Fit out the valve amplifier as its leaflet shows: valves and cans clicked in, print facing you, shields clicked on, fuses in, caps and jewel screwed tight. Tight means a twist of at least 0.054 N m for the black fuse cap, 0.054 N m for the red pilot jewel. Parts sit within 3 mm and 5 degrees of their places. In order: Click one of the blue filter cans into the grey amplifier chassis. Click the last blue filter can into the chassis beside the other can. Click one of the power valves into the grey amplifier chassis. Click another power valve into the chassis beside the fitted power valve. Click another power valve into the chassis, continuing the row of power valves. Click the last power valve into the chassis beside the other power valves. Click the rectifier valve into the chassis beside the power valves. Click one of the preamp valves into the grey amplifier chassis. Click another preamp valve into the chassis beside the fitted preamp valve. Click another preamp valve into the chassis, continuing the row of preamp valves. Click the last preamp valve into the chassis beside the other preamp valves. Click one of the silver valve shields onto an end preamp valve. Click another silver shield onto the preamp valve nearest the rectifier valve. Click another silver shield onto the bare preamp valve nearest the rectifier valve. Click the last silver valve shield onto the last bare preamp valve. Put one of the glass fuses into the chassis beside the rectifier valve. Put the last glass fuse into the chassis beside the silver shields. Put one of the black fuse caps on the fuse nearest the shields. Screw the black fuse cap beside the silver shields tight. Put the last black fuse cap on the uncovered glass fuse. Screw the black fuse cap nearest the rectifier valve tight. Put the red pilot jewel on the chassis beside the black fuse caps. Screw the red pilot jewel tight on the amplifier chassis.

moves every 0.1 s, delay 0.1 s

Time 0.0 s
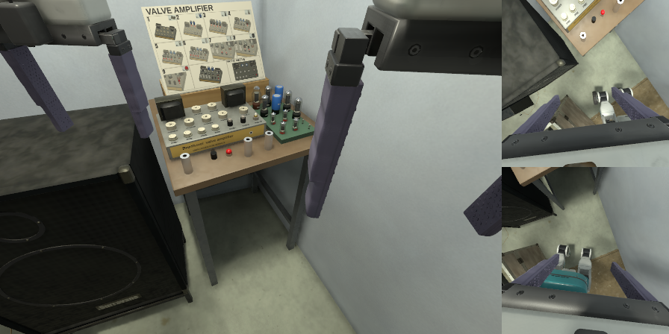C541 R531541280500600500599500486128e601486255 L442549327500600500599500487128e394486269 E507542

hold
B500500504
B500500513
B500500526
L499500500 B499500539
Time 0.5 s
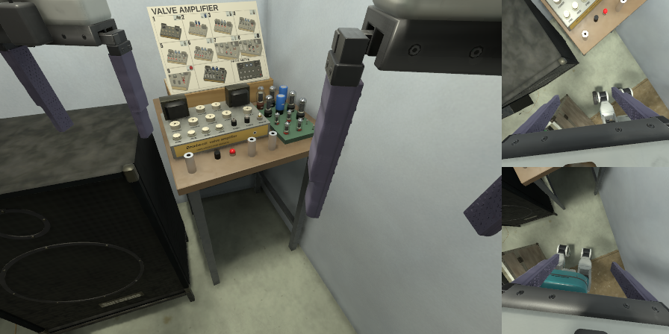C541 R531541280500600500599500486128e601486255 L442549327500600500599500487128e394486269 E507542

R499500500 B499500551
R499500500 L499500499 B499500560
L499500499 B499500567
B499500571
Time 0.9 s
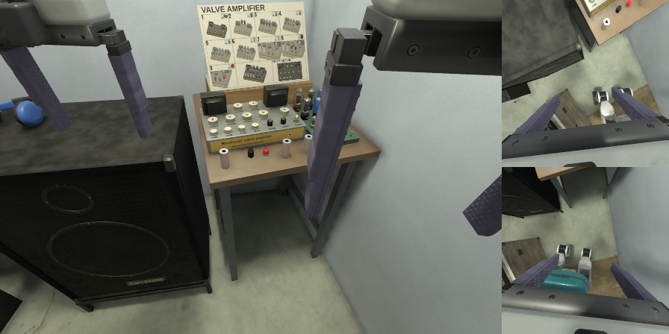C541 R531541280500600500599500487128e601485255 L442549327500600500599500487128e394486269 E507542

B499500574
B498500575
B498500573
B499500568
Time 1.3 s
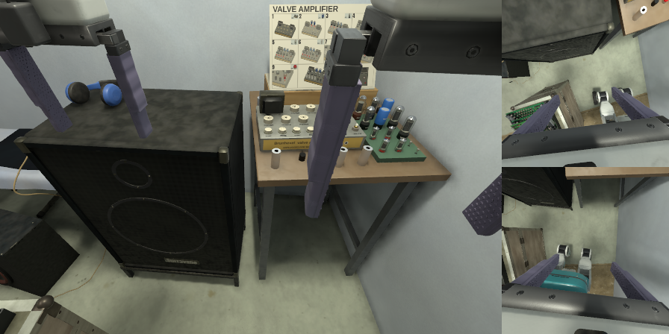C541 R531541280500600500599500486128e601485255 L442549327500600500599500487128e394486269 E507542

R500500500 B499500560
B499500551
B500500541
B500500529
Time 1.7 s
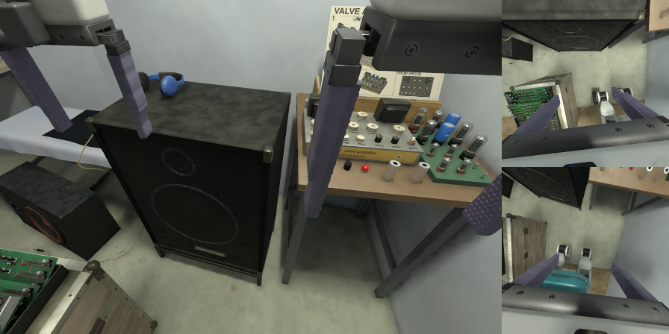C541 R531541280500600500599500486128e601485254 L442549327501600500599499487128e394486270 E507542

R501500500 L501500501 B500500516
L502500501 B502500505
B509500499
B519500497
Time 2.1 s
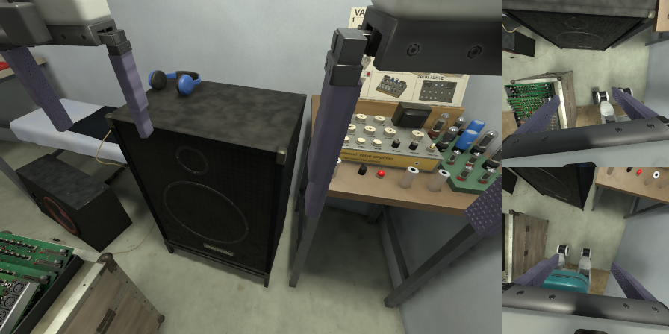C541 R531541280500600500599500486128e601486256 L442548327500600500599500487128e394486270 E507542

B531500496
B541499495
B550499494
B557500493
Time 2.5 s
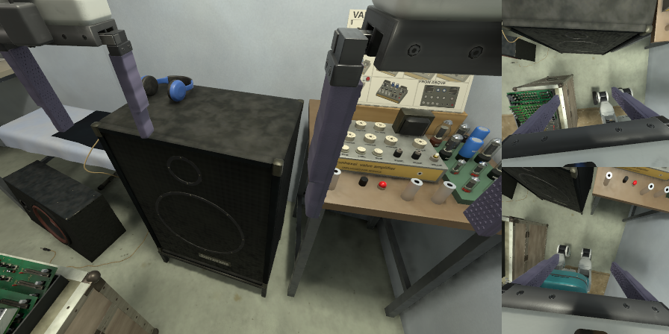C541 R531541280500600500599500486128e601486255 L442549327500600500599500487128e394486269 E507542

B561500492
B564500492
B566499492
B565499492
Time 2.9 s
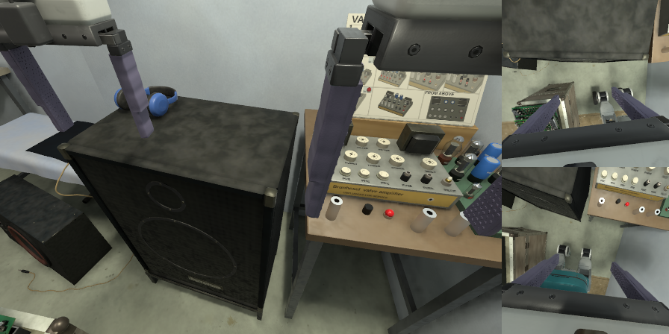C541 R531541280500600500599500486128e601486255 L442549327500600500599500487128e394486269 E507542

B563499492
B558500493
B552500493
B544500494
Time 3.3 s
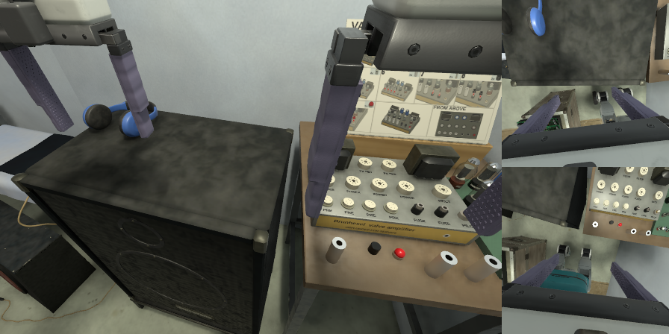C541 R531541280500600500599500486128e601485255 L442549327500600500599500487128e394486269 E507542

B535500496
B525500497
B514500498
hold
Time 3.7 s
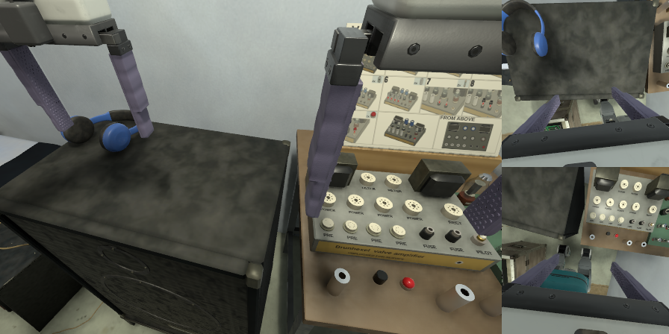C542 R531541280500600500599500486128e601485255 L442549327500600500599500487128e394486269 E507542

hold
hold
hold
hold
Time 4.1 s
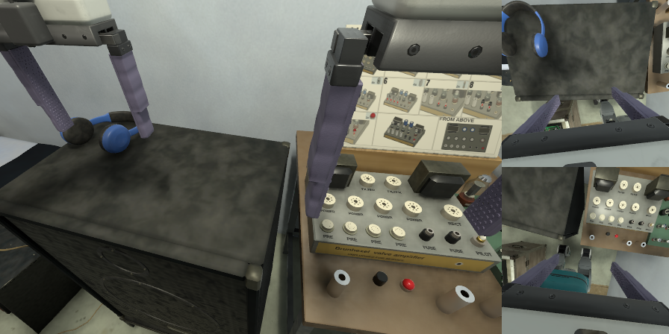C541 R531541280500600500599500486128e601485255 L442549327500600500599500487128e394486269 E507542

E495499
E474497
E442493
E409489
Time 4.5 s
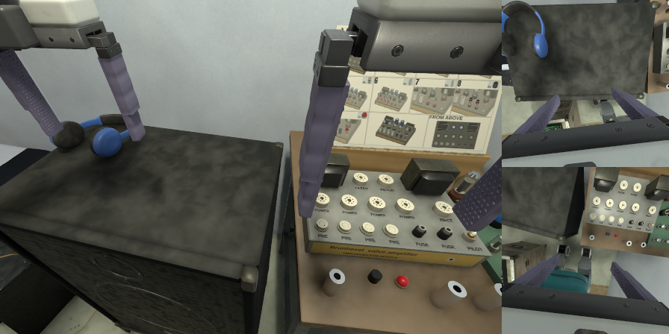C541 R526541282500600500600500496128e598486265 L433549321500600500600500496128e391486259 E502541

E385485
E377484
E386485
E411489
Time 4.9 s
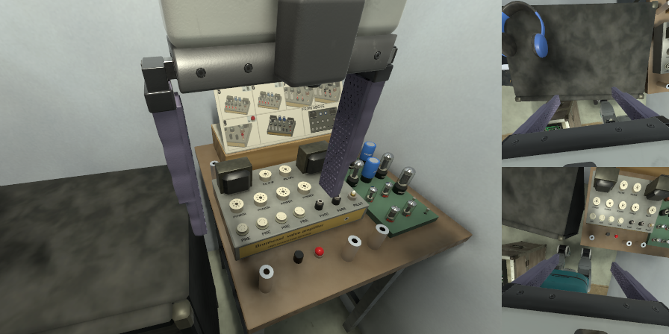C537 R500542288500600500592500539128e573487303 L400550283500600500592500539128e388487209 E477538

E447493
hold
hold
hold
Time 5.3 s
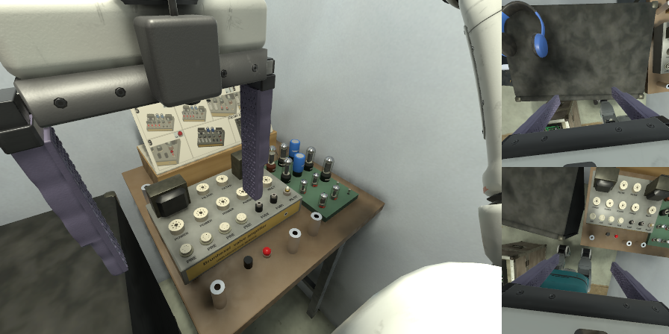C536 R486543286500600500580500560128e553488318 L389551257500600500580500560128e396488182 E463536

hold
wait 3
R498499505500500501500
R492498515500499504500
R486498530500499508500e509519515
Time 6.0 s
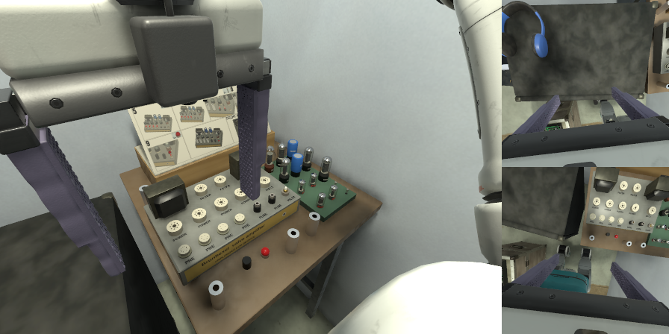C536 R485543287499600500580501560128e553488318 L389551257500600500580500561128e396488182 E462536

R483498547500500512500e514529521
R485499565501502514500e520536522
R491504581504505514500e525541521
R502511595506508512500e528545518
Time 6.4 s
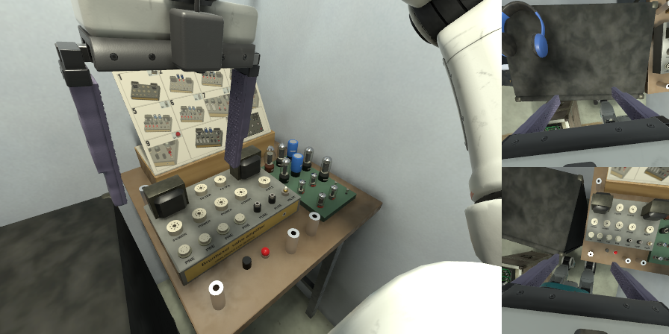C536 R479542307483599500579513560128e559499326 L389551257500600500580500561128e396488182 E462536

R518518604508512509500e532546513
R537526607510514504500e535543506
R554532602511515499500e536540500
R566534589511516495500e533535496
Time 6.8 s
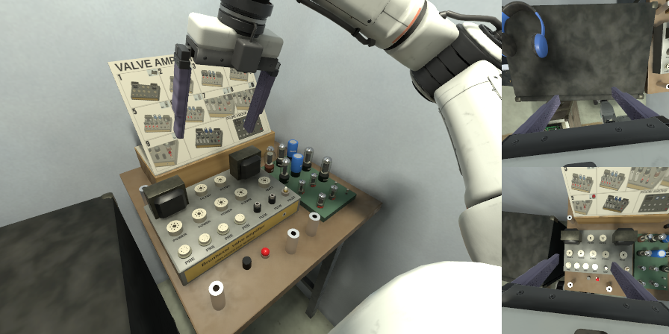C536 R489551356473595516587517547128e576523332 L389551257500600500580500561128e396488182 E462536

R570532572509515493500e531527492
R565526553507512492500e526521491
R551518535506508493500e518514493
R531510519504505495500
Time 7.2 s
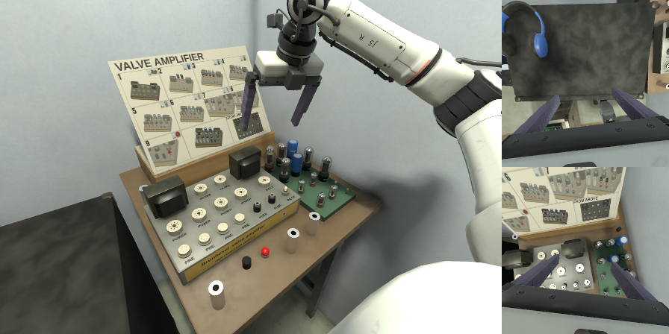C536 R518564384486594530595504530128e587533328 L389551257500600500580500561128e396488182 E462536

R512504508
hold
hold
hold
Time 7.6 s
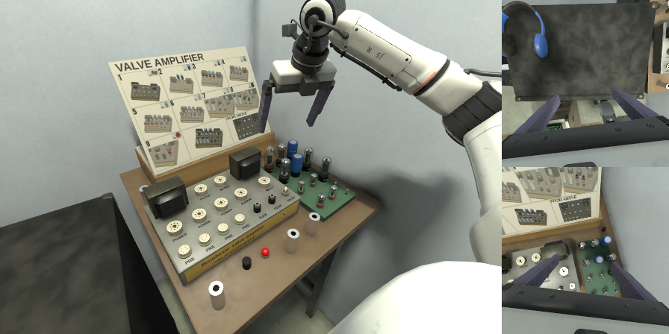C536 R524566387490594533596501528128e588534328 L389551257500600500580500561128e396488182 E462536

hold
hold
R500500499
hold
hold
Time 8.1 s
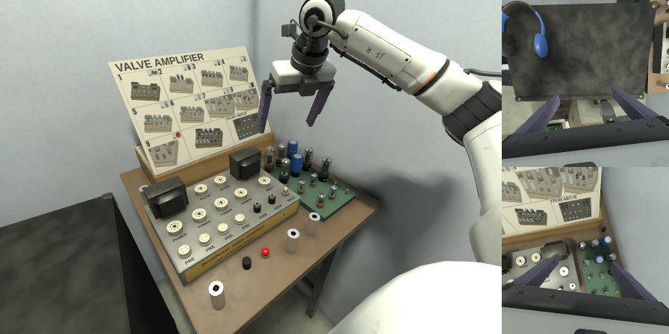C536 R523566387490594533596500528128e588534328 L389551257500600500580500561128e396488182 E462536

hold
R504508504501497500460
R509518508503494501460
R515529512506491502460
R518536516507488503500
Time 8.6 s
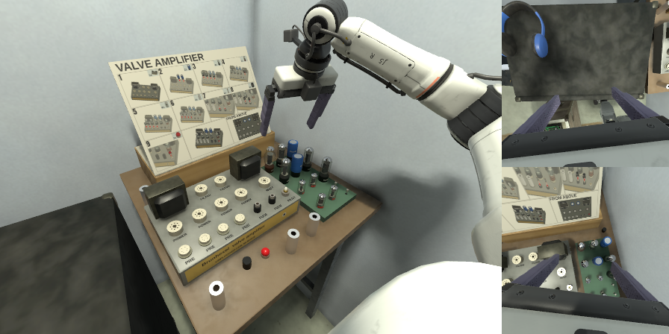C536 R526572389487593535594500534128e594536324 L389551257500600500580500561128e396488182 E462536

R519539517507487503500
R518537516507488503460
R513527511505491503460
R509516507503495502471
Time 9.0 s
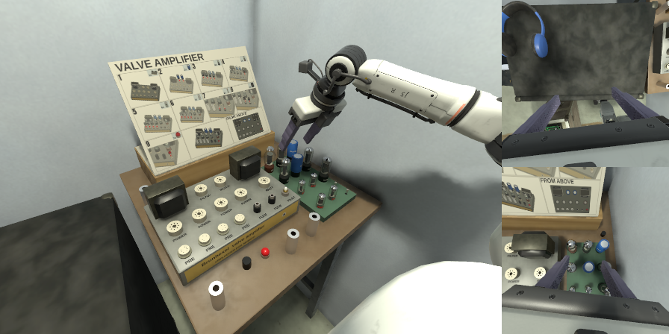C536 R534588396477588541587499550060e604539316 L389551257500600500580500561128e396488182 E462536

R504507504502498501500
R501502501
hold
R500500500500500500500
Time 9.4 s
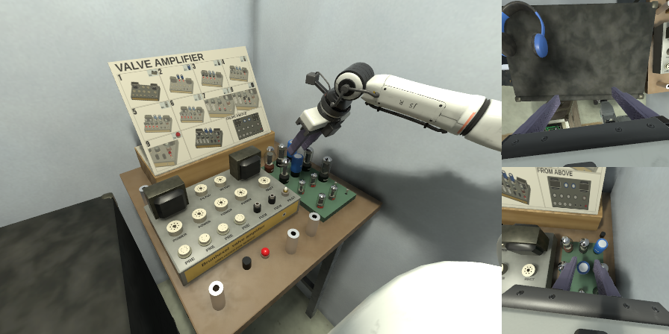C536 R536591397474587542585499553042e605540315 L389551257500600500580500561128e396488182 E462536

hold
R500501500
R500507500
R500514500500501500500
R500521499500502500500
R500524499500502501500
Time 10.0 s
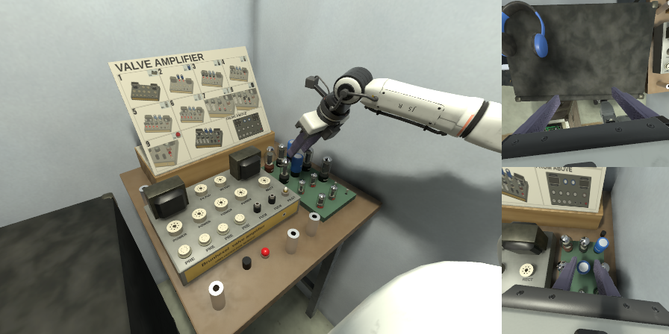C536 R536595397474587543585500552042e605540315 L389551257500600500580500561128e396488182 E462536

R500520500
R499513500500501500500
R499506500
hold
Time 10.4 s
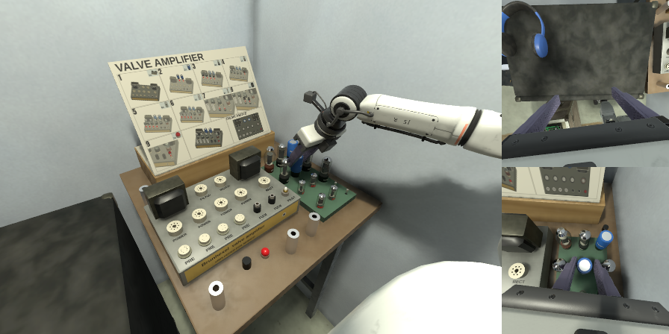C536 R535603397475587543586500550042e605541315 L389551257500600500580500561128e396488182 E462536

hold
R500500500500500500467
R500500500
hold
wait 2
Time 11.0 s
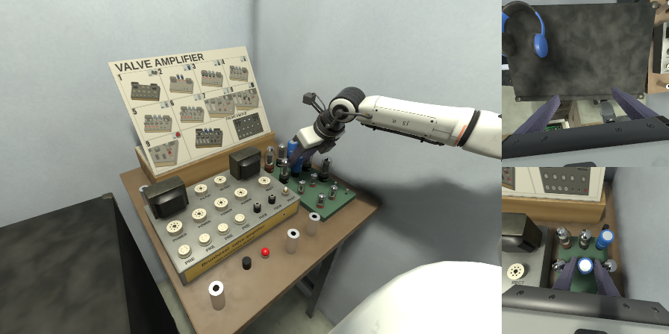C536 R535603397475587543586500550034e605541315 L389551257500600500580500561128e396488182 E462536

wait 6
R501501500
hold
hold
R501489500
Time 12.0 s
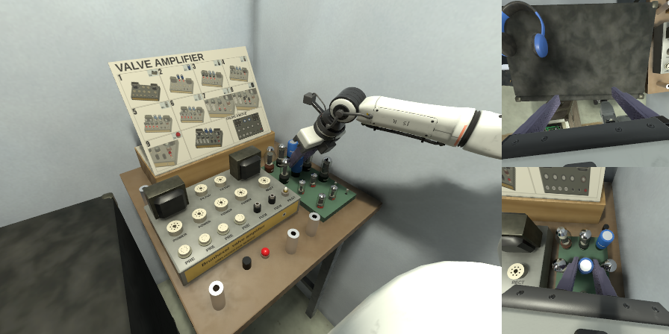C536 R536603397475587543586500550033e605541315 L389551257500600500580500561128e396488182 E462536

R501475500
R500460501
R498450500
R495447498
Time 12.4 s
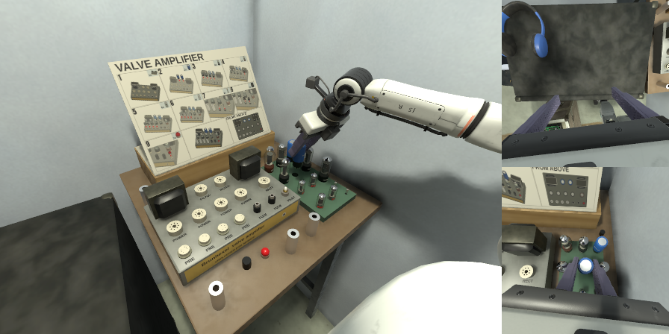C536 R536587397475587543586500550033e605539315 L389551257500600500580500561128e396488182 E462536

R490450496500501500500
R477460490500504500500
R465472484500506500500e479493516
R457484480500508500500e477493517
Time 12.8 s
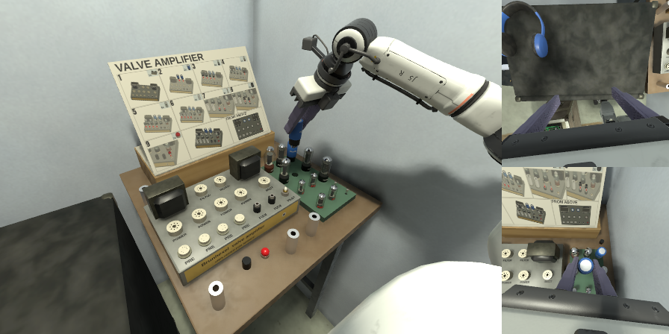C536 R528571394476587544588500547033e600538319 L389551257500600500580500561128e396488182 E462536

R453493478500508500500
R452499478500508500500
R452500478500508500500
R453500478500508500500
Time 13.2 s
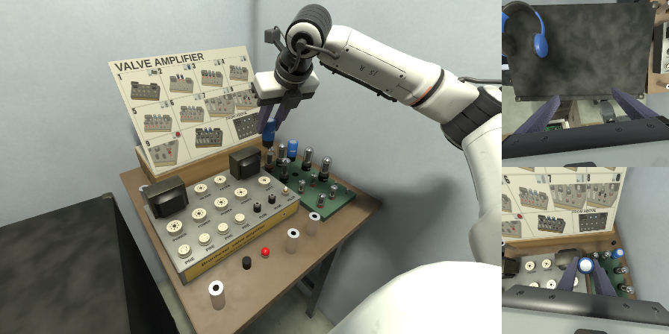C536 R505568383483587547594500534033e584535330 L389551257500600500580500561128e396488182 E462536

R453500478500509501500
R453501477500509501500
R453502477500508500500
R453505478500508500500
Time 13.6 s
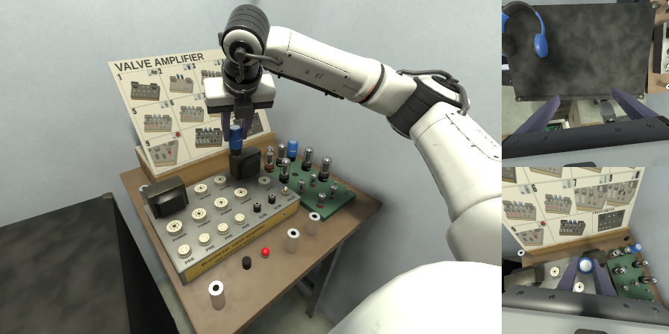C536 R485568374490587549598500521033e563533336 L389551257500600500580500561128e396488182 E462536

R455511479500508501500e451494503
R462522482500506501500e461502501
R471530486500504501500
R484529492
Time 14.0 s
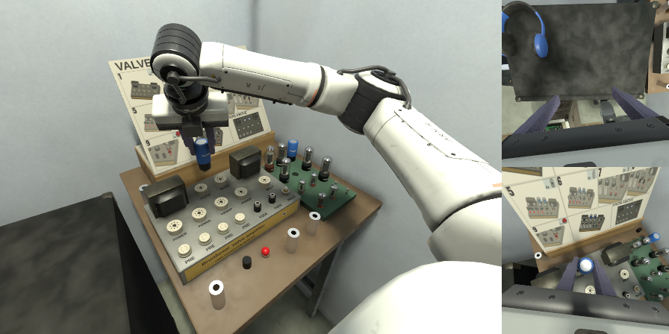C536 R468577366495587550599500511033e545534337 L389551257500600500580500561128e396488182 E462536

R495522497
R500511499
R500503500500500500500
hold
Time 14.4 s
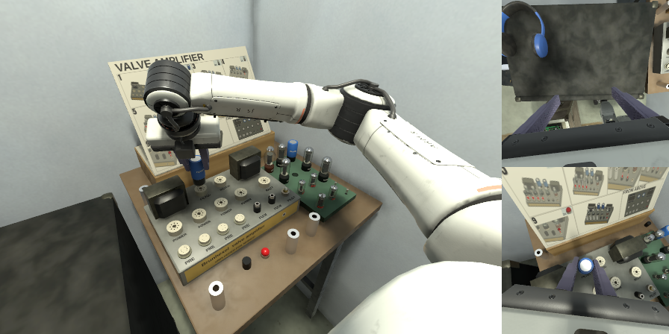C536 R466583365494587550599501511033e544537337 L389551257500600500580500561128e396488182 E462536

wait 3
R500500500
hold
hold
R500505500
R500509500
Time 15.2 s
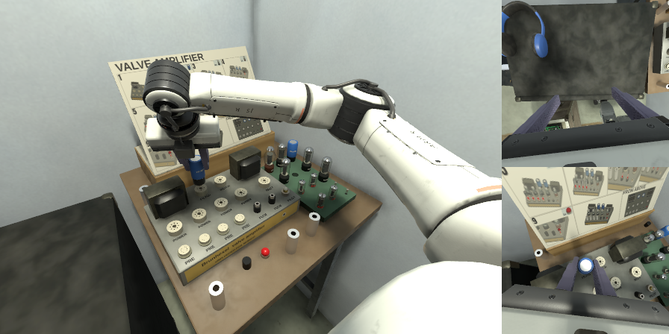C536 R466584365494587550599500511033e544537338 L389551257500600500580500561128e396488182 E462536

R500510500500499499500
R500508500
R500507500500500500500
R500508500
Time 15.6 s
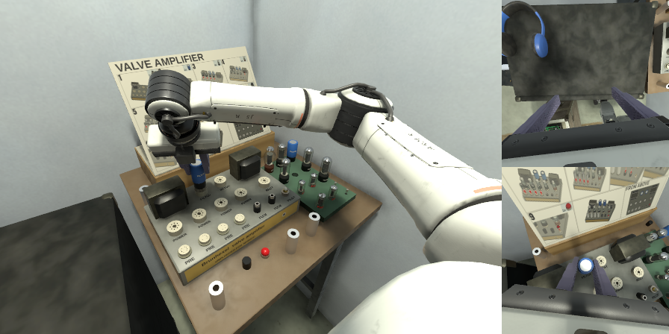C535 R466586365495586550599500511033e544538338 L389551257500600500580500561128e396488182 E462536

hold
hold
hold
R500508500
R500511500499500500500
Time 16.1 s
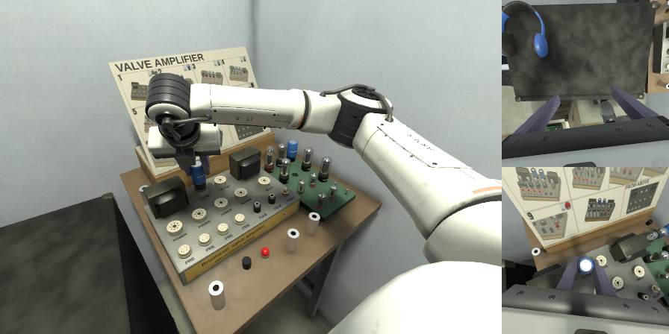C536 R466587365495586550599500510033e544539338 L389551257500600500580500561128e396488182 E462536

R500515501
R500517501
hold
R500512500
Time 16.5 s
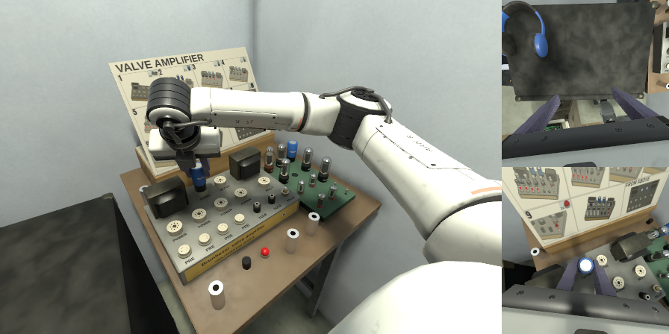C535 R466589366495586550600500510033e544540338 L389551257500600500580500561128e396488183 E462536

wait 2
R500505500
R500499500
R500498500
R500497500
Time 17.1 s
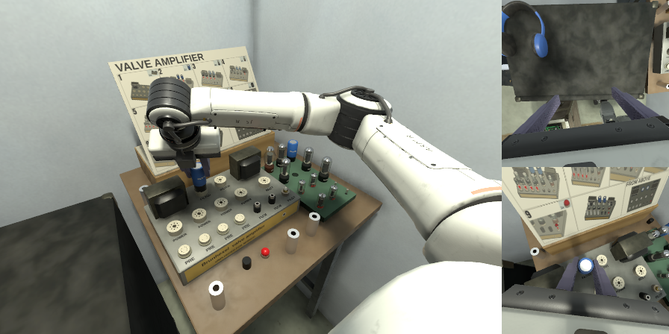C536 R467588365495587550600500510033e544539337 L389551257500600500580500561128e396488182 E462536

hold
hold
R500497500500499500514
R500497500500499500511
hold
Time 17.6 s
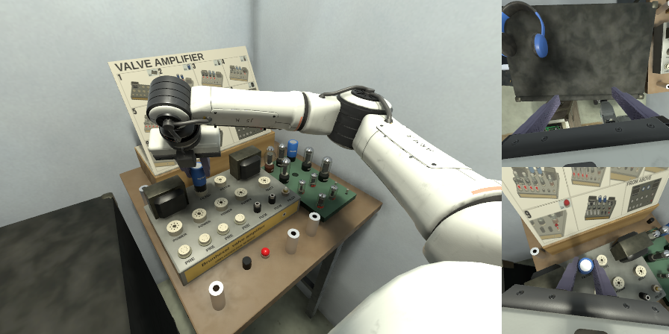C536 R467588365495587550600500510042e544539337 L389551257500600500580500561128e396488182 E462536

R500499499
R500500499
R500491499
R500479500
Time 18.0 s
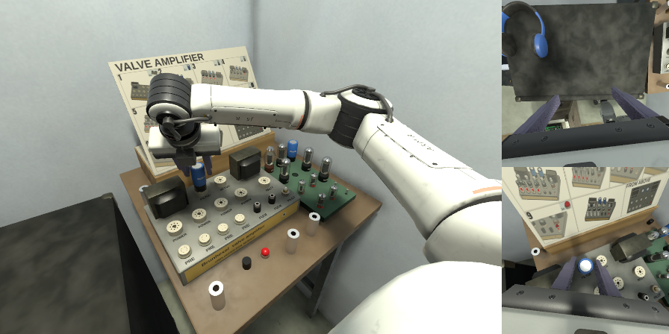C536 R467586365495587550599500510044e544538337 L389551257500600500580500561128e396488182 E462536

R502466502
R507458505500501500500
R519465514499503500500
R531479524499505499500
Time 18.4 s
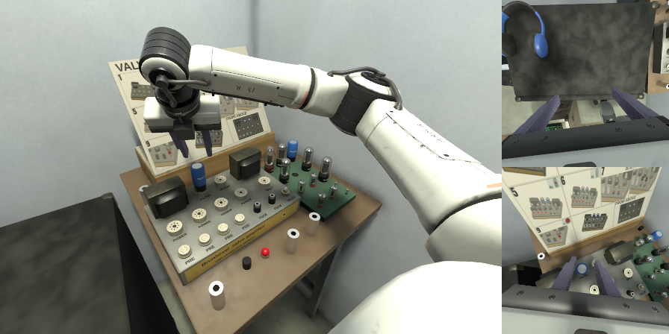C536 R469572367495587549600501510044e544533337 L389551257500600500580500561128e396488182 E462536

R538495530498506499500
R540506530498506500500
R540511530498506500500
R539512530498507500500
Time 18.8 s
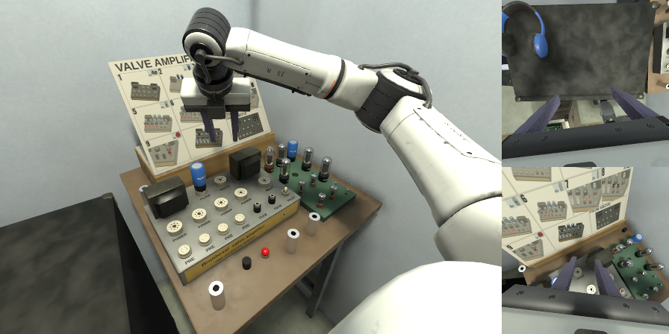C536 R485570379500588547600500501044e555531337 L389551257500600500580500561128e396488182 E462536

R539513530498507500500
R540514530498507500500
R539513530498507500500
R539513530498507500500
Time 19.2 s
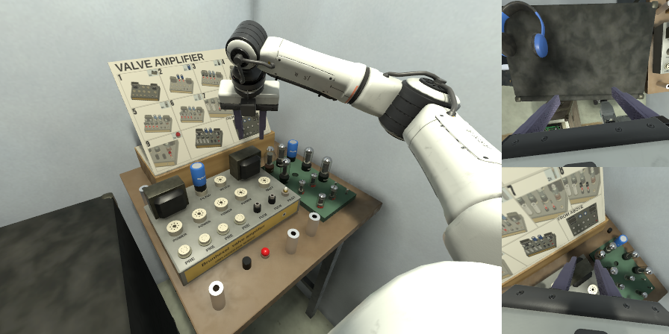C536 R505577394505590543599500489044e568535336 L389551257500600500580500561128e396488182 E462536

R539513530498506500500
R539513530498506500500
R539513529498507500500
R538513529498507500500
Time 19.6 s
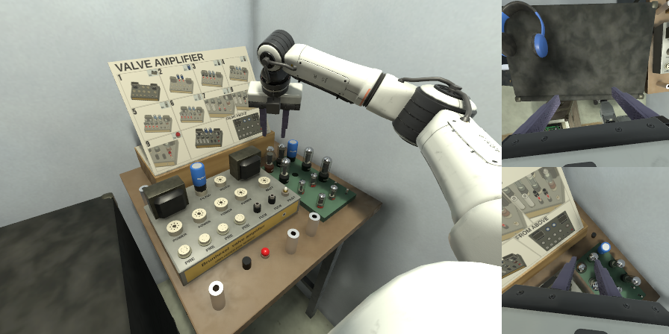C536 R522583407508592539598500479044e573537334 L389551257500600500580500561128e396488182 E462536

R537514528499506501500
R533514526499505501500
R522514517499504500500
R509514508
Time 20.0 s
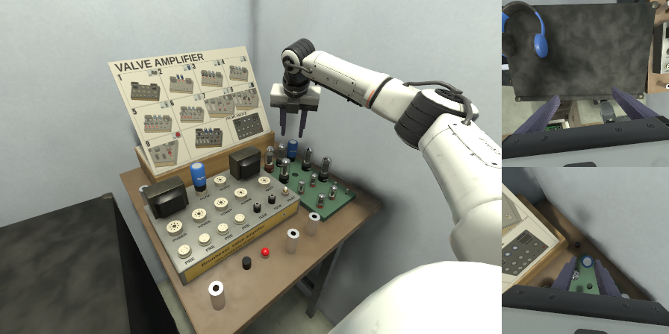C536 R536588417510593535596500472044e574538334 L389551257500600500580500561128e396488182 E462536

R503509503
R501502501
hold
hold
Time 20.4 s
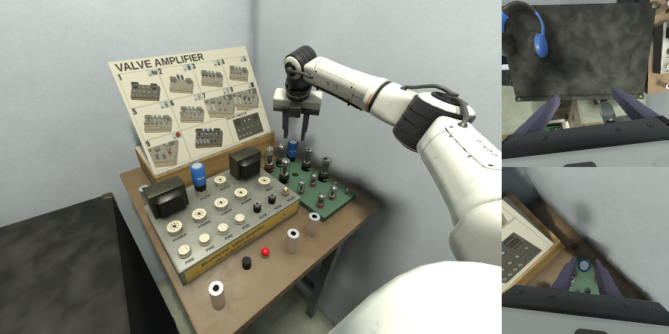C536 R537591418511593535596500471044e573539334 L389551257500600500580500561128e396488182 E462536

R499506499498499501500
R499513499495497502500
R499521499493496502500
R499525499494496502500
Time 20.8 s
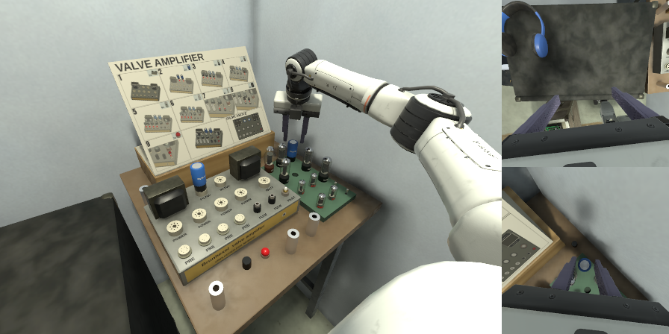C536 R537596418508595530597500475044e571541335 L389551257500600500580500561128e396488182 E462536

R500521499497498501500
R500514500
R500506500
R500502500
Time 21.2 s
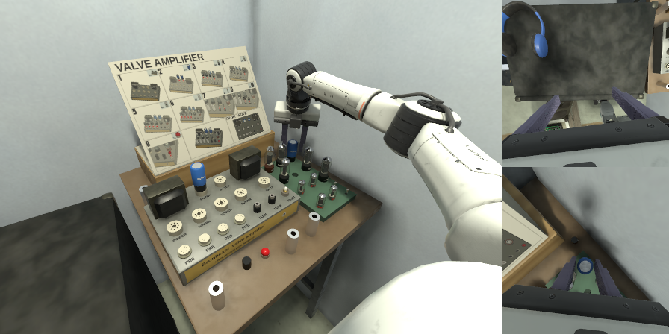C536 R537603418506596527597500477044e571543335 L389551257500600500580500561128e396488182 E462536

hold
R500500500500500500464
hold
hold
hold
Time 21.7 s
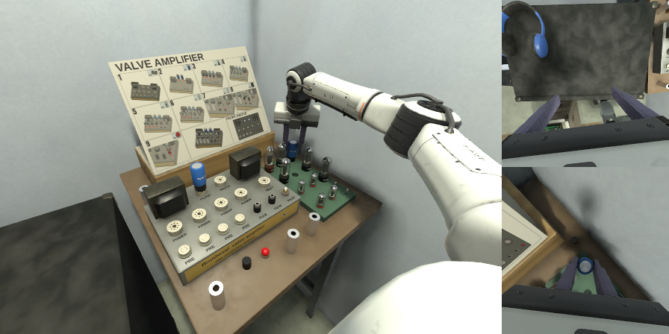C536 R537603418506596527597500476033e571543335 L389551257500600500580500561128e396488182 E462536

hold
hold
R500489500
R500475500
R500461500
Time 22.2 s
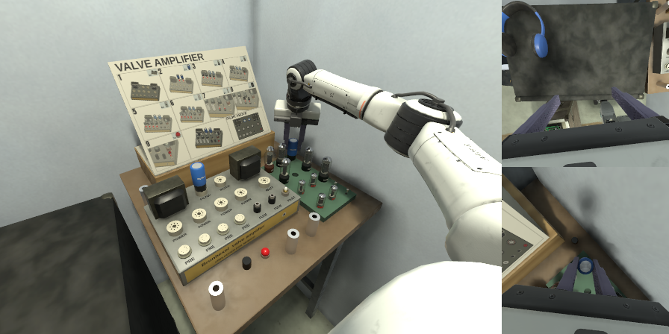C536 R537598418506596527597500477033e571541335 L389551257500600500580500561128e396488182 E462536

R499452499
R495449496500499500500
R488452491499497499500
R477461483500494499500
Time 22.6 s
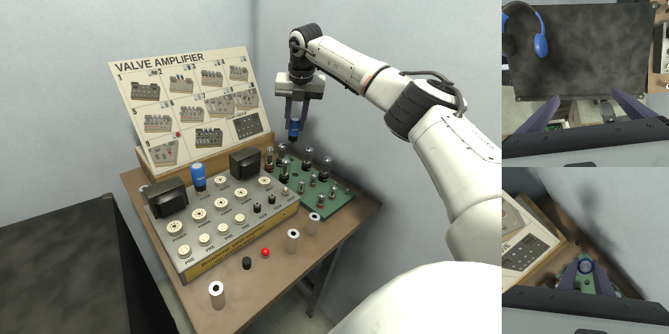C536 R534577416506596527598500479033e567533336 L389551257500600500580500561128e396488182 E462536

R467472475500491500500
R462483470500488500500
R460490468499487500500
R459494467499487500500
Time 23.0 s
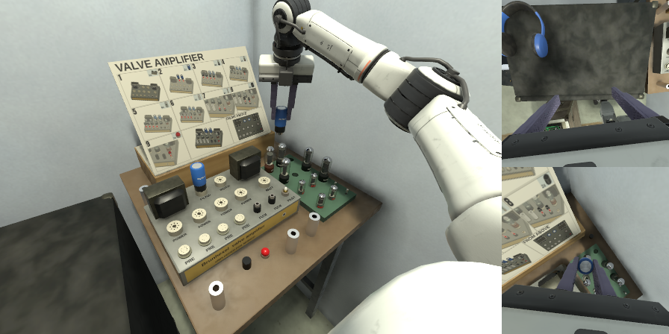C536 R518568404502596528600499495033e567530335 L389551257500600500580500561128e396488182 E462536

R457495467499487501500
R457495467500487500500
R458495467500487500500
R458496467499487500500
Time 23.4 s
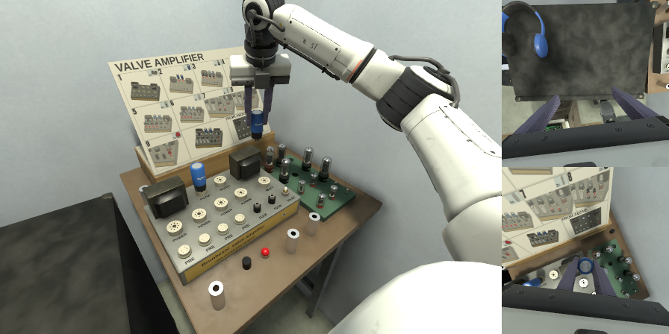C536 R500566390496596529599499515033e562530336 L389551257500600500580500561128e396488182 E462536

R458498467499487501500
R460506468500487501500
R463516471500489500500
R474530480499493500500
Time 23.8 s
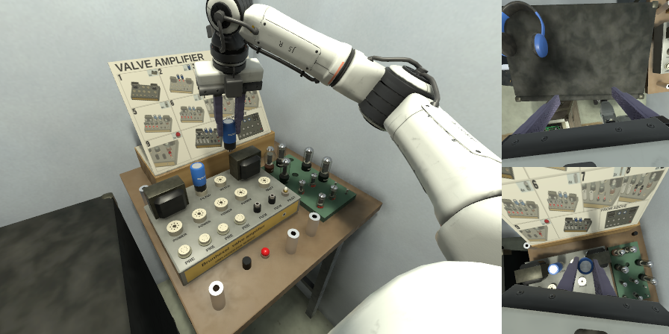C536 R482568376491596527594500533033e555531337 L389551257500600500580500561128e396488182 E462536

R486539489
R495535496
R499523499
R500510500
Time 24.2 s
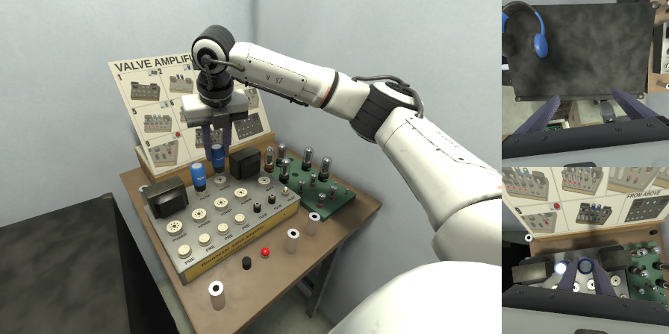C536 R478582373490596526594500535033e555537338 L389551257500600500580500561128e396488182 E462536

hold
hold
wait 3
R500505500500499500500
R500510500500498500500
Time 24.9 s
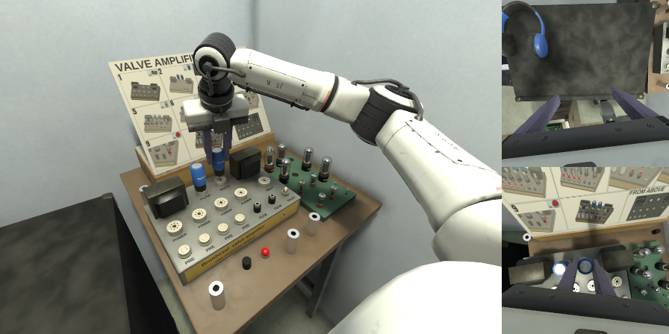C536 R478583373490596526594500535033e555538338 L389551257500600500580500561128e396488182 E462536

R500510500
R500508500
R500507500
R500507500
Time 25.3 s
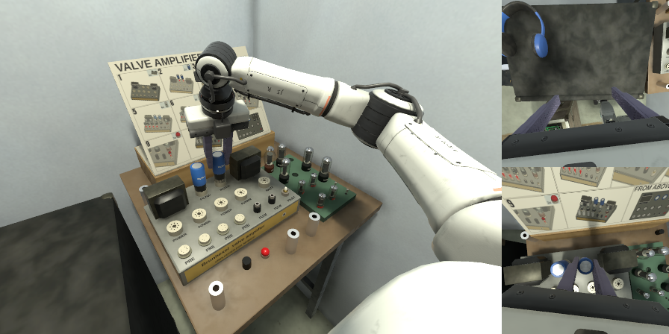C536 R478587373490596526593500537033e556539338 L389551257500600500580500561128e396488182 E462536

R500506500
hold
hold
R500508500500500500500
R500511500
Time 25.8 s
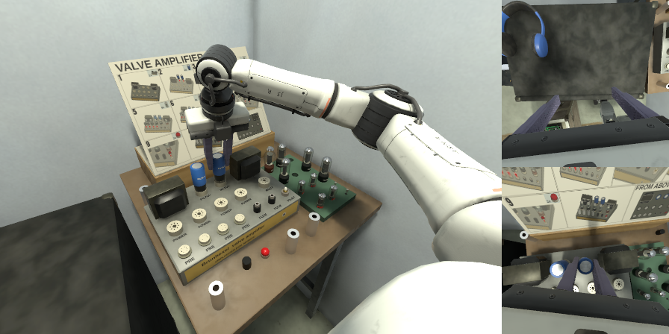C536 R478587373489596526593500537033e556540338 L389551257500600500580500561128e396488182 E462536

R500514500
R500516500
hold
hold
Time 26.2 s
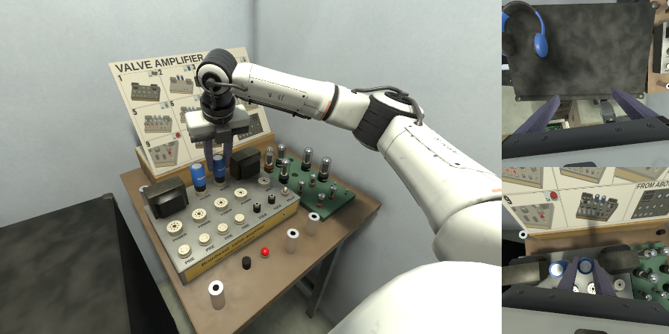C535 R478589373489596527593500537033e557540338 L389551257500600500580500561128e396488183 E462536

R500512500
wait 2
R500505500
R500499500
R500497500
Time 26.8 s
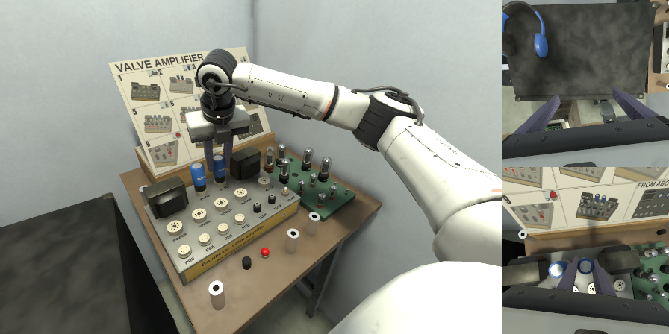C536 R478589373489596526593500537033e557540337 L389551257500600500580500561128e396488182 E462536

hold
R500497500500499500500
Re500495500 Le500500501
hold
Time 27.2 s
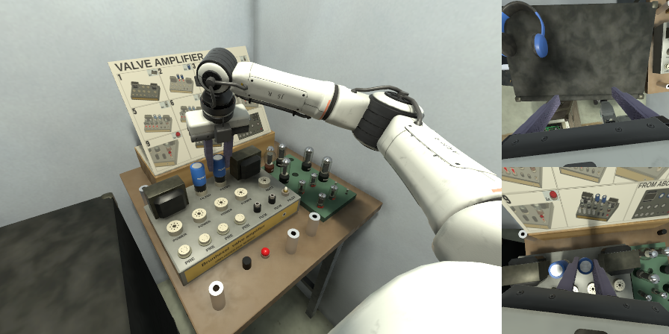C536 R478589373489596526593500538033e557539337 L389551257500600500580500561128e396488182 E462536

hold
R500497500500500500515
R500497500500500500512
hold
hold
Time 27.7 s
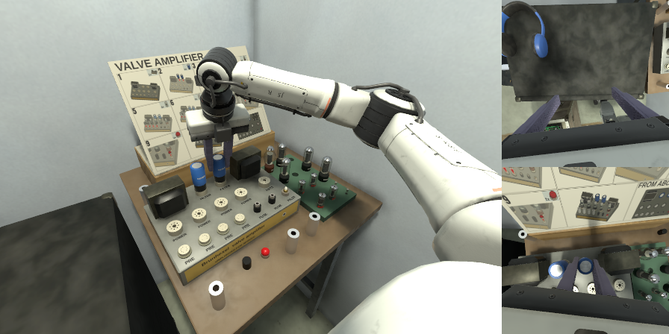C536 R478588373489596526593500537039e557539337 L389551257500600500580500561128e396488182 E462536

R501499499
R501490499
R501477500
R505463501
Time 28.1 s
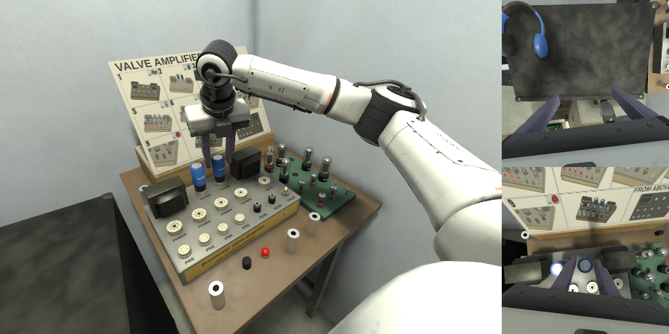C536 R478582373489596526593500538045e556537337 L389551257500600500580500561128e396488182 E462536

R512457504500499500495
R528473509500497500500
R542495514500496500500
R548512516500495499500
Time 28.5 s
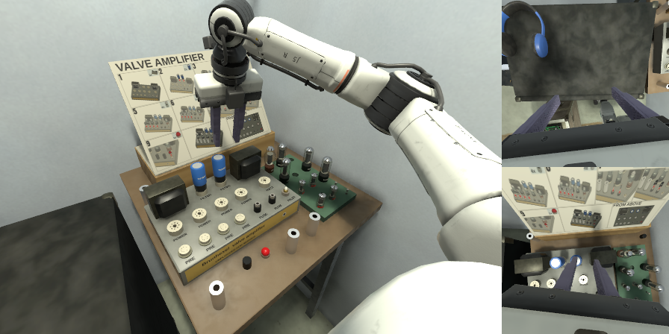C536 R490571377488596526591500541040e564533336 L389551257500600500580500561128e396488182 E462536

R548520516500495499500
R546523515500494500500
R546524515500494500500
R545524515499495500500
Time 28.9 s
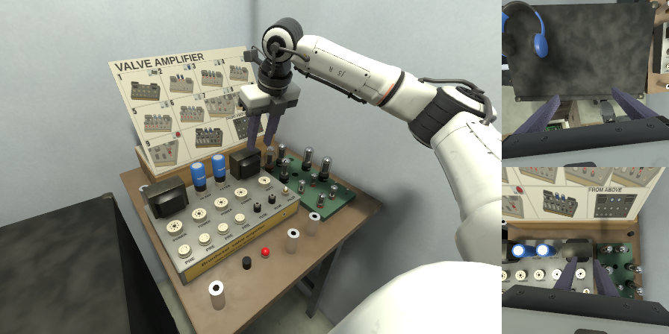C536 R510581383486596525587500549040e582538331 L389551257500600500580500561128e396488182 E462536

R542522514499495500500
R532516511500496499500
R521510507
R510505503500499500500
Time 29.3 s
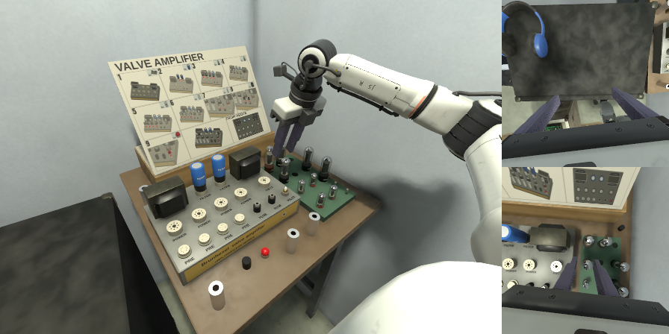C536 R525588388485596523584500554040e591540326 L389551257500600500580500561128e396488182 E462536

hold
R500500500
hold
hold
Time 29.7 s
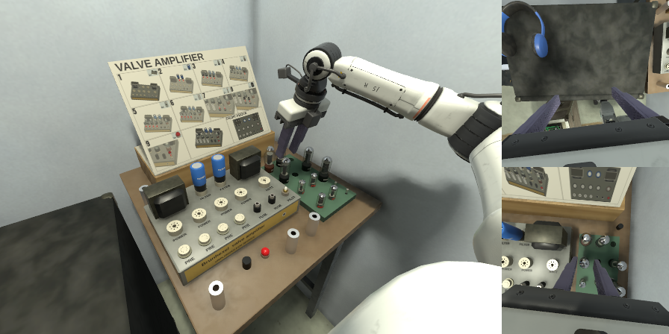C536 R526588388485596523584500554040e592540325 L389551257500600500580500561128e396488182 E462536

hold
R500508500
R500517500
R500524500500501500500
R500527500
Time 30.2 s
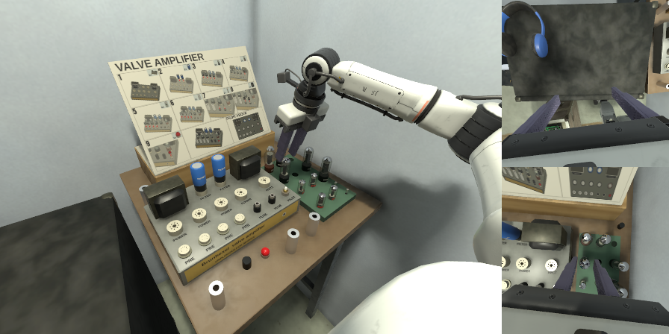C536 R526593388485596523584500554040e593541325 L389551257500600500580500561128e396488182 E462536

R500523500
R500516500
R500507500
hold
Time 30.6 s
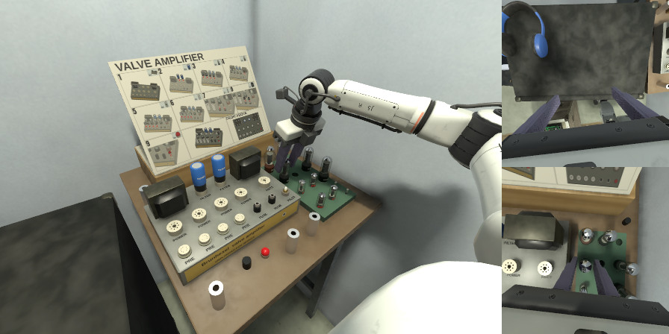C536 R525602388485596523584500554040e593543325 L389551257500600500580500561128e396488182 E462536

R500500500
R500500500500500500485
hold
hold
hold
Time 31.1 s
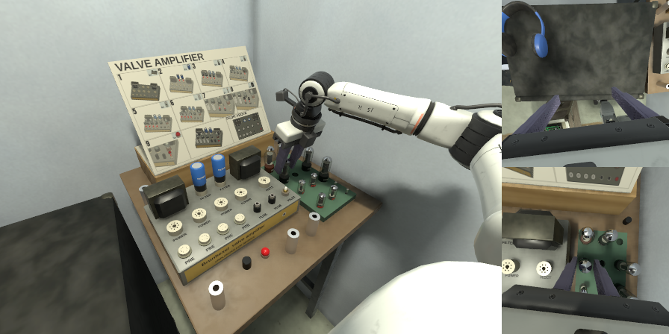C536 R525602388485596523584500554028e593543325 L389551257500600500580500561128e396488182 E462536

R500500500500500500495
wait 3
R500488500
R499474499
R495460496
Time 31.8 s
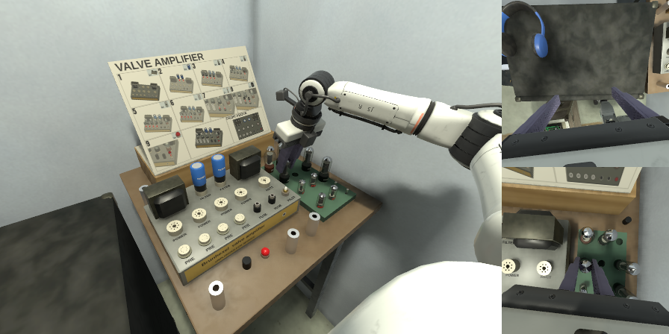C536 R525598388485596523584500554027e593542325 L389551257500600500580500561128e396488182 E462536

R489455491500502500500e491488506 Le500500501
R477462482500505500500
R467475473500507499500
R461487468500508499500
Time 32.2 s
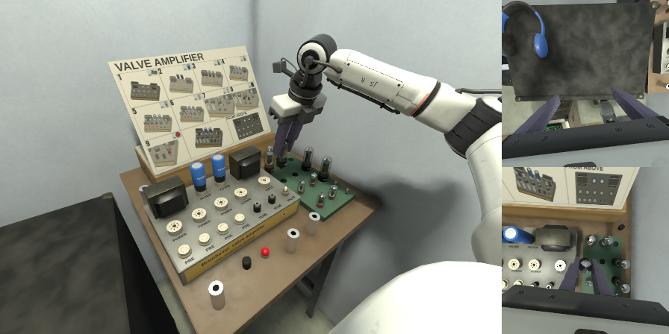C536 R518582382486596524587500549027e587538328 L389551257500600500580500561128e396488182 E462536

R459495466500508500500
R459499465499509500500
R458500465499509501500
R458500465500509501500
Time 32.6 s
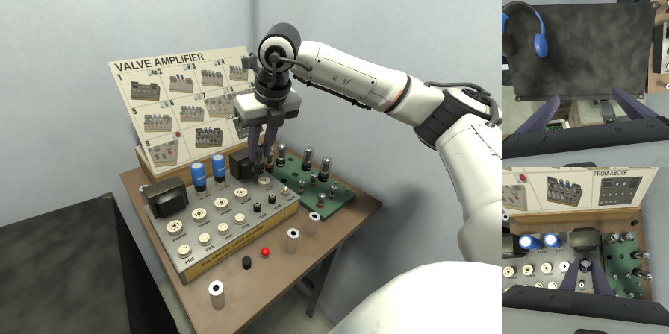C536 R500579367490596526593499537027e574537334 L389551257500600500580500561128e396488182 E462536

R458500466500509500500e460495510
R458500466499509500500e456494508
R458500465499509501500e456493505
R459501465500509501500e454486501
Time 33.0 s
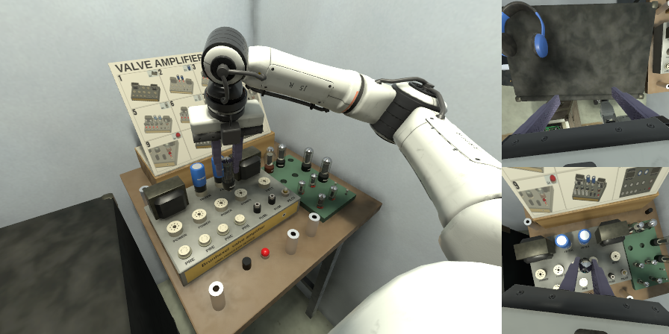C536 R482580352494596527597499524027e555535337 L389551257500600500580500561128e396488182 E462536

R459500465500509500500e454477497
R459500466499509500500e455479494
R462500469500508501500e456489492
R473505478500505501500e468497493
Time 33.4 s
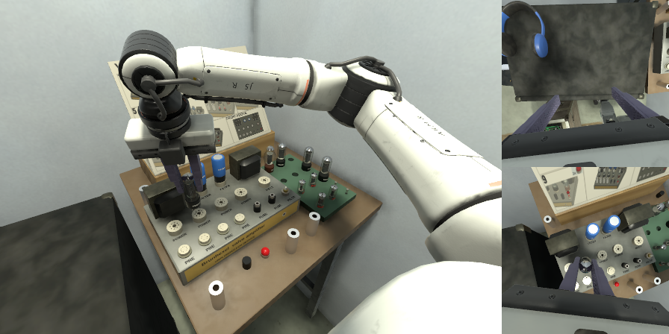C536 R463580337498596527599499510027e535527335 L389551257500600500580500561128e396488182 E462536

R485509487500503501500
R494506495
R499502499
hold
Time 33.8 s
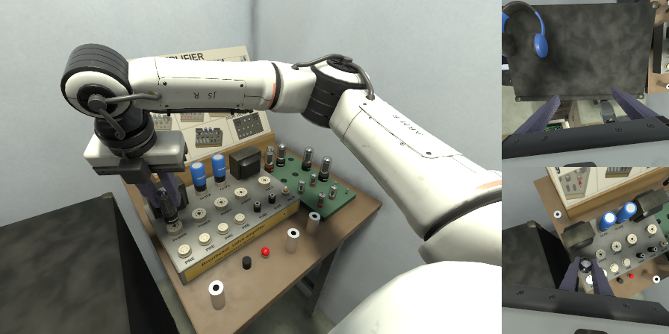C536 R457582332498596528600500506027e530527334 L389551257500600500580500561128e396488182 E462536

hold
hold
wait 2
R500505500
R500510500
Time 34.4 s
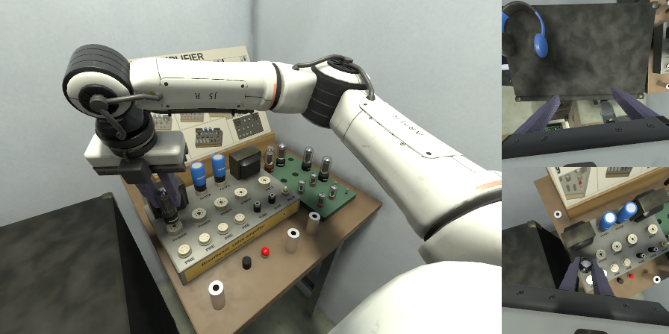C536 R457583332498596528600500506027e530528334 L389551257500600500580500561128e396488182 E462536

R501512500
R501511500
R500510500
R500508500
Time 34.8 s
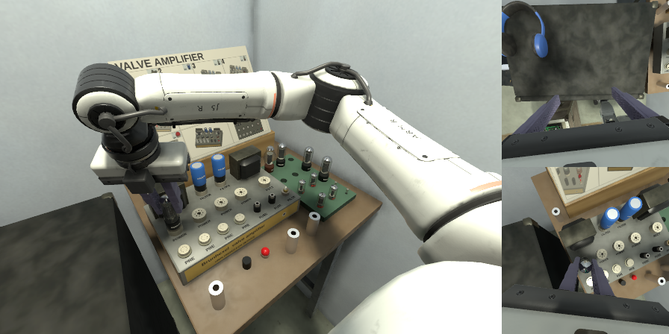C536 R458587332498596528600500506027e531530335 L389551257500600500580500561128e396488182 E462536

R500506500
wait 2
R500501499
R500498499
hold
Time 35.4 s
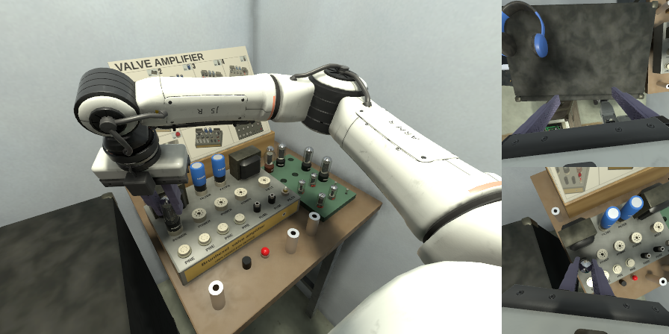C536 R458588332498596528600500506027e531530335 L389551257500600500580500561128e396488182 E462536

hold
R500498500499500500514
R500498499499500500512
hold
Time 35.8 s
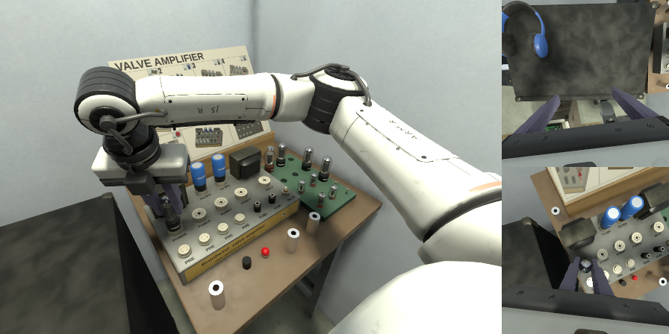C536 R458587332498596527600500506041e531530335 L389551257500600500580500561128e396488182 E462536

R500499500
R500498501
R500489500
R501477500
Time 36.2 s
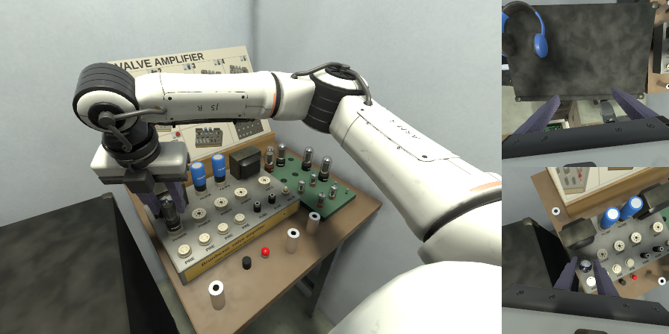C536 R458585332498596527600500506039e531529334 L389551257500600500580500561128e396488182 E462536

R503463503e504473496
R507456508500501500500e508461493
R517464520500503500500e519468496
R527478531500504500500
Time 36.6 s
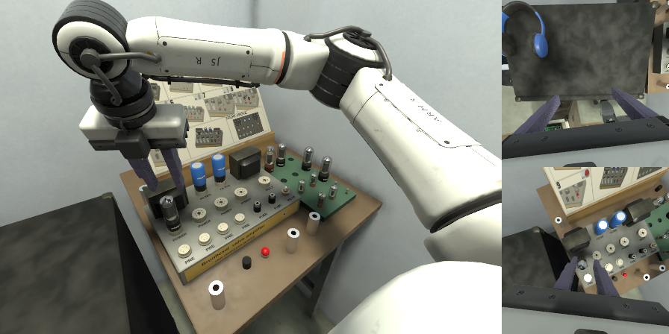C536 R461569337499596527600500504039e535516333 L389551257500600500580500561128e396488182 E462536

R533493538500504500500
R535502540500505499500
R535507539500506499500
R534509539501506500500
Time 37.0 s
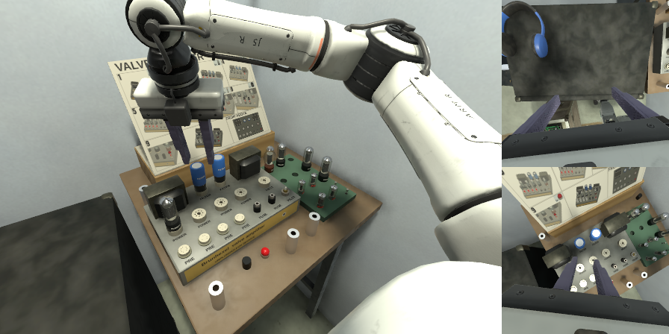C536 R476568354501596527600500497039e549518335 L389551257500600500580500561128e396488182 E462536

R534509540501505500500
R535509540500505500500
R535509539500505499500
R534509539501506499500
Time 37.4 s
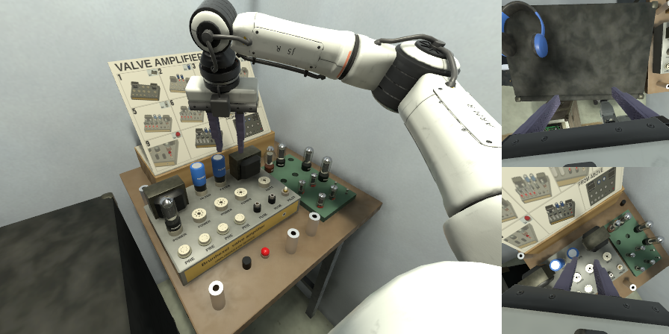C536 R492572371503596527599500489039e561523335 L389551257500600500580500561128e396488182 E462536

R534508539501506500500e518504498
R534508540500505500500e517504497
R534508540500505500500e512505498
R534509539501505500500
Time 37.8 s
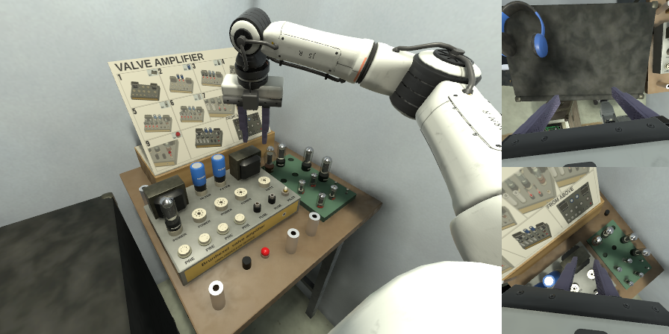C536 R505575386505596526598500482039e567524335 L389551257500600500580500561128e396488182 E462536

R534508539501505500500
R534510539501506500500
R531515536501505500500
R527520531501504499500
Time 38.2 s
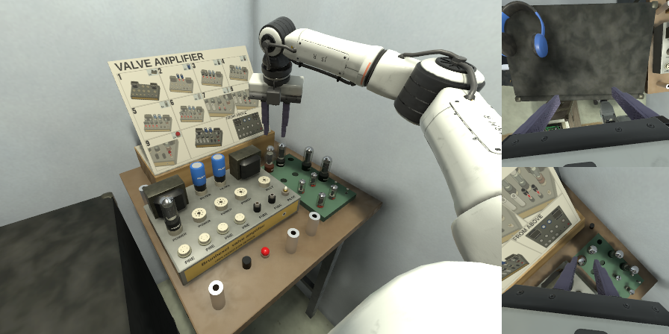C536 R522581405507596526596500473039e569528334 L389551257500600500580500561128e396488182 E462536

R517521519
R506518508501501500500
R501510502
hold
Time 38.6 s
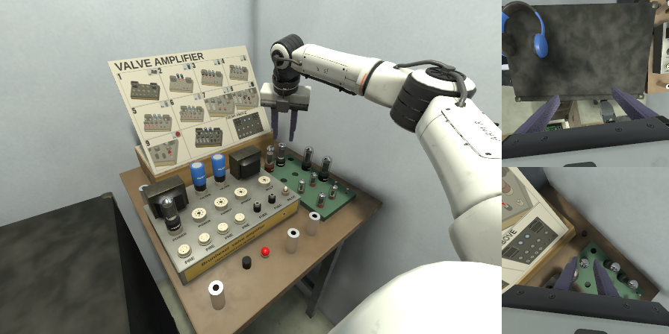C536 R527588410508596526596500471039e569531335 L389551257500600500580500561128e396488182 E462536

hold
R500508500
R500517500
R500524500
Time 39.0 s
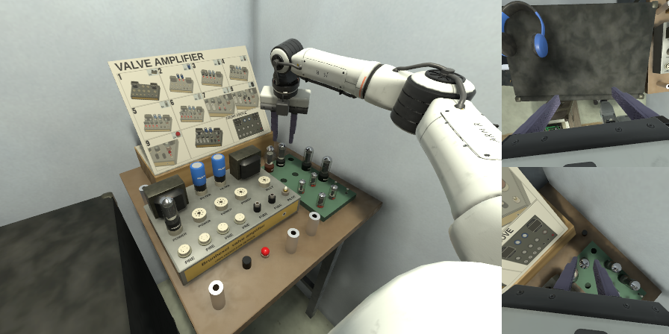C536 R527592410508596526596500471039e570532335 L389551257500600500580500561128e396488182 E462536

R500527500500501500500
R499523500
R499515500
R500507500
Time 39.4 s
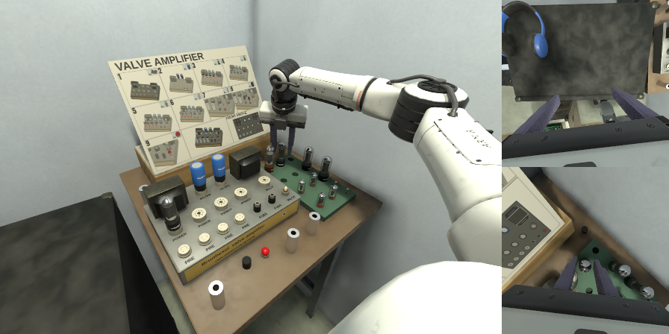C536 R526601410508596526595500470039e570536335 L389551257500600500580500561128e396488182 E462536

hold
hold
R499500500500500500485
hold
hold
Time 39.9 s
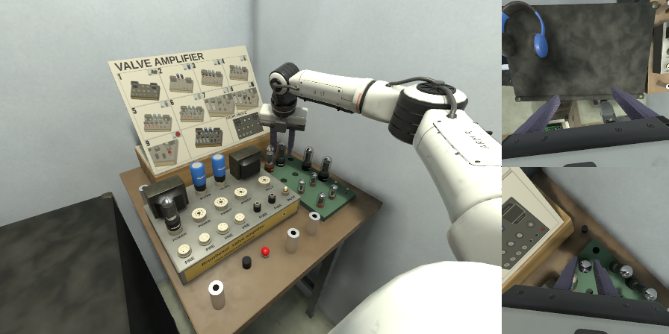C536 R526602410508596526595500470039e570536335 L389551257500600500580500561128e396488182 E462536

hold
hold
hold
R500488500500500500495
R500475500
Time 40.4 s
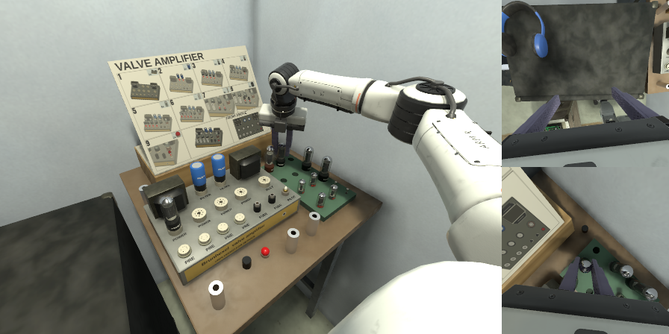C536 R526602410509596526595500470028e570535335 L389551257500600500580500561128e396488182 E462536

R500461500
R500452500
R498448497
R494449492500499500500
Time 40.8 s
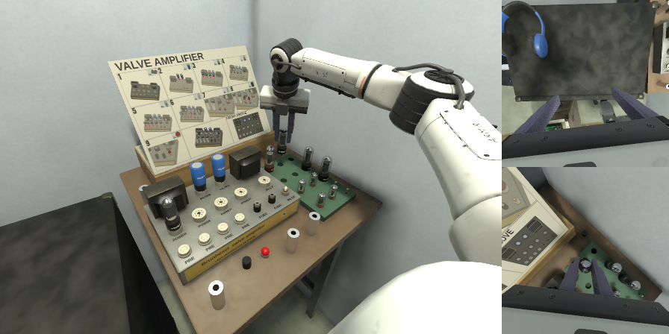C536 R526583410508596526595500470027e568528335 L389551257500600500580500561128e396488182 E462536

R485459482500495500500
R476471471500491499500
R470484463500489499500
R467493460499488500500
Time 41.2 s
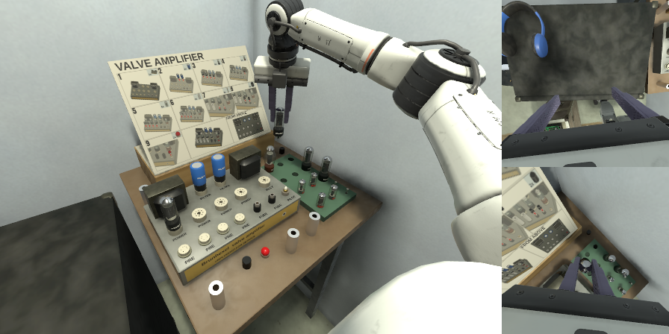C536 R518567400506596528598500479027e569523334 L389551257500600500580500561128e396488182 E462536

R466499459499487500500
R465501458499486500500
R465502458499486500500
R465502458499487501500e493496501
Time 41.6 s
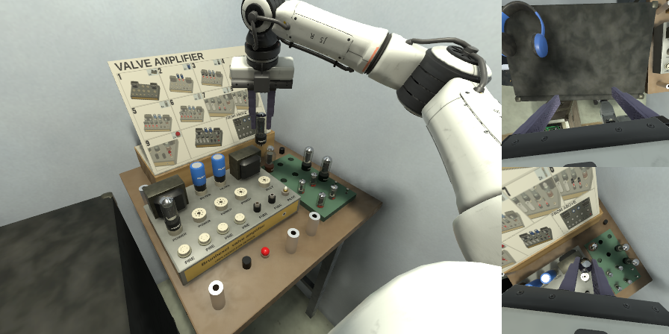C536 R503566382501596529600499499027e568523334 L389551257500600500580500561128e396488182 E462536

R466502458499487501500e491495501
R466501458499487500500e486496502
R465501458499487500500e482496502
R465502458499486500500
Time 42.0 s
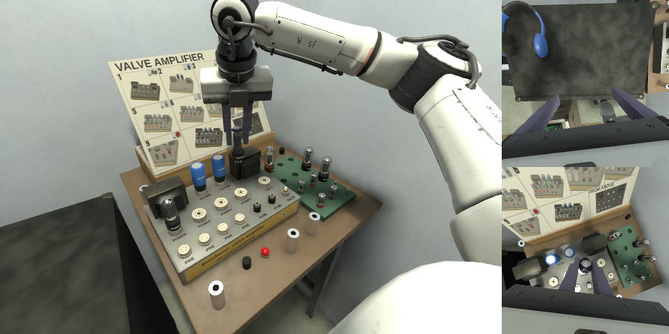C536 R488567364495596528598499519027e562521335 L389551257500600500580500561128e396488182 E462536

R466506459499486500500
R468511461500487500500
R473522467500490501500
R479531474499494501500
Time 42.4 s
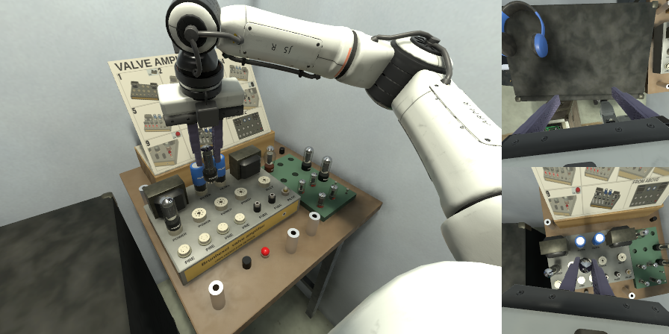C536 R473571347490596527593499538027e553522336 L389551257500600500580500561128e396488182 E462536

R488529486499497500500
R496521495
R499511499
hold
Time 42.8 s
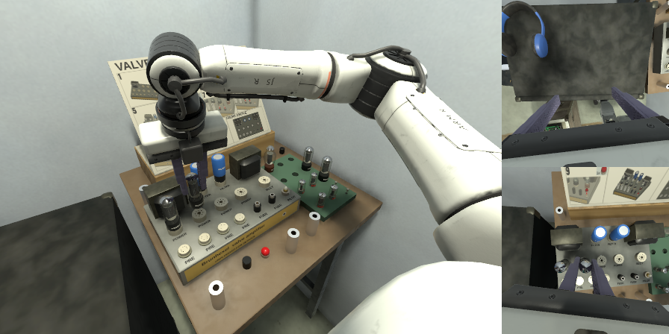C536 R469582341489596525591499542027e550526336 L389551257500600500580500561128e396488182 E462536

hold
hold
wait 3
R500505500
R501510500
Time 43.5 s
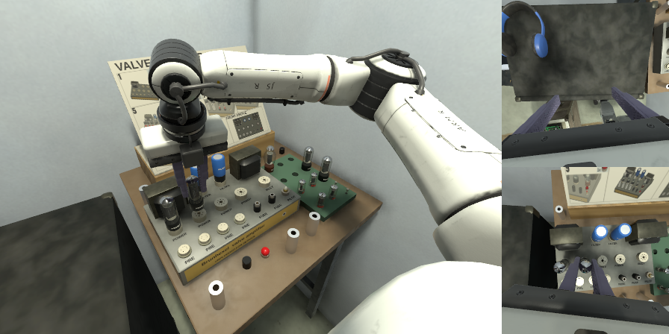C536 R469582342489596525591500541027e550526337 L389551257500600500580500561128e396488182 E462536

R501512500
R500510500
R500510500
R500509500
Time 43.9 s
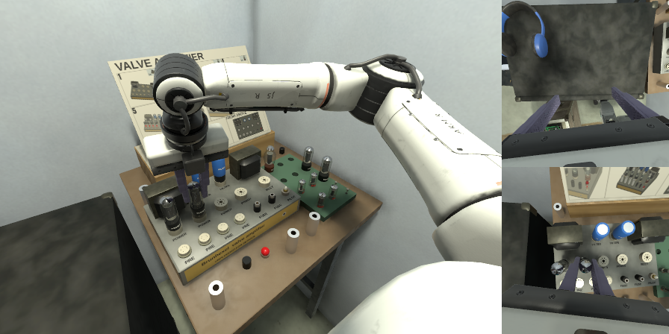C536 R469587341489596525591500541027e550528337 L389551257500600500580500561128e396488182 E462536

R500505500
R500505500500500500500
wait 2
R500501500
R500498500
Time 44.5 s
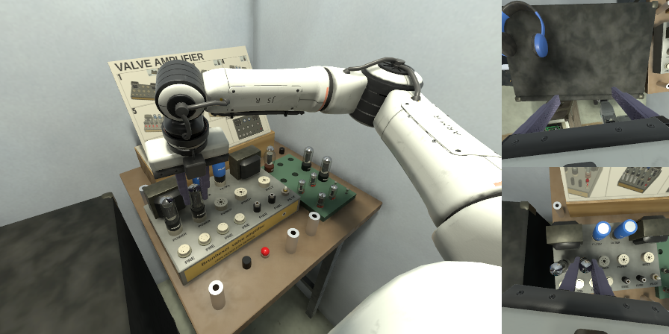C536 R469588342488596525591500541027e551528337 L389551257500600500580500561128e396488182 E462536

R500497500
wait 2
R500497500500500500514
R500497500500500500512
hold
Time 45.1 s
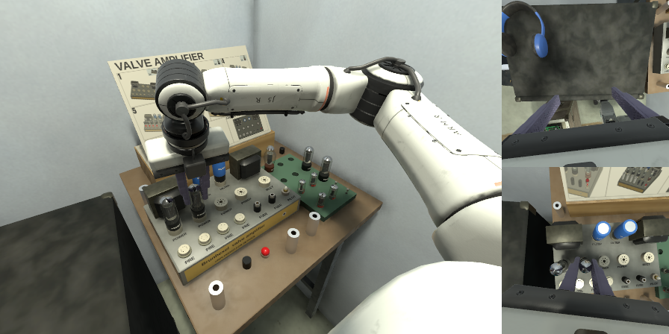C536 R469588341488596525591500541027e551528337 L389551257500600500580500561128e396488182 E462536

hold
hold
hold
R500495500
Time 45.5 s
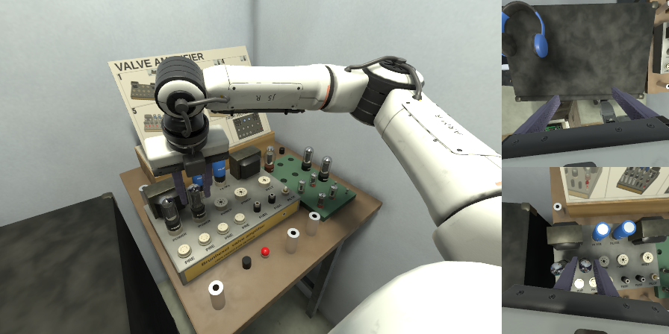C536 R469587342488596525591500541039e551528337 L389551257500600500580500561128e396488182 E462536

R500483500e499488498
R503469501
R507457504
R516460513500501500500
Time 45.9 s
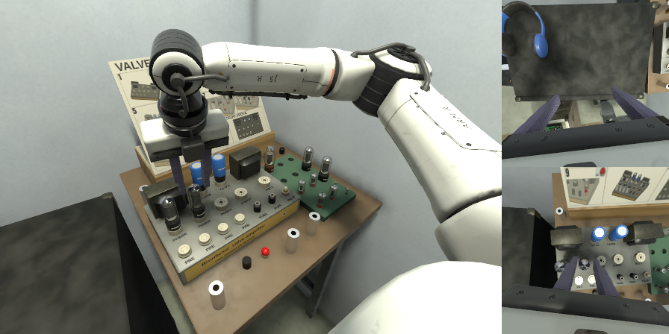C536 R470574342488596525591500541039e552522336 L389551257500600500580500561128e396488182 E462536

R529475524500503500500
R538492532500505500500
R541505534500505500500
R541511534500505499500
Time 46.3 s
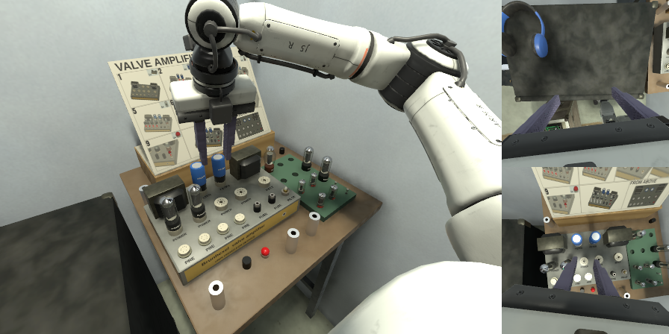C536 R485569355489596526593501536039e565523334 L389551257500600500580500561128e396488182 E462536

R541513533500505499500
R541513534500505500500
R542514534500505500500
R542513534500505499500e528508490
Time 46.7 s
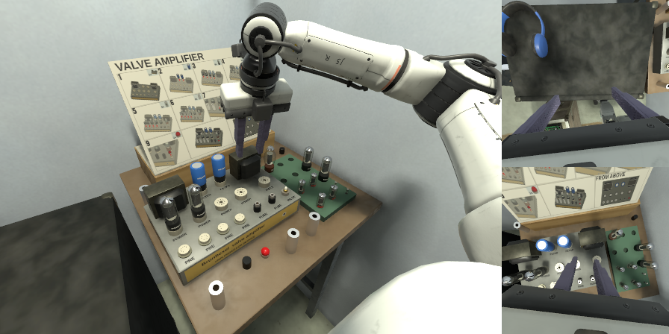C536 R504574370491596526596501529039e579529331 L389551257500600500580500561128e396488182 E462536

R541513533501505499500e524505490
R541513533501505500500
R541513534500505500500
R541513534500505500500
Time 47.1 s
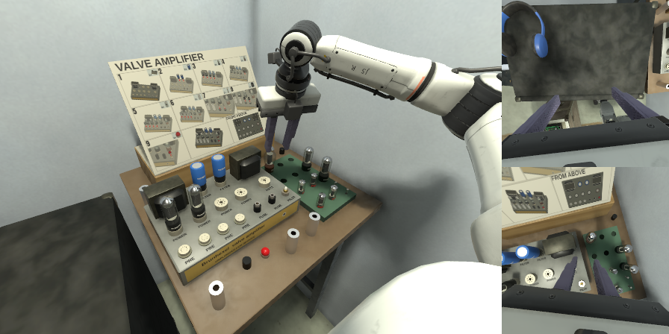C536 R522580384493596526598501522039e588532327 L389551257500600500580500561128e396488182 E462536

R541513534501506500500
R540513533501505499500
R539513532500505499500
R533511527501504500500
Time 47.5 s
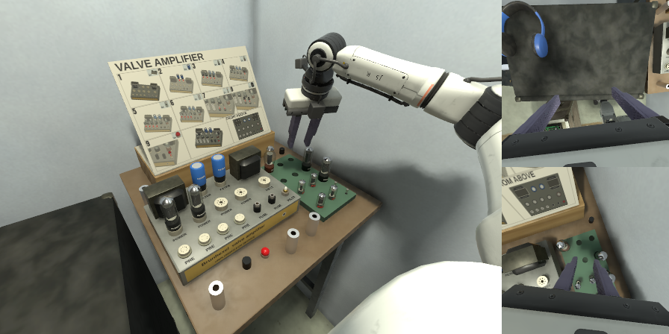C536 R540586399496596527599500515039e592534325 L389551257500600500580500561128e396488182 E462536

R524507519501503500500
R514503511
hold
hold
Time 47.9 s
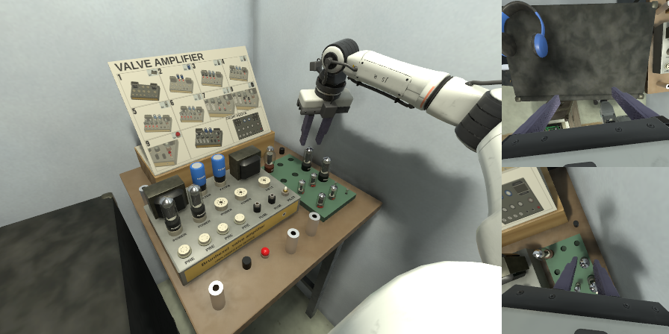C536 R547588404496596527599500512039e592535325 L389551257500600500580500561128e396488182 E462536

hold
R500500500
R500504500500501500500
R500512500
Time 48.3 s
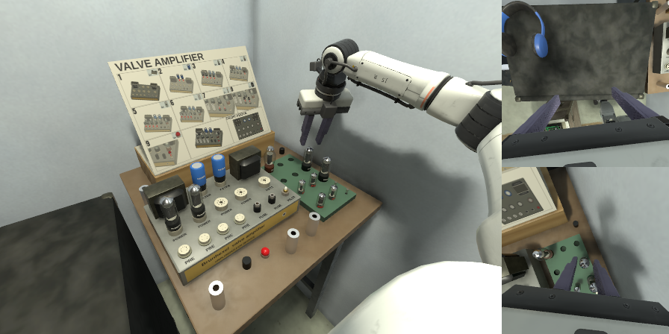C536 R547589404497596527599500511039e592535325 L389551257500600500580500561128e396488182 E462536

R500520500
R500526500500501500500
R500526500
R500519500
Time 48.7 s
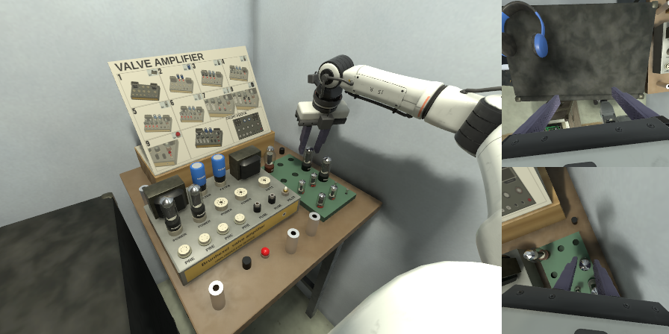C536 R547599404497596527599500510039e593538325 L389551257500600500580500561128e396488182 E462536

R500511500
hold
hold
R500500500500500500485
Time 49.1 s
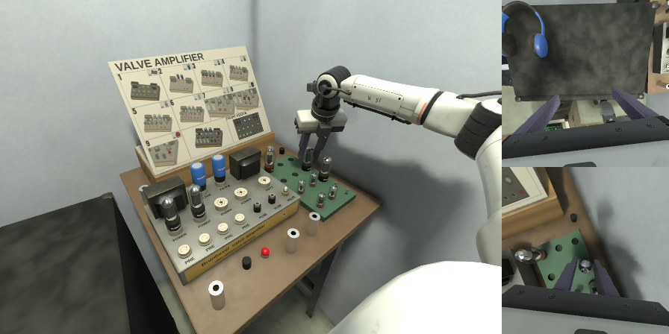C536 R547602404497596527599500510039e593538325 L389551257500600500580500561128e396488182 E462536

hold
hold
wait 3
R499500500500500500495
hold
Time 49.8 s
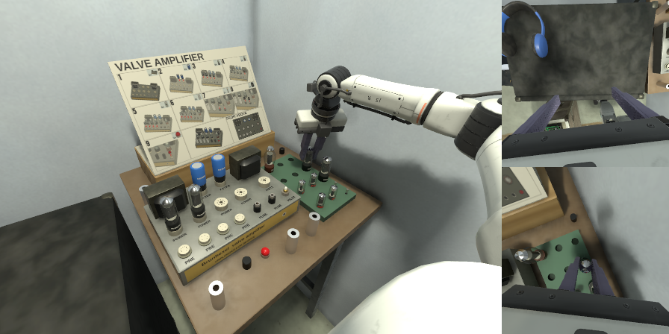C536 R547602404497596527599500510028e593538325 L389551257500600500580500561128e396488182 E462536

R500500500
hold
hold
R500489500
R499477499
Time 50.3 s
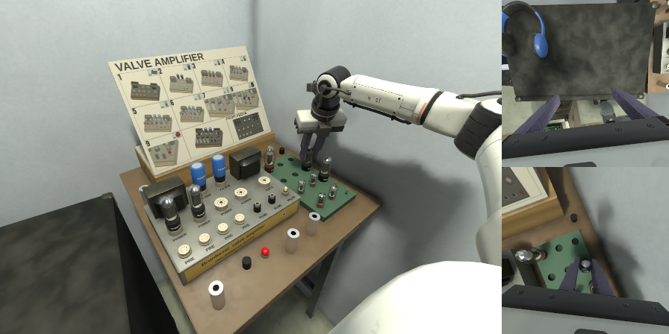C536 R547601404497596527599500510028e593538325 L389551257500600500580500561128e396488182 E462536

R493465495e497488501
R486459489500501500500
R476465480500502500500
R468478472500502500500
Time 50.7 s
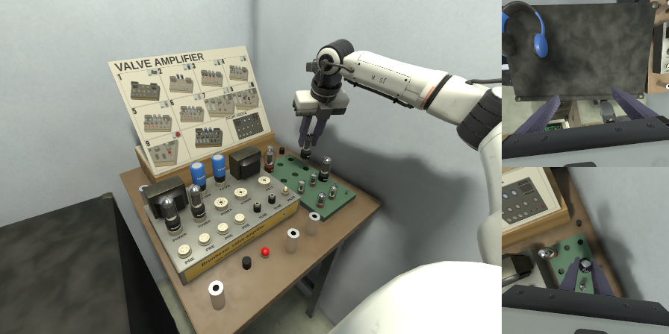C536 R541585399497596528600500509028e592534325 L389551257500600500580500561128e396488182 E462536

R463488469500502499500
R461494468499503500500
R459497467499503501500
R460499467499502500500
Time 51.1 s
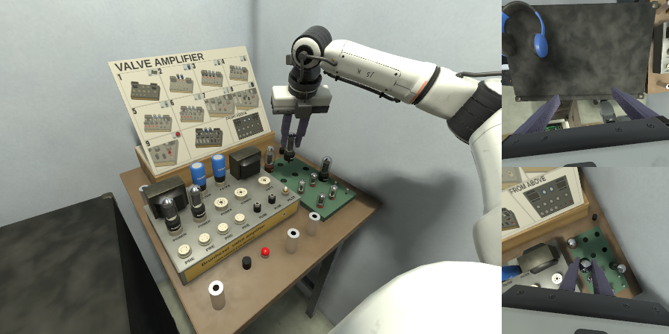C536 R524581385499596528600500504028e587532328 L389551257500600500580500561128e396488182 E462536

R461499467499502500500
R460499467499503500500e478492509
R460498467500503500500
R460498467500502500500
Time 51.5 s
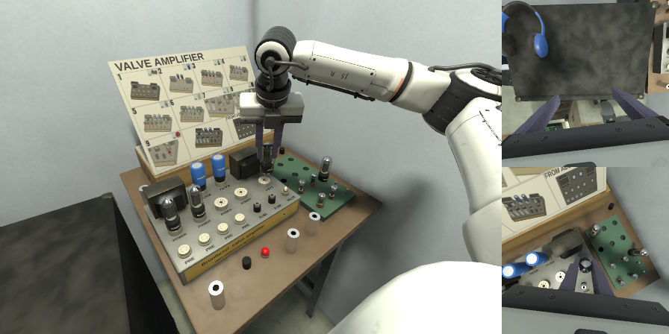C536 R508581373500596528600499501028e580530331 L389551257500600500580500561128e396488182 E462536

R460498467499502501500
R461498468499503501500
R462499469500503500500
R465500471500502500500
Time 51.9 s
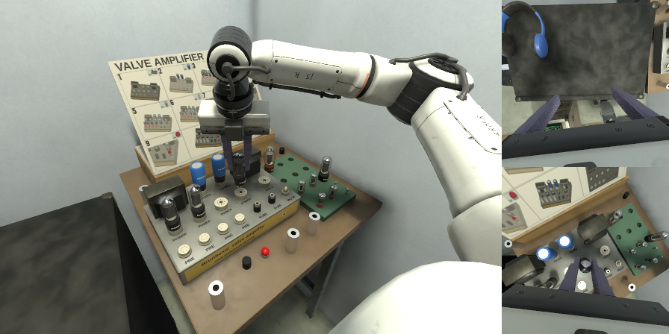C536 R489580357502596528600499496028e562527336 L389551257500600500580500561128e396488182 E462536

R475504479
R487507489
R495506496e496498500
hold
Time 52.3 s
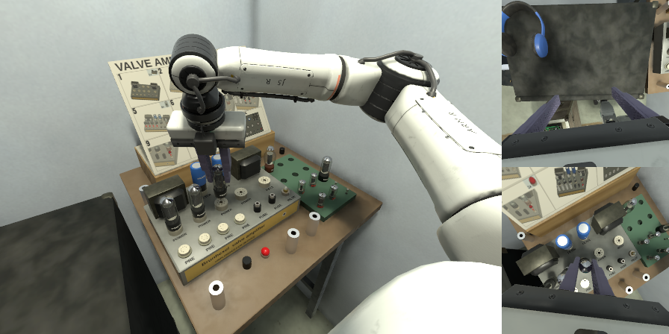C536 R482582351502596528600500495028e555526337 L389551257500600500580500561128e396488182 E462536

hold
hold
hold
R500500500500501500500
hold
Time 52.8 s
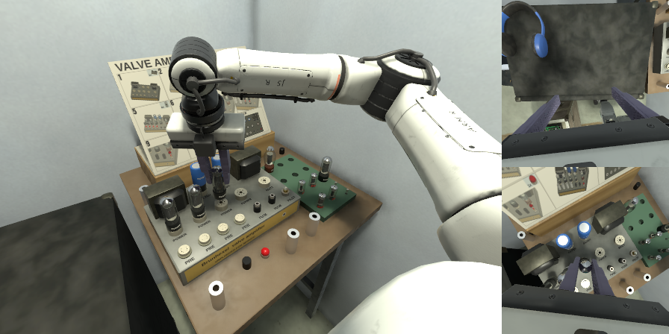C536 R481582351502596528600500495028e555526336 L389551257500600500580500561128e396488182 E462536

hold
hold
R500505500
R501510500500501500500
R501512500
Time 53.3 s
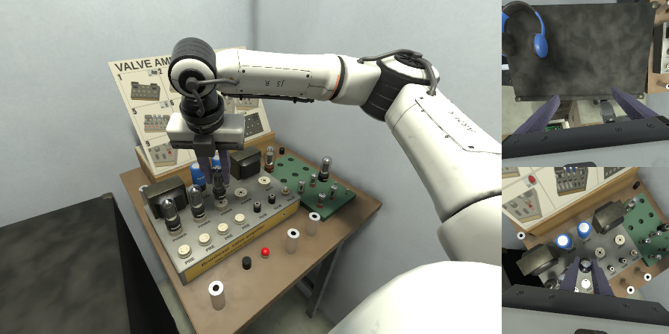C536 R481583351502596528600500495028e555526337 L389551257500600500580500561128e396488182 E462536

R500510500
R500509500
R500508500
R500505500
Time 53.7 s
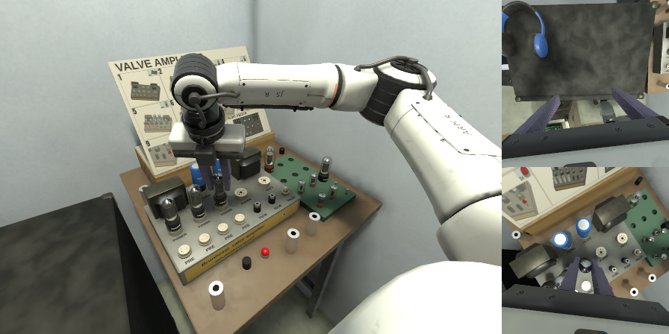C536 R482588351502596528600500494028e555528337 L389551257500600500580500561128e396488182 E462536

R500505500
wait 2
R500501500
R500498500
hold
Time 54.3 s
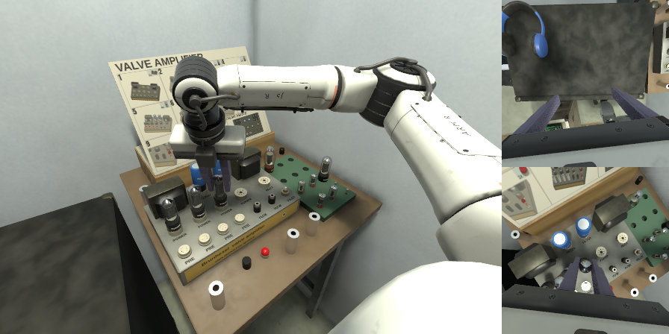C536 R482588351502596528600500494028e555528337 L389551257500600500580500561128e396488182 E462536

hold
R500497500500500500514
R500497500500500500512
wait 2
R500499499
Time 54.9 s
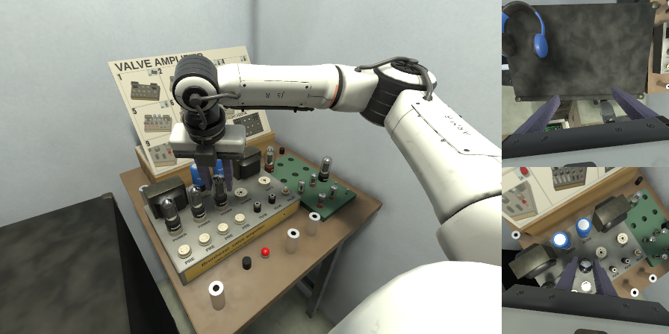C536 R482587351502596528600500494040e555528337 L389551257500600500580500561128e396488182 E462536

R500489500
R501476500
R503462501
R509456505
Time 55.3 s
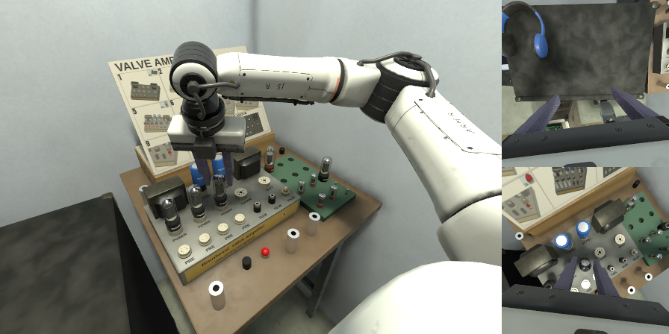C536 R482580351502596528600500494040e555524336 L389551257500600500580500561128e396488182 E462536

R524466513501498500500
R539483521501497500500
R546499524501496500500
R547510525502496499500
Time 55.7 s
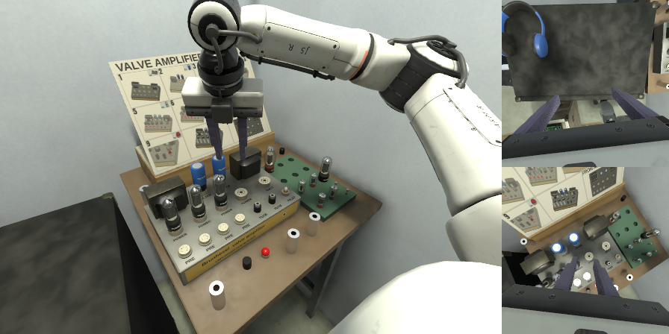C536 R494568357500596529600501497040e569524334 L389551257500600500580500561128e396488182 E462536

R546515525502496499500
R545515524502496500500
R546516524502496500500
R546516525502496499500
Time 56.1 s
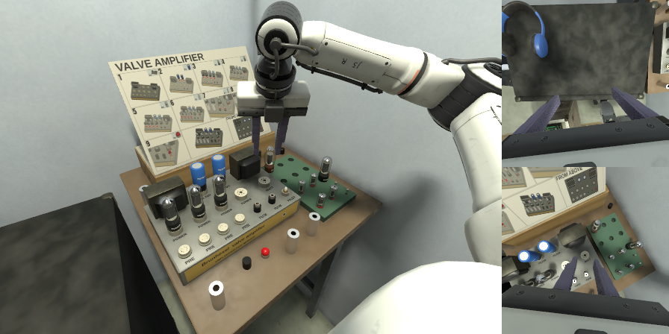C536 R512573367499595531600501503040e584529329 L389551257500600500580500561128e396488182 E462536

R545515525502496499500
R545515524502496500500
R546515524502496500500
R546515525503496500500
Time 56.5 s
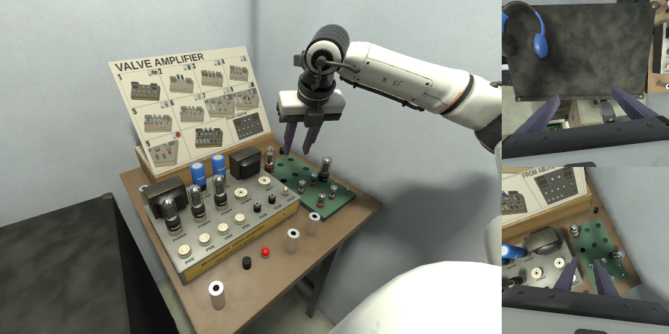C536 R535581379496594534599500510040e602536318 L389551257500600500580500561128e396488182 E462536

R544515524502496500500
R541514522502497500500
R531510517502498500500
R520506511502498500500
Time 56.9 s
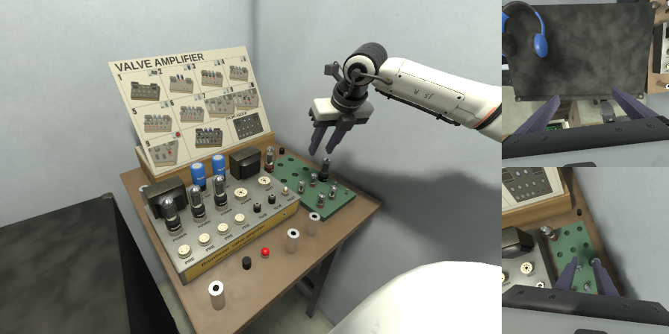C536 R553587389494593536599500516040e609538311 L389551257500600500580500561128e396488182 E462536

R510503505
hold
hold
hold
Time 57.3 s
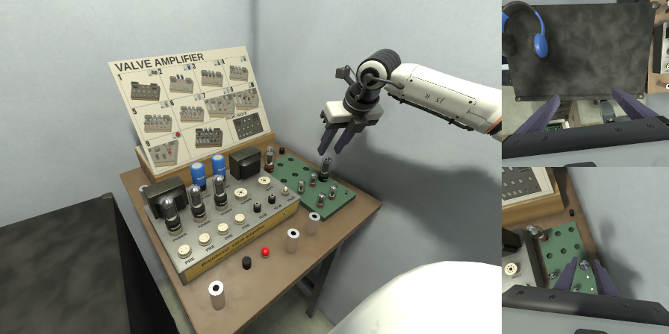C536 R557588390494593537599500517040e610539309 L389551257500600500580500561128e396488182 E462536

hold
hold
R499500500
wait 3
R500508500
R500516500
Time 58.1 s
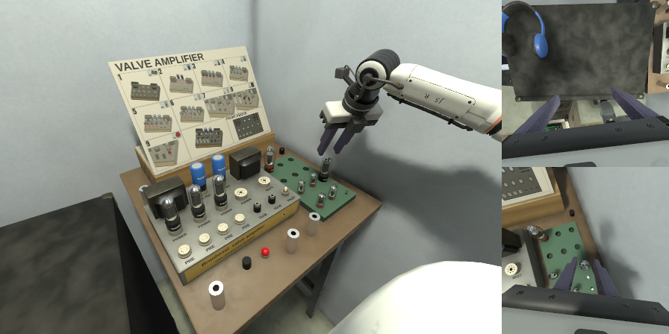C536 R557588391494593537599500517040e610539309 L389551257500600500580500561128e396488182 E462536

R500524500
R500527500
R500523500
R500515500
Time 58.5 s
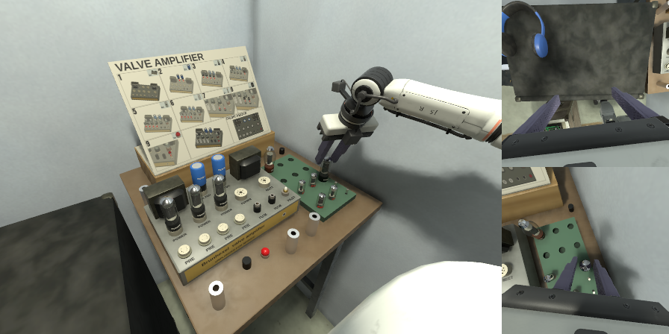C536 R557598390494593537599500517040e611539309 L389551257500600500580500561128e396488182 E462536

R500508500
hold
hold
R501500500499499500485
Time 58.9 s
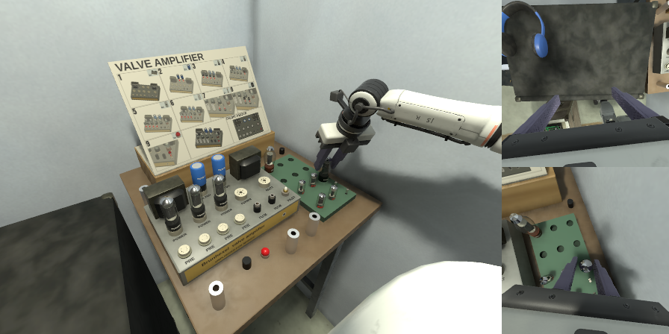C536 R557602391494593537599500517040e611539309 L389551257500600500580500561128e396488182 E462536

hold
R499499500500500500500
hold
R500500500
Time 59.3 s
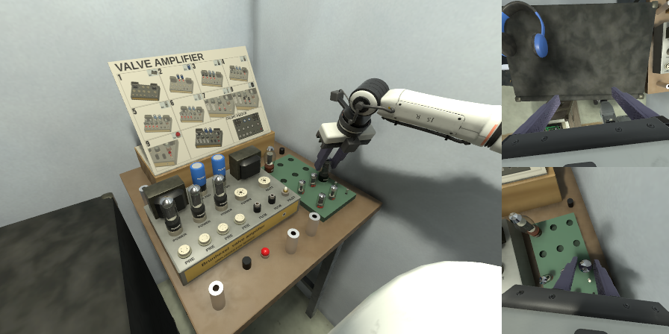C536 R557602391494593537598500518033e611539309 L389551257500600500580500561128e396488182 E462536

R500500500500500500495
hold
R500500500
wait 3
R500489500
R500476500
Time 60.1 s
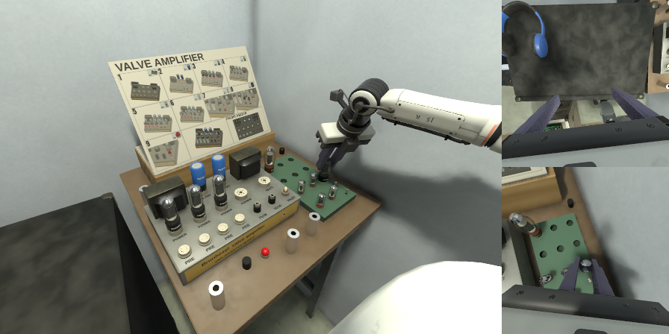C536 R557602391494593537598500517028e611539309 L389551257500600500580500561128e396488182 E462536

R497462498
R492455496
R480459491500498500500
R467470484500496500500
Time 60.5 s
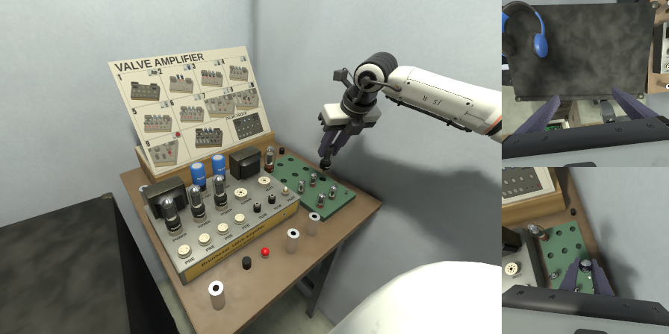C536 R554585389493593537598500518028e608538311 L389551257500600500580500561128e396488182 E462536

R457482480500495500500
R453492478500495500500
R453499477500494500500
R453501477499494500500
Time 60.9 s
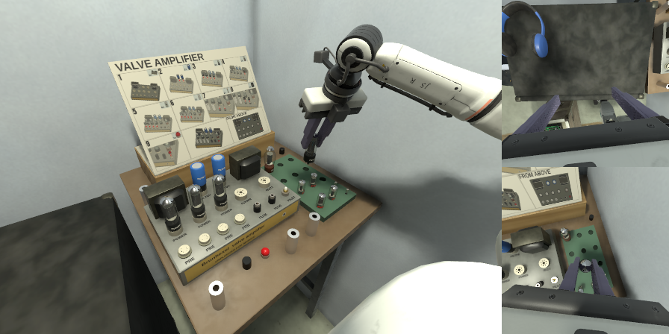C536 R536578380491593537597500525028e602537318 L389551257500600500580500561128e396488182 E462536

R452502477499494500500e478494517
R452502477500494500500
R452501477500494501500
R452501477499494501500
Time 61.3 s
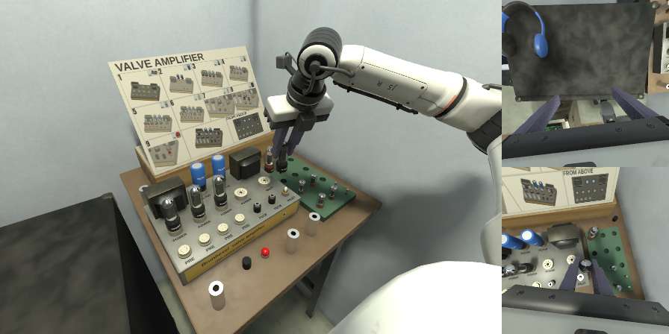C536 R515579370488593536594499534028e591535326 L389551257500600500580500561128e396488182 E462536

R453501478500494501500
R457503480500495500500
R470506485500496500500
R484509492
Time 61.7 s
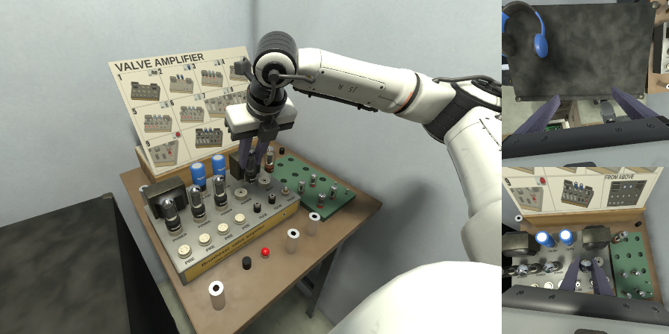C536 R495580361485593534591499541028e577534333 L389551257500600500580500561128e396488182 E462536

R494506497
hold
hold
hold
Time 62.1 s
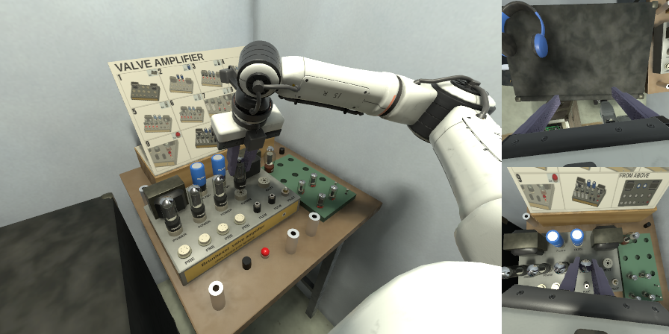C536 R493582360484593534591500542028e577534333 L389551257500600500580500561128e396488182 E462536

hold
hold
R501500500
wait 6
R500505500
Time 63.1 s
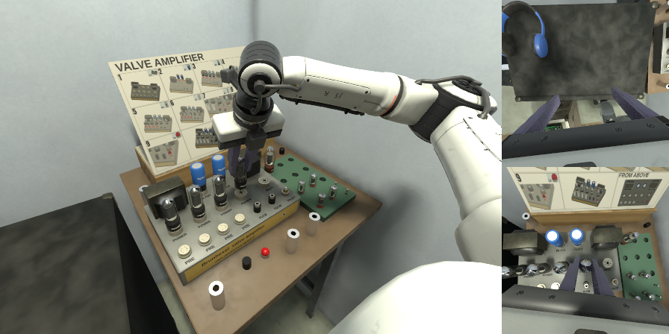C536 R493582360485593534591500542028e577534333 L389551257500600500580500561128e396488182 E462536

R500511500
R500512500
R500510500e503500499
R500510500
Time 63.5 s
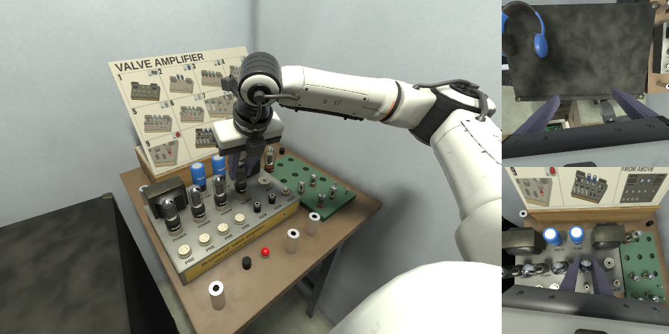C536 R493586360485593534591500542028e577535333 L389551257500600500580500561128e396488182 E462536

R500508500
R500505500
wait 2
R500501500
R500498500
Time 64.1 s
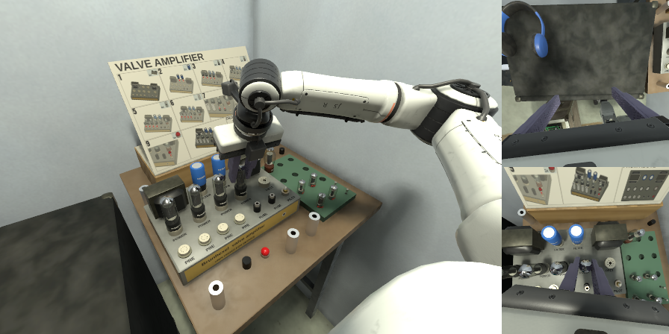C536 R493587360484593534591500542028e578535333 L389551257500600500580500561128e396488182 E462536

hold
R500497500
hold
hold
R500497500500500500514
R500497500500500500512
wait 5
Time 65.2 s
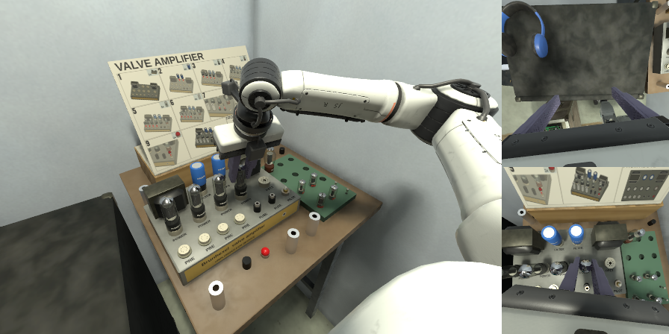C536 R493587360484593534591500542028e578535332 L389551257500600500580500561128e396488182 E462536

hold
R501502499
hold
R500496500
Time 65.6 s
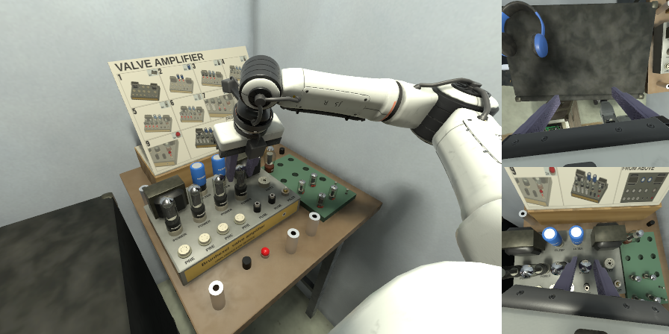C536 R493586360484593534591500542040e578535333 L389551257500600500580500561128e396488182 E462536

R500484499
R502472503
R506462511
R512467523499499500509
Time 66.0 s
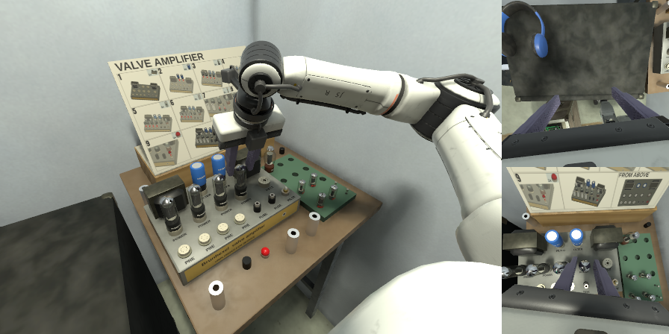C536 R494578362484593534591500542040e577532333 L389551257500600500580500561128e396488182 E462536

R518484535500498500500
R522501543500498500500
R523510545500498500500
R523514545501497500500
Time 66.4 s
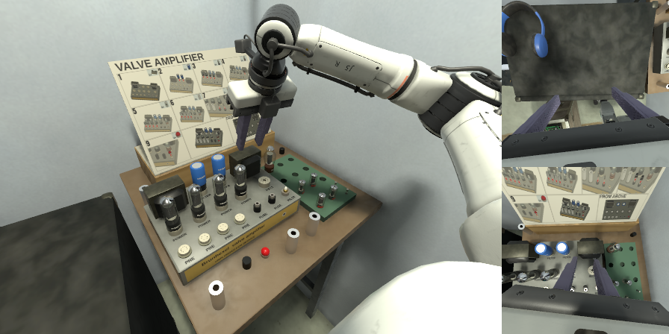C536 R500572375483593533590501544040e580532331 L389551257500600500580500561128e396488182 E462536

R523516544
R522518542501498500500
R520520540501498500500e499503501
R516520531501498500500e499502501
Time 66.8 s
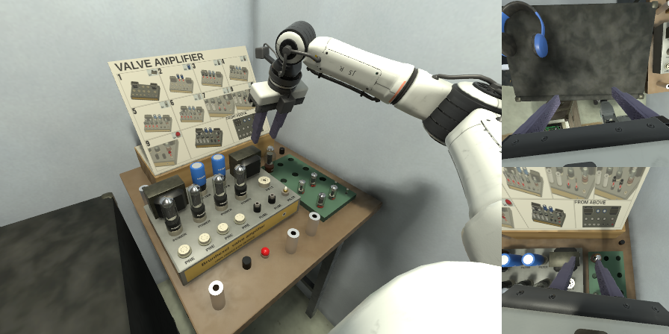C536 R510578394482593532588501548049e582535331 L389551257500600500580500561128e396488182 E462536

R509518517
R503513507
R501506502
hold
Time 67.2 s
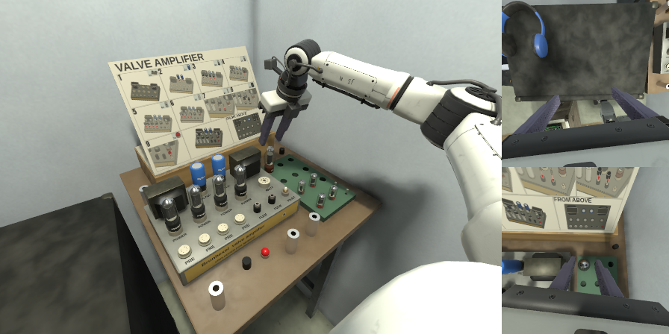C536 R515586403481593532587500549049e582537331 L389551257500600500580500561128e396488182 E462536

hold
hold
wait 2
R499500499
hold
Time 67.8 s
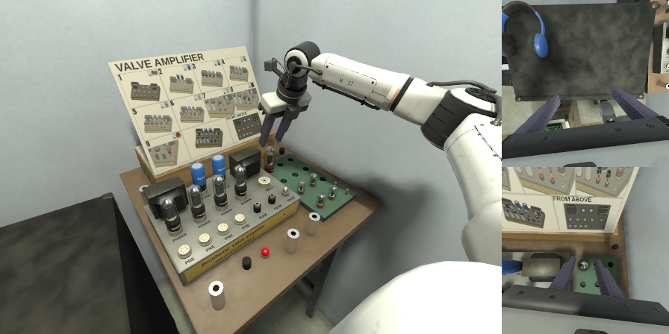C536 R515587403481593533587500549049e582537331 L389551257500600500580500561128e396488182 E462536

hold
hold
R500511500
R500522500
R500531501
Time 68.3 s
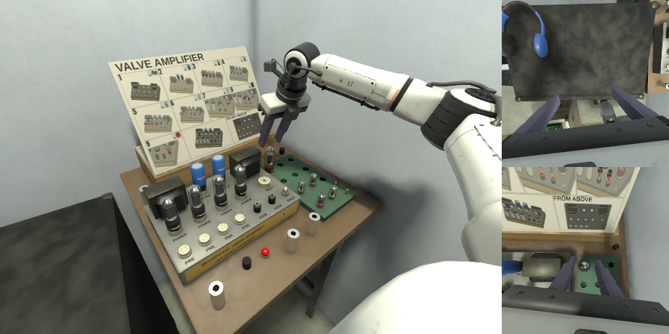C536 R515590402481593533587500549049e583538331 L389551257500600500580500561128e396488182 E462536

R500534500
R500530500
R500522500
R500512500
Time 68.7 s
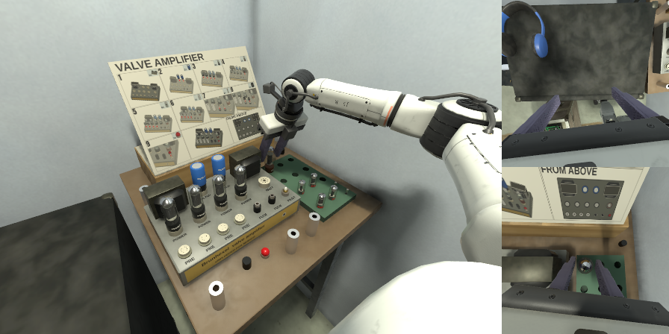C536 R515603403481593533587500549049e583542330 L389551257500600500580500561128e396488182 E462536

hold
hold
R500500500500500500486
R500500500
hold
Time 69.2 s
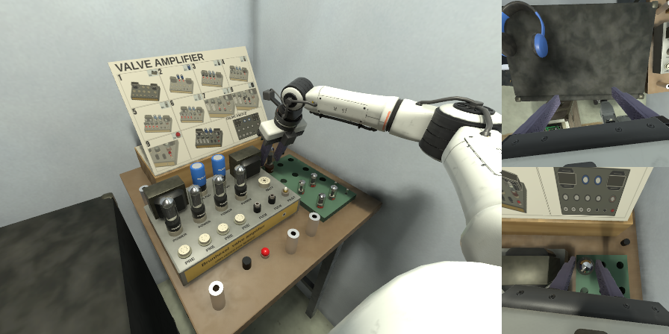C536 R515605403481593533587500549049e583542330 L389551257500600500580500561128e396488182 E462536

hold
R500499500500500500495
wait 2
R500500500
hold
R500499500
R500490500
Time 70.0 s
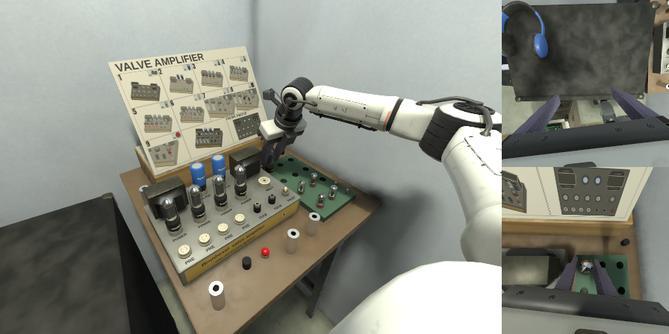C536 R515605403481593533587500549037e583542330 L389551257500600500580500561128e396488182 E462536

R500478500
R500464499
R500455499
R499450499
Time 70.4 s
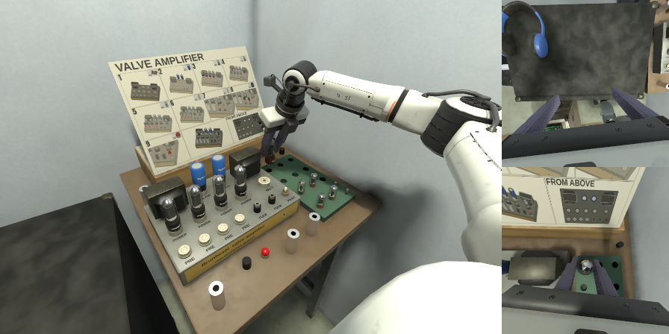C536 R515590402481593533587500549037e583538330 L389551257500600500580500561128e396488182 E462536

R499451497
R498455487499504499500
R495462475500508499500e501485498
R493476464500511500500
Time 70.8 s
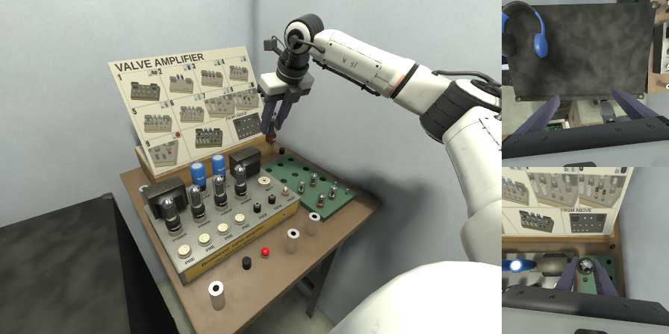C536 R513571397484593534590500544037e581532331 L389551257500600500580500561128e396488182 E462536

R492491457500514500500
R492505454499516500500
R493516457499515500500
R495529468499510500500
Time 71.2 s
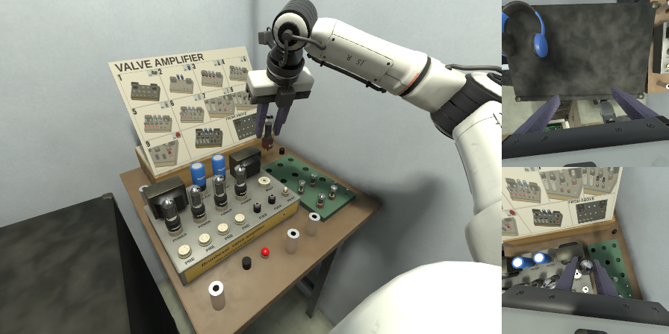C536 R510571378491592538597500523037e584532330 L389551257500600500580500561128e396488182 E462536

R496538480499505500500
R498533490
R499521496499501501500
R500510499
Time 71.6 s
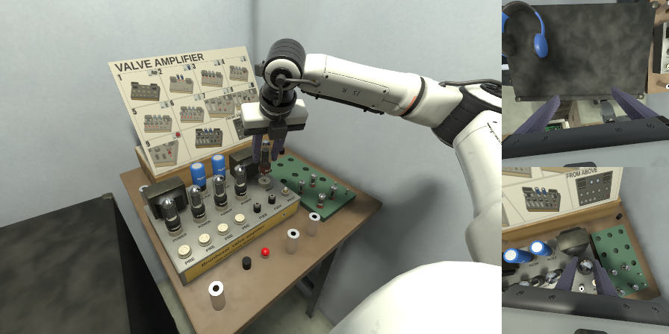C536 R509584372493593537598500518037e585535329 L389551257500600500580500561128e396488182 E462536

hold
hold
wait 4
R500505500
R500510500500501499500
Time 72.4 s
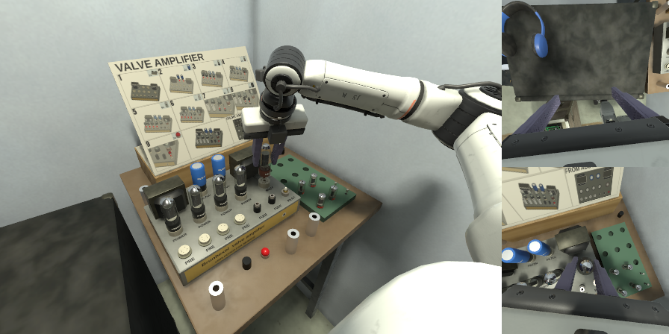C536 R509585372493593537598500518037e586536329 L389551257500600500580500561128e396488182 E462536

R501512500
R500511500500501500500
R500510500
R500508500
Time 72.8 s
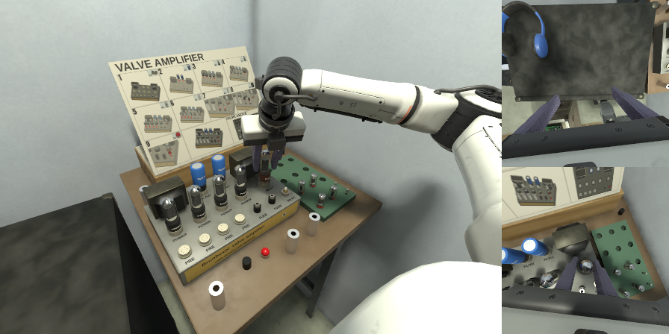C536 R509590372494593537599500517037e585537329 L389551257500600500580500561128e396488182 E462536

R500505500
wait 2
R500501500
R500498500
hold
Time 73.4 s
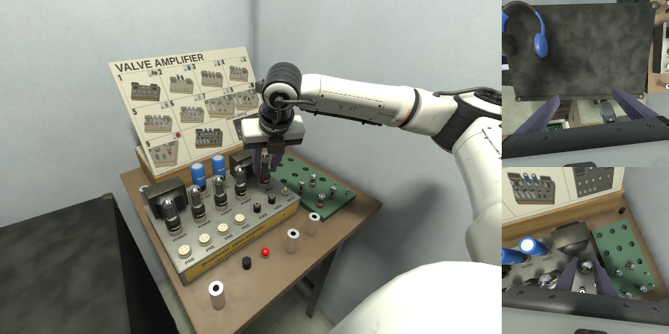C536 R509591372494593537599500516037e586537329 L389551257500600500580500561128e396488182 E462536

R500497500
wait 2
R500497500501500500514
R500497500501500500512
hold
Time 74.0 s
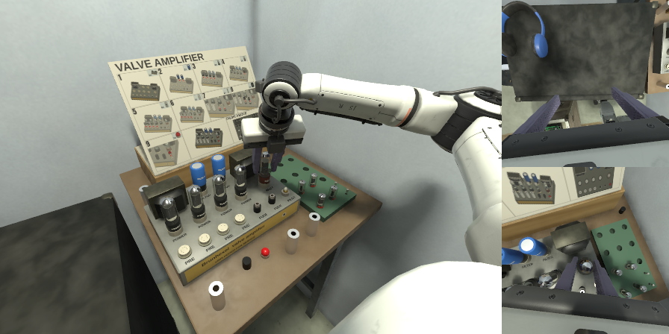C536 R509591372494593537599500517037e586537329 L389551257500600500580500561128e396488182 E462536

R500499499
R500496499
R500486499
R500472500
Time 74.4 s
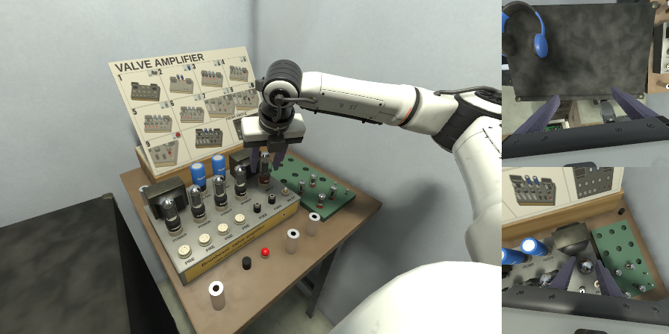C536 R509588372494593537599500516049e585537329 L389551257500600500580500561128e396488182 E462536

R500460500
R506458498499501500500e497485500
R517463495499502500500e507487495
R529480492498504499482
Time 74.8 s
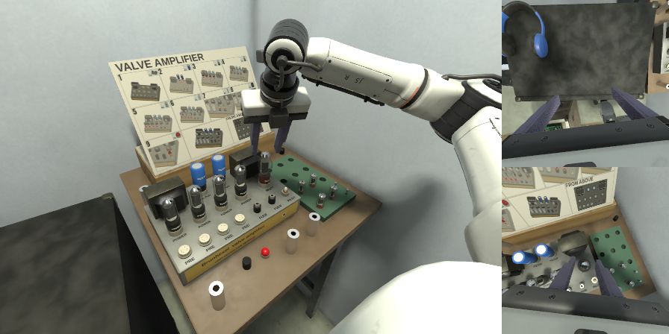C536 R511572372494593537599500516049e586531329 L389551257500600500580500561128e396488182 E462536

R538504489497507499500
R542521488497508500500
R541528488496509500500
R540530488496509499500
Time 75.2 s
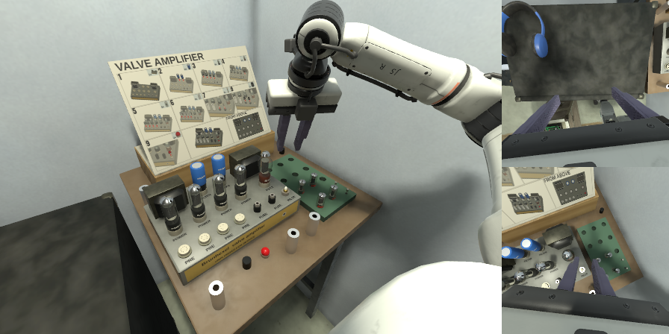C536 R527574367498594534600501506031e598535321 L389551257500600500580500561128e396488182 E462536

R539531488496509499500
R535532489497508500500
R529535490497507500500
R520532493497505500500
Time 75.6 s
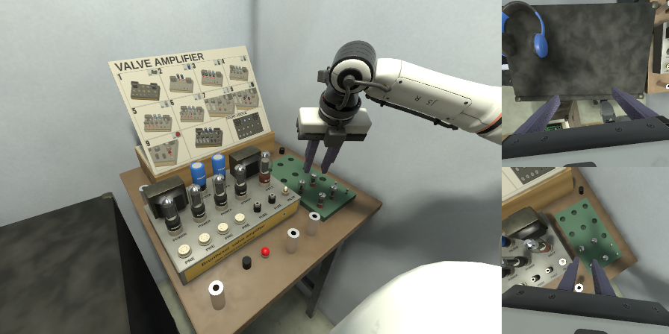C536 R543588362502596529600500493031e610538310 L389551257500600500580500561128e396488182 E462536

R510524497
R503514499
hold
R500501500
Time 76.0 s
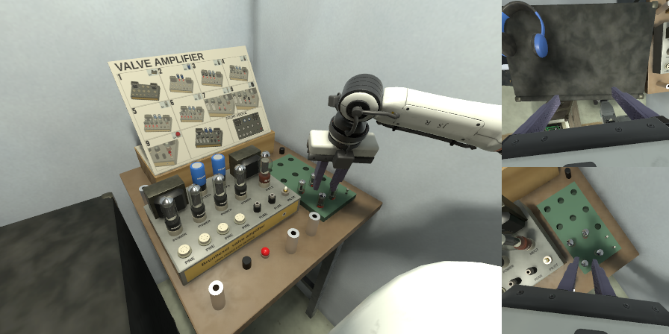C536 R547597360503596527599500490031e612539307 L389551257500600500580500561128e396488182 E462536

R500500500
hold
R500503500
R500510500
R500519500
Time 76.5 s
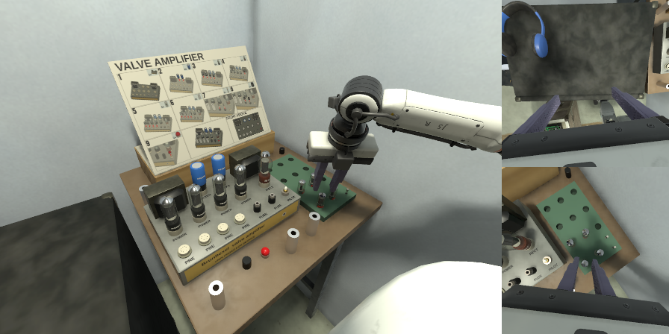C536 R547598360503596527599500490031e612539307 L389551257500600500580500561128e396488182 E462536

R500525500
R500524500
R500517500
R499510500
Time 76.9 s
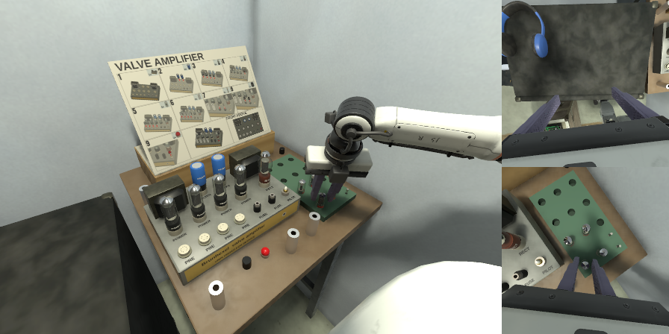C536 R548608360503596527599500490031e612539307 L389551257500600500580500561128e396488182 E462536

hold
hold
hold
R500500500500500500486
hold
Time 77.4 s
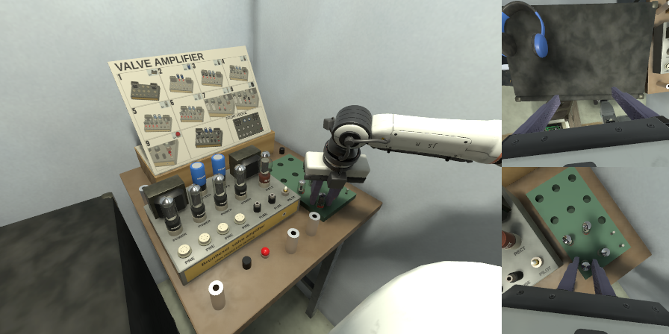C536 R547610360503596527599500490031e612539307 L389551257500600500580500561128e396488182 E462536

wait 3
R500500500500500500495
hold
hold
R499488500
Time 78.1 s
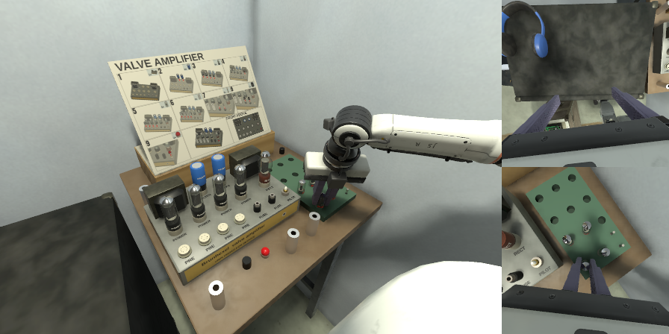C536 R547610360503596527599500490020e612539307 L389551257500600500580500561128e396488182 E462536

R496476498
R485468492500498500500
R474467486500496500500
R464475481500493500500
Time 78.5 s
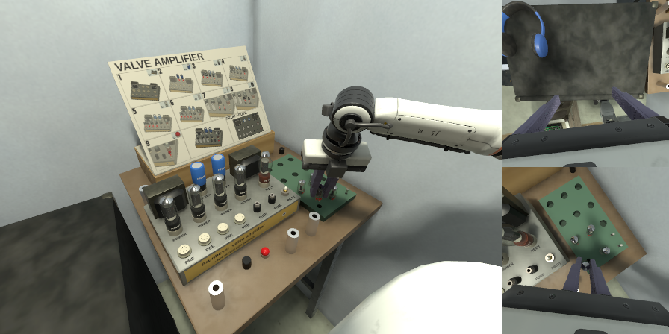C536 R541597357502596528600500493020e609539310 L389551257500600500580500561128e396488182 E462536

R457486478500492500500
R453493476500491500500e470493528 Le500499500
R452496476499491500500
R453498476499491500500
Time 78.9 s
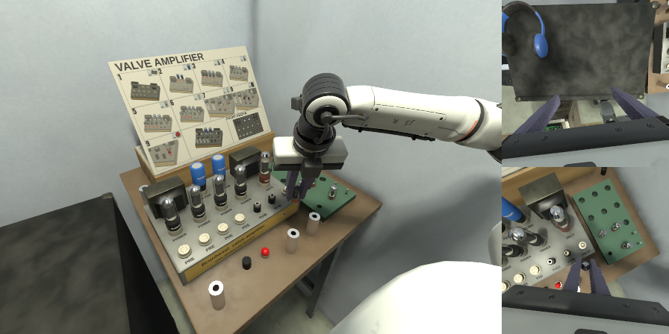C536 R521593347499596528600500506020e596537322 L389551257500600500580500561128e396488182 E462536

R453499475499490500500
R453498475500490501500
R452498475500491501500
R452498476500491501500e451492516
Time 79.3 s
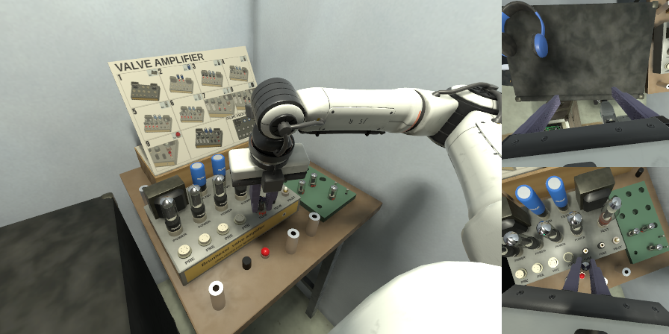C536 R500592336495596527598499520020e577535333 L389551257500600500580500561128e396488182 E462536

R453498476500491500500
R453498476500490501500
R453498475499490501500
R454498476499491501500
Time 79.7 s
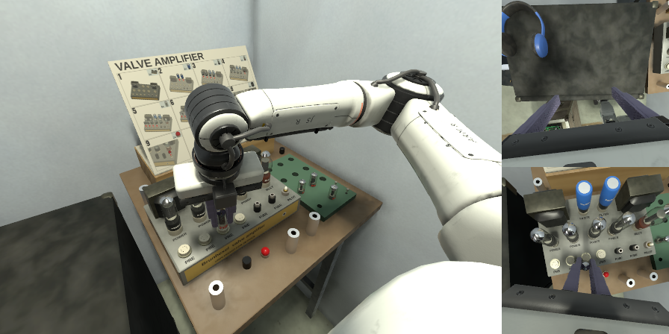C536 R479591326491596526594499534020e554532337 L389551257500600500580500561128e396488182 E462536

R457499478500492501500
R470503484500494501500
R484507491
R494506497500498501500
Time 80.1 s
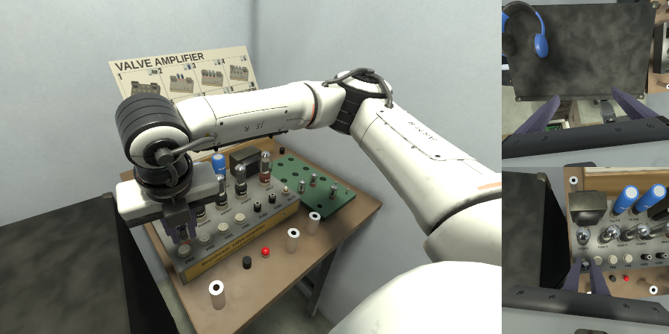C536 R466592319489596525591500542020e540532337 L389551257500600500580500561128e396488182 E462536

R499503500500499500500
hold
R500500500
hold
hold
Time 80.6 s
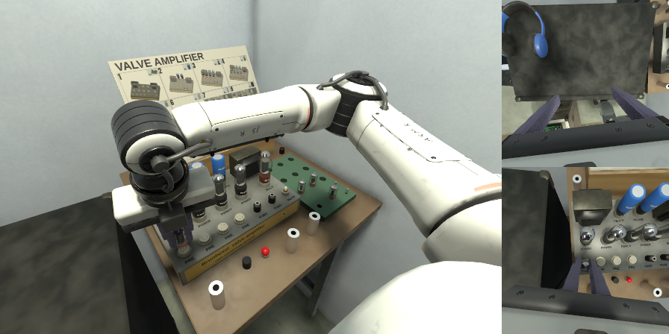C536 R465593319489596525591500542020e539533337 L389551257500600500580500561128e396488182 E462536

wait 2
R500503500
R500506500
R500507500500499500500
R500506500
R500506500
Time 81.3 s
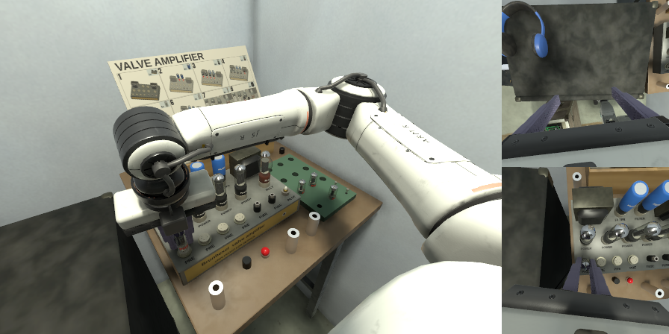C536 R465595318489596525590500543020e539534337 L389551257500600500580500561128e396488182 E462536

R500506500
R500504500
hold
R500503500
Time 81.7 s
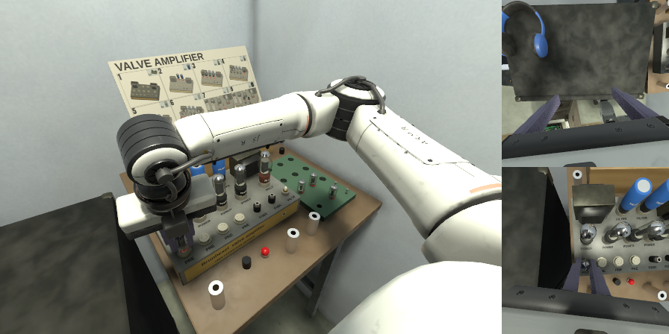C536 R465597319488596525590500543020e540535337 L389551257500600500580500561128e396488182 E462536

hold
hold
R500500500
R500498500
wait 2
R500498500500500500515
R500498500500500500511
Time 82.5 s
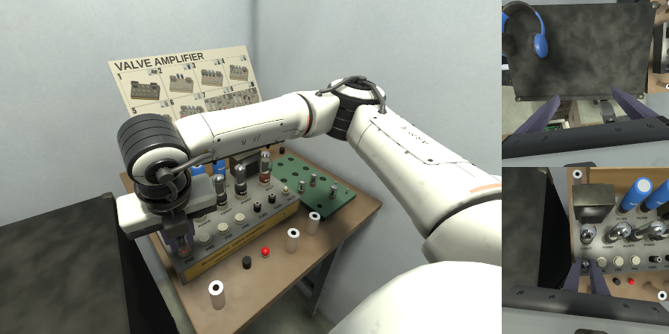C536 R465597318488596525590500543020e540534337 L389551257500600500580500561128e396488182 E462536

hold
hold
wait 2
R500499500
R500490500
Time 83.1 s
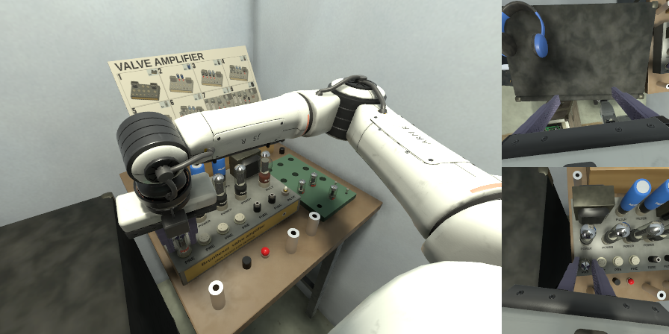C536 R465596319488596525590500543031e540534337 L389551257500600500580500561128e396488182 E462536

R501478500
R502464502
R507457506
R518464515500501500500
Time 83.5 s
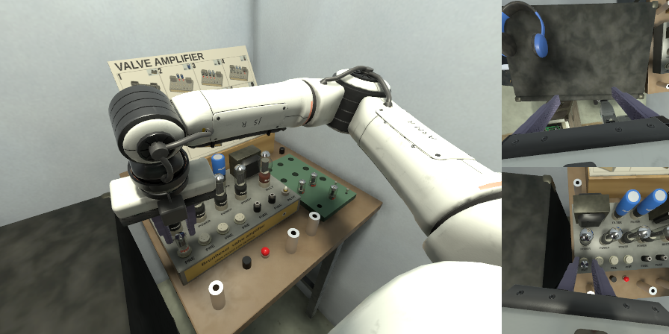C536 R466584319488596525590500543031e541528336 L389551257500600500580500561128e396488182 E462536

R530478524500502500500
R537494530500502500500e545499500
R540505532500502500500
R540510531500502499500
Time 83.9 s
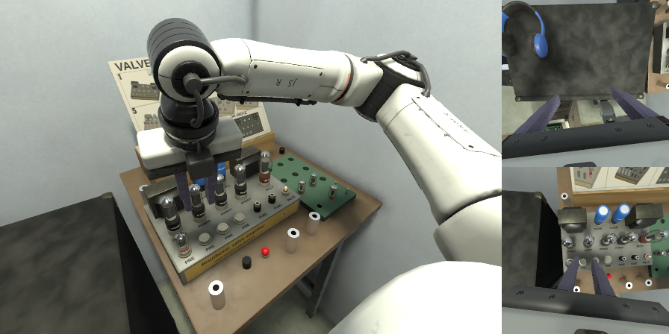C536 R480577330488596525591500541031e560527336 L389551257500600500580500561128e396488182 E462536

R539512531500503499500
R539513531
R539513531501502500500
R539512531501503500500
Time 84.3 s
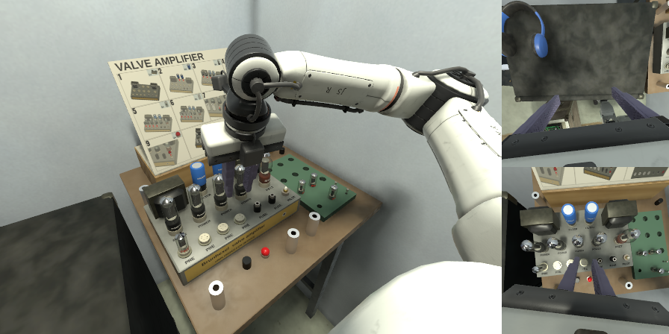C536 R497582344489596525592500538031e580533331 L389551257500600500580500561128e396488182 E462536

R539512531
R539512531500502499500
R539512531500503499500
R539513531500503500500
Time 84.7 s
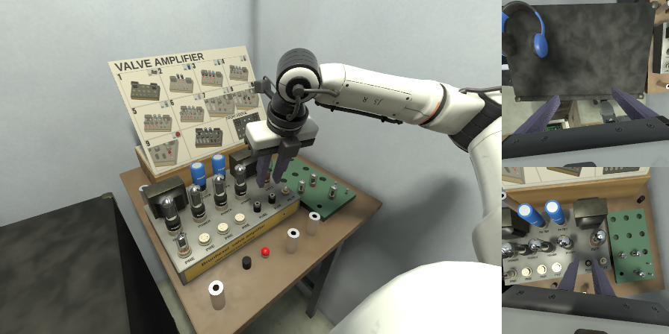C536 R514588357490596525594500535031e595537324 L389551257500600500580500561128e396488182 E462536

R539513531500502500500
R538512530501502500500
R534511528501502500500
R524512520
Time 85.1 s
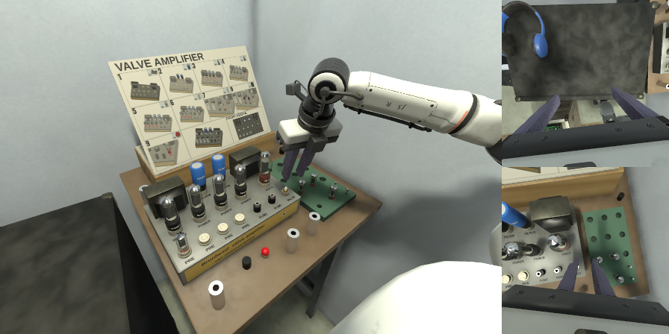C536 R531593370491596526595500532031e603539317 L389551257500600500580500561128e396488182 E462536

R513512510500501499500
R504507504
hold
hold
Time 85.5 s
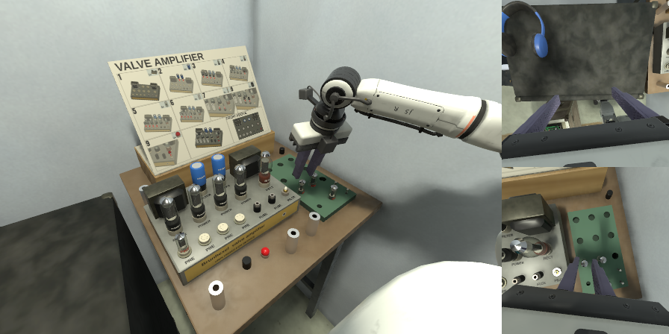C536 R536597375492596526595500531031e604539316 L389551257500600500580500561128e396488182 E462536

R500500499
R500501499
R500507500
R500515500
R500522500
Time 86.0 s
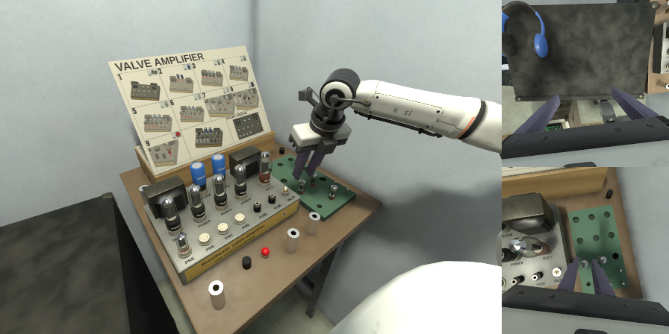C536 R536599374492596526595500531031e604539316 L389551257500600500580500561128e396488182 E462536

R500525500
R500521500
R500514500
R500507500
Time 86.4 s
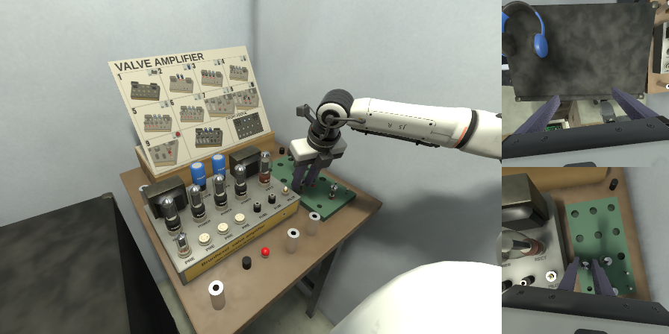C536 R536609374492596526595500531031e604540316 L389551257500600500580500561128e396488182 E462536

hold
hold
R500499500500500500486
hold
R500500500
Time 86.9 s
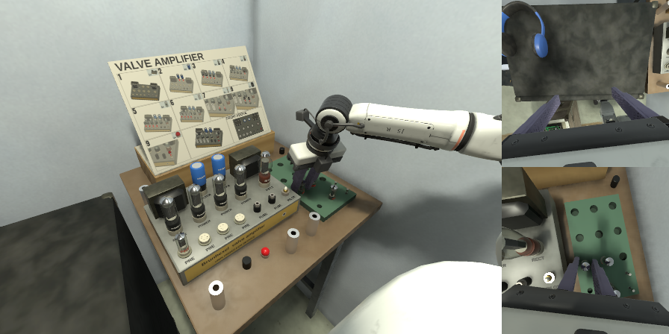C536 R536610374492596526595500531031e605540316 L389551257500600500580500561128e396488182 E462536

hold
hold
hold
R500490500500500500496
R500477500
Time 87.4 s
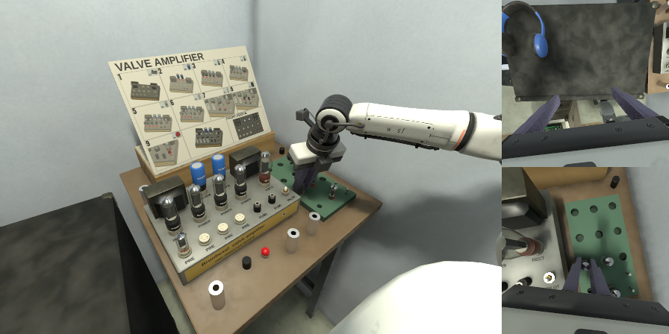C536 R536609374492596526595500531020e605540315 L389551257500600500580500561128e396488182 E462536

R498463499
R495456496500501500500
R484460487500504500500e490493508
R473470478500507500500e484492513
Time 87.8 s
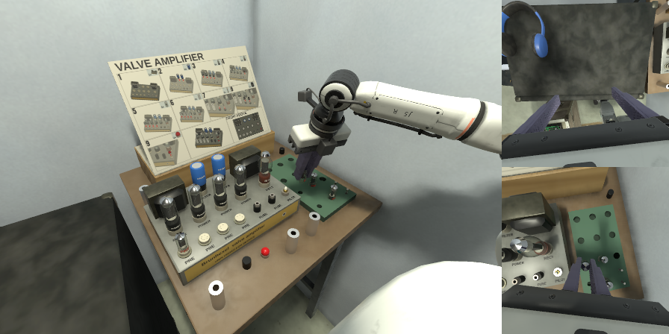C536 R535593373492596526596500530020e603538317 L389551257500600500580500561128e396488182 E462536

R465483473500509500500e478493518 Le500499500
R462494470499511500500e473495520
R461500469499512500500
R461503468500511500500
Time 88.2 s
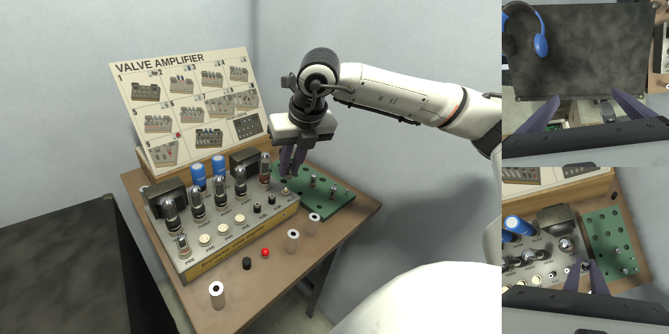C536 R519587361496596527599500515020e592536326 L389551257500600500580500561128e396488182 E462536

R461504468500511500500
R461504468499512500500
R461504468499512501500
R461504468500511501500e451494513
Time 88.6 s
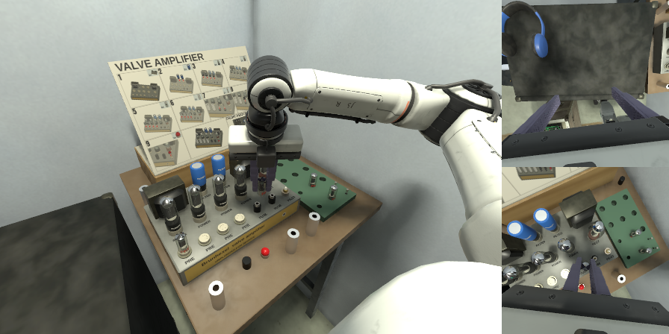C536 R502588347501596528600499497020e572535334 L389551257500600500580500561128e396488182 E462536

R461503468500511500500
R460503468499512500500e447489506
R462504469499511501500e451485501
R465504472500510501500e457480497
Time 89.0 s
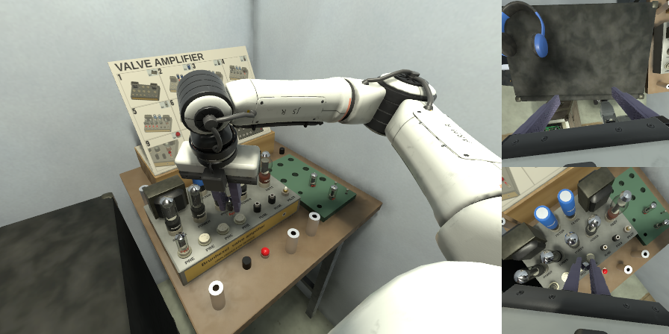C536 R485590333507596527598499480020e549530337 L389551257500600500580500561128e396488182 E462536

R476507480500507501500e469487496
R487509490
R495507496499501501500
hold
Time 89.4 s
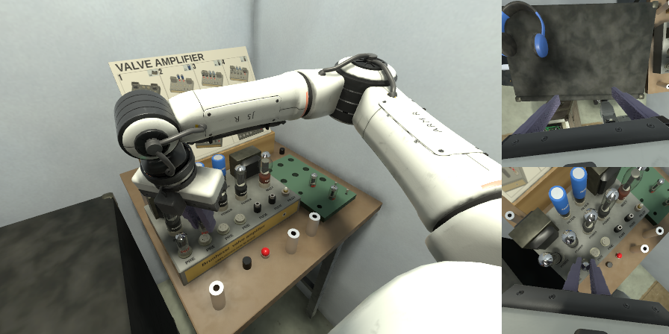C536 R476593326508596526596500472020e540527336 L389551257500600500580500561128e396488182 E462536

hold
hold
hold
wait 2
R500503501
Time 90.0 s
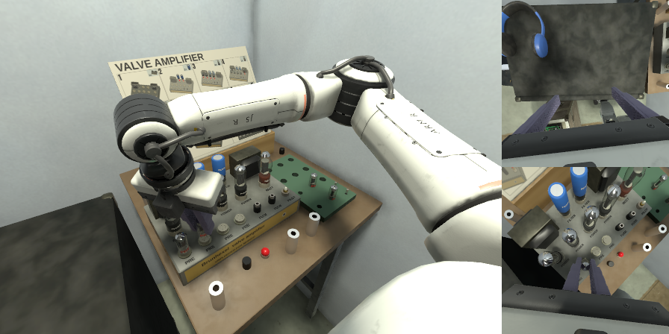C536 R475593325508596526596500471020e540527336 L389551257500600500580500561128e396488182 E462536

R500506501
R501507501
R501506500
R500506500
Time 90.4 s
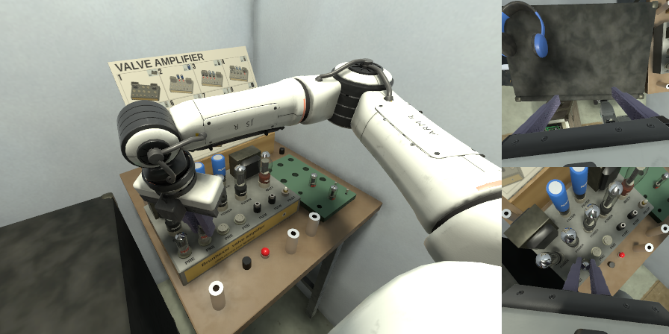C536 R476596326508596526596500471020e540529336 L389551257500600500580500561128e396488182 E462536

R500506500
R500504500
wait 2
R500500500
R500498500
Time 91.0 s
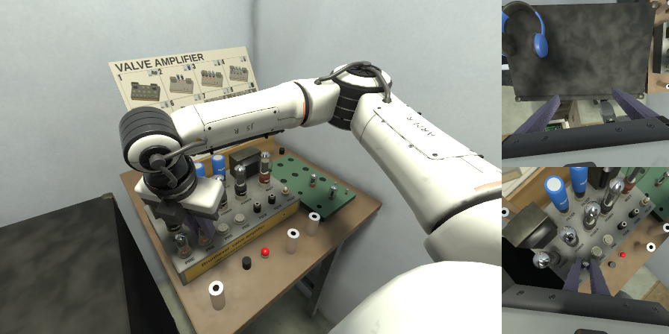C536 R475597326508596526596500471020e540529336 L389551257500600500580500561128e396488182 E462536

hold
hold
R500498500500500500515
R500498500500500500511
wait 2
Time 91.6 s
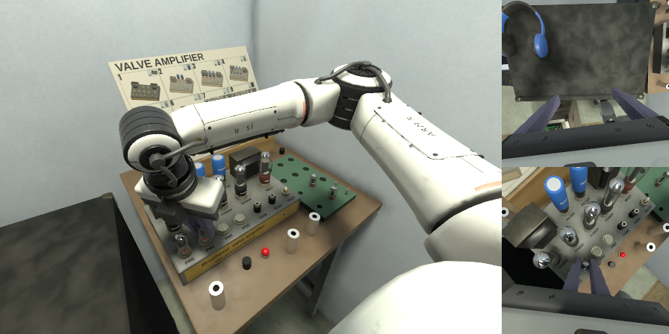C536 R476597326508596526596500471020e540529336 L389551257500600500580500561128e396488182 E462536

R500498500
R500489500
R501478500
R504465503500499500500
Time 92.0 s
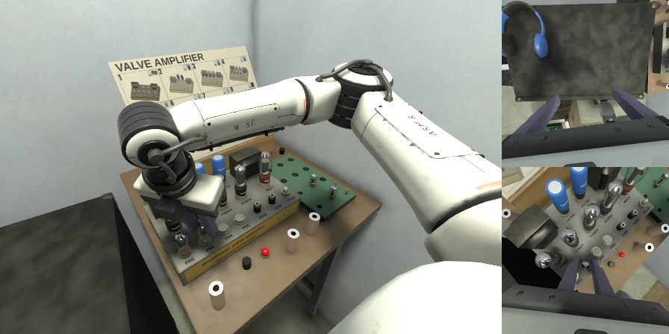C536 R476593326508596526596500471031e540527336 L389551257500600500580500561128e396488182 E462536

R509457507500498500500e513471495
R521466517501495499500e529474496
R532481526501491499500e542491499
R538496531501488500500
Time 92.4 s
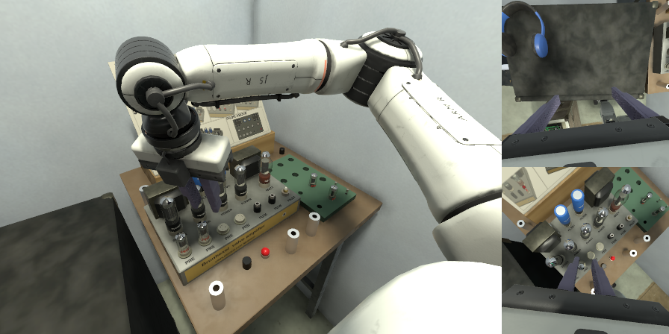C536 R482578331506596527597500477031e553518335 L389551257500600500580500561128e396488182 E462536

R539505532502487500500
R539510532502487499500
R539510532502487499500
R539511532502487500500
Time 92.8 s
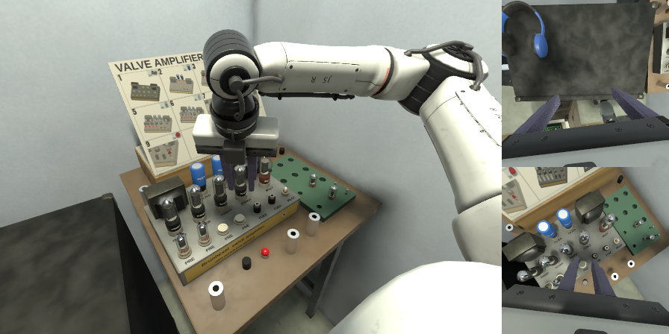C536 R499580345501595530600500497031e576526332 L389551257500600500580500561128e396488182 E462536

R539511531502487500500
R538511531503487499500
R538511532503487499500
R539511532502487500500
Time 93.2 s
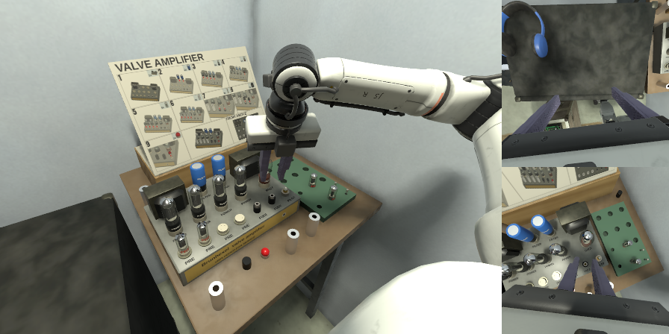C536 R516585359494594532599500517031e596533323 L389551257500600500580500561128e396488182 E462536

R539510531502487500500
R539510531502487500500
R538511531502487501500
R537512530502488501500
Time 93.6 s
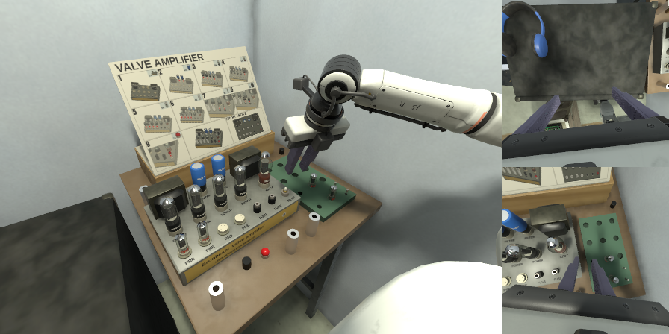C536 R534590372487594533593500536031e608538312 L389551257500600500580500561128e396488182 E462536

R534513527502489500500
R522514518502492500500
R510513509
R504508503501499499500
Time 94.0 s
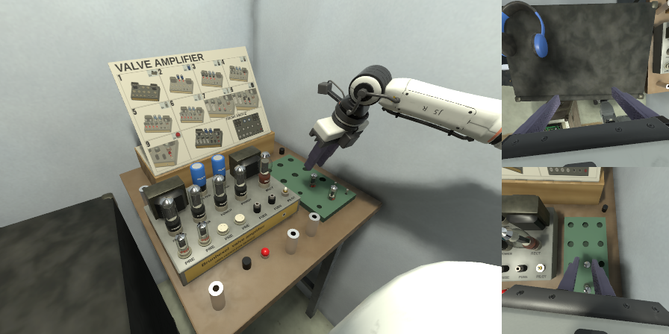C536 R545595382481593532588501548031e611540308 L389551257500600500580500561128e396488182 E462536

hold
R500501500500500500500
hold
hold
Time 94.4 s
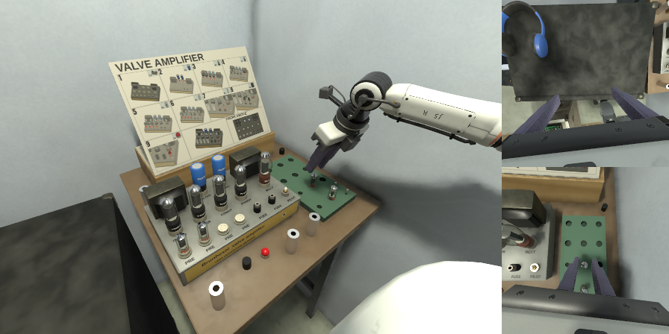C536 R547597383482593533587500549031e612540307 L389551257500600500580500561128e396488182 E462536

R499507499
R499515499
R500522500
R500525500
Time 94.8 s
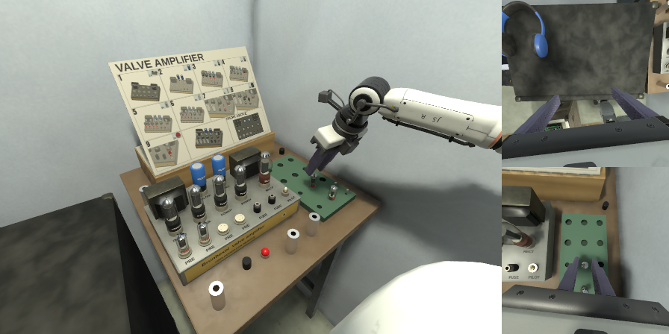C536 R546601382482593532587500549031e612540307 L389551257500600500580500561128e396488182 E462536

R500522500
R500514500
R500507500
hold
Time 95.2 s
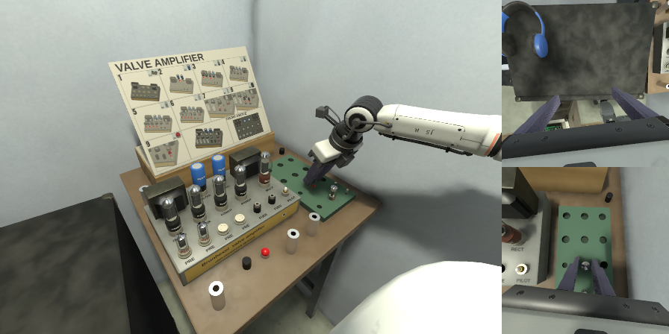C536 R546610382482593533587500549031e612540307 L389551257500600500580500561128e396488182 E462536

hold
R500500500500501500486
hold
hold
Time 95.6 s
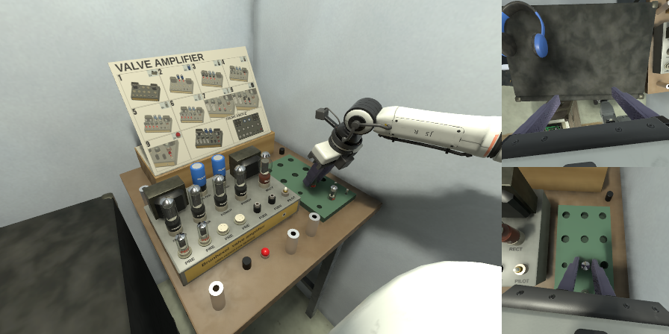C536 R546610382482593533587500548031e612540308 L389551257500600500580500561128e396488182 E462536

hold
hold
hold
R500489500500500500496
R499477499
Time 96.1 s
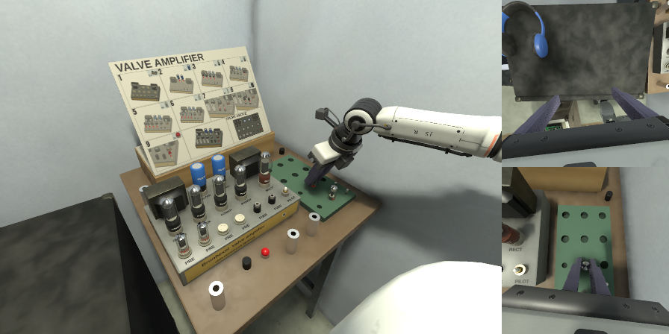C536 R546610382482593533588500548020e612540308 L389551257500600500580500561128e396488182 E462536

R496464497
R491457493500499500500
R480463484500498500500
R470474476500497500500
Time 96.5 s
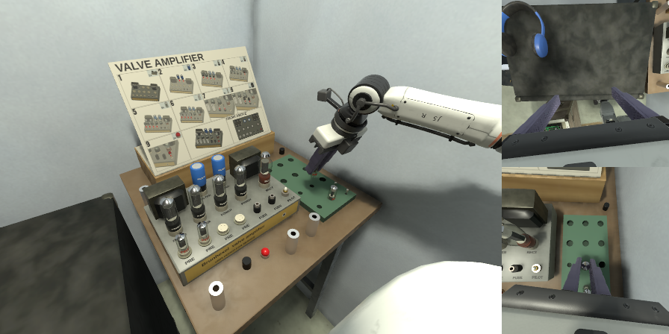C536 R543594380481592533587500549020e611539308 L389551257500600500580500561128e396488182 E462536

R463486471500497500500
R460494469499497500500
R460499468499496500500
R460500468499496500500
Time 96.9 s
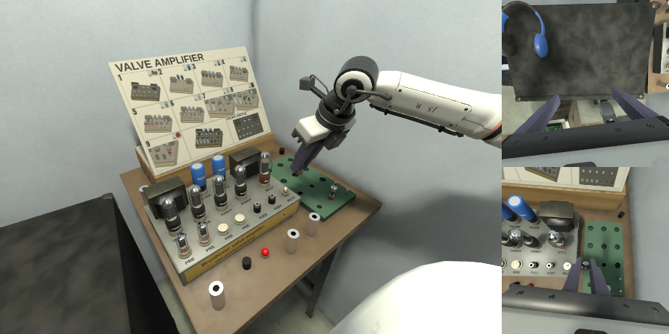C536 R527588367480593532585500553020e606538314 L389551257500600500580500561128e396488182 E462536

R460500468500497500500e480491518 Le500501500
R460501468500497500500
R460500468500496501500
R460501467499496501500
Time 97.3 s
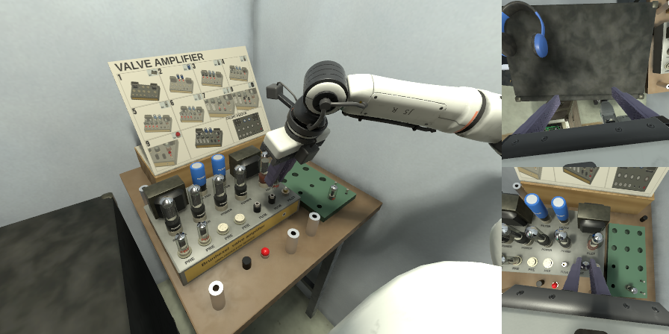C536 R509588353479593532582499557020e596534323 L389551257500600500580500561128e396488182 E462536

R460501468499496500500
R460501468499496500500
R461503469500496501500e460491517
R466506472500497501500e462490513
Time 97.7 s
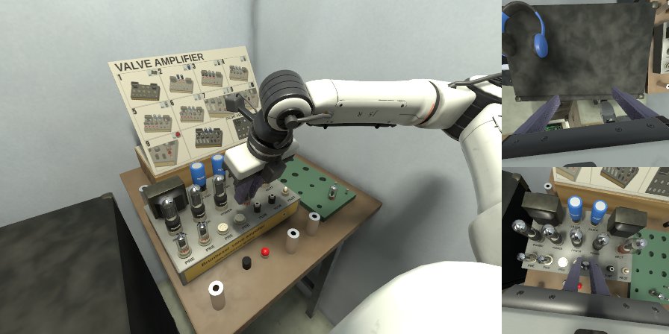C536 R492588339477593530579500562020e579530332 L389551257500600500580500561128e396488182 E462536

R478510482e474497508
R489512492499499500500
R496508498
R500503499
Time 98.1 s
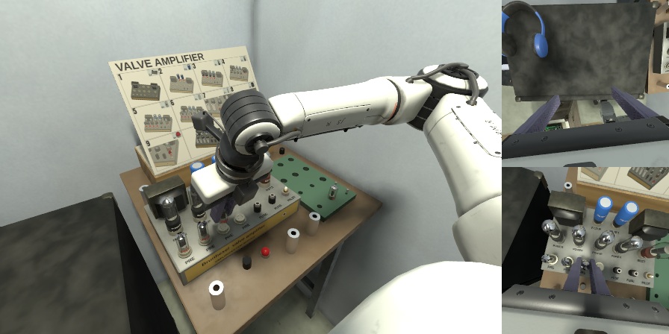C536 R483592333477593529578500563020e571529334 L389551257500600500580500561128e396488182 E462536

hold
hold
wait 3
R500503501
R500507501
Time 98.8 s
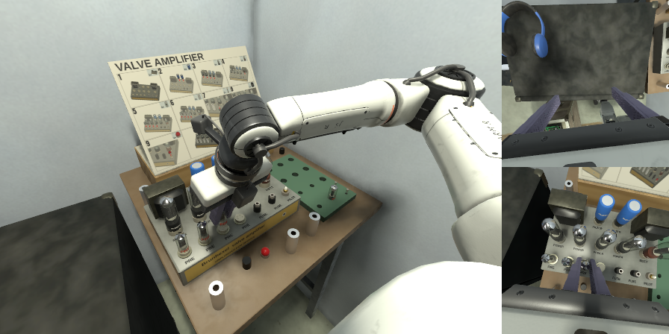C536 R483593332477593529577500563020e571530334 L389551257500600500580500561128e396488182 E462536

R500508501
R500506500
R500506500
R500506500
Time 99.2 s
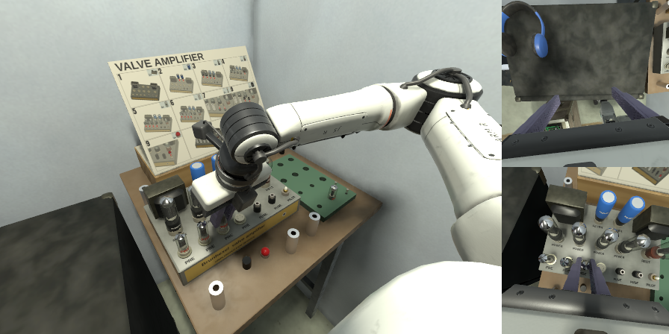C536 R483596333477593529577500563020e571531334 L389551257500600500580500561128e396488182 E462536

R500504500
hold
R500503500500501500500
hold
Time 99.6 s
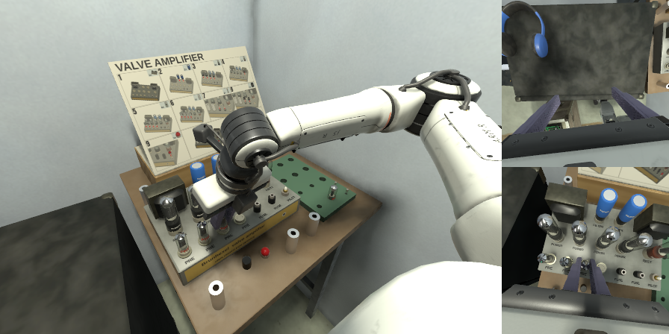C536 R483597333476593529578500563020e571532335 L389551257500600500580500561128e396488182 E462536

R500503500500500500500
hold
hold
R500500500
R500498500
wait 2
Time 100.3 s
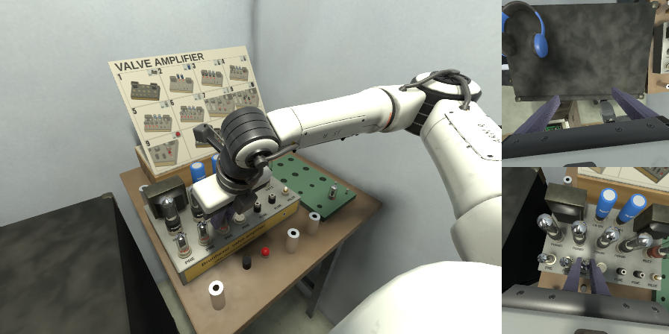C536 R483597333476593529578500563020e571532334 L389551257500600500580500561128e396488182 E462536

R500498500500500500514
R500498500500500500511
hold
hold
R500498500
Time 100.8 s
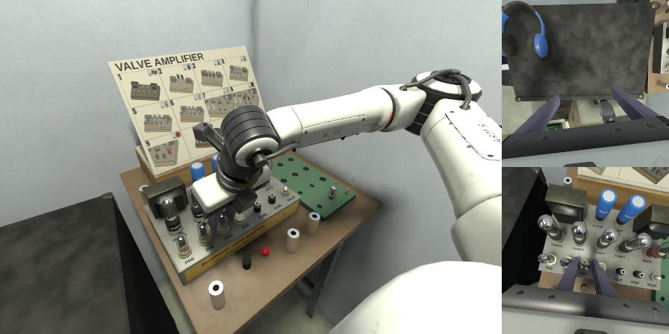C536 R483596333476593529578500563031e571531334 L389551257500600500580500561128e396488182 E462536

R500489500
R500477500
R502464501
R507456503500501500500
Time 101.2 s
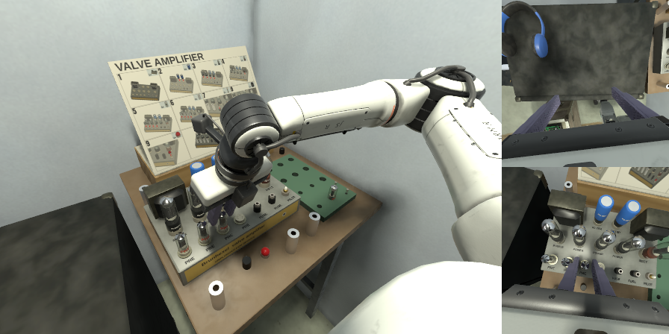C536 R483589333476593529578500563031e572528334 L389551257500600500580500561128e396488182 E462536

R521464511499505499500
R536479518499509499500
R544497522499511499500e538505485
R547509523498513499500
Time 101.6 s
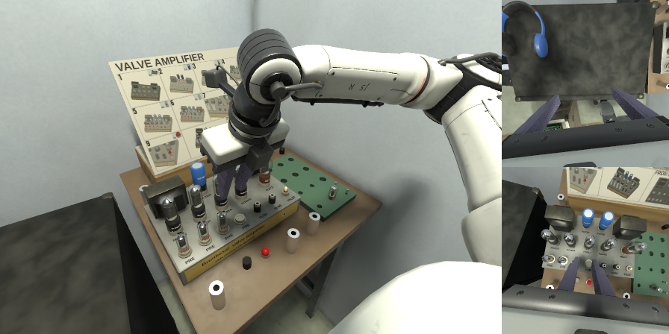C536 R495576338479593530583500556031e584527329 L389551257500600500580500561128e396488182 E462536

R546514523498513499500
R546516523499513498500
R546517522499514498500
R546516522498514499500
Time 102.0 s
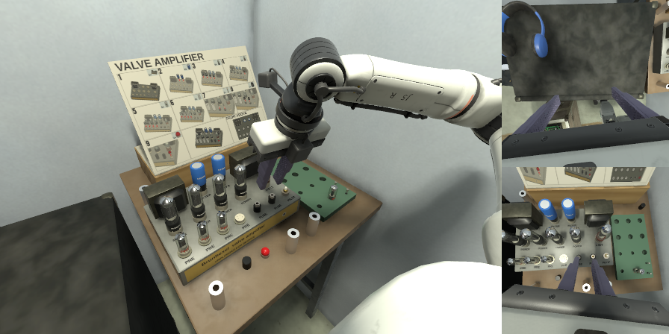C536 R515582348487594531592500538031e599534320 L389551257500600500580500561128e396488182 E462536

R547516522498514499500
R547516522498514499500
R546516522498513499500
R545516522499513499500
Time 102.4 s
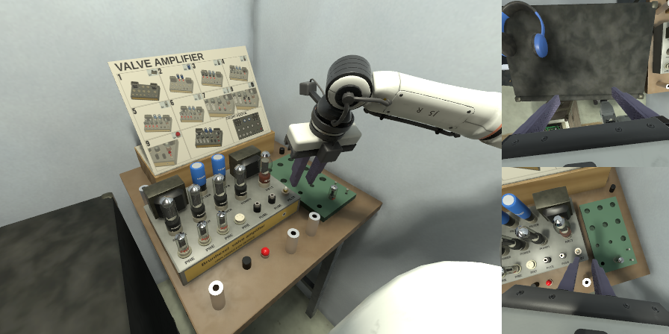C536 R536589358494595530598501518031e610539310 L389551257500600500580500561128e396488182 E462536

R544516522499513499500
R541515520499512499500
R531510515499510499500
R520506509499506500500
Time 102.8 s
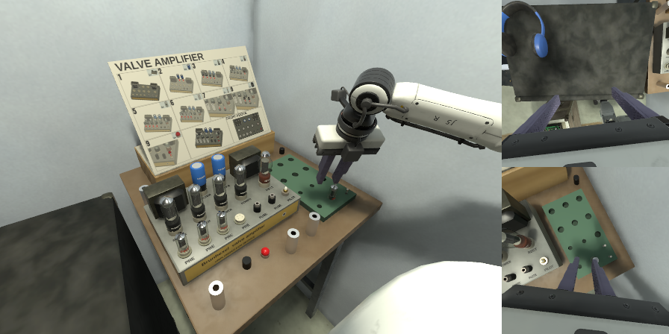C536 R554596367500596528600500500031e615540303 L389551257500600500580500561128e396488182 E462536

R509503504500503500500
hold
R500500500
hold
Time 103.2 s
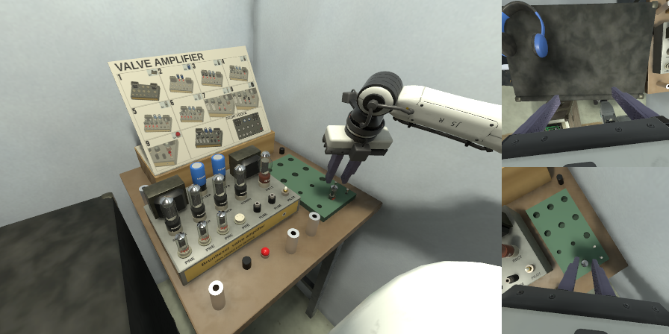C536 R558597368501596527600500496031e615540303 L389551257500600500580500561128e396488182 E462536

R500501500
R500507500
R500514500
R500521500
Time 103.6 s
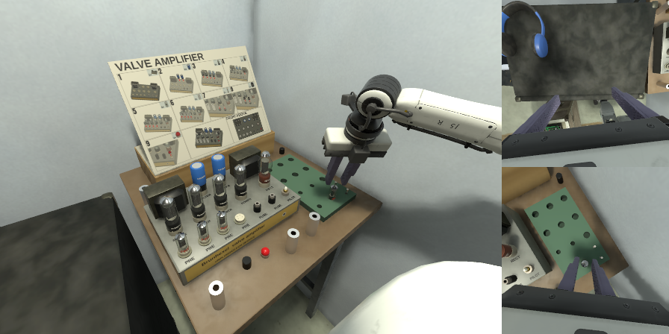C536 R558600368501596528600500496031e615540302 L389551257500600500580500561128e396488182 E462536

R499525500
R500522500e500504500 Le500499500
R500515500
R500506501
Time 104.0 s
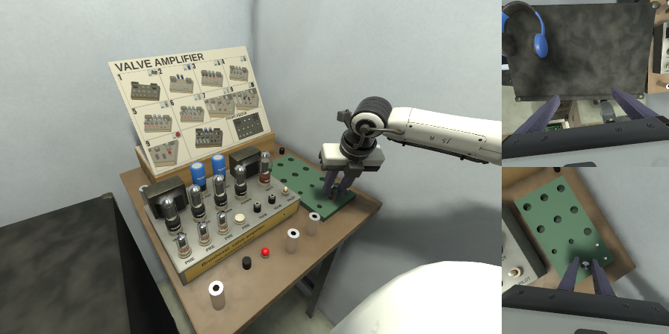C536 R558609368501596528600500496031e615542302 L389551257500600500580500561128e396488182 E462536

hold
hold
R500500500500500500486
hold
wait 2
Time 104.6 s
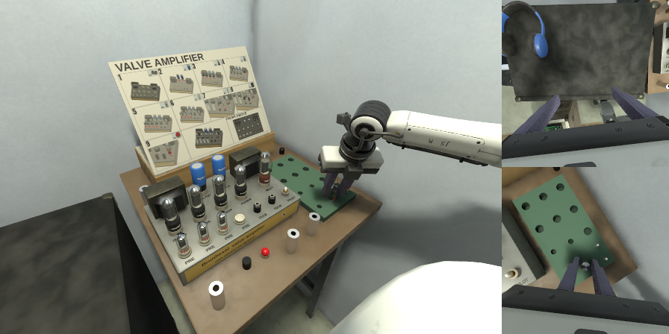C536 R558610368501596528600500496020e615542302 L389551257500600500580500561128e396488182 E462536

hold
hold
R500500500500500500496
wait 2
R500489500
R498478499
R489468495
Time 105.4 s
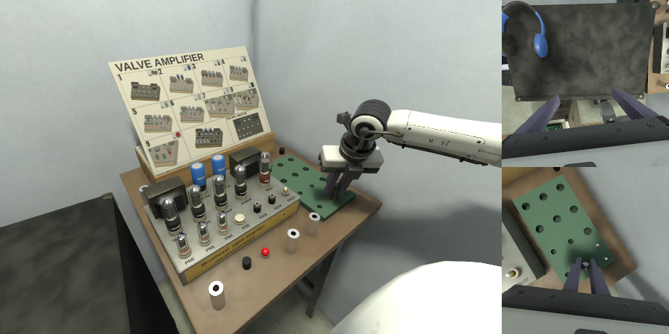C536 R558607368501596528600500496020e615541302 L389551257500600500580500561128e396488182 E462536

R480464491500501500500
R469469486500504499500
R461480482499505499500
R457488481500505500500
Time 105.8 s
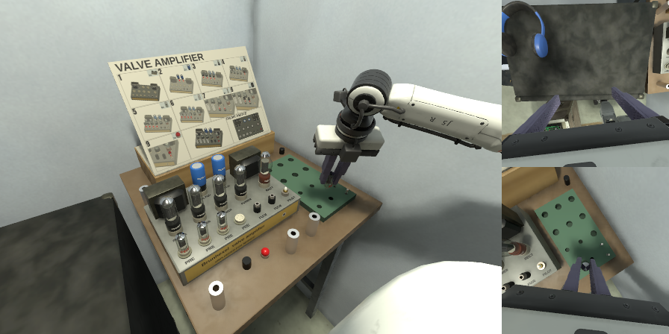C536 R547593364503596528600500492020e609539311 L389551257500600500580500561128e396488182 E462536

R455493480500505501500
R455496479500505501500
R455496479499505500500e463486528
R455496479499505500500
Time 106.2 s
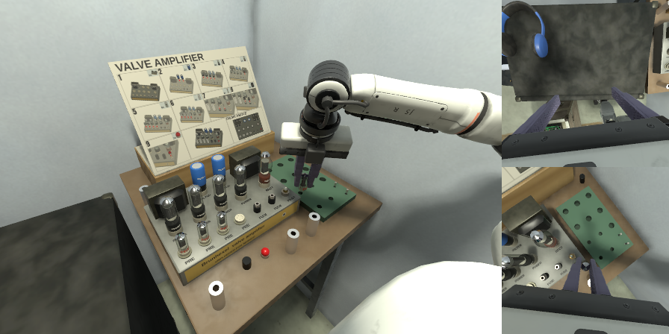C536 R527590355505596528599500484020e595534323 L389551257500600500580500561128e396488182 E462536

R455495480500505501500
R455497479500505501500
R455497480500505500500
R457501481500505500500
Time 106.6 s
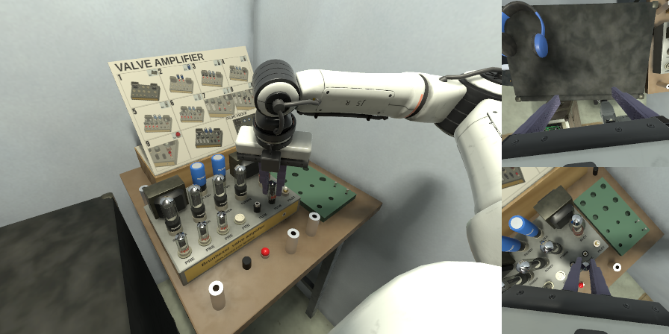C536 R508588346507596527597500476020e575529333 L389551257500600500580500561128e396488182 E462536

R462507483500504501500e458492509
R476512489500503501500e475498505
R490513495
R498509499
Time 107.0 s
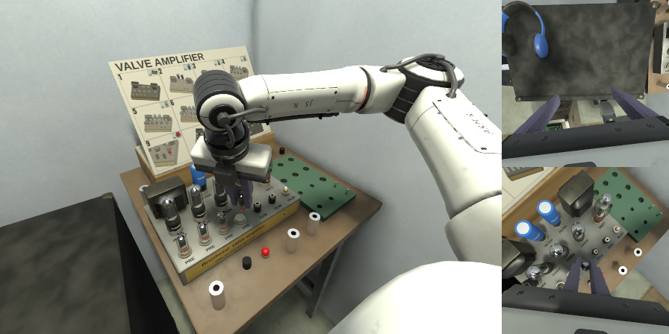C536 R494592340509596527596499470020e562528336 L389551257500600500580500561128e396488182 E462536

R500503500
hold
hold
hold
hold
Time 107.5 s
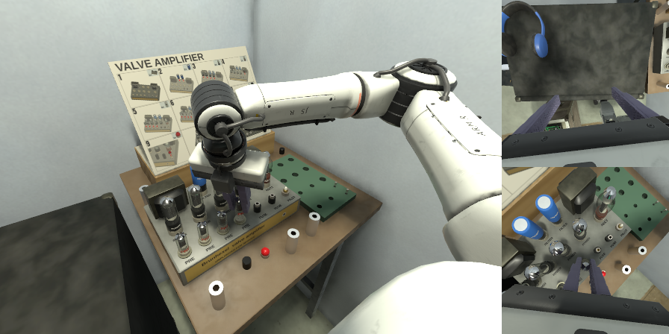C536 R494593340508596527596500471020e562528336 L389551257500600500580500561128e396488182 E462536

hold
R500503500
R500507500500499500500
R500508500
R500506500
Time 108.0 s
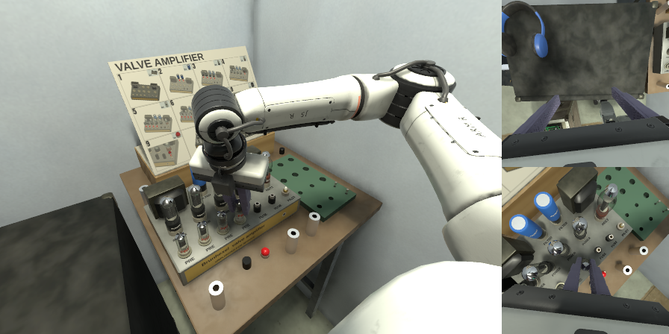C536 R494595340508596527596500472020e562529336 L389551257500600500580500561128e396488182 E462536

R500506500
R500506500
hold
R500503500
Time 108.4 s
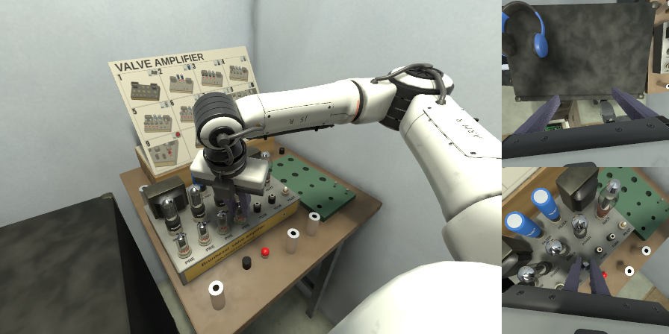C536 R494597340508596527596500472020e562530336 L389551257500600500580500561128e396488182 E462536

hold
hold
R500500500
R500498500
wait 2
R500498500500500500514
R500498500500500500511
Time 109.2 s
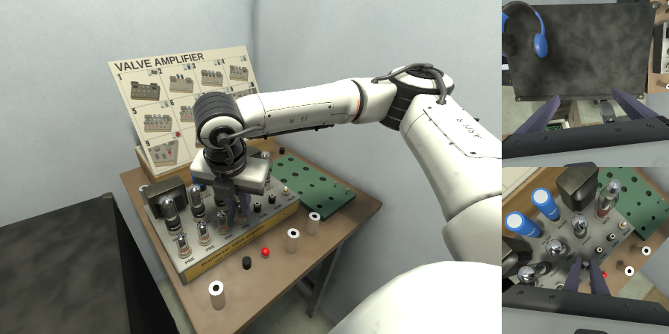C536 R494597340508596527596500472020e562530336 L389551257500600500580500561128e396488182 E462536

hold
hold
R500498500
R500488500
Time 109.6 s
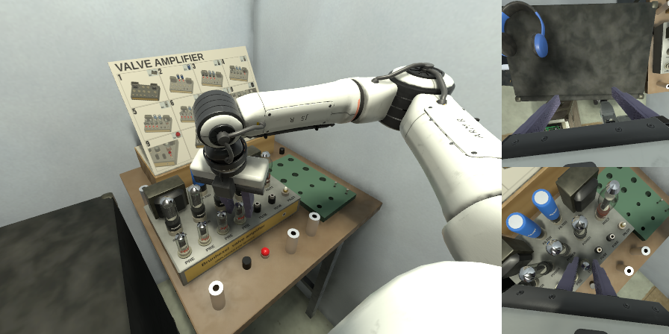C536 R494596340508596527596500471034e562530336 L389551257500600500580500561128e396488182 E462536

R499476498
R497466490499499500500
R495464480497497501505
R492483465494494501500
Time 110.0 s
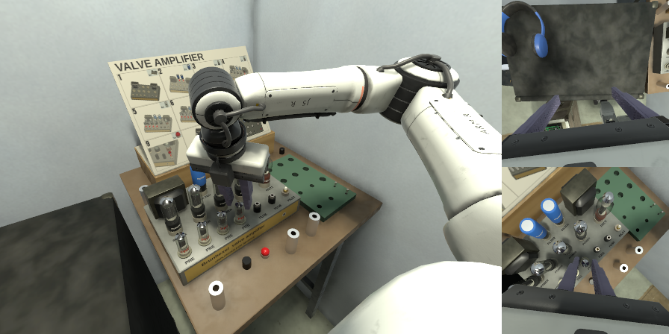C536 R493585337507596526596500473031e561524335 L389551257500600500580500561128e396488182 E462536

R489506453491491501500e489497501
R488521449489490502500
R488526450489489502500
R489528451489489501500
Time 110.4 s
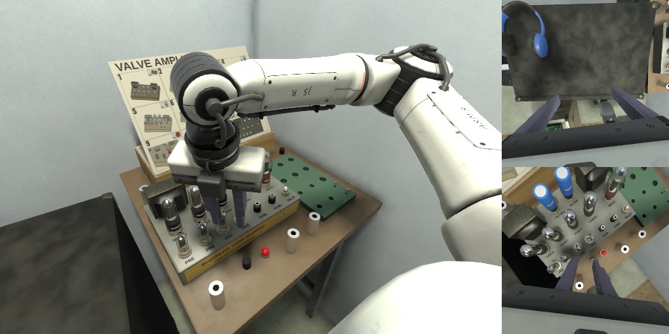C536 R488587317502599514599500486036e555526336 L389551257500600500580500561128e396488182 E462536

R490527454489490501500
R492522468492493501500
R496516483495496500500
R499509493
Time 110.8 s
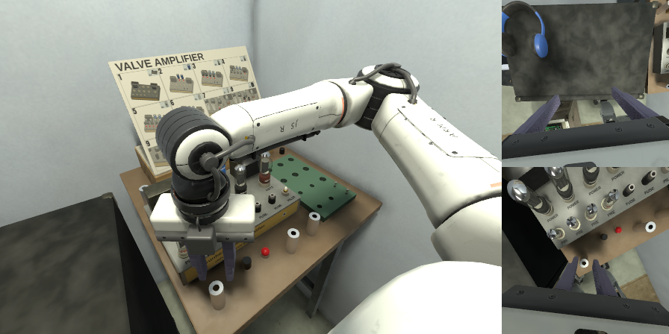C536 R484598300500600501600500499036e549531337 L389551257500600500580500561128e396488182 E462536

hold
hold
R500500500
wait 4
R500506500
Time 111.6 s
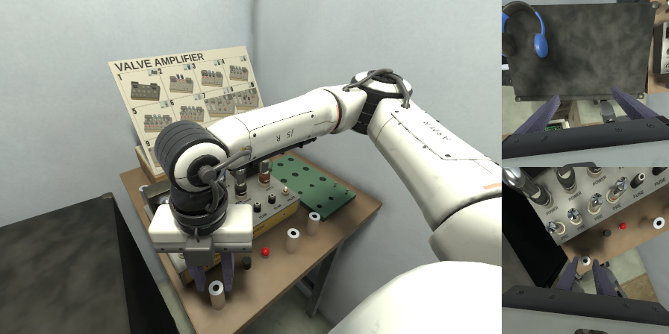C536 R484599299500600500600500500036e549532337 L389551257500600500580500561128e396488182 E462536

R500512500
R500519500
R500522500
R500518500
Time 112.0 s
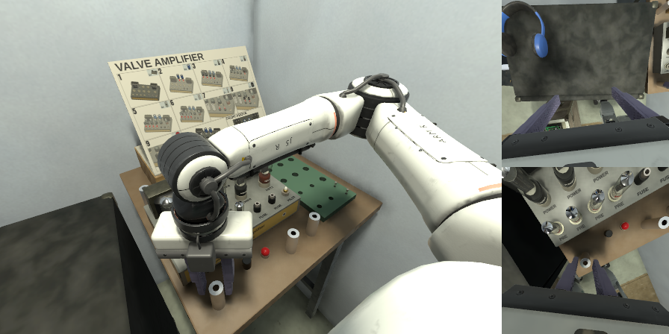C536 R484606299500600500600500499036e548536338 L389551257500600500580500561128e396488182 E462536

R500511499
R500505499
R500502500
hold
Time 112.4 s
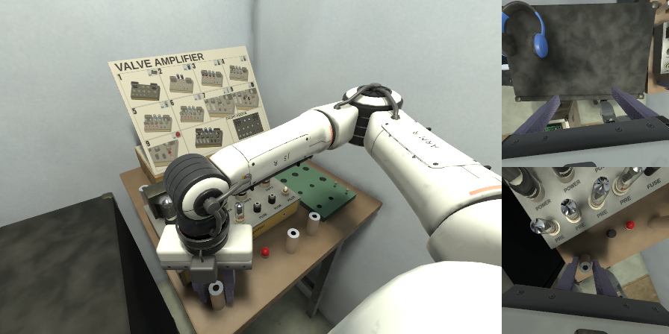C536 R484610299500600500600500500036e548538338 L389551257500600500580500561128e396488182 E462536

R500500500500500500486
hold
hold
hold
hold
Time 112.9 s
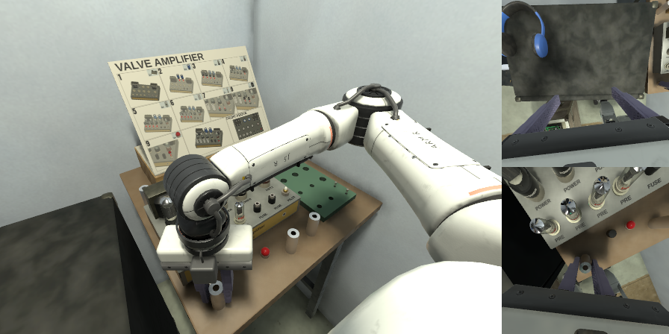C536 R484610299500600500600500500025e548538338 L389551257500600500580500561128e396488182 E462536

hold
R500500500500500500496
R500500500500500500505
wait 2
R498489502
R496476504500501500500e501485500
R491465508500502500500e498479499
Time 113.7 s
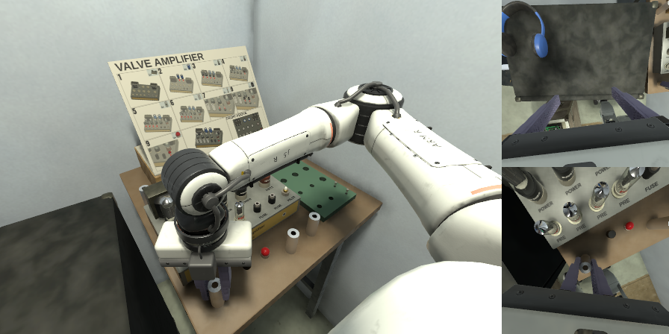C536 R483605300500600500600500499025e548535338 L389551257500600500580500561128e396488182 E462536

R486458514500503500500
R482455518500505500500
R481455519500505500500
R480456519500505500500
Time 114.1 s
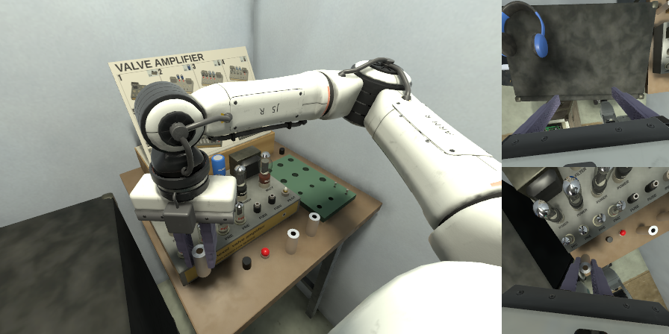C536 R477589306500600499600500493025e546528337 L389551257500600500580500561128e396488182 E462536

R479460520501504500500
R479475521501504500500
R480491520
R487506513500501500500
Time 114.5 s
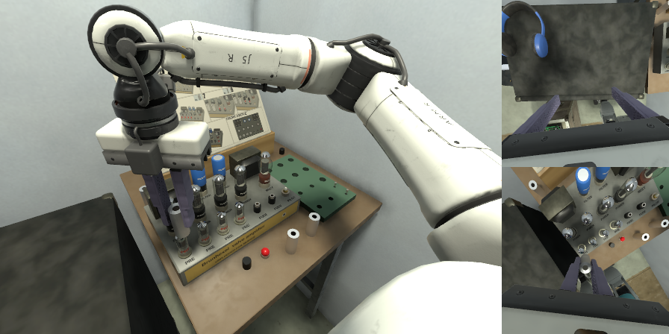C536 R467574316500600499599500487025e538521335 L389551257500600500580500561128e396488182 E462536

R495514505
R499511500
hold
hold
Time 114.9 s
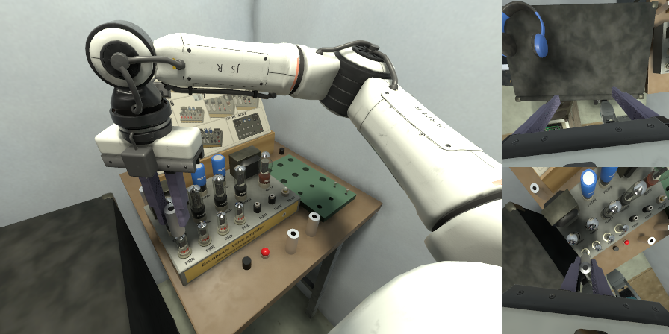C536 R466578317500600500599500487025e538523335 L389551257500600500580500561128e396488182 E462536

hold
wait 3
R500507501e502500500
R501515501
R501523500
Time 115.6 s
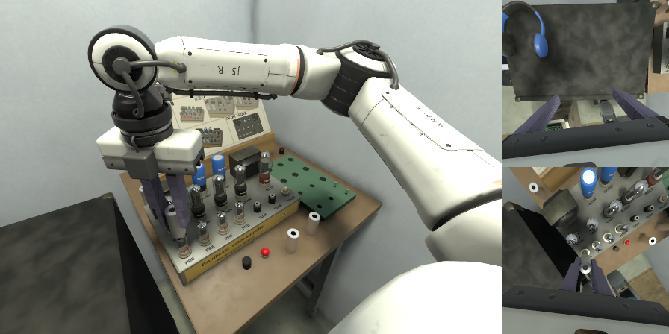C536 R466581317500600500599500487025e538523335 L389551257500600500580500561128e396488182 E462536

R500526500
R500524500
R500519500500502501500
R500512500500507501500
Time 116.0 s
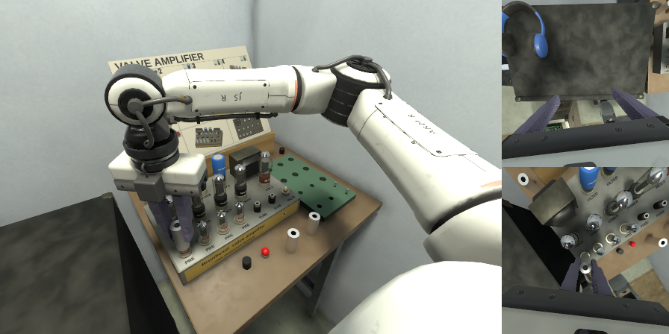C536 R466590317500600500599500487025e538527336 L389551257500600500580500561128e396488182 E462536

R500507500500513500500
R499504500500516500500
R499503500500515500500
R500504500500509500500
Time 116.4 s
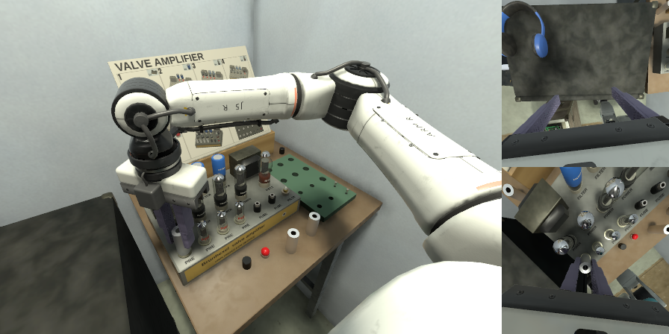C536 R466593317500600500595500468025e539529336 L389551257500600500580500561128e396488182 E462536

R500505500
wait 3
R500501500
R500499500
hold
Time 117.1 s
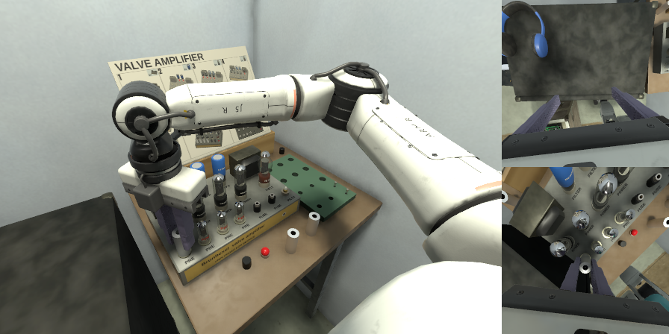C536 R466594317500600500593500463025e539530336 L389551257500600500580500561128e396488182 E462536

hold
hold
hold
R500499500500500500515
R500499500500500500511
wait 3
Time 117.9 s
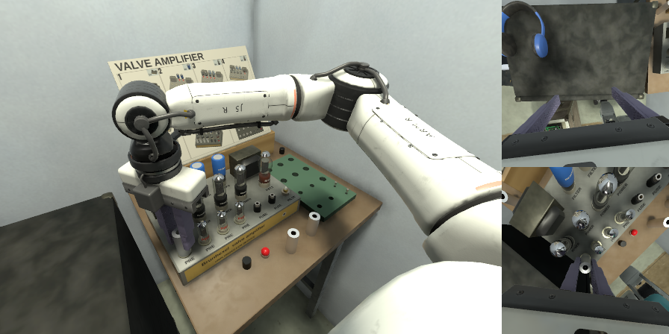C536 R466594317500600500593500463037e539529336 L389551257500600500580500561128e396488182 E462536

hold
hold
hold
R500494500
R500483500
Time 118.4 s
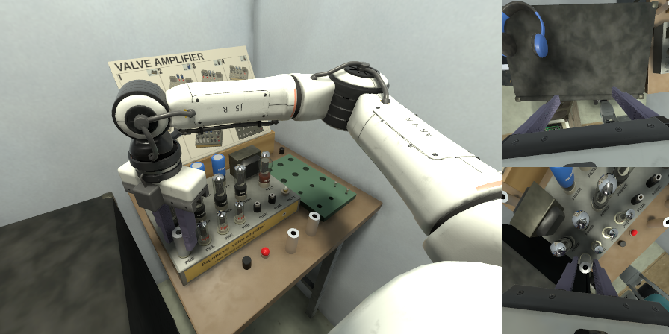C536 R466594317500600500593500463036e539529336 L389551257500600500580500561128e396488182 E462536

R503471501500499500500
R510462502
R522467504500495500500e520483499
R537485507500490500500
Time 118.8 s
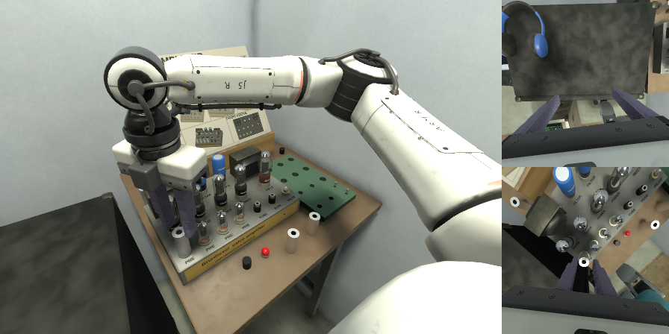C536 R469580318499600500593500464036e543523336 L389551257500600500580500561128e396488182 E462536

R546504510500487500500
R547516510500485499500
R546521509500484499500
R546522509500484499500
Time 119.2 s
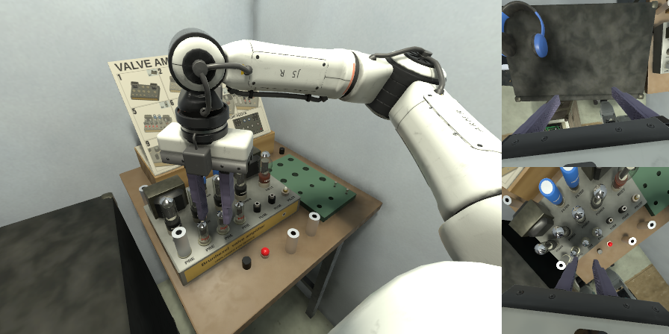C536 R488583322499600500599501485036e564528336 L389551257500600500580500561128e396488182 E462536

R547523509500484499500
R546523510500485499500
R545521509500485499500
R543520509500485499500
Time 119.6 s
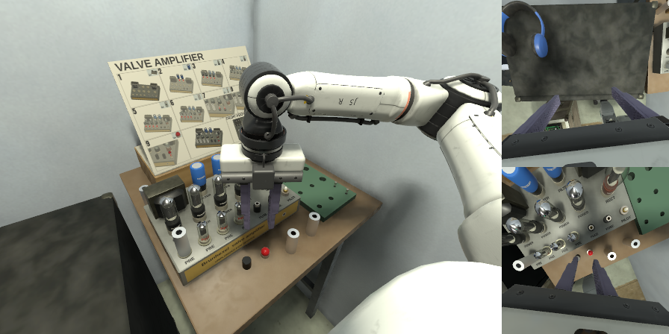C536 R509593326499600500600501508036e586535329 L389551257500600500580500561128e396488182 E462536

R536518507500488499500
R526513505500492499500
R514507503500495500500
R505502501
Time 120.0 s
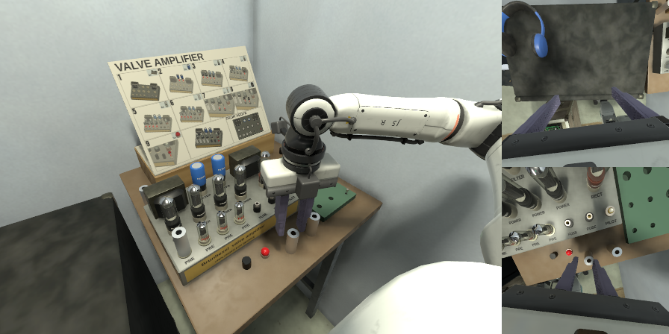C536 R522599328500600500597500523036e597538322 L389551257500600500580500561128e396488182 E462536

hold
hold
hold
hold
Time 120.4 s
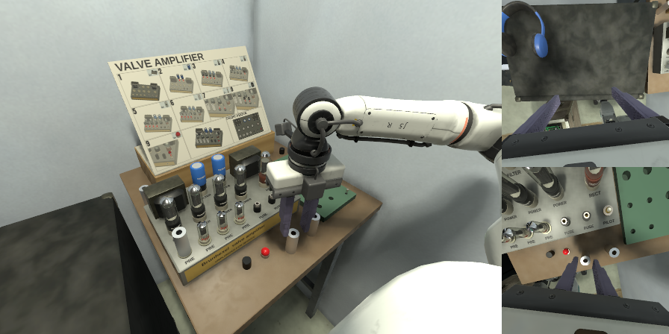C536 R523600328500600500597500525036e598538321 L389551257500600500580500561128e396488182 E462536

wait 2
R500506500
R500512500
R500518500
R500522500
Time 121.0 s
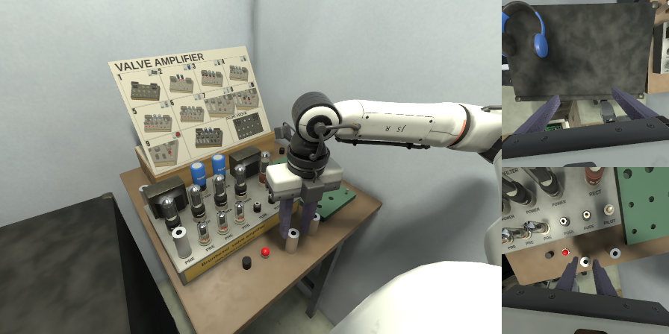C536 R523603329500600500597500525036e598539321 L389551257500600500580500561128e396488182 E462536

R500518500
R500511500
R500505500
hold
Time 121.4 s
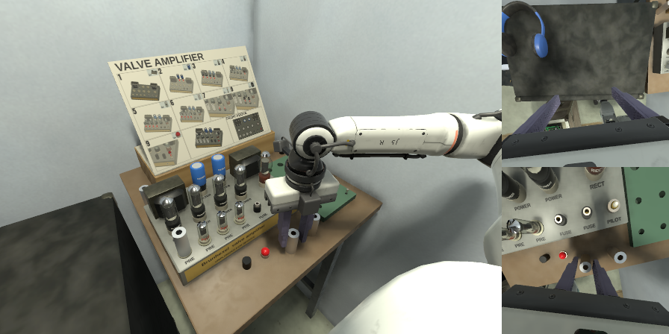C536 R523610329500600500597500525036e598540321 L389551257500600500580500561128e396488182 E462536

hold
R500500500500500500486
hold
hold
hold
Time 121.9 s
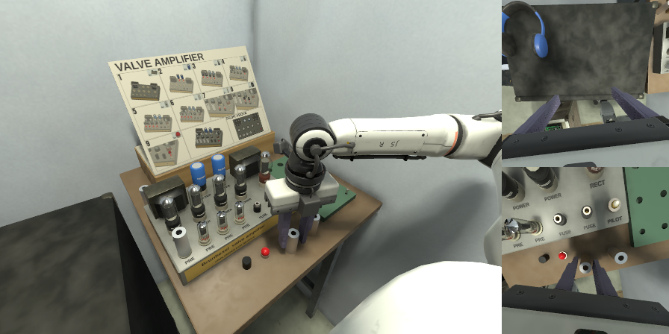C536 R523610329500600500597500525025e598540321 L389551257500600500580500561128e396488182 E462536

hold
hold
R500500500500500500495
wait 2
R498489501
R494477502500502500500e494492505 Le500500499
R485466505500507499500
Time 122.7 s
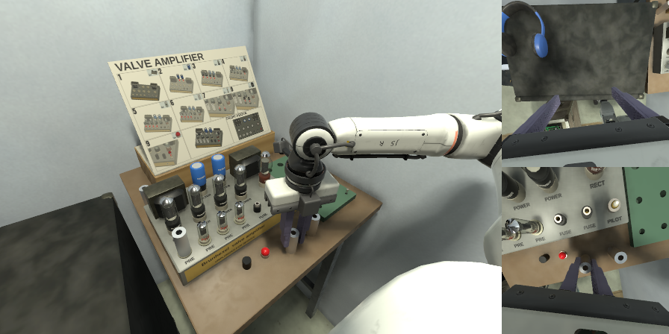C536 R522607329499600500597501525025e597539322 L389551257500600500580500561128e396488182 E462536

R477460508500511499500
R471458509500512500500
R468459510500513500500
R468460510500513500500
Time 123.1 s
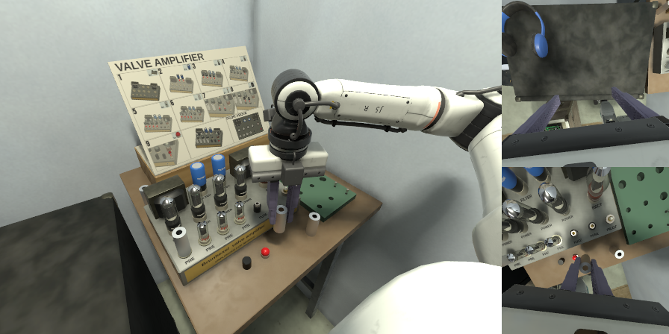C536 R512589332500600500600500509025e584533330 L389551257500600500580500561128e396488182 E462536

R467462510500513500500e465480512
R466472511501512500500
R467484511501510500500
R478501507500506501500
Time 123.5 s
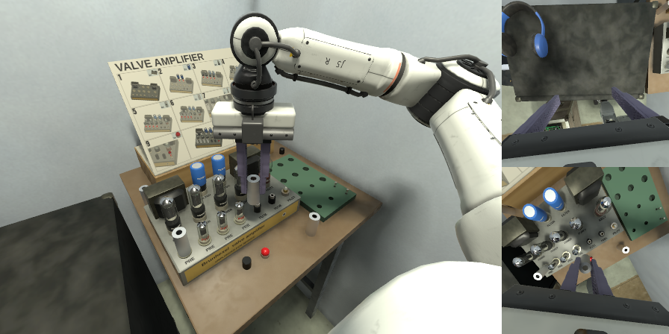C536 R499576336501600500600499492025e572527334 L389551257500600500580500561128e396488182 E462536

R491512503
R499511501
hold
hold
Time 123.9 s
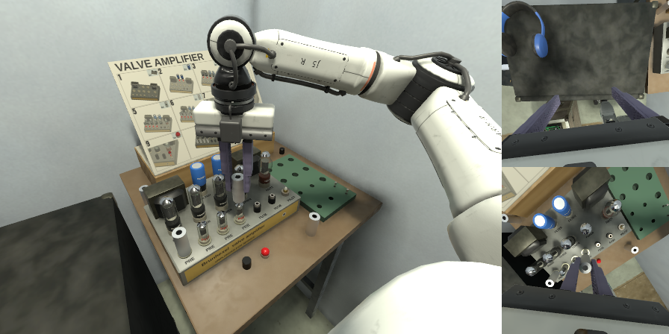C536 R493578338500600500599500486025e567527335 L389551257500600500580500561128e396488182 E462536

hold
hold
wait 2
R500507500
R500515500
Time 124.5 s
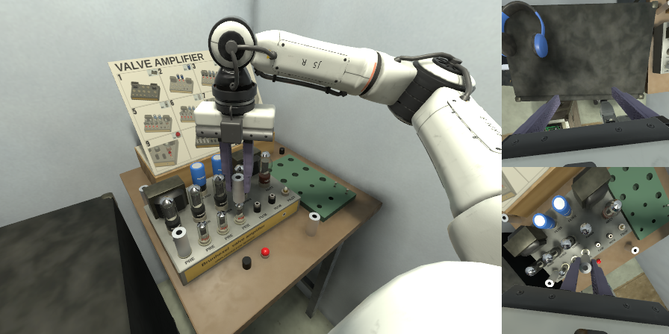C536 R493578338500600500599500487025e567528335 L389551257500600500580500561128e396488182 E462536

R500523500
R500527500
R500524500
R500518500501501500500
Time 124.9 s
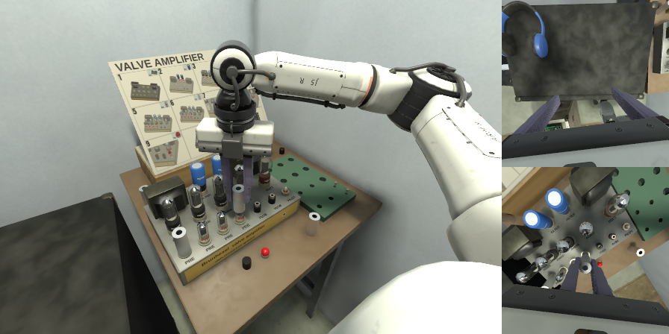C536 R493589338500600500599500487025e568532335 L389551257500600500580500561128e396488182 E462536

R500511500501507500500
R500507500500513500500
R500505500500515500500
R500504500500515500500e500498500
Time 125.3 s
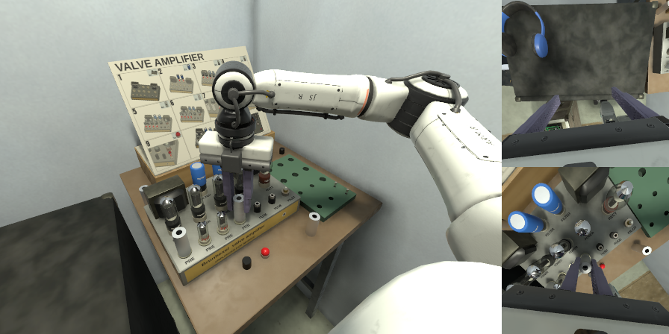C536 R493593338500600500596500474025e568533335 L389551257500600500580500561128e396488182 E462536

R500504500500509500500e500498500
R500504500e500501500
Re500502500
R500503500500500500500
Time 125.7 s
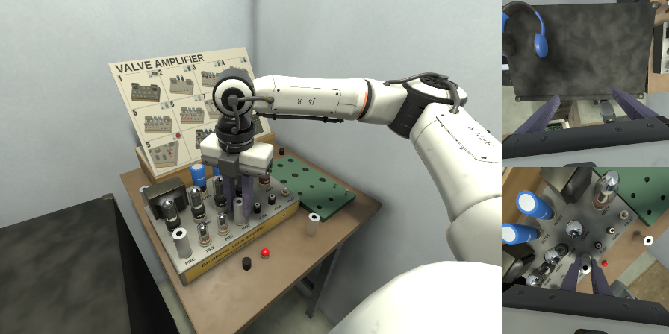C536 R493595338500600501593500463025e568534336 L389551257500600500580500561128e396488182 E462536

hold
hold
R500501500
R500499500
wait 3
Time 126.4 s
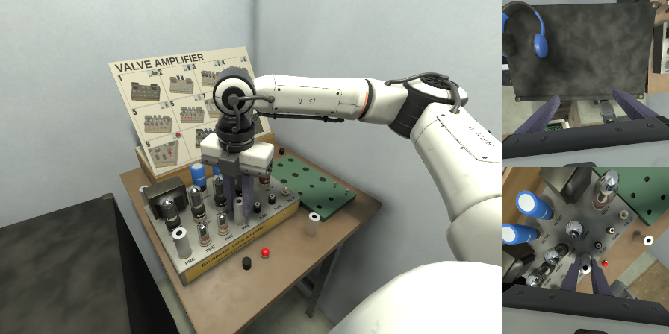C536 R493595338500600500593500463025e568534335 L389551257500600500580500561128e396488182 E462536

hold
R500499500500500500515
R500499500500500500511
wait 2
R500499500
hold
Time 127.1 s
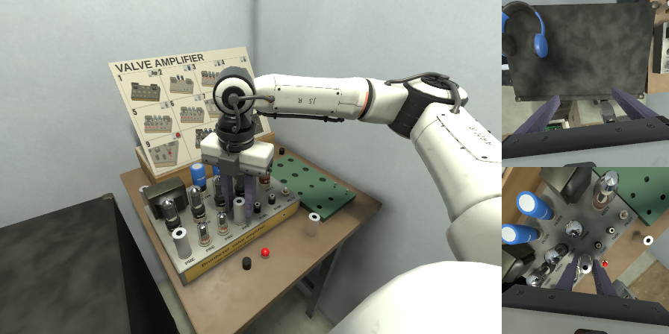C536 R493595338500600500593500463036e568533335 L389551257500600500580500561128e396488182 E462536

R500494500
R500484500
R503472500
R508462500500499500500
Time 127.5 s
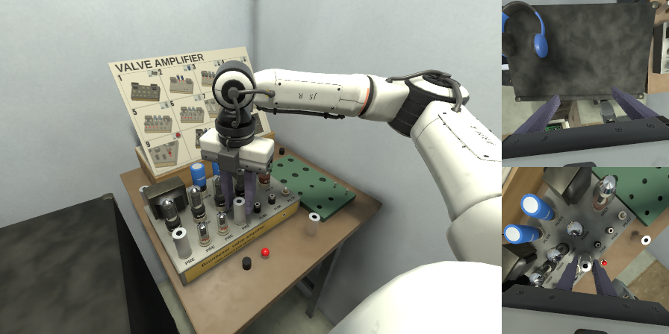C536 R493591338500600500593500463036e568532335 L389551257500600500580500561128e396488182 E462536

R520468501500496500500
R536489503500490500500
R545509503499486500500
R546521503499485499500
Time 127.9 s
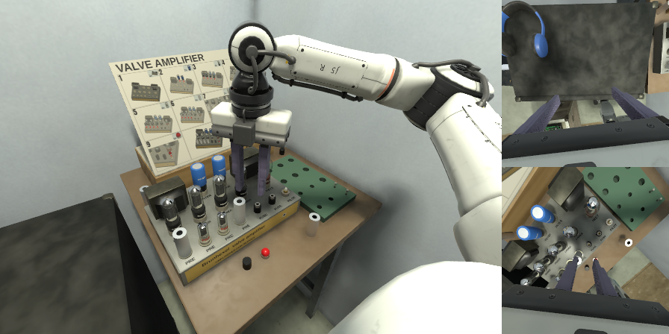C536 R505580339499600501596501473036e581531331 L389551257500600500580500561128e396488182 E462536

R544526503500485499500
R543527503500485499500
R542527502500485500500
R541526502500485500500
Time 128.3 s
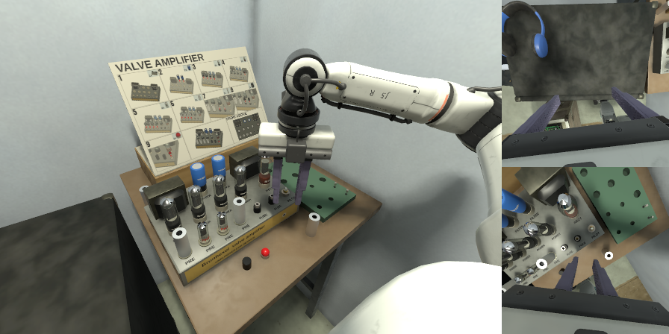C536 R522590340500600500600500493036e594536324 L389551257500600500580500561128e396488182 E462536

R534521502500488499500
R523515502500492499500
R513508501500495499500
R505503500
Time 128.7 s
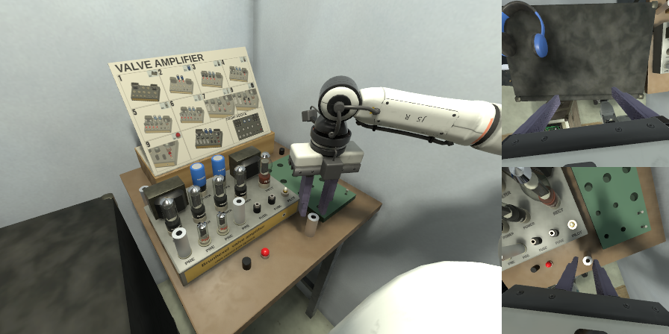C536 R537600341500600500599500512036e607539313 L389551257500600500580500561128e396488182 E462536

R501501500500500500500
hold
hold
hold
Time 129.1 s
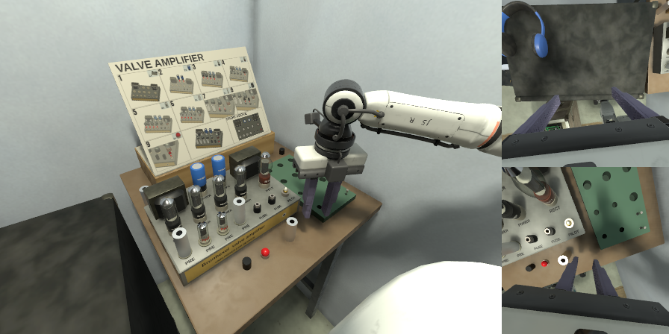C536 R538600341500600500599500513036e607539313 L389551257500600500580500561128e396488182 E462536

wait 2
R492500498500498500500
R484500496500496500500
R475500494500493500500
R470500492500492500500
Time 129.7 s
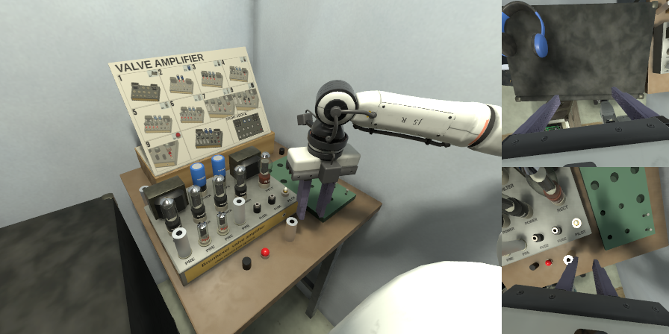C536 R531600339500600500598500519036e603539317 L389551257500600500580500561128e396488182 E462536

R475500493500494500500
R485499496500496500500
R493499499
R498500500
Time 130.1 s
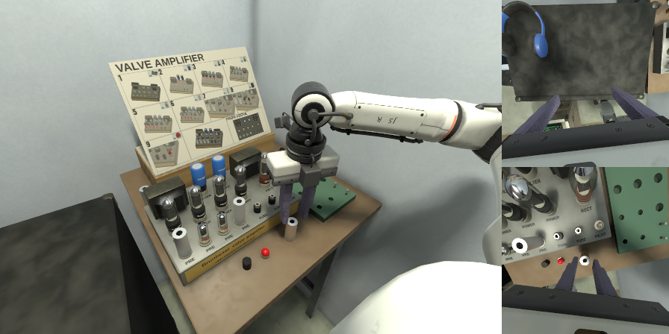C536 R524600337501600500597499525036e597539322 L389551257500600500580500561128e396488182 E462536

hold
hold
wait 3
R500506500
R500512500e501498499 Le501500500
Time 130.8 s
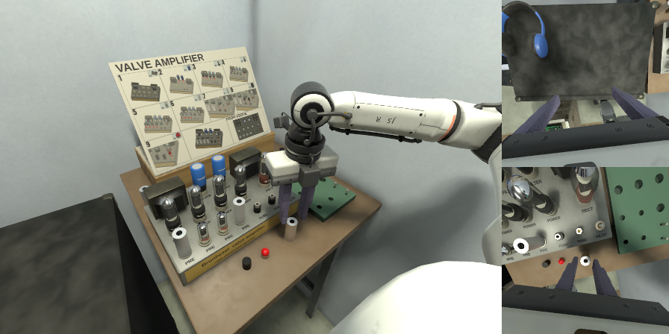C536 R524600337500600500597500525036e597539322 L389551257500600500580500561128e396488182 E462536

R500518500
R500521500
R501519500
R501512500
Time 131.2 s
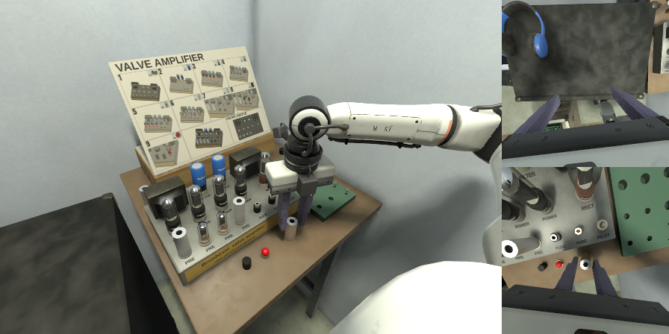C536 R524607337500600500597500525036e597539322 L389551257500600500580500561128e396488182 E462536

R500505500
hold
hold
R500500500500499500486
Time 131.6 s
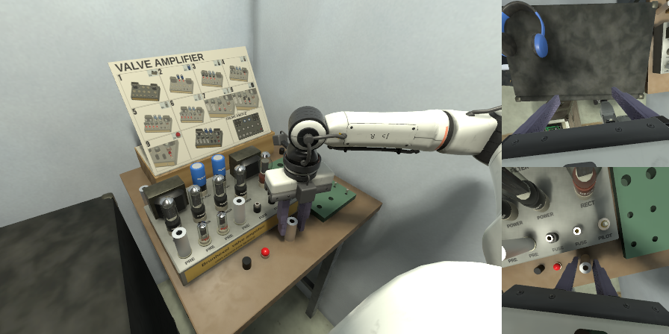C536 R524610337500600500597500525036e597539322 L389551257500600500580500561128e396488182 E462536

hold
hold
hold
hold
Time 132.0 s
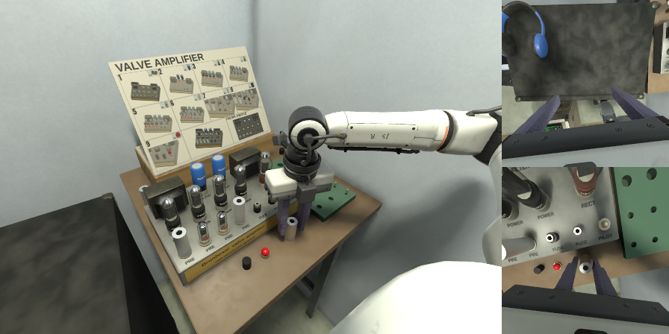C536 R524610337500600500597500526027e597539322 L389551257500600500580500561128e396488182 E462536

hold
hold
R500500500500500500495
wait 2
R500489500
R499476500
R496463500500501500500
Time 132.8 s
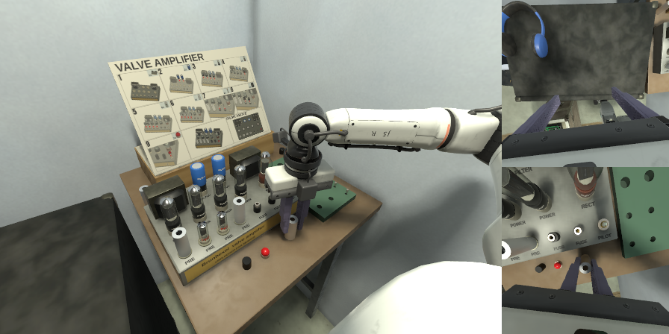C536 R524605337500600500597500526025e597539322 L389551257500600500580500561128e396488182 E462536

R491455498500503500500
R480455497500506500500
R470460495499509500500
R462466494499512500500e460482520
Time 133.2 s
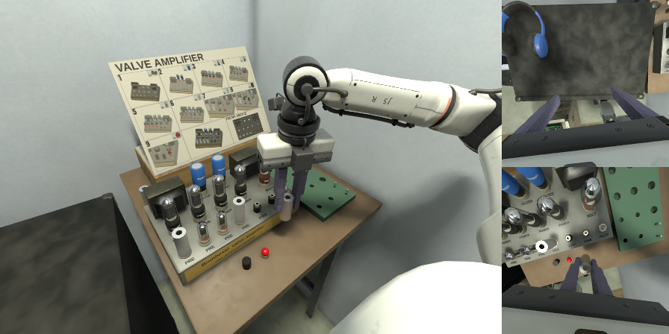C536 R518588336500600500598500519025e593535325 L389551257500600500580500561128e396488182 E462536

R458471493500513500500e457481518
R455475493500514500500e454481515
R454479493500514500500e455481511
R455488493500512501500e456487508
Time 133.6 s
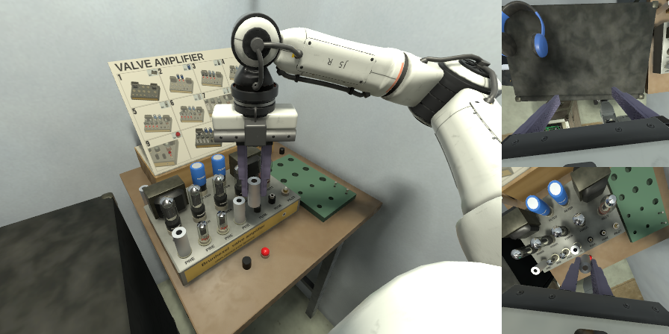C536 R499576334501600500600499499025e574527333 L389551257500600500580500561128e396487182 E462536

R459499493501510501500e462495506
R473510496501506501500e477499503
R489514499500502501500e493505502
R498510500e501505501
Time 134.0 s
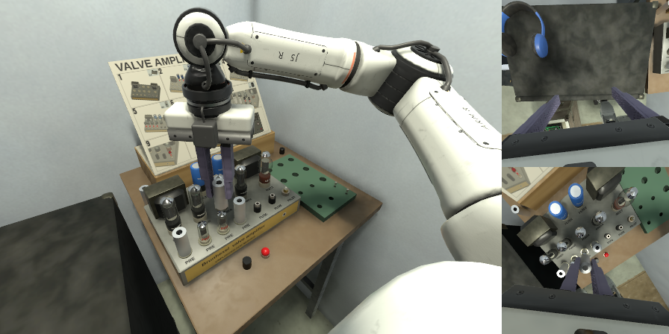C536 R484577331500600500599500486025e558524336 L389551257500600500580500561128e397488182 E462536

hold
hold
hold
hold
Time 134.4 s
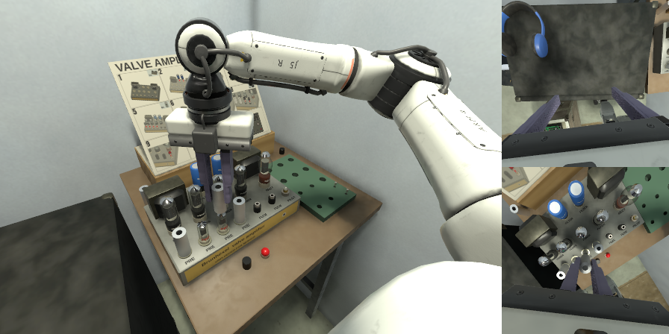C536 R484578331500600500599500487025e558525336 L389551257500600500580500561128e396488182 E462536

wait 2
R500507500
R501515500
R501523500
R500526500
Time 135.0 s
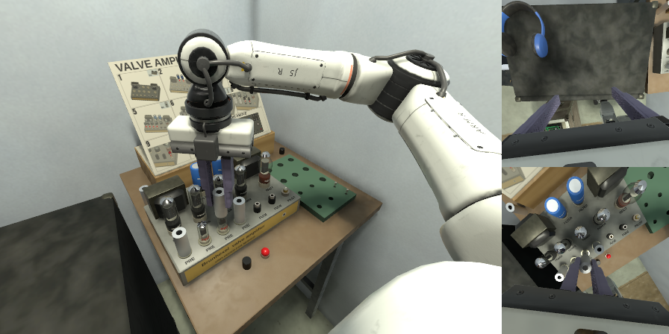C536 R484584331500600500599500487025e559527336 L389551257500600500580500561128e396488182 E462536

R499524500
R500519500500501500500
R500512500500507500500
R500506500500513500500
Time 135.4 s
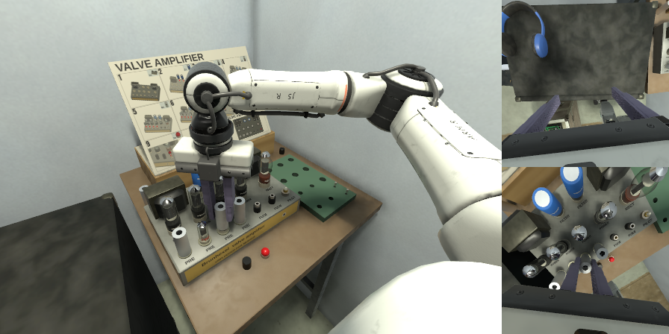C536 R484593331500600500598500482025e559531337 L389551257500600500580500561128e396488182 E462536

R500504500500515500500
R500504500500515500500
R500504500500509500500
R500504500500503500500
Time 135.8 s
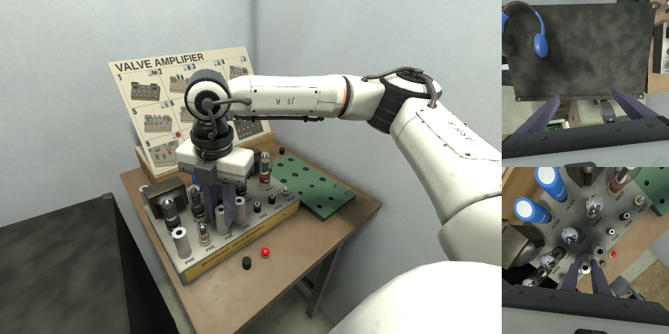C536 R484594331500600500593500463025e559532337 L389551257500600500580500561128e396488182 E462536

R500504500
hold
hold
R500501500
R500499500
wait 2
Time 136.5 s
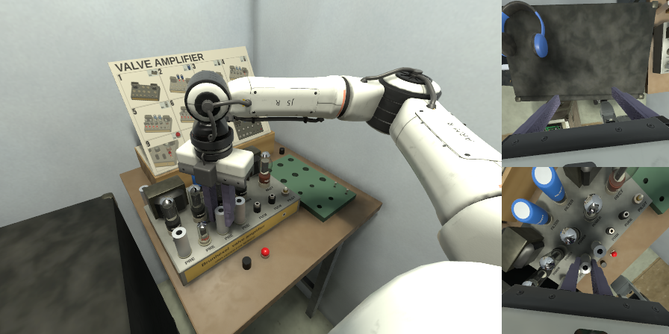C536 R484594331500600500593500463025e559532337 L389551257500600500580500561128e396488182 E462536

R500498500500500500514
R500498500500500500511
hold
hold
R500499500
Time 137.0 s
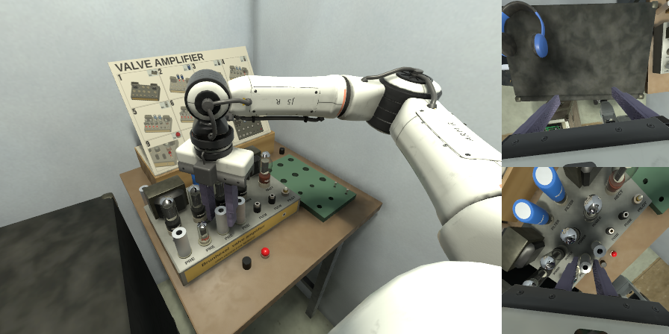C536 R484594331500600500593500463036e559532337 L389551257500600500580500561128e396488182 E462536

R500492500
R500482500
R500469500e499484498
R500459500
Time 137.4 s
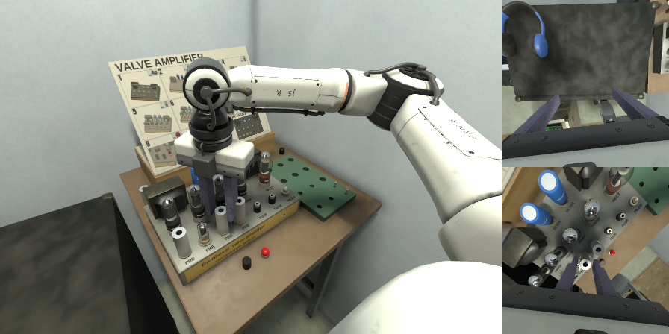C536 R484586331500600500593500463036e559528336 L389551257500600500580500561128e396488182 E462536

R500457500
R500461500
R500471500
R500482500
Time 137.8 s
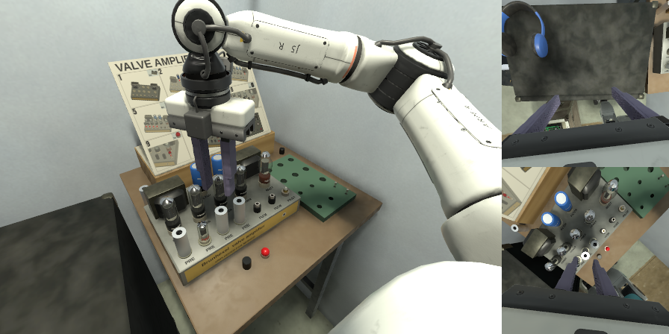C536 R484570331500600500593500463036e557521335 L389551257500600500580500561128e396488182 E462536

R500492500
hold
R500500500
hold
B499500501
B498500508
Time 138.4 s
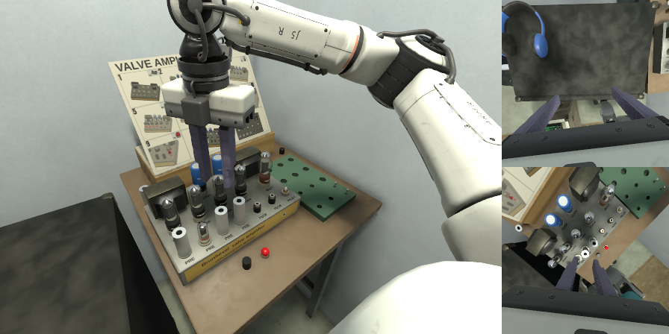C536 R484567331500600500593500463036e556520335 L389551257500600500580500561128e397488182 E462536

B496500520
B493500535
R499500499 L499500498 B490500548
B488499558
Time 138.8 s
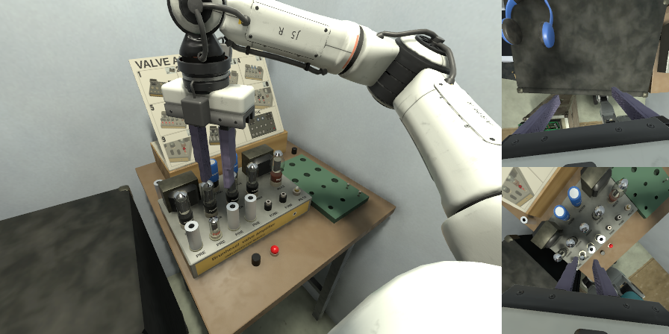C536 R484567331500600500593500463036e556520335 L389551257500600500580500561128e396488182 E462536

B486499566
R500500500 B486499571
B486499572
B486499570
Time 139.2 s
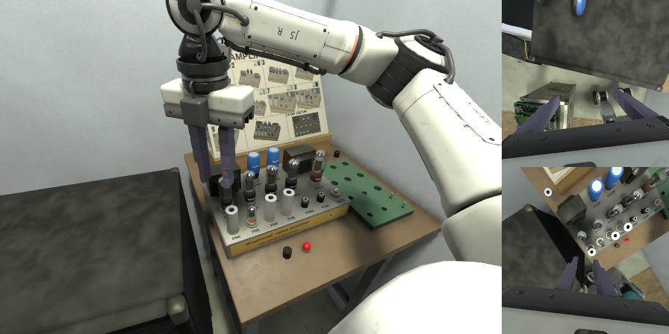C536 R484567331500600500593500463036e559520334 L389551256500600500580500561128e395488186 E462536

B486499565
B488499557
B491500546
B494500533
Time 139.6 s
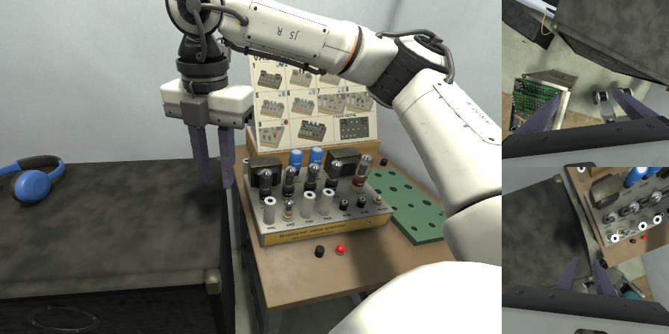C535 R484567331500600500593500463036e556520335 L389551257500600501580499561128e396488182 E462536

B496500519
R501500501 L501500501
R502500501 L501500502
hold
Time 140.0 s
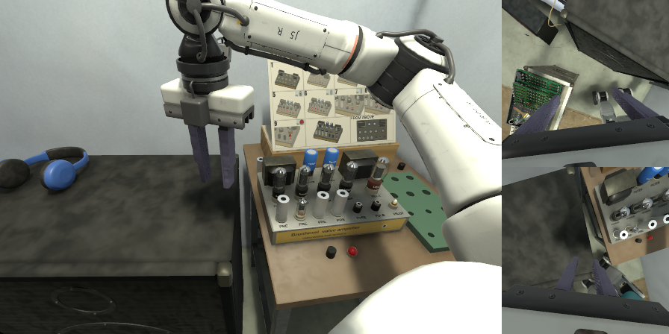C536 R484567331500600500593500463036e556520335 L389551257500600500580500561128e396488182 E462536

hold
hold
hold
hold
R503502509500504500500
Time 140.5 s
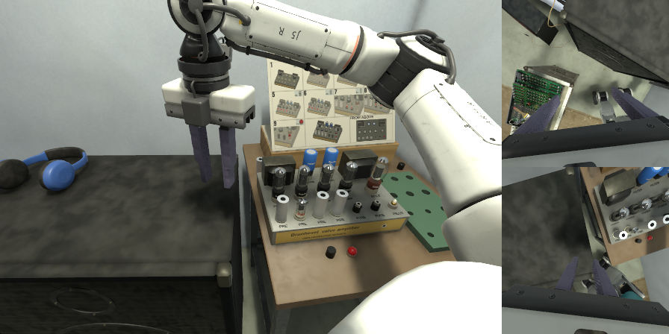C536 R484567331500600500593500463036e557520335 L389551257500600500580500561128e396488182 E462536

R506505518500508500500
R510508528500512500500
R512509536500516500500
R513509540500517500500
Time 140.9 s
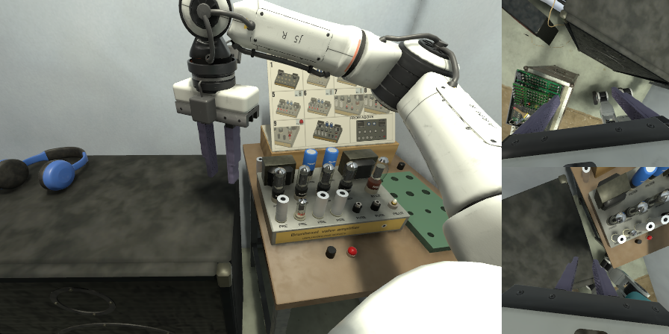C536 R488570341500600500587500450036e560523335 L389551257500600500580500561128e396488182 E462536

R513510540500517500500
R513511540501518500500
R513510540501518500500
R513510540501517500500
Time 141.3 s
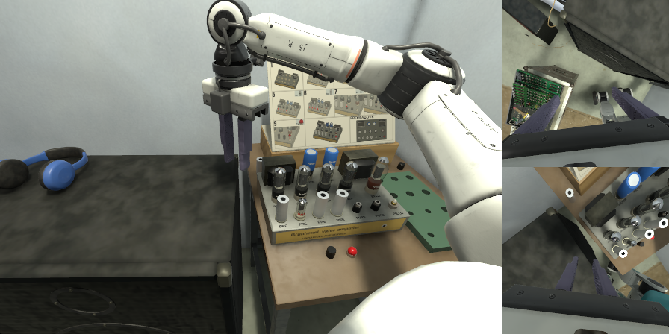C536 R494574358500600499570499429036e563526335 L389551257500600500580500561128e396488182 E462536

R513510540501517500500
R513510540501517500500
R512510540501517500500
R512511540501518500500
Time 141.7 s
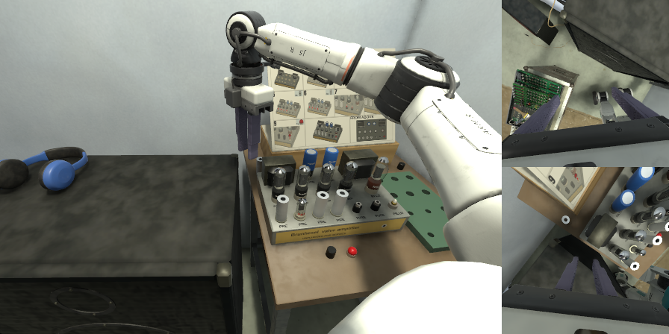C536 R500579376500600499549499413036e560527336 L389551257500600500580500561128e396488182 E462536

R512512540501518500500
R512515539501517500500
R512521536501516500500
R510530531501513500500
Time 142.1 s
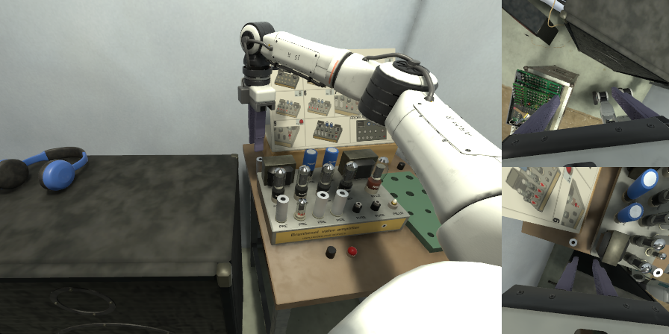C536 R505585393500600499524499403036e552530337 L389551257500600500580500561128e396488182 E462536

R507535525501509500500
R503530515
R500521506502501500500
R499510502
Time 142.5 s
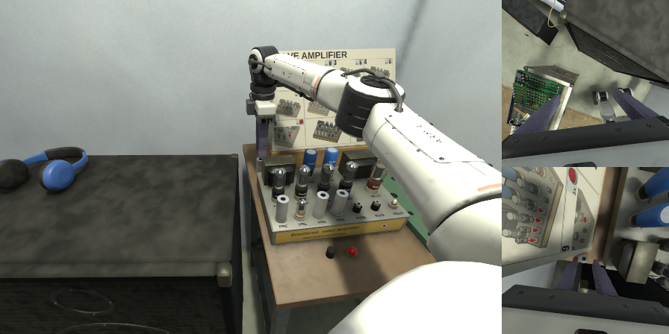C536 R508598401500600499513499401036e547535337 L389551257500600500580500561128e397488182 E462536

hold
R499500500500500500500
hold
hold
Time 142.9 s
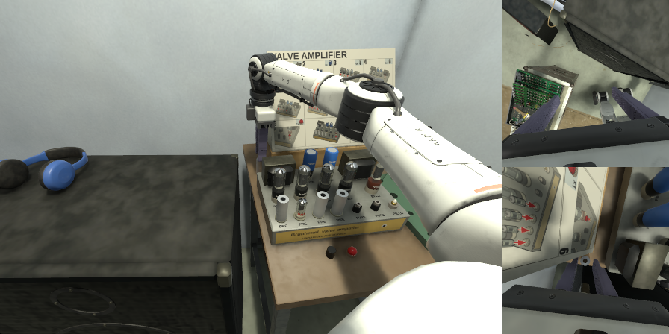C536 R508600402500600500513500401036e547536338 L389551257500600500580500561128e396488182 E462536

hold
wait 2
R500506500
R500512500
R500519501
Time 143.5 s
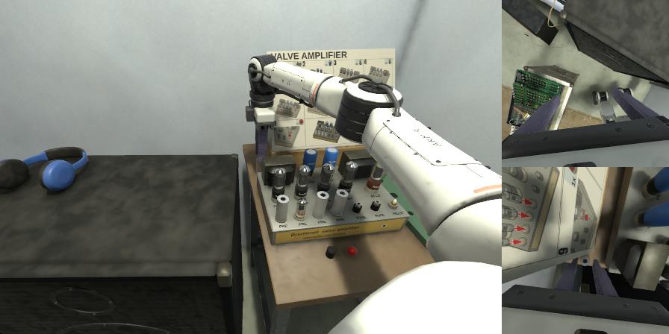C536 R508602402500600500513500401036e547536338 L389551257500600500580500561128e396488182 E462536

R500522501
R500518500
R500511500
R500505500
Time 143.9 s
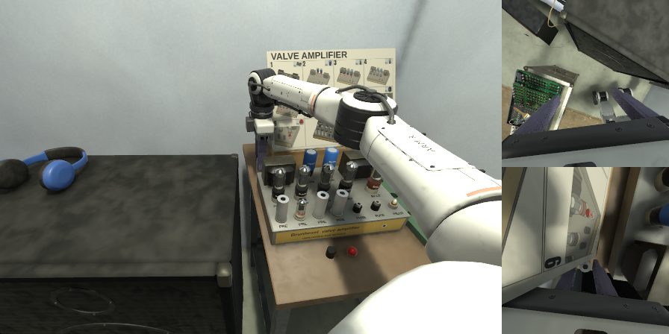C536 R508610402500600500513500401036e547540338 L389551257500600500580500561128e396488182 E462536

R500502500
hold
R500500500500500500486
hold
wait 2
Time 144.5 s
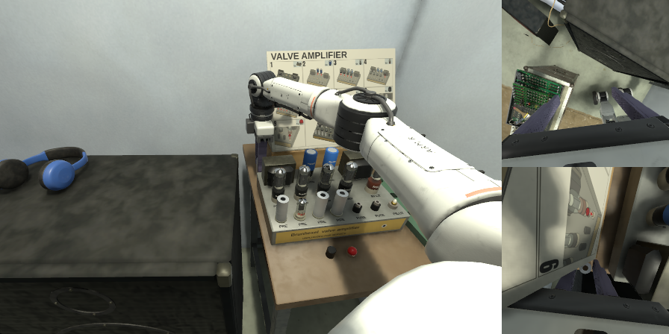C536 R508610402500600500513500401036e547541338 L389551257500600500580500561128e396488182 E462536

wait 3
R500500500500500500495
hold
hold
R500487500
R500473500
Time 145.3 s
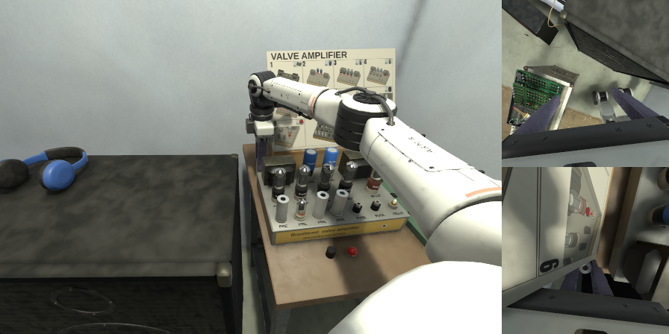C536 R508610402500600500513500401025e547540338 L389551257500600500580500561128e396488182 E462536

R500459500
R501450499
R502446496
R503448491500498500500
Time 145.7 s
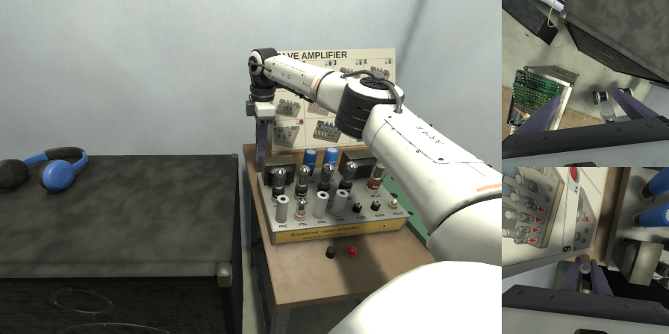C536 R508591402500600500513500401025e547530337 L389551257500600500580500561128e396488182 E462536

R507457479499493500500e523478497
R511467468499488499500
R515478460499485500500
R516485455499482500500
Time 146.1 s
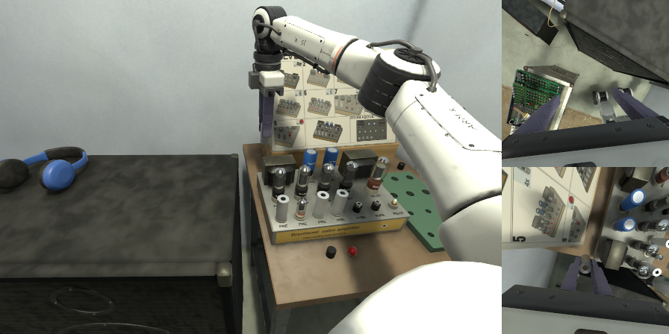C536 R512573391500600501526501403025e562524335 L389551257500600500580500561128e396488182 E462536

R517490452499481500500
R517492451498481500500
R516493451498481500500
R516493452498481500500
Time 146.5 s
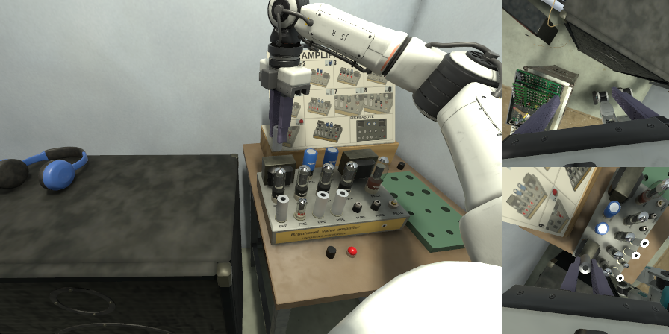C536 R519568371500600501552501414025e581526330 L389551257500600500580500561128e396488182 E462536

R517495451498481499500
R517499451498482499500
R515511455499484500500
R513524462499487500500
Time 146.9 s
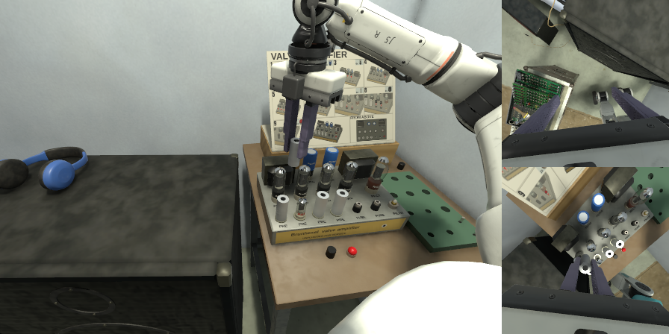C536 R526567350500600501573501432025e593529324 L389551257500600500580500561128e396488182 E462536

R508528475498492500500
R503524489
R500514497
R500505499
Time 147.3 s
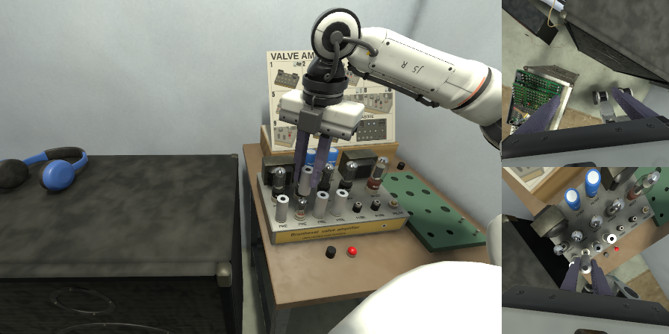C536 R529578341500600500579500439025e598533321 L389551257500600500580500561128e396488182 E462536

hold
R500500500
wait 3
R500500501
hold
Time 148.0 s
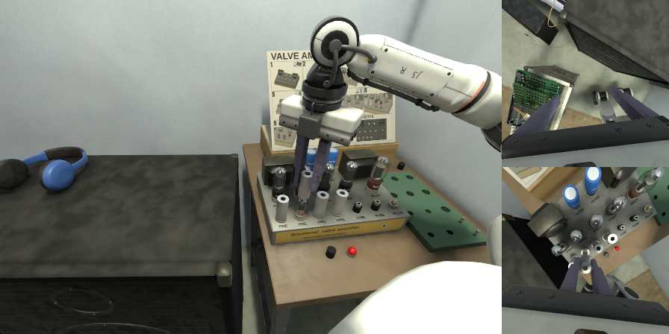C536 R529578341500600500579500439025e598533321 L389551257500600500580500561128e396488182 E462536

hold
hold
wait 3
R500507500
R500516499
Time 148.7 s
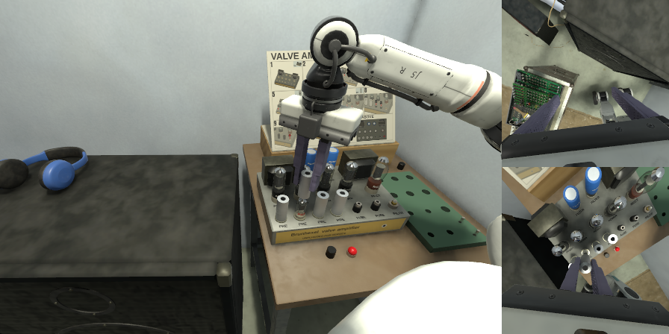C536 R529579341500600500579500439025e598533321 L389551257500600500580500561128e397488182 E462536

R500523499
R500526500
R500524500
R500518500500501500500
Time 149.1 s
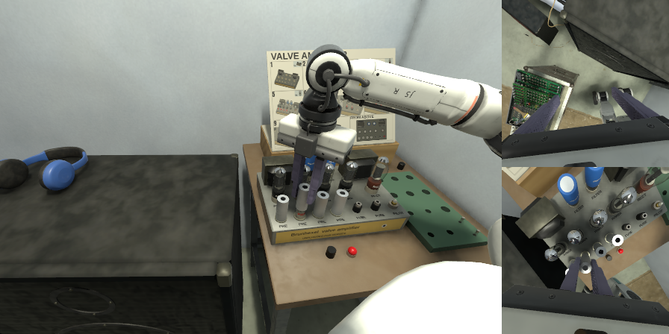C536 R529590341500600500579500439025e600536320 L389551257500600500580500561128e396488182 E462536

R500511500500507500500
R500507500500513500500
R500504500500516500500
R500503500500515500500e500498499
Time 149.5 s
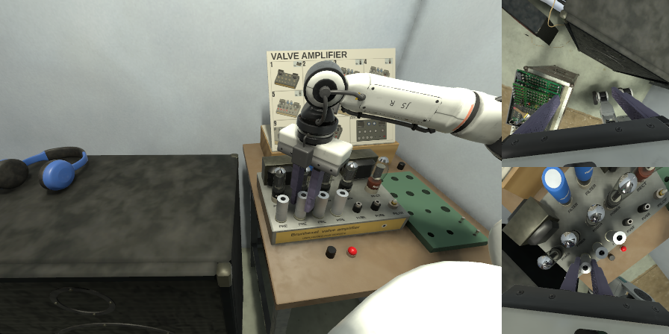C536 R529594341500600500568500427025e600537320 L389551257500600500580500561128e396488182 E462536

R500504500501509500500
R500505500
R500504500
hold
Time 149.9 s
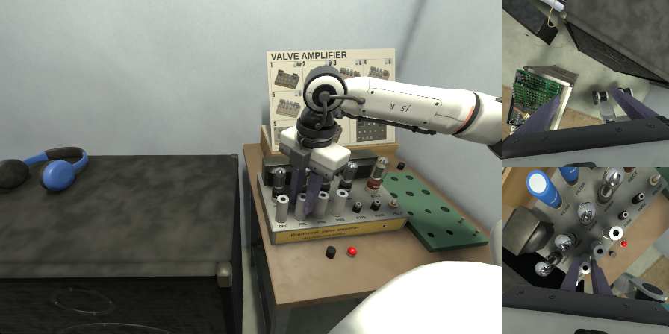C536 R529595341500600500562500422025e600536320 L389551257500600500580500561128e396488182 E462536

hold
R500501500
R500499500
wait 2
R500499500500500500514
R500499500500500500511
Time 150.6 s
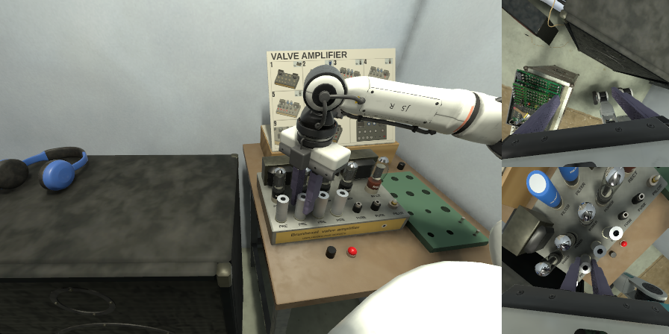C536 R529595341500600500562500422025e600536319 L389551257500600500580500561128e396488182 E462536

hold
hold
R500498500
R500489500
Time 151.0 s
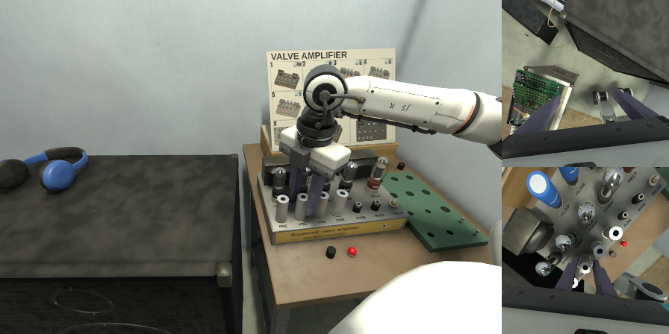C536 R529594341500600500562500422036e600536319 L389551257500600500580500561128e396488182 E462536

R501478500
R507466501
R516461501499499500480
R531471501499498500500
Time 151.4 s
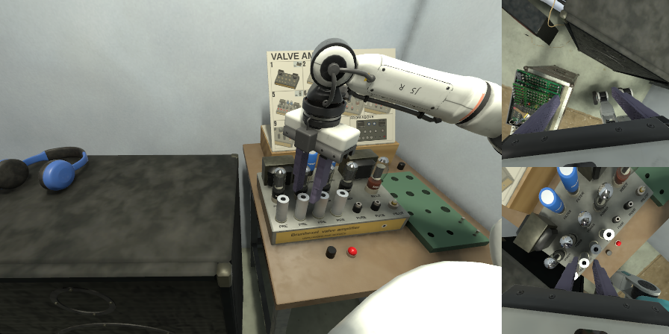C536 R532581341500600500562500422016e601535319 L389551257500600500580500561128e397488182 E462536

R544487502500497500500
R551501502500497500500
R551508502500497499500
R550511502500497499500e523516466
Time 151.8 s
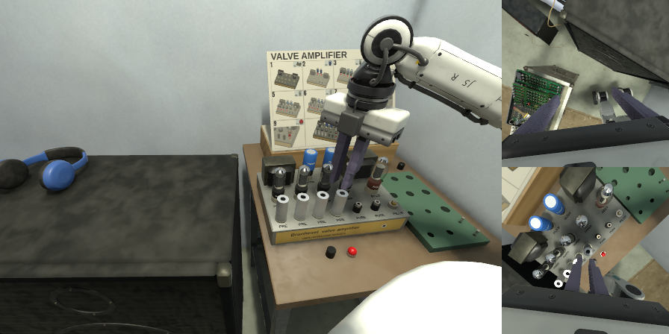C536 R553579342499600500566501425016e613539306 L389551257500600500580500561128e396488182 E462536

R550512502500496499500
R550512502500496499500
R550512502500497499500e517500465
R550512502500497499500e517490462
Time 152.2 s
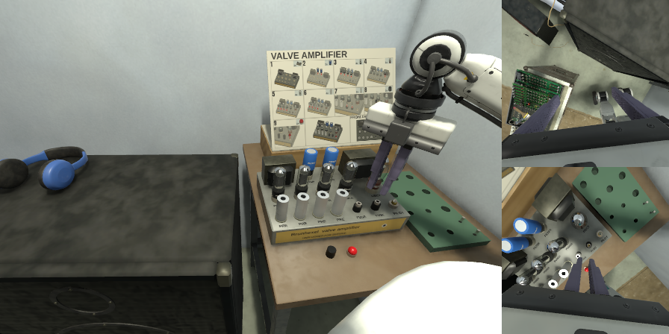C536 R575584343499600500570500429016e622544290 L389551257500600500580500560128e396487182 E462536

R550511503500497499500e514485465
R550511503500497500500e510481468 Le500500501
R550511503500496500500e507479471
R550511502501496499500e504485478
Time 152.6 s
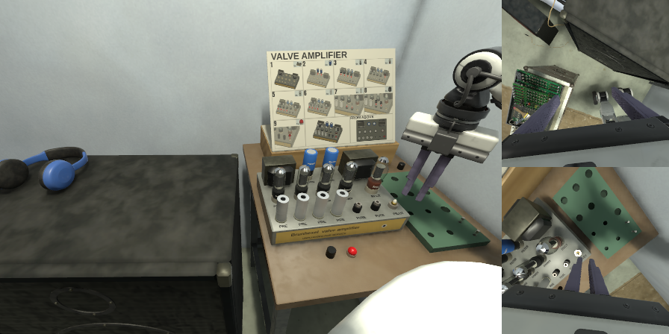C536 R597589343499600499574500432016e626536276 L389551257500600500580500561128e396488182 E462536

R550511503501497499500e503494482
R550512502501497499500e502499487
R550512502500496499500e501500493
R549511502500496499500e501503495
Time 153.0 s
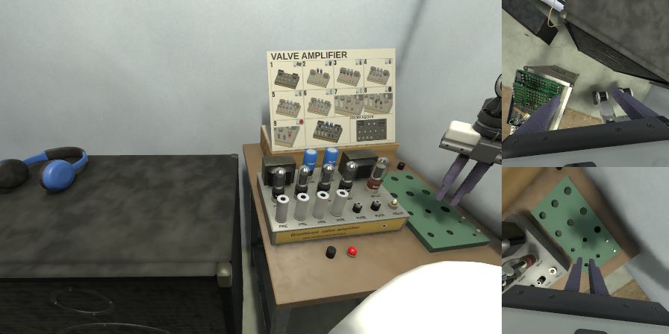C536 R619594344500600500577500436016e627534270 L389551257500600500580500561128e396488182 E462536

R544511503501497500500
R531512502
R517511501500499499500
R506506501
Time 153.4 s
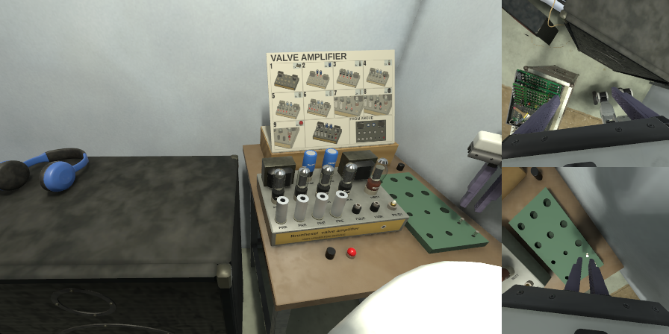C536 R634600345499600500579501439016e627536270 L389552257500600500580500561128e396488182 E462536

hold
hold
R500506500
R500514500
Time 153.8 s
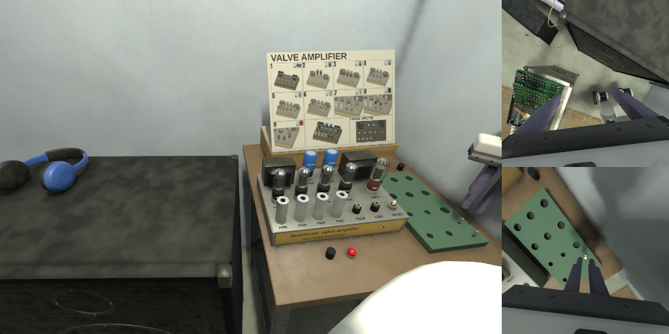C536 R634602345500600500579500439016e627536270 L389552257500600500580500561128e396488182 E462536

R499520500
R499523500
R500519500
R500513500
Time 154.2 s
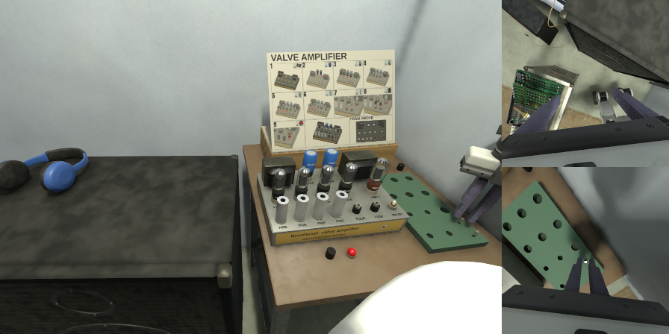C536 R634611345500600500579500439016e627537270 L389552257500600500580500561128e396488182 E462536

R500506500
hold
hold
R500500500500500500490
hold
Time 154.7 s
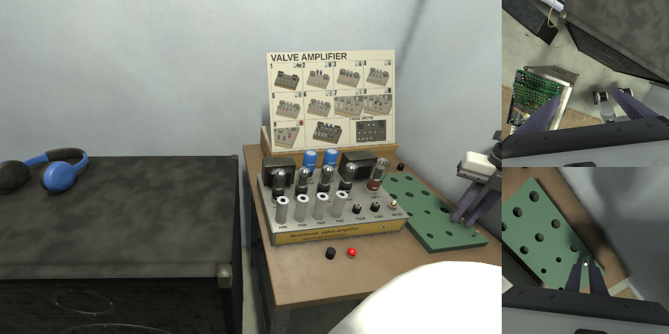C536 R634612345500600500579500439016e627538270 L389552257500600500580500561128e396488182 E462536

hold
hold
hold
R500500500500500500497
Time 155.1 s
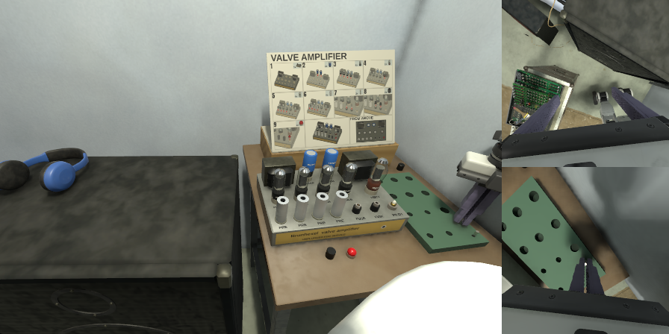C536 R634612345500600500579500439005e627538270 L389552257500600500580500561128e396488182 E462536

hold
hold
R500490500500500500507e500502499
R498479500e500500498
R489468501500498500500e500497500
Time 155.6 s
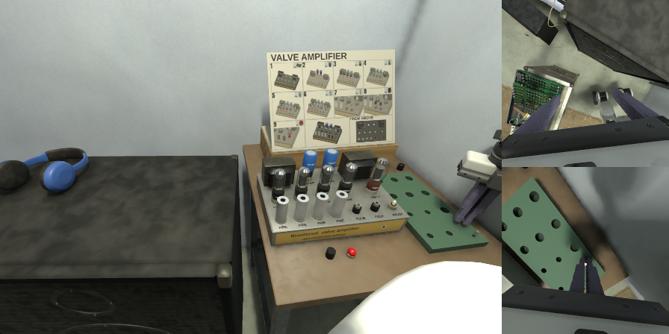C536 R634609345500600500579500439005e627537270 L389551257500600500580500561128e396488182 E462536

R479462501500495500500
R468467501500492500500
R460476501499489500500
R455483502499487500500
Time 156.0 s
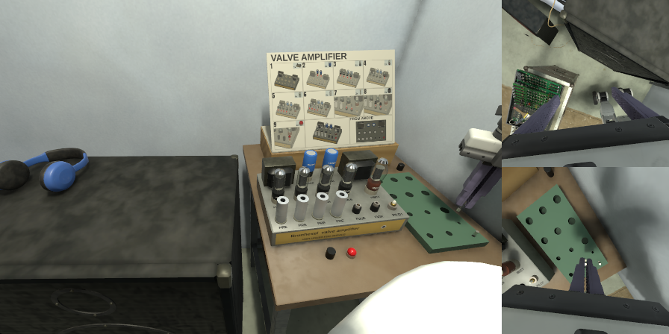C536 R625596345501600501583500445005e627536270 L389552257500600500580500561128e396488182 E462536

R453489501500487501500
R451491501500487501500e497503515
R451491502500487501500e496505519
R451491502499487501500
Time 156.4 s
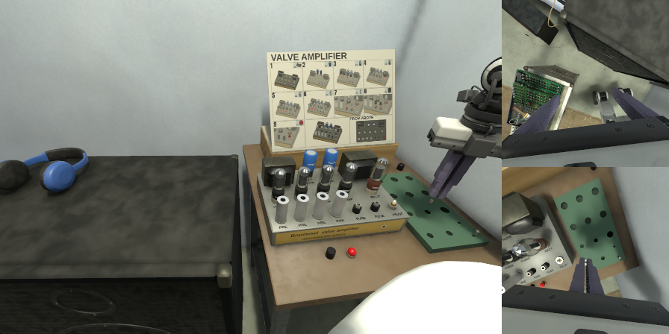C536 R605589346501600501592499462005e626534275 L389552257500600500580500561128e396488182 E462536

R452492502499487501500
R454496501500488500500
R459501501500489500500
R473507501500493501500
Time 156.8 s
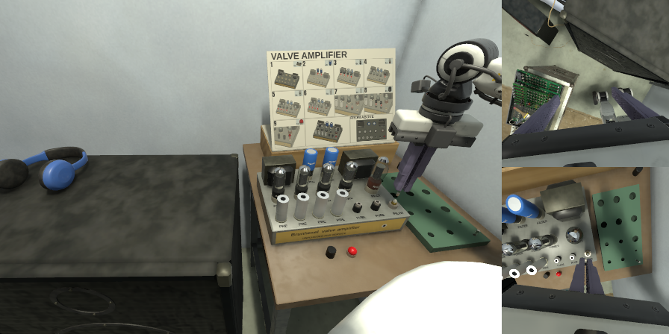C536 R582586347501600500598499482005e623535288 L389551257500600500580500561128e397487182 E462536

R488511500
R497508500
hold
hold
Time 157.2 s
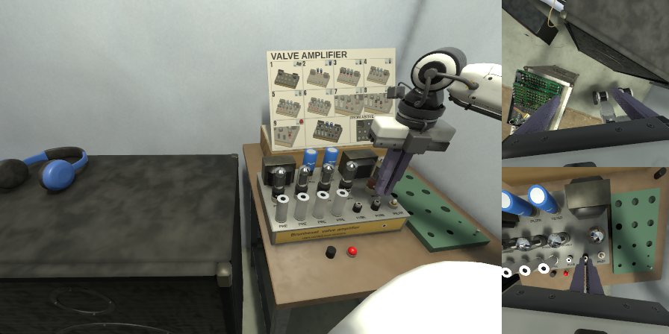C536 R577589347500600500599500487005e622535289 L389551257500600500580500561128e396487182 E462536

R500500500
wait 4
R500503500
R500506500500501500500
R500506500500506500500
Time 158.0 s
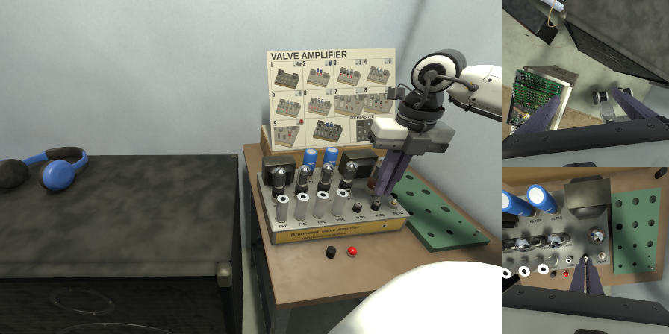C536 R577590347500600500599500486005e622535289 L389551257500600500580500561128e396488182 E462536

R500505500500512500500
R500504500500516500500
R500504500500515500500
R500502500500509500500e500504501
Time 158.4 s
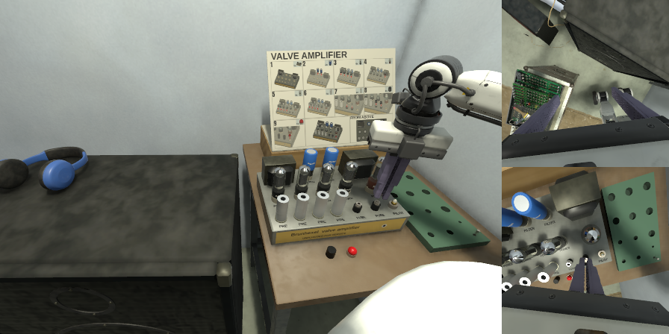C536 R577592347500600500594500466005e622534288 L389551257500600500580500561128e396488182 E462536

hold
hold
hold
R500505500
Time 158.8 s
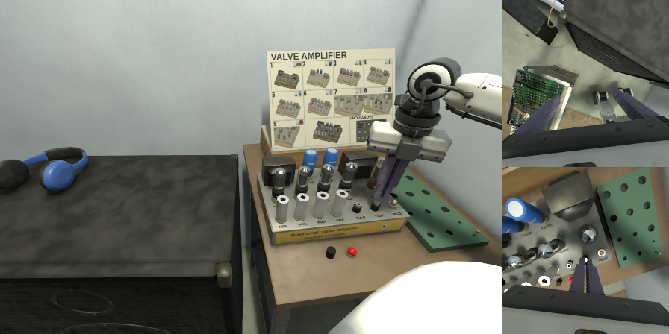C536 R577593347500600500593500463005e622536288 L389551257500600500580500561128e396488182 E462536

R500510500
R500510500
R500506500
R500503500
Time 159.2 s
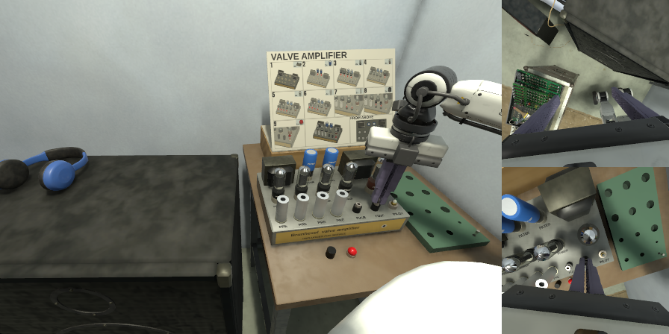C536 R577596347500600500593500463005e622535288 L389551257500600500580500561128e396488182 E462536

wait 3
R500500500500500500515
R500500500500500500511
hold
hold
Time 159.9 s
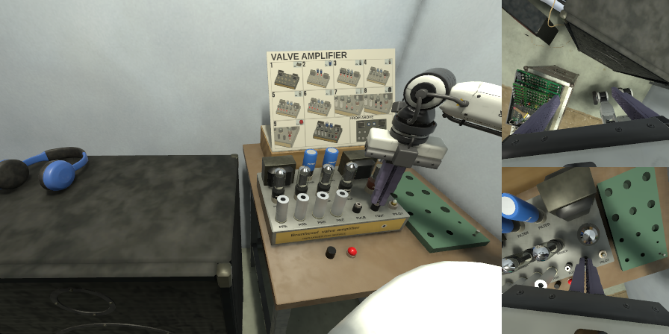C536 R577597347500600500593500463018e623535288 L389551257500600500580500561128e396488182 E462536

hold
hold
R502494500
R504484499
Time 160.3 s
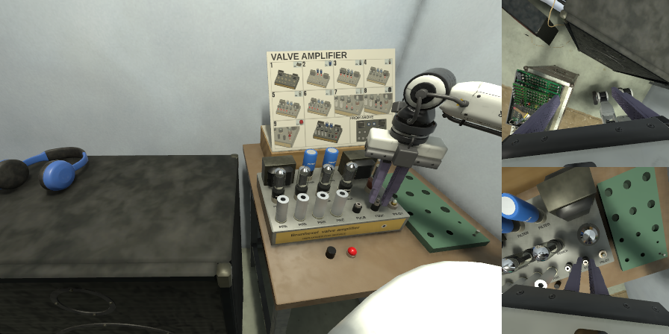C536 R577596347500600500593500463016e623535288 L389551257500600500580500561128e396488182 E462536

R515480497500502500500
R533484493500504500500
R546493491500506500500
R550503490500507500500
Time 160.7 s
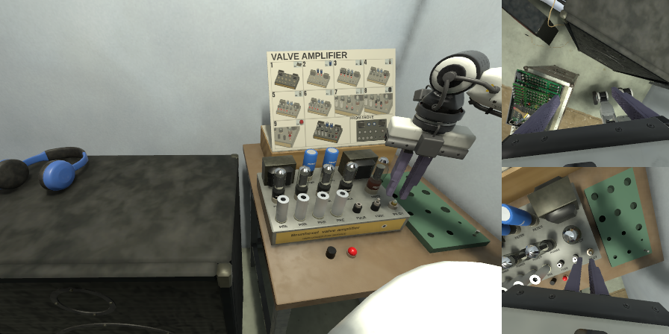C536 R590589345500600501591500458016e625534279 L389551257500600500580500561128e396488182 E462536

R549510489499507500500e506500471
R549512490500507500500e505503472
R550512490500507499500e503501476
R550512490500507499500e502500479
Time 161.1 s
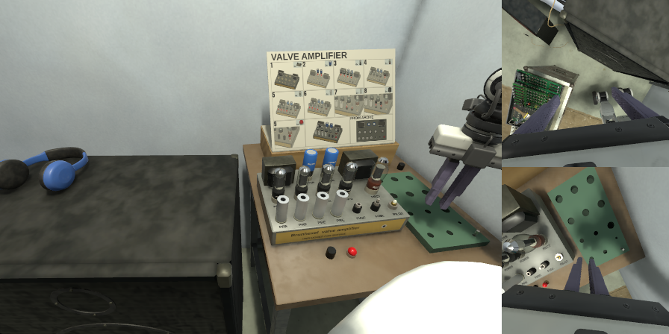C536 R611594340499600500586501449016e627534267 L389551257500600500580500561128e396488182 E462536

R549512490500507499500e501501483
R547511490500507499500e501502486
R540509492500506499500
R527507495500504500500
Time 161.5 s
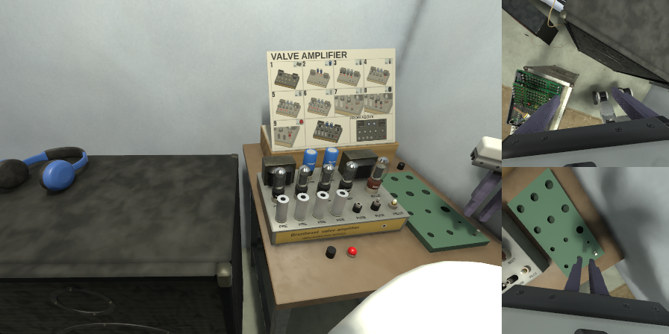C536 R631599336500600500580500441016e628536261 L389551257500600500580500561128e396488182 E462536

R515504497500502499500
R506501499
hold
hold
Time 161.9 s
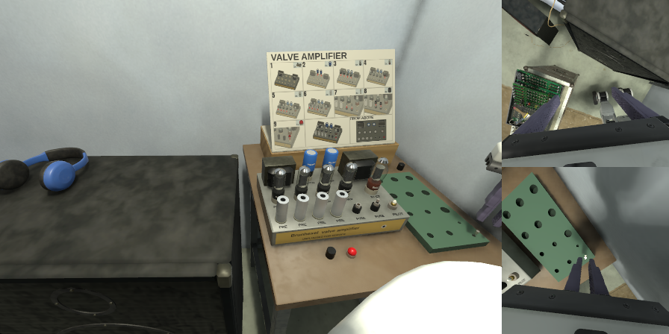C536 R635600335500600500579500439016e628536260 L389552257500600500580500561128e396488182 E462536

R500506500
R500513500
R500520500
R499523500
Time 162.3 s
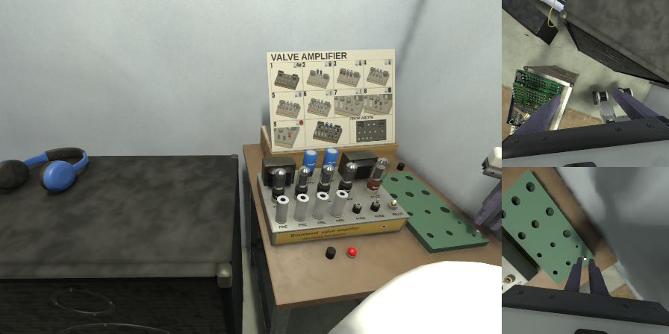C536 R635606335500600500579499439016e628536260 L389552257500600500580500561128e396488182 E462536

R499519500
R500513500
R500506500
hold
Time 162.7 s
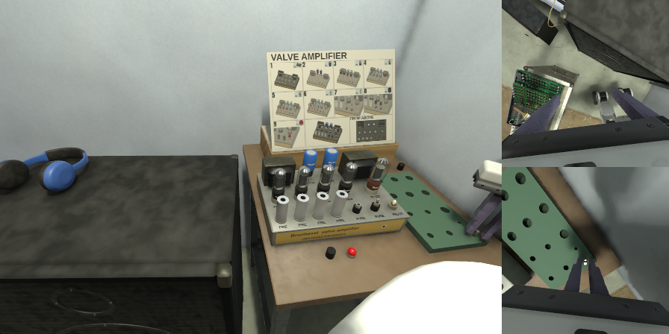C536 R635612335500600500579499439016e628537260 L389552257500600500580500561128e396488182 E462536

hold
R500500500500500500490
hold
hold
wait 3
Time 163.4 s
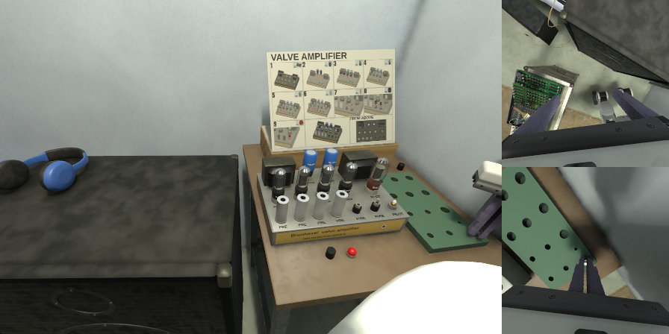C536 R635612335500600500579500439005e628537260 L389552257500600500580500561128e396488182 E462536

hold
R500500500500500500497
hold
hold
R500490500500500500507e500502500
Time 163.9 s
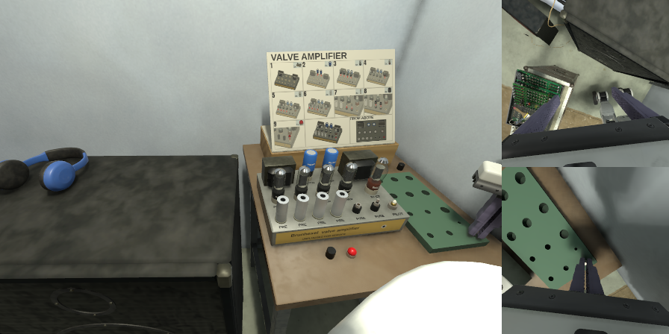C536 R635612335500600500579500439005e628537260 L389552257500600500580500561128e396488182 E462536

R498478501
R488468502500498500500
R477464503500496500500
R466469504500493500500
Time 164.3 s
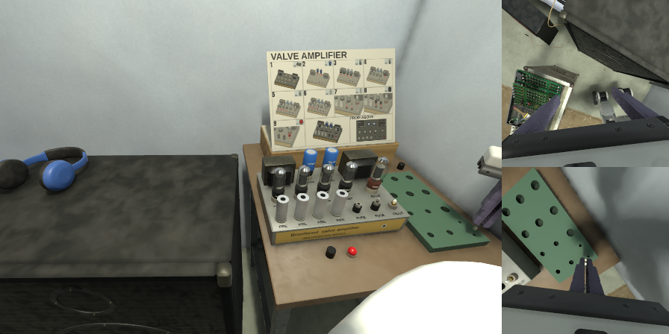C536 R630599336501600501581500441005e628534260 L389551257500600500580500561128e396488182 E462536

R457477506499491501500e500500509
R452485507499490501500
R451490507500489501500
R451493507500489500500
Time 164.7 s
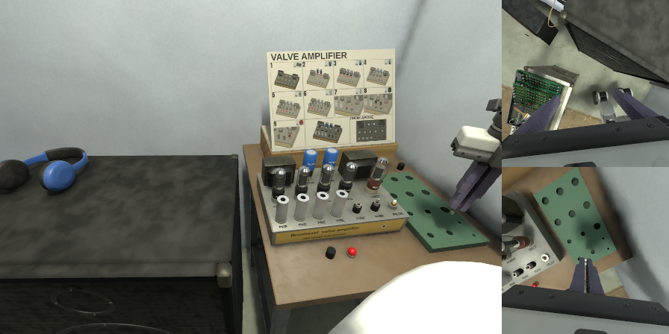C536 R610591339501600500589500454005e627534266 L389551257500600500580500561128e396488182 E462536

R451492507500489501500
R451493507499489501500
R451493507500489501500e493503532
R450492507500489500500e492506534
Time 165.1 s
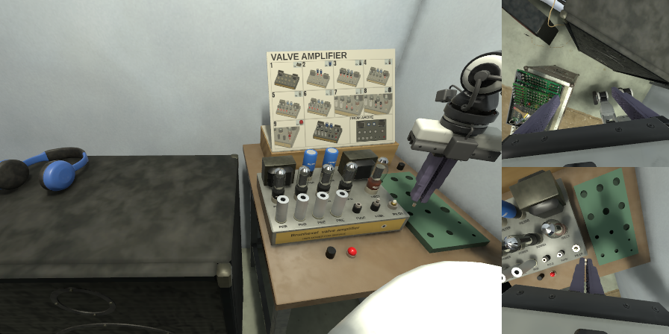C536 R589588342501600500595500470005e625534278 L389551257500600500580500561128e396488182 E462536

R451492507500490501500
R453497507500490501500
R457502506500491500500
R472508504500494500500
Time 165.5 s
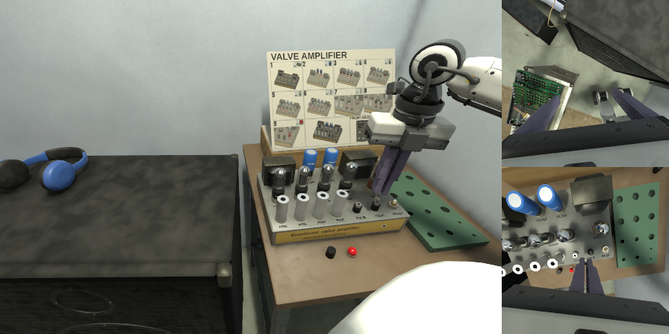C536 R568586345501600500599499485005e620535294 L389551257500600500580500561128e396488182 E462536

R488511502
R497508501
hold
hold
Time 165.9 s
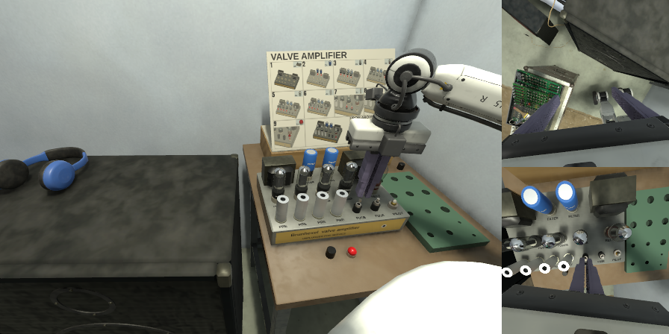C536 R565589346500600500599500487005e619535296 L389551257500600500580500561128e396488182 E462536

hold
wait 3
R500503500
R500506500500501500500
R500507500500507500500
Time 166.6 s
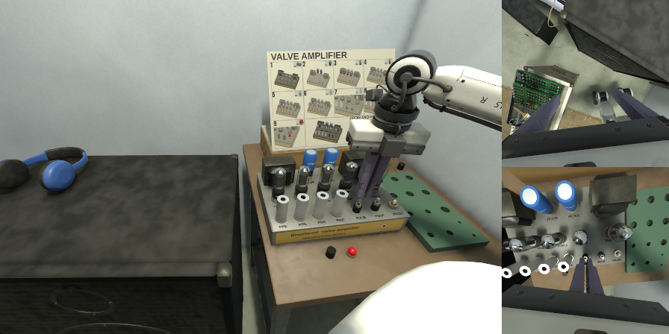C536 R565591346500600500599500486005e619535295 L389551257500600500580500561128e396488182 E462536

R500505500500513500500
R500504500500515500500
R500503500500514500500
R500502500500509500500
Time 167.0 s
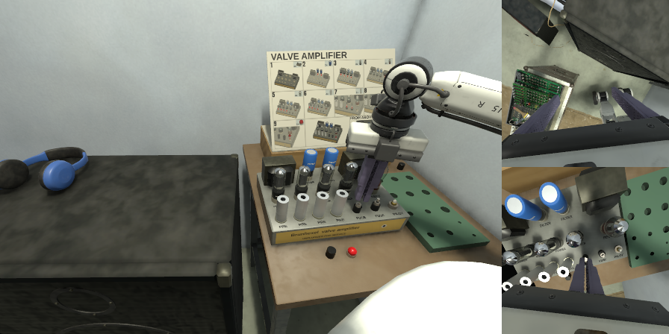C536 R565593346500600500594500466005e619535295 L389551257500600500580500561128e396488182 E462536

hold
hold
R500505500
R500510500
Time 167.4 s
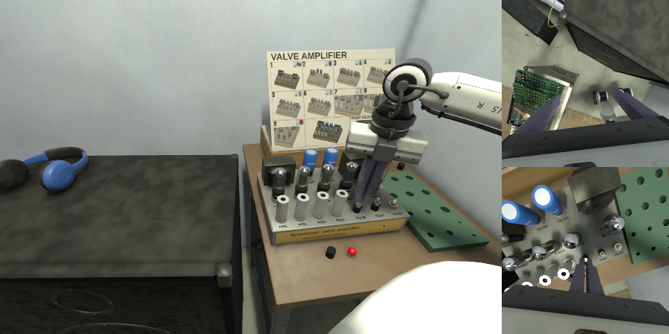C536 R565594346500600500593500463005e619535295 L389551257500600500580500561128e396488182 E462536

R500510500
R500506500
R500503500
hold
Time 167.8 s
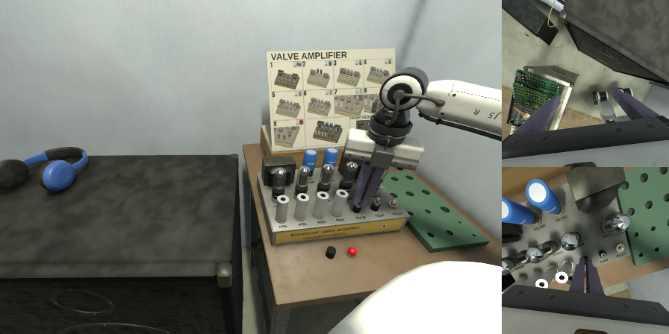C536 R565597346500600500593500463005e620535295 L389551257500600500580500561128e396488182 E462536

hold
hold
R500500500500500500514
R500500500500500500511
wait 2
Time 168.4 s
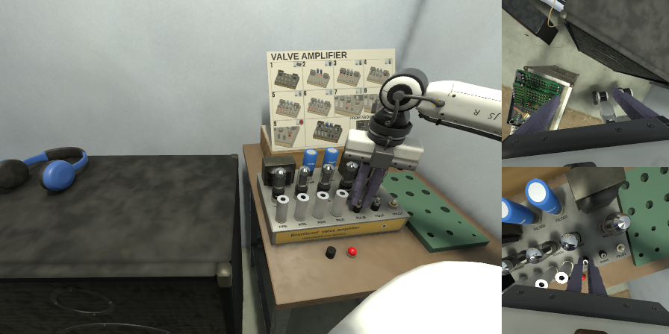C536 R565597346500600500593500463019e620535295 L389551257500600500580500561128e396488182 E462536

R500494500
R500484500
R497472497
R492462492e496506509
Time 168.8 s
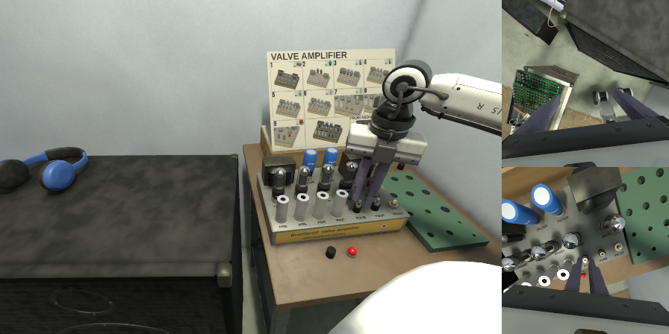C536 R565592345500600500593500463016e619535295 L389551257500600500580500561128e396488182 E462536

R484467483500498500516
R475484472500496500500
R470502466499494500500
R469516466499494500500
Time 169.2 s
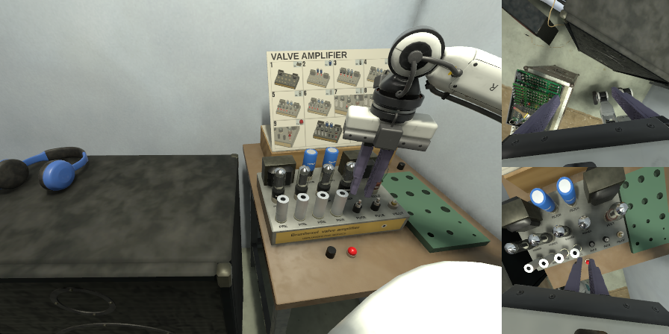C536 R555582335500600501595500469023e617536299 L389551257500600500580500561128e396488182 E462536

R474529472499495500500
R482538480
R489536488499498501500
R495526494
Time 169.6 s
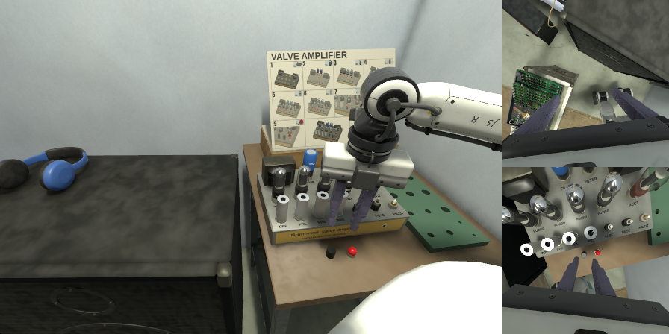C536 R546596325501600500596499474032e616536301 L389551257500600500580500561128e396488182 E462536

R499515498
R500506500
hold
hold
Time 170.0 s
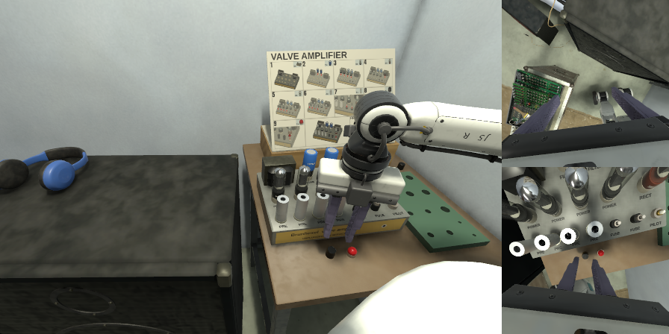C536 R546600325500600500597500474032e616536300 L389551257500600500580500561128e396488182 E462536

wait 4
R500509500
R500519500
R500527500
R500530500
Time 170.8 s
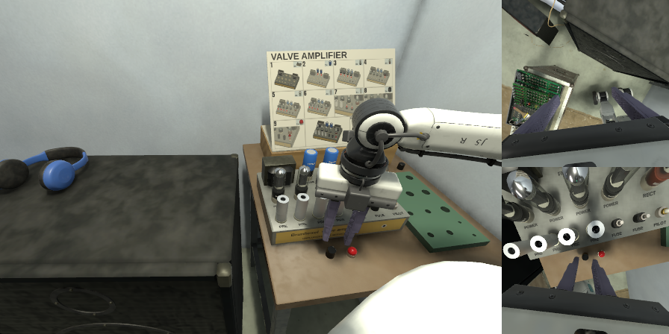C536 R546604325500600500597500474032e617536300 L389551257500600500580500561128e396488182 E462536

R500526500
R500518500
R500509501
hold
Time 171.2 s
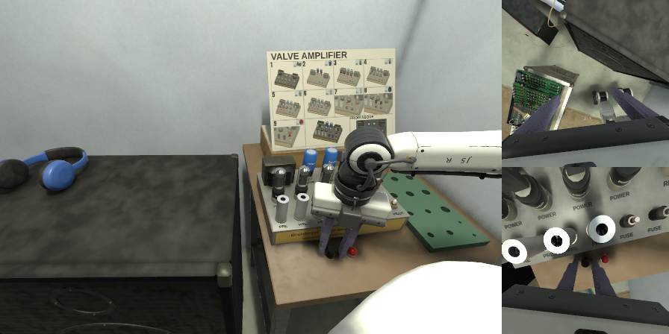C536 R546615325500600500597500474032e616536301 L389551257500600500580500561128e396488182 E462536

hold
R500499500501500500485
hold
R500500500500500500500
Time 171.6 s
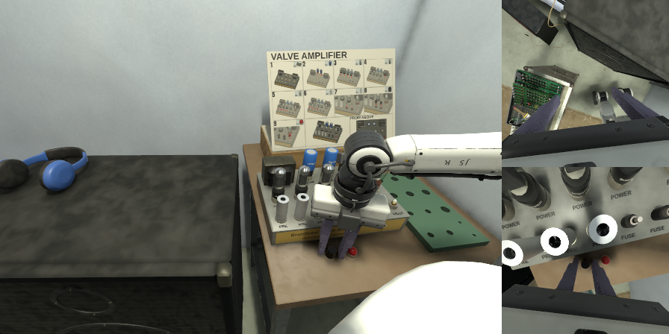C536 R546615325500600500597500474032e616536301 L389551257500600500580500561128e396488182 E462536

hold
hold
hold
R500500500500500500497
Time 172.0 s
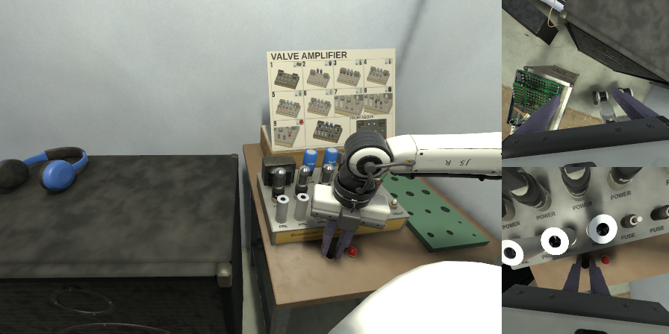C536 R546616325500600500597500474019e616536301 L389551257500600500580500561128e396488182 E462536

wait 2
R500488500
R500474500
R502461502500498500500e503503496
R505454505500495500500
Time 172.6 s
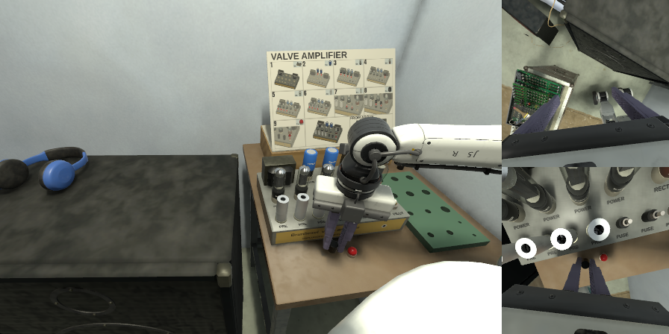C536 R546605326500600501597500475019e617536300 L389551257500600500580500561128e396488182 E462536

R508458509500490500500
R511468511499485500500
R512476512499482499500
R512481513500482499500
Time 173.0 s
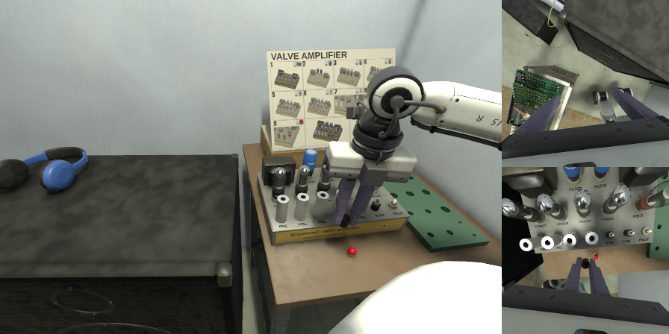C536 R550590330500600500600500495019e618536299 L389551257500600500580500561128e396488182 E462536

R512484514500482500500
R513485515500482500500
R514486515500482499500
R514488516500482499500
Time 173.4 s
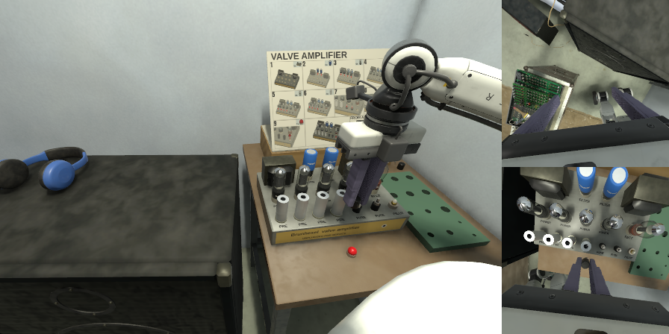C536 R556583336500600500597500523019e618536298 L389551257500600500580500561128e396488182 E462536

R515492517501481500500
R516498517501482500500
R516513516500486500500
R513527514500490499500
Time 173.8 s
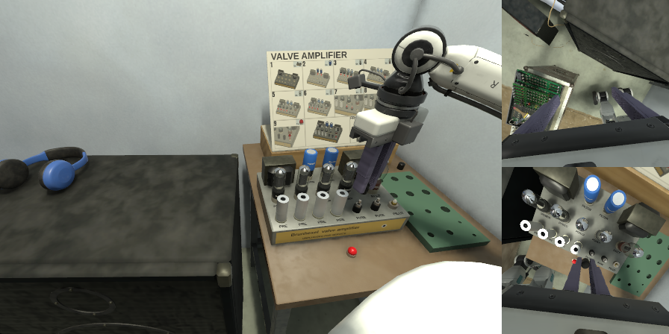C536 R563583343499600500588501547019e619536297 L389551257500600500580500561128e396488182 E462536

R507528509501494499500
R502521503501498500500
R500511500
hold
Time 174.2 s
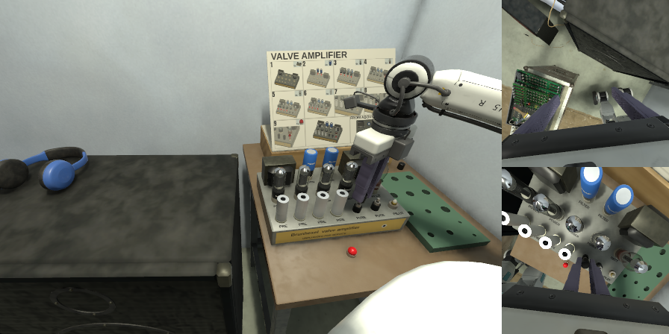C536 R565593346500600500586500552019e619535295 L389551257500600500580500561128e396488182 E462536

R500500500
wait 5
R500503500
R500507501500501500500
R500507501500508500500
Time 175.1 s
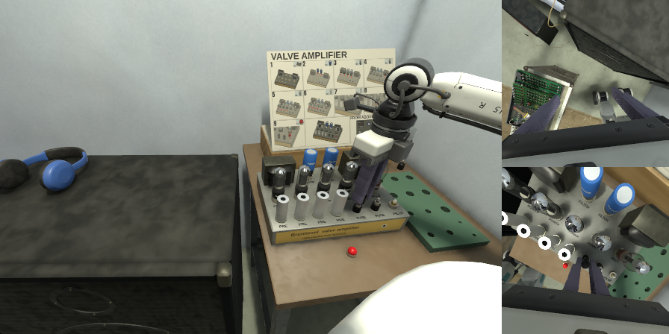C536 R565594346500600500586500551019e620535295 L389551257500600500580500561128e396488182 E462536

R500505500500515500500e500504501
R500504500500518500500
R500503500500517500500
R500502500500510500500
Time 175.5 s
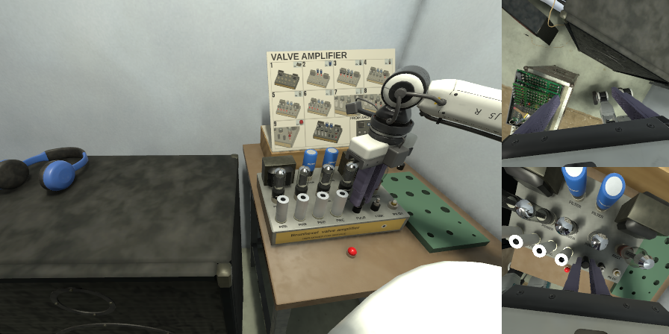C536 R565596346500600501595500531019e620536295 L389551257500600500580500561128e396488182 E462536

hold
hold
R500502500500514500500
R500502500500530500500
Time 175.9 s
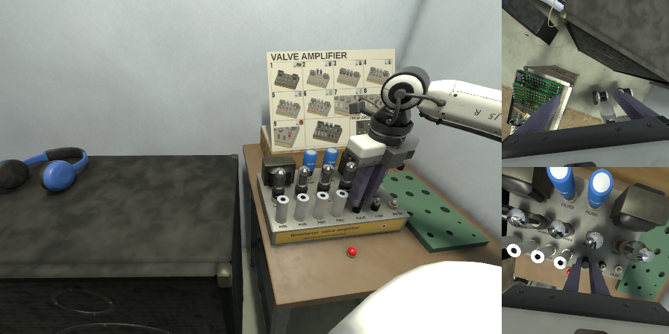C536 R565596346500600501597500526019e620536295 L389551257500600500580500561128e396488182 E462536

R500502500500543500500
R500502500499552500500
R500502500499556500500
R500502500500556500500e500500500
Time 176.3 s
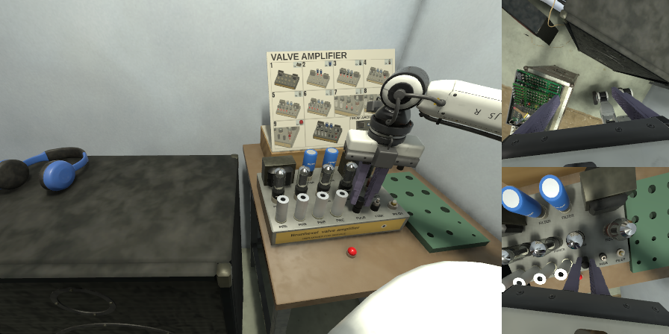C536 R565596346500600500590500456019e619535295 L389551257500600500580500561128e396488182 E462536

R500502500500556500500
R500502500500557500500
R499502500500557500500e501500499
R499502500501556500500
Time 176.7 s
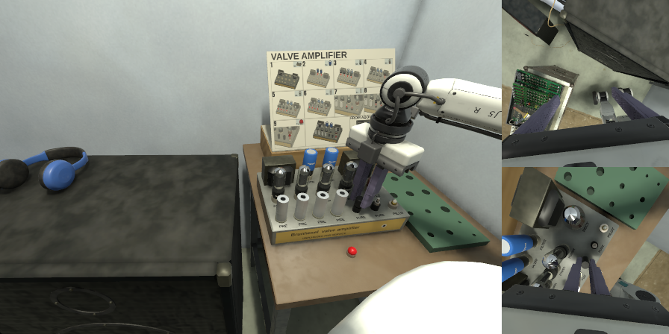C536 R565596346501600500526500403019e619534295 L389551257500600500580500561128e397488182 E462536

R499502500500556500500
R499502500500556501500e500501500
R499502500500557501500
R499502500500557500500
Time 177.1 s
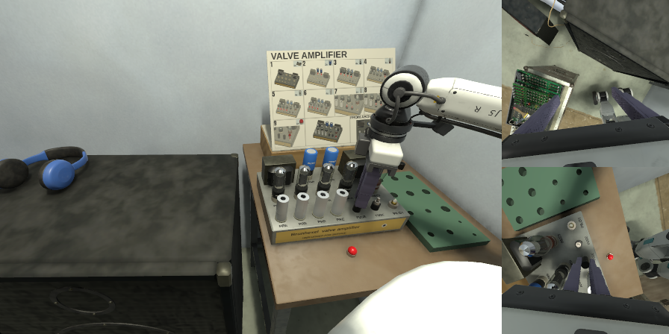C536 R565596346501600499454500411019e620534295 L389551257500600500580500560128e397487182 E462536

R499502500500556500500
R499502501500556500500
R499502501500557500500e501503500
R499502501500557500500
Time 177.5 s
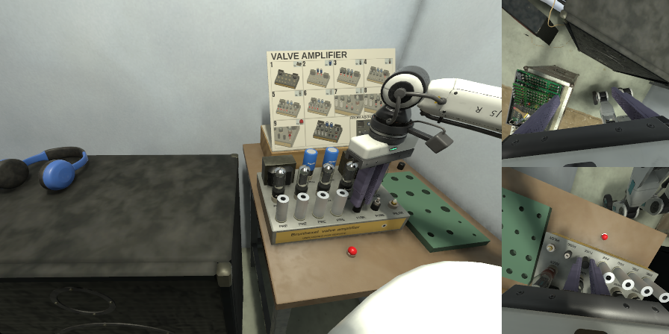C536 R565596345500600499401500487019e620534295 L389551257500600500580500561128e397487182 E462536

R499502501500556500500
R499502501500556500500
R500502501500557500500
R500502501500557500500
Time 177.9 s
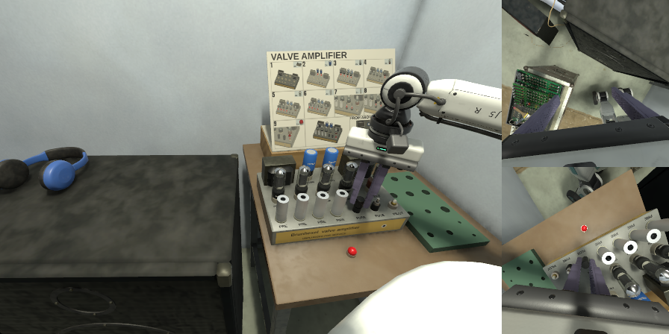C536 R565596346500600500425500566019e620534295 L389551257500600500580500561128e396488182 E462536

R500502501500556500500e500501500
R500502501500556500500
R500502501500557500500
R500502501500553500500
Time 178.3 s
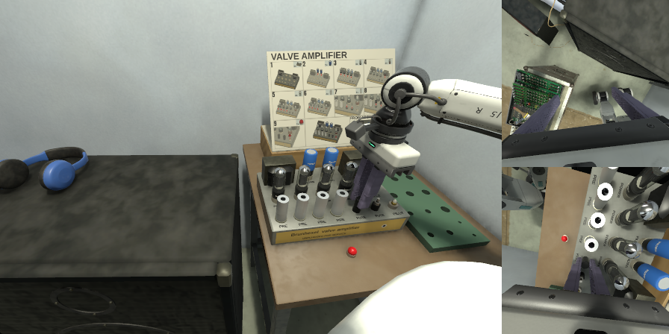C536 R564596346499600500500500600019e620533294 L389551257500600500580500561128e396488182 E462536

R500502500500533500500
R500502500
hold
hold
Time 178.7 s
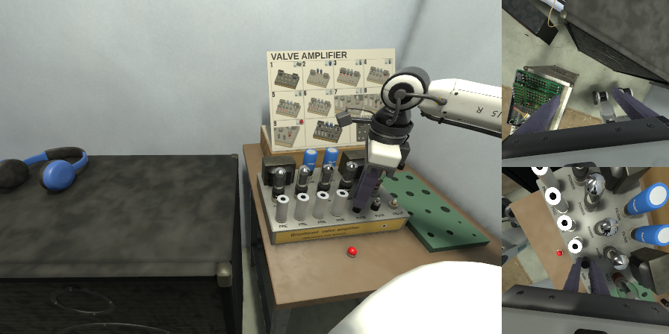C536 R564596346500600501539500592019e620533294 L389551257500600500580500561128e396488182 E462536

R500502500499500500509
hold
hold
hold
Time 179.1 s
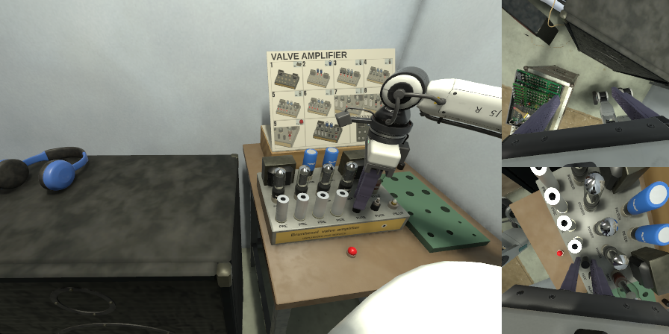C536 R564596346500600500540500592028e619533294 L389551257500600500580500561128e396488182 E462536

R500500500500492500500
R501499500500479500500
R501499500500465500500e500502500
R500500500501453500500
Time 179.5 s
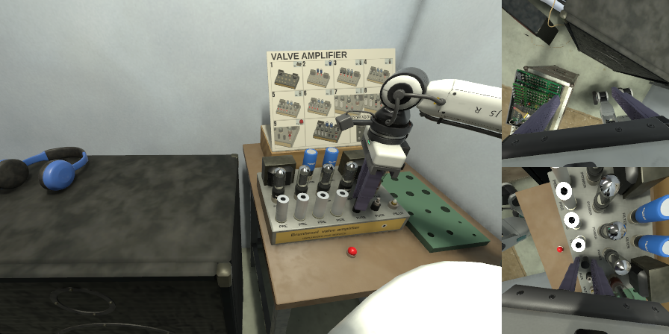C536 R565596346500600500511500599028e620533295 L389551257500600500580500561128e397487182 E462536

R500500500501447500500
R500499500500445500500
R500500500500444500500e500503501
R500501500500444500500
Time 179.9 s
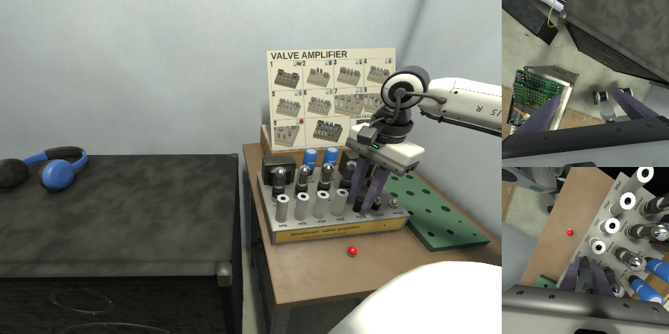C536 R565596346500600500443500582028e620533294 L389551257500600500580500560128e397487182 E462536

R500500500500445500500
R500500500500445500500
R500500500500444500500
R500500500501444500500e500503500
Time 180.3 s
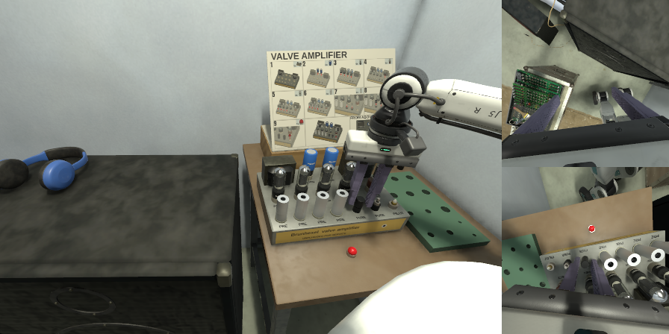C536 R565596346500600500400500501028e619533295 L389551257500600500580500561128e397488182 E462536

R500500500500445500500
R500500500500445500500
R500500500500445500500
R500500500500444500500
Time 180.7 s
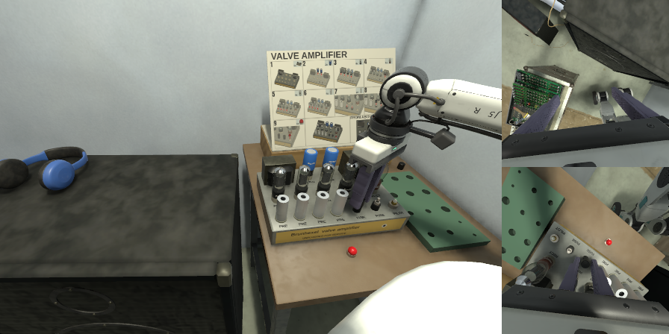C536 R565596346500600500432500426028e619534295 L389551257500600500580500561128e397487182 E462536

R500500500500444500500e500504501
R500500500500445500500
R500500500500445500500
R500500500500445500500
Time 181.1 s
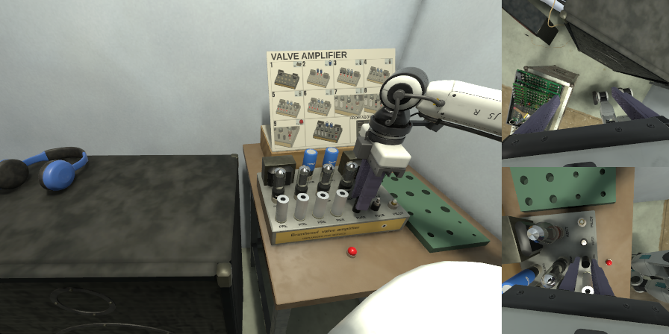C536 R565596346500600500500500400028e619535295 L389551257500600500580500561128e396488182 E462536

R500500500500444500500
R500500500500444500500
R500500500499445500500
R500500500499445500500e500502501
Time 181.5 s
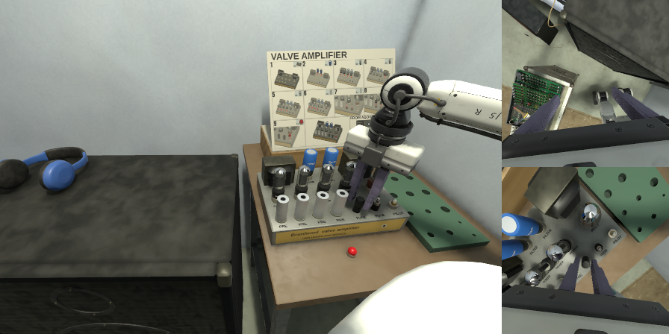C536 R565596346500600500575500433028e620534294 L389551257500600500580500561128e396488182 E462536

R500500500500445500500
R500500500501444500500
R500500500500444500500e500503501
R500500500500445500500
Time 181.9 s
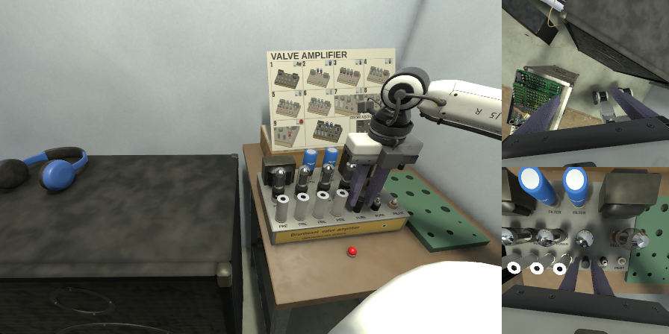C536 R565596346500600500599500511028e620534294 L389551257500600500580500561128e396488182 E462536

R500500500500457500500
R500500500500479499500
R500500500500495500490
hold
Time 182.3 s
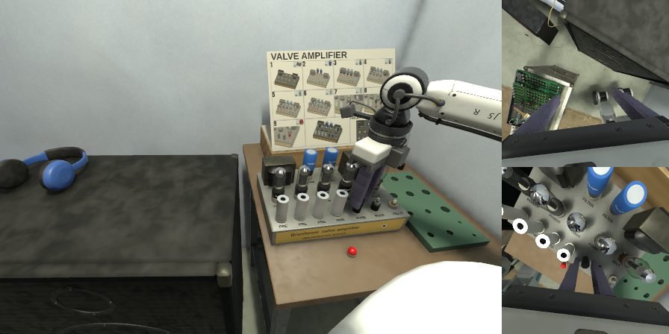C536 R565596346500600500582500558028e620535295 L389551257500600500580500561128e397488182 E462536

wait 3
R500500500500500500497
hold
hold
R500500500500508500500
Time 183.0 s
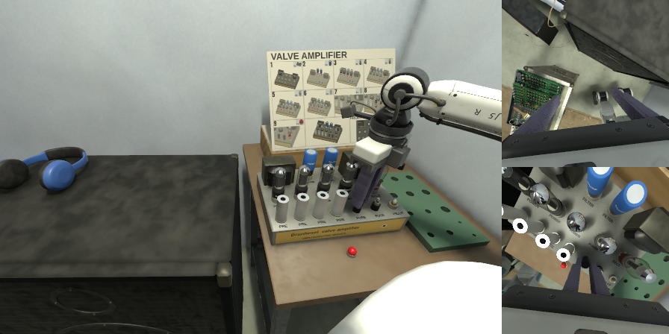C536 R565596346500600500582501557019e620535295 L389551257500600500580500561128e396488182 E462536

R500500500500521500500
R500500500500535499500
R500500500500547499500
R500500500500553500500e500501500
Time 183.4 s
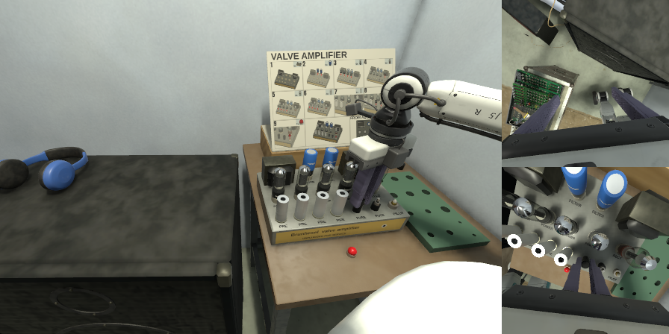C536 R565596346500600500598500521019e619535295 L389551257500600500580500561128e396488182 E462536

R500500500500555500500
R500500500500556500500
R500500500500556500500
R500500500500555500500e500503501
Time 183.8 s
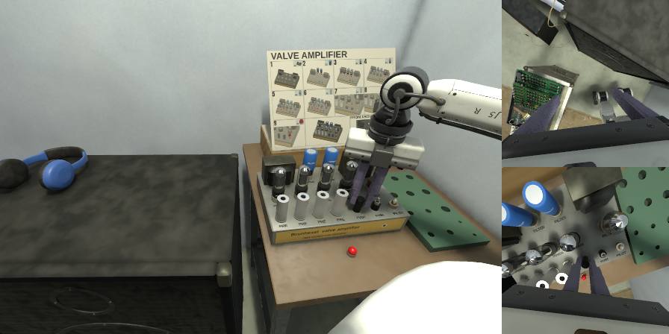C536 R565596346500600500581500442019e620534295 L389551257500600500580500561128e397487182 E462536

R500500500500555500500
R500500500500556500500
R500500500500556500500
R500500500500555500500
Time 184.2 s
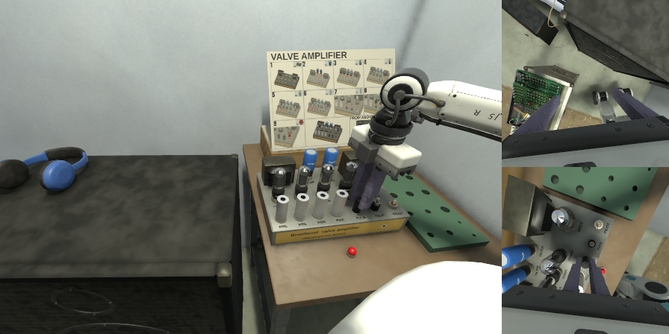C536 R565597346500600500511500401019e620535295 L389551257500600500580500561128e396488182 E462536

R499500500500555500500
R500500500500556500500
R500500500500556500500e500501500
R500500500500555500500
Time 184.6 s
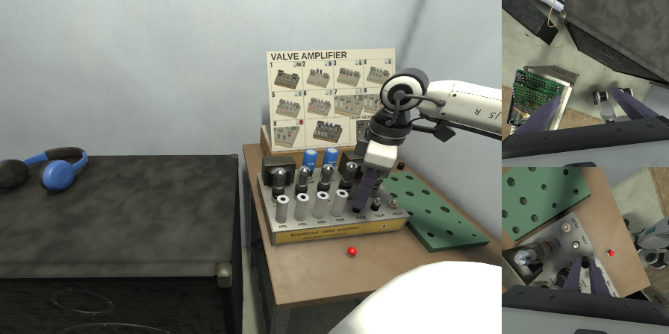C536 R565597346500600500433500426019e620534294 L389551257500600500580500561128e396488182 E462536

R500500500500555500500
R500500500500556500500
R500500500500556500500e500503501
R500500500500555500500
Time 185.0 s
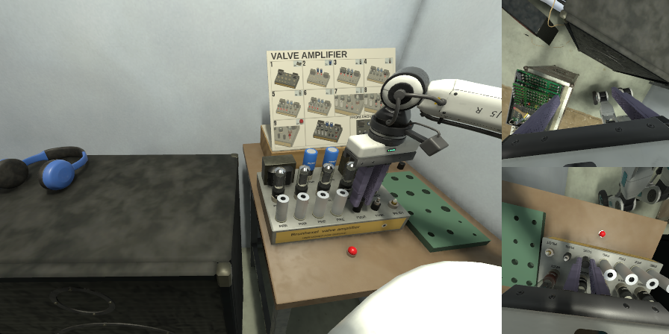C536 R565596346500600500400500501019e620534294 L389551257500600500580500561128e397487182 E462536

R500500500500555500500
R500500500500556500500
R500500500500556500500
R500500500500555500500
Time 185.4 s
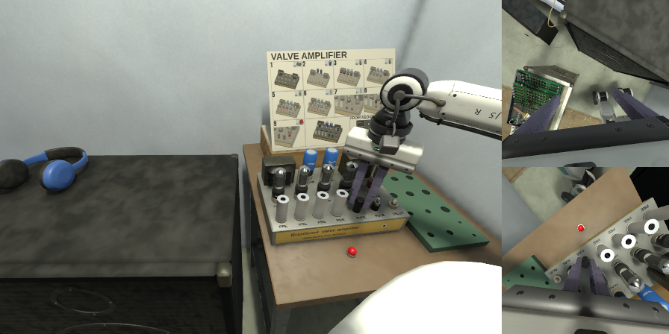C536 R565597346500600500434500575019e620533294 L389551257500600500580500561128e396488182 E462536

R500500500500555500500e500503501
R500500500500556500500
R500500500500556500500
R500500500500543500500
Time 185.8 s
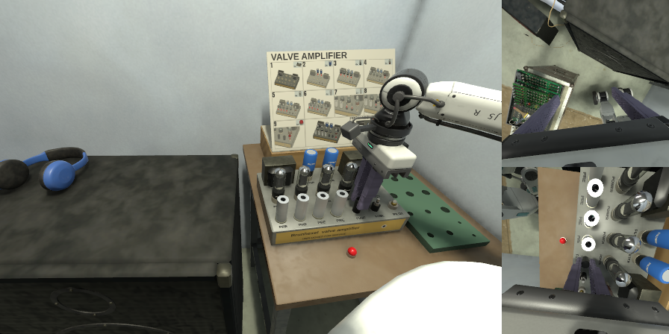C536 R565597346500600500512500599019e620534295 L389551257500600500580500561128e396488182 E462536

R500500500500520500500
hold
hold
R500500500500500500509
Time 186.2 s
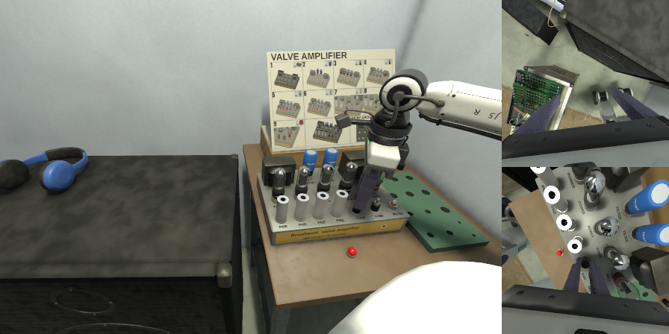C536 R565597346500600500540500592019e620534295 L389551257500600500580500561128e396488182 E462536

hold
hold
hold
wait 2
R500500500500497500500
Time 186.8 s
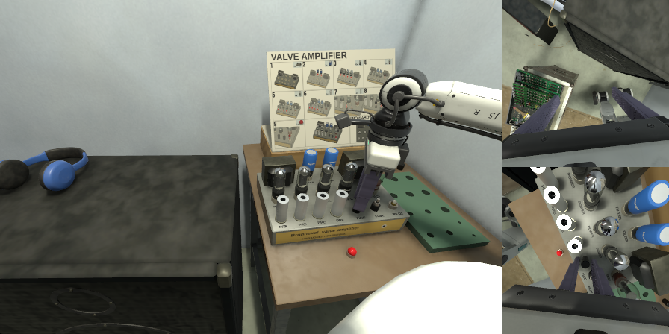C536 R565597346500600500540500592028e620534295 L389551257500600500580500561128e396488182 E462536

R500500500500486500500
R500499500500474500500
R500499500500461500500
R500500500500451500500
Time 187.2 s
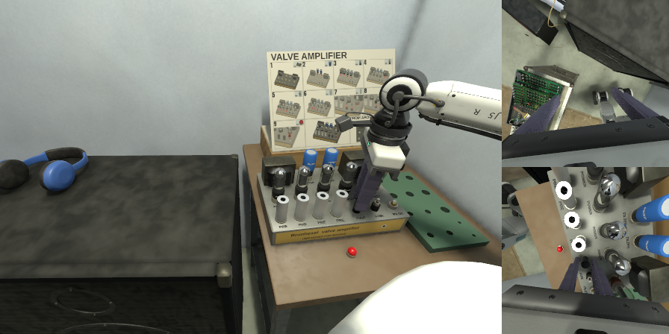C536 R565597346500600500512500599028e619534295 L389551257500600500580500561128e396488182 E462536

R500500500500448500500e500502500
R500500500500447500500
R500500500500447500500
R500500500500447500500
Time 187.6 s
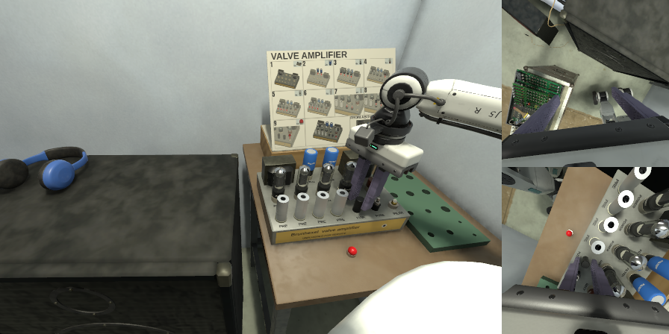C536 R565596346500600500438500578028e619533295 L389551257500600500580500561128e397487182 E462536

R500500500500447500500e500504501
R500500500500447500500
R500500501500447501500
R500500500500451500500
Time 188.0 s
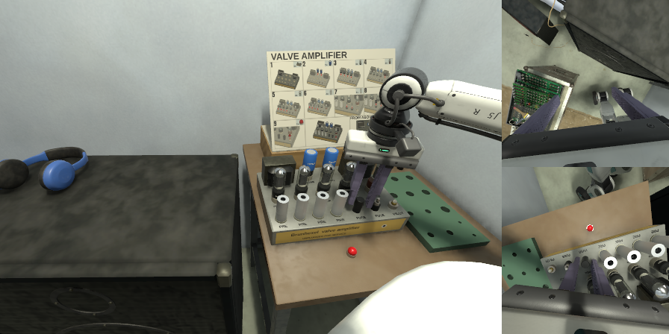C536 R565597346500600500400500510028e620534295 L389551257500600500580500561128e396488182 E462536

R500500500500470500500
R500500500500489500489
hold
hold
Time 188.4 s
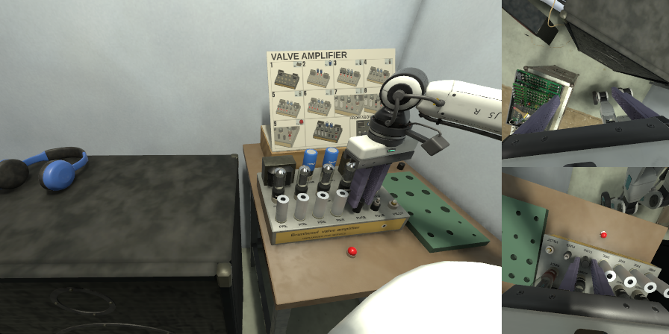C536 R565596346500600500404500472028e620534295 L389551257500600500580500561128e396488182 E462536

hold
R500500500500503500500
R500500500500514500500
R500500500500527500500
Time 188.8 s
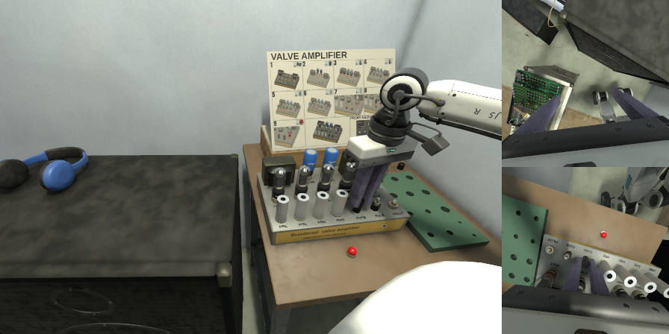C536 R565596346500600500403500477019e620534295 L389551257500600500580500561128e396488182 E462536

R500500500500539500500
R500500500500548500500e500501500
R500500500500552500500
R499500500500553500500
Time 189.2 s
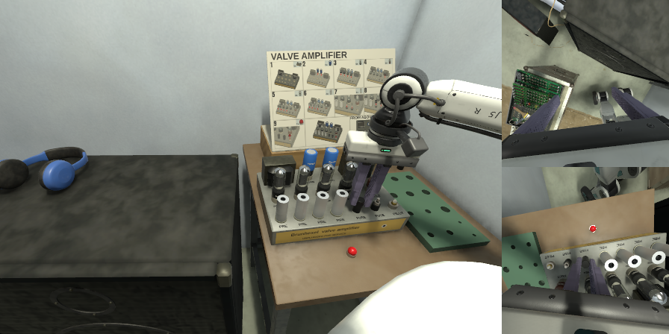C536 R565596346500600500408500538019e619533295 L389551257500600500580500561128e397488182 E462536

R499500500500553500500
R499500500500553500500e500502501
R499500500500553500497
R500500500500553500500
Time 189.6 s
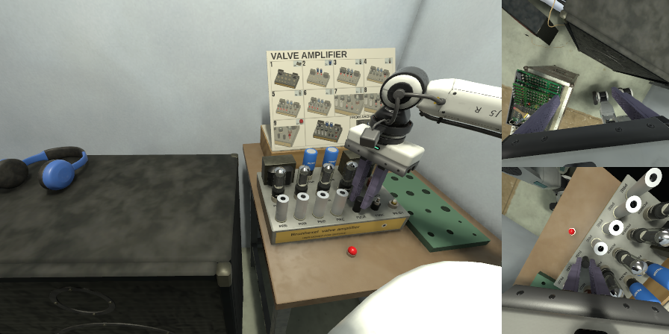C536 R565596346500600500463500593019e619534295 L389551257500600500580500560128e396487182 E462536

R500500500500553500500
R500500500500550500500
R500500500500531500500
R501501500500511500500
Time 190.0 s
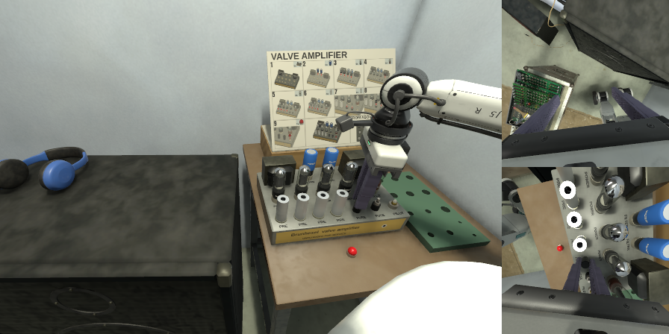C536 R565596346500600500535500594019e620533294 L389551257500600500580500561128e396488182 E462536

hold
hold
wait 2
R500500500500501500509
hold
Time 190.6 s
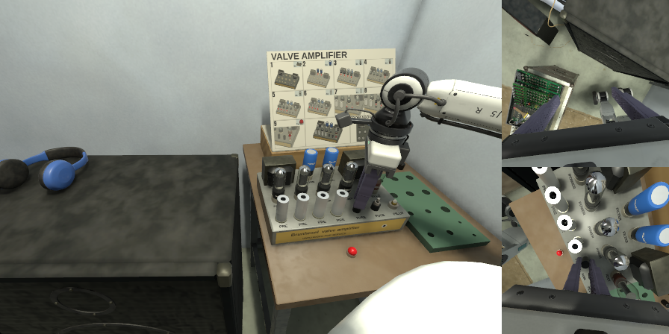C536 R565596346500600500539500592019e620533294 L389551257500600500580500561128e397488182 E462536

hold
hold
hold
hold
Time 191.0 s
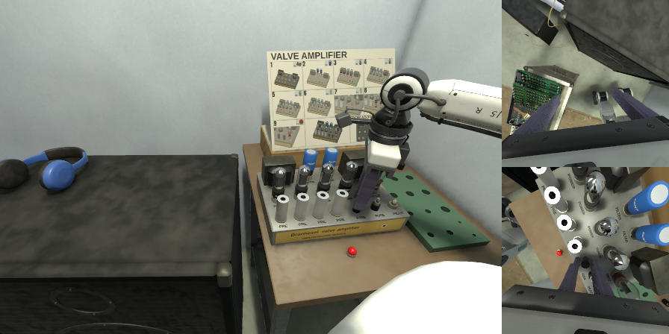C536 R565596346500600500540500592028e620533294 L389551257500600500580500561128e396488182 E462536

R500494500
R500483500e499503502
R501469501500499500500e498506505
R502457502500498500500
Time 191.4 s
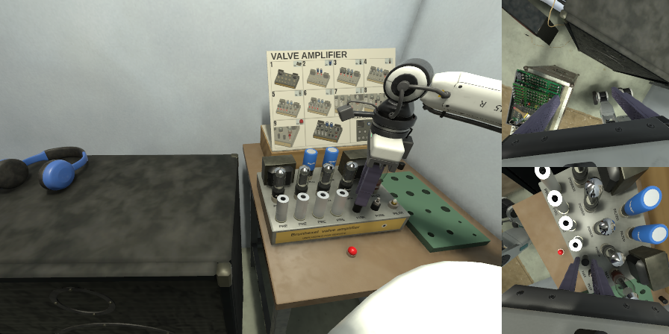C536 R565589346500600500539500592028e619534295 L389551257500600500580500561128e397487182 E462536

R508456508500489501504
R516465515500473502500
R521477520500460503500
R522488521500455504500
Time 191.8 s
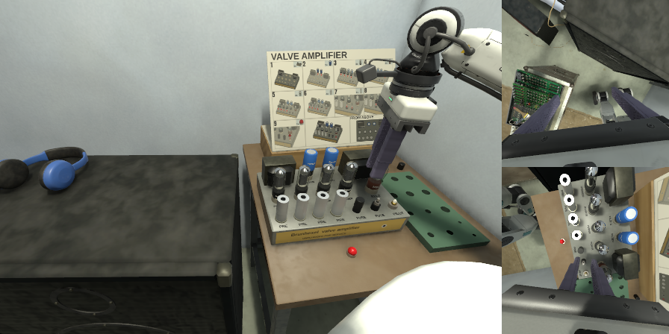C536 R570574350497600500512500599029e618535298 L389551257500600500580500561128e397488182 E462536

R521495520500453504500
R521499520499453503500
R519501517499459503500
R514502512499469502500
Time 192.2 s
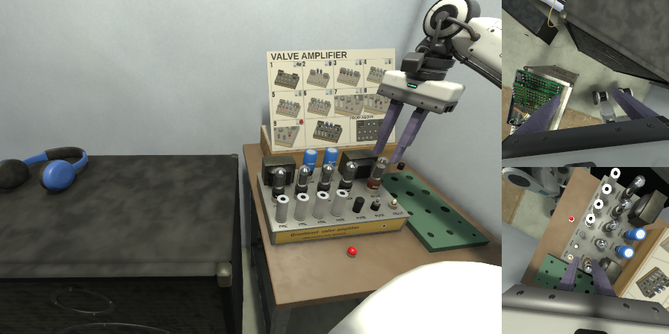C536 R580572360491599493441500580032e615535302 L389551257500600500580500561128e396488182 E462536

R511501509499477501500e494497507
R510501508499479500500e495493506 Le501498500
R510502508500480501500e495492505
R509501508499481501500e496493505 Le501501500
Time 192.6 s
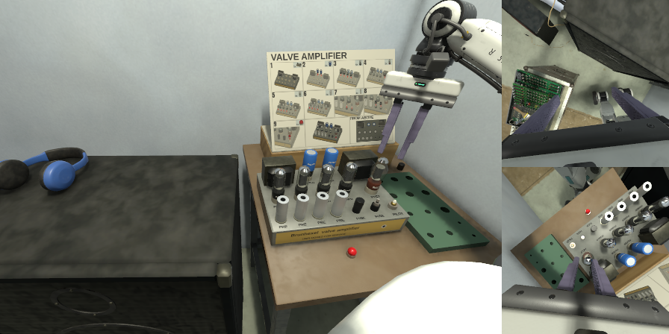C536 R584573363492599489419500559032e614534305 L389551257500600500580500561128e397487182 E462536

R508500507499483500500e494492506
R508501507499484500500e495491504
R508501507499484501500e495491505
R508500507499484500500e495489503
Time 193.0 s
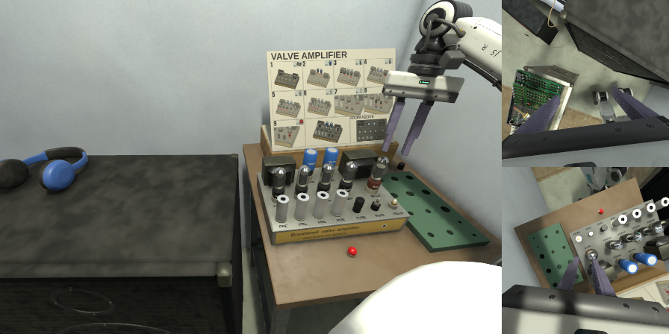C536 R588573366494599485406500534032e611530308 L389551257500600500580500560128e397487182 E462536

R509500507499482500500e494480502
R512501510498476500500e488467503
R515501513498471500500e482461507
R518501515497466500500e478471511
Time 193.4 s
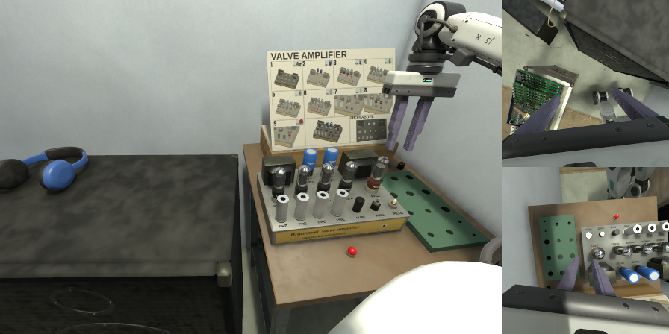C536 R592573370499598481400500505032e608521309 L389551257500600500580500561128e397487182 E462536

R522502517497460499500
R524503520497455499500
R526502522497453498500
R526501522497452497500
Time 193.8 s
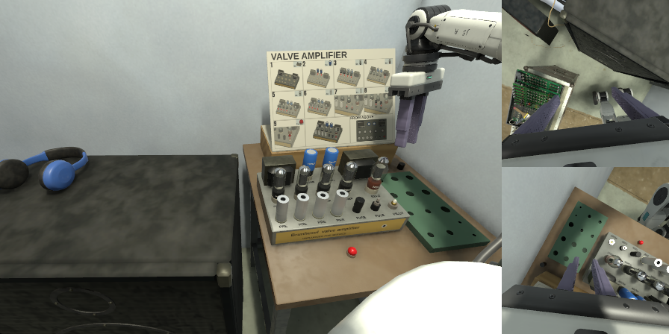C536 R604574379515597480421500439032e596512317 L389551257500600500580500561128e397487182 E462536

R526501523498452496500
R526502524499453496500
R525502524499453495500
R524502525499453495500
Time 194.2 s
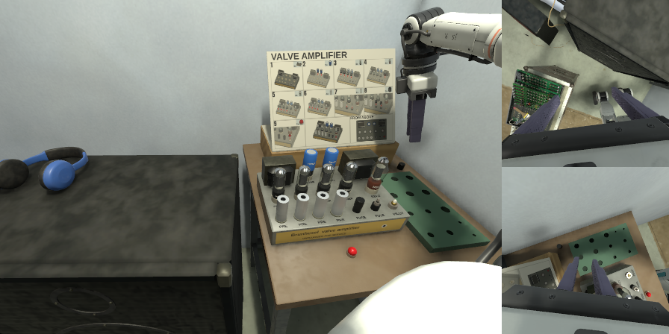C536 R615575389530595494481500402032e595513317 L389551257500600500580500561128e397487182 E462536

R523502526500453495500
R522504526501452496500
R521506525502452496500e527524484
R520510525503453496500
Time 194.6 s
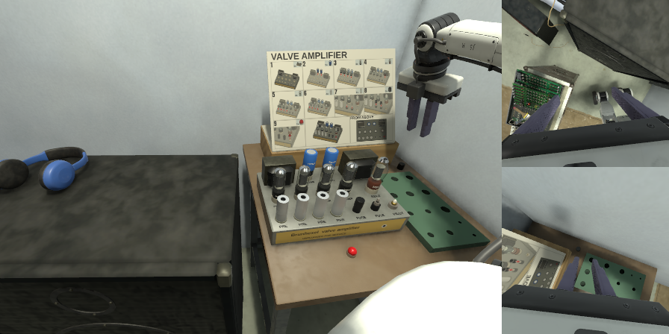C536 R625576400532593519551500414032e604519312 L389551257500600500580500561128e397487182 E462536

R520519526504455496500
R518528523503462497500
R510539516502477498500
R505542508
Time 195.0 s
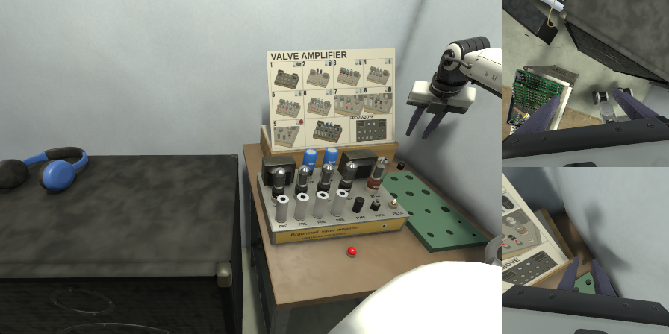C536 R631586408520591536587501451032e609530310 L389551257500600500580500561128e397487182 E462536

R502532503501498499500
R501520500
R501508500
hold
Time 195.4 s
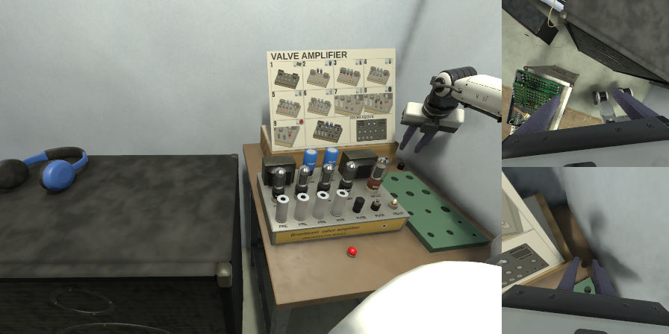C536 R632598410520590538589500454032e610534310 L389551257500600500580500561128e397487182 E462536

hold
hold
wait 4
R500509500500500500497
R500519500
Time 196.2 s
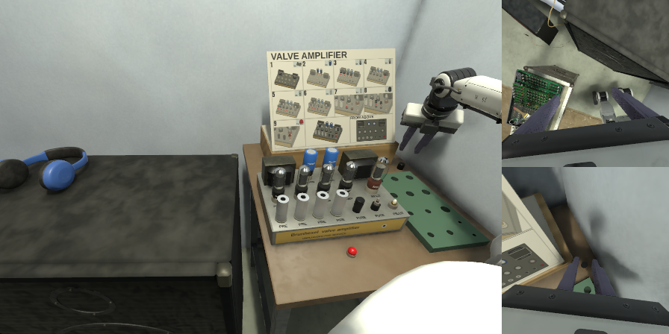C536 R632598410520590538589500454032e610534310 L389551257500600500580500561128e397487182 E462536

R500528500
R500531500
R500527500
R500518500
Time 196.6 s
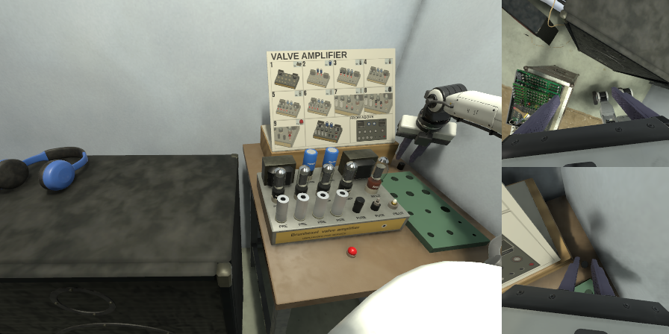C536 R632611410520591538589500454029e609539310 L389551257500600500580500561128e397487182 E462536

R500509500
hold
hold
R499500500499501500488
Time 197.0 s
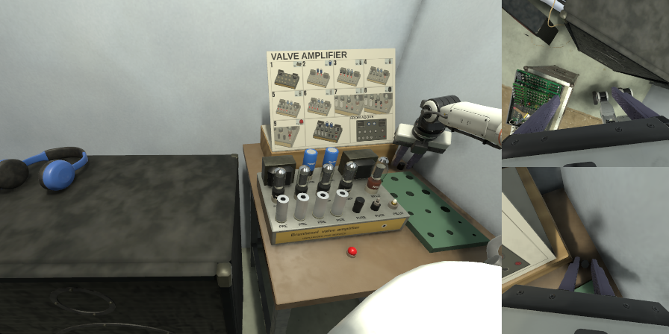C536 R632614410520590538589500454029e609540311 L389551257500600500580500561128e397487182 E462536

hold
R500500500500500500500
R501499500
hold
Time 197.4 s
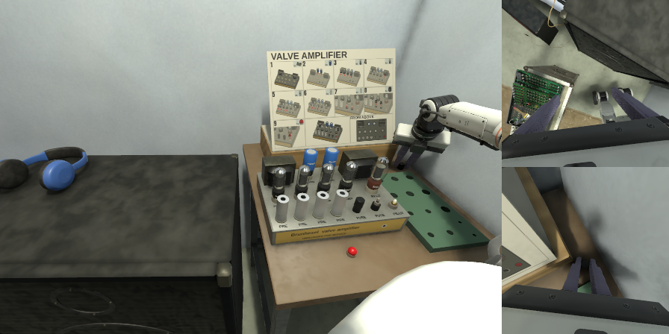C536 R632614410520591537589500453019e609541311 L389551257500600500580500561128e397487182 E462536

hold
R500500500500500500497
hold
hold
R499492499
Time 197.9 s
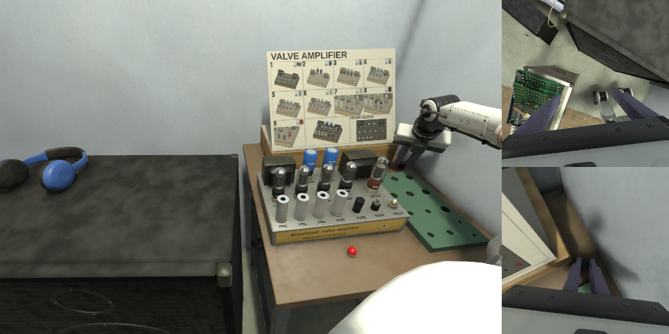C536 R632614410520591538589500454019e609541311 L389551257500600500580500561128e397487182 E462536

R499483498
R498470494
R495462489
R492459484
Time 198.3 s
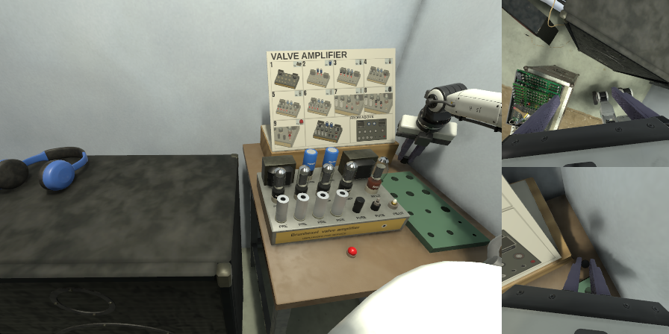C536 R632605408520590538589500453019e610533309 L389551257500600500580500561128e397487182 E462536

R491461480e505462480
R491464479e505468478
R492469480e503473480
R494478485e501481486
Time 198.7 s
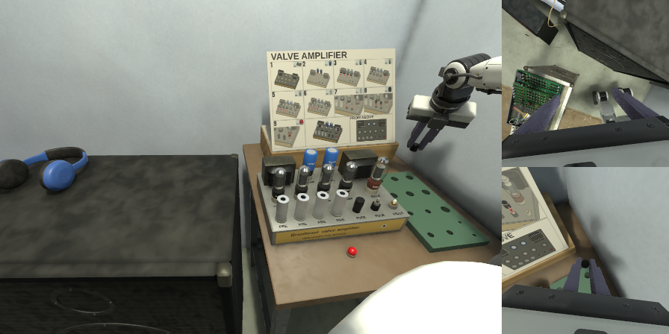C536 R627587399520590538588500453019e612512299 L389551257500600500580500561128e397487182 E462536

R496487490
R498494496
hold
hold
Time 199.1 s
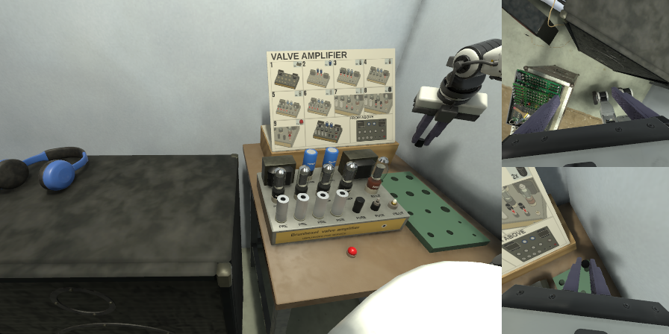C536 R626583396520590538589500453019e612509296 L389551257500600500580500561128e397487182 E462536

hold
hold
R499499499
R496497496499498500500
R492494493499496500500
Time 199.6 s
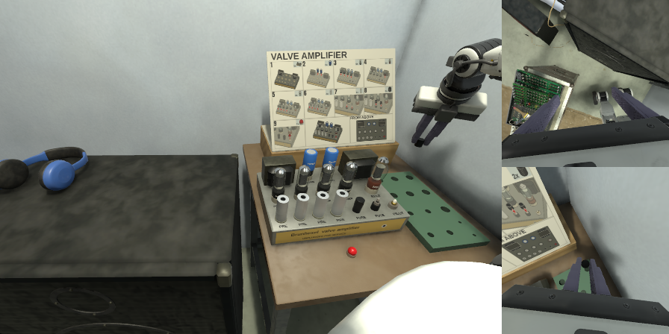C536 R626582395519591537589500455019e612509296 L389551257500600500580500561128e397487182 E462536

R489491489500495500500e506497486
R487489485500494500500e508498482
R485488480499492500500e509497479
R483488475499491500500e510497475
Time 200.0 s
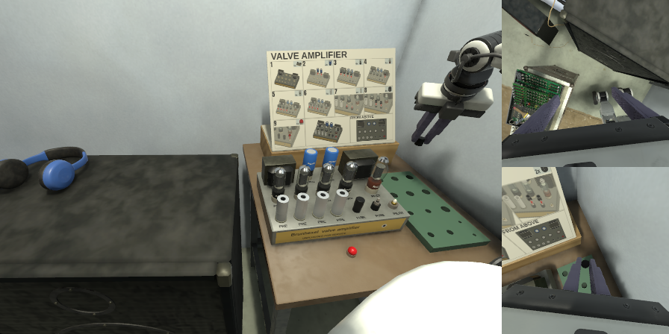C536 R620578389516591539593499463019e615507288 L389551257500600500580500561128e397487182 E462536

R482489471499491500500e511500471
R482491466499490500500e511503469
R482494464499490500500e512507466
R482497462499490500500e512511466
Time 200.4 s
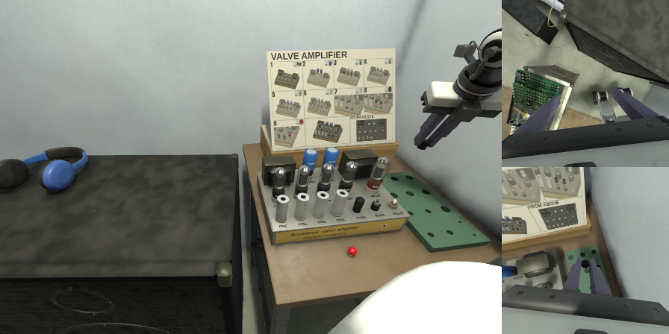C536 R613574377512591540597498476019e618507278 L389551257500600500580500561128e397487182 E462536

R482500462499490500500e511515466
R481503462499490501500e510519467
R481505464499491501500e509522470
R481506467500492501500e507523473
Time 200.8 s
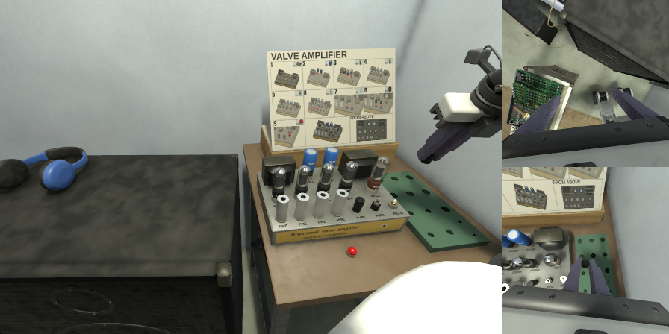C536 R604575358505591542600499492019e624516259 L389551257500600500580500561128e397487182 E462536

R482507471500492501500e505521476
R484507476500493501500e503519481
R486507481500495501500e502517486
R489505486499496501500e501512492
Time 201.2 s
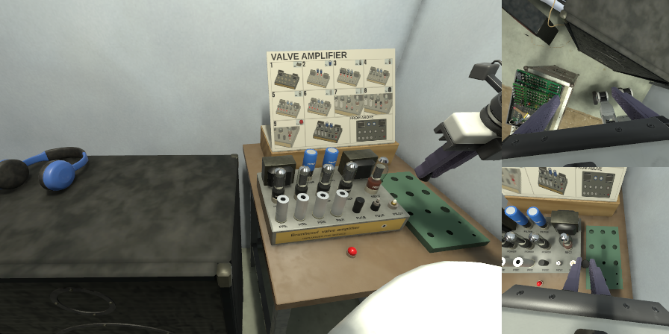C536 R596578347500590543600500502019e626525250 L389551257500600500580500561128e397487182 E462536

R493503491499497500500e501507495
R497501497500499500500
hold
R500500500
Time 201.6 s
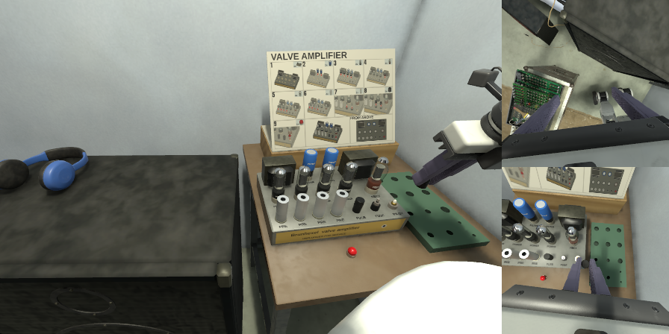C536 R595579345498590543600500504019e626527248 L389551257500600500580500561128e397487182 E462536

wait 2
R493498501
R483495503
R470497505
R460503506
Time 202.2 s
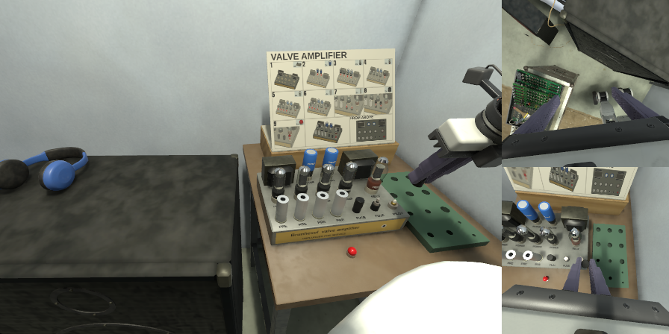C536 R589577346499590543600500504019e626525253 L389551257500600500580500561128e397487182 E462536

R465517506
R478533504500499501500
R491534501
R497523500e500504503
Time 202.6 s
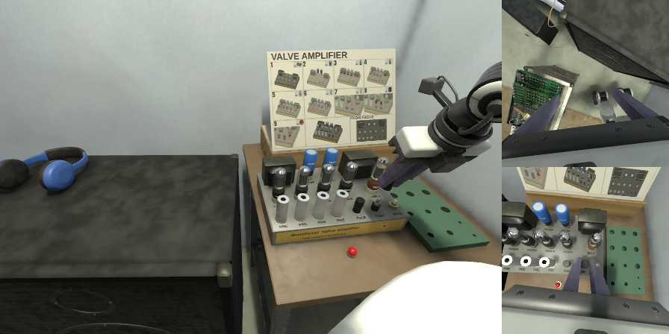C536 R577585348498591542600500504019e626523262 L389551257500600500580500561128e397487182 E462536

R500512499
R500504500
hold
hold
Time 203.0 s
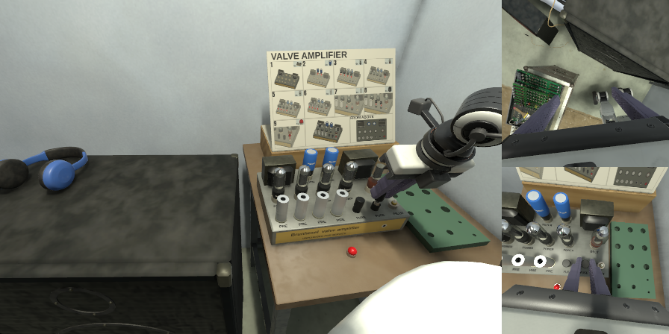C536 R576591348498591542600500505019e626524262 L389551257500600500580500561128e397487182 E462536

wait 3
R500503500
R501506500500501499500
R501506500500505499500
R500505500500508500500
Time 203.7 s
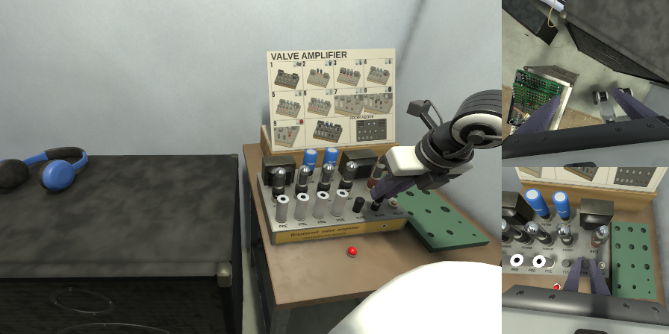C536 R577593348499590543600500503019e626524263 L389551257500600500580500561128e397487182 E462536

R500504500500509500500
R500504499500508500500
R500503499500505500500
hold
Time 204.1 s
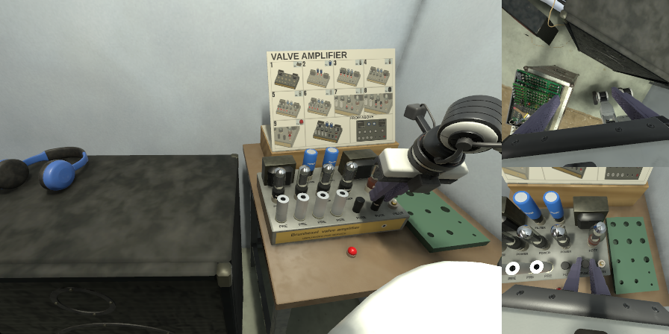C536 R577594348504590542600500491019e626524266 L389551257500600500580500561128e397487182 E462536

hold
R500500500500500500514
R500500500500500500509
hold
hold
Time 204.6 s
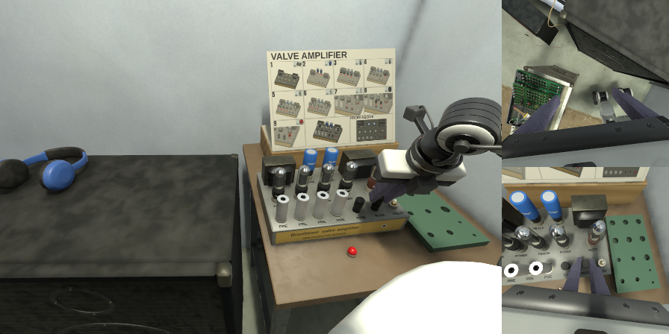C536 R577595348504590542600500490028e626524266 L389551257500600500580500561128e397487182 E462536

hold
hold
R500500500499500500500
R501501500494500501500
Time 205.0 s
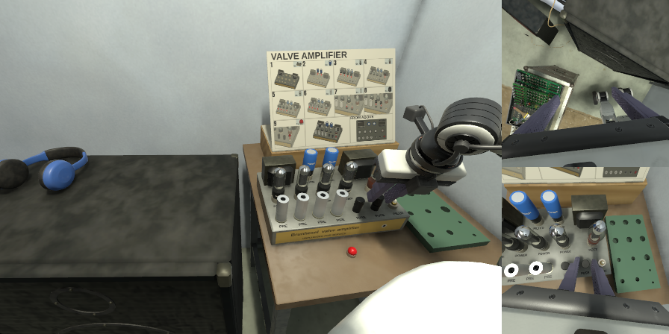C536 R577595348504591542600500490028e626524266 L389551257500600500580500561128e397487182 E462536

R500502500488500501500
R500502500486500501500
R499502499486500501500
R500501498485500501500
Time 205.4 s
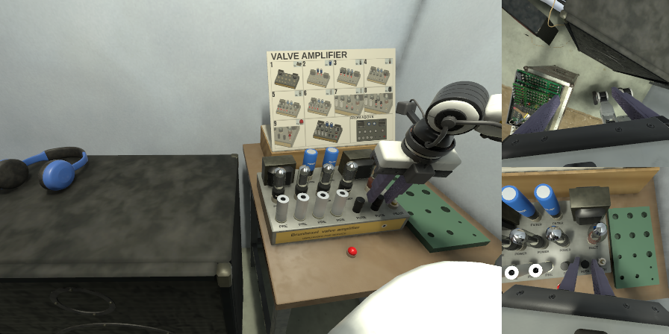C536 R577595348503596526600500490028e625524273 L389551257500600500580500561128e397487182 E462536

R500501499485500501500
R500501499486500501500
R500501499487500501500
R500500499492500501500
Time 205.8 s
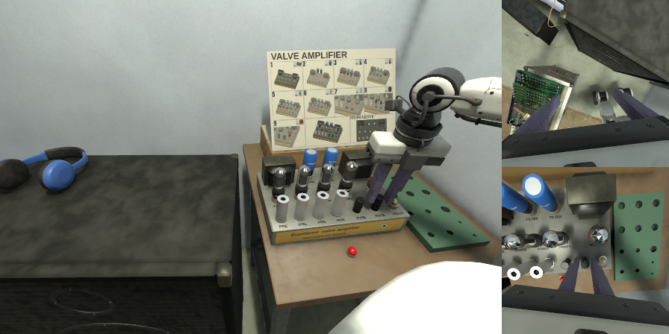C536 R577596347501600505600500490028e623526284 L389551257500600500580500561128e397487182 E462536

hold
R500500500
hold
R500501500500499500500
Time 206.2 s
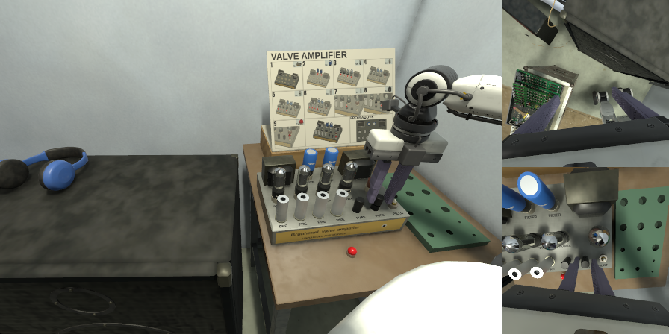C536 R577596347500600500600500490028e622527287 L389551257500600500580500561128e397487182 E462536

R500500500500489500500
R500500500500478500500e501505500
R500500500500468500500
R500500500500464500500
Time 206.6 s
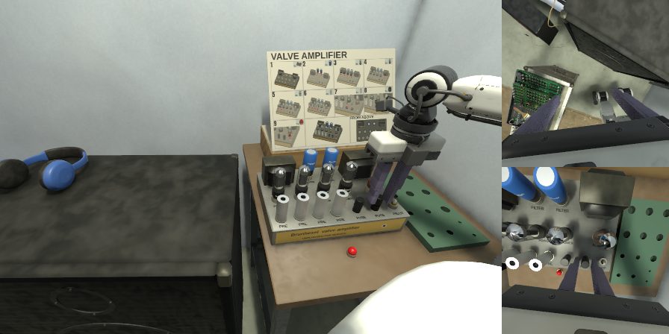C536 R577596347500600500599500513028e622528287 L389551257500600500580500561128e397487182 E462536

R500500500500476500500
R500500500500491500489
hold
hold
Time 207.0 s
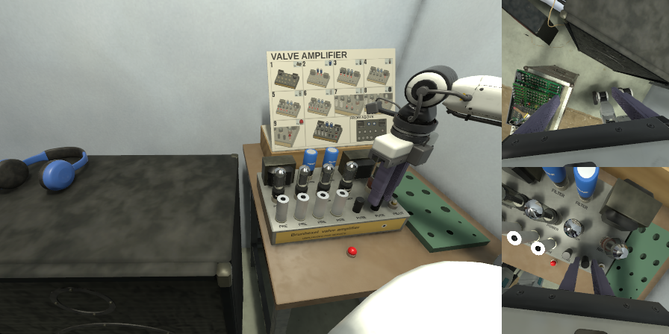C536 R577596347500600500591500542028e622528287 L389551257500600500580500561128e397487182 E462536

hold
hold
R500500500500500500497
R500500500500502500500
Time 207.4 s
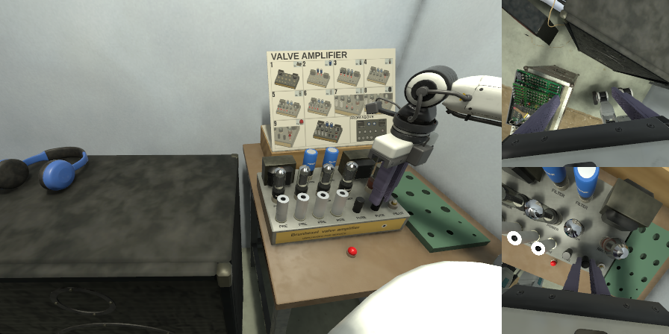C536 R577596347500600500591500541019e622528287 L389551257500600500580500561128e397487182 E462536

R500500500500514500500
R500500500500528500500
R500500500500542500500
R500500500500551500500e500500500
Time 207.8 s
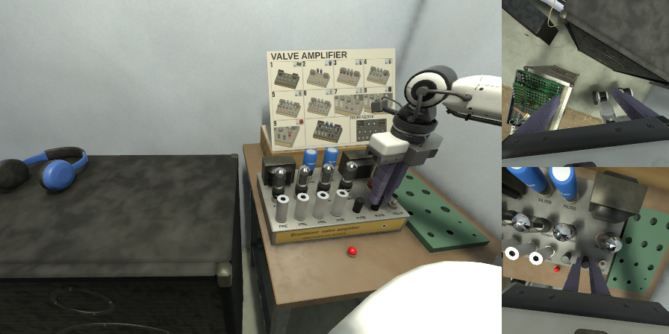C536 R577596347500600500600500503019e622527287 L389551257500600500580500561128e397487182 E462536

R500500500500555500500
R500500500500555500500
R500500500500555500500
R500500500500556500500
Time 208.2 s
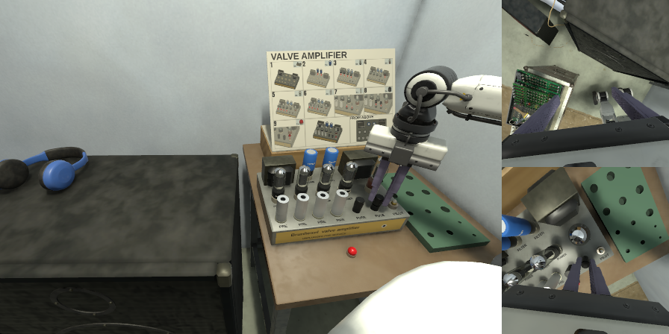C536 R577596347500600500570500428019e622526287 L389551257500600500580500561128e397487182 E462536

R500500500500556500500e500500500
R500500500500555500500
R500500500500555500500
R500500500500556500500
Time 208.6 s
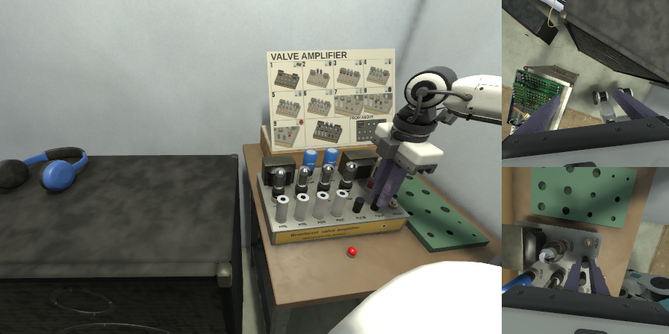C536 R577596347500600500493500400019e622525287 L389551257500600500580500561128e397487182 E462536

R500500500500556500500e500498499
R500500500500555500500
R500500500500555500500
R500500500500555500500e500498499
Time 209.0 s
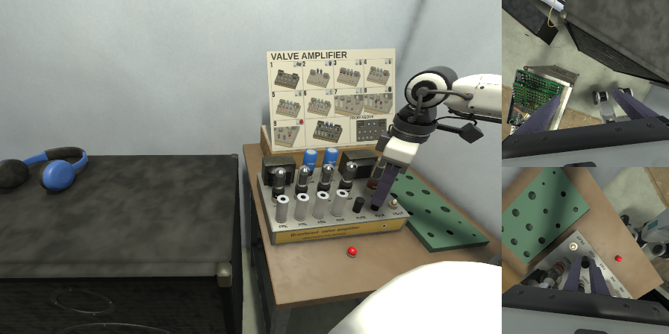C536 R577596347500600500421500439019e621524287 L389551257500600500580500561128e397487182 E462536

R500500500500556500500
R500500500500556500500
R500500500500555500500
R500500500500555500500e500499500
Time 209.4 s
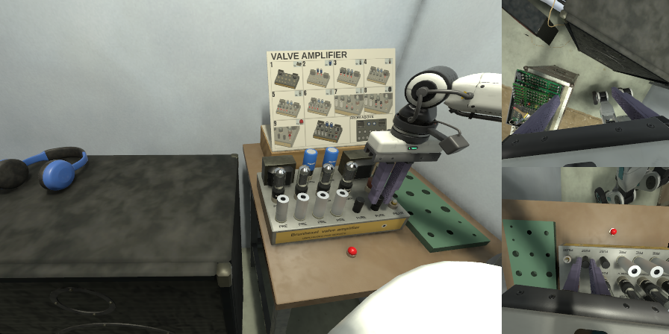C536 R577596347500600500402500518019e621522287 L389551257500600500580500561128e397487182 E462536

R500500500500556500500
R500500500500556500500
R500500500500555500500
R500500500500555500500
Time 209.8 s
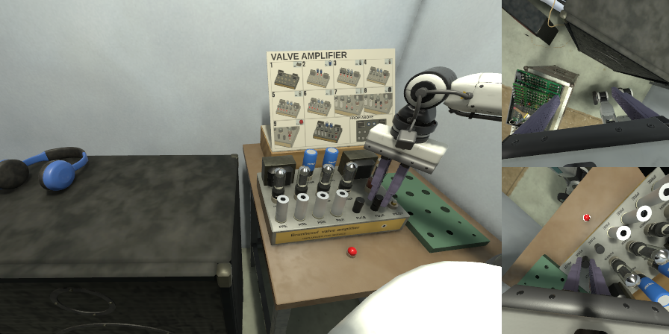C536 R577596347500600500448500586019e621521287 L389551257500600500580500561128e397487182 E462536

R500500500500556500500e499497500
R500500500500556500500
R500500500500555500500
R500500500500551500500e499498501
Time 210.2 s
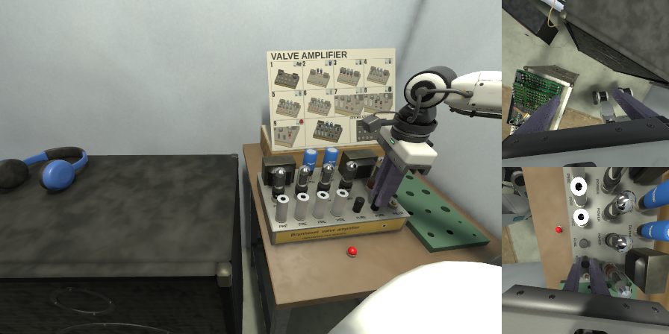C536 R577596347500600500529500596019e620518287 L389551257500600500580500561128e397487182 E462536

R500500500500532500500
R500500500500511500500
hold
R500500500500500500500
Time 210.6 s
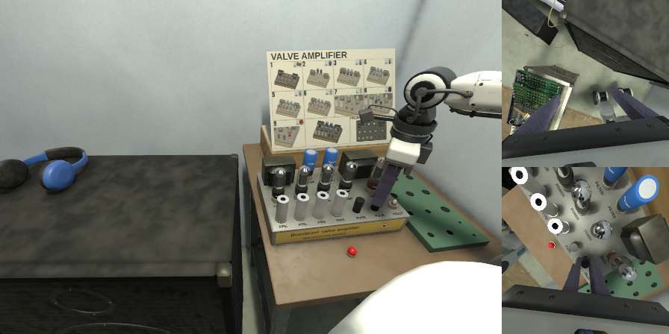C536 R577596347500600500555500583019e620519287 L389551257500600500580500561128e397487182 E462536

R500500500500500500509
hold
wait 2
R500500500500498500500
R500500500500486500500
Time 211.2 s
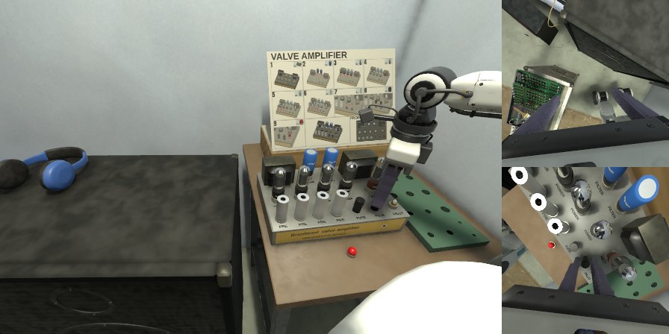C536 R577596347500600500555500583028e620519287 L389551257500600500580500561128e397487182 E462536

R500500500500472500500
R500500500500458500500
R500500500500449500500
R500499500500446500500e502507500
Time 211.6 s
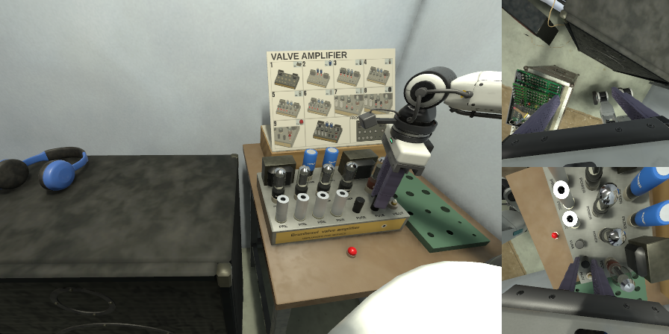C536 R577596347500600500519500598028e620519287 L389551257500600500580500561128e397487182 E462536

R500499500500445500500
R500500500500445500500
R500501500500445500500
R500500500500444500500
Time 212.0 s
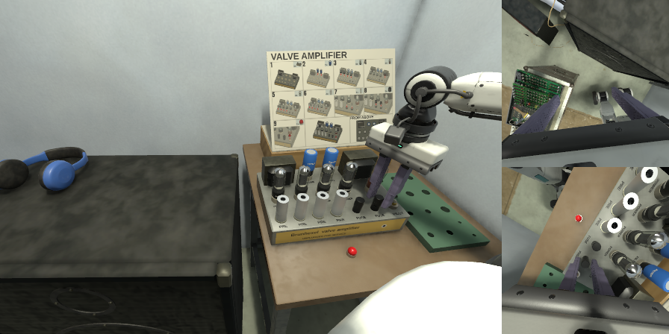C536 R577596347500600500433500574028e621521287 L389551257500600500580500561128e397487182 E462536

R500500500500444500500e502506499
R500500500500445501500
R500500500500445500500
R500500500500445500500
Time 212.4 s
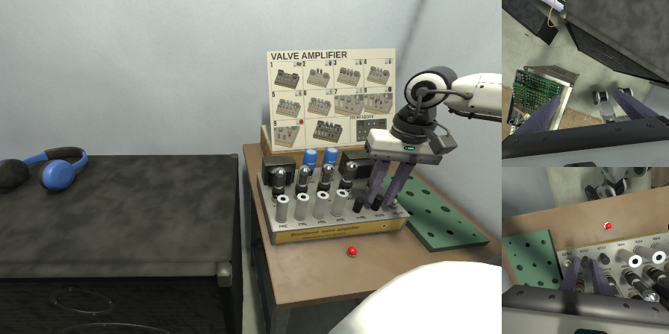C536 R577596347500600500400500499028e621523287 L389551257500600500580500561128e397487182 E462536

R499500500500445500500
R500500500500445500500e501507501
R500500500500444500500
R500500500500445500500
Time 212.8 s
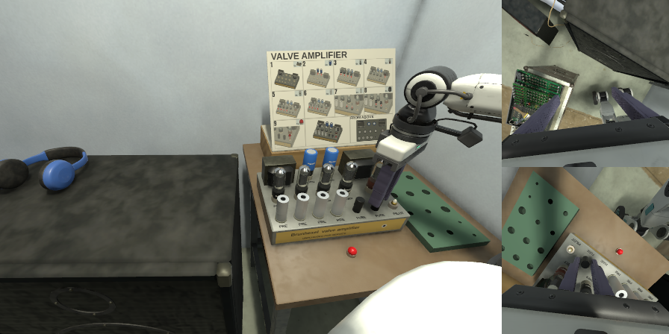C536 R577596347500600500434500425028e622525287 L389551257500600500580500561128e397487182 E462536

R500500500500445500500
R500500500500445500500
R501500500500445500500
R501500500500445500500e501505500
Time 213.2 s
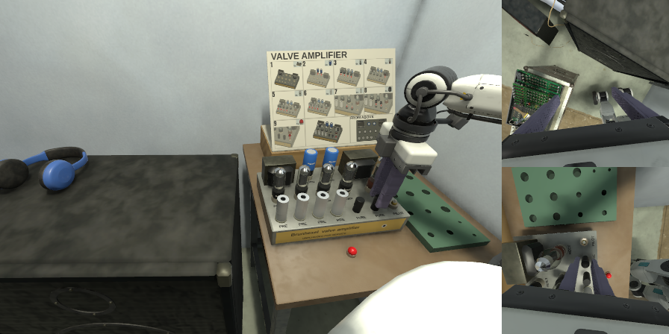C536 R577596347500600500512500401028e622525287 L389551257500600500580500561128e397487182 E462536

R500500500500445500500
R500500500500444500500
R500500500499444500500
R500500500500445500500
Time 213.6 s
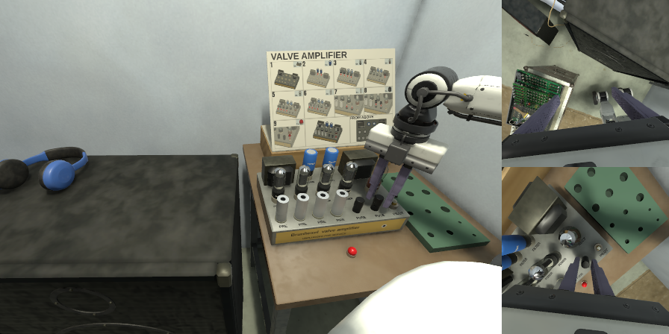C536 R577596347500600500582500443028e622526287 L389551257500600500580500561128e397487182 E462536

R500500500500445500500e501505500
R500500500500445499500
R500500500500449499500
R500500500500468500500
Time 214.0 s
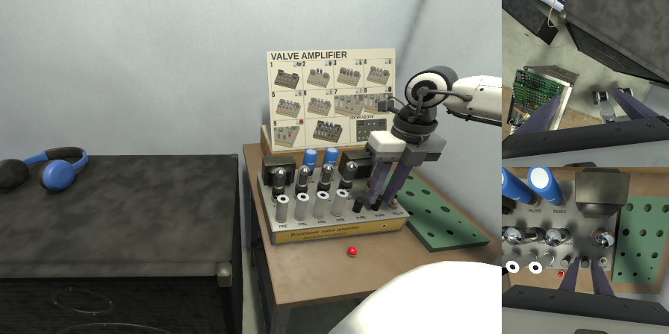C536 R577596347500600500598500522028e622528287 L389551257500600500580500561128e397487182 E462536

R500500500500488500489
hold
hold
hold
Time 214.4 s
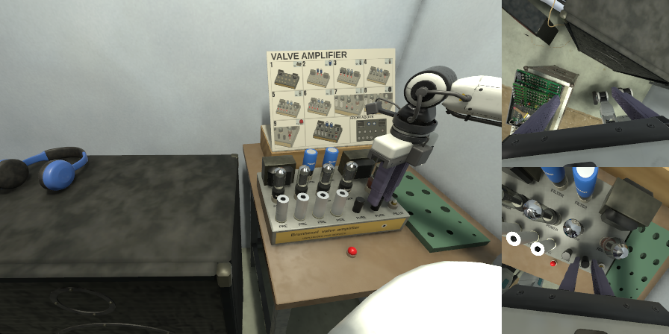C536 R577596347500600500591500541028e622528287 L389551257500600500580500561128e397487182 E462536

hold
hold
R500500500500503500500
R500500500500514500497
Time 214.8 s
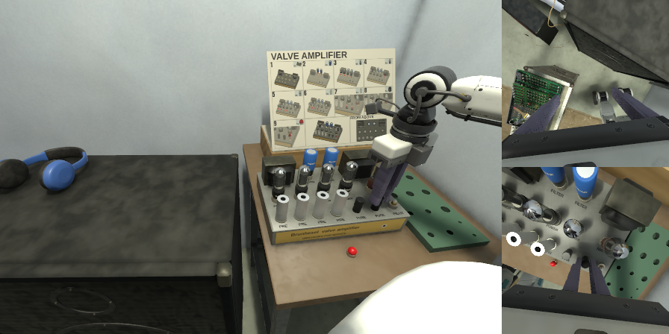C536 R577596347500600500592500540019e622528287 L389551257500600500580500561128e397487182 E462536

R500500500500528500500
R500500500500542500500e500500500
R500500500500551500500
R500500500500554500500
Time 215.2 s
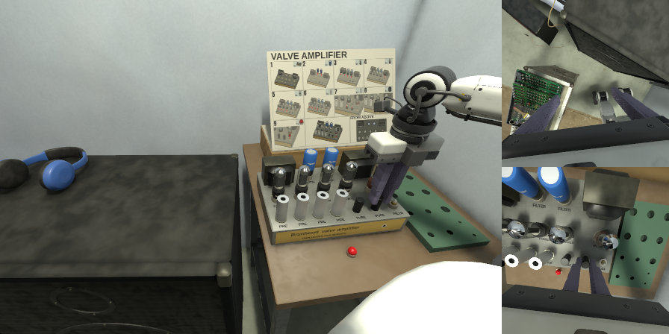C536 R577596347501600500600499492019e622527288 L389551257500600500580500561128e397487182 E462536

R500500500500555500500
R500500500500556500500e500499500
R500500500500556500500
R500500500500555500500
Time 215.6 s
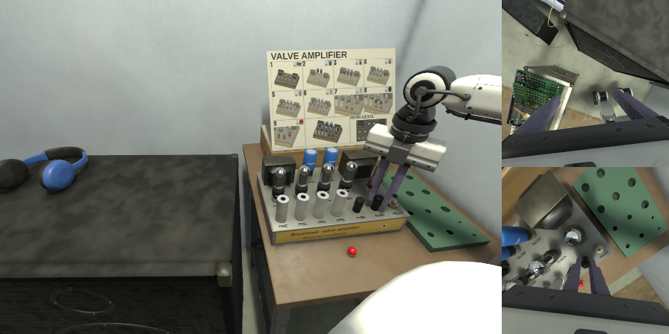C536 R577596347500600499568499427019e622526288 L389551257500600500580500561128e397487182 E462536

R500500500500555500500e500498499
R500500500501556500500
R500500500501556500500
R500500500500555500500e500500500
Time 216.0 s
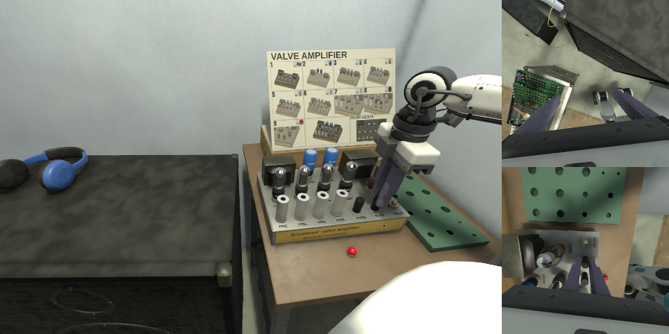C536 R577596347500600500480500402019e622524287 L389551257500600500580500561128e397487182 E462536

R500500500500555500500
R500500500500556500500
R500500500500556500500
R500500500500555500500
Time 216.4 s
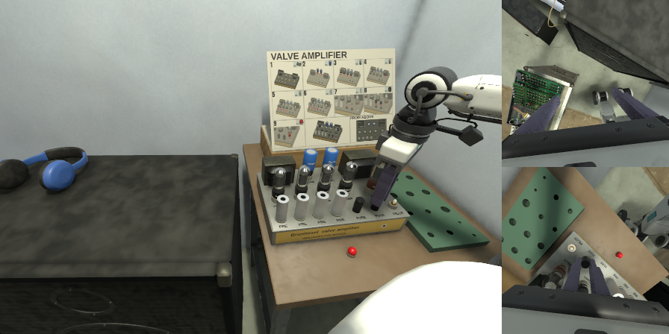C536 R577596347500600500414500449019e621524287 L389551257500600500580500561128e397487182 E462536

R500500500500555500500e499499501
R500500500500556500500
R500500500500556500500
R500500500500555500500
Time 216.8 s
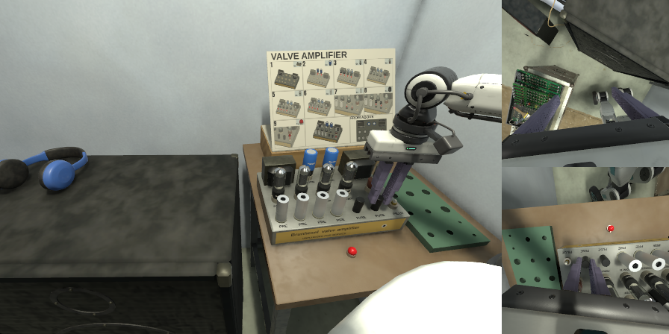C536 R577596347500600500405500531019e621522287 L389551257500600500580500561128e397487182 E462536

R500500500500555500500e500498499
R500500500500555500500
R500500500500555500500
R500500500500556500500
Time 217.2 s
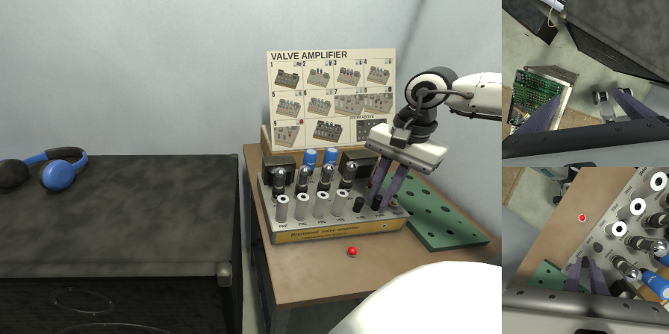C536 R577596347500600500459500591019e621520287 L389551257500600500580500561128e397487182 E462536

R500500500500556500500e499498501
R500500500500556500500
R500500500500552500500
R500500500500532500500
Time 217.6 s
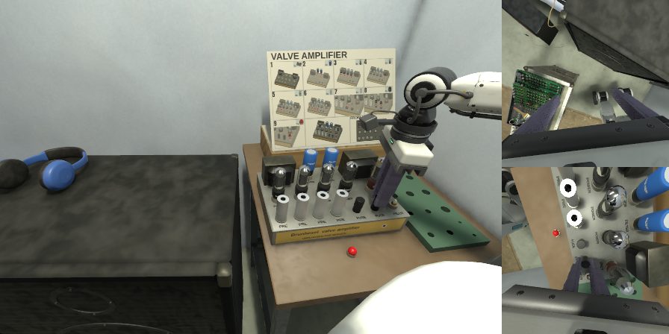C536 R577596347500600500540500591019e620519287 L389551257500600500580500561128e397487182 E462536

R500500500500511500500
hold
hold
R500500500500499500509
hold
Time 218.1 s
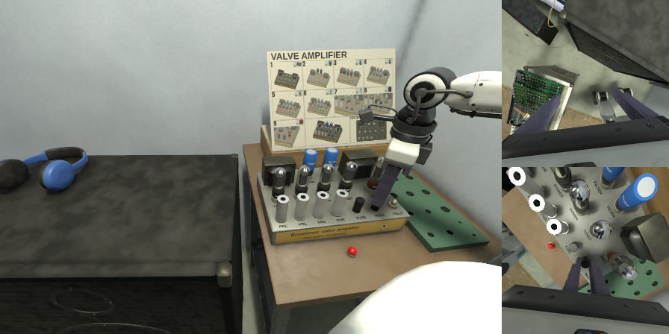C536 R577596347500600500557500582019e620518287 L389551257500600500580500561128e397487182 E462536

R500500500500500500500
hold
hold
hold
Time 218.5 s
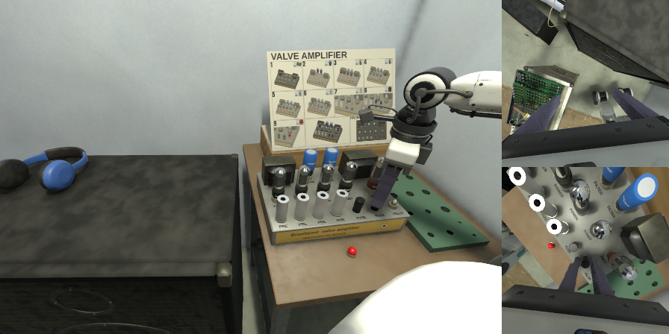C536 R577596347500600500557500582028e620518287 L389551257500600500580500561128e397487182 E462536

R500500500500498500500
R500500500500486500500
R500500500500472500500
R500500500500459500500e502506500
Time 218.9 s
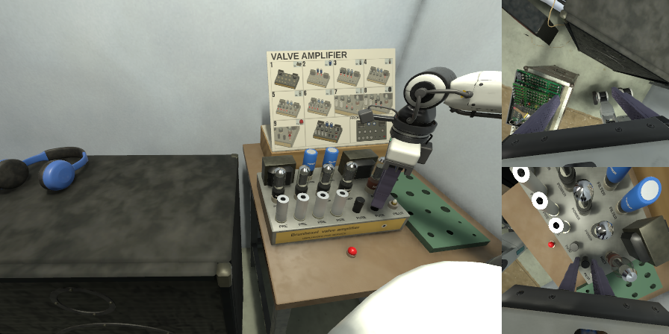C536 R577596347500600500544500590028e620518287 L389551257500600500580500561128e397487182 E462536

R500500500500450500500
R500499500500446500500
R500500500500446500500
R500500500500446500500e501505500
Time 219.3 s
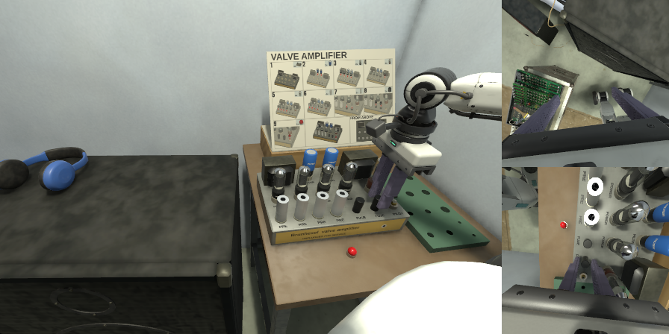C536 R577596347500600500471500596028e621521287 L389551257500600500580500561128e397487182 E462536

R500500500500445500500
R500500500500445500500
R500500500500449500500
R500500500500468500500e501504500
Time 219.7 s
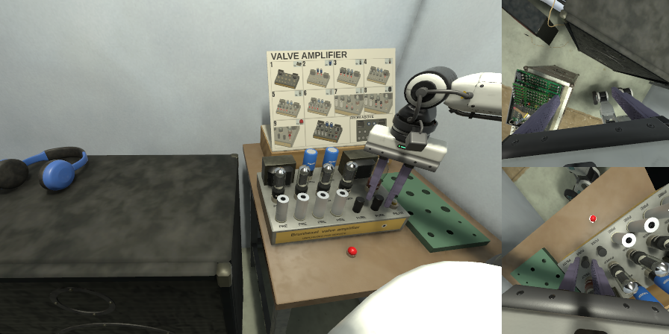C536 R577596347500600500410500544028e621522287 L389551257500600500580500561128e397487182 E462536

R500500500500489500489
hold
R500500500
hold
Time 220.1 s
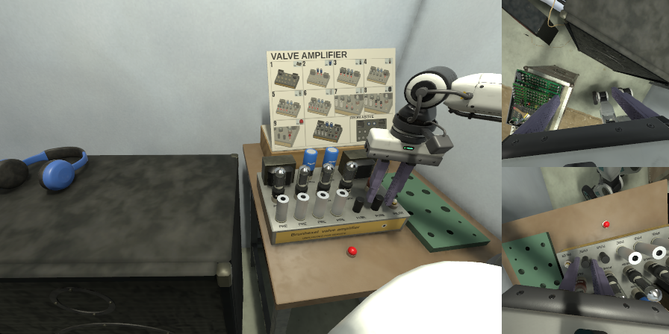C536 R577596347500600500403500526028e621523287 L389551257500600500580500561128e397487182 E462536

hold
R500500500500500500497
R500500500500502500500
R500500500500514500500
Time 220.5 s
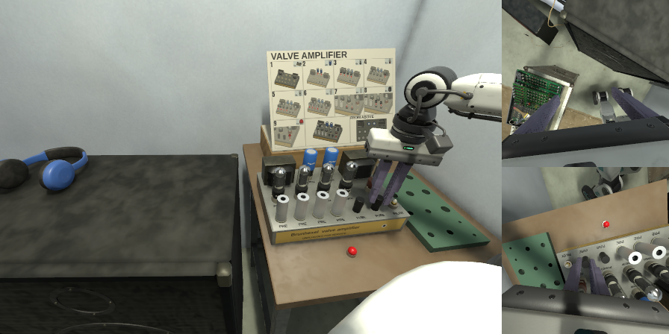C536 R577596347500600500404500527019e621523287 L389551257500600500580500561128e397487182 E462536

R500500500500528500500
R500500500500541500500
R500500500500550500500e500498499
R500500500500553500500
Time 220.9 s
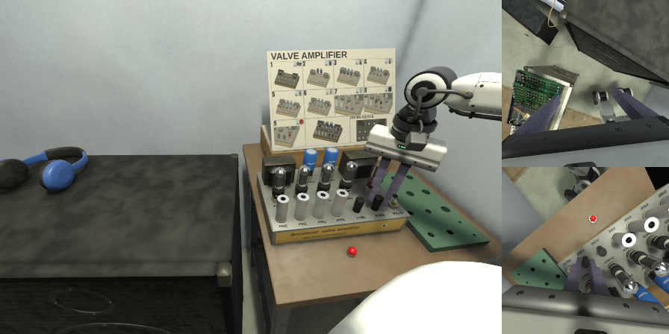C536 R577596347500600500434500575019e621521287 L389551257500600500580500561128e397487182 E462536

R500500500500554500500
R500500500500555500500
R500500500500555500500e499498501
R500500500500555500500
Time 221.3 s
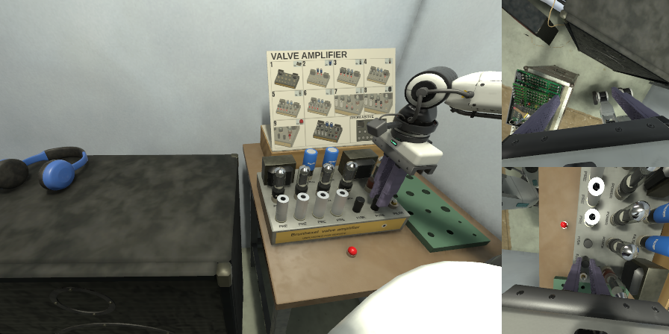C536 R577596347500600500510500599020e620520287 L389551257500600500580500561128e397487182 E462536

R500500500500551500500
R500500500500532500500
hold
R500500500500502500500
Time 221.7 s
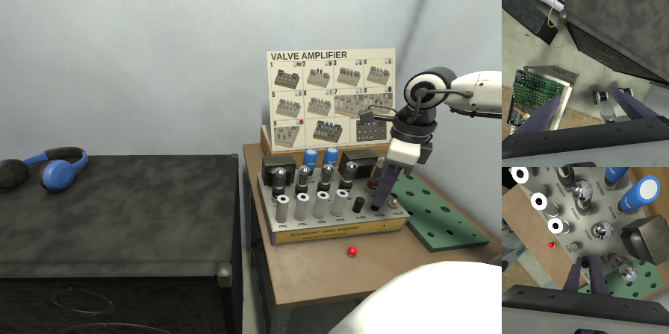C536 R577596347500600500556500583019e620518287 L389551257500600500580500561128e397487182 E462536

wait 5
R500500500500500500509
hold
hold
hold
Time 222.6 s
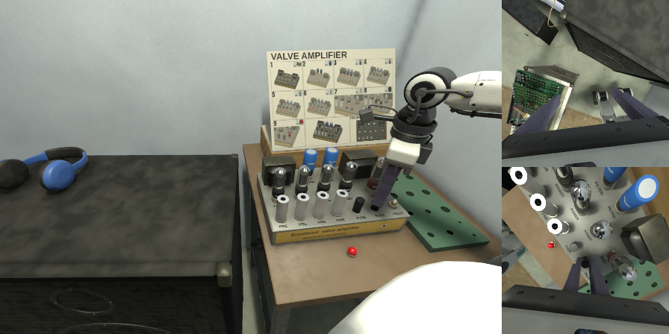C536 R577596347500600500556500583028e620518287 L389551257500600500580500561128e397487182 E462536

hold
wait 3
R500500500500488500500
R500500500500474500500
R500500500500462500500e502506500
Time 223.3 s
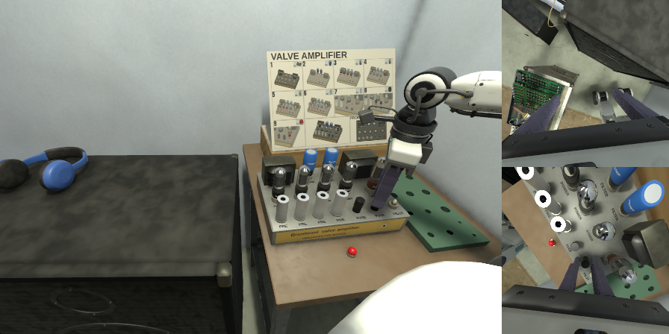C536 R577596347500600500545500589028e620518287 L389551257500600500580500561128e397487182 E462536

R500500500500454500500
R500500501500451500500
R500500500500451500500
R500500500500450500500e502506499
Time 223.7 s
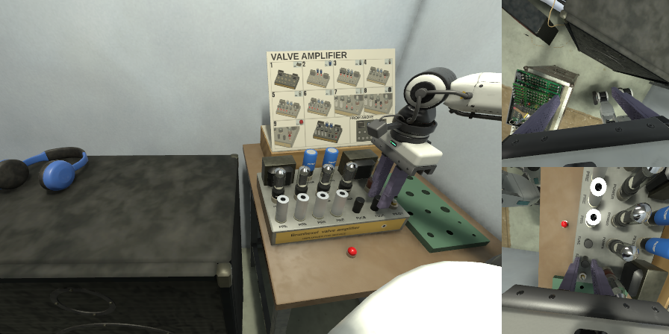C536 R577597347500600500469500595028e621521287 L389551257500600500580500561128e397487182 E462536

R500500500500450500500
R500500500500451500500
R500500500500454500500
R500500500500471500500
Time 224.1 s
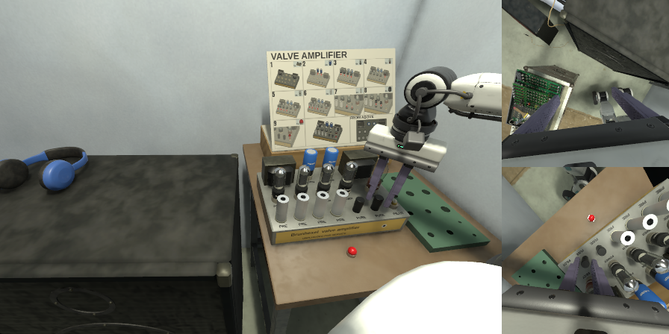C536 R577596347500600500413500550028e621522287 L389551257500600500580500561128e397487182 E462536

R500500500501490500489
hold
R500500500500500500500
hold
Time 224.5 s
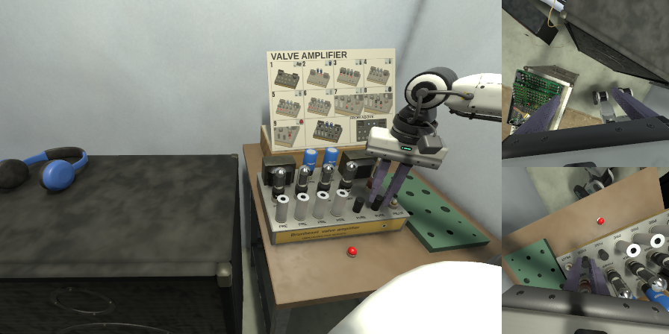C536 R577596347500600500409500541019e621522287 L389551257500600500580500561128e397487182 E462536

R500500500500502500500
R500500500500513500500
R500500500500526500500
R500500500500538500497e500500500
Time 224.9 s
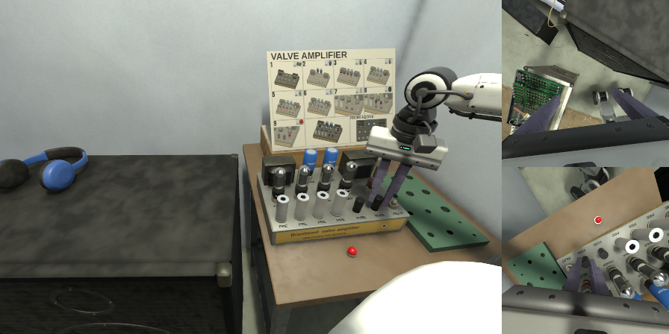C536 R577596347500600500419500558020e621521287 L389551257500600500580500561128e397487182 E462536

R500500500500546500500
R500500500500549500500
R500500501500550500500
R500500500500551500500e499498501
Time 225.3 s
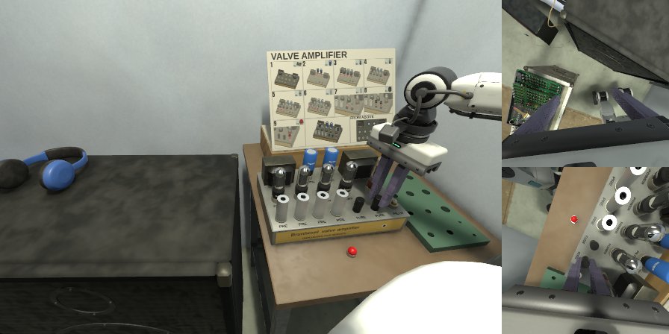C536 R577596347500600500477500597020e621520287 L389551257500600500580500561128e397487182 E462536

R500500500500551500500
R500500500500550500500
R500500500500547500500
R500500500500529500500
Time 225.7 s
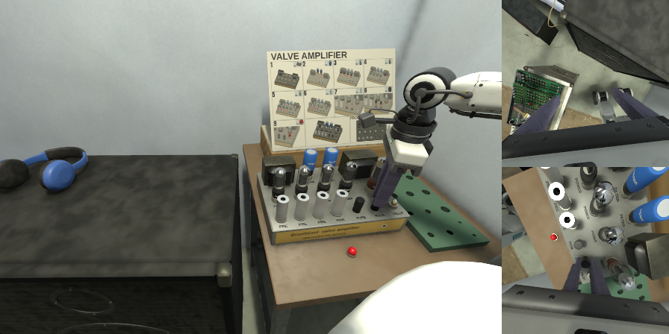C536 R577596347500600500549500587019e620518287 L389551257500600500580500561128e397487182 E462536

R500500500500510500500
hold
hold
R500500500500500500509
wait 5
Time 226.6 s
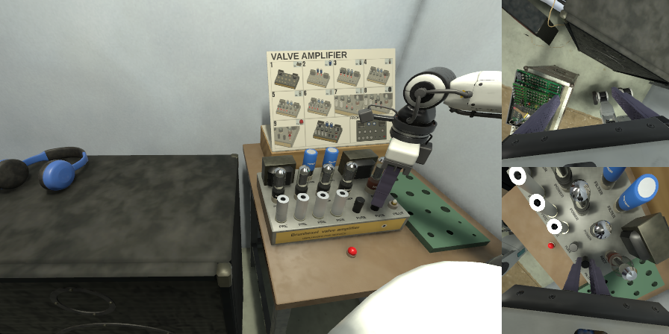C536 R577596347500600500556500583019e620518287 L389551257500600500580500561128e397487182 E462536

hold
hold
R499494499
R497483497500499500500e502502497
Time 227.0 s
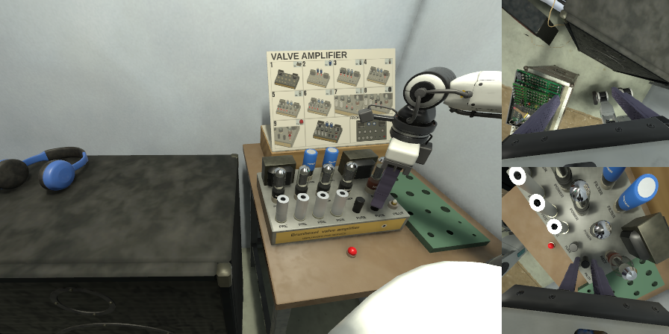C536 R576596347500600500557500582028e620518287 L389551257500600500580500561128e397487182 E462536

R492478490500492500505
R484482481500482500500
R480490476500475500500
R480498476500473500500
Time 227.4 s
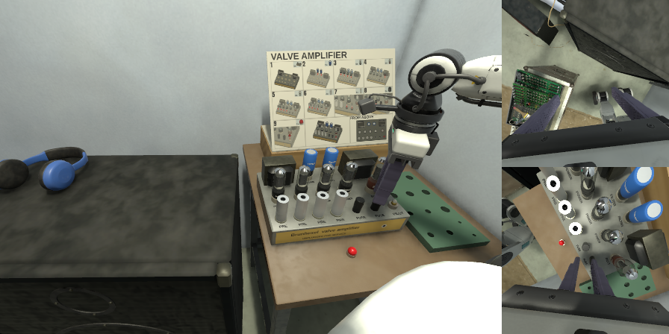C536 R571588340501600501535499594033e621518284 L389551257500600500580500561128e397487182 E462536

R481504477499472500500
R481508478499472500500
R481513479499473501500
R483518480499474501500e501507503
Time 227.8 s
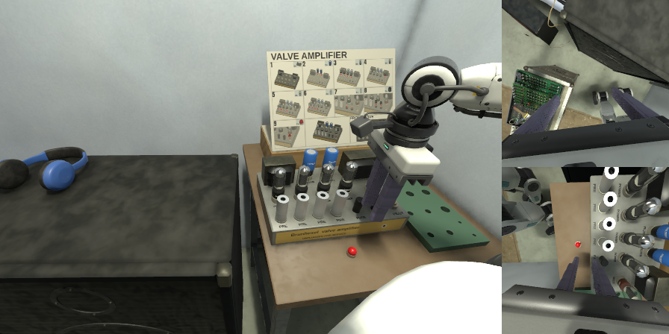C536 R562591330500600500494500600033e621519284 L389551257500600500580500561128e397487182 E462536

R487520484500480500500
R492519491500490500500
R496515496500496500500
hold
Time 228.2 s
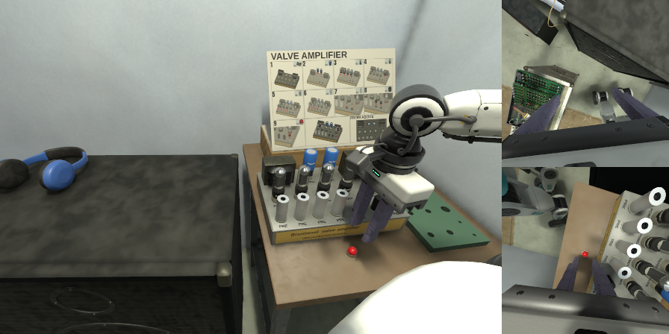C536 R558599326501600500475500597033e621520286 L389551257500600500580500561128e397487182 E462536

hold
hold
hold
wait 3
R500510500
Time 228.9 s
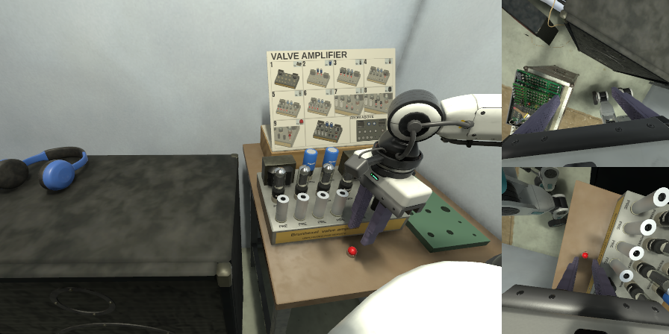C536 R558599326500600501474500597033e621520286 L389551257500600500580500561128e397487182 E462536

R500521500
R500530500
R500533500500501501500
R501528500
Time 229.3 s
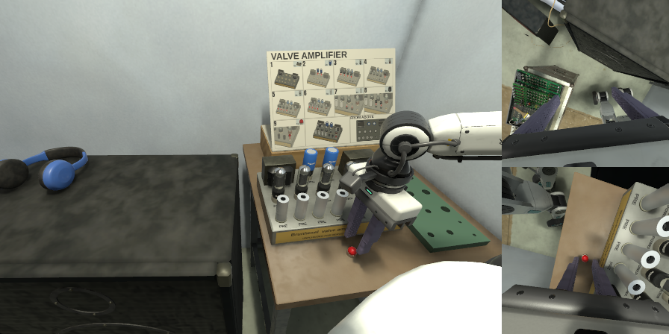C536 R558611326500600500475500597033e620521289 L389551257500600500580500561128e397487182 E462536

R501519500
R500510500
R500503500500500500500
hold
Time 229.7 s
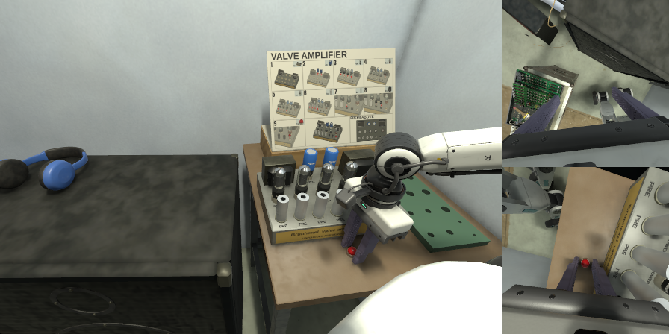C536 R558617326500600500475500597033e619522291 L389551257500600500580500561128e397487182 E462536

R500499500500500500485
hold
hold
hold
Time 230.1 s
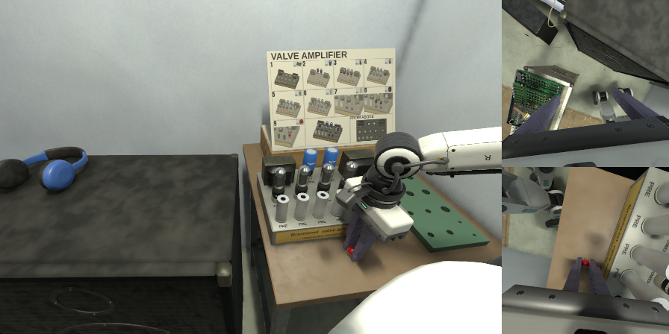C536 R558617326500600500475500597019e619522291 L389551257500600500580500561128e397487182 E462536

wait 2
R500488500
R501476500500498500500
R505466503500487500500e505497486
R508463507500474500500
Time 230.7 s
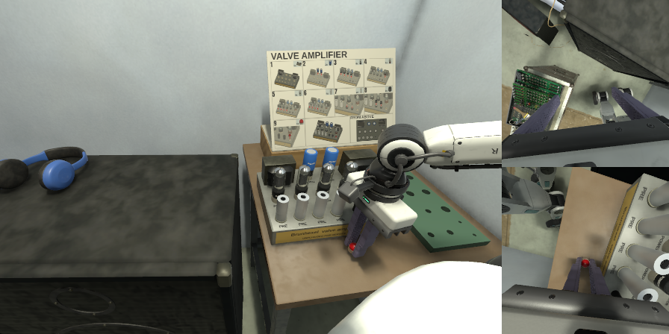C536 R559610326500600500471500596019e621520287 L389551257500600500580500561128e397487182 E462536

R510471509500462500500
R510481508499455500500
R510487508500452500500
R509490507500451500500e502506497
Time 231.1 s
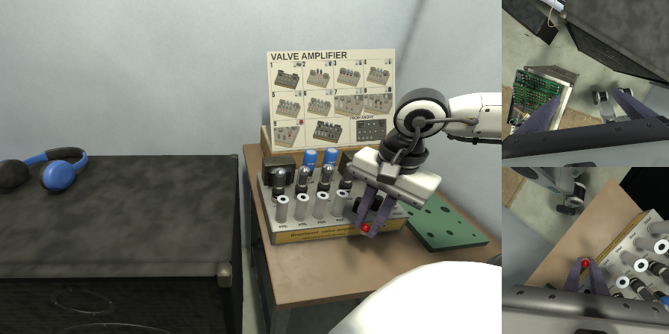C536 R563598329499600500423500564019e622520283 L389551257500600500580500561128e397487182 E462536

R509492507500452499500
R509493507500452500500
R509493507500451500500
R510494507500452500500
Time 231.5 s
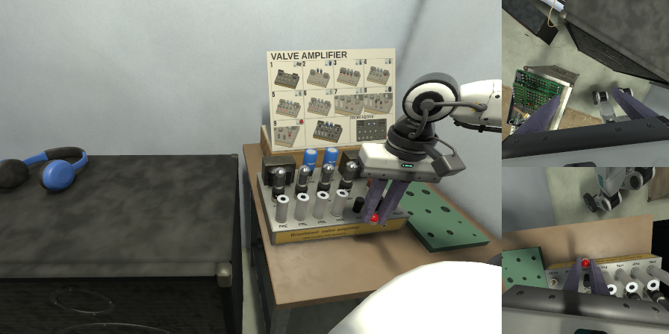C536 R567594332500600500400500495019e623521282 L389551257500600500580500561128e397487182 E462536

R509494508500452500500e502505499
R510494508500452500500e502507499
R510495507500452500500e501506500
R510495507500452499500
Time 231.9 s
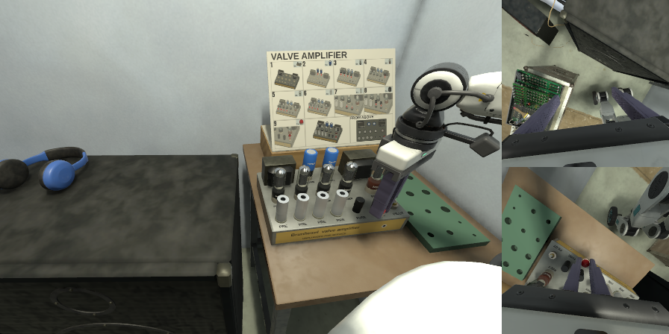C536 R571592336500600499429499430019e623524281 L389551257500600500580500561128e397487182 E462536

R510495508501451500500
R510496508500451500500
R510496508500452500500
R510496508500452500500e501506501
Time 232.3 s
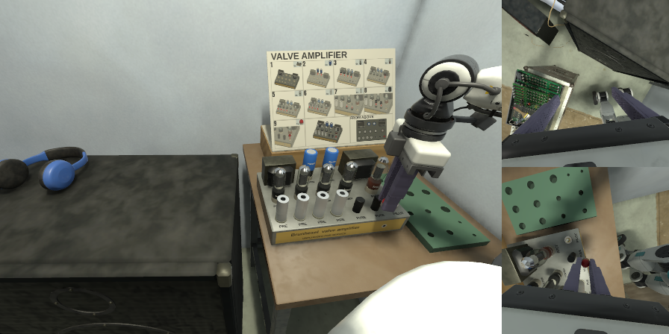C536 R576590339500600500494500400019e623525281 L389551257500600500580500561128e397487182 E462536

R510496507500452499500e501506501
R510496508500451499500e501505501
R510496508500451500500e500504502
R511497508500452500500e500505502
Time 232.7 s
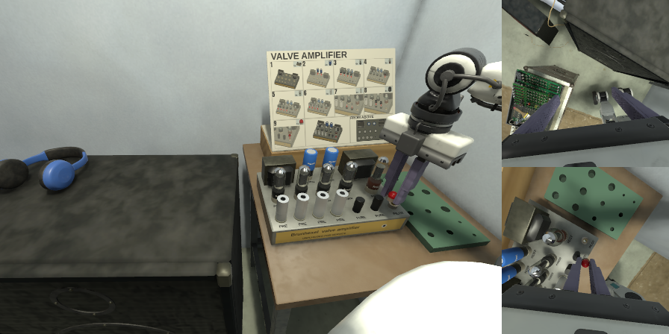C536 R580588342500600500563500422019e624527282 L389551257500600500580500561128e397487182 E462536

R511499508500452500500
R511501508500452499500
R512505510500453499500
R512509510500456500500
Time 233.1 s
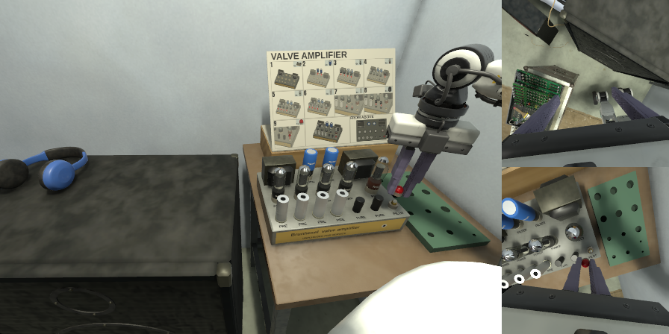C536 R584587345500600500597500475019e624528282 L389551257500600500580500561128e397487182 E462536

R509514507500471500500
R506516504501488500500
R503510502
R500503500
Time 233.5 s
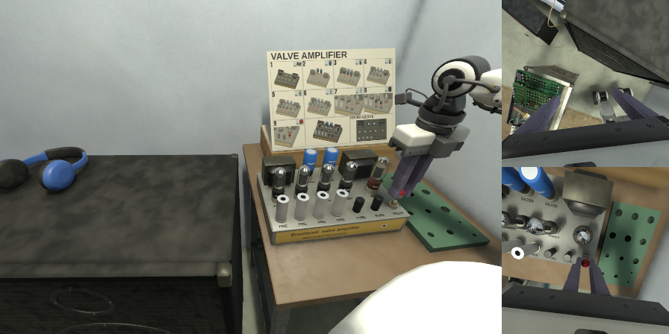C536 R589594349500600500598500519019e624528282 L389551257500600500580500561128e397487182 E462536

R500500500500500500500
R500500500
hold
hold
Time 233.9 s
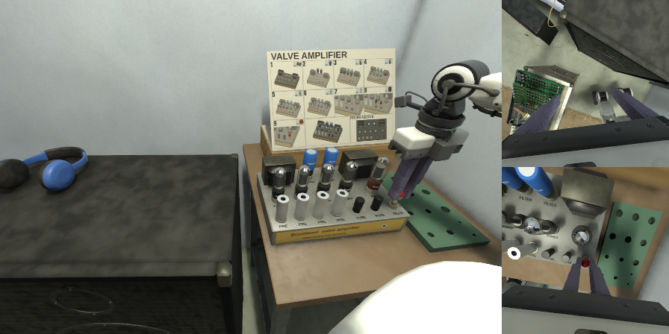C536 R589594349500600500598500519019e624528282 L389551257500600500580500561128e397487182 E462536

hold
hold
R500500500500499500500
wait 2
R500507500
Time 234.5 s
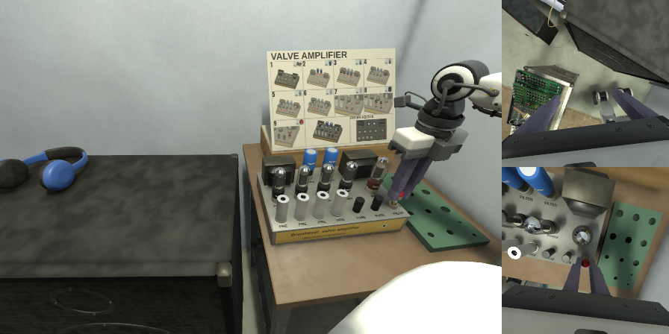C536 R589594349500600500598500520019e624528282 L389551257500600500580500561128e397487182 E462536

R500513500500501500500
R500511500500508500500e500503501
R500506500500515500500
R500503500500518500500
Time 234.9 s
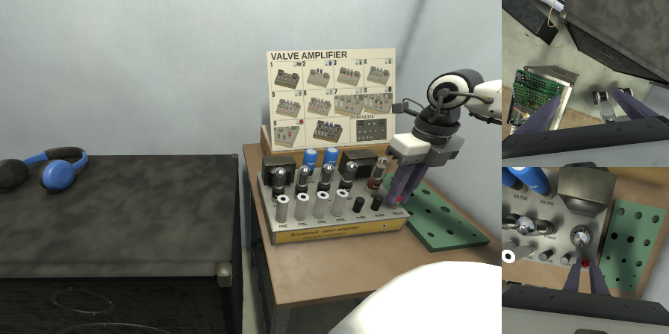C536 R589598349500600500599500512019e624529282 L389551257500600500580500561128e397487182 E462536

R500503500500517500500
R500502500500510500500
hold
hold
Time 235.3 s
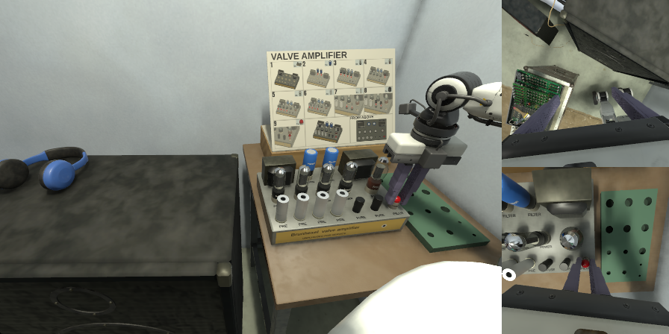C536 R589598349500600500600500492019e624528282 L389551257500600500580500561128e397487182 E462536

R500502500500514500500
R500502500500530500500
R500502500500543500500e500500500
R500502500500552500500
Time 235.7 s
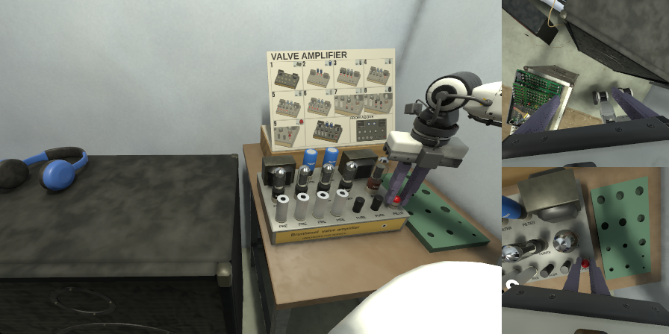C536 R589598349500600501593500463019e624528282 L389551257500600500580500561128e397487182 E462536

R500502500500556500500
R500502500500556501500e500500500
R500502500500556501500
R500502500499557500500
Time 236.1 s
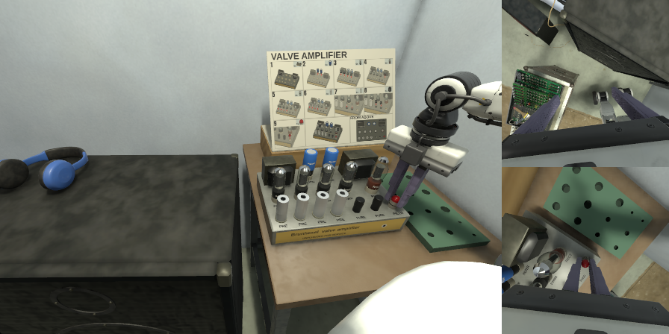C536 R589599349500600501535500406019e624527282 L389551257500600500580500561128e397487182 E462536

R500502500499557500500
R500502500500556500500
R500502500500556500500e500498499
R500502500500557500500
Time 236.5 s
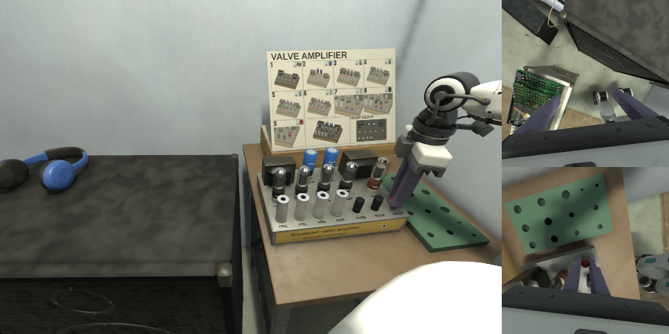C536 R589599349500600500453500412019e623525283 L389551257500600500580500561128e397487182 E462536

R500502500500557500500
R500502500500557500500e500498499
R500502500500556500500
R500502500500556500500
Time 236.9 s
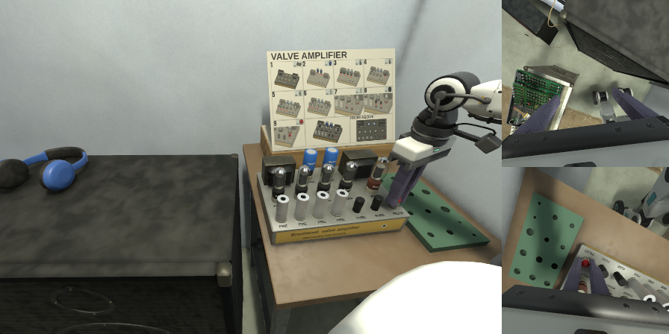C536 R589599349500600500402500478019e623524283 L389551257500600500580500561128e397487182 E462536

R500502500500557500500e500498499
R500502500500557500500
R500502500500556500500
R500502500500556500500
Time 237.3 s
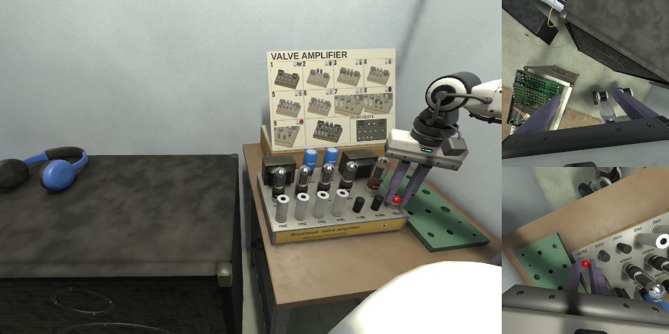C536 R589599349500600500419500559019e623522282 L389551257500600500580500561128e397487182 E462536

R500502500500556500500e500498499
R500502500500557500500
R500502500500557500500
R500502500500556500500
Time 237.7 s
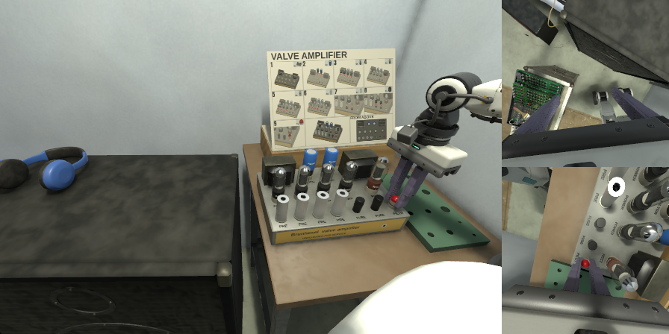C536 R589599349500600501492499600019e622520282 L389551257500600500580500561128e397487182 E462536

R500502500499556500500e499497501
R500502500499553501500
R500502500500533500500
R500502500500512500500
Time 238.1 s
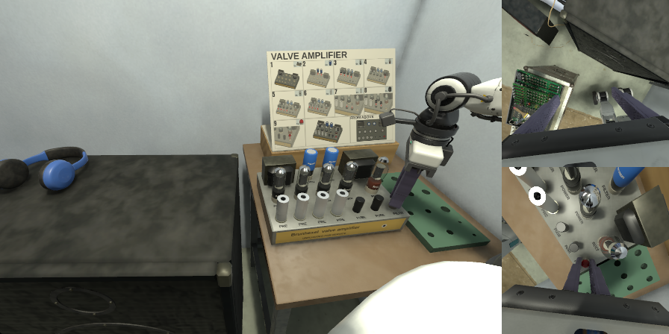C536 R589599349500600500559500580019e622519282 L389551257500600500580500561128e397487182 E462536

hold
hold
R500501500500499500510
hold
hold
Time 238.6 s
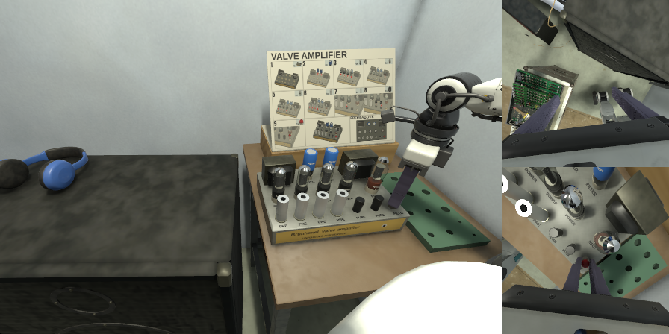C536 R589599349500600500567500574019e622519282 L389551257500600500580500561128e397487182 E462536

R500501500
R500500500500493500500
R500500500500479500500
R500500500500465500500e501505501
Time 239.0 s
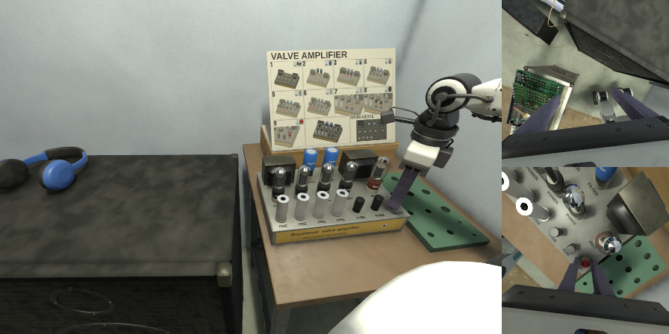C536 R589599349500600500561500579029e622519282 L389551257500600500580500561128e397487182 E462536

R500500500500453500500
R500500500500447500500
R500500500500445500500e501506501
R500500500500445500500
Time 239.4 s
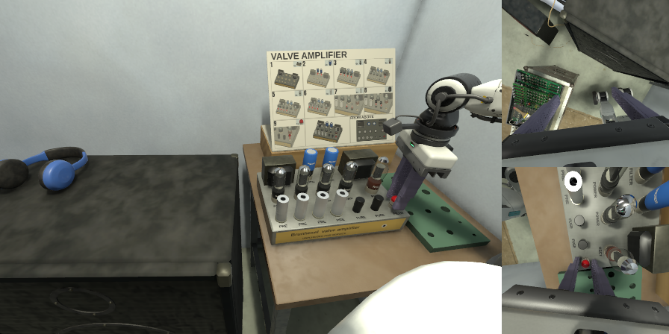C536 R589599349500600500494500600029e622521282 L389551257500600500580500561128e397487182 E462536

R500500500501445500500
R500500500501445500500
R500500500500445500500e501505501
R500500500500445500500
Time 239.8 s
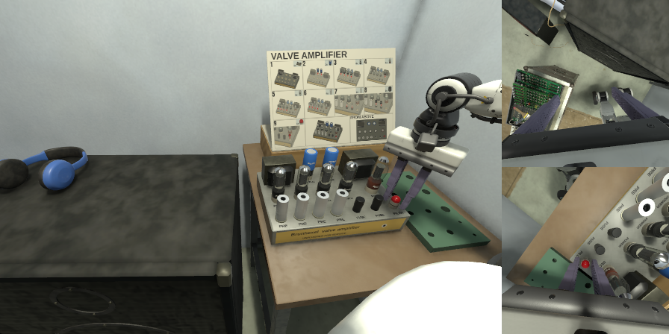C536 R589599349500600500422500562029e623523282 L389551257500600500580500561128e397487182 E462536

R500500500500445500500
R500500500500444500500e501505501
R499500501500444500500
R500500500500445500500
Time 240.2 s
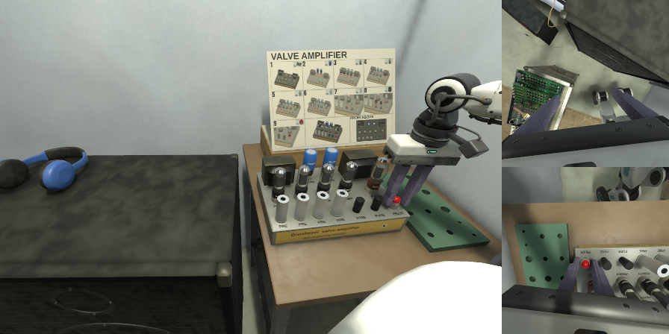C536 R588599349500600500402500483029e623525283 L389551257500600500580500561128e397487182 E462536

R500500499500445500500e501504499
R500500500500445500500
R500500500500445500500
R500500500500445500500e501505500
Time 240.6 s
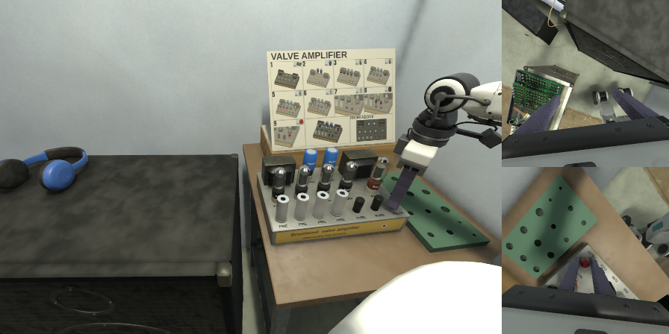C536 R588599349500600500447500415029e623525283 L389551257500600500580500561128e397487182 E462536

R500500500500445500500
R500500500500445500500
R500500500500445500500
R500500500500445500500
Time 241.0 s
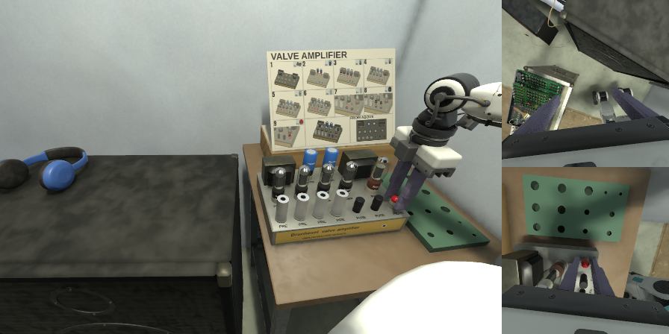C536 R588599349500600500527500404029e624527282 L389551257500600500580500561128e397487182 E462536

R500500500500445500500e501505500
R500500500500445500500
R500500500500444500500
R501501500500444500500
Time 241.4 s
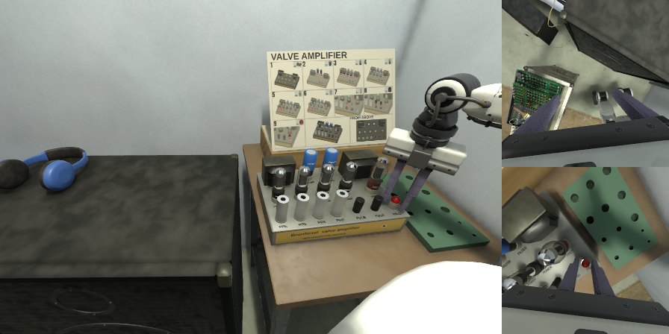C536 R588599349500600500590500456029e624528282 L389551257500600500580500561128e397487182 E462536

R500500500500445500500e500504501
R500500500500458499500
R500500501500480499500
R500500500500495500489
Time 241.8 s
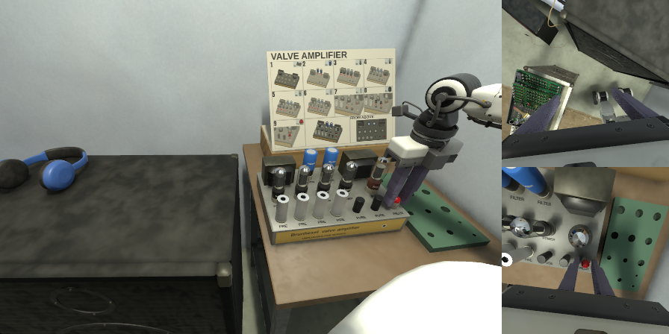C536 R589599349500600500597500523029e624529282 L389551257500600500580500561128e397487182 E462536

hold
hold
hold
hold
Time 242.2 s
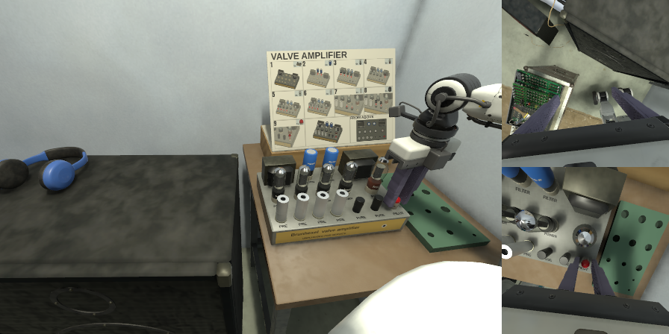C536 R589599349500600500597500525023e624529282 L389551257500600500580500561128e397487182 E462536

hold
R500500500500507500500
R500500500500521500500
R500500500500535500500
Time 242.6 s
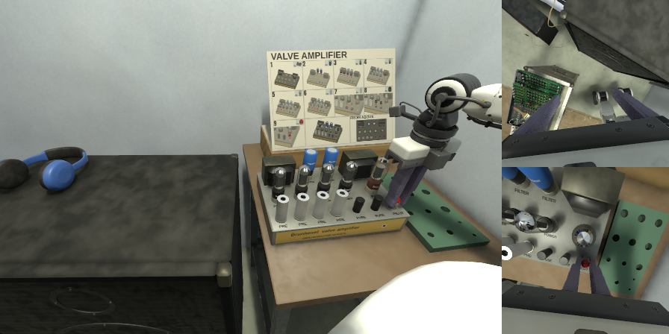C536 R589599349500600500599500516020e624528282 L389551257500600500580500561128e397487182 E462536

R500500500500547500500e500500500
R500500500500553500500
R500500500500555500500
R500500500500556500500
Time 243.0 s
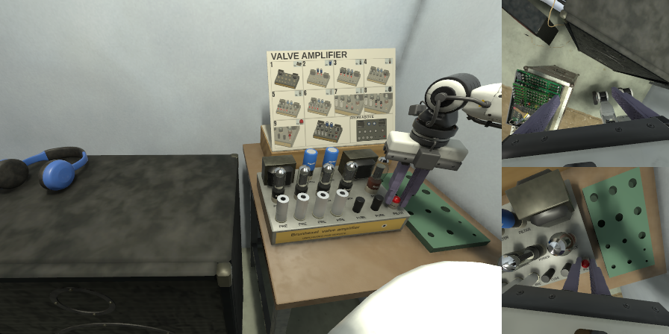C536 R589599349500600500585500448020e624527282 L389551257500600500580500561128e397487182 E462536

R500500500500556500500e500500500
R500500500500555500500
R500500500500555500500
R500500500500556500500
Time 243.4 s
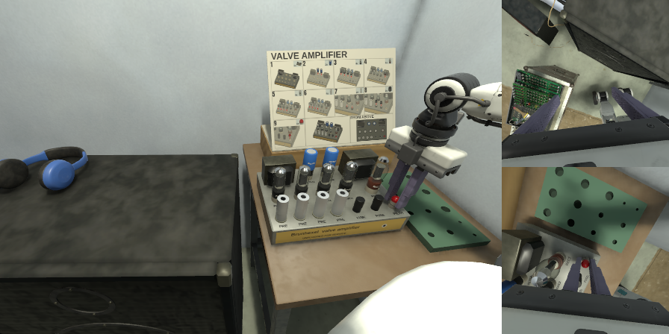C536 R588599349500600500518500402020e623526283 L389551257500600500580500561128e397487182 E462536

R500500500500556500500e500499500
R500500500500555500500
R500500500500555500500
R500500500500556500500e500498499
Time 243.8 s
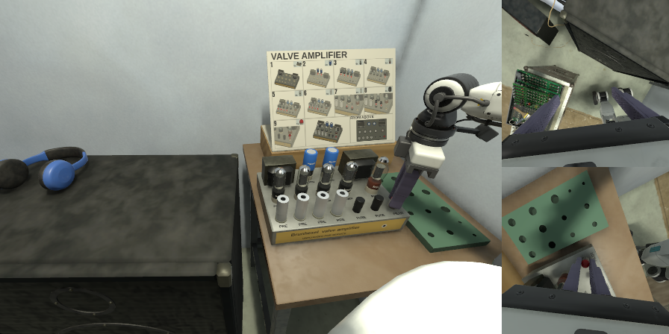C536 R588599349500600500438500421020e623525283 L389551257500600500580500561128e397487182 E462536

R500500500500556500500
R500500499500555500500
R500500499500555500500e500498499
R500500500500555500500
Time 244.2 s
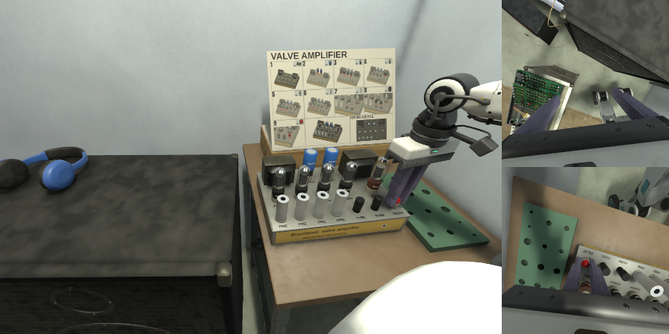C536 R589599349500600500400500494020e623524282 L389551257500600500580500561128e397487182 E462536

R500500501500556500500
R500500500500556500500
R500500500500555500500e500497498
R500500500500555500500
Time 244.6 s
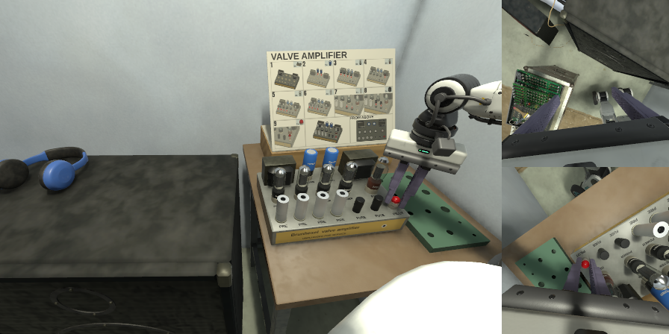C536 R589599349499600500429500571019e623522282 L389551257500600500580500561128e397487182 E462536

R500500500500556499500
R500500500500556499500e499497501
R500500500500555500500
R500500500500555500500
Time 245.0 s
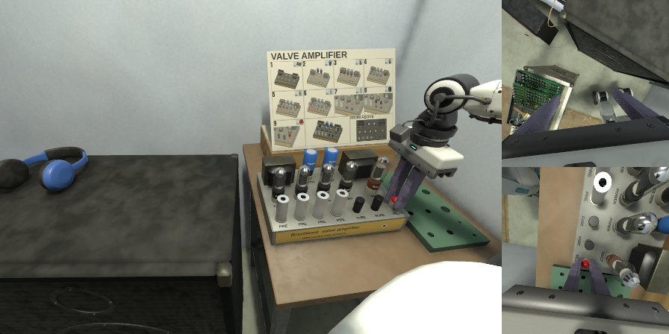C536 R588599349500600500506500600019e622521282 L389551257500600500580500561128e397487182 E462536

R500500500500556500500e499496500
R500500500500543500500
R500500500500520500500
R500500500500505500500
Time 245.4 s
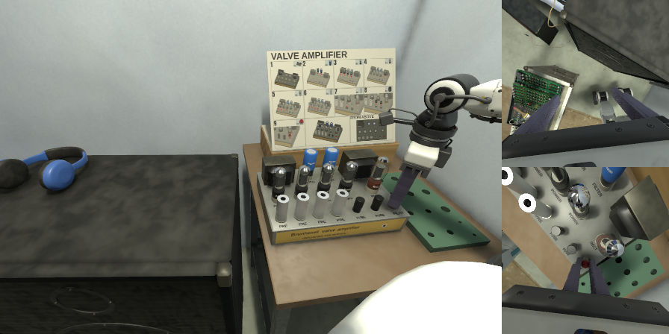C536 R588599349500600500568499573019e622519282 L389551257500600500580500561128e397487182 E462536

hold
hold
R500500500500500500510
hold
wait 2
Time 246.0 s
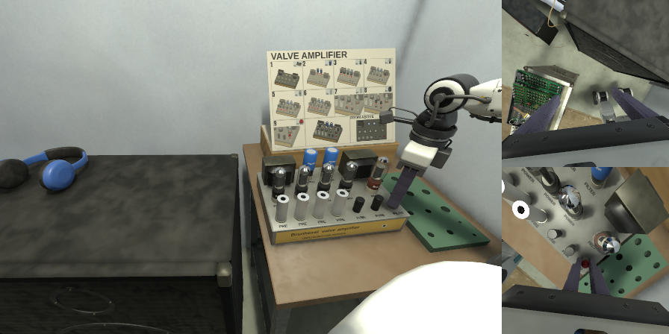C536 R588599349500600500569499572021e622519282 L389551257500600500580500561128e397487182 E462536

hold
hold
R500500500500492500500
R500499500500480500500
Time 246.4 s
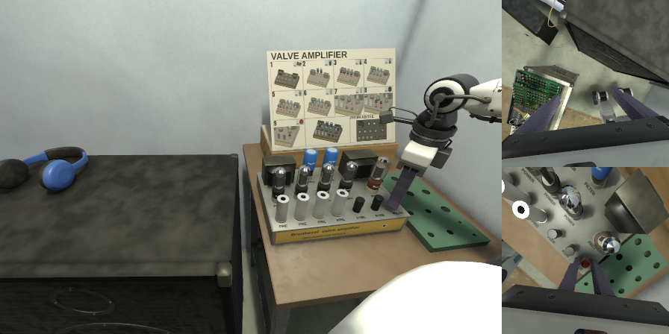C536 R588599349500600500566499575029e622519282 L389551257500600500580500561128e397487182 E462536

R500499499500467500500
R500500500500455500500e502507500
R500500500500449500500
R500500500500447500500
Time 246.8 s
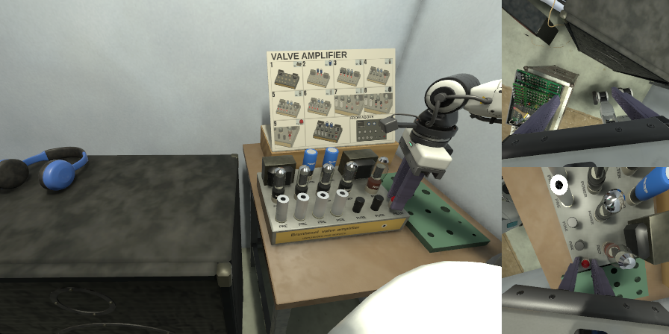C536 R588599349500600500509500600029e622521282 L389551257500600500580500561128e397487182 E462536

R501500500500446500500
R500500500500446500500
R500500500500447500500e501506501
R500500500500447500500
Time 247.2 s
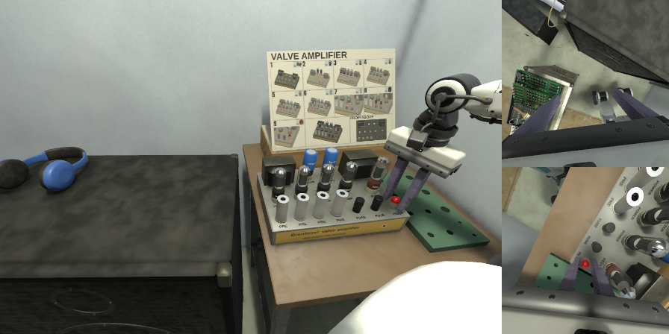C536 R589599349500600500434500575029e623523282 L389551257500600500580500561128e397487182 E462536

R500500500500447500500
R500500500500447500500
R500500500500459500500e501505500
R500500500500480500500
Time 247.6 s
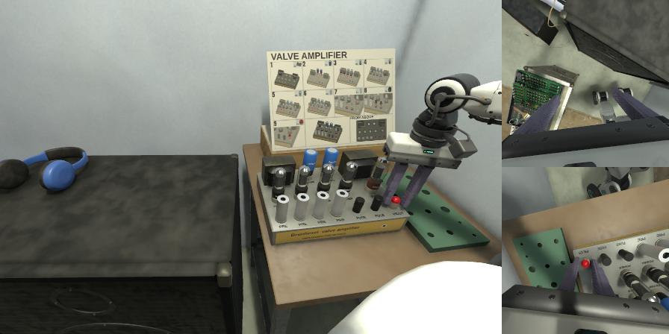C536 R589599349500600500401500511029e623524282 L389551257500600500580500561128e397487182 E462536

R499500500500495500489
R500500500
hold
hold
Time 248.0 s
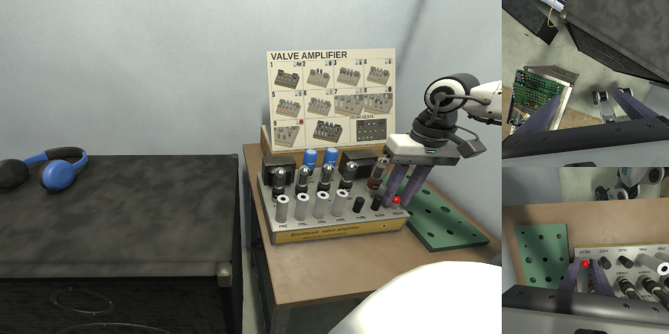C536 R589599349500600500400500507019e623524282 L389551257500600500580500561128e397487182 E462536

hold
hold
R500500500500507500500
R500500500500520500500
R500500500500534500500
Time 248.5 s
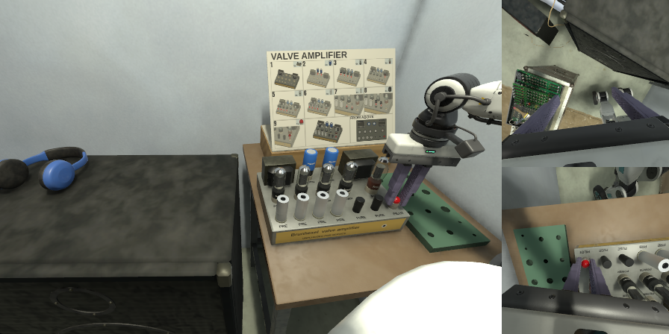C536 R589599349500600500402500521019e623524282 L389551257500600500580500561128e397487182 E462536

R500500500500545500500
R500501500500551500500e500498499
R500501500500553500500
R500500500500553500500
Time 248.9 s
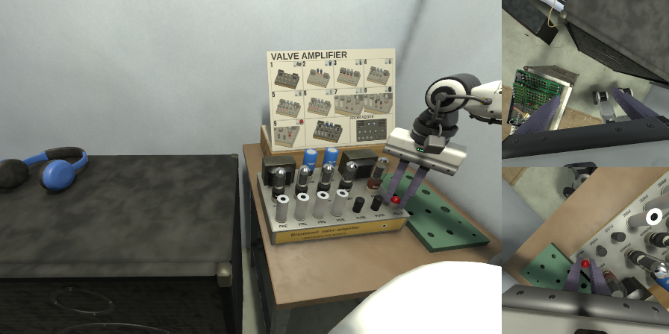C536 R589599349499600500441500581019e623522282 L389551257500600500580500561128e397487182 E462536

R500501500500553500500e499497500
R500501500500553500500
R500500500500553500500
R500500500499553500500e499497501
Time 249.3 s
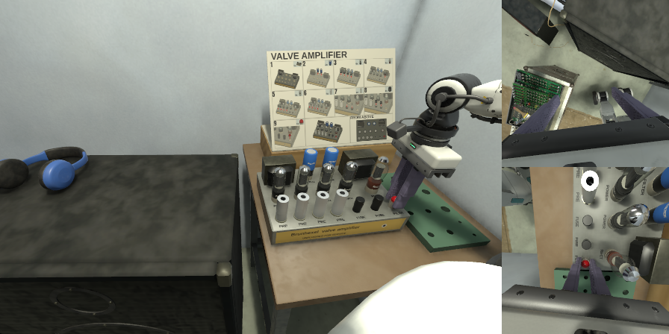C536 R589599349500600501517499598020e622520282 L389551257500600500580500561128e397487182 E462536

R500500500499553500497
R500500500500541500506
R500500500500520500500
R500500500500505500508
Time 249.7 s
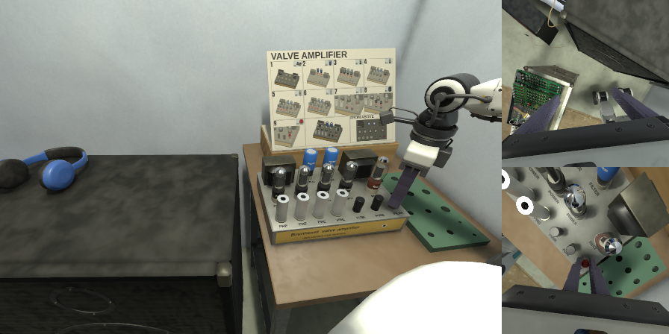C536 R589599349500600500568500573019e622519282 L389551257500600500580500561128e397487182 E462536

hold
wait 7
R500500500500500500515
R500500500500500500510
hold
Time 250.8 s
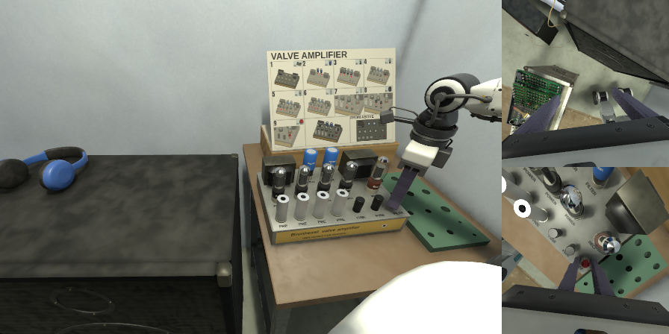C536 R589599349500600500568500573034e622519282 L389551257500600500580500561128e397487182 E462536

hold
hold
hold
R500495500
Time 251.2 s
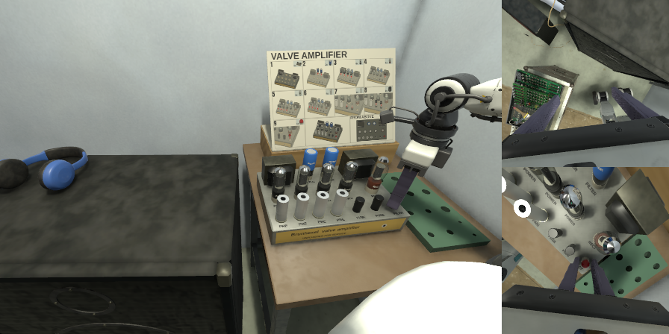C536 R589599349500600500568500573029e622519282 L389551257500600500580500561128e397487182 E462536

R500485499
R500472498500497500500e502500495
R500461497500491500500e502501495
R501459496500487500500
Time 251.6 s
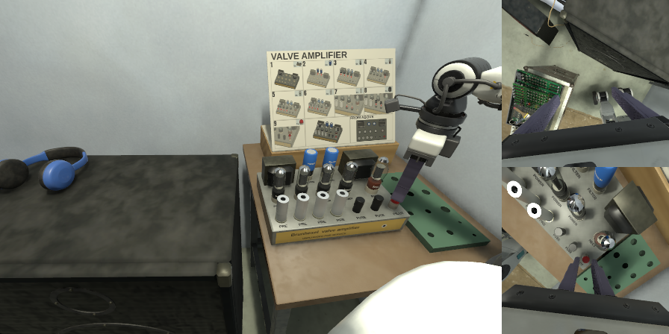C536 R589588348500600500563500577029e622519280 L389551257500600500580500561128e397487182 E462536

R501464495500484500500
R501469495499483500500
R501472495499484500500
R500477496500487500526e499494497
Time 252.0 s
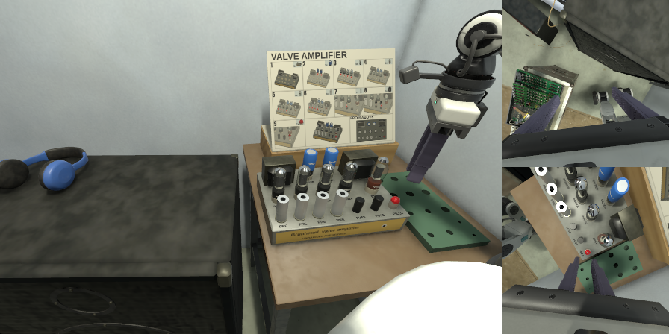C536 R589573346500600500543500590029e622518279 L389551257500600500580500561128e397487182 E462536

R500484497500491500500e498491497
R500491498499494500500e498493499
hold
hold
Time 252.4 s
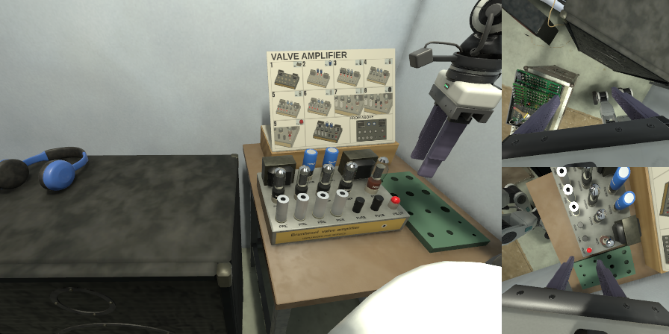C536 R589569345500600500534500594055e622515279 L389551257500600500580500561128e397487182 E462536

hold
hold
hold
hold
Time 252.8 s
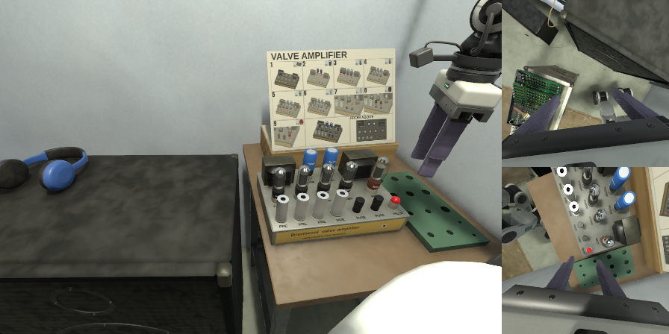C536 R589569345500600500534500594055e622515279 L389551257500600500580500561128e397487182 E462536

hold
hold
hold
hold
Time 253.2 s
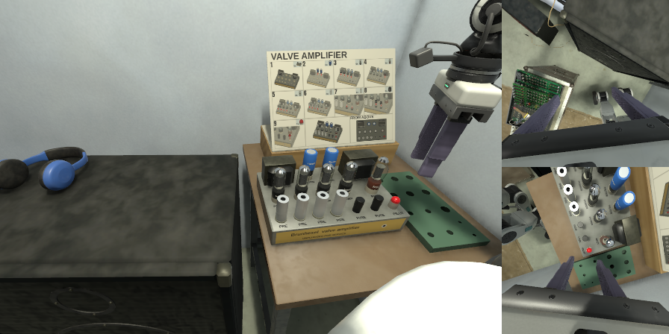C536 R589569345500600500534500594055e622515279 L389551257500600500580500561128e397487182 E462536

done
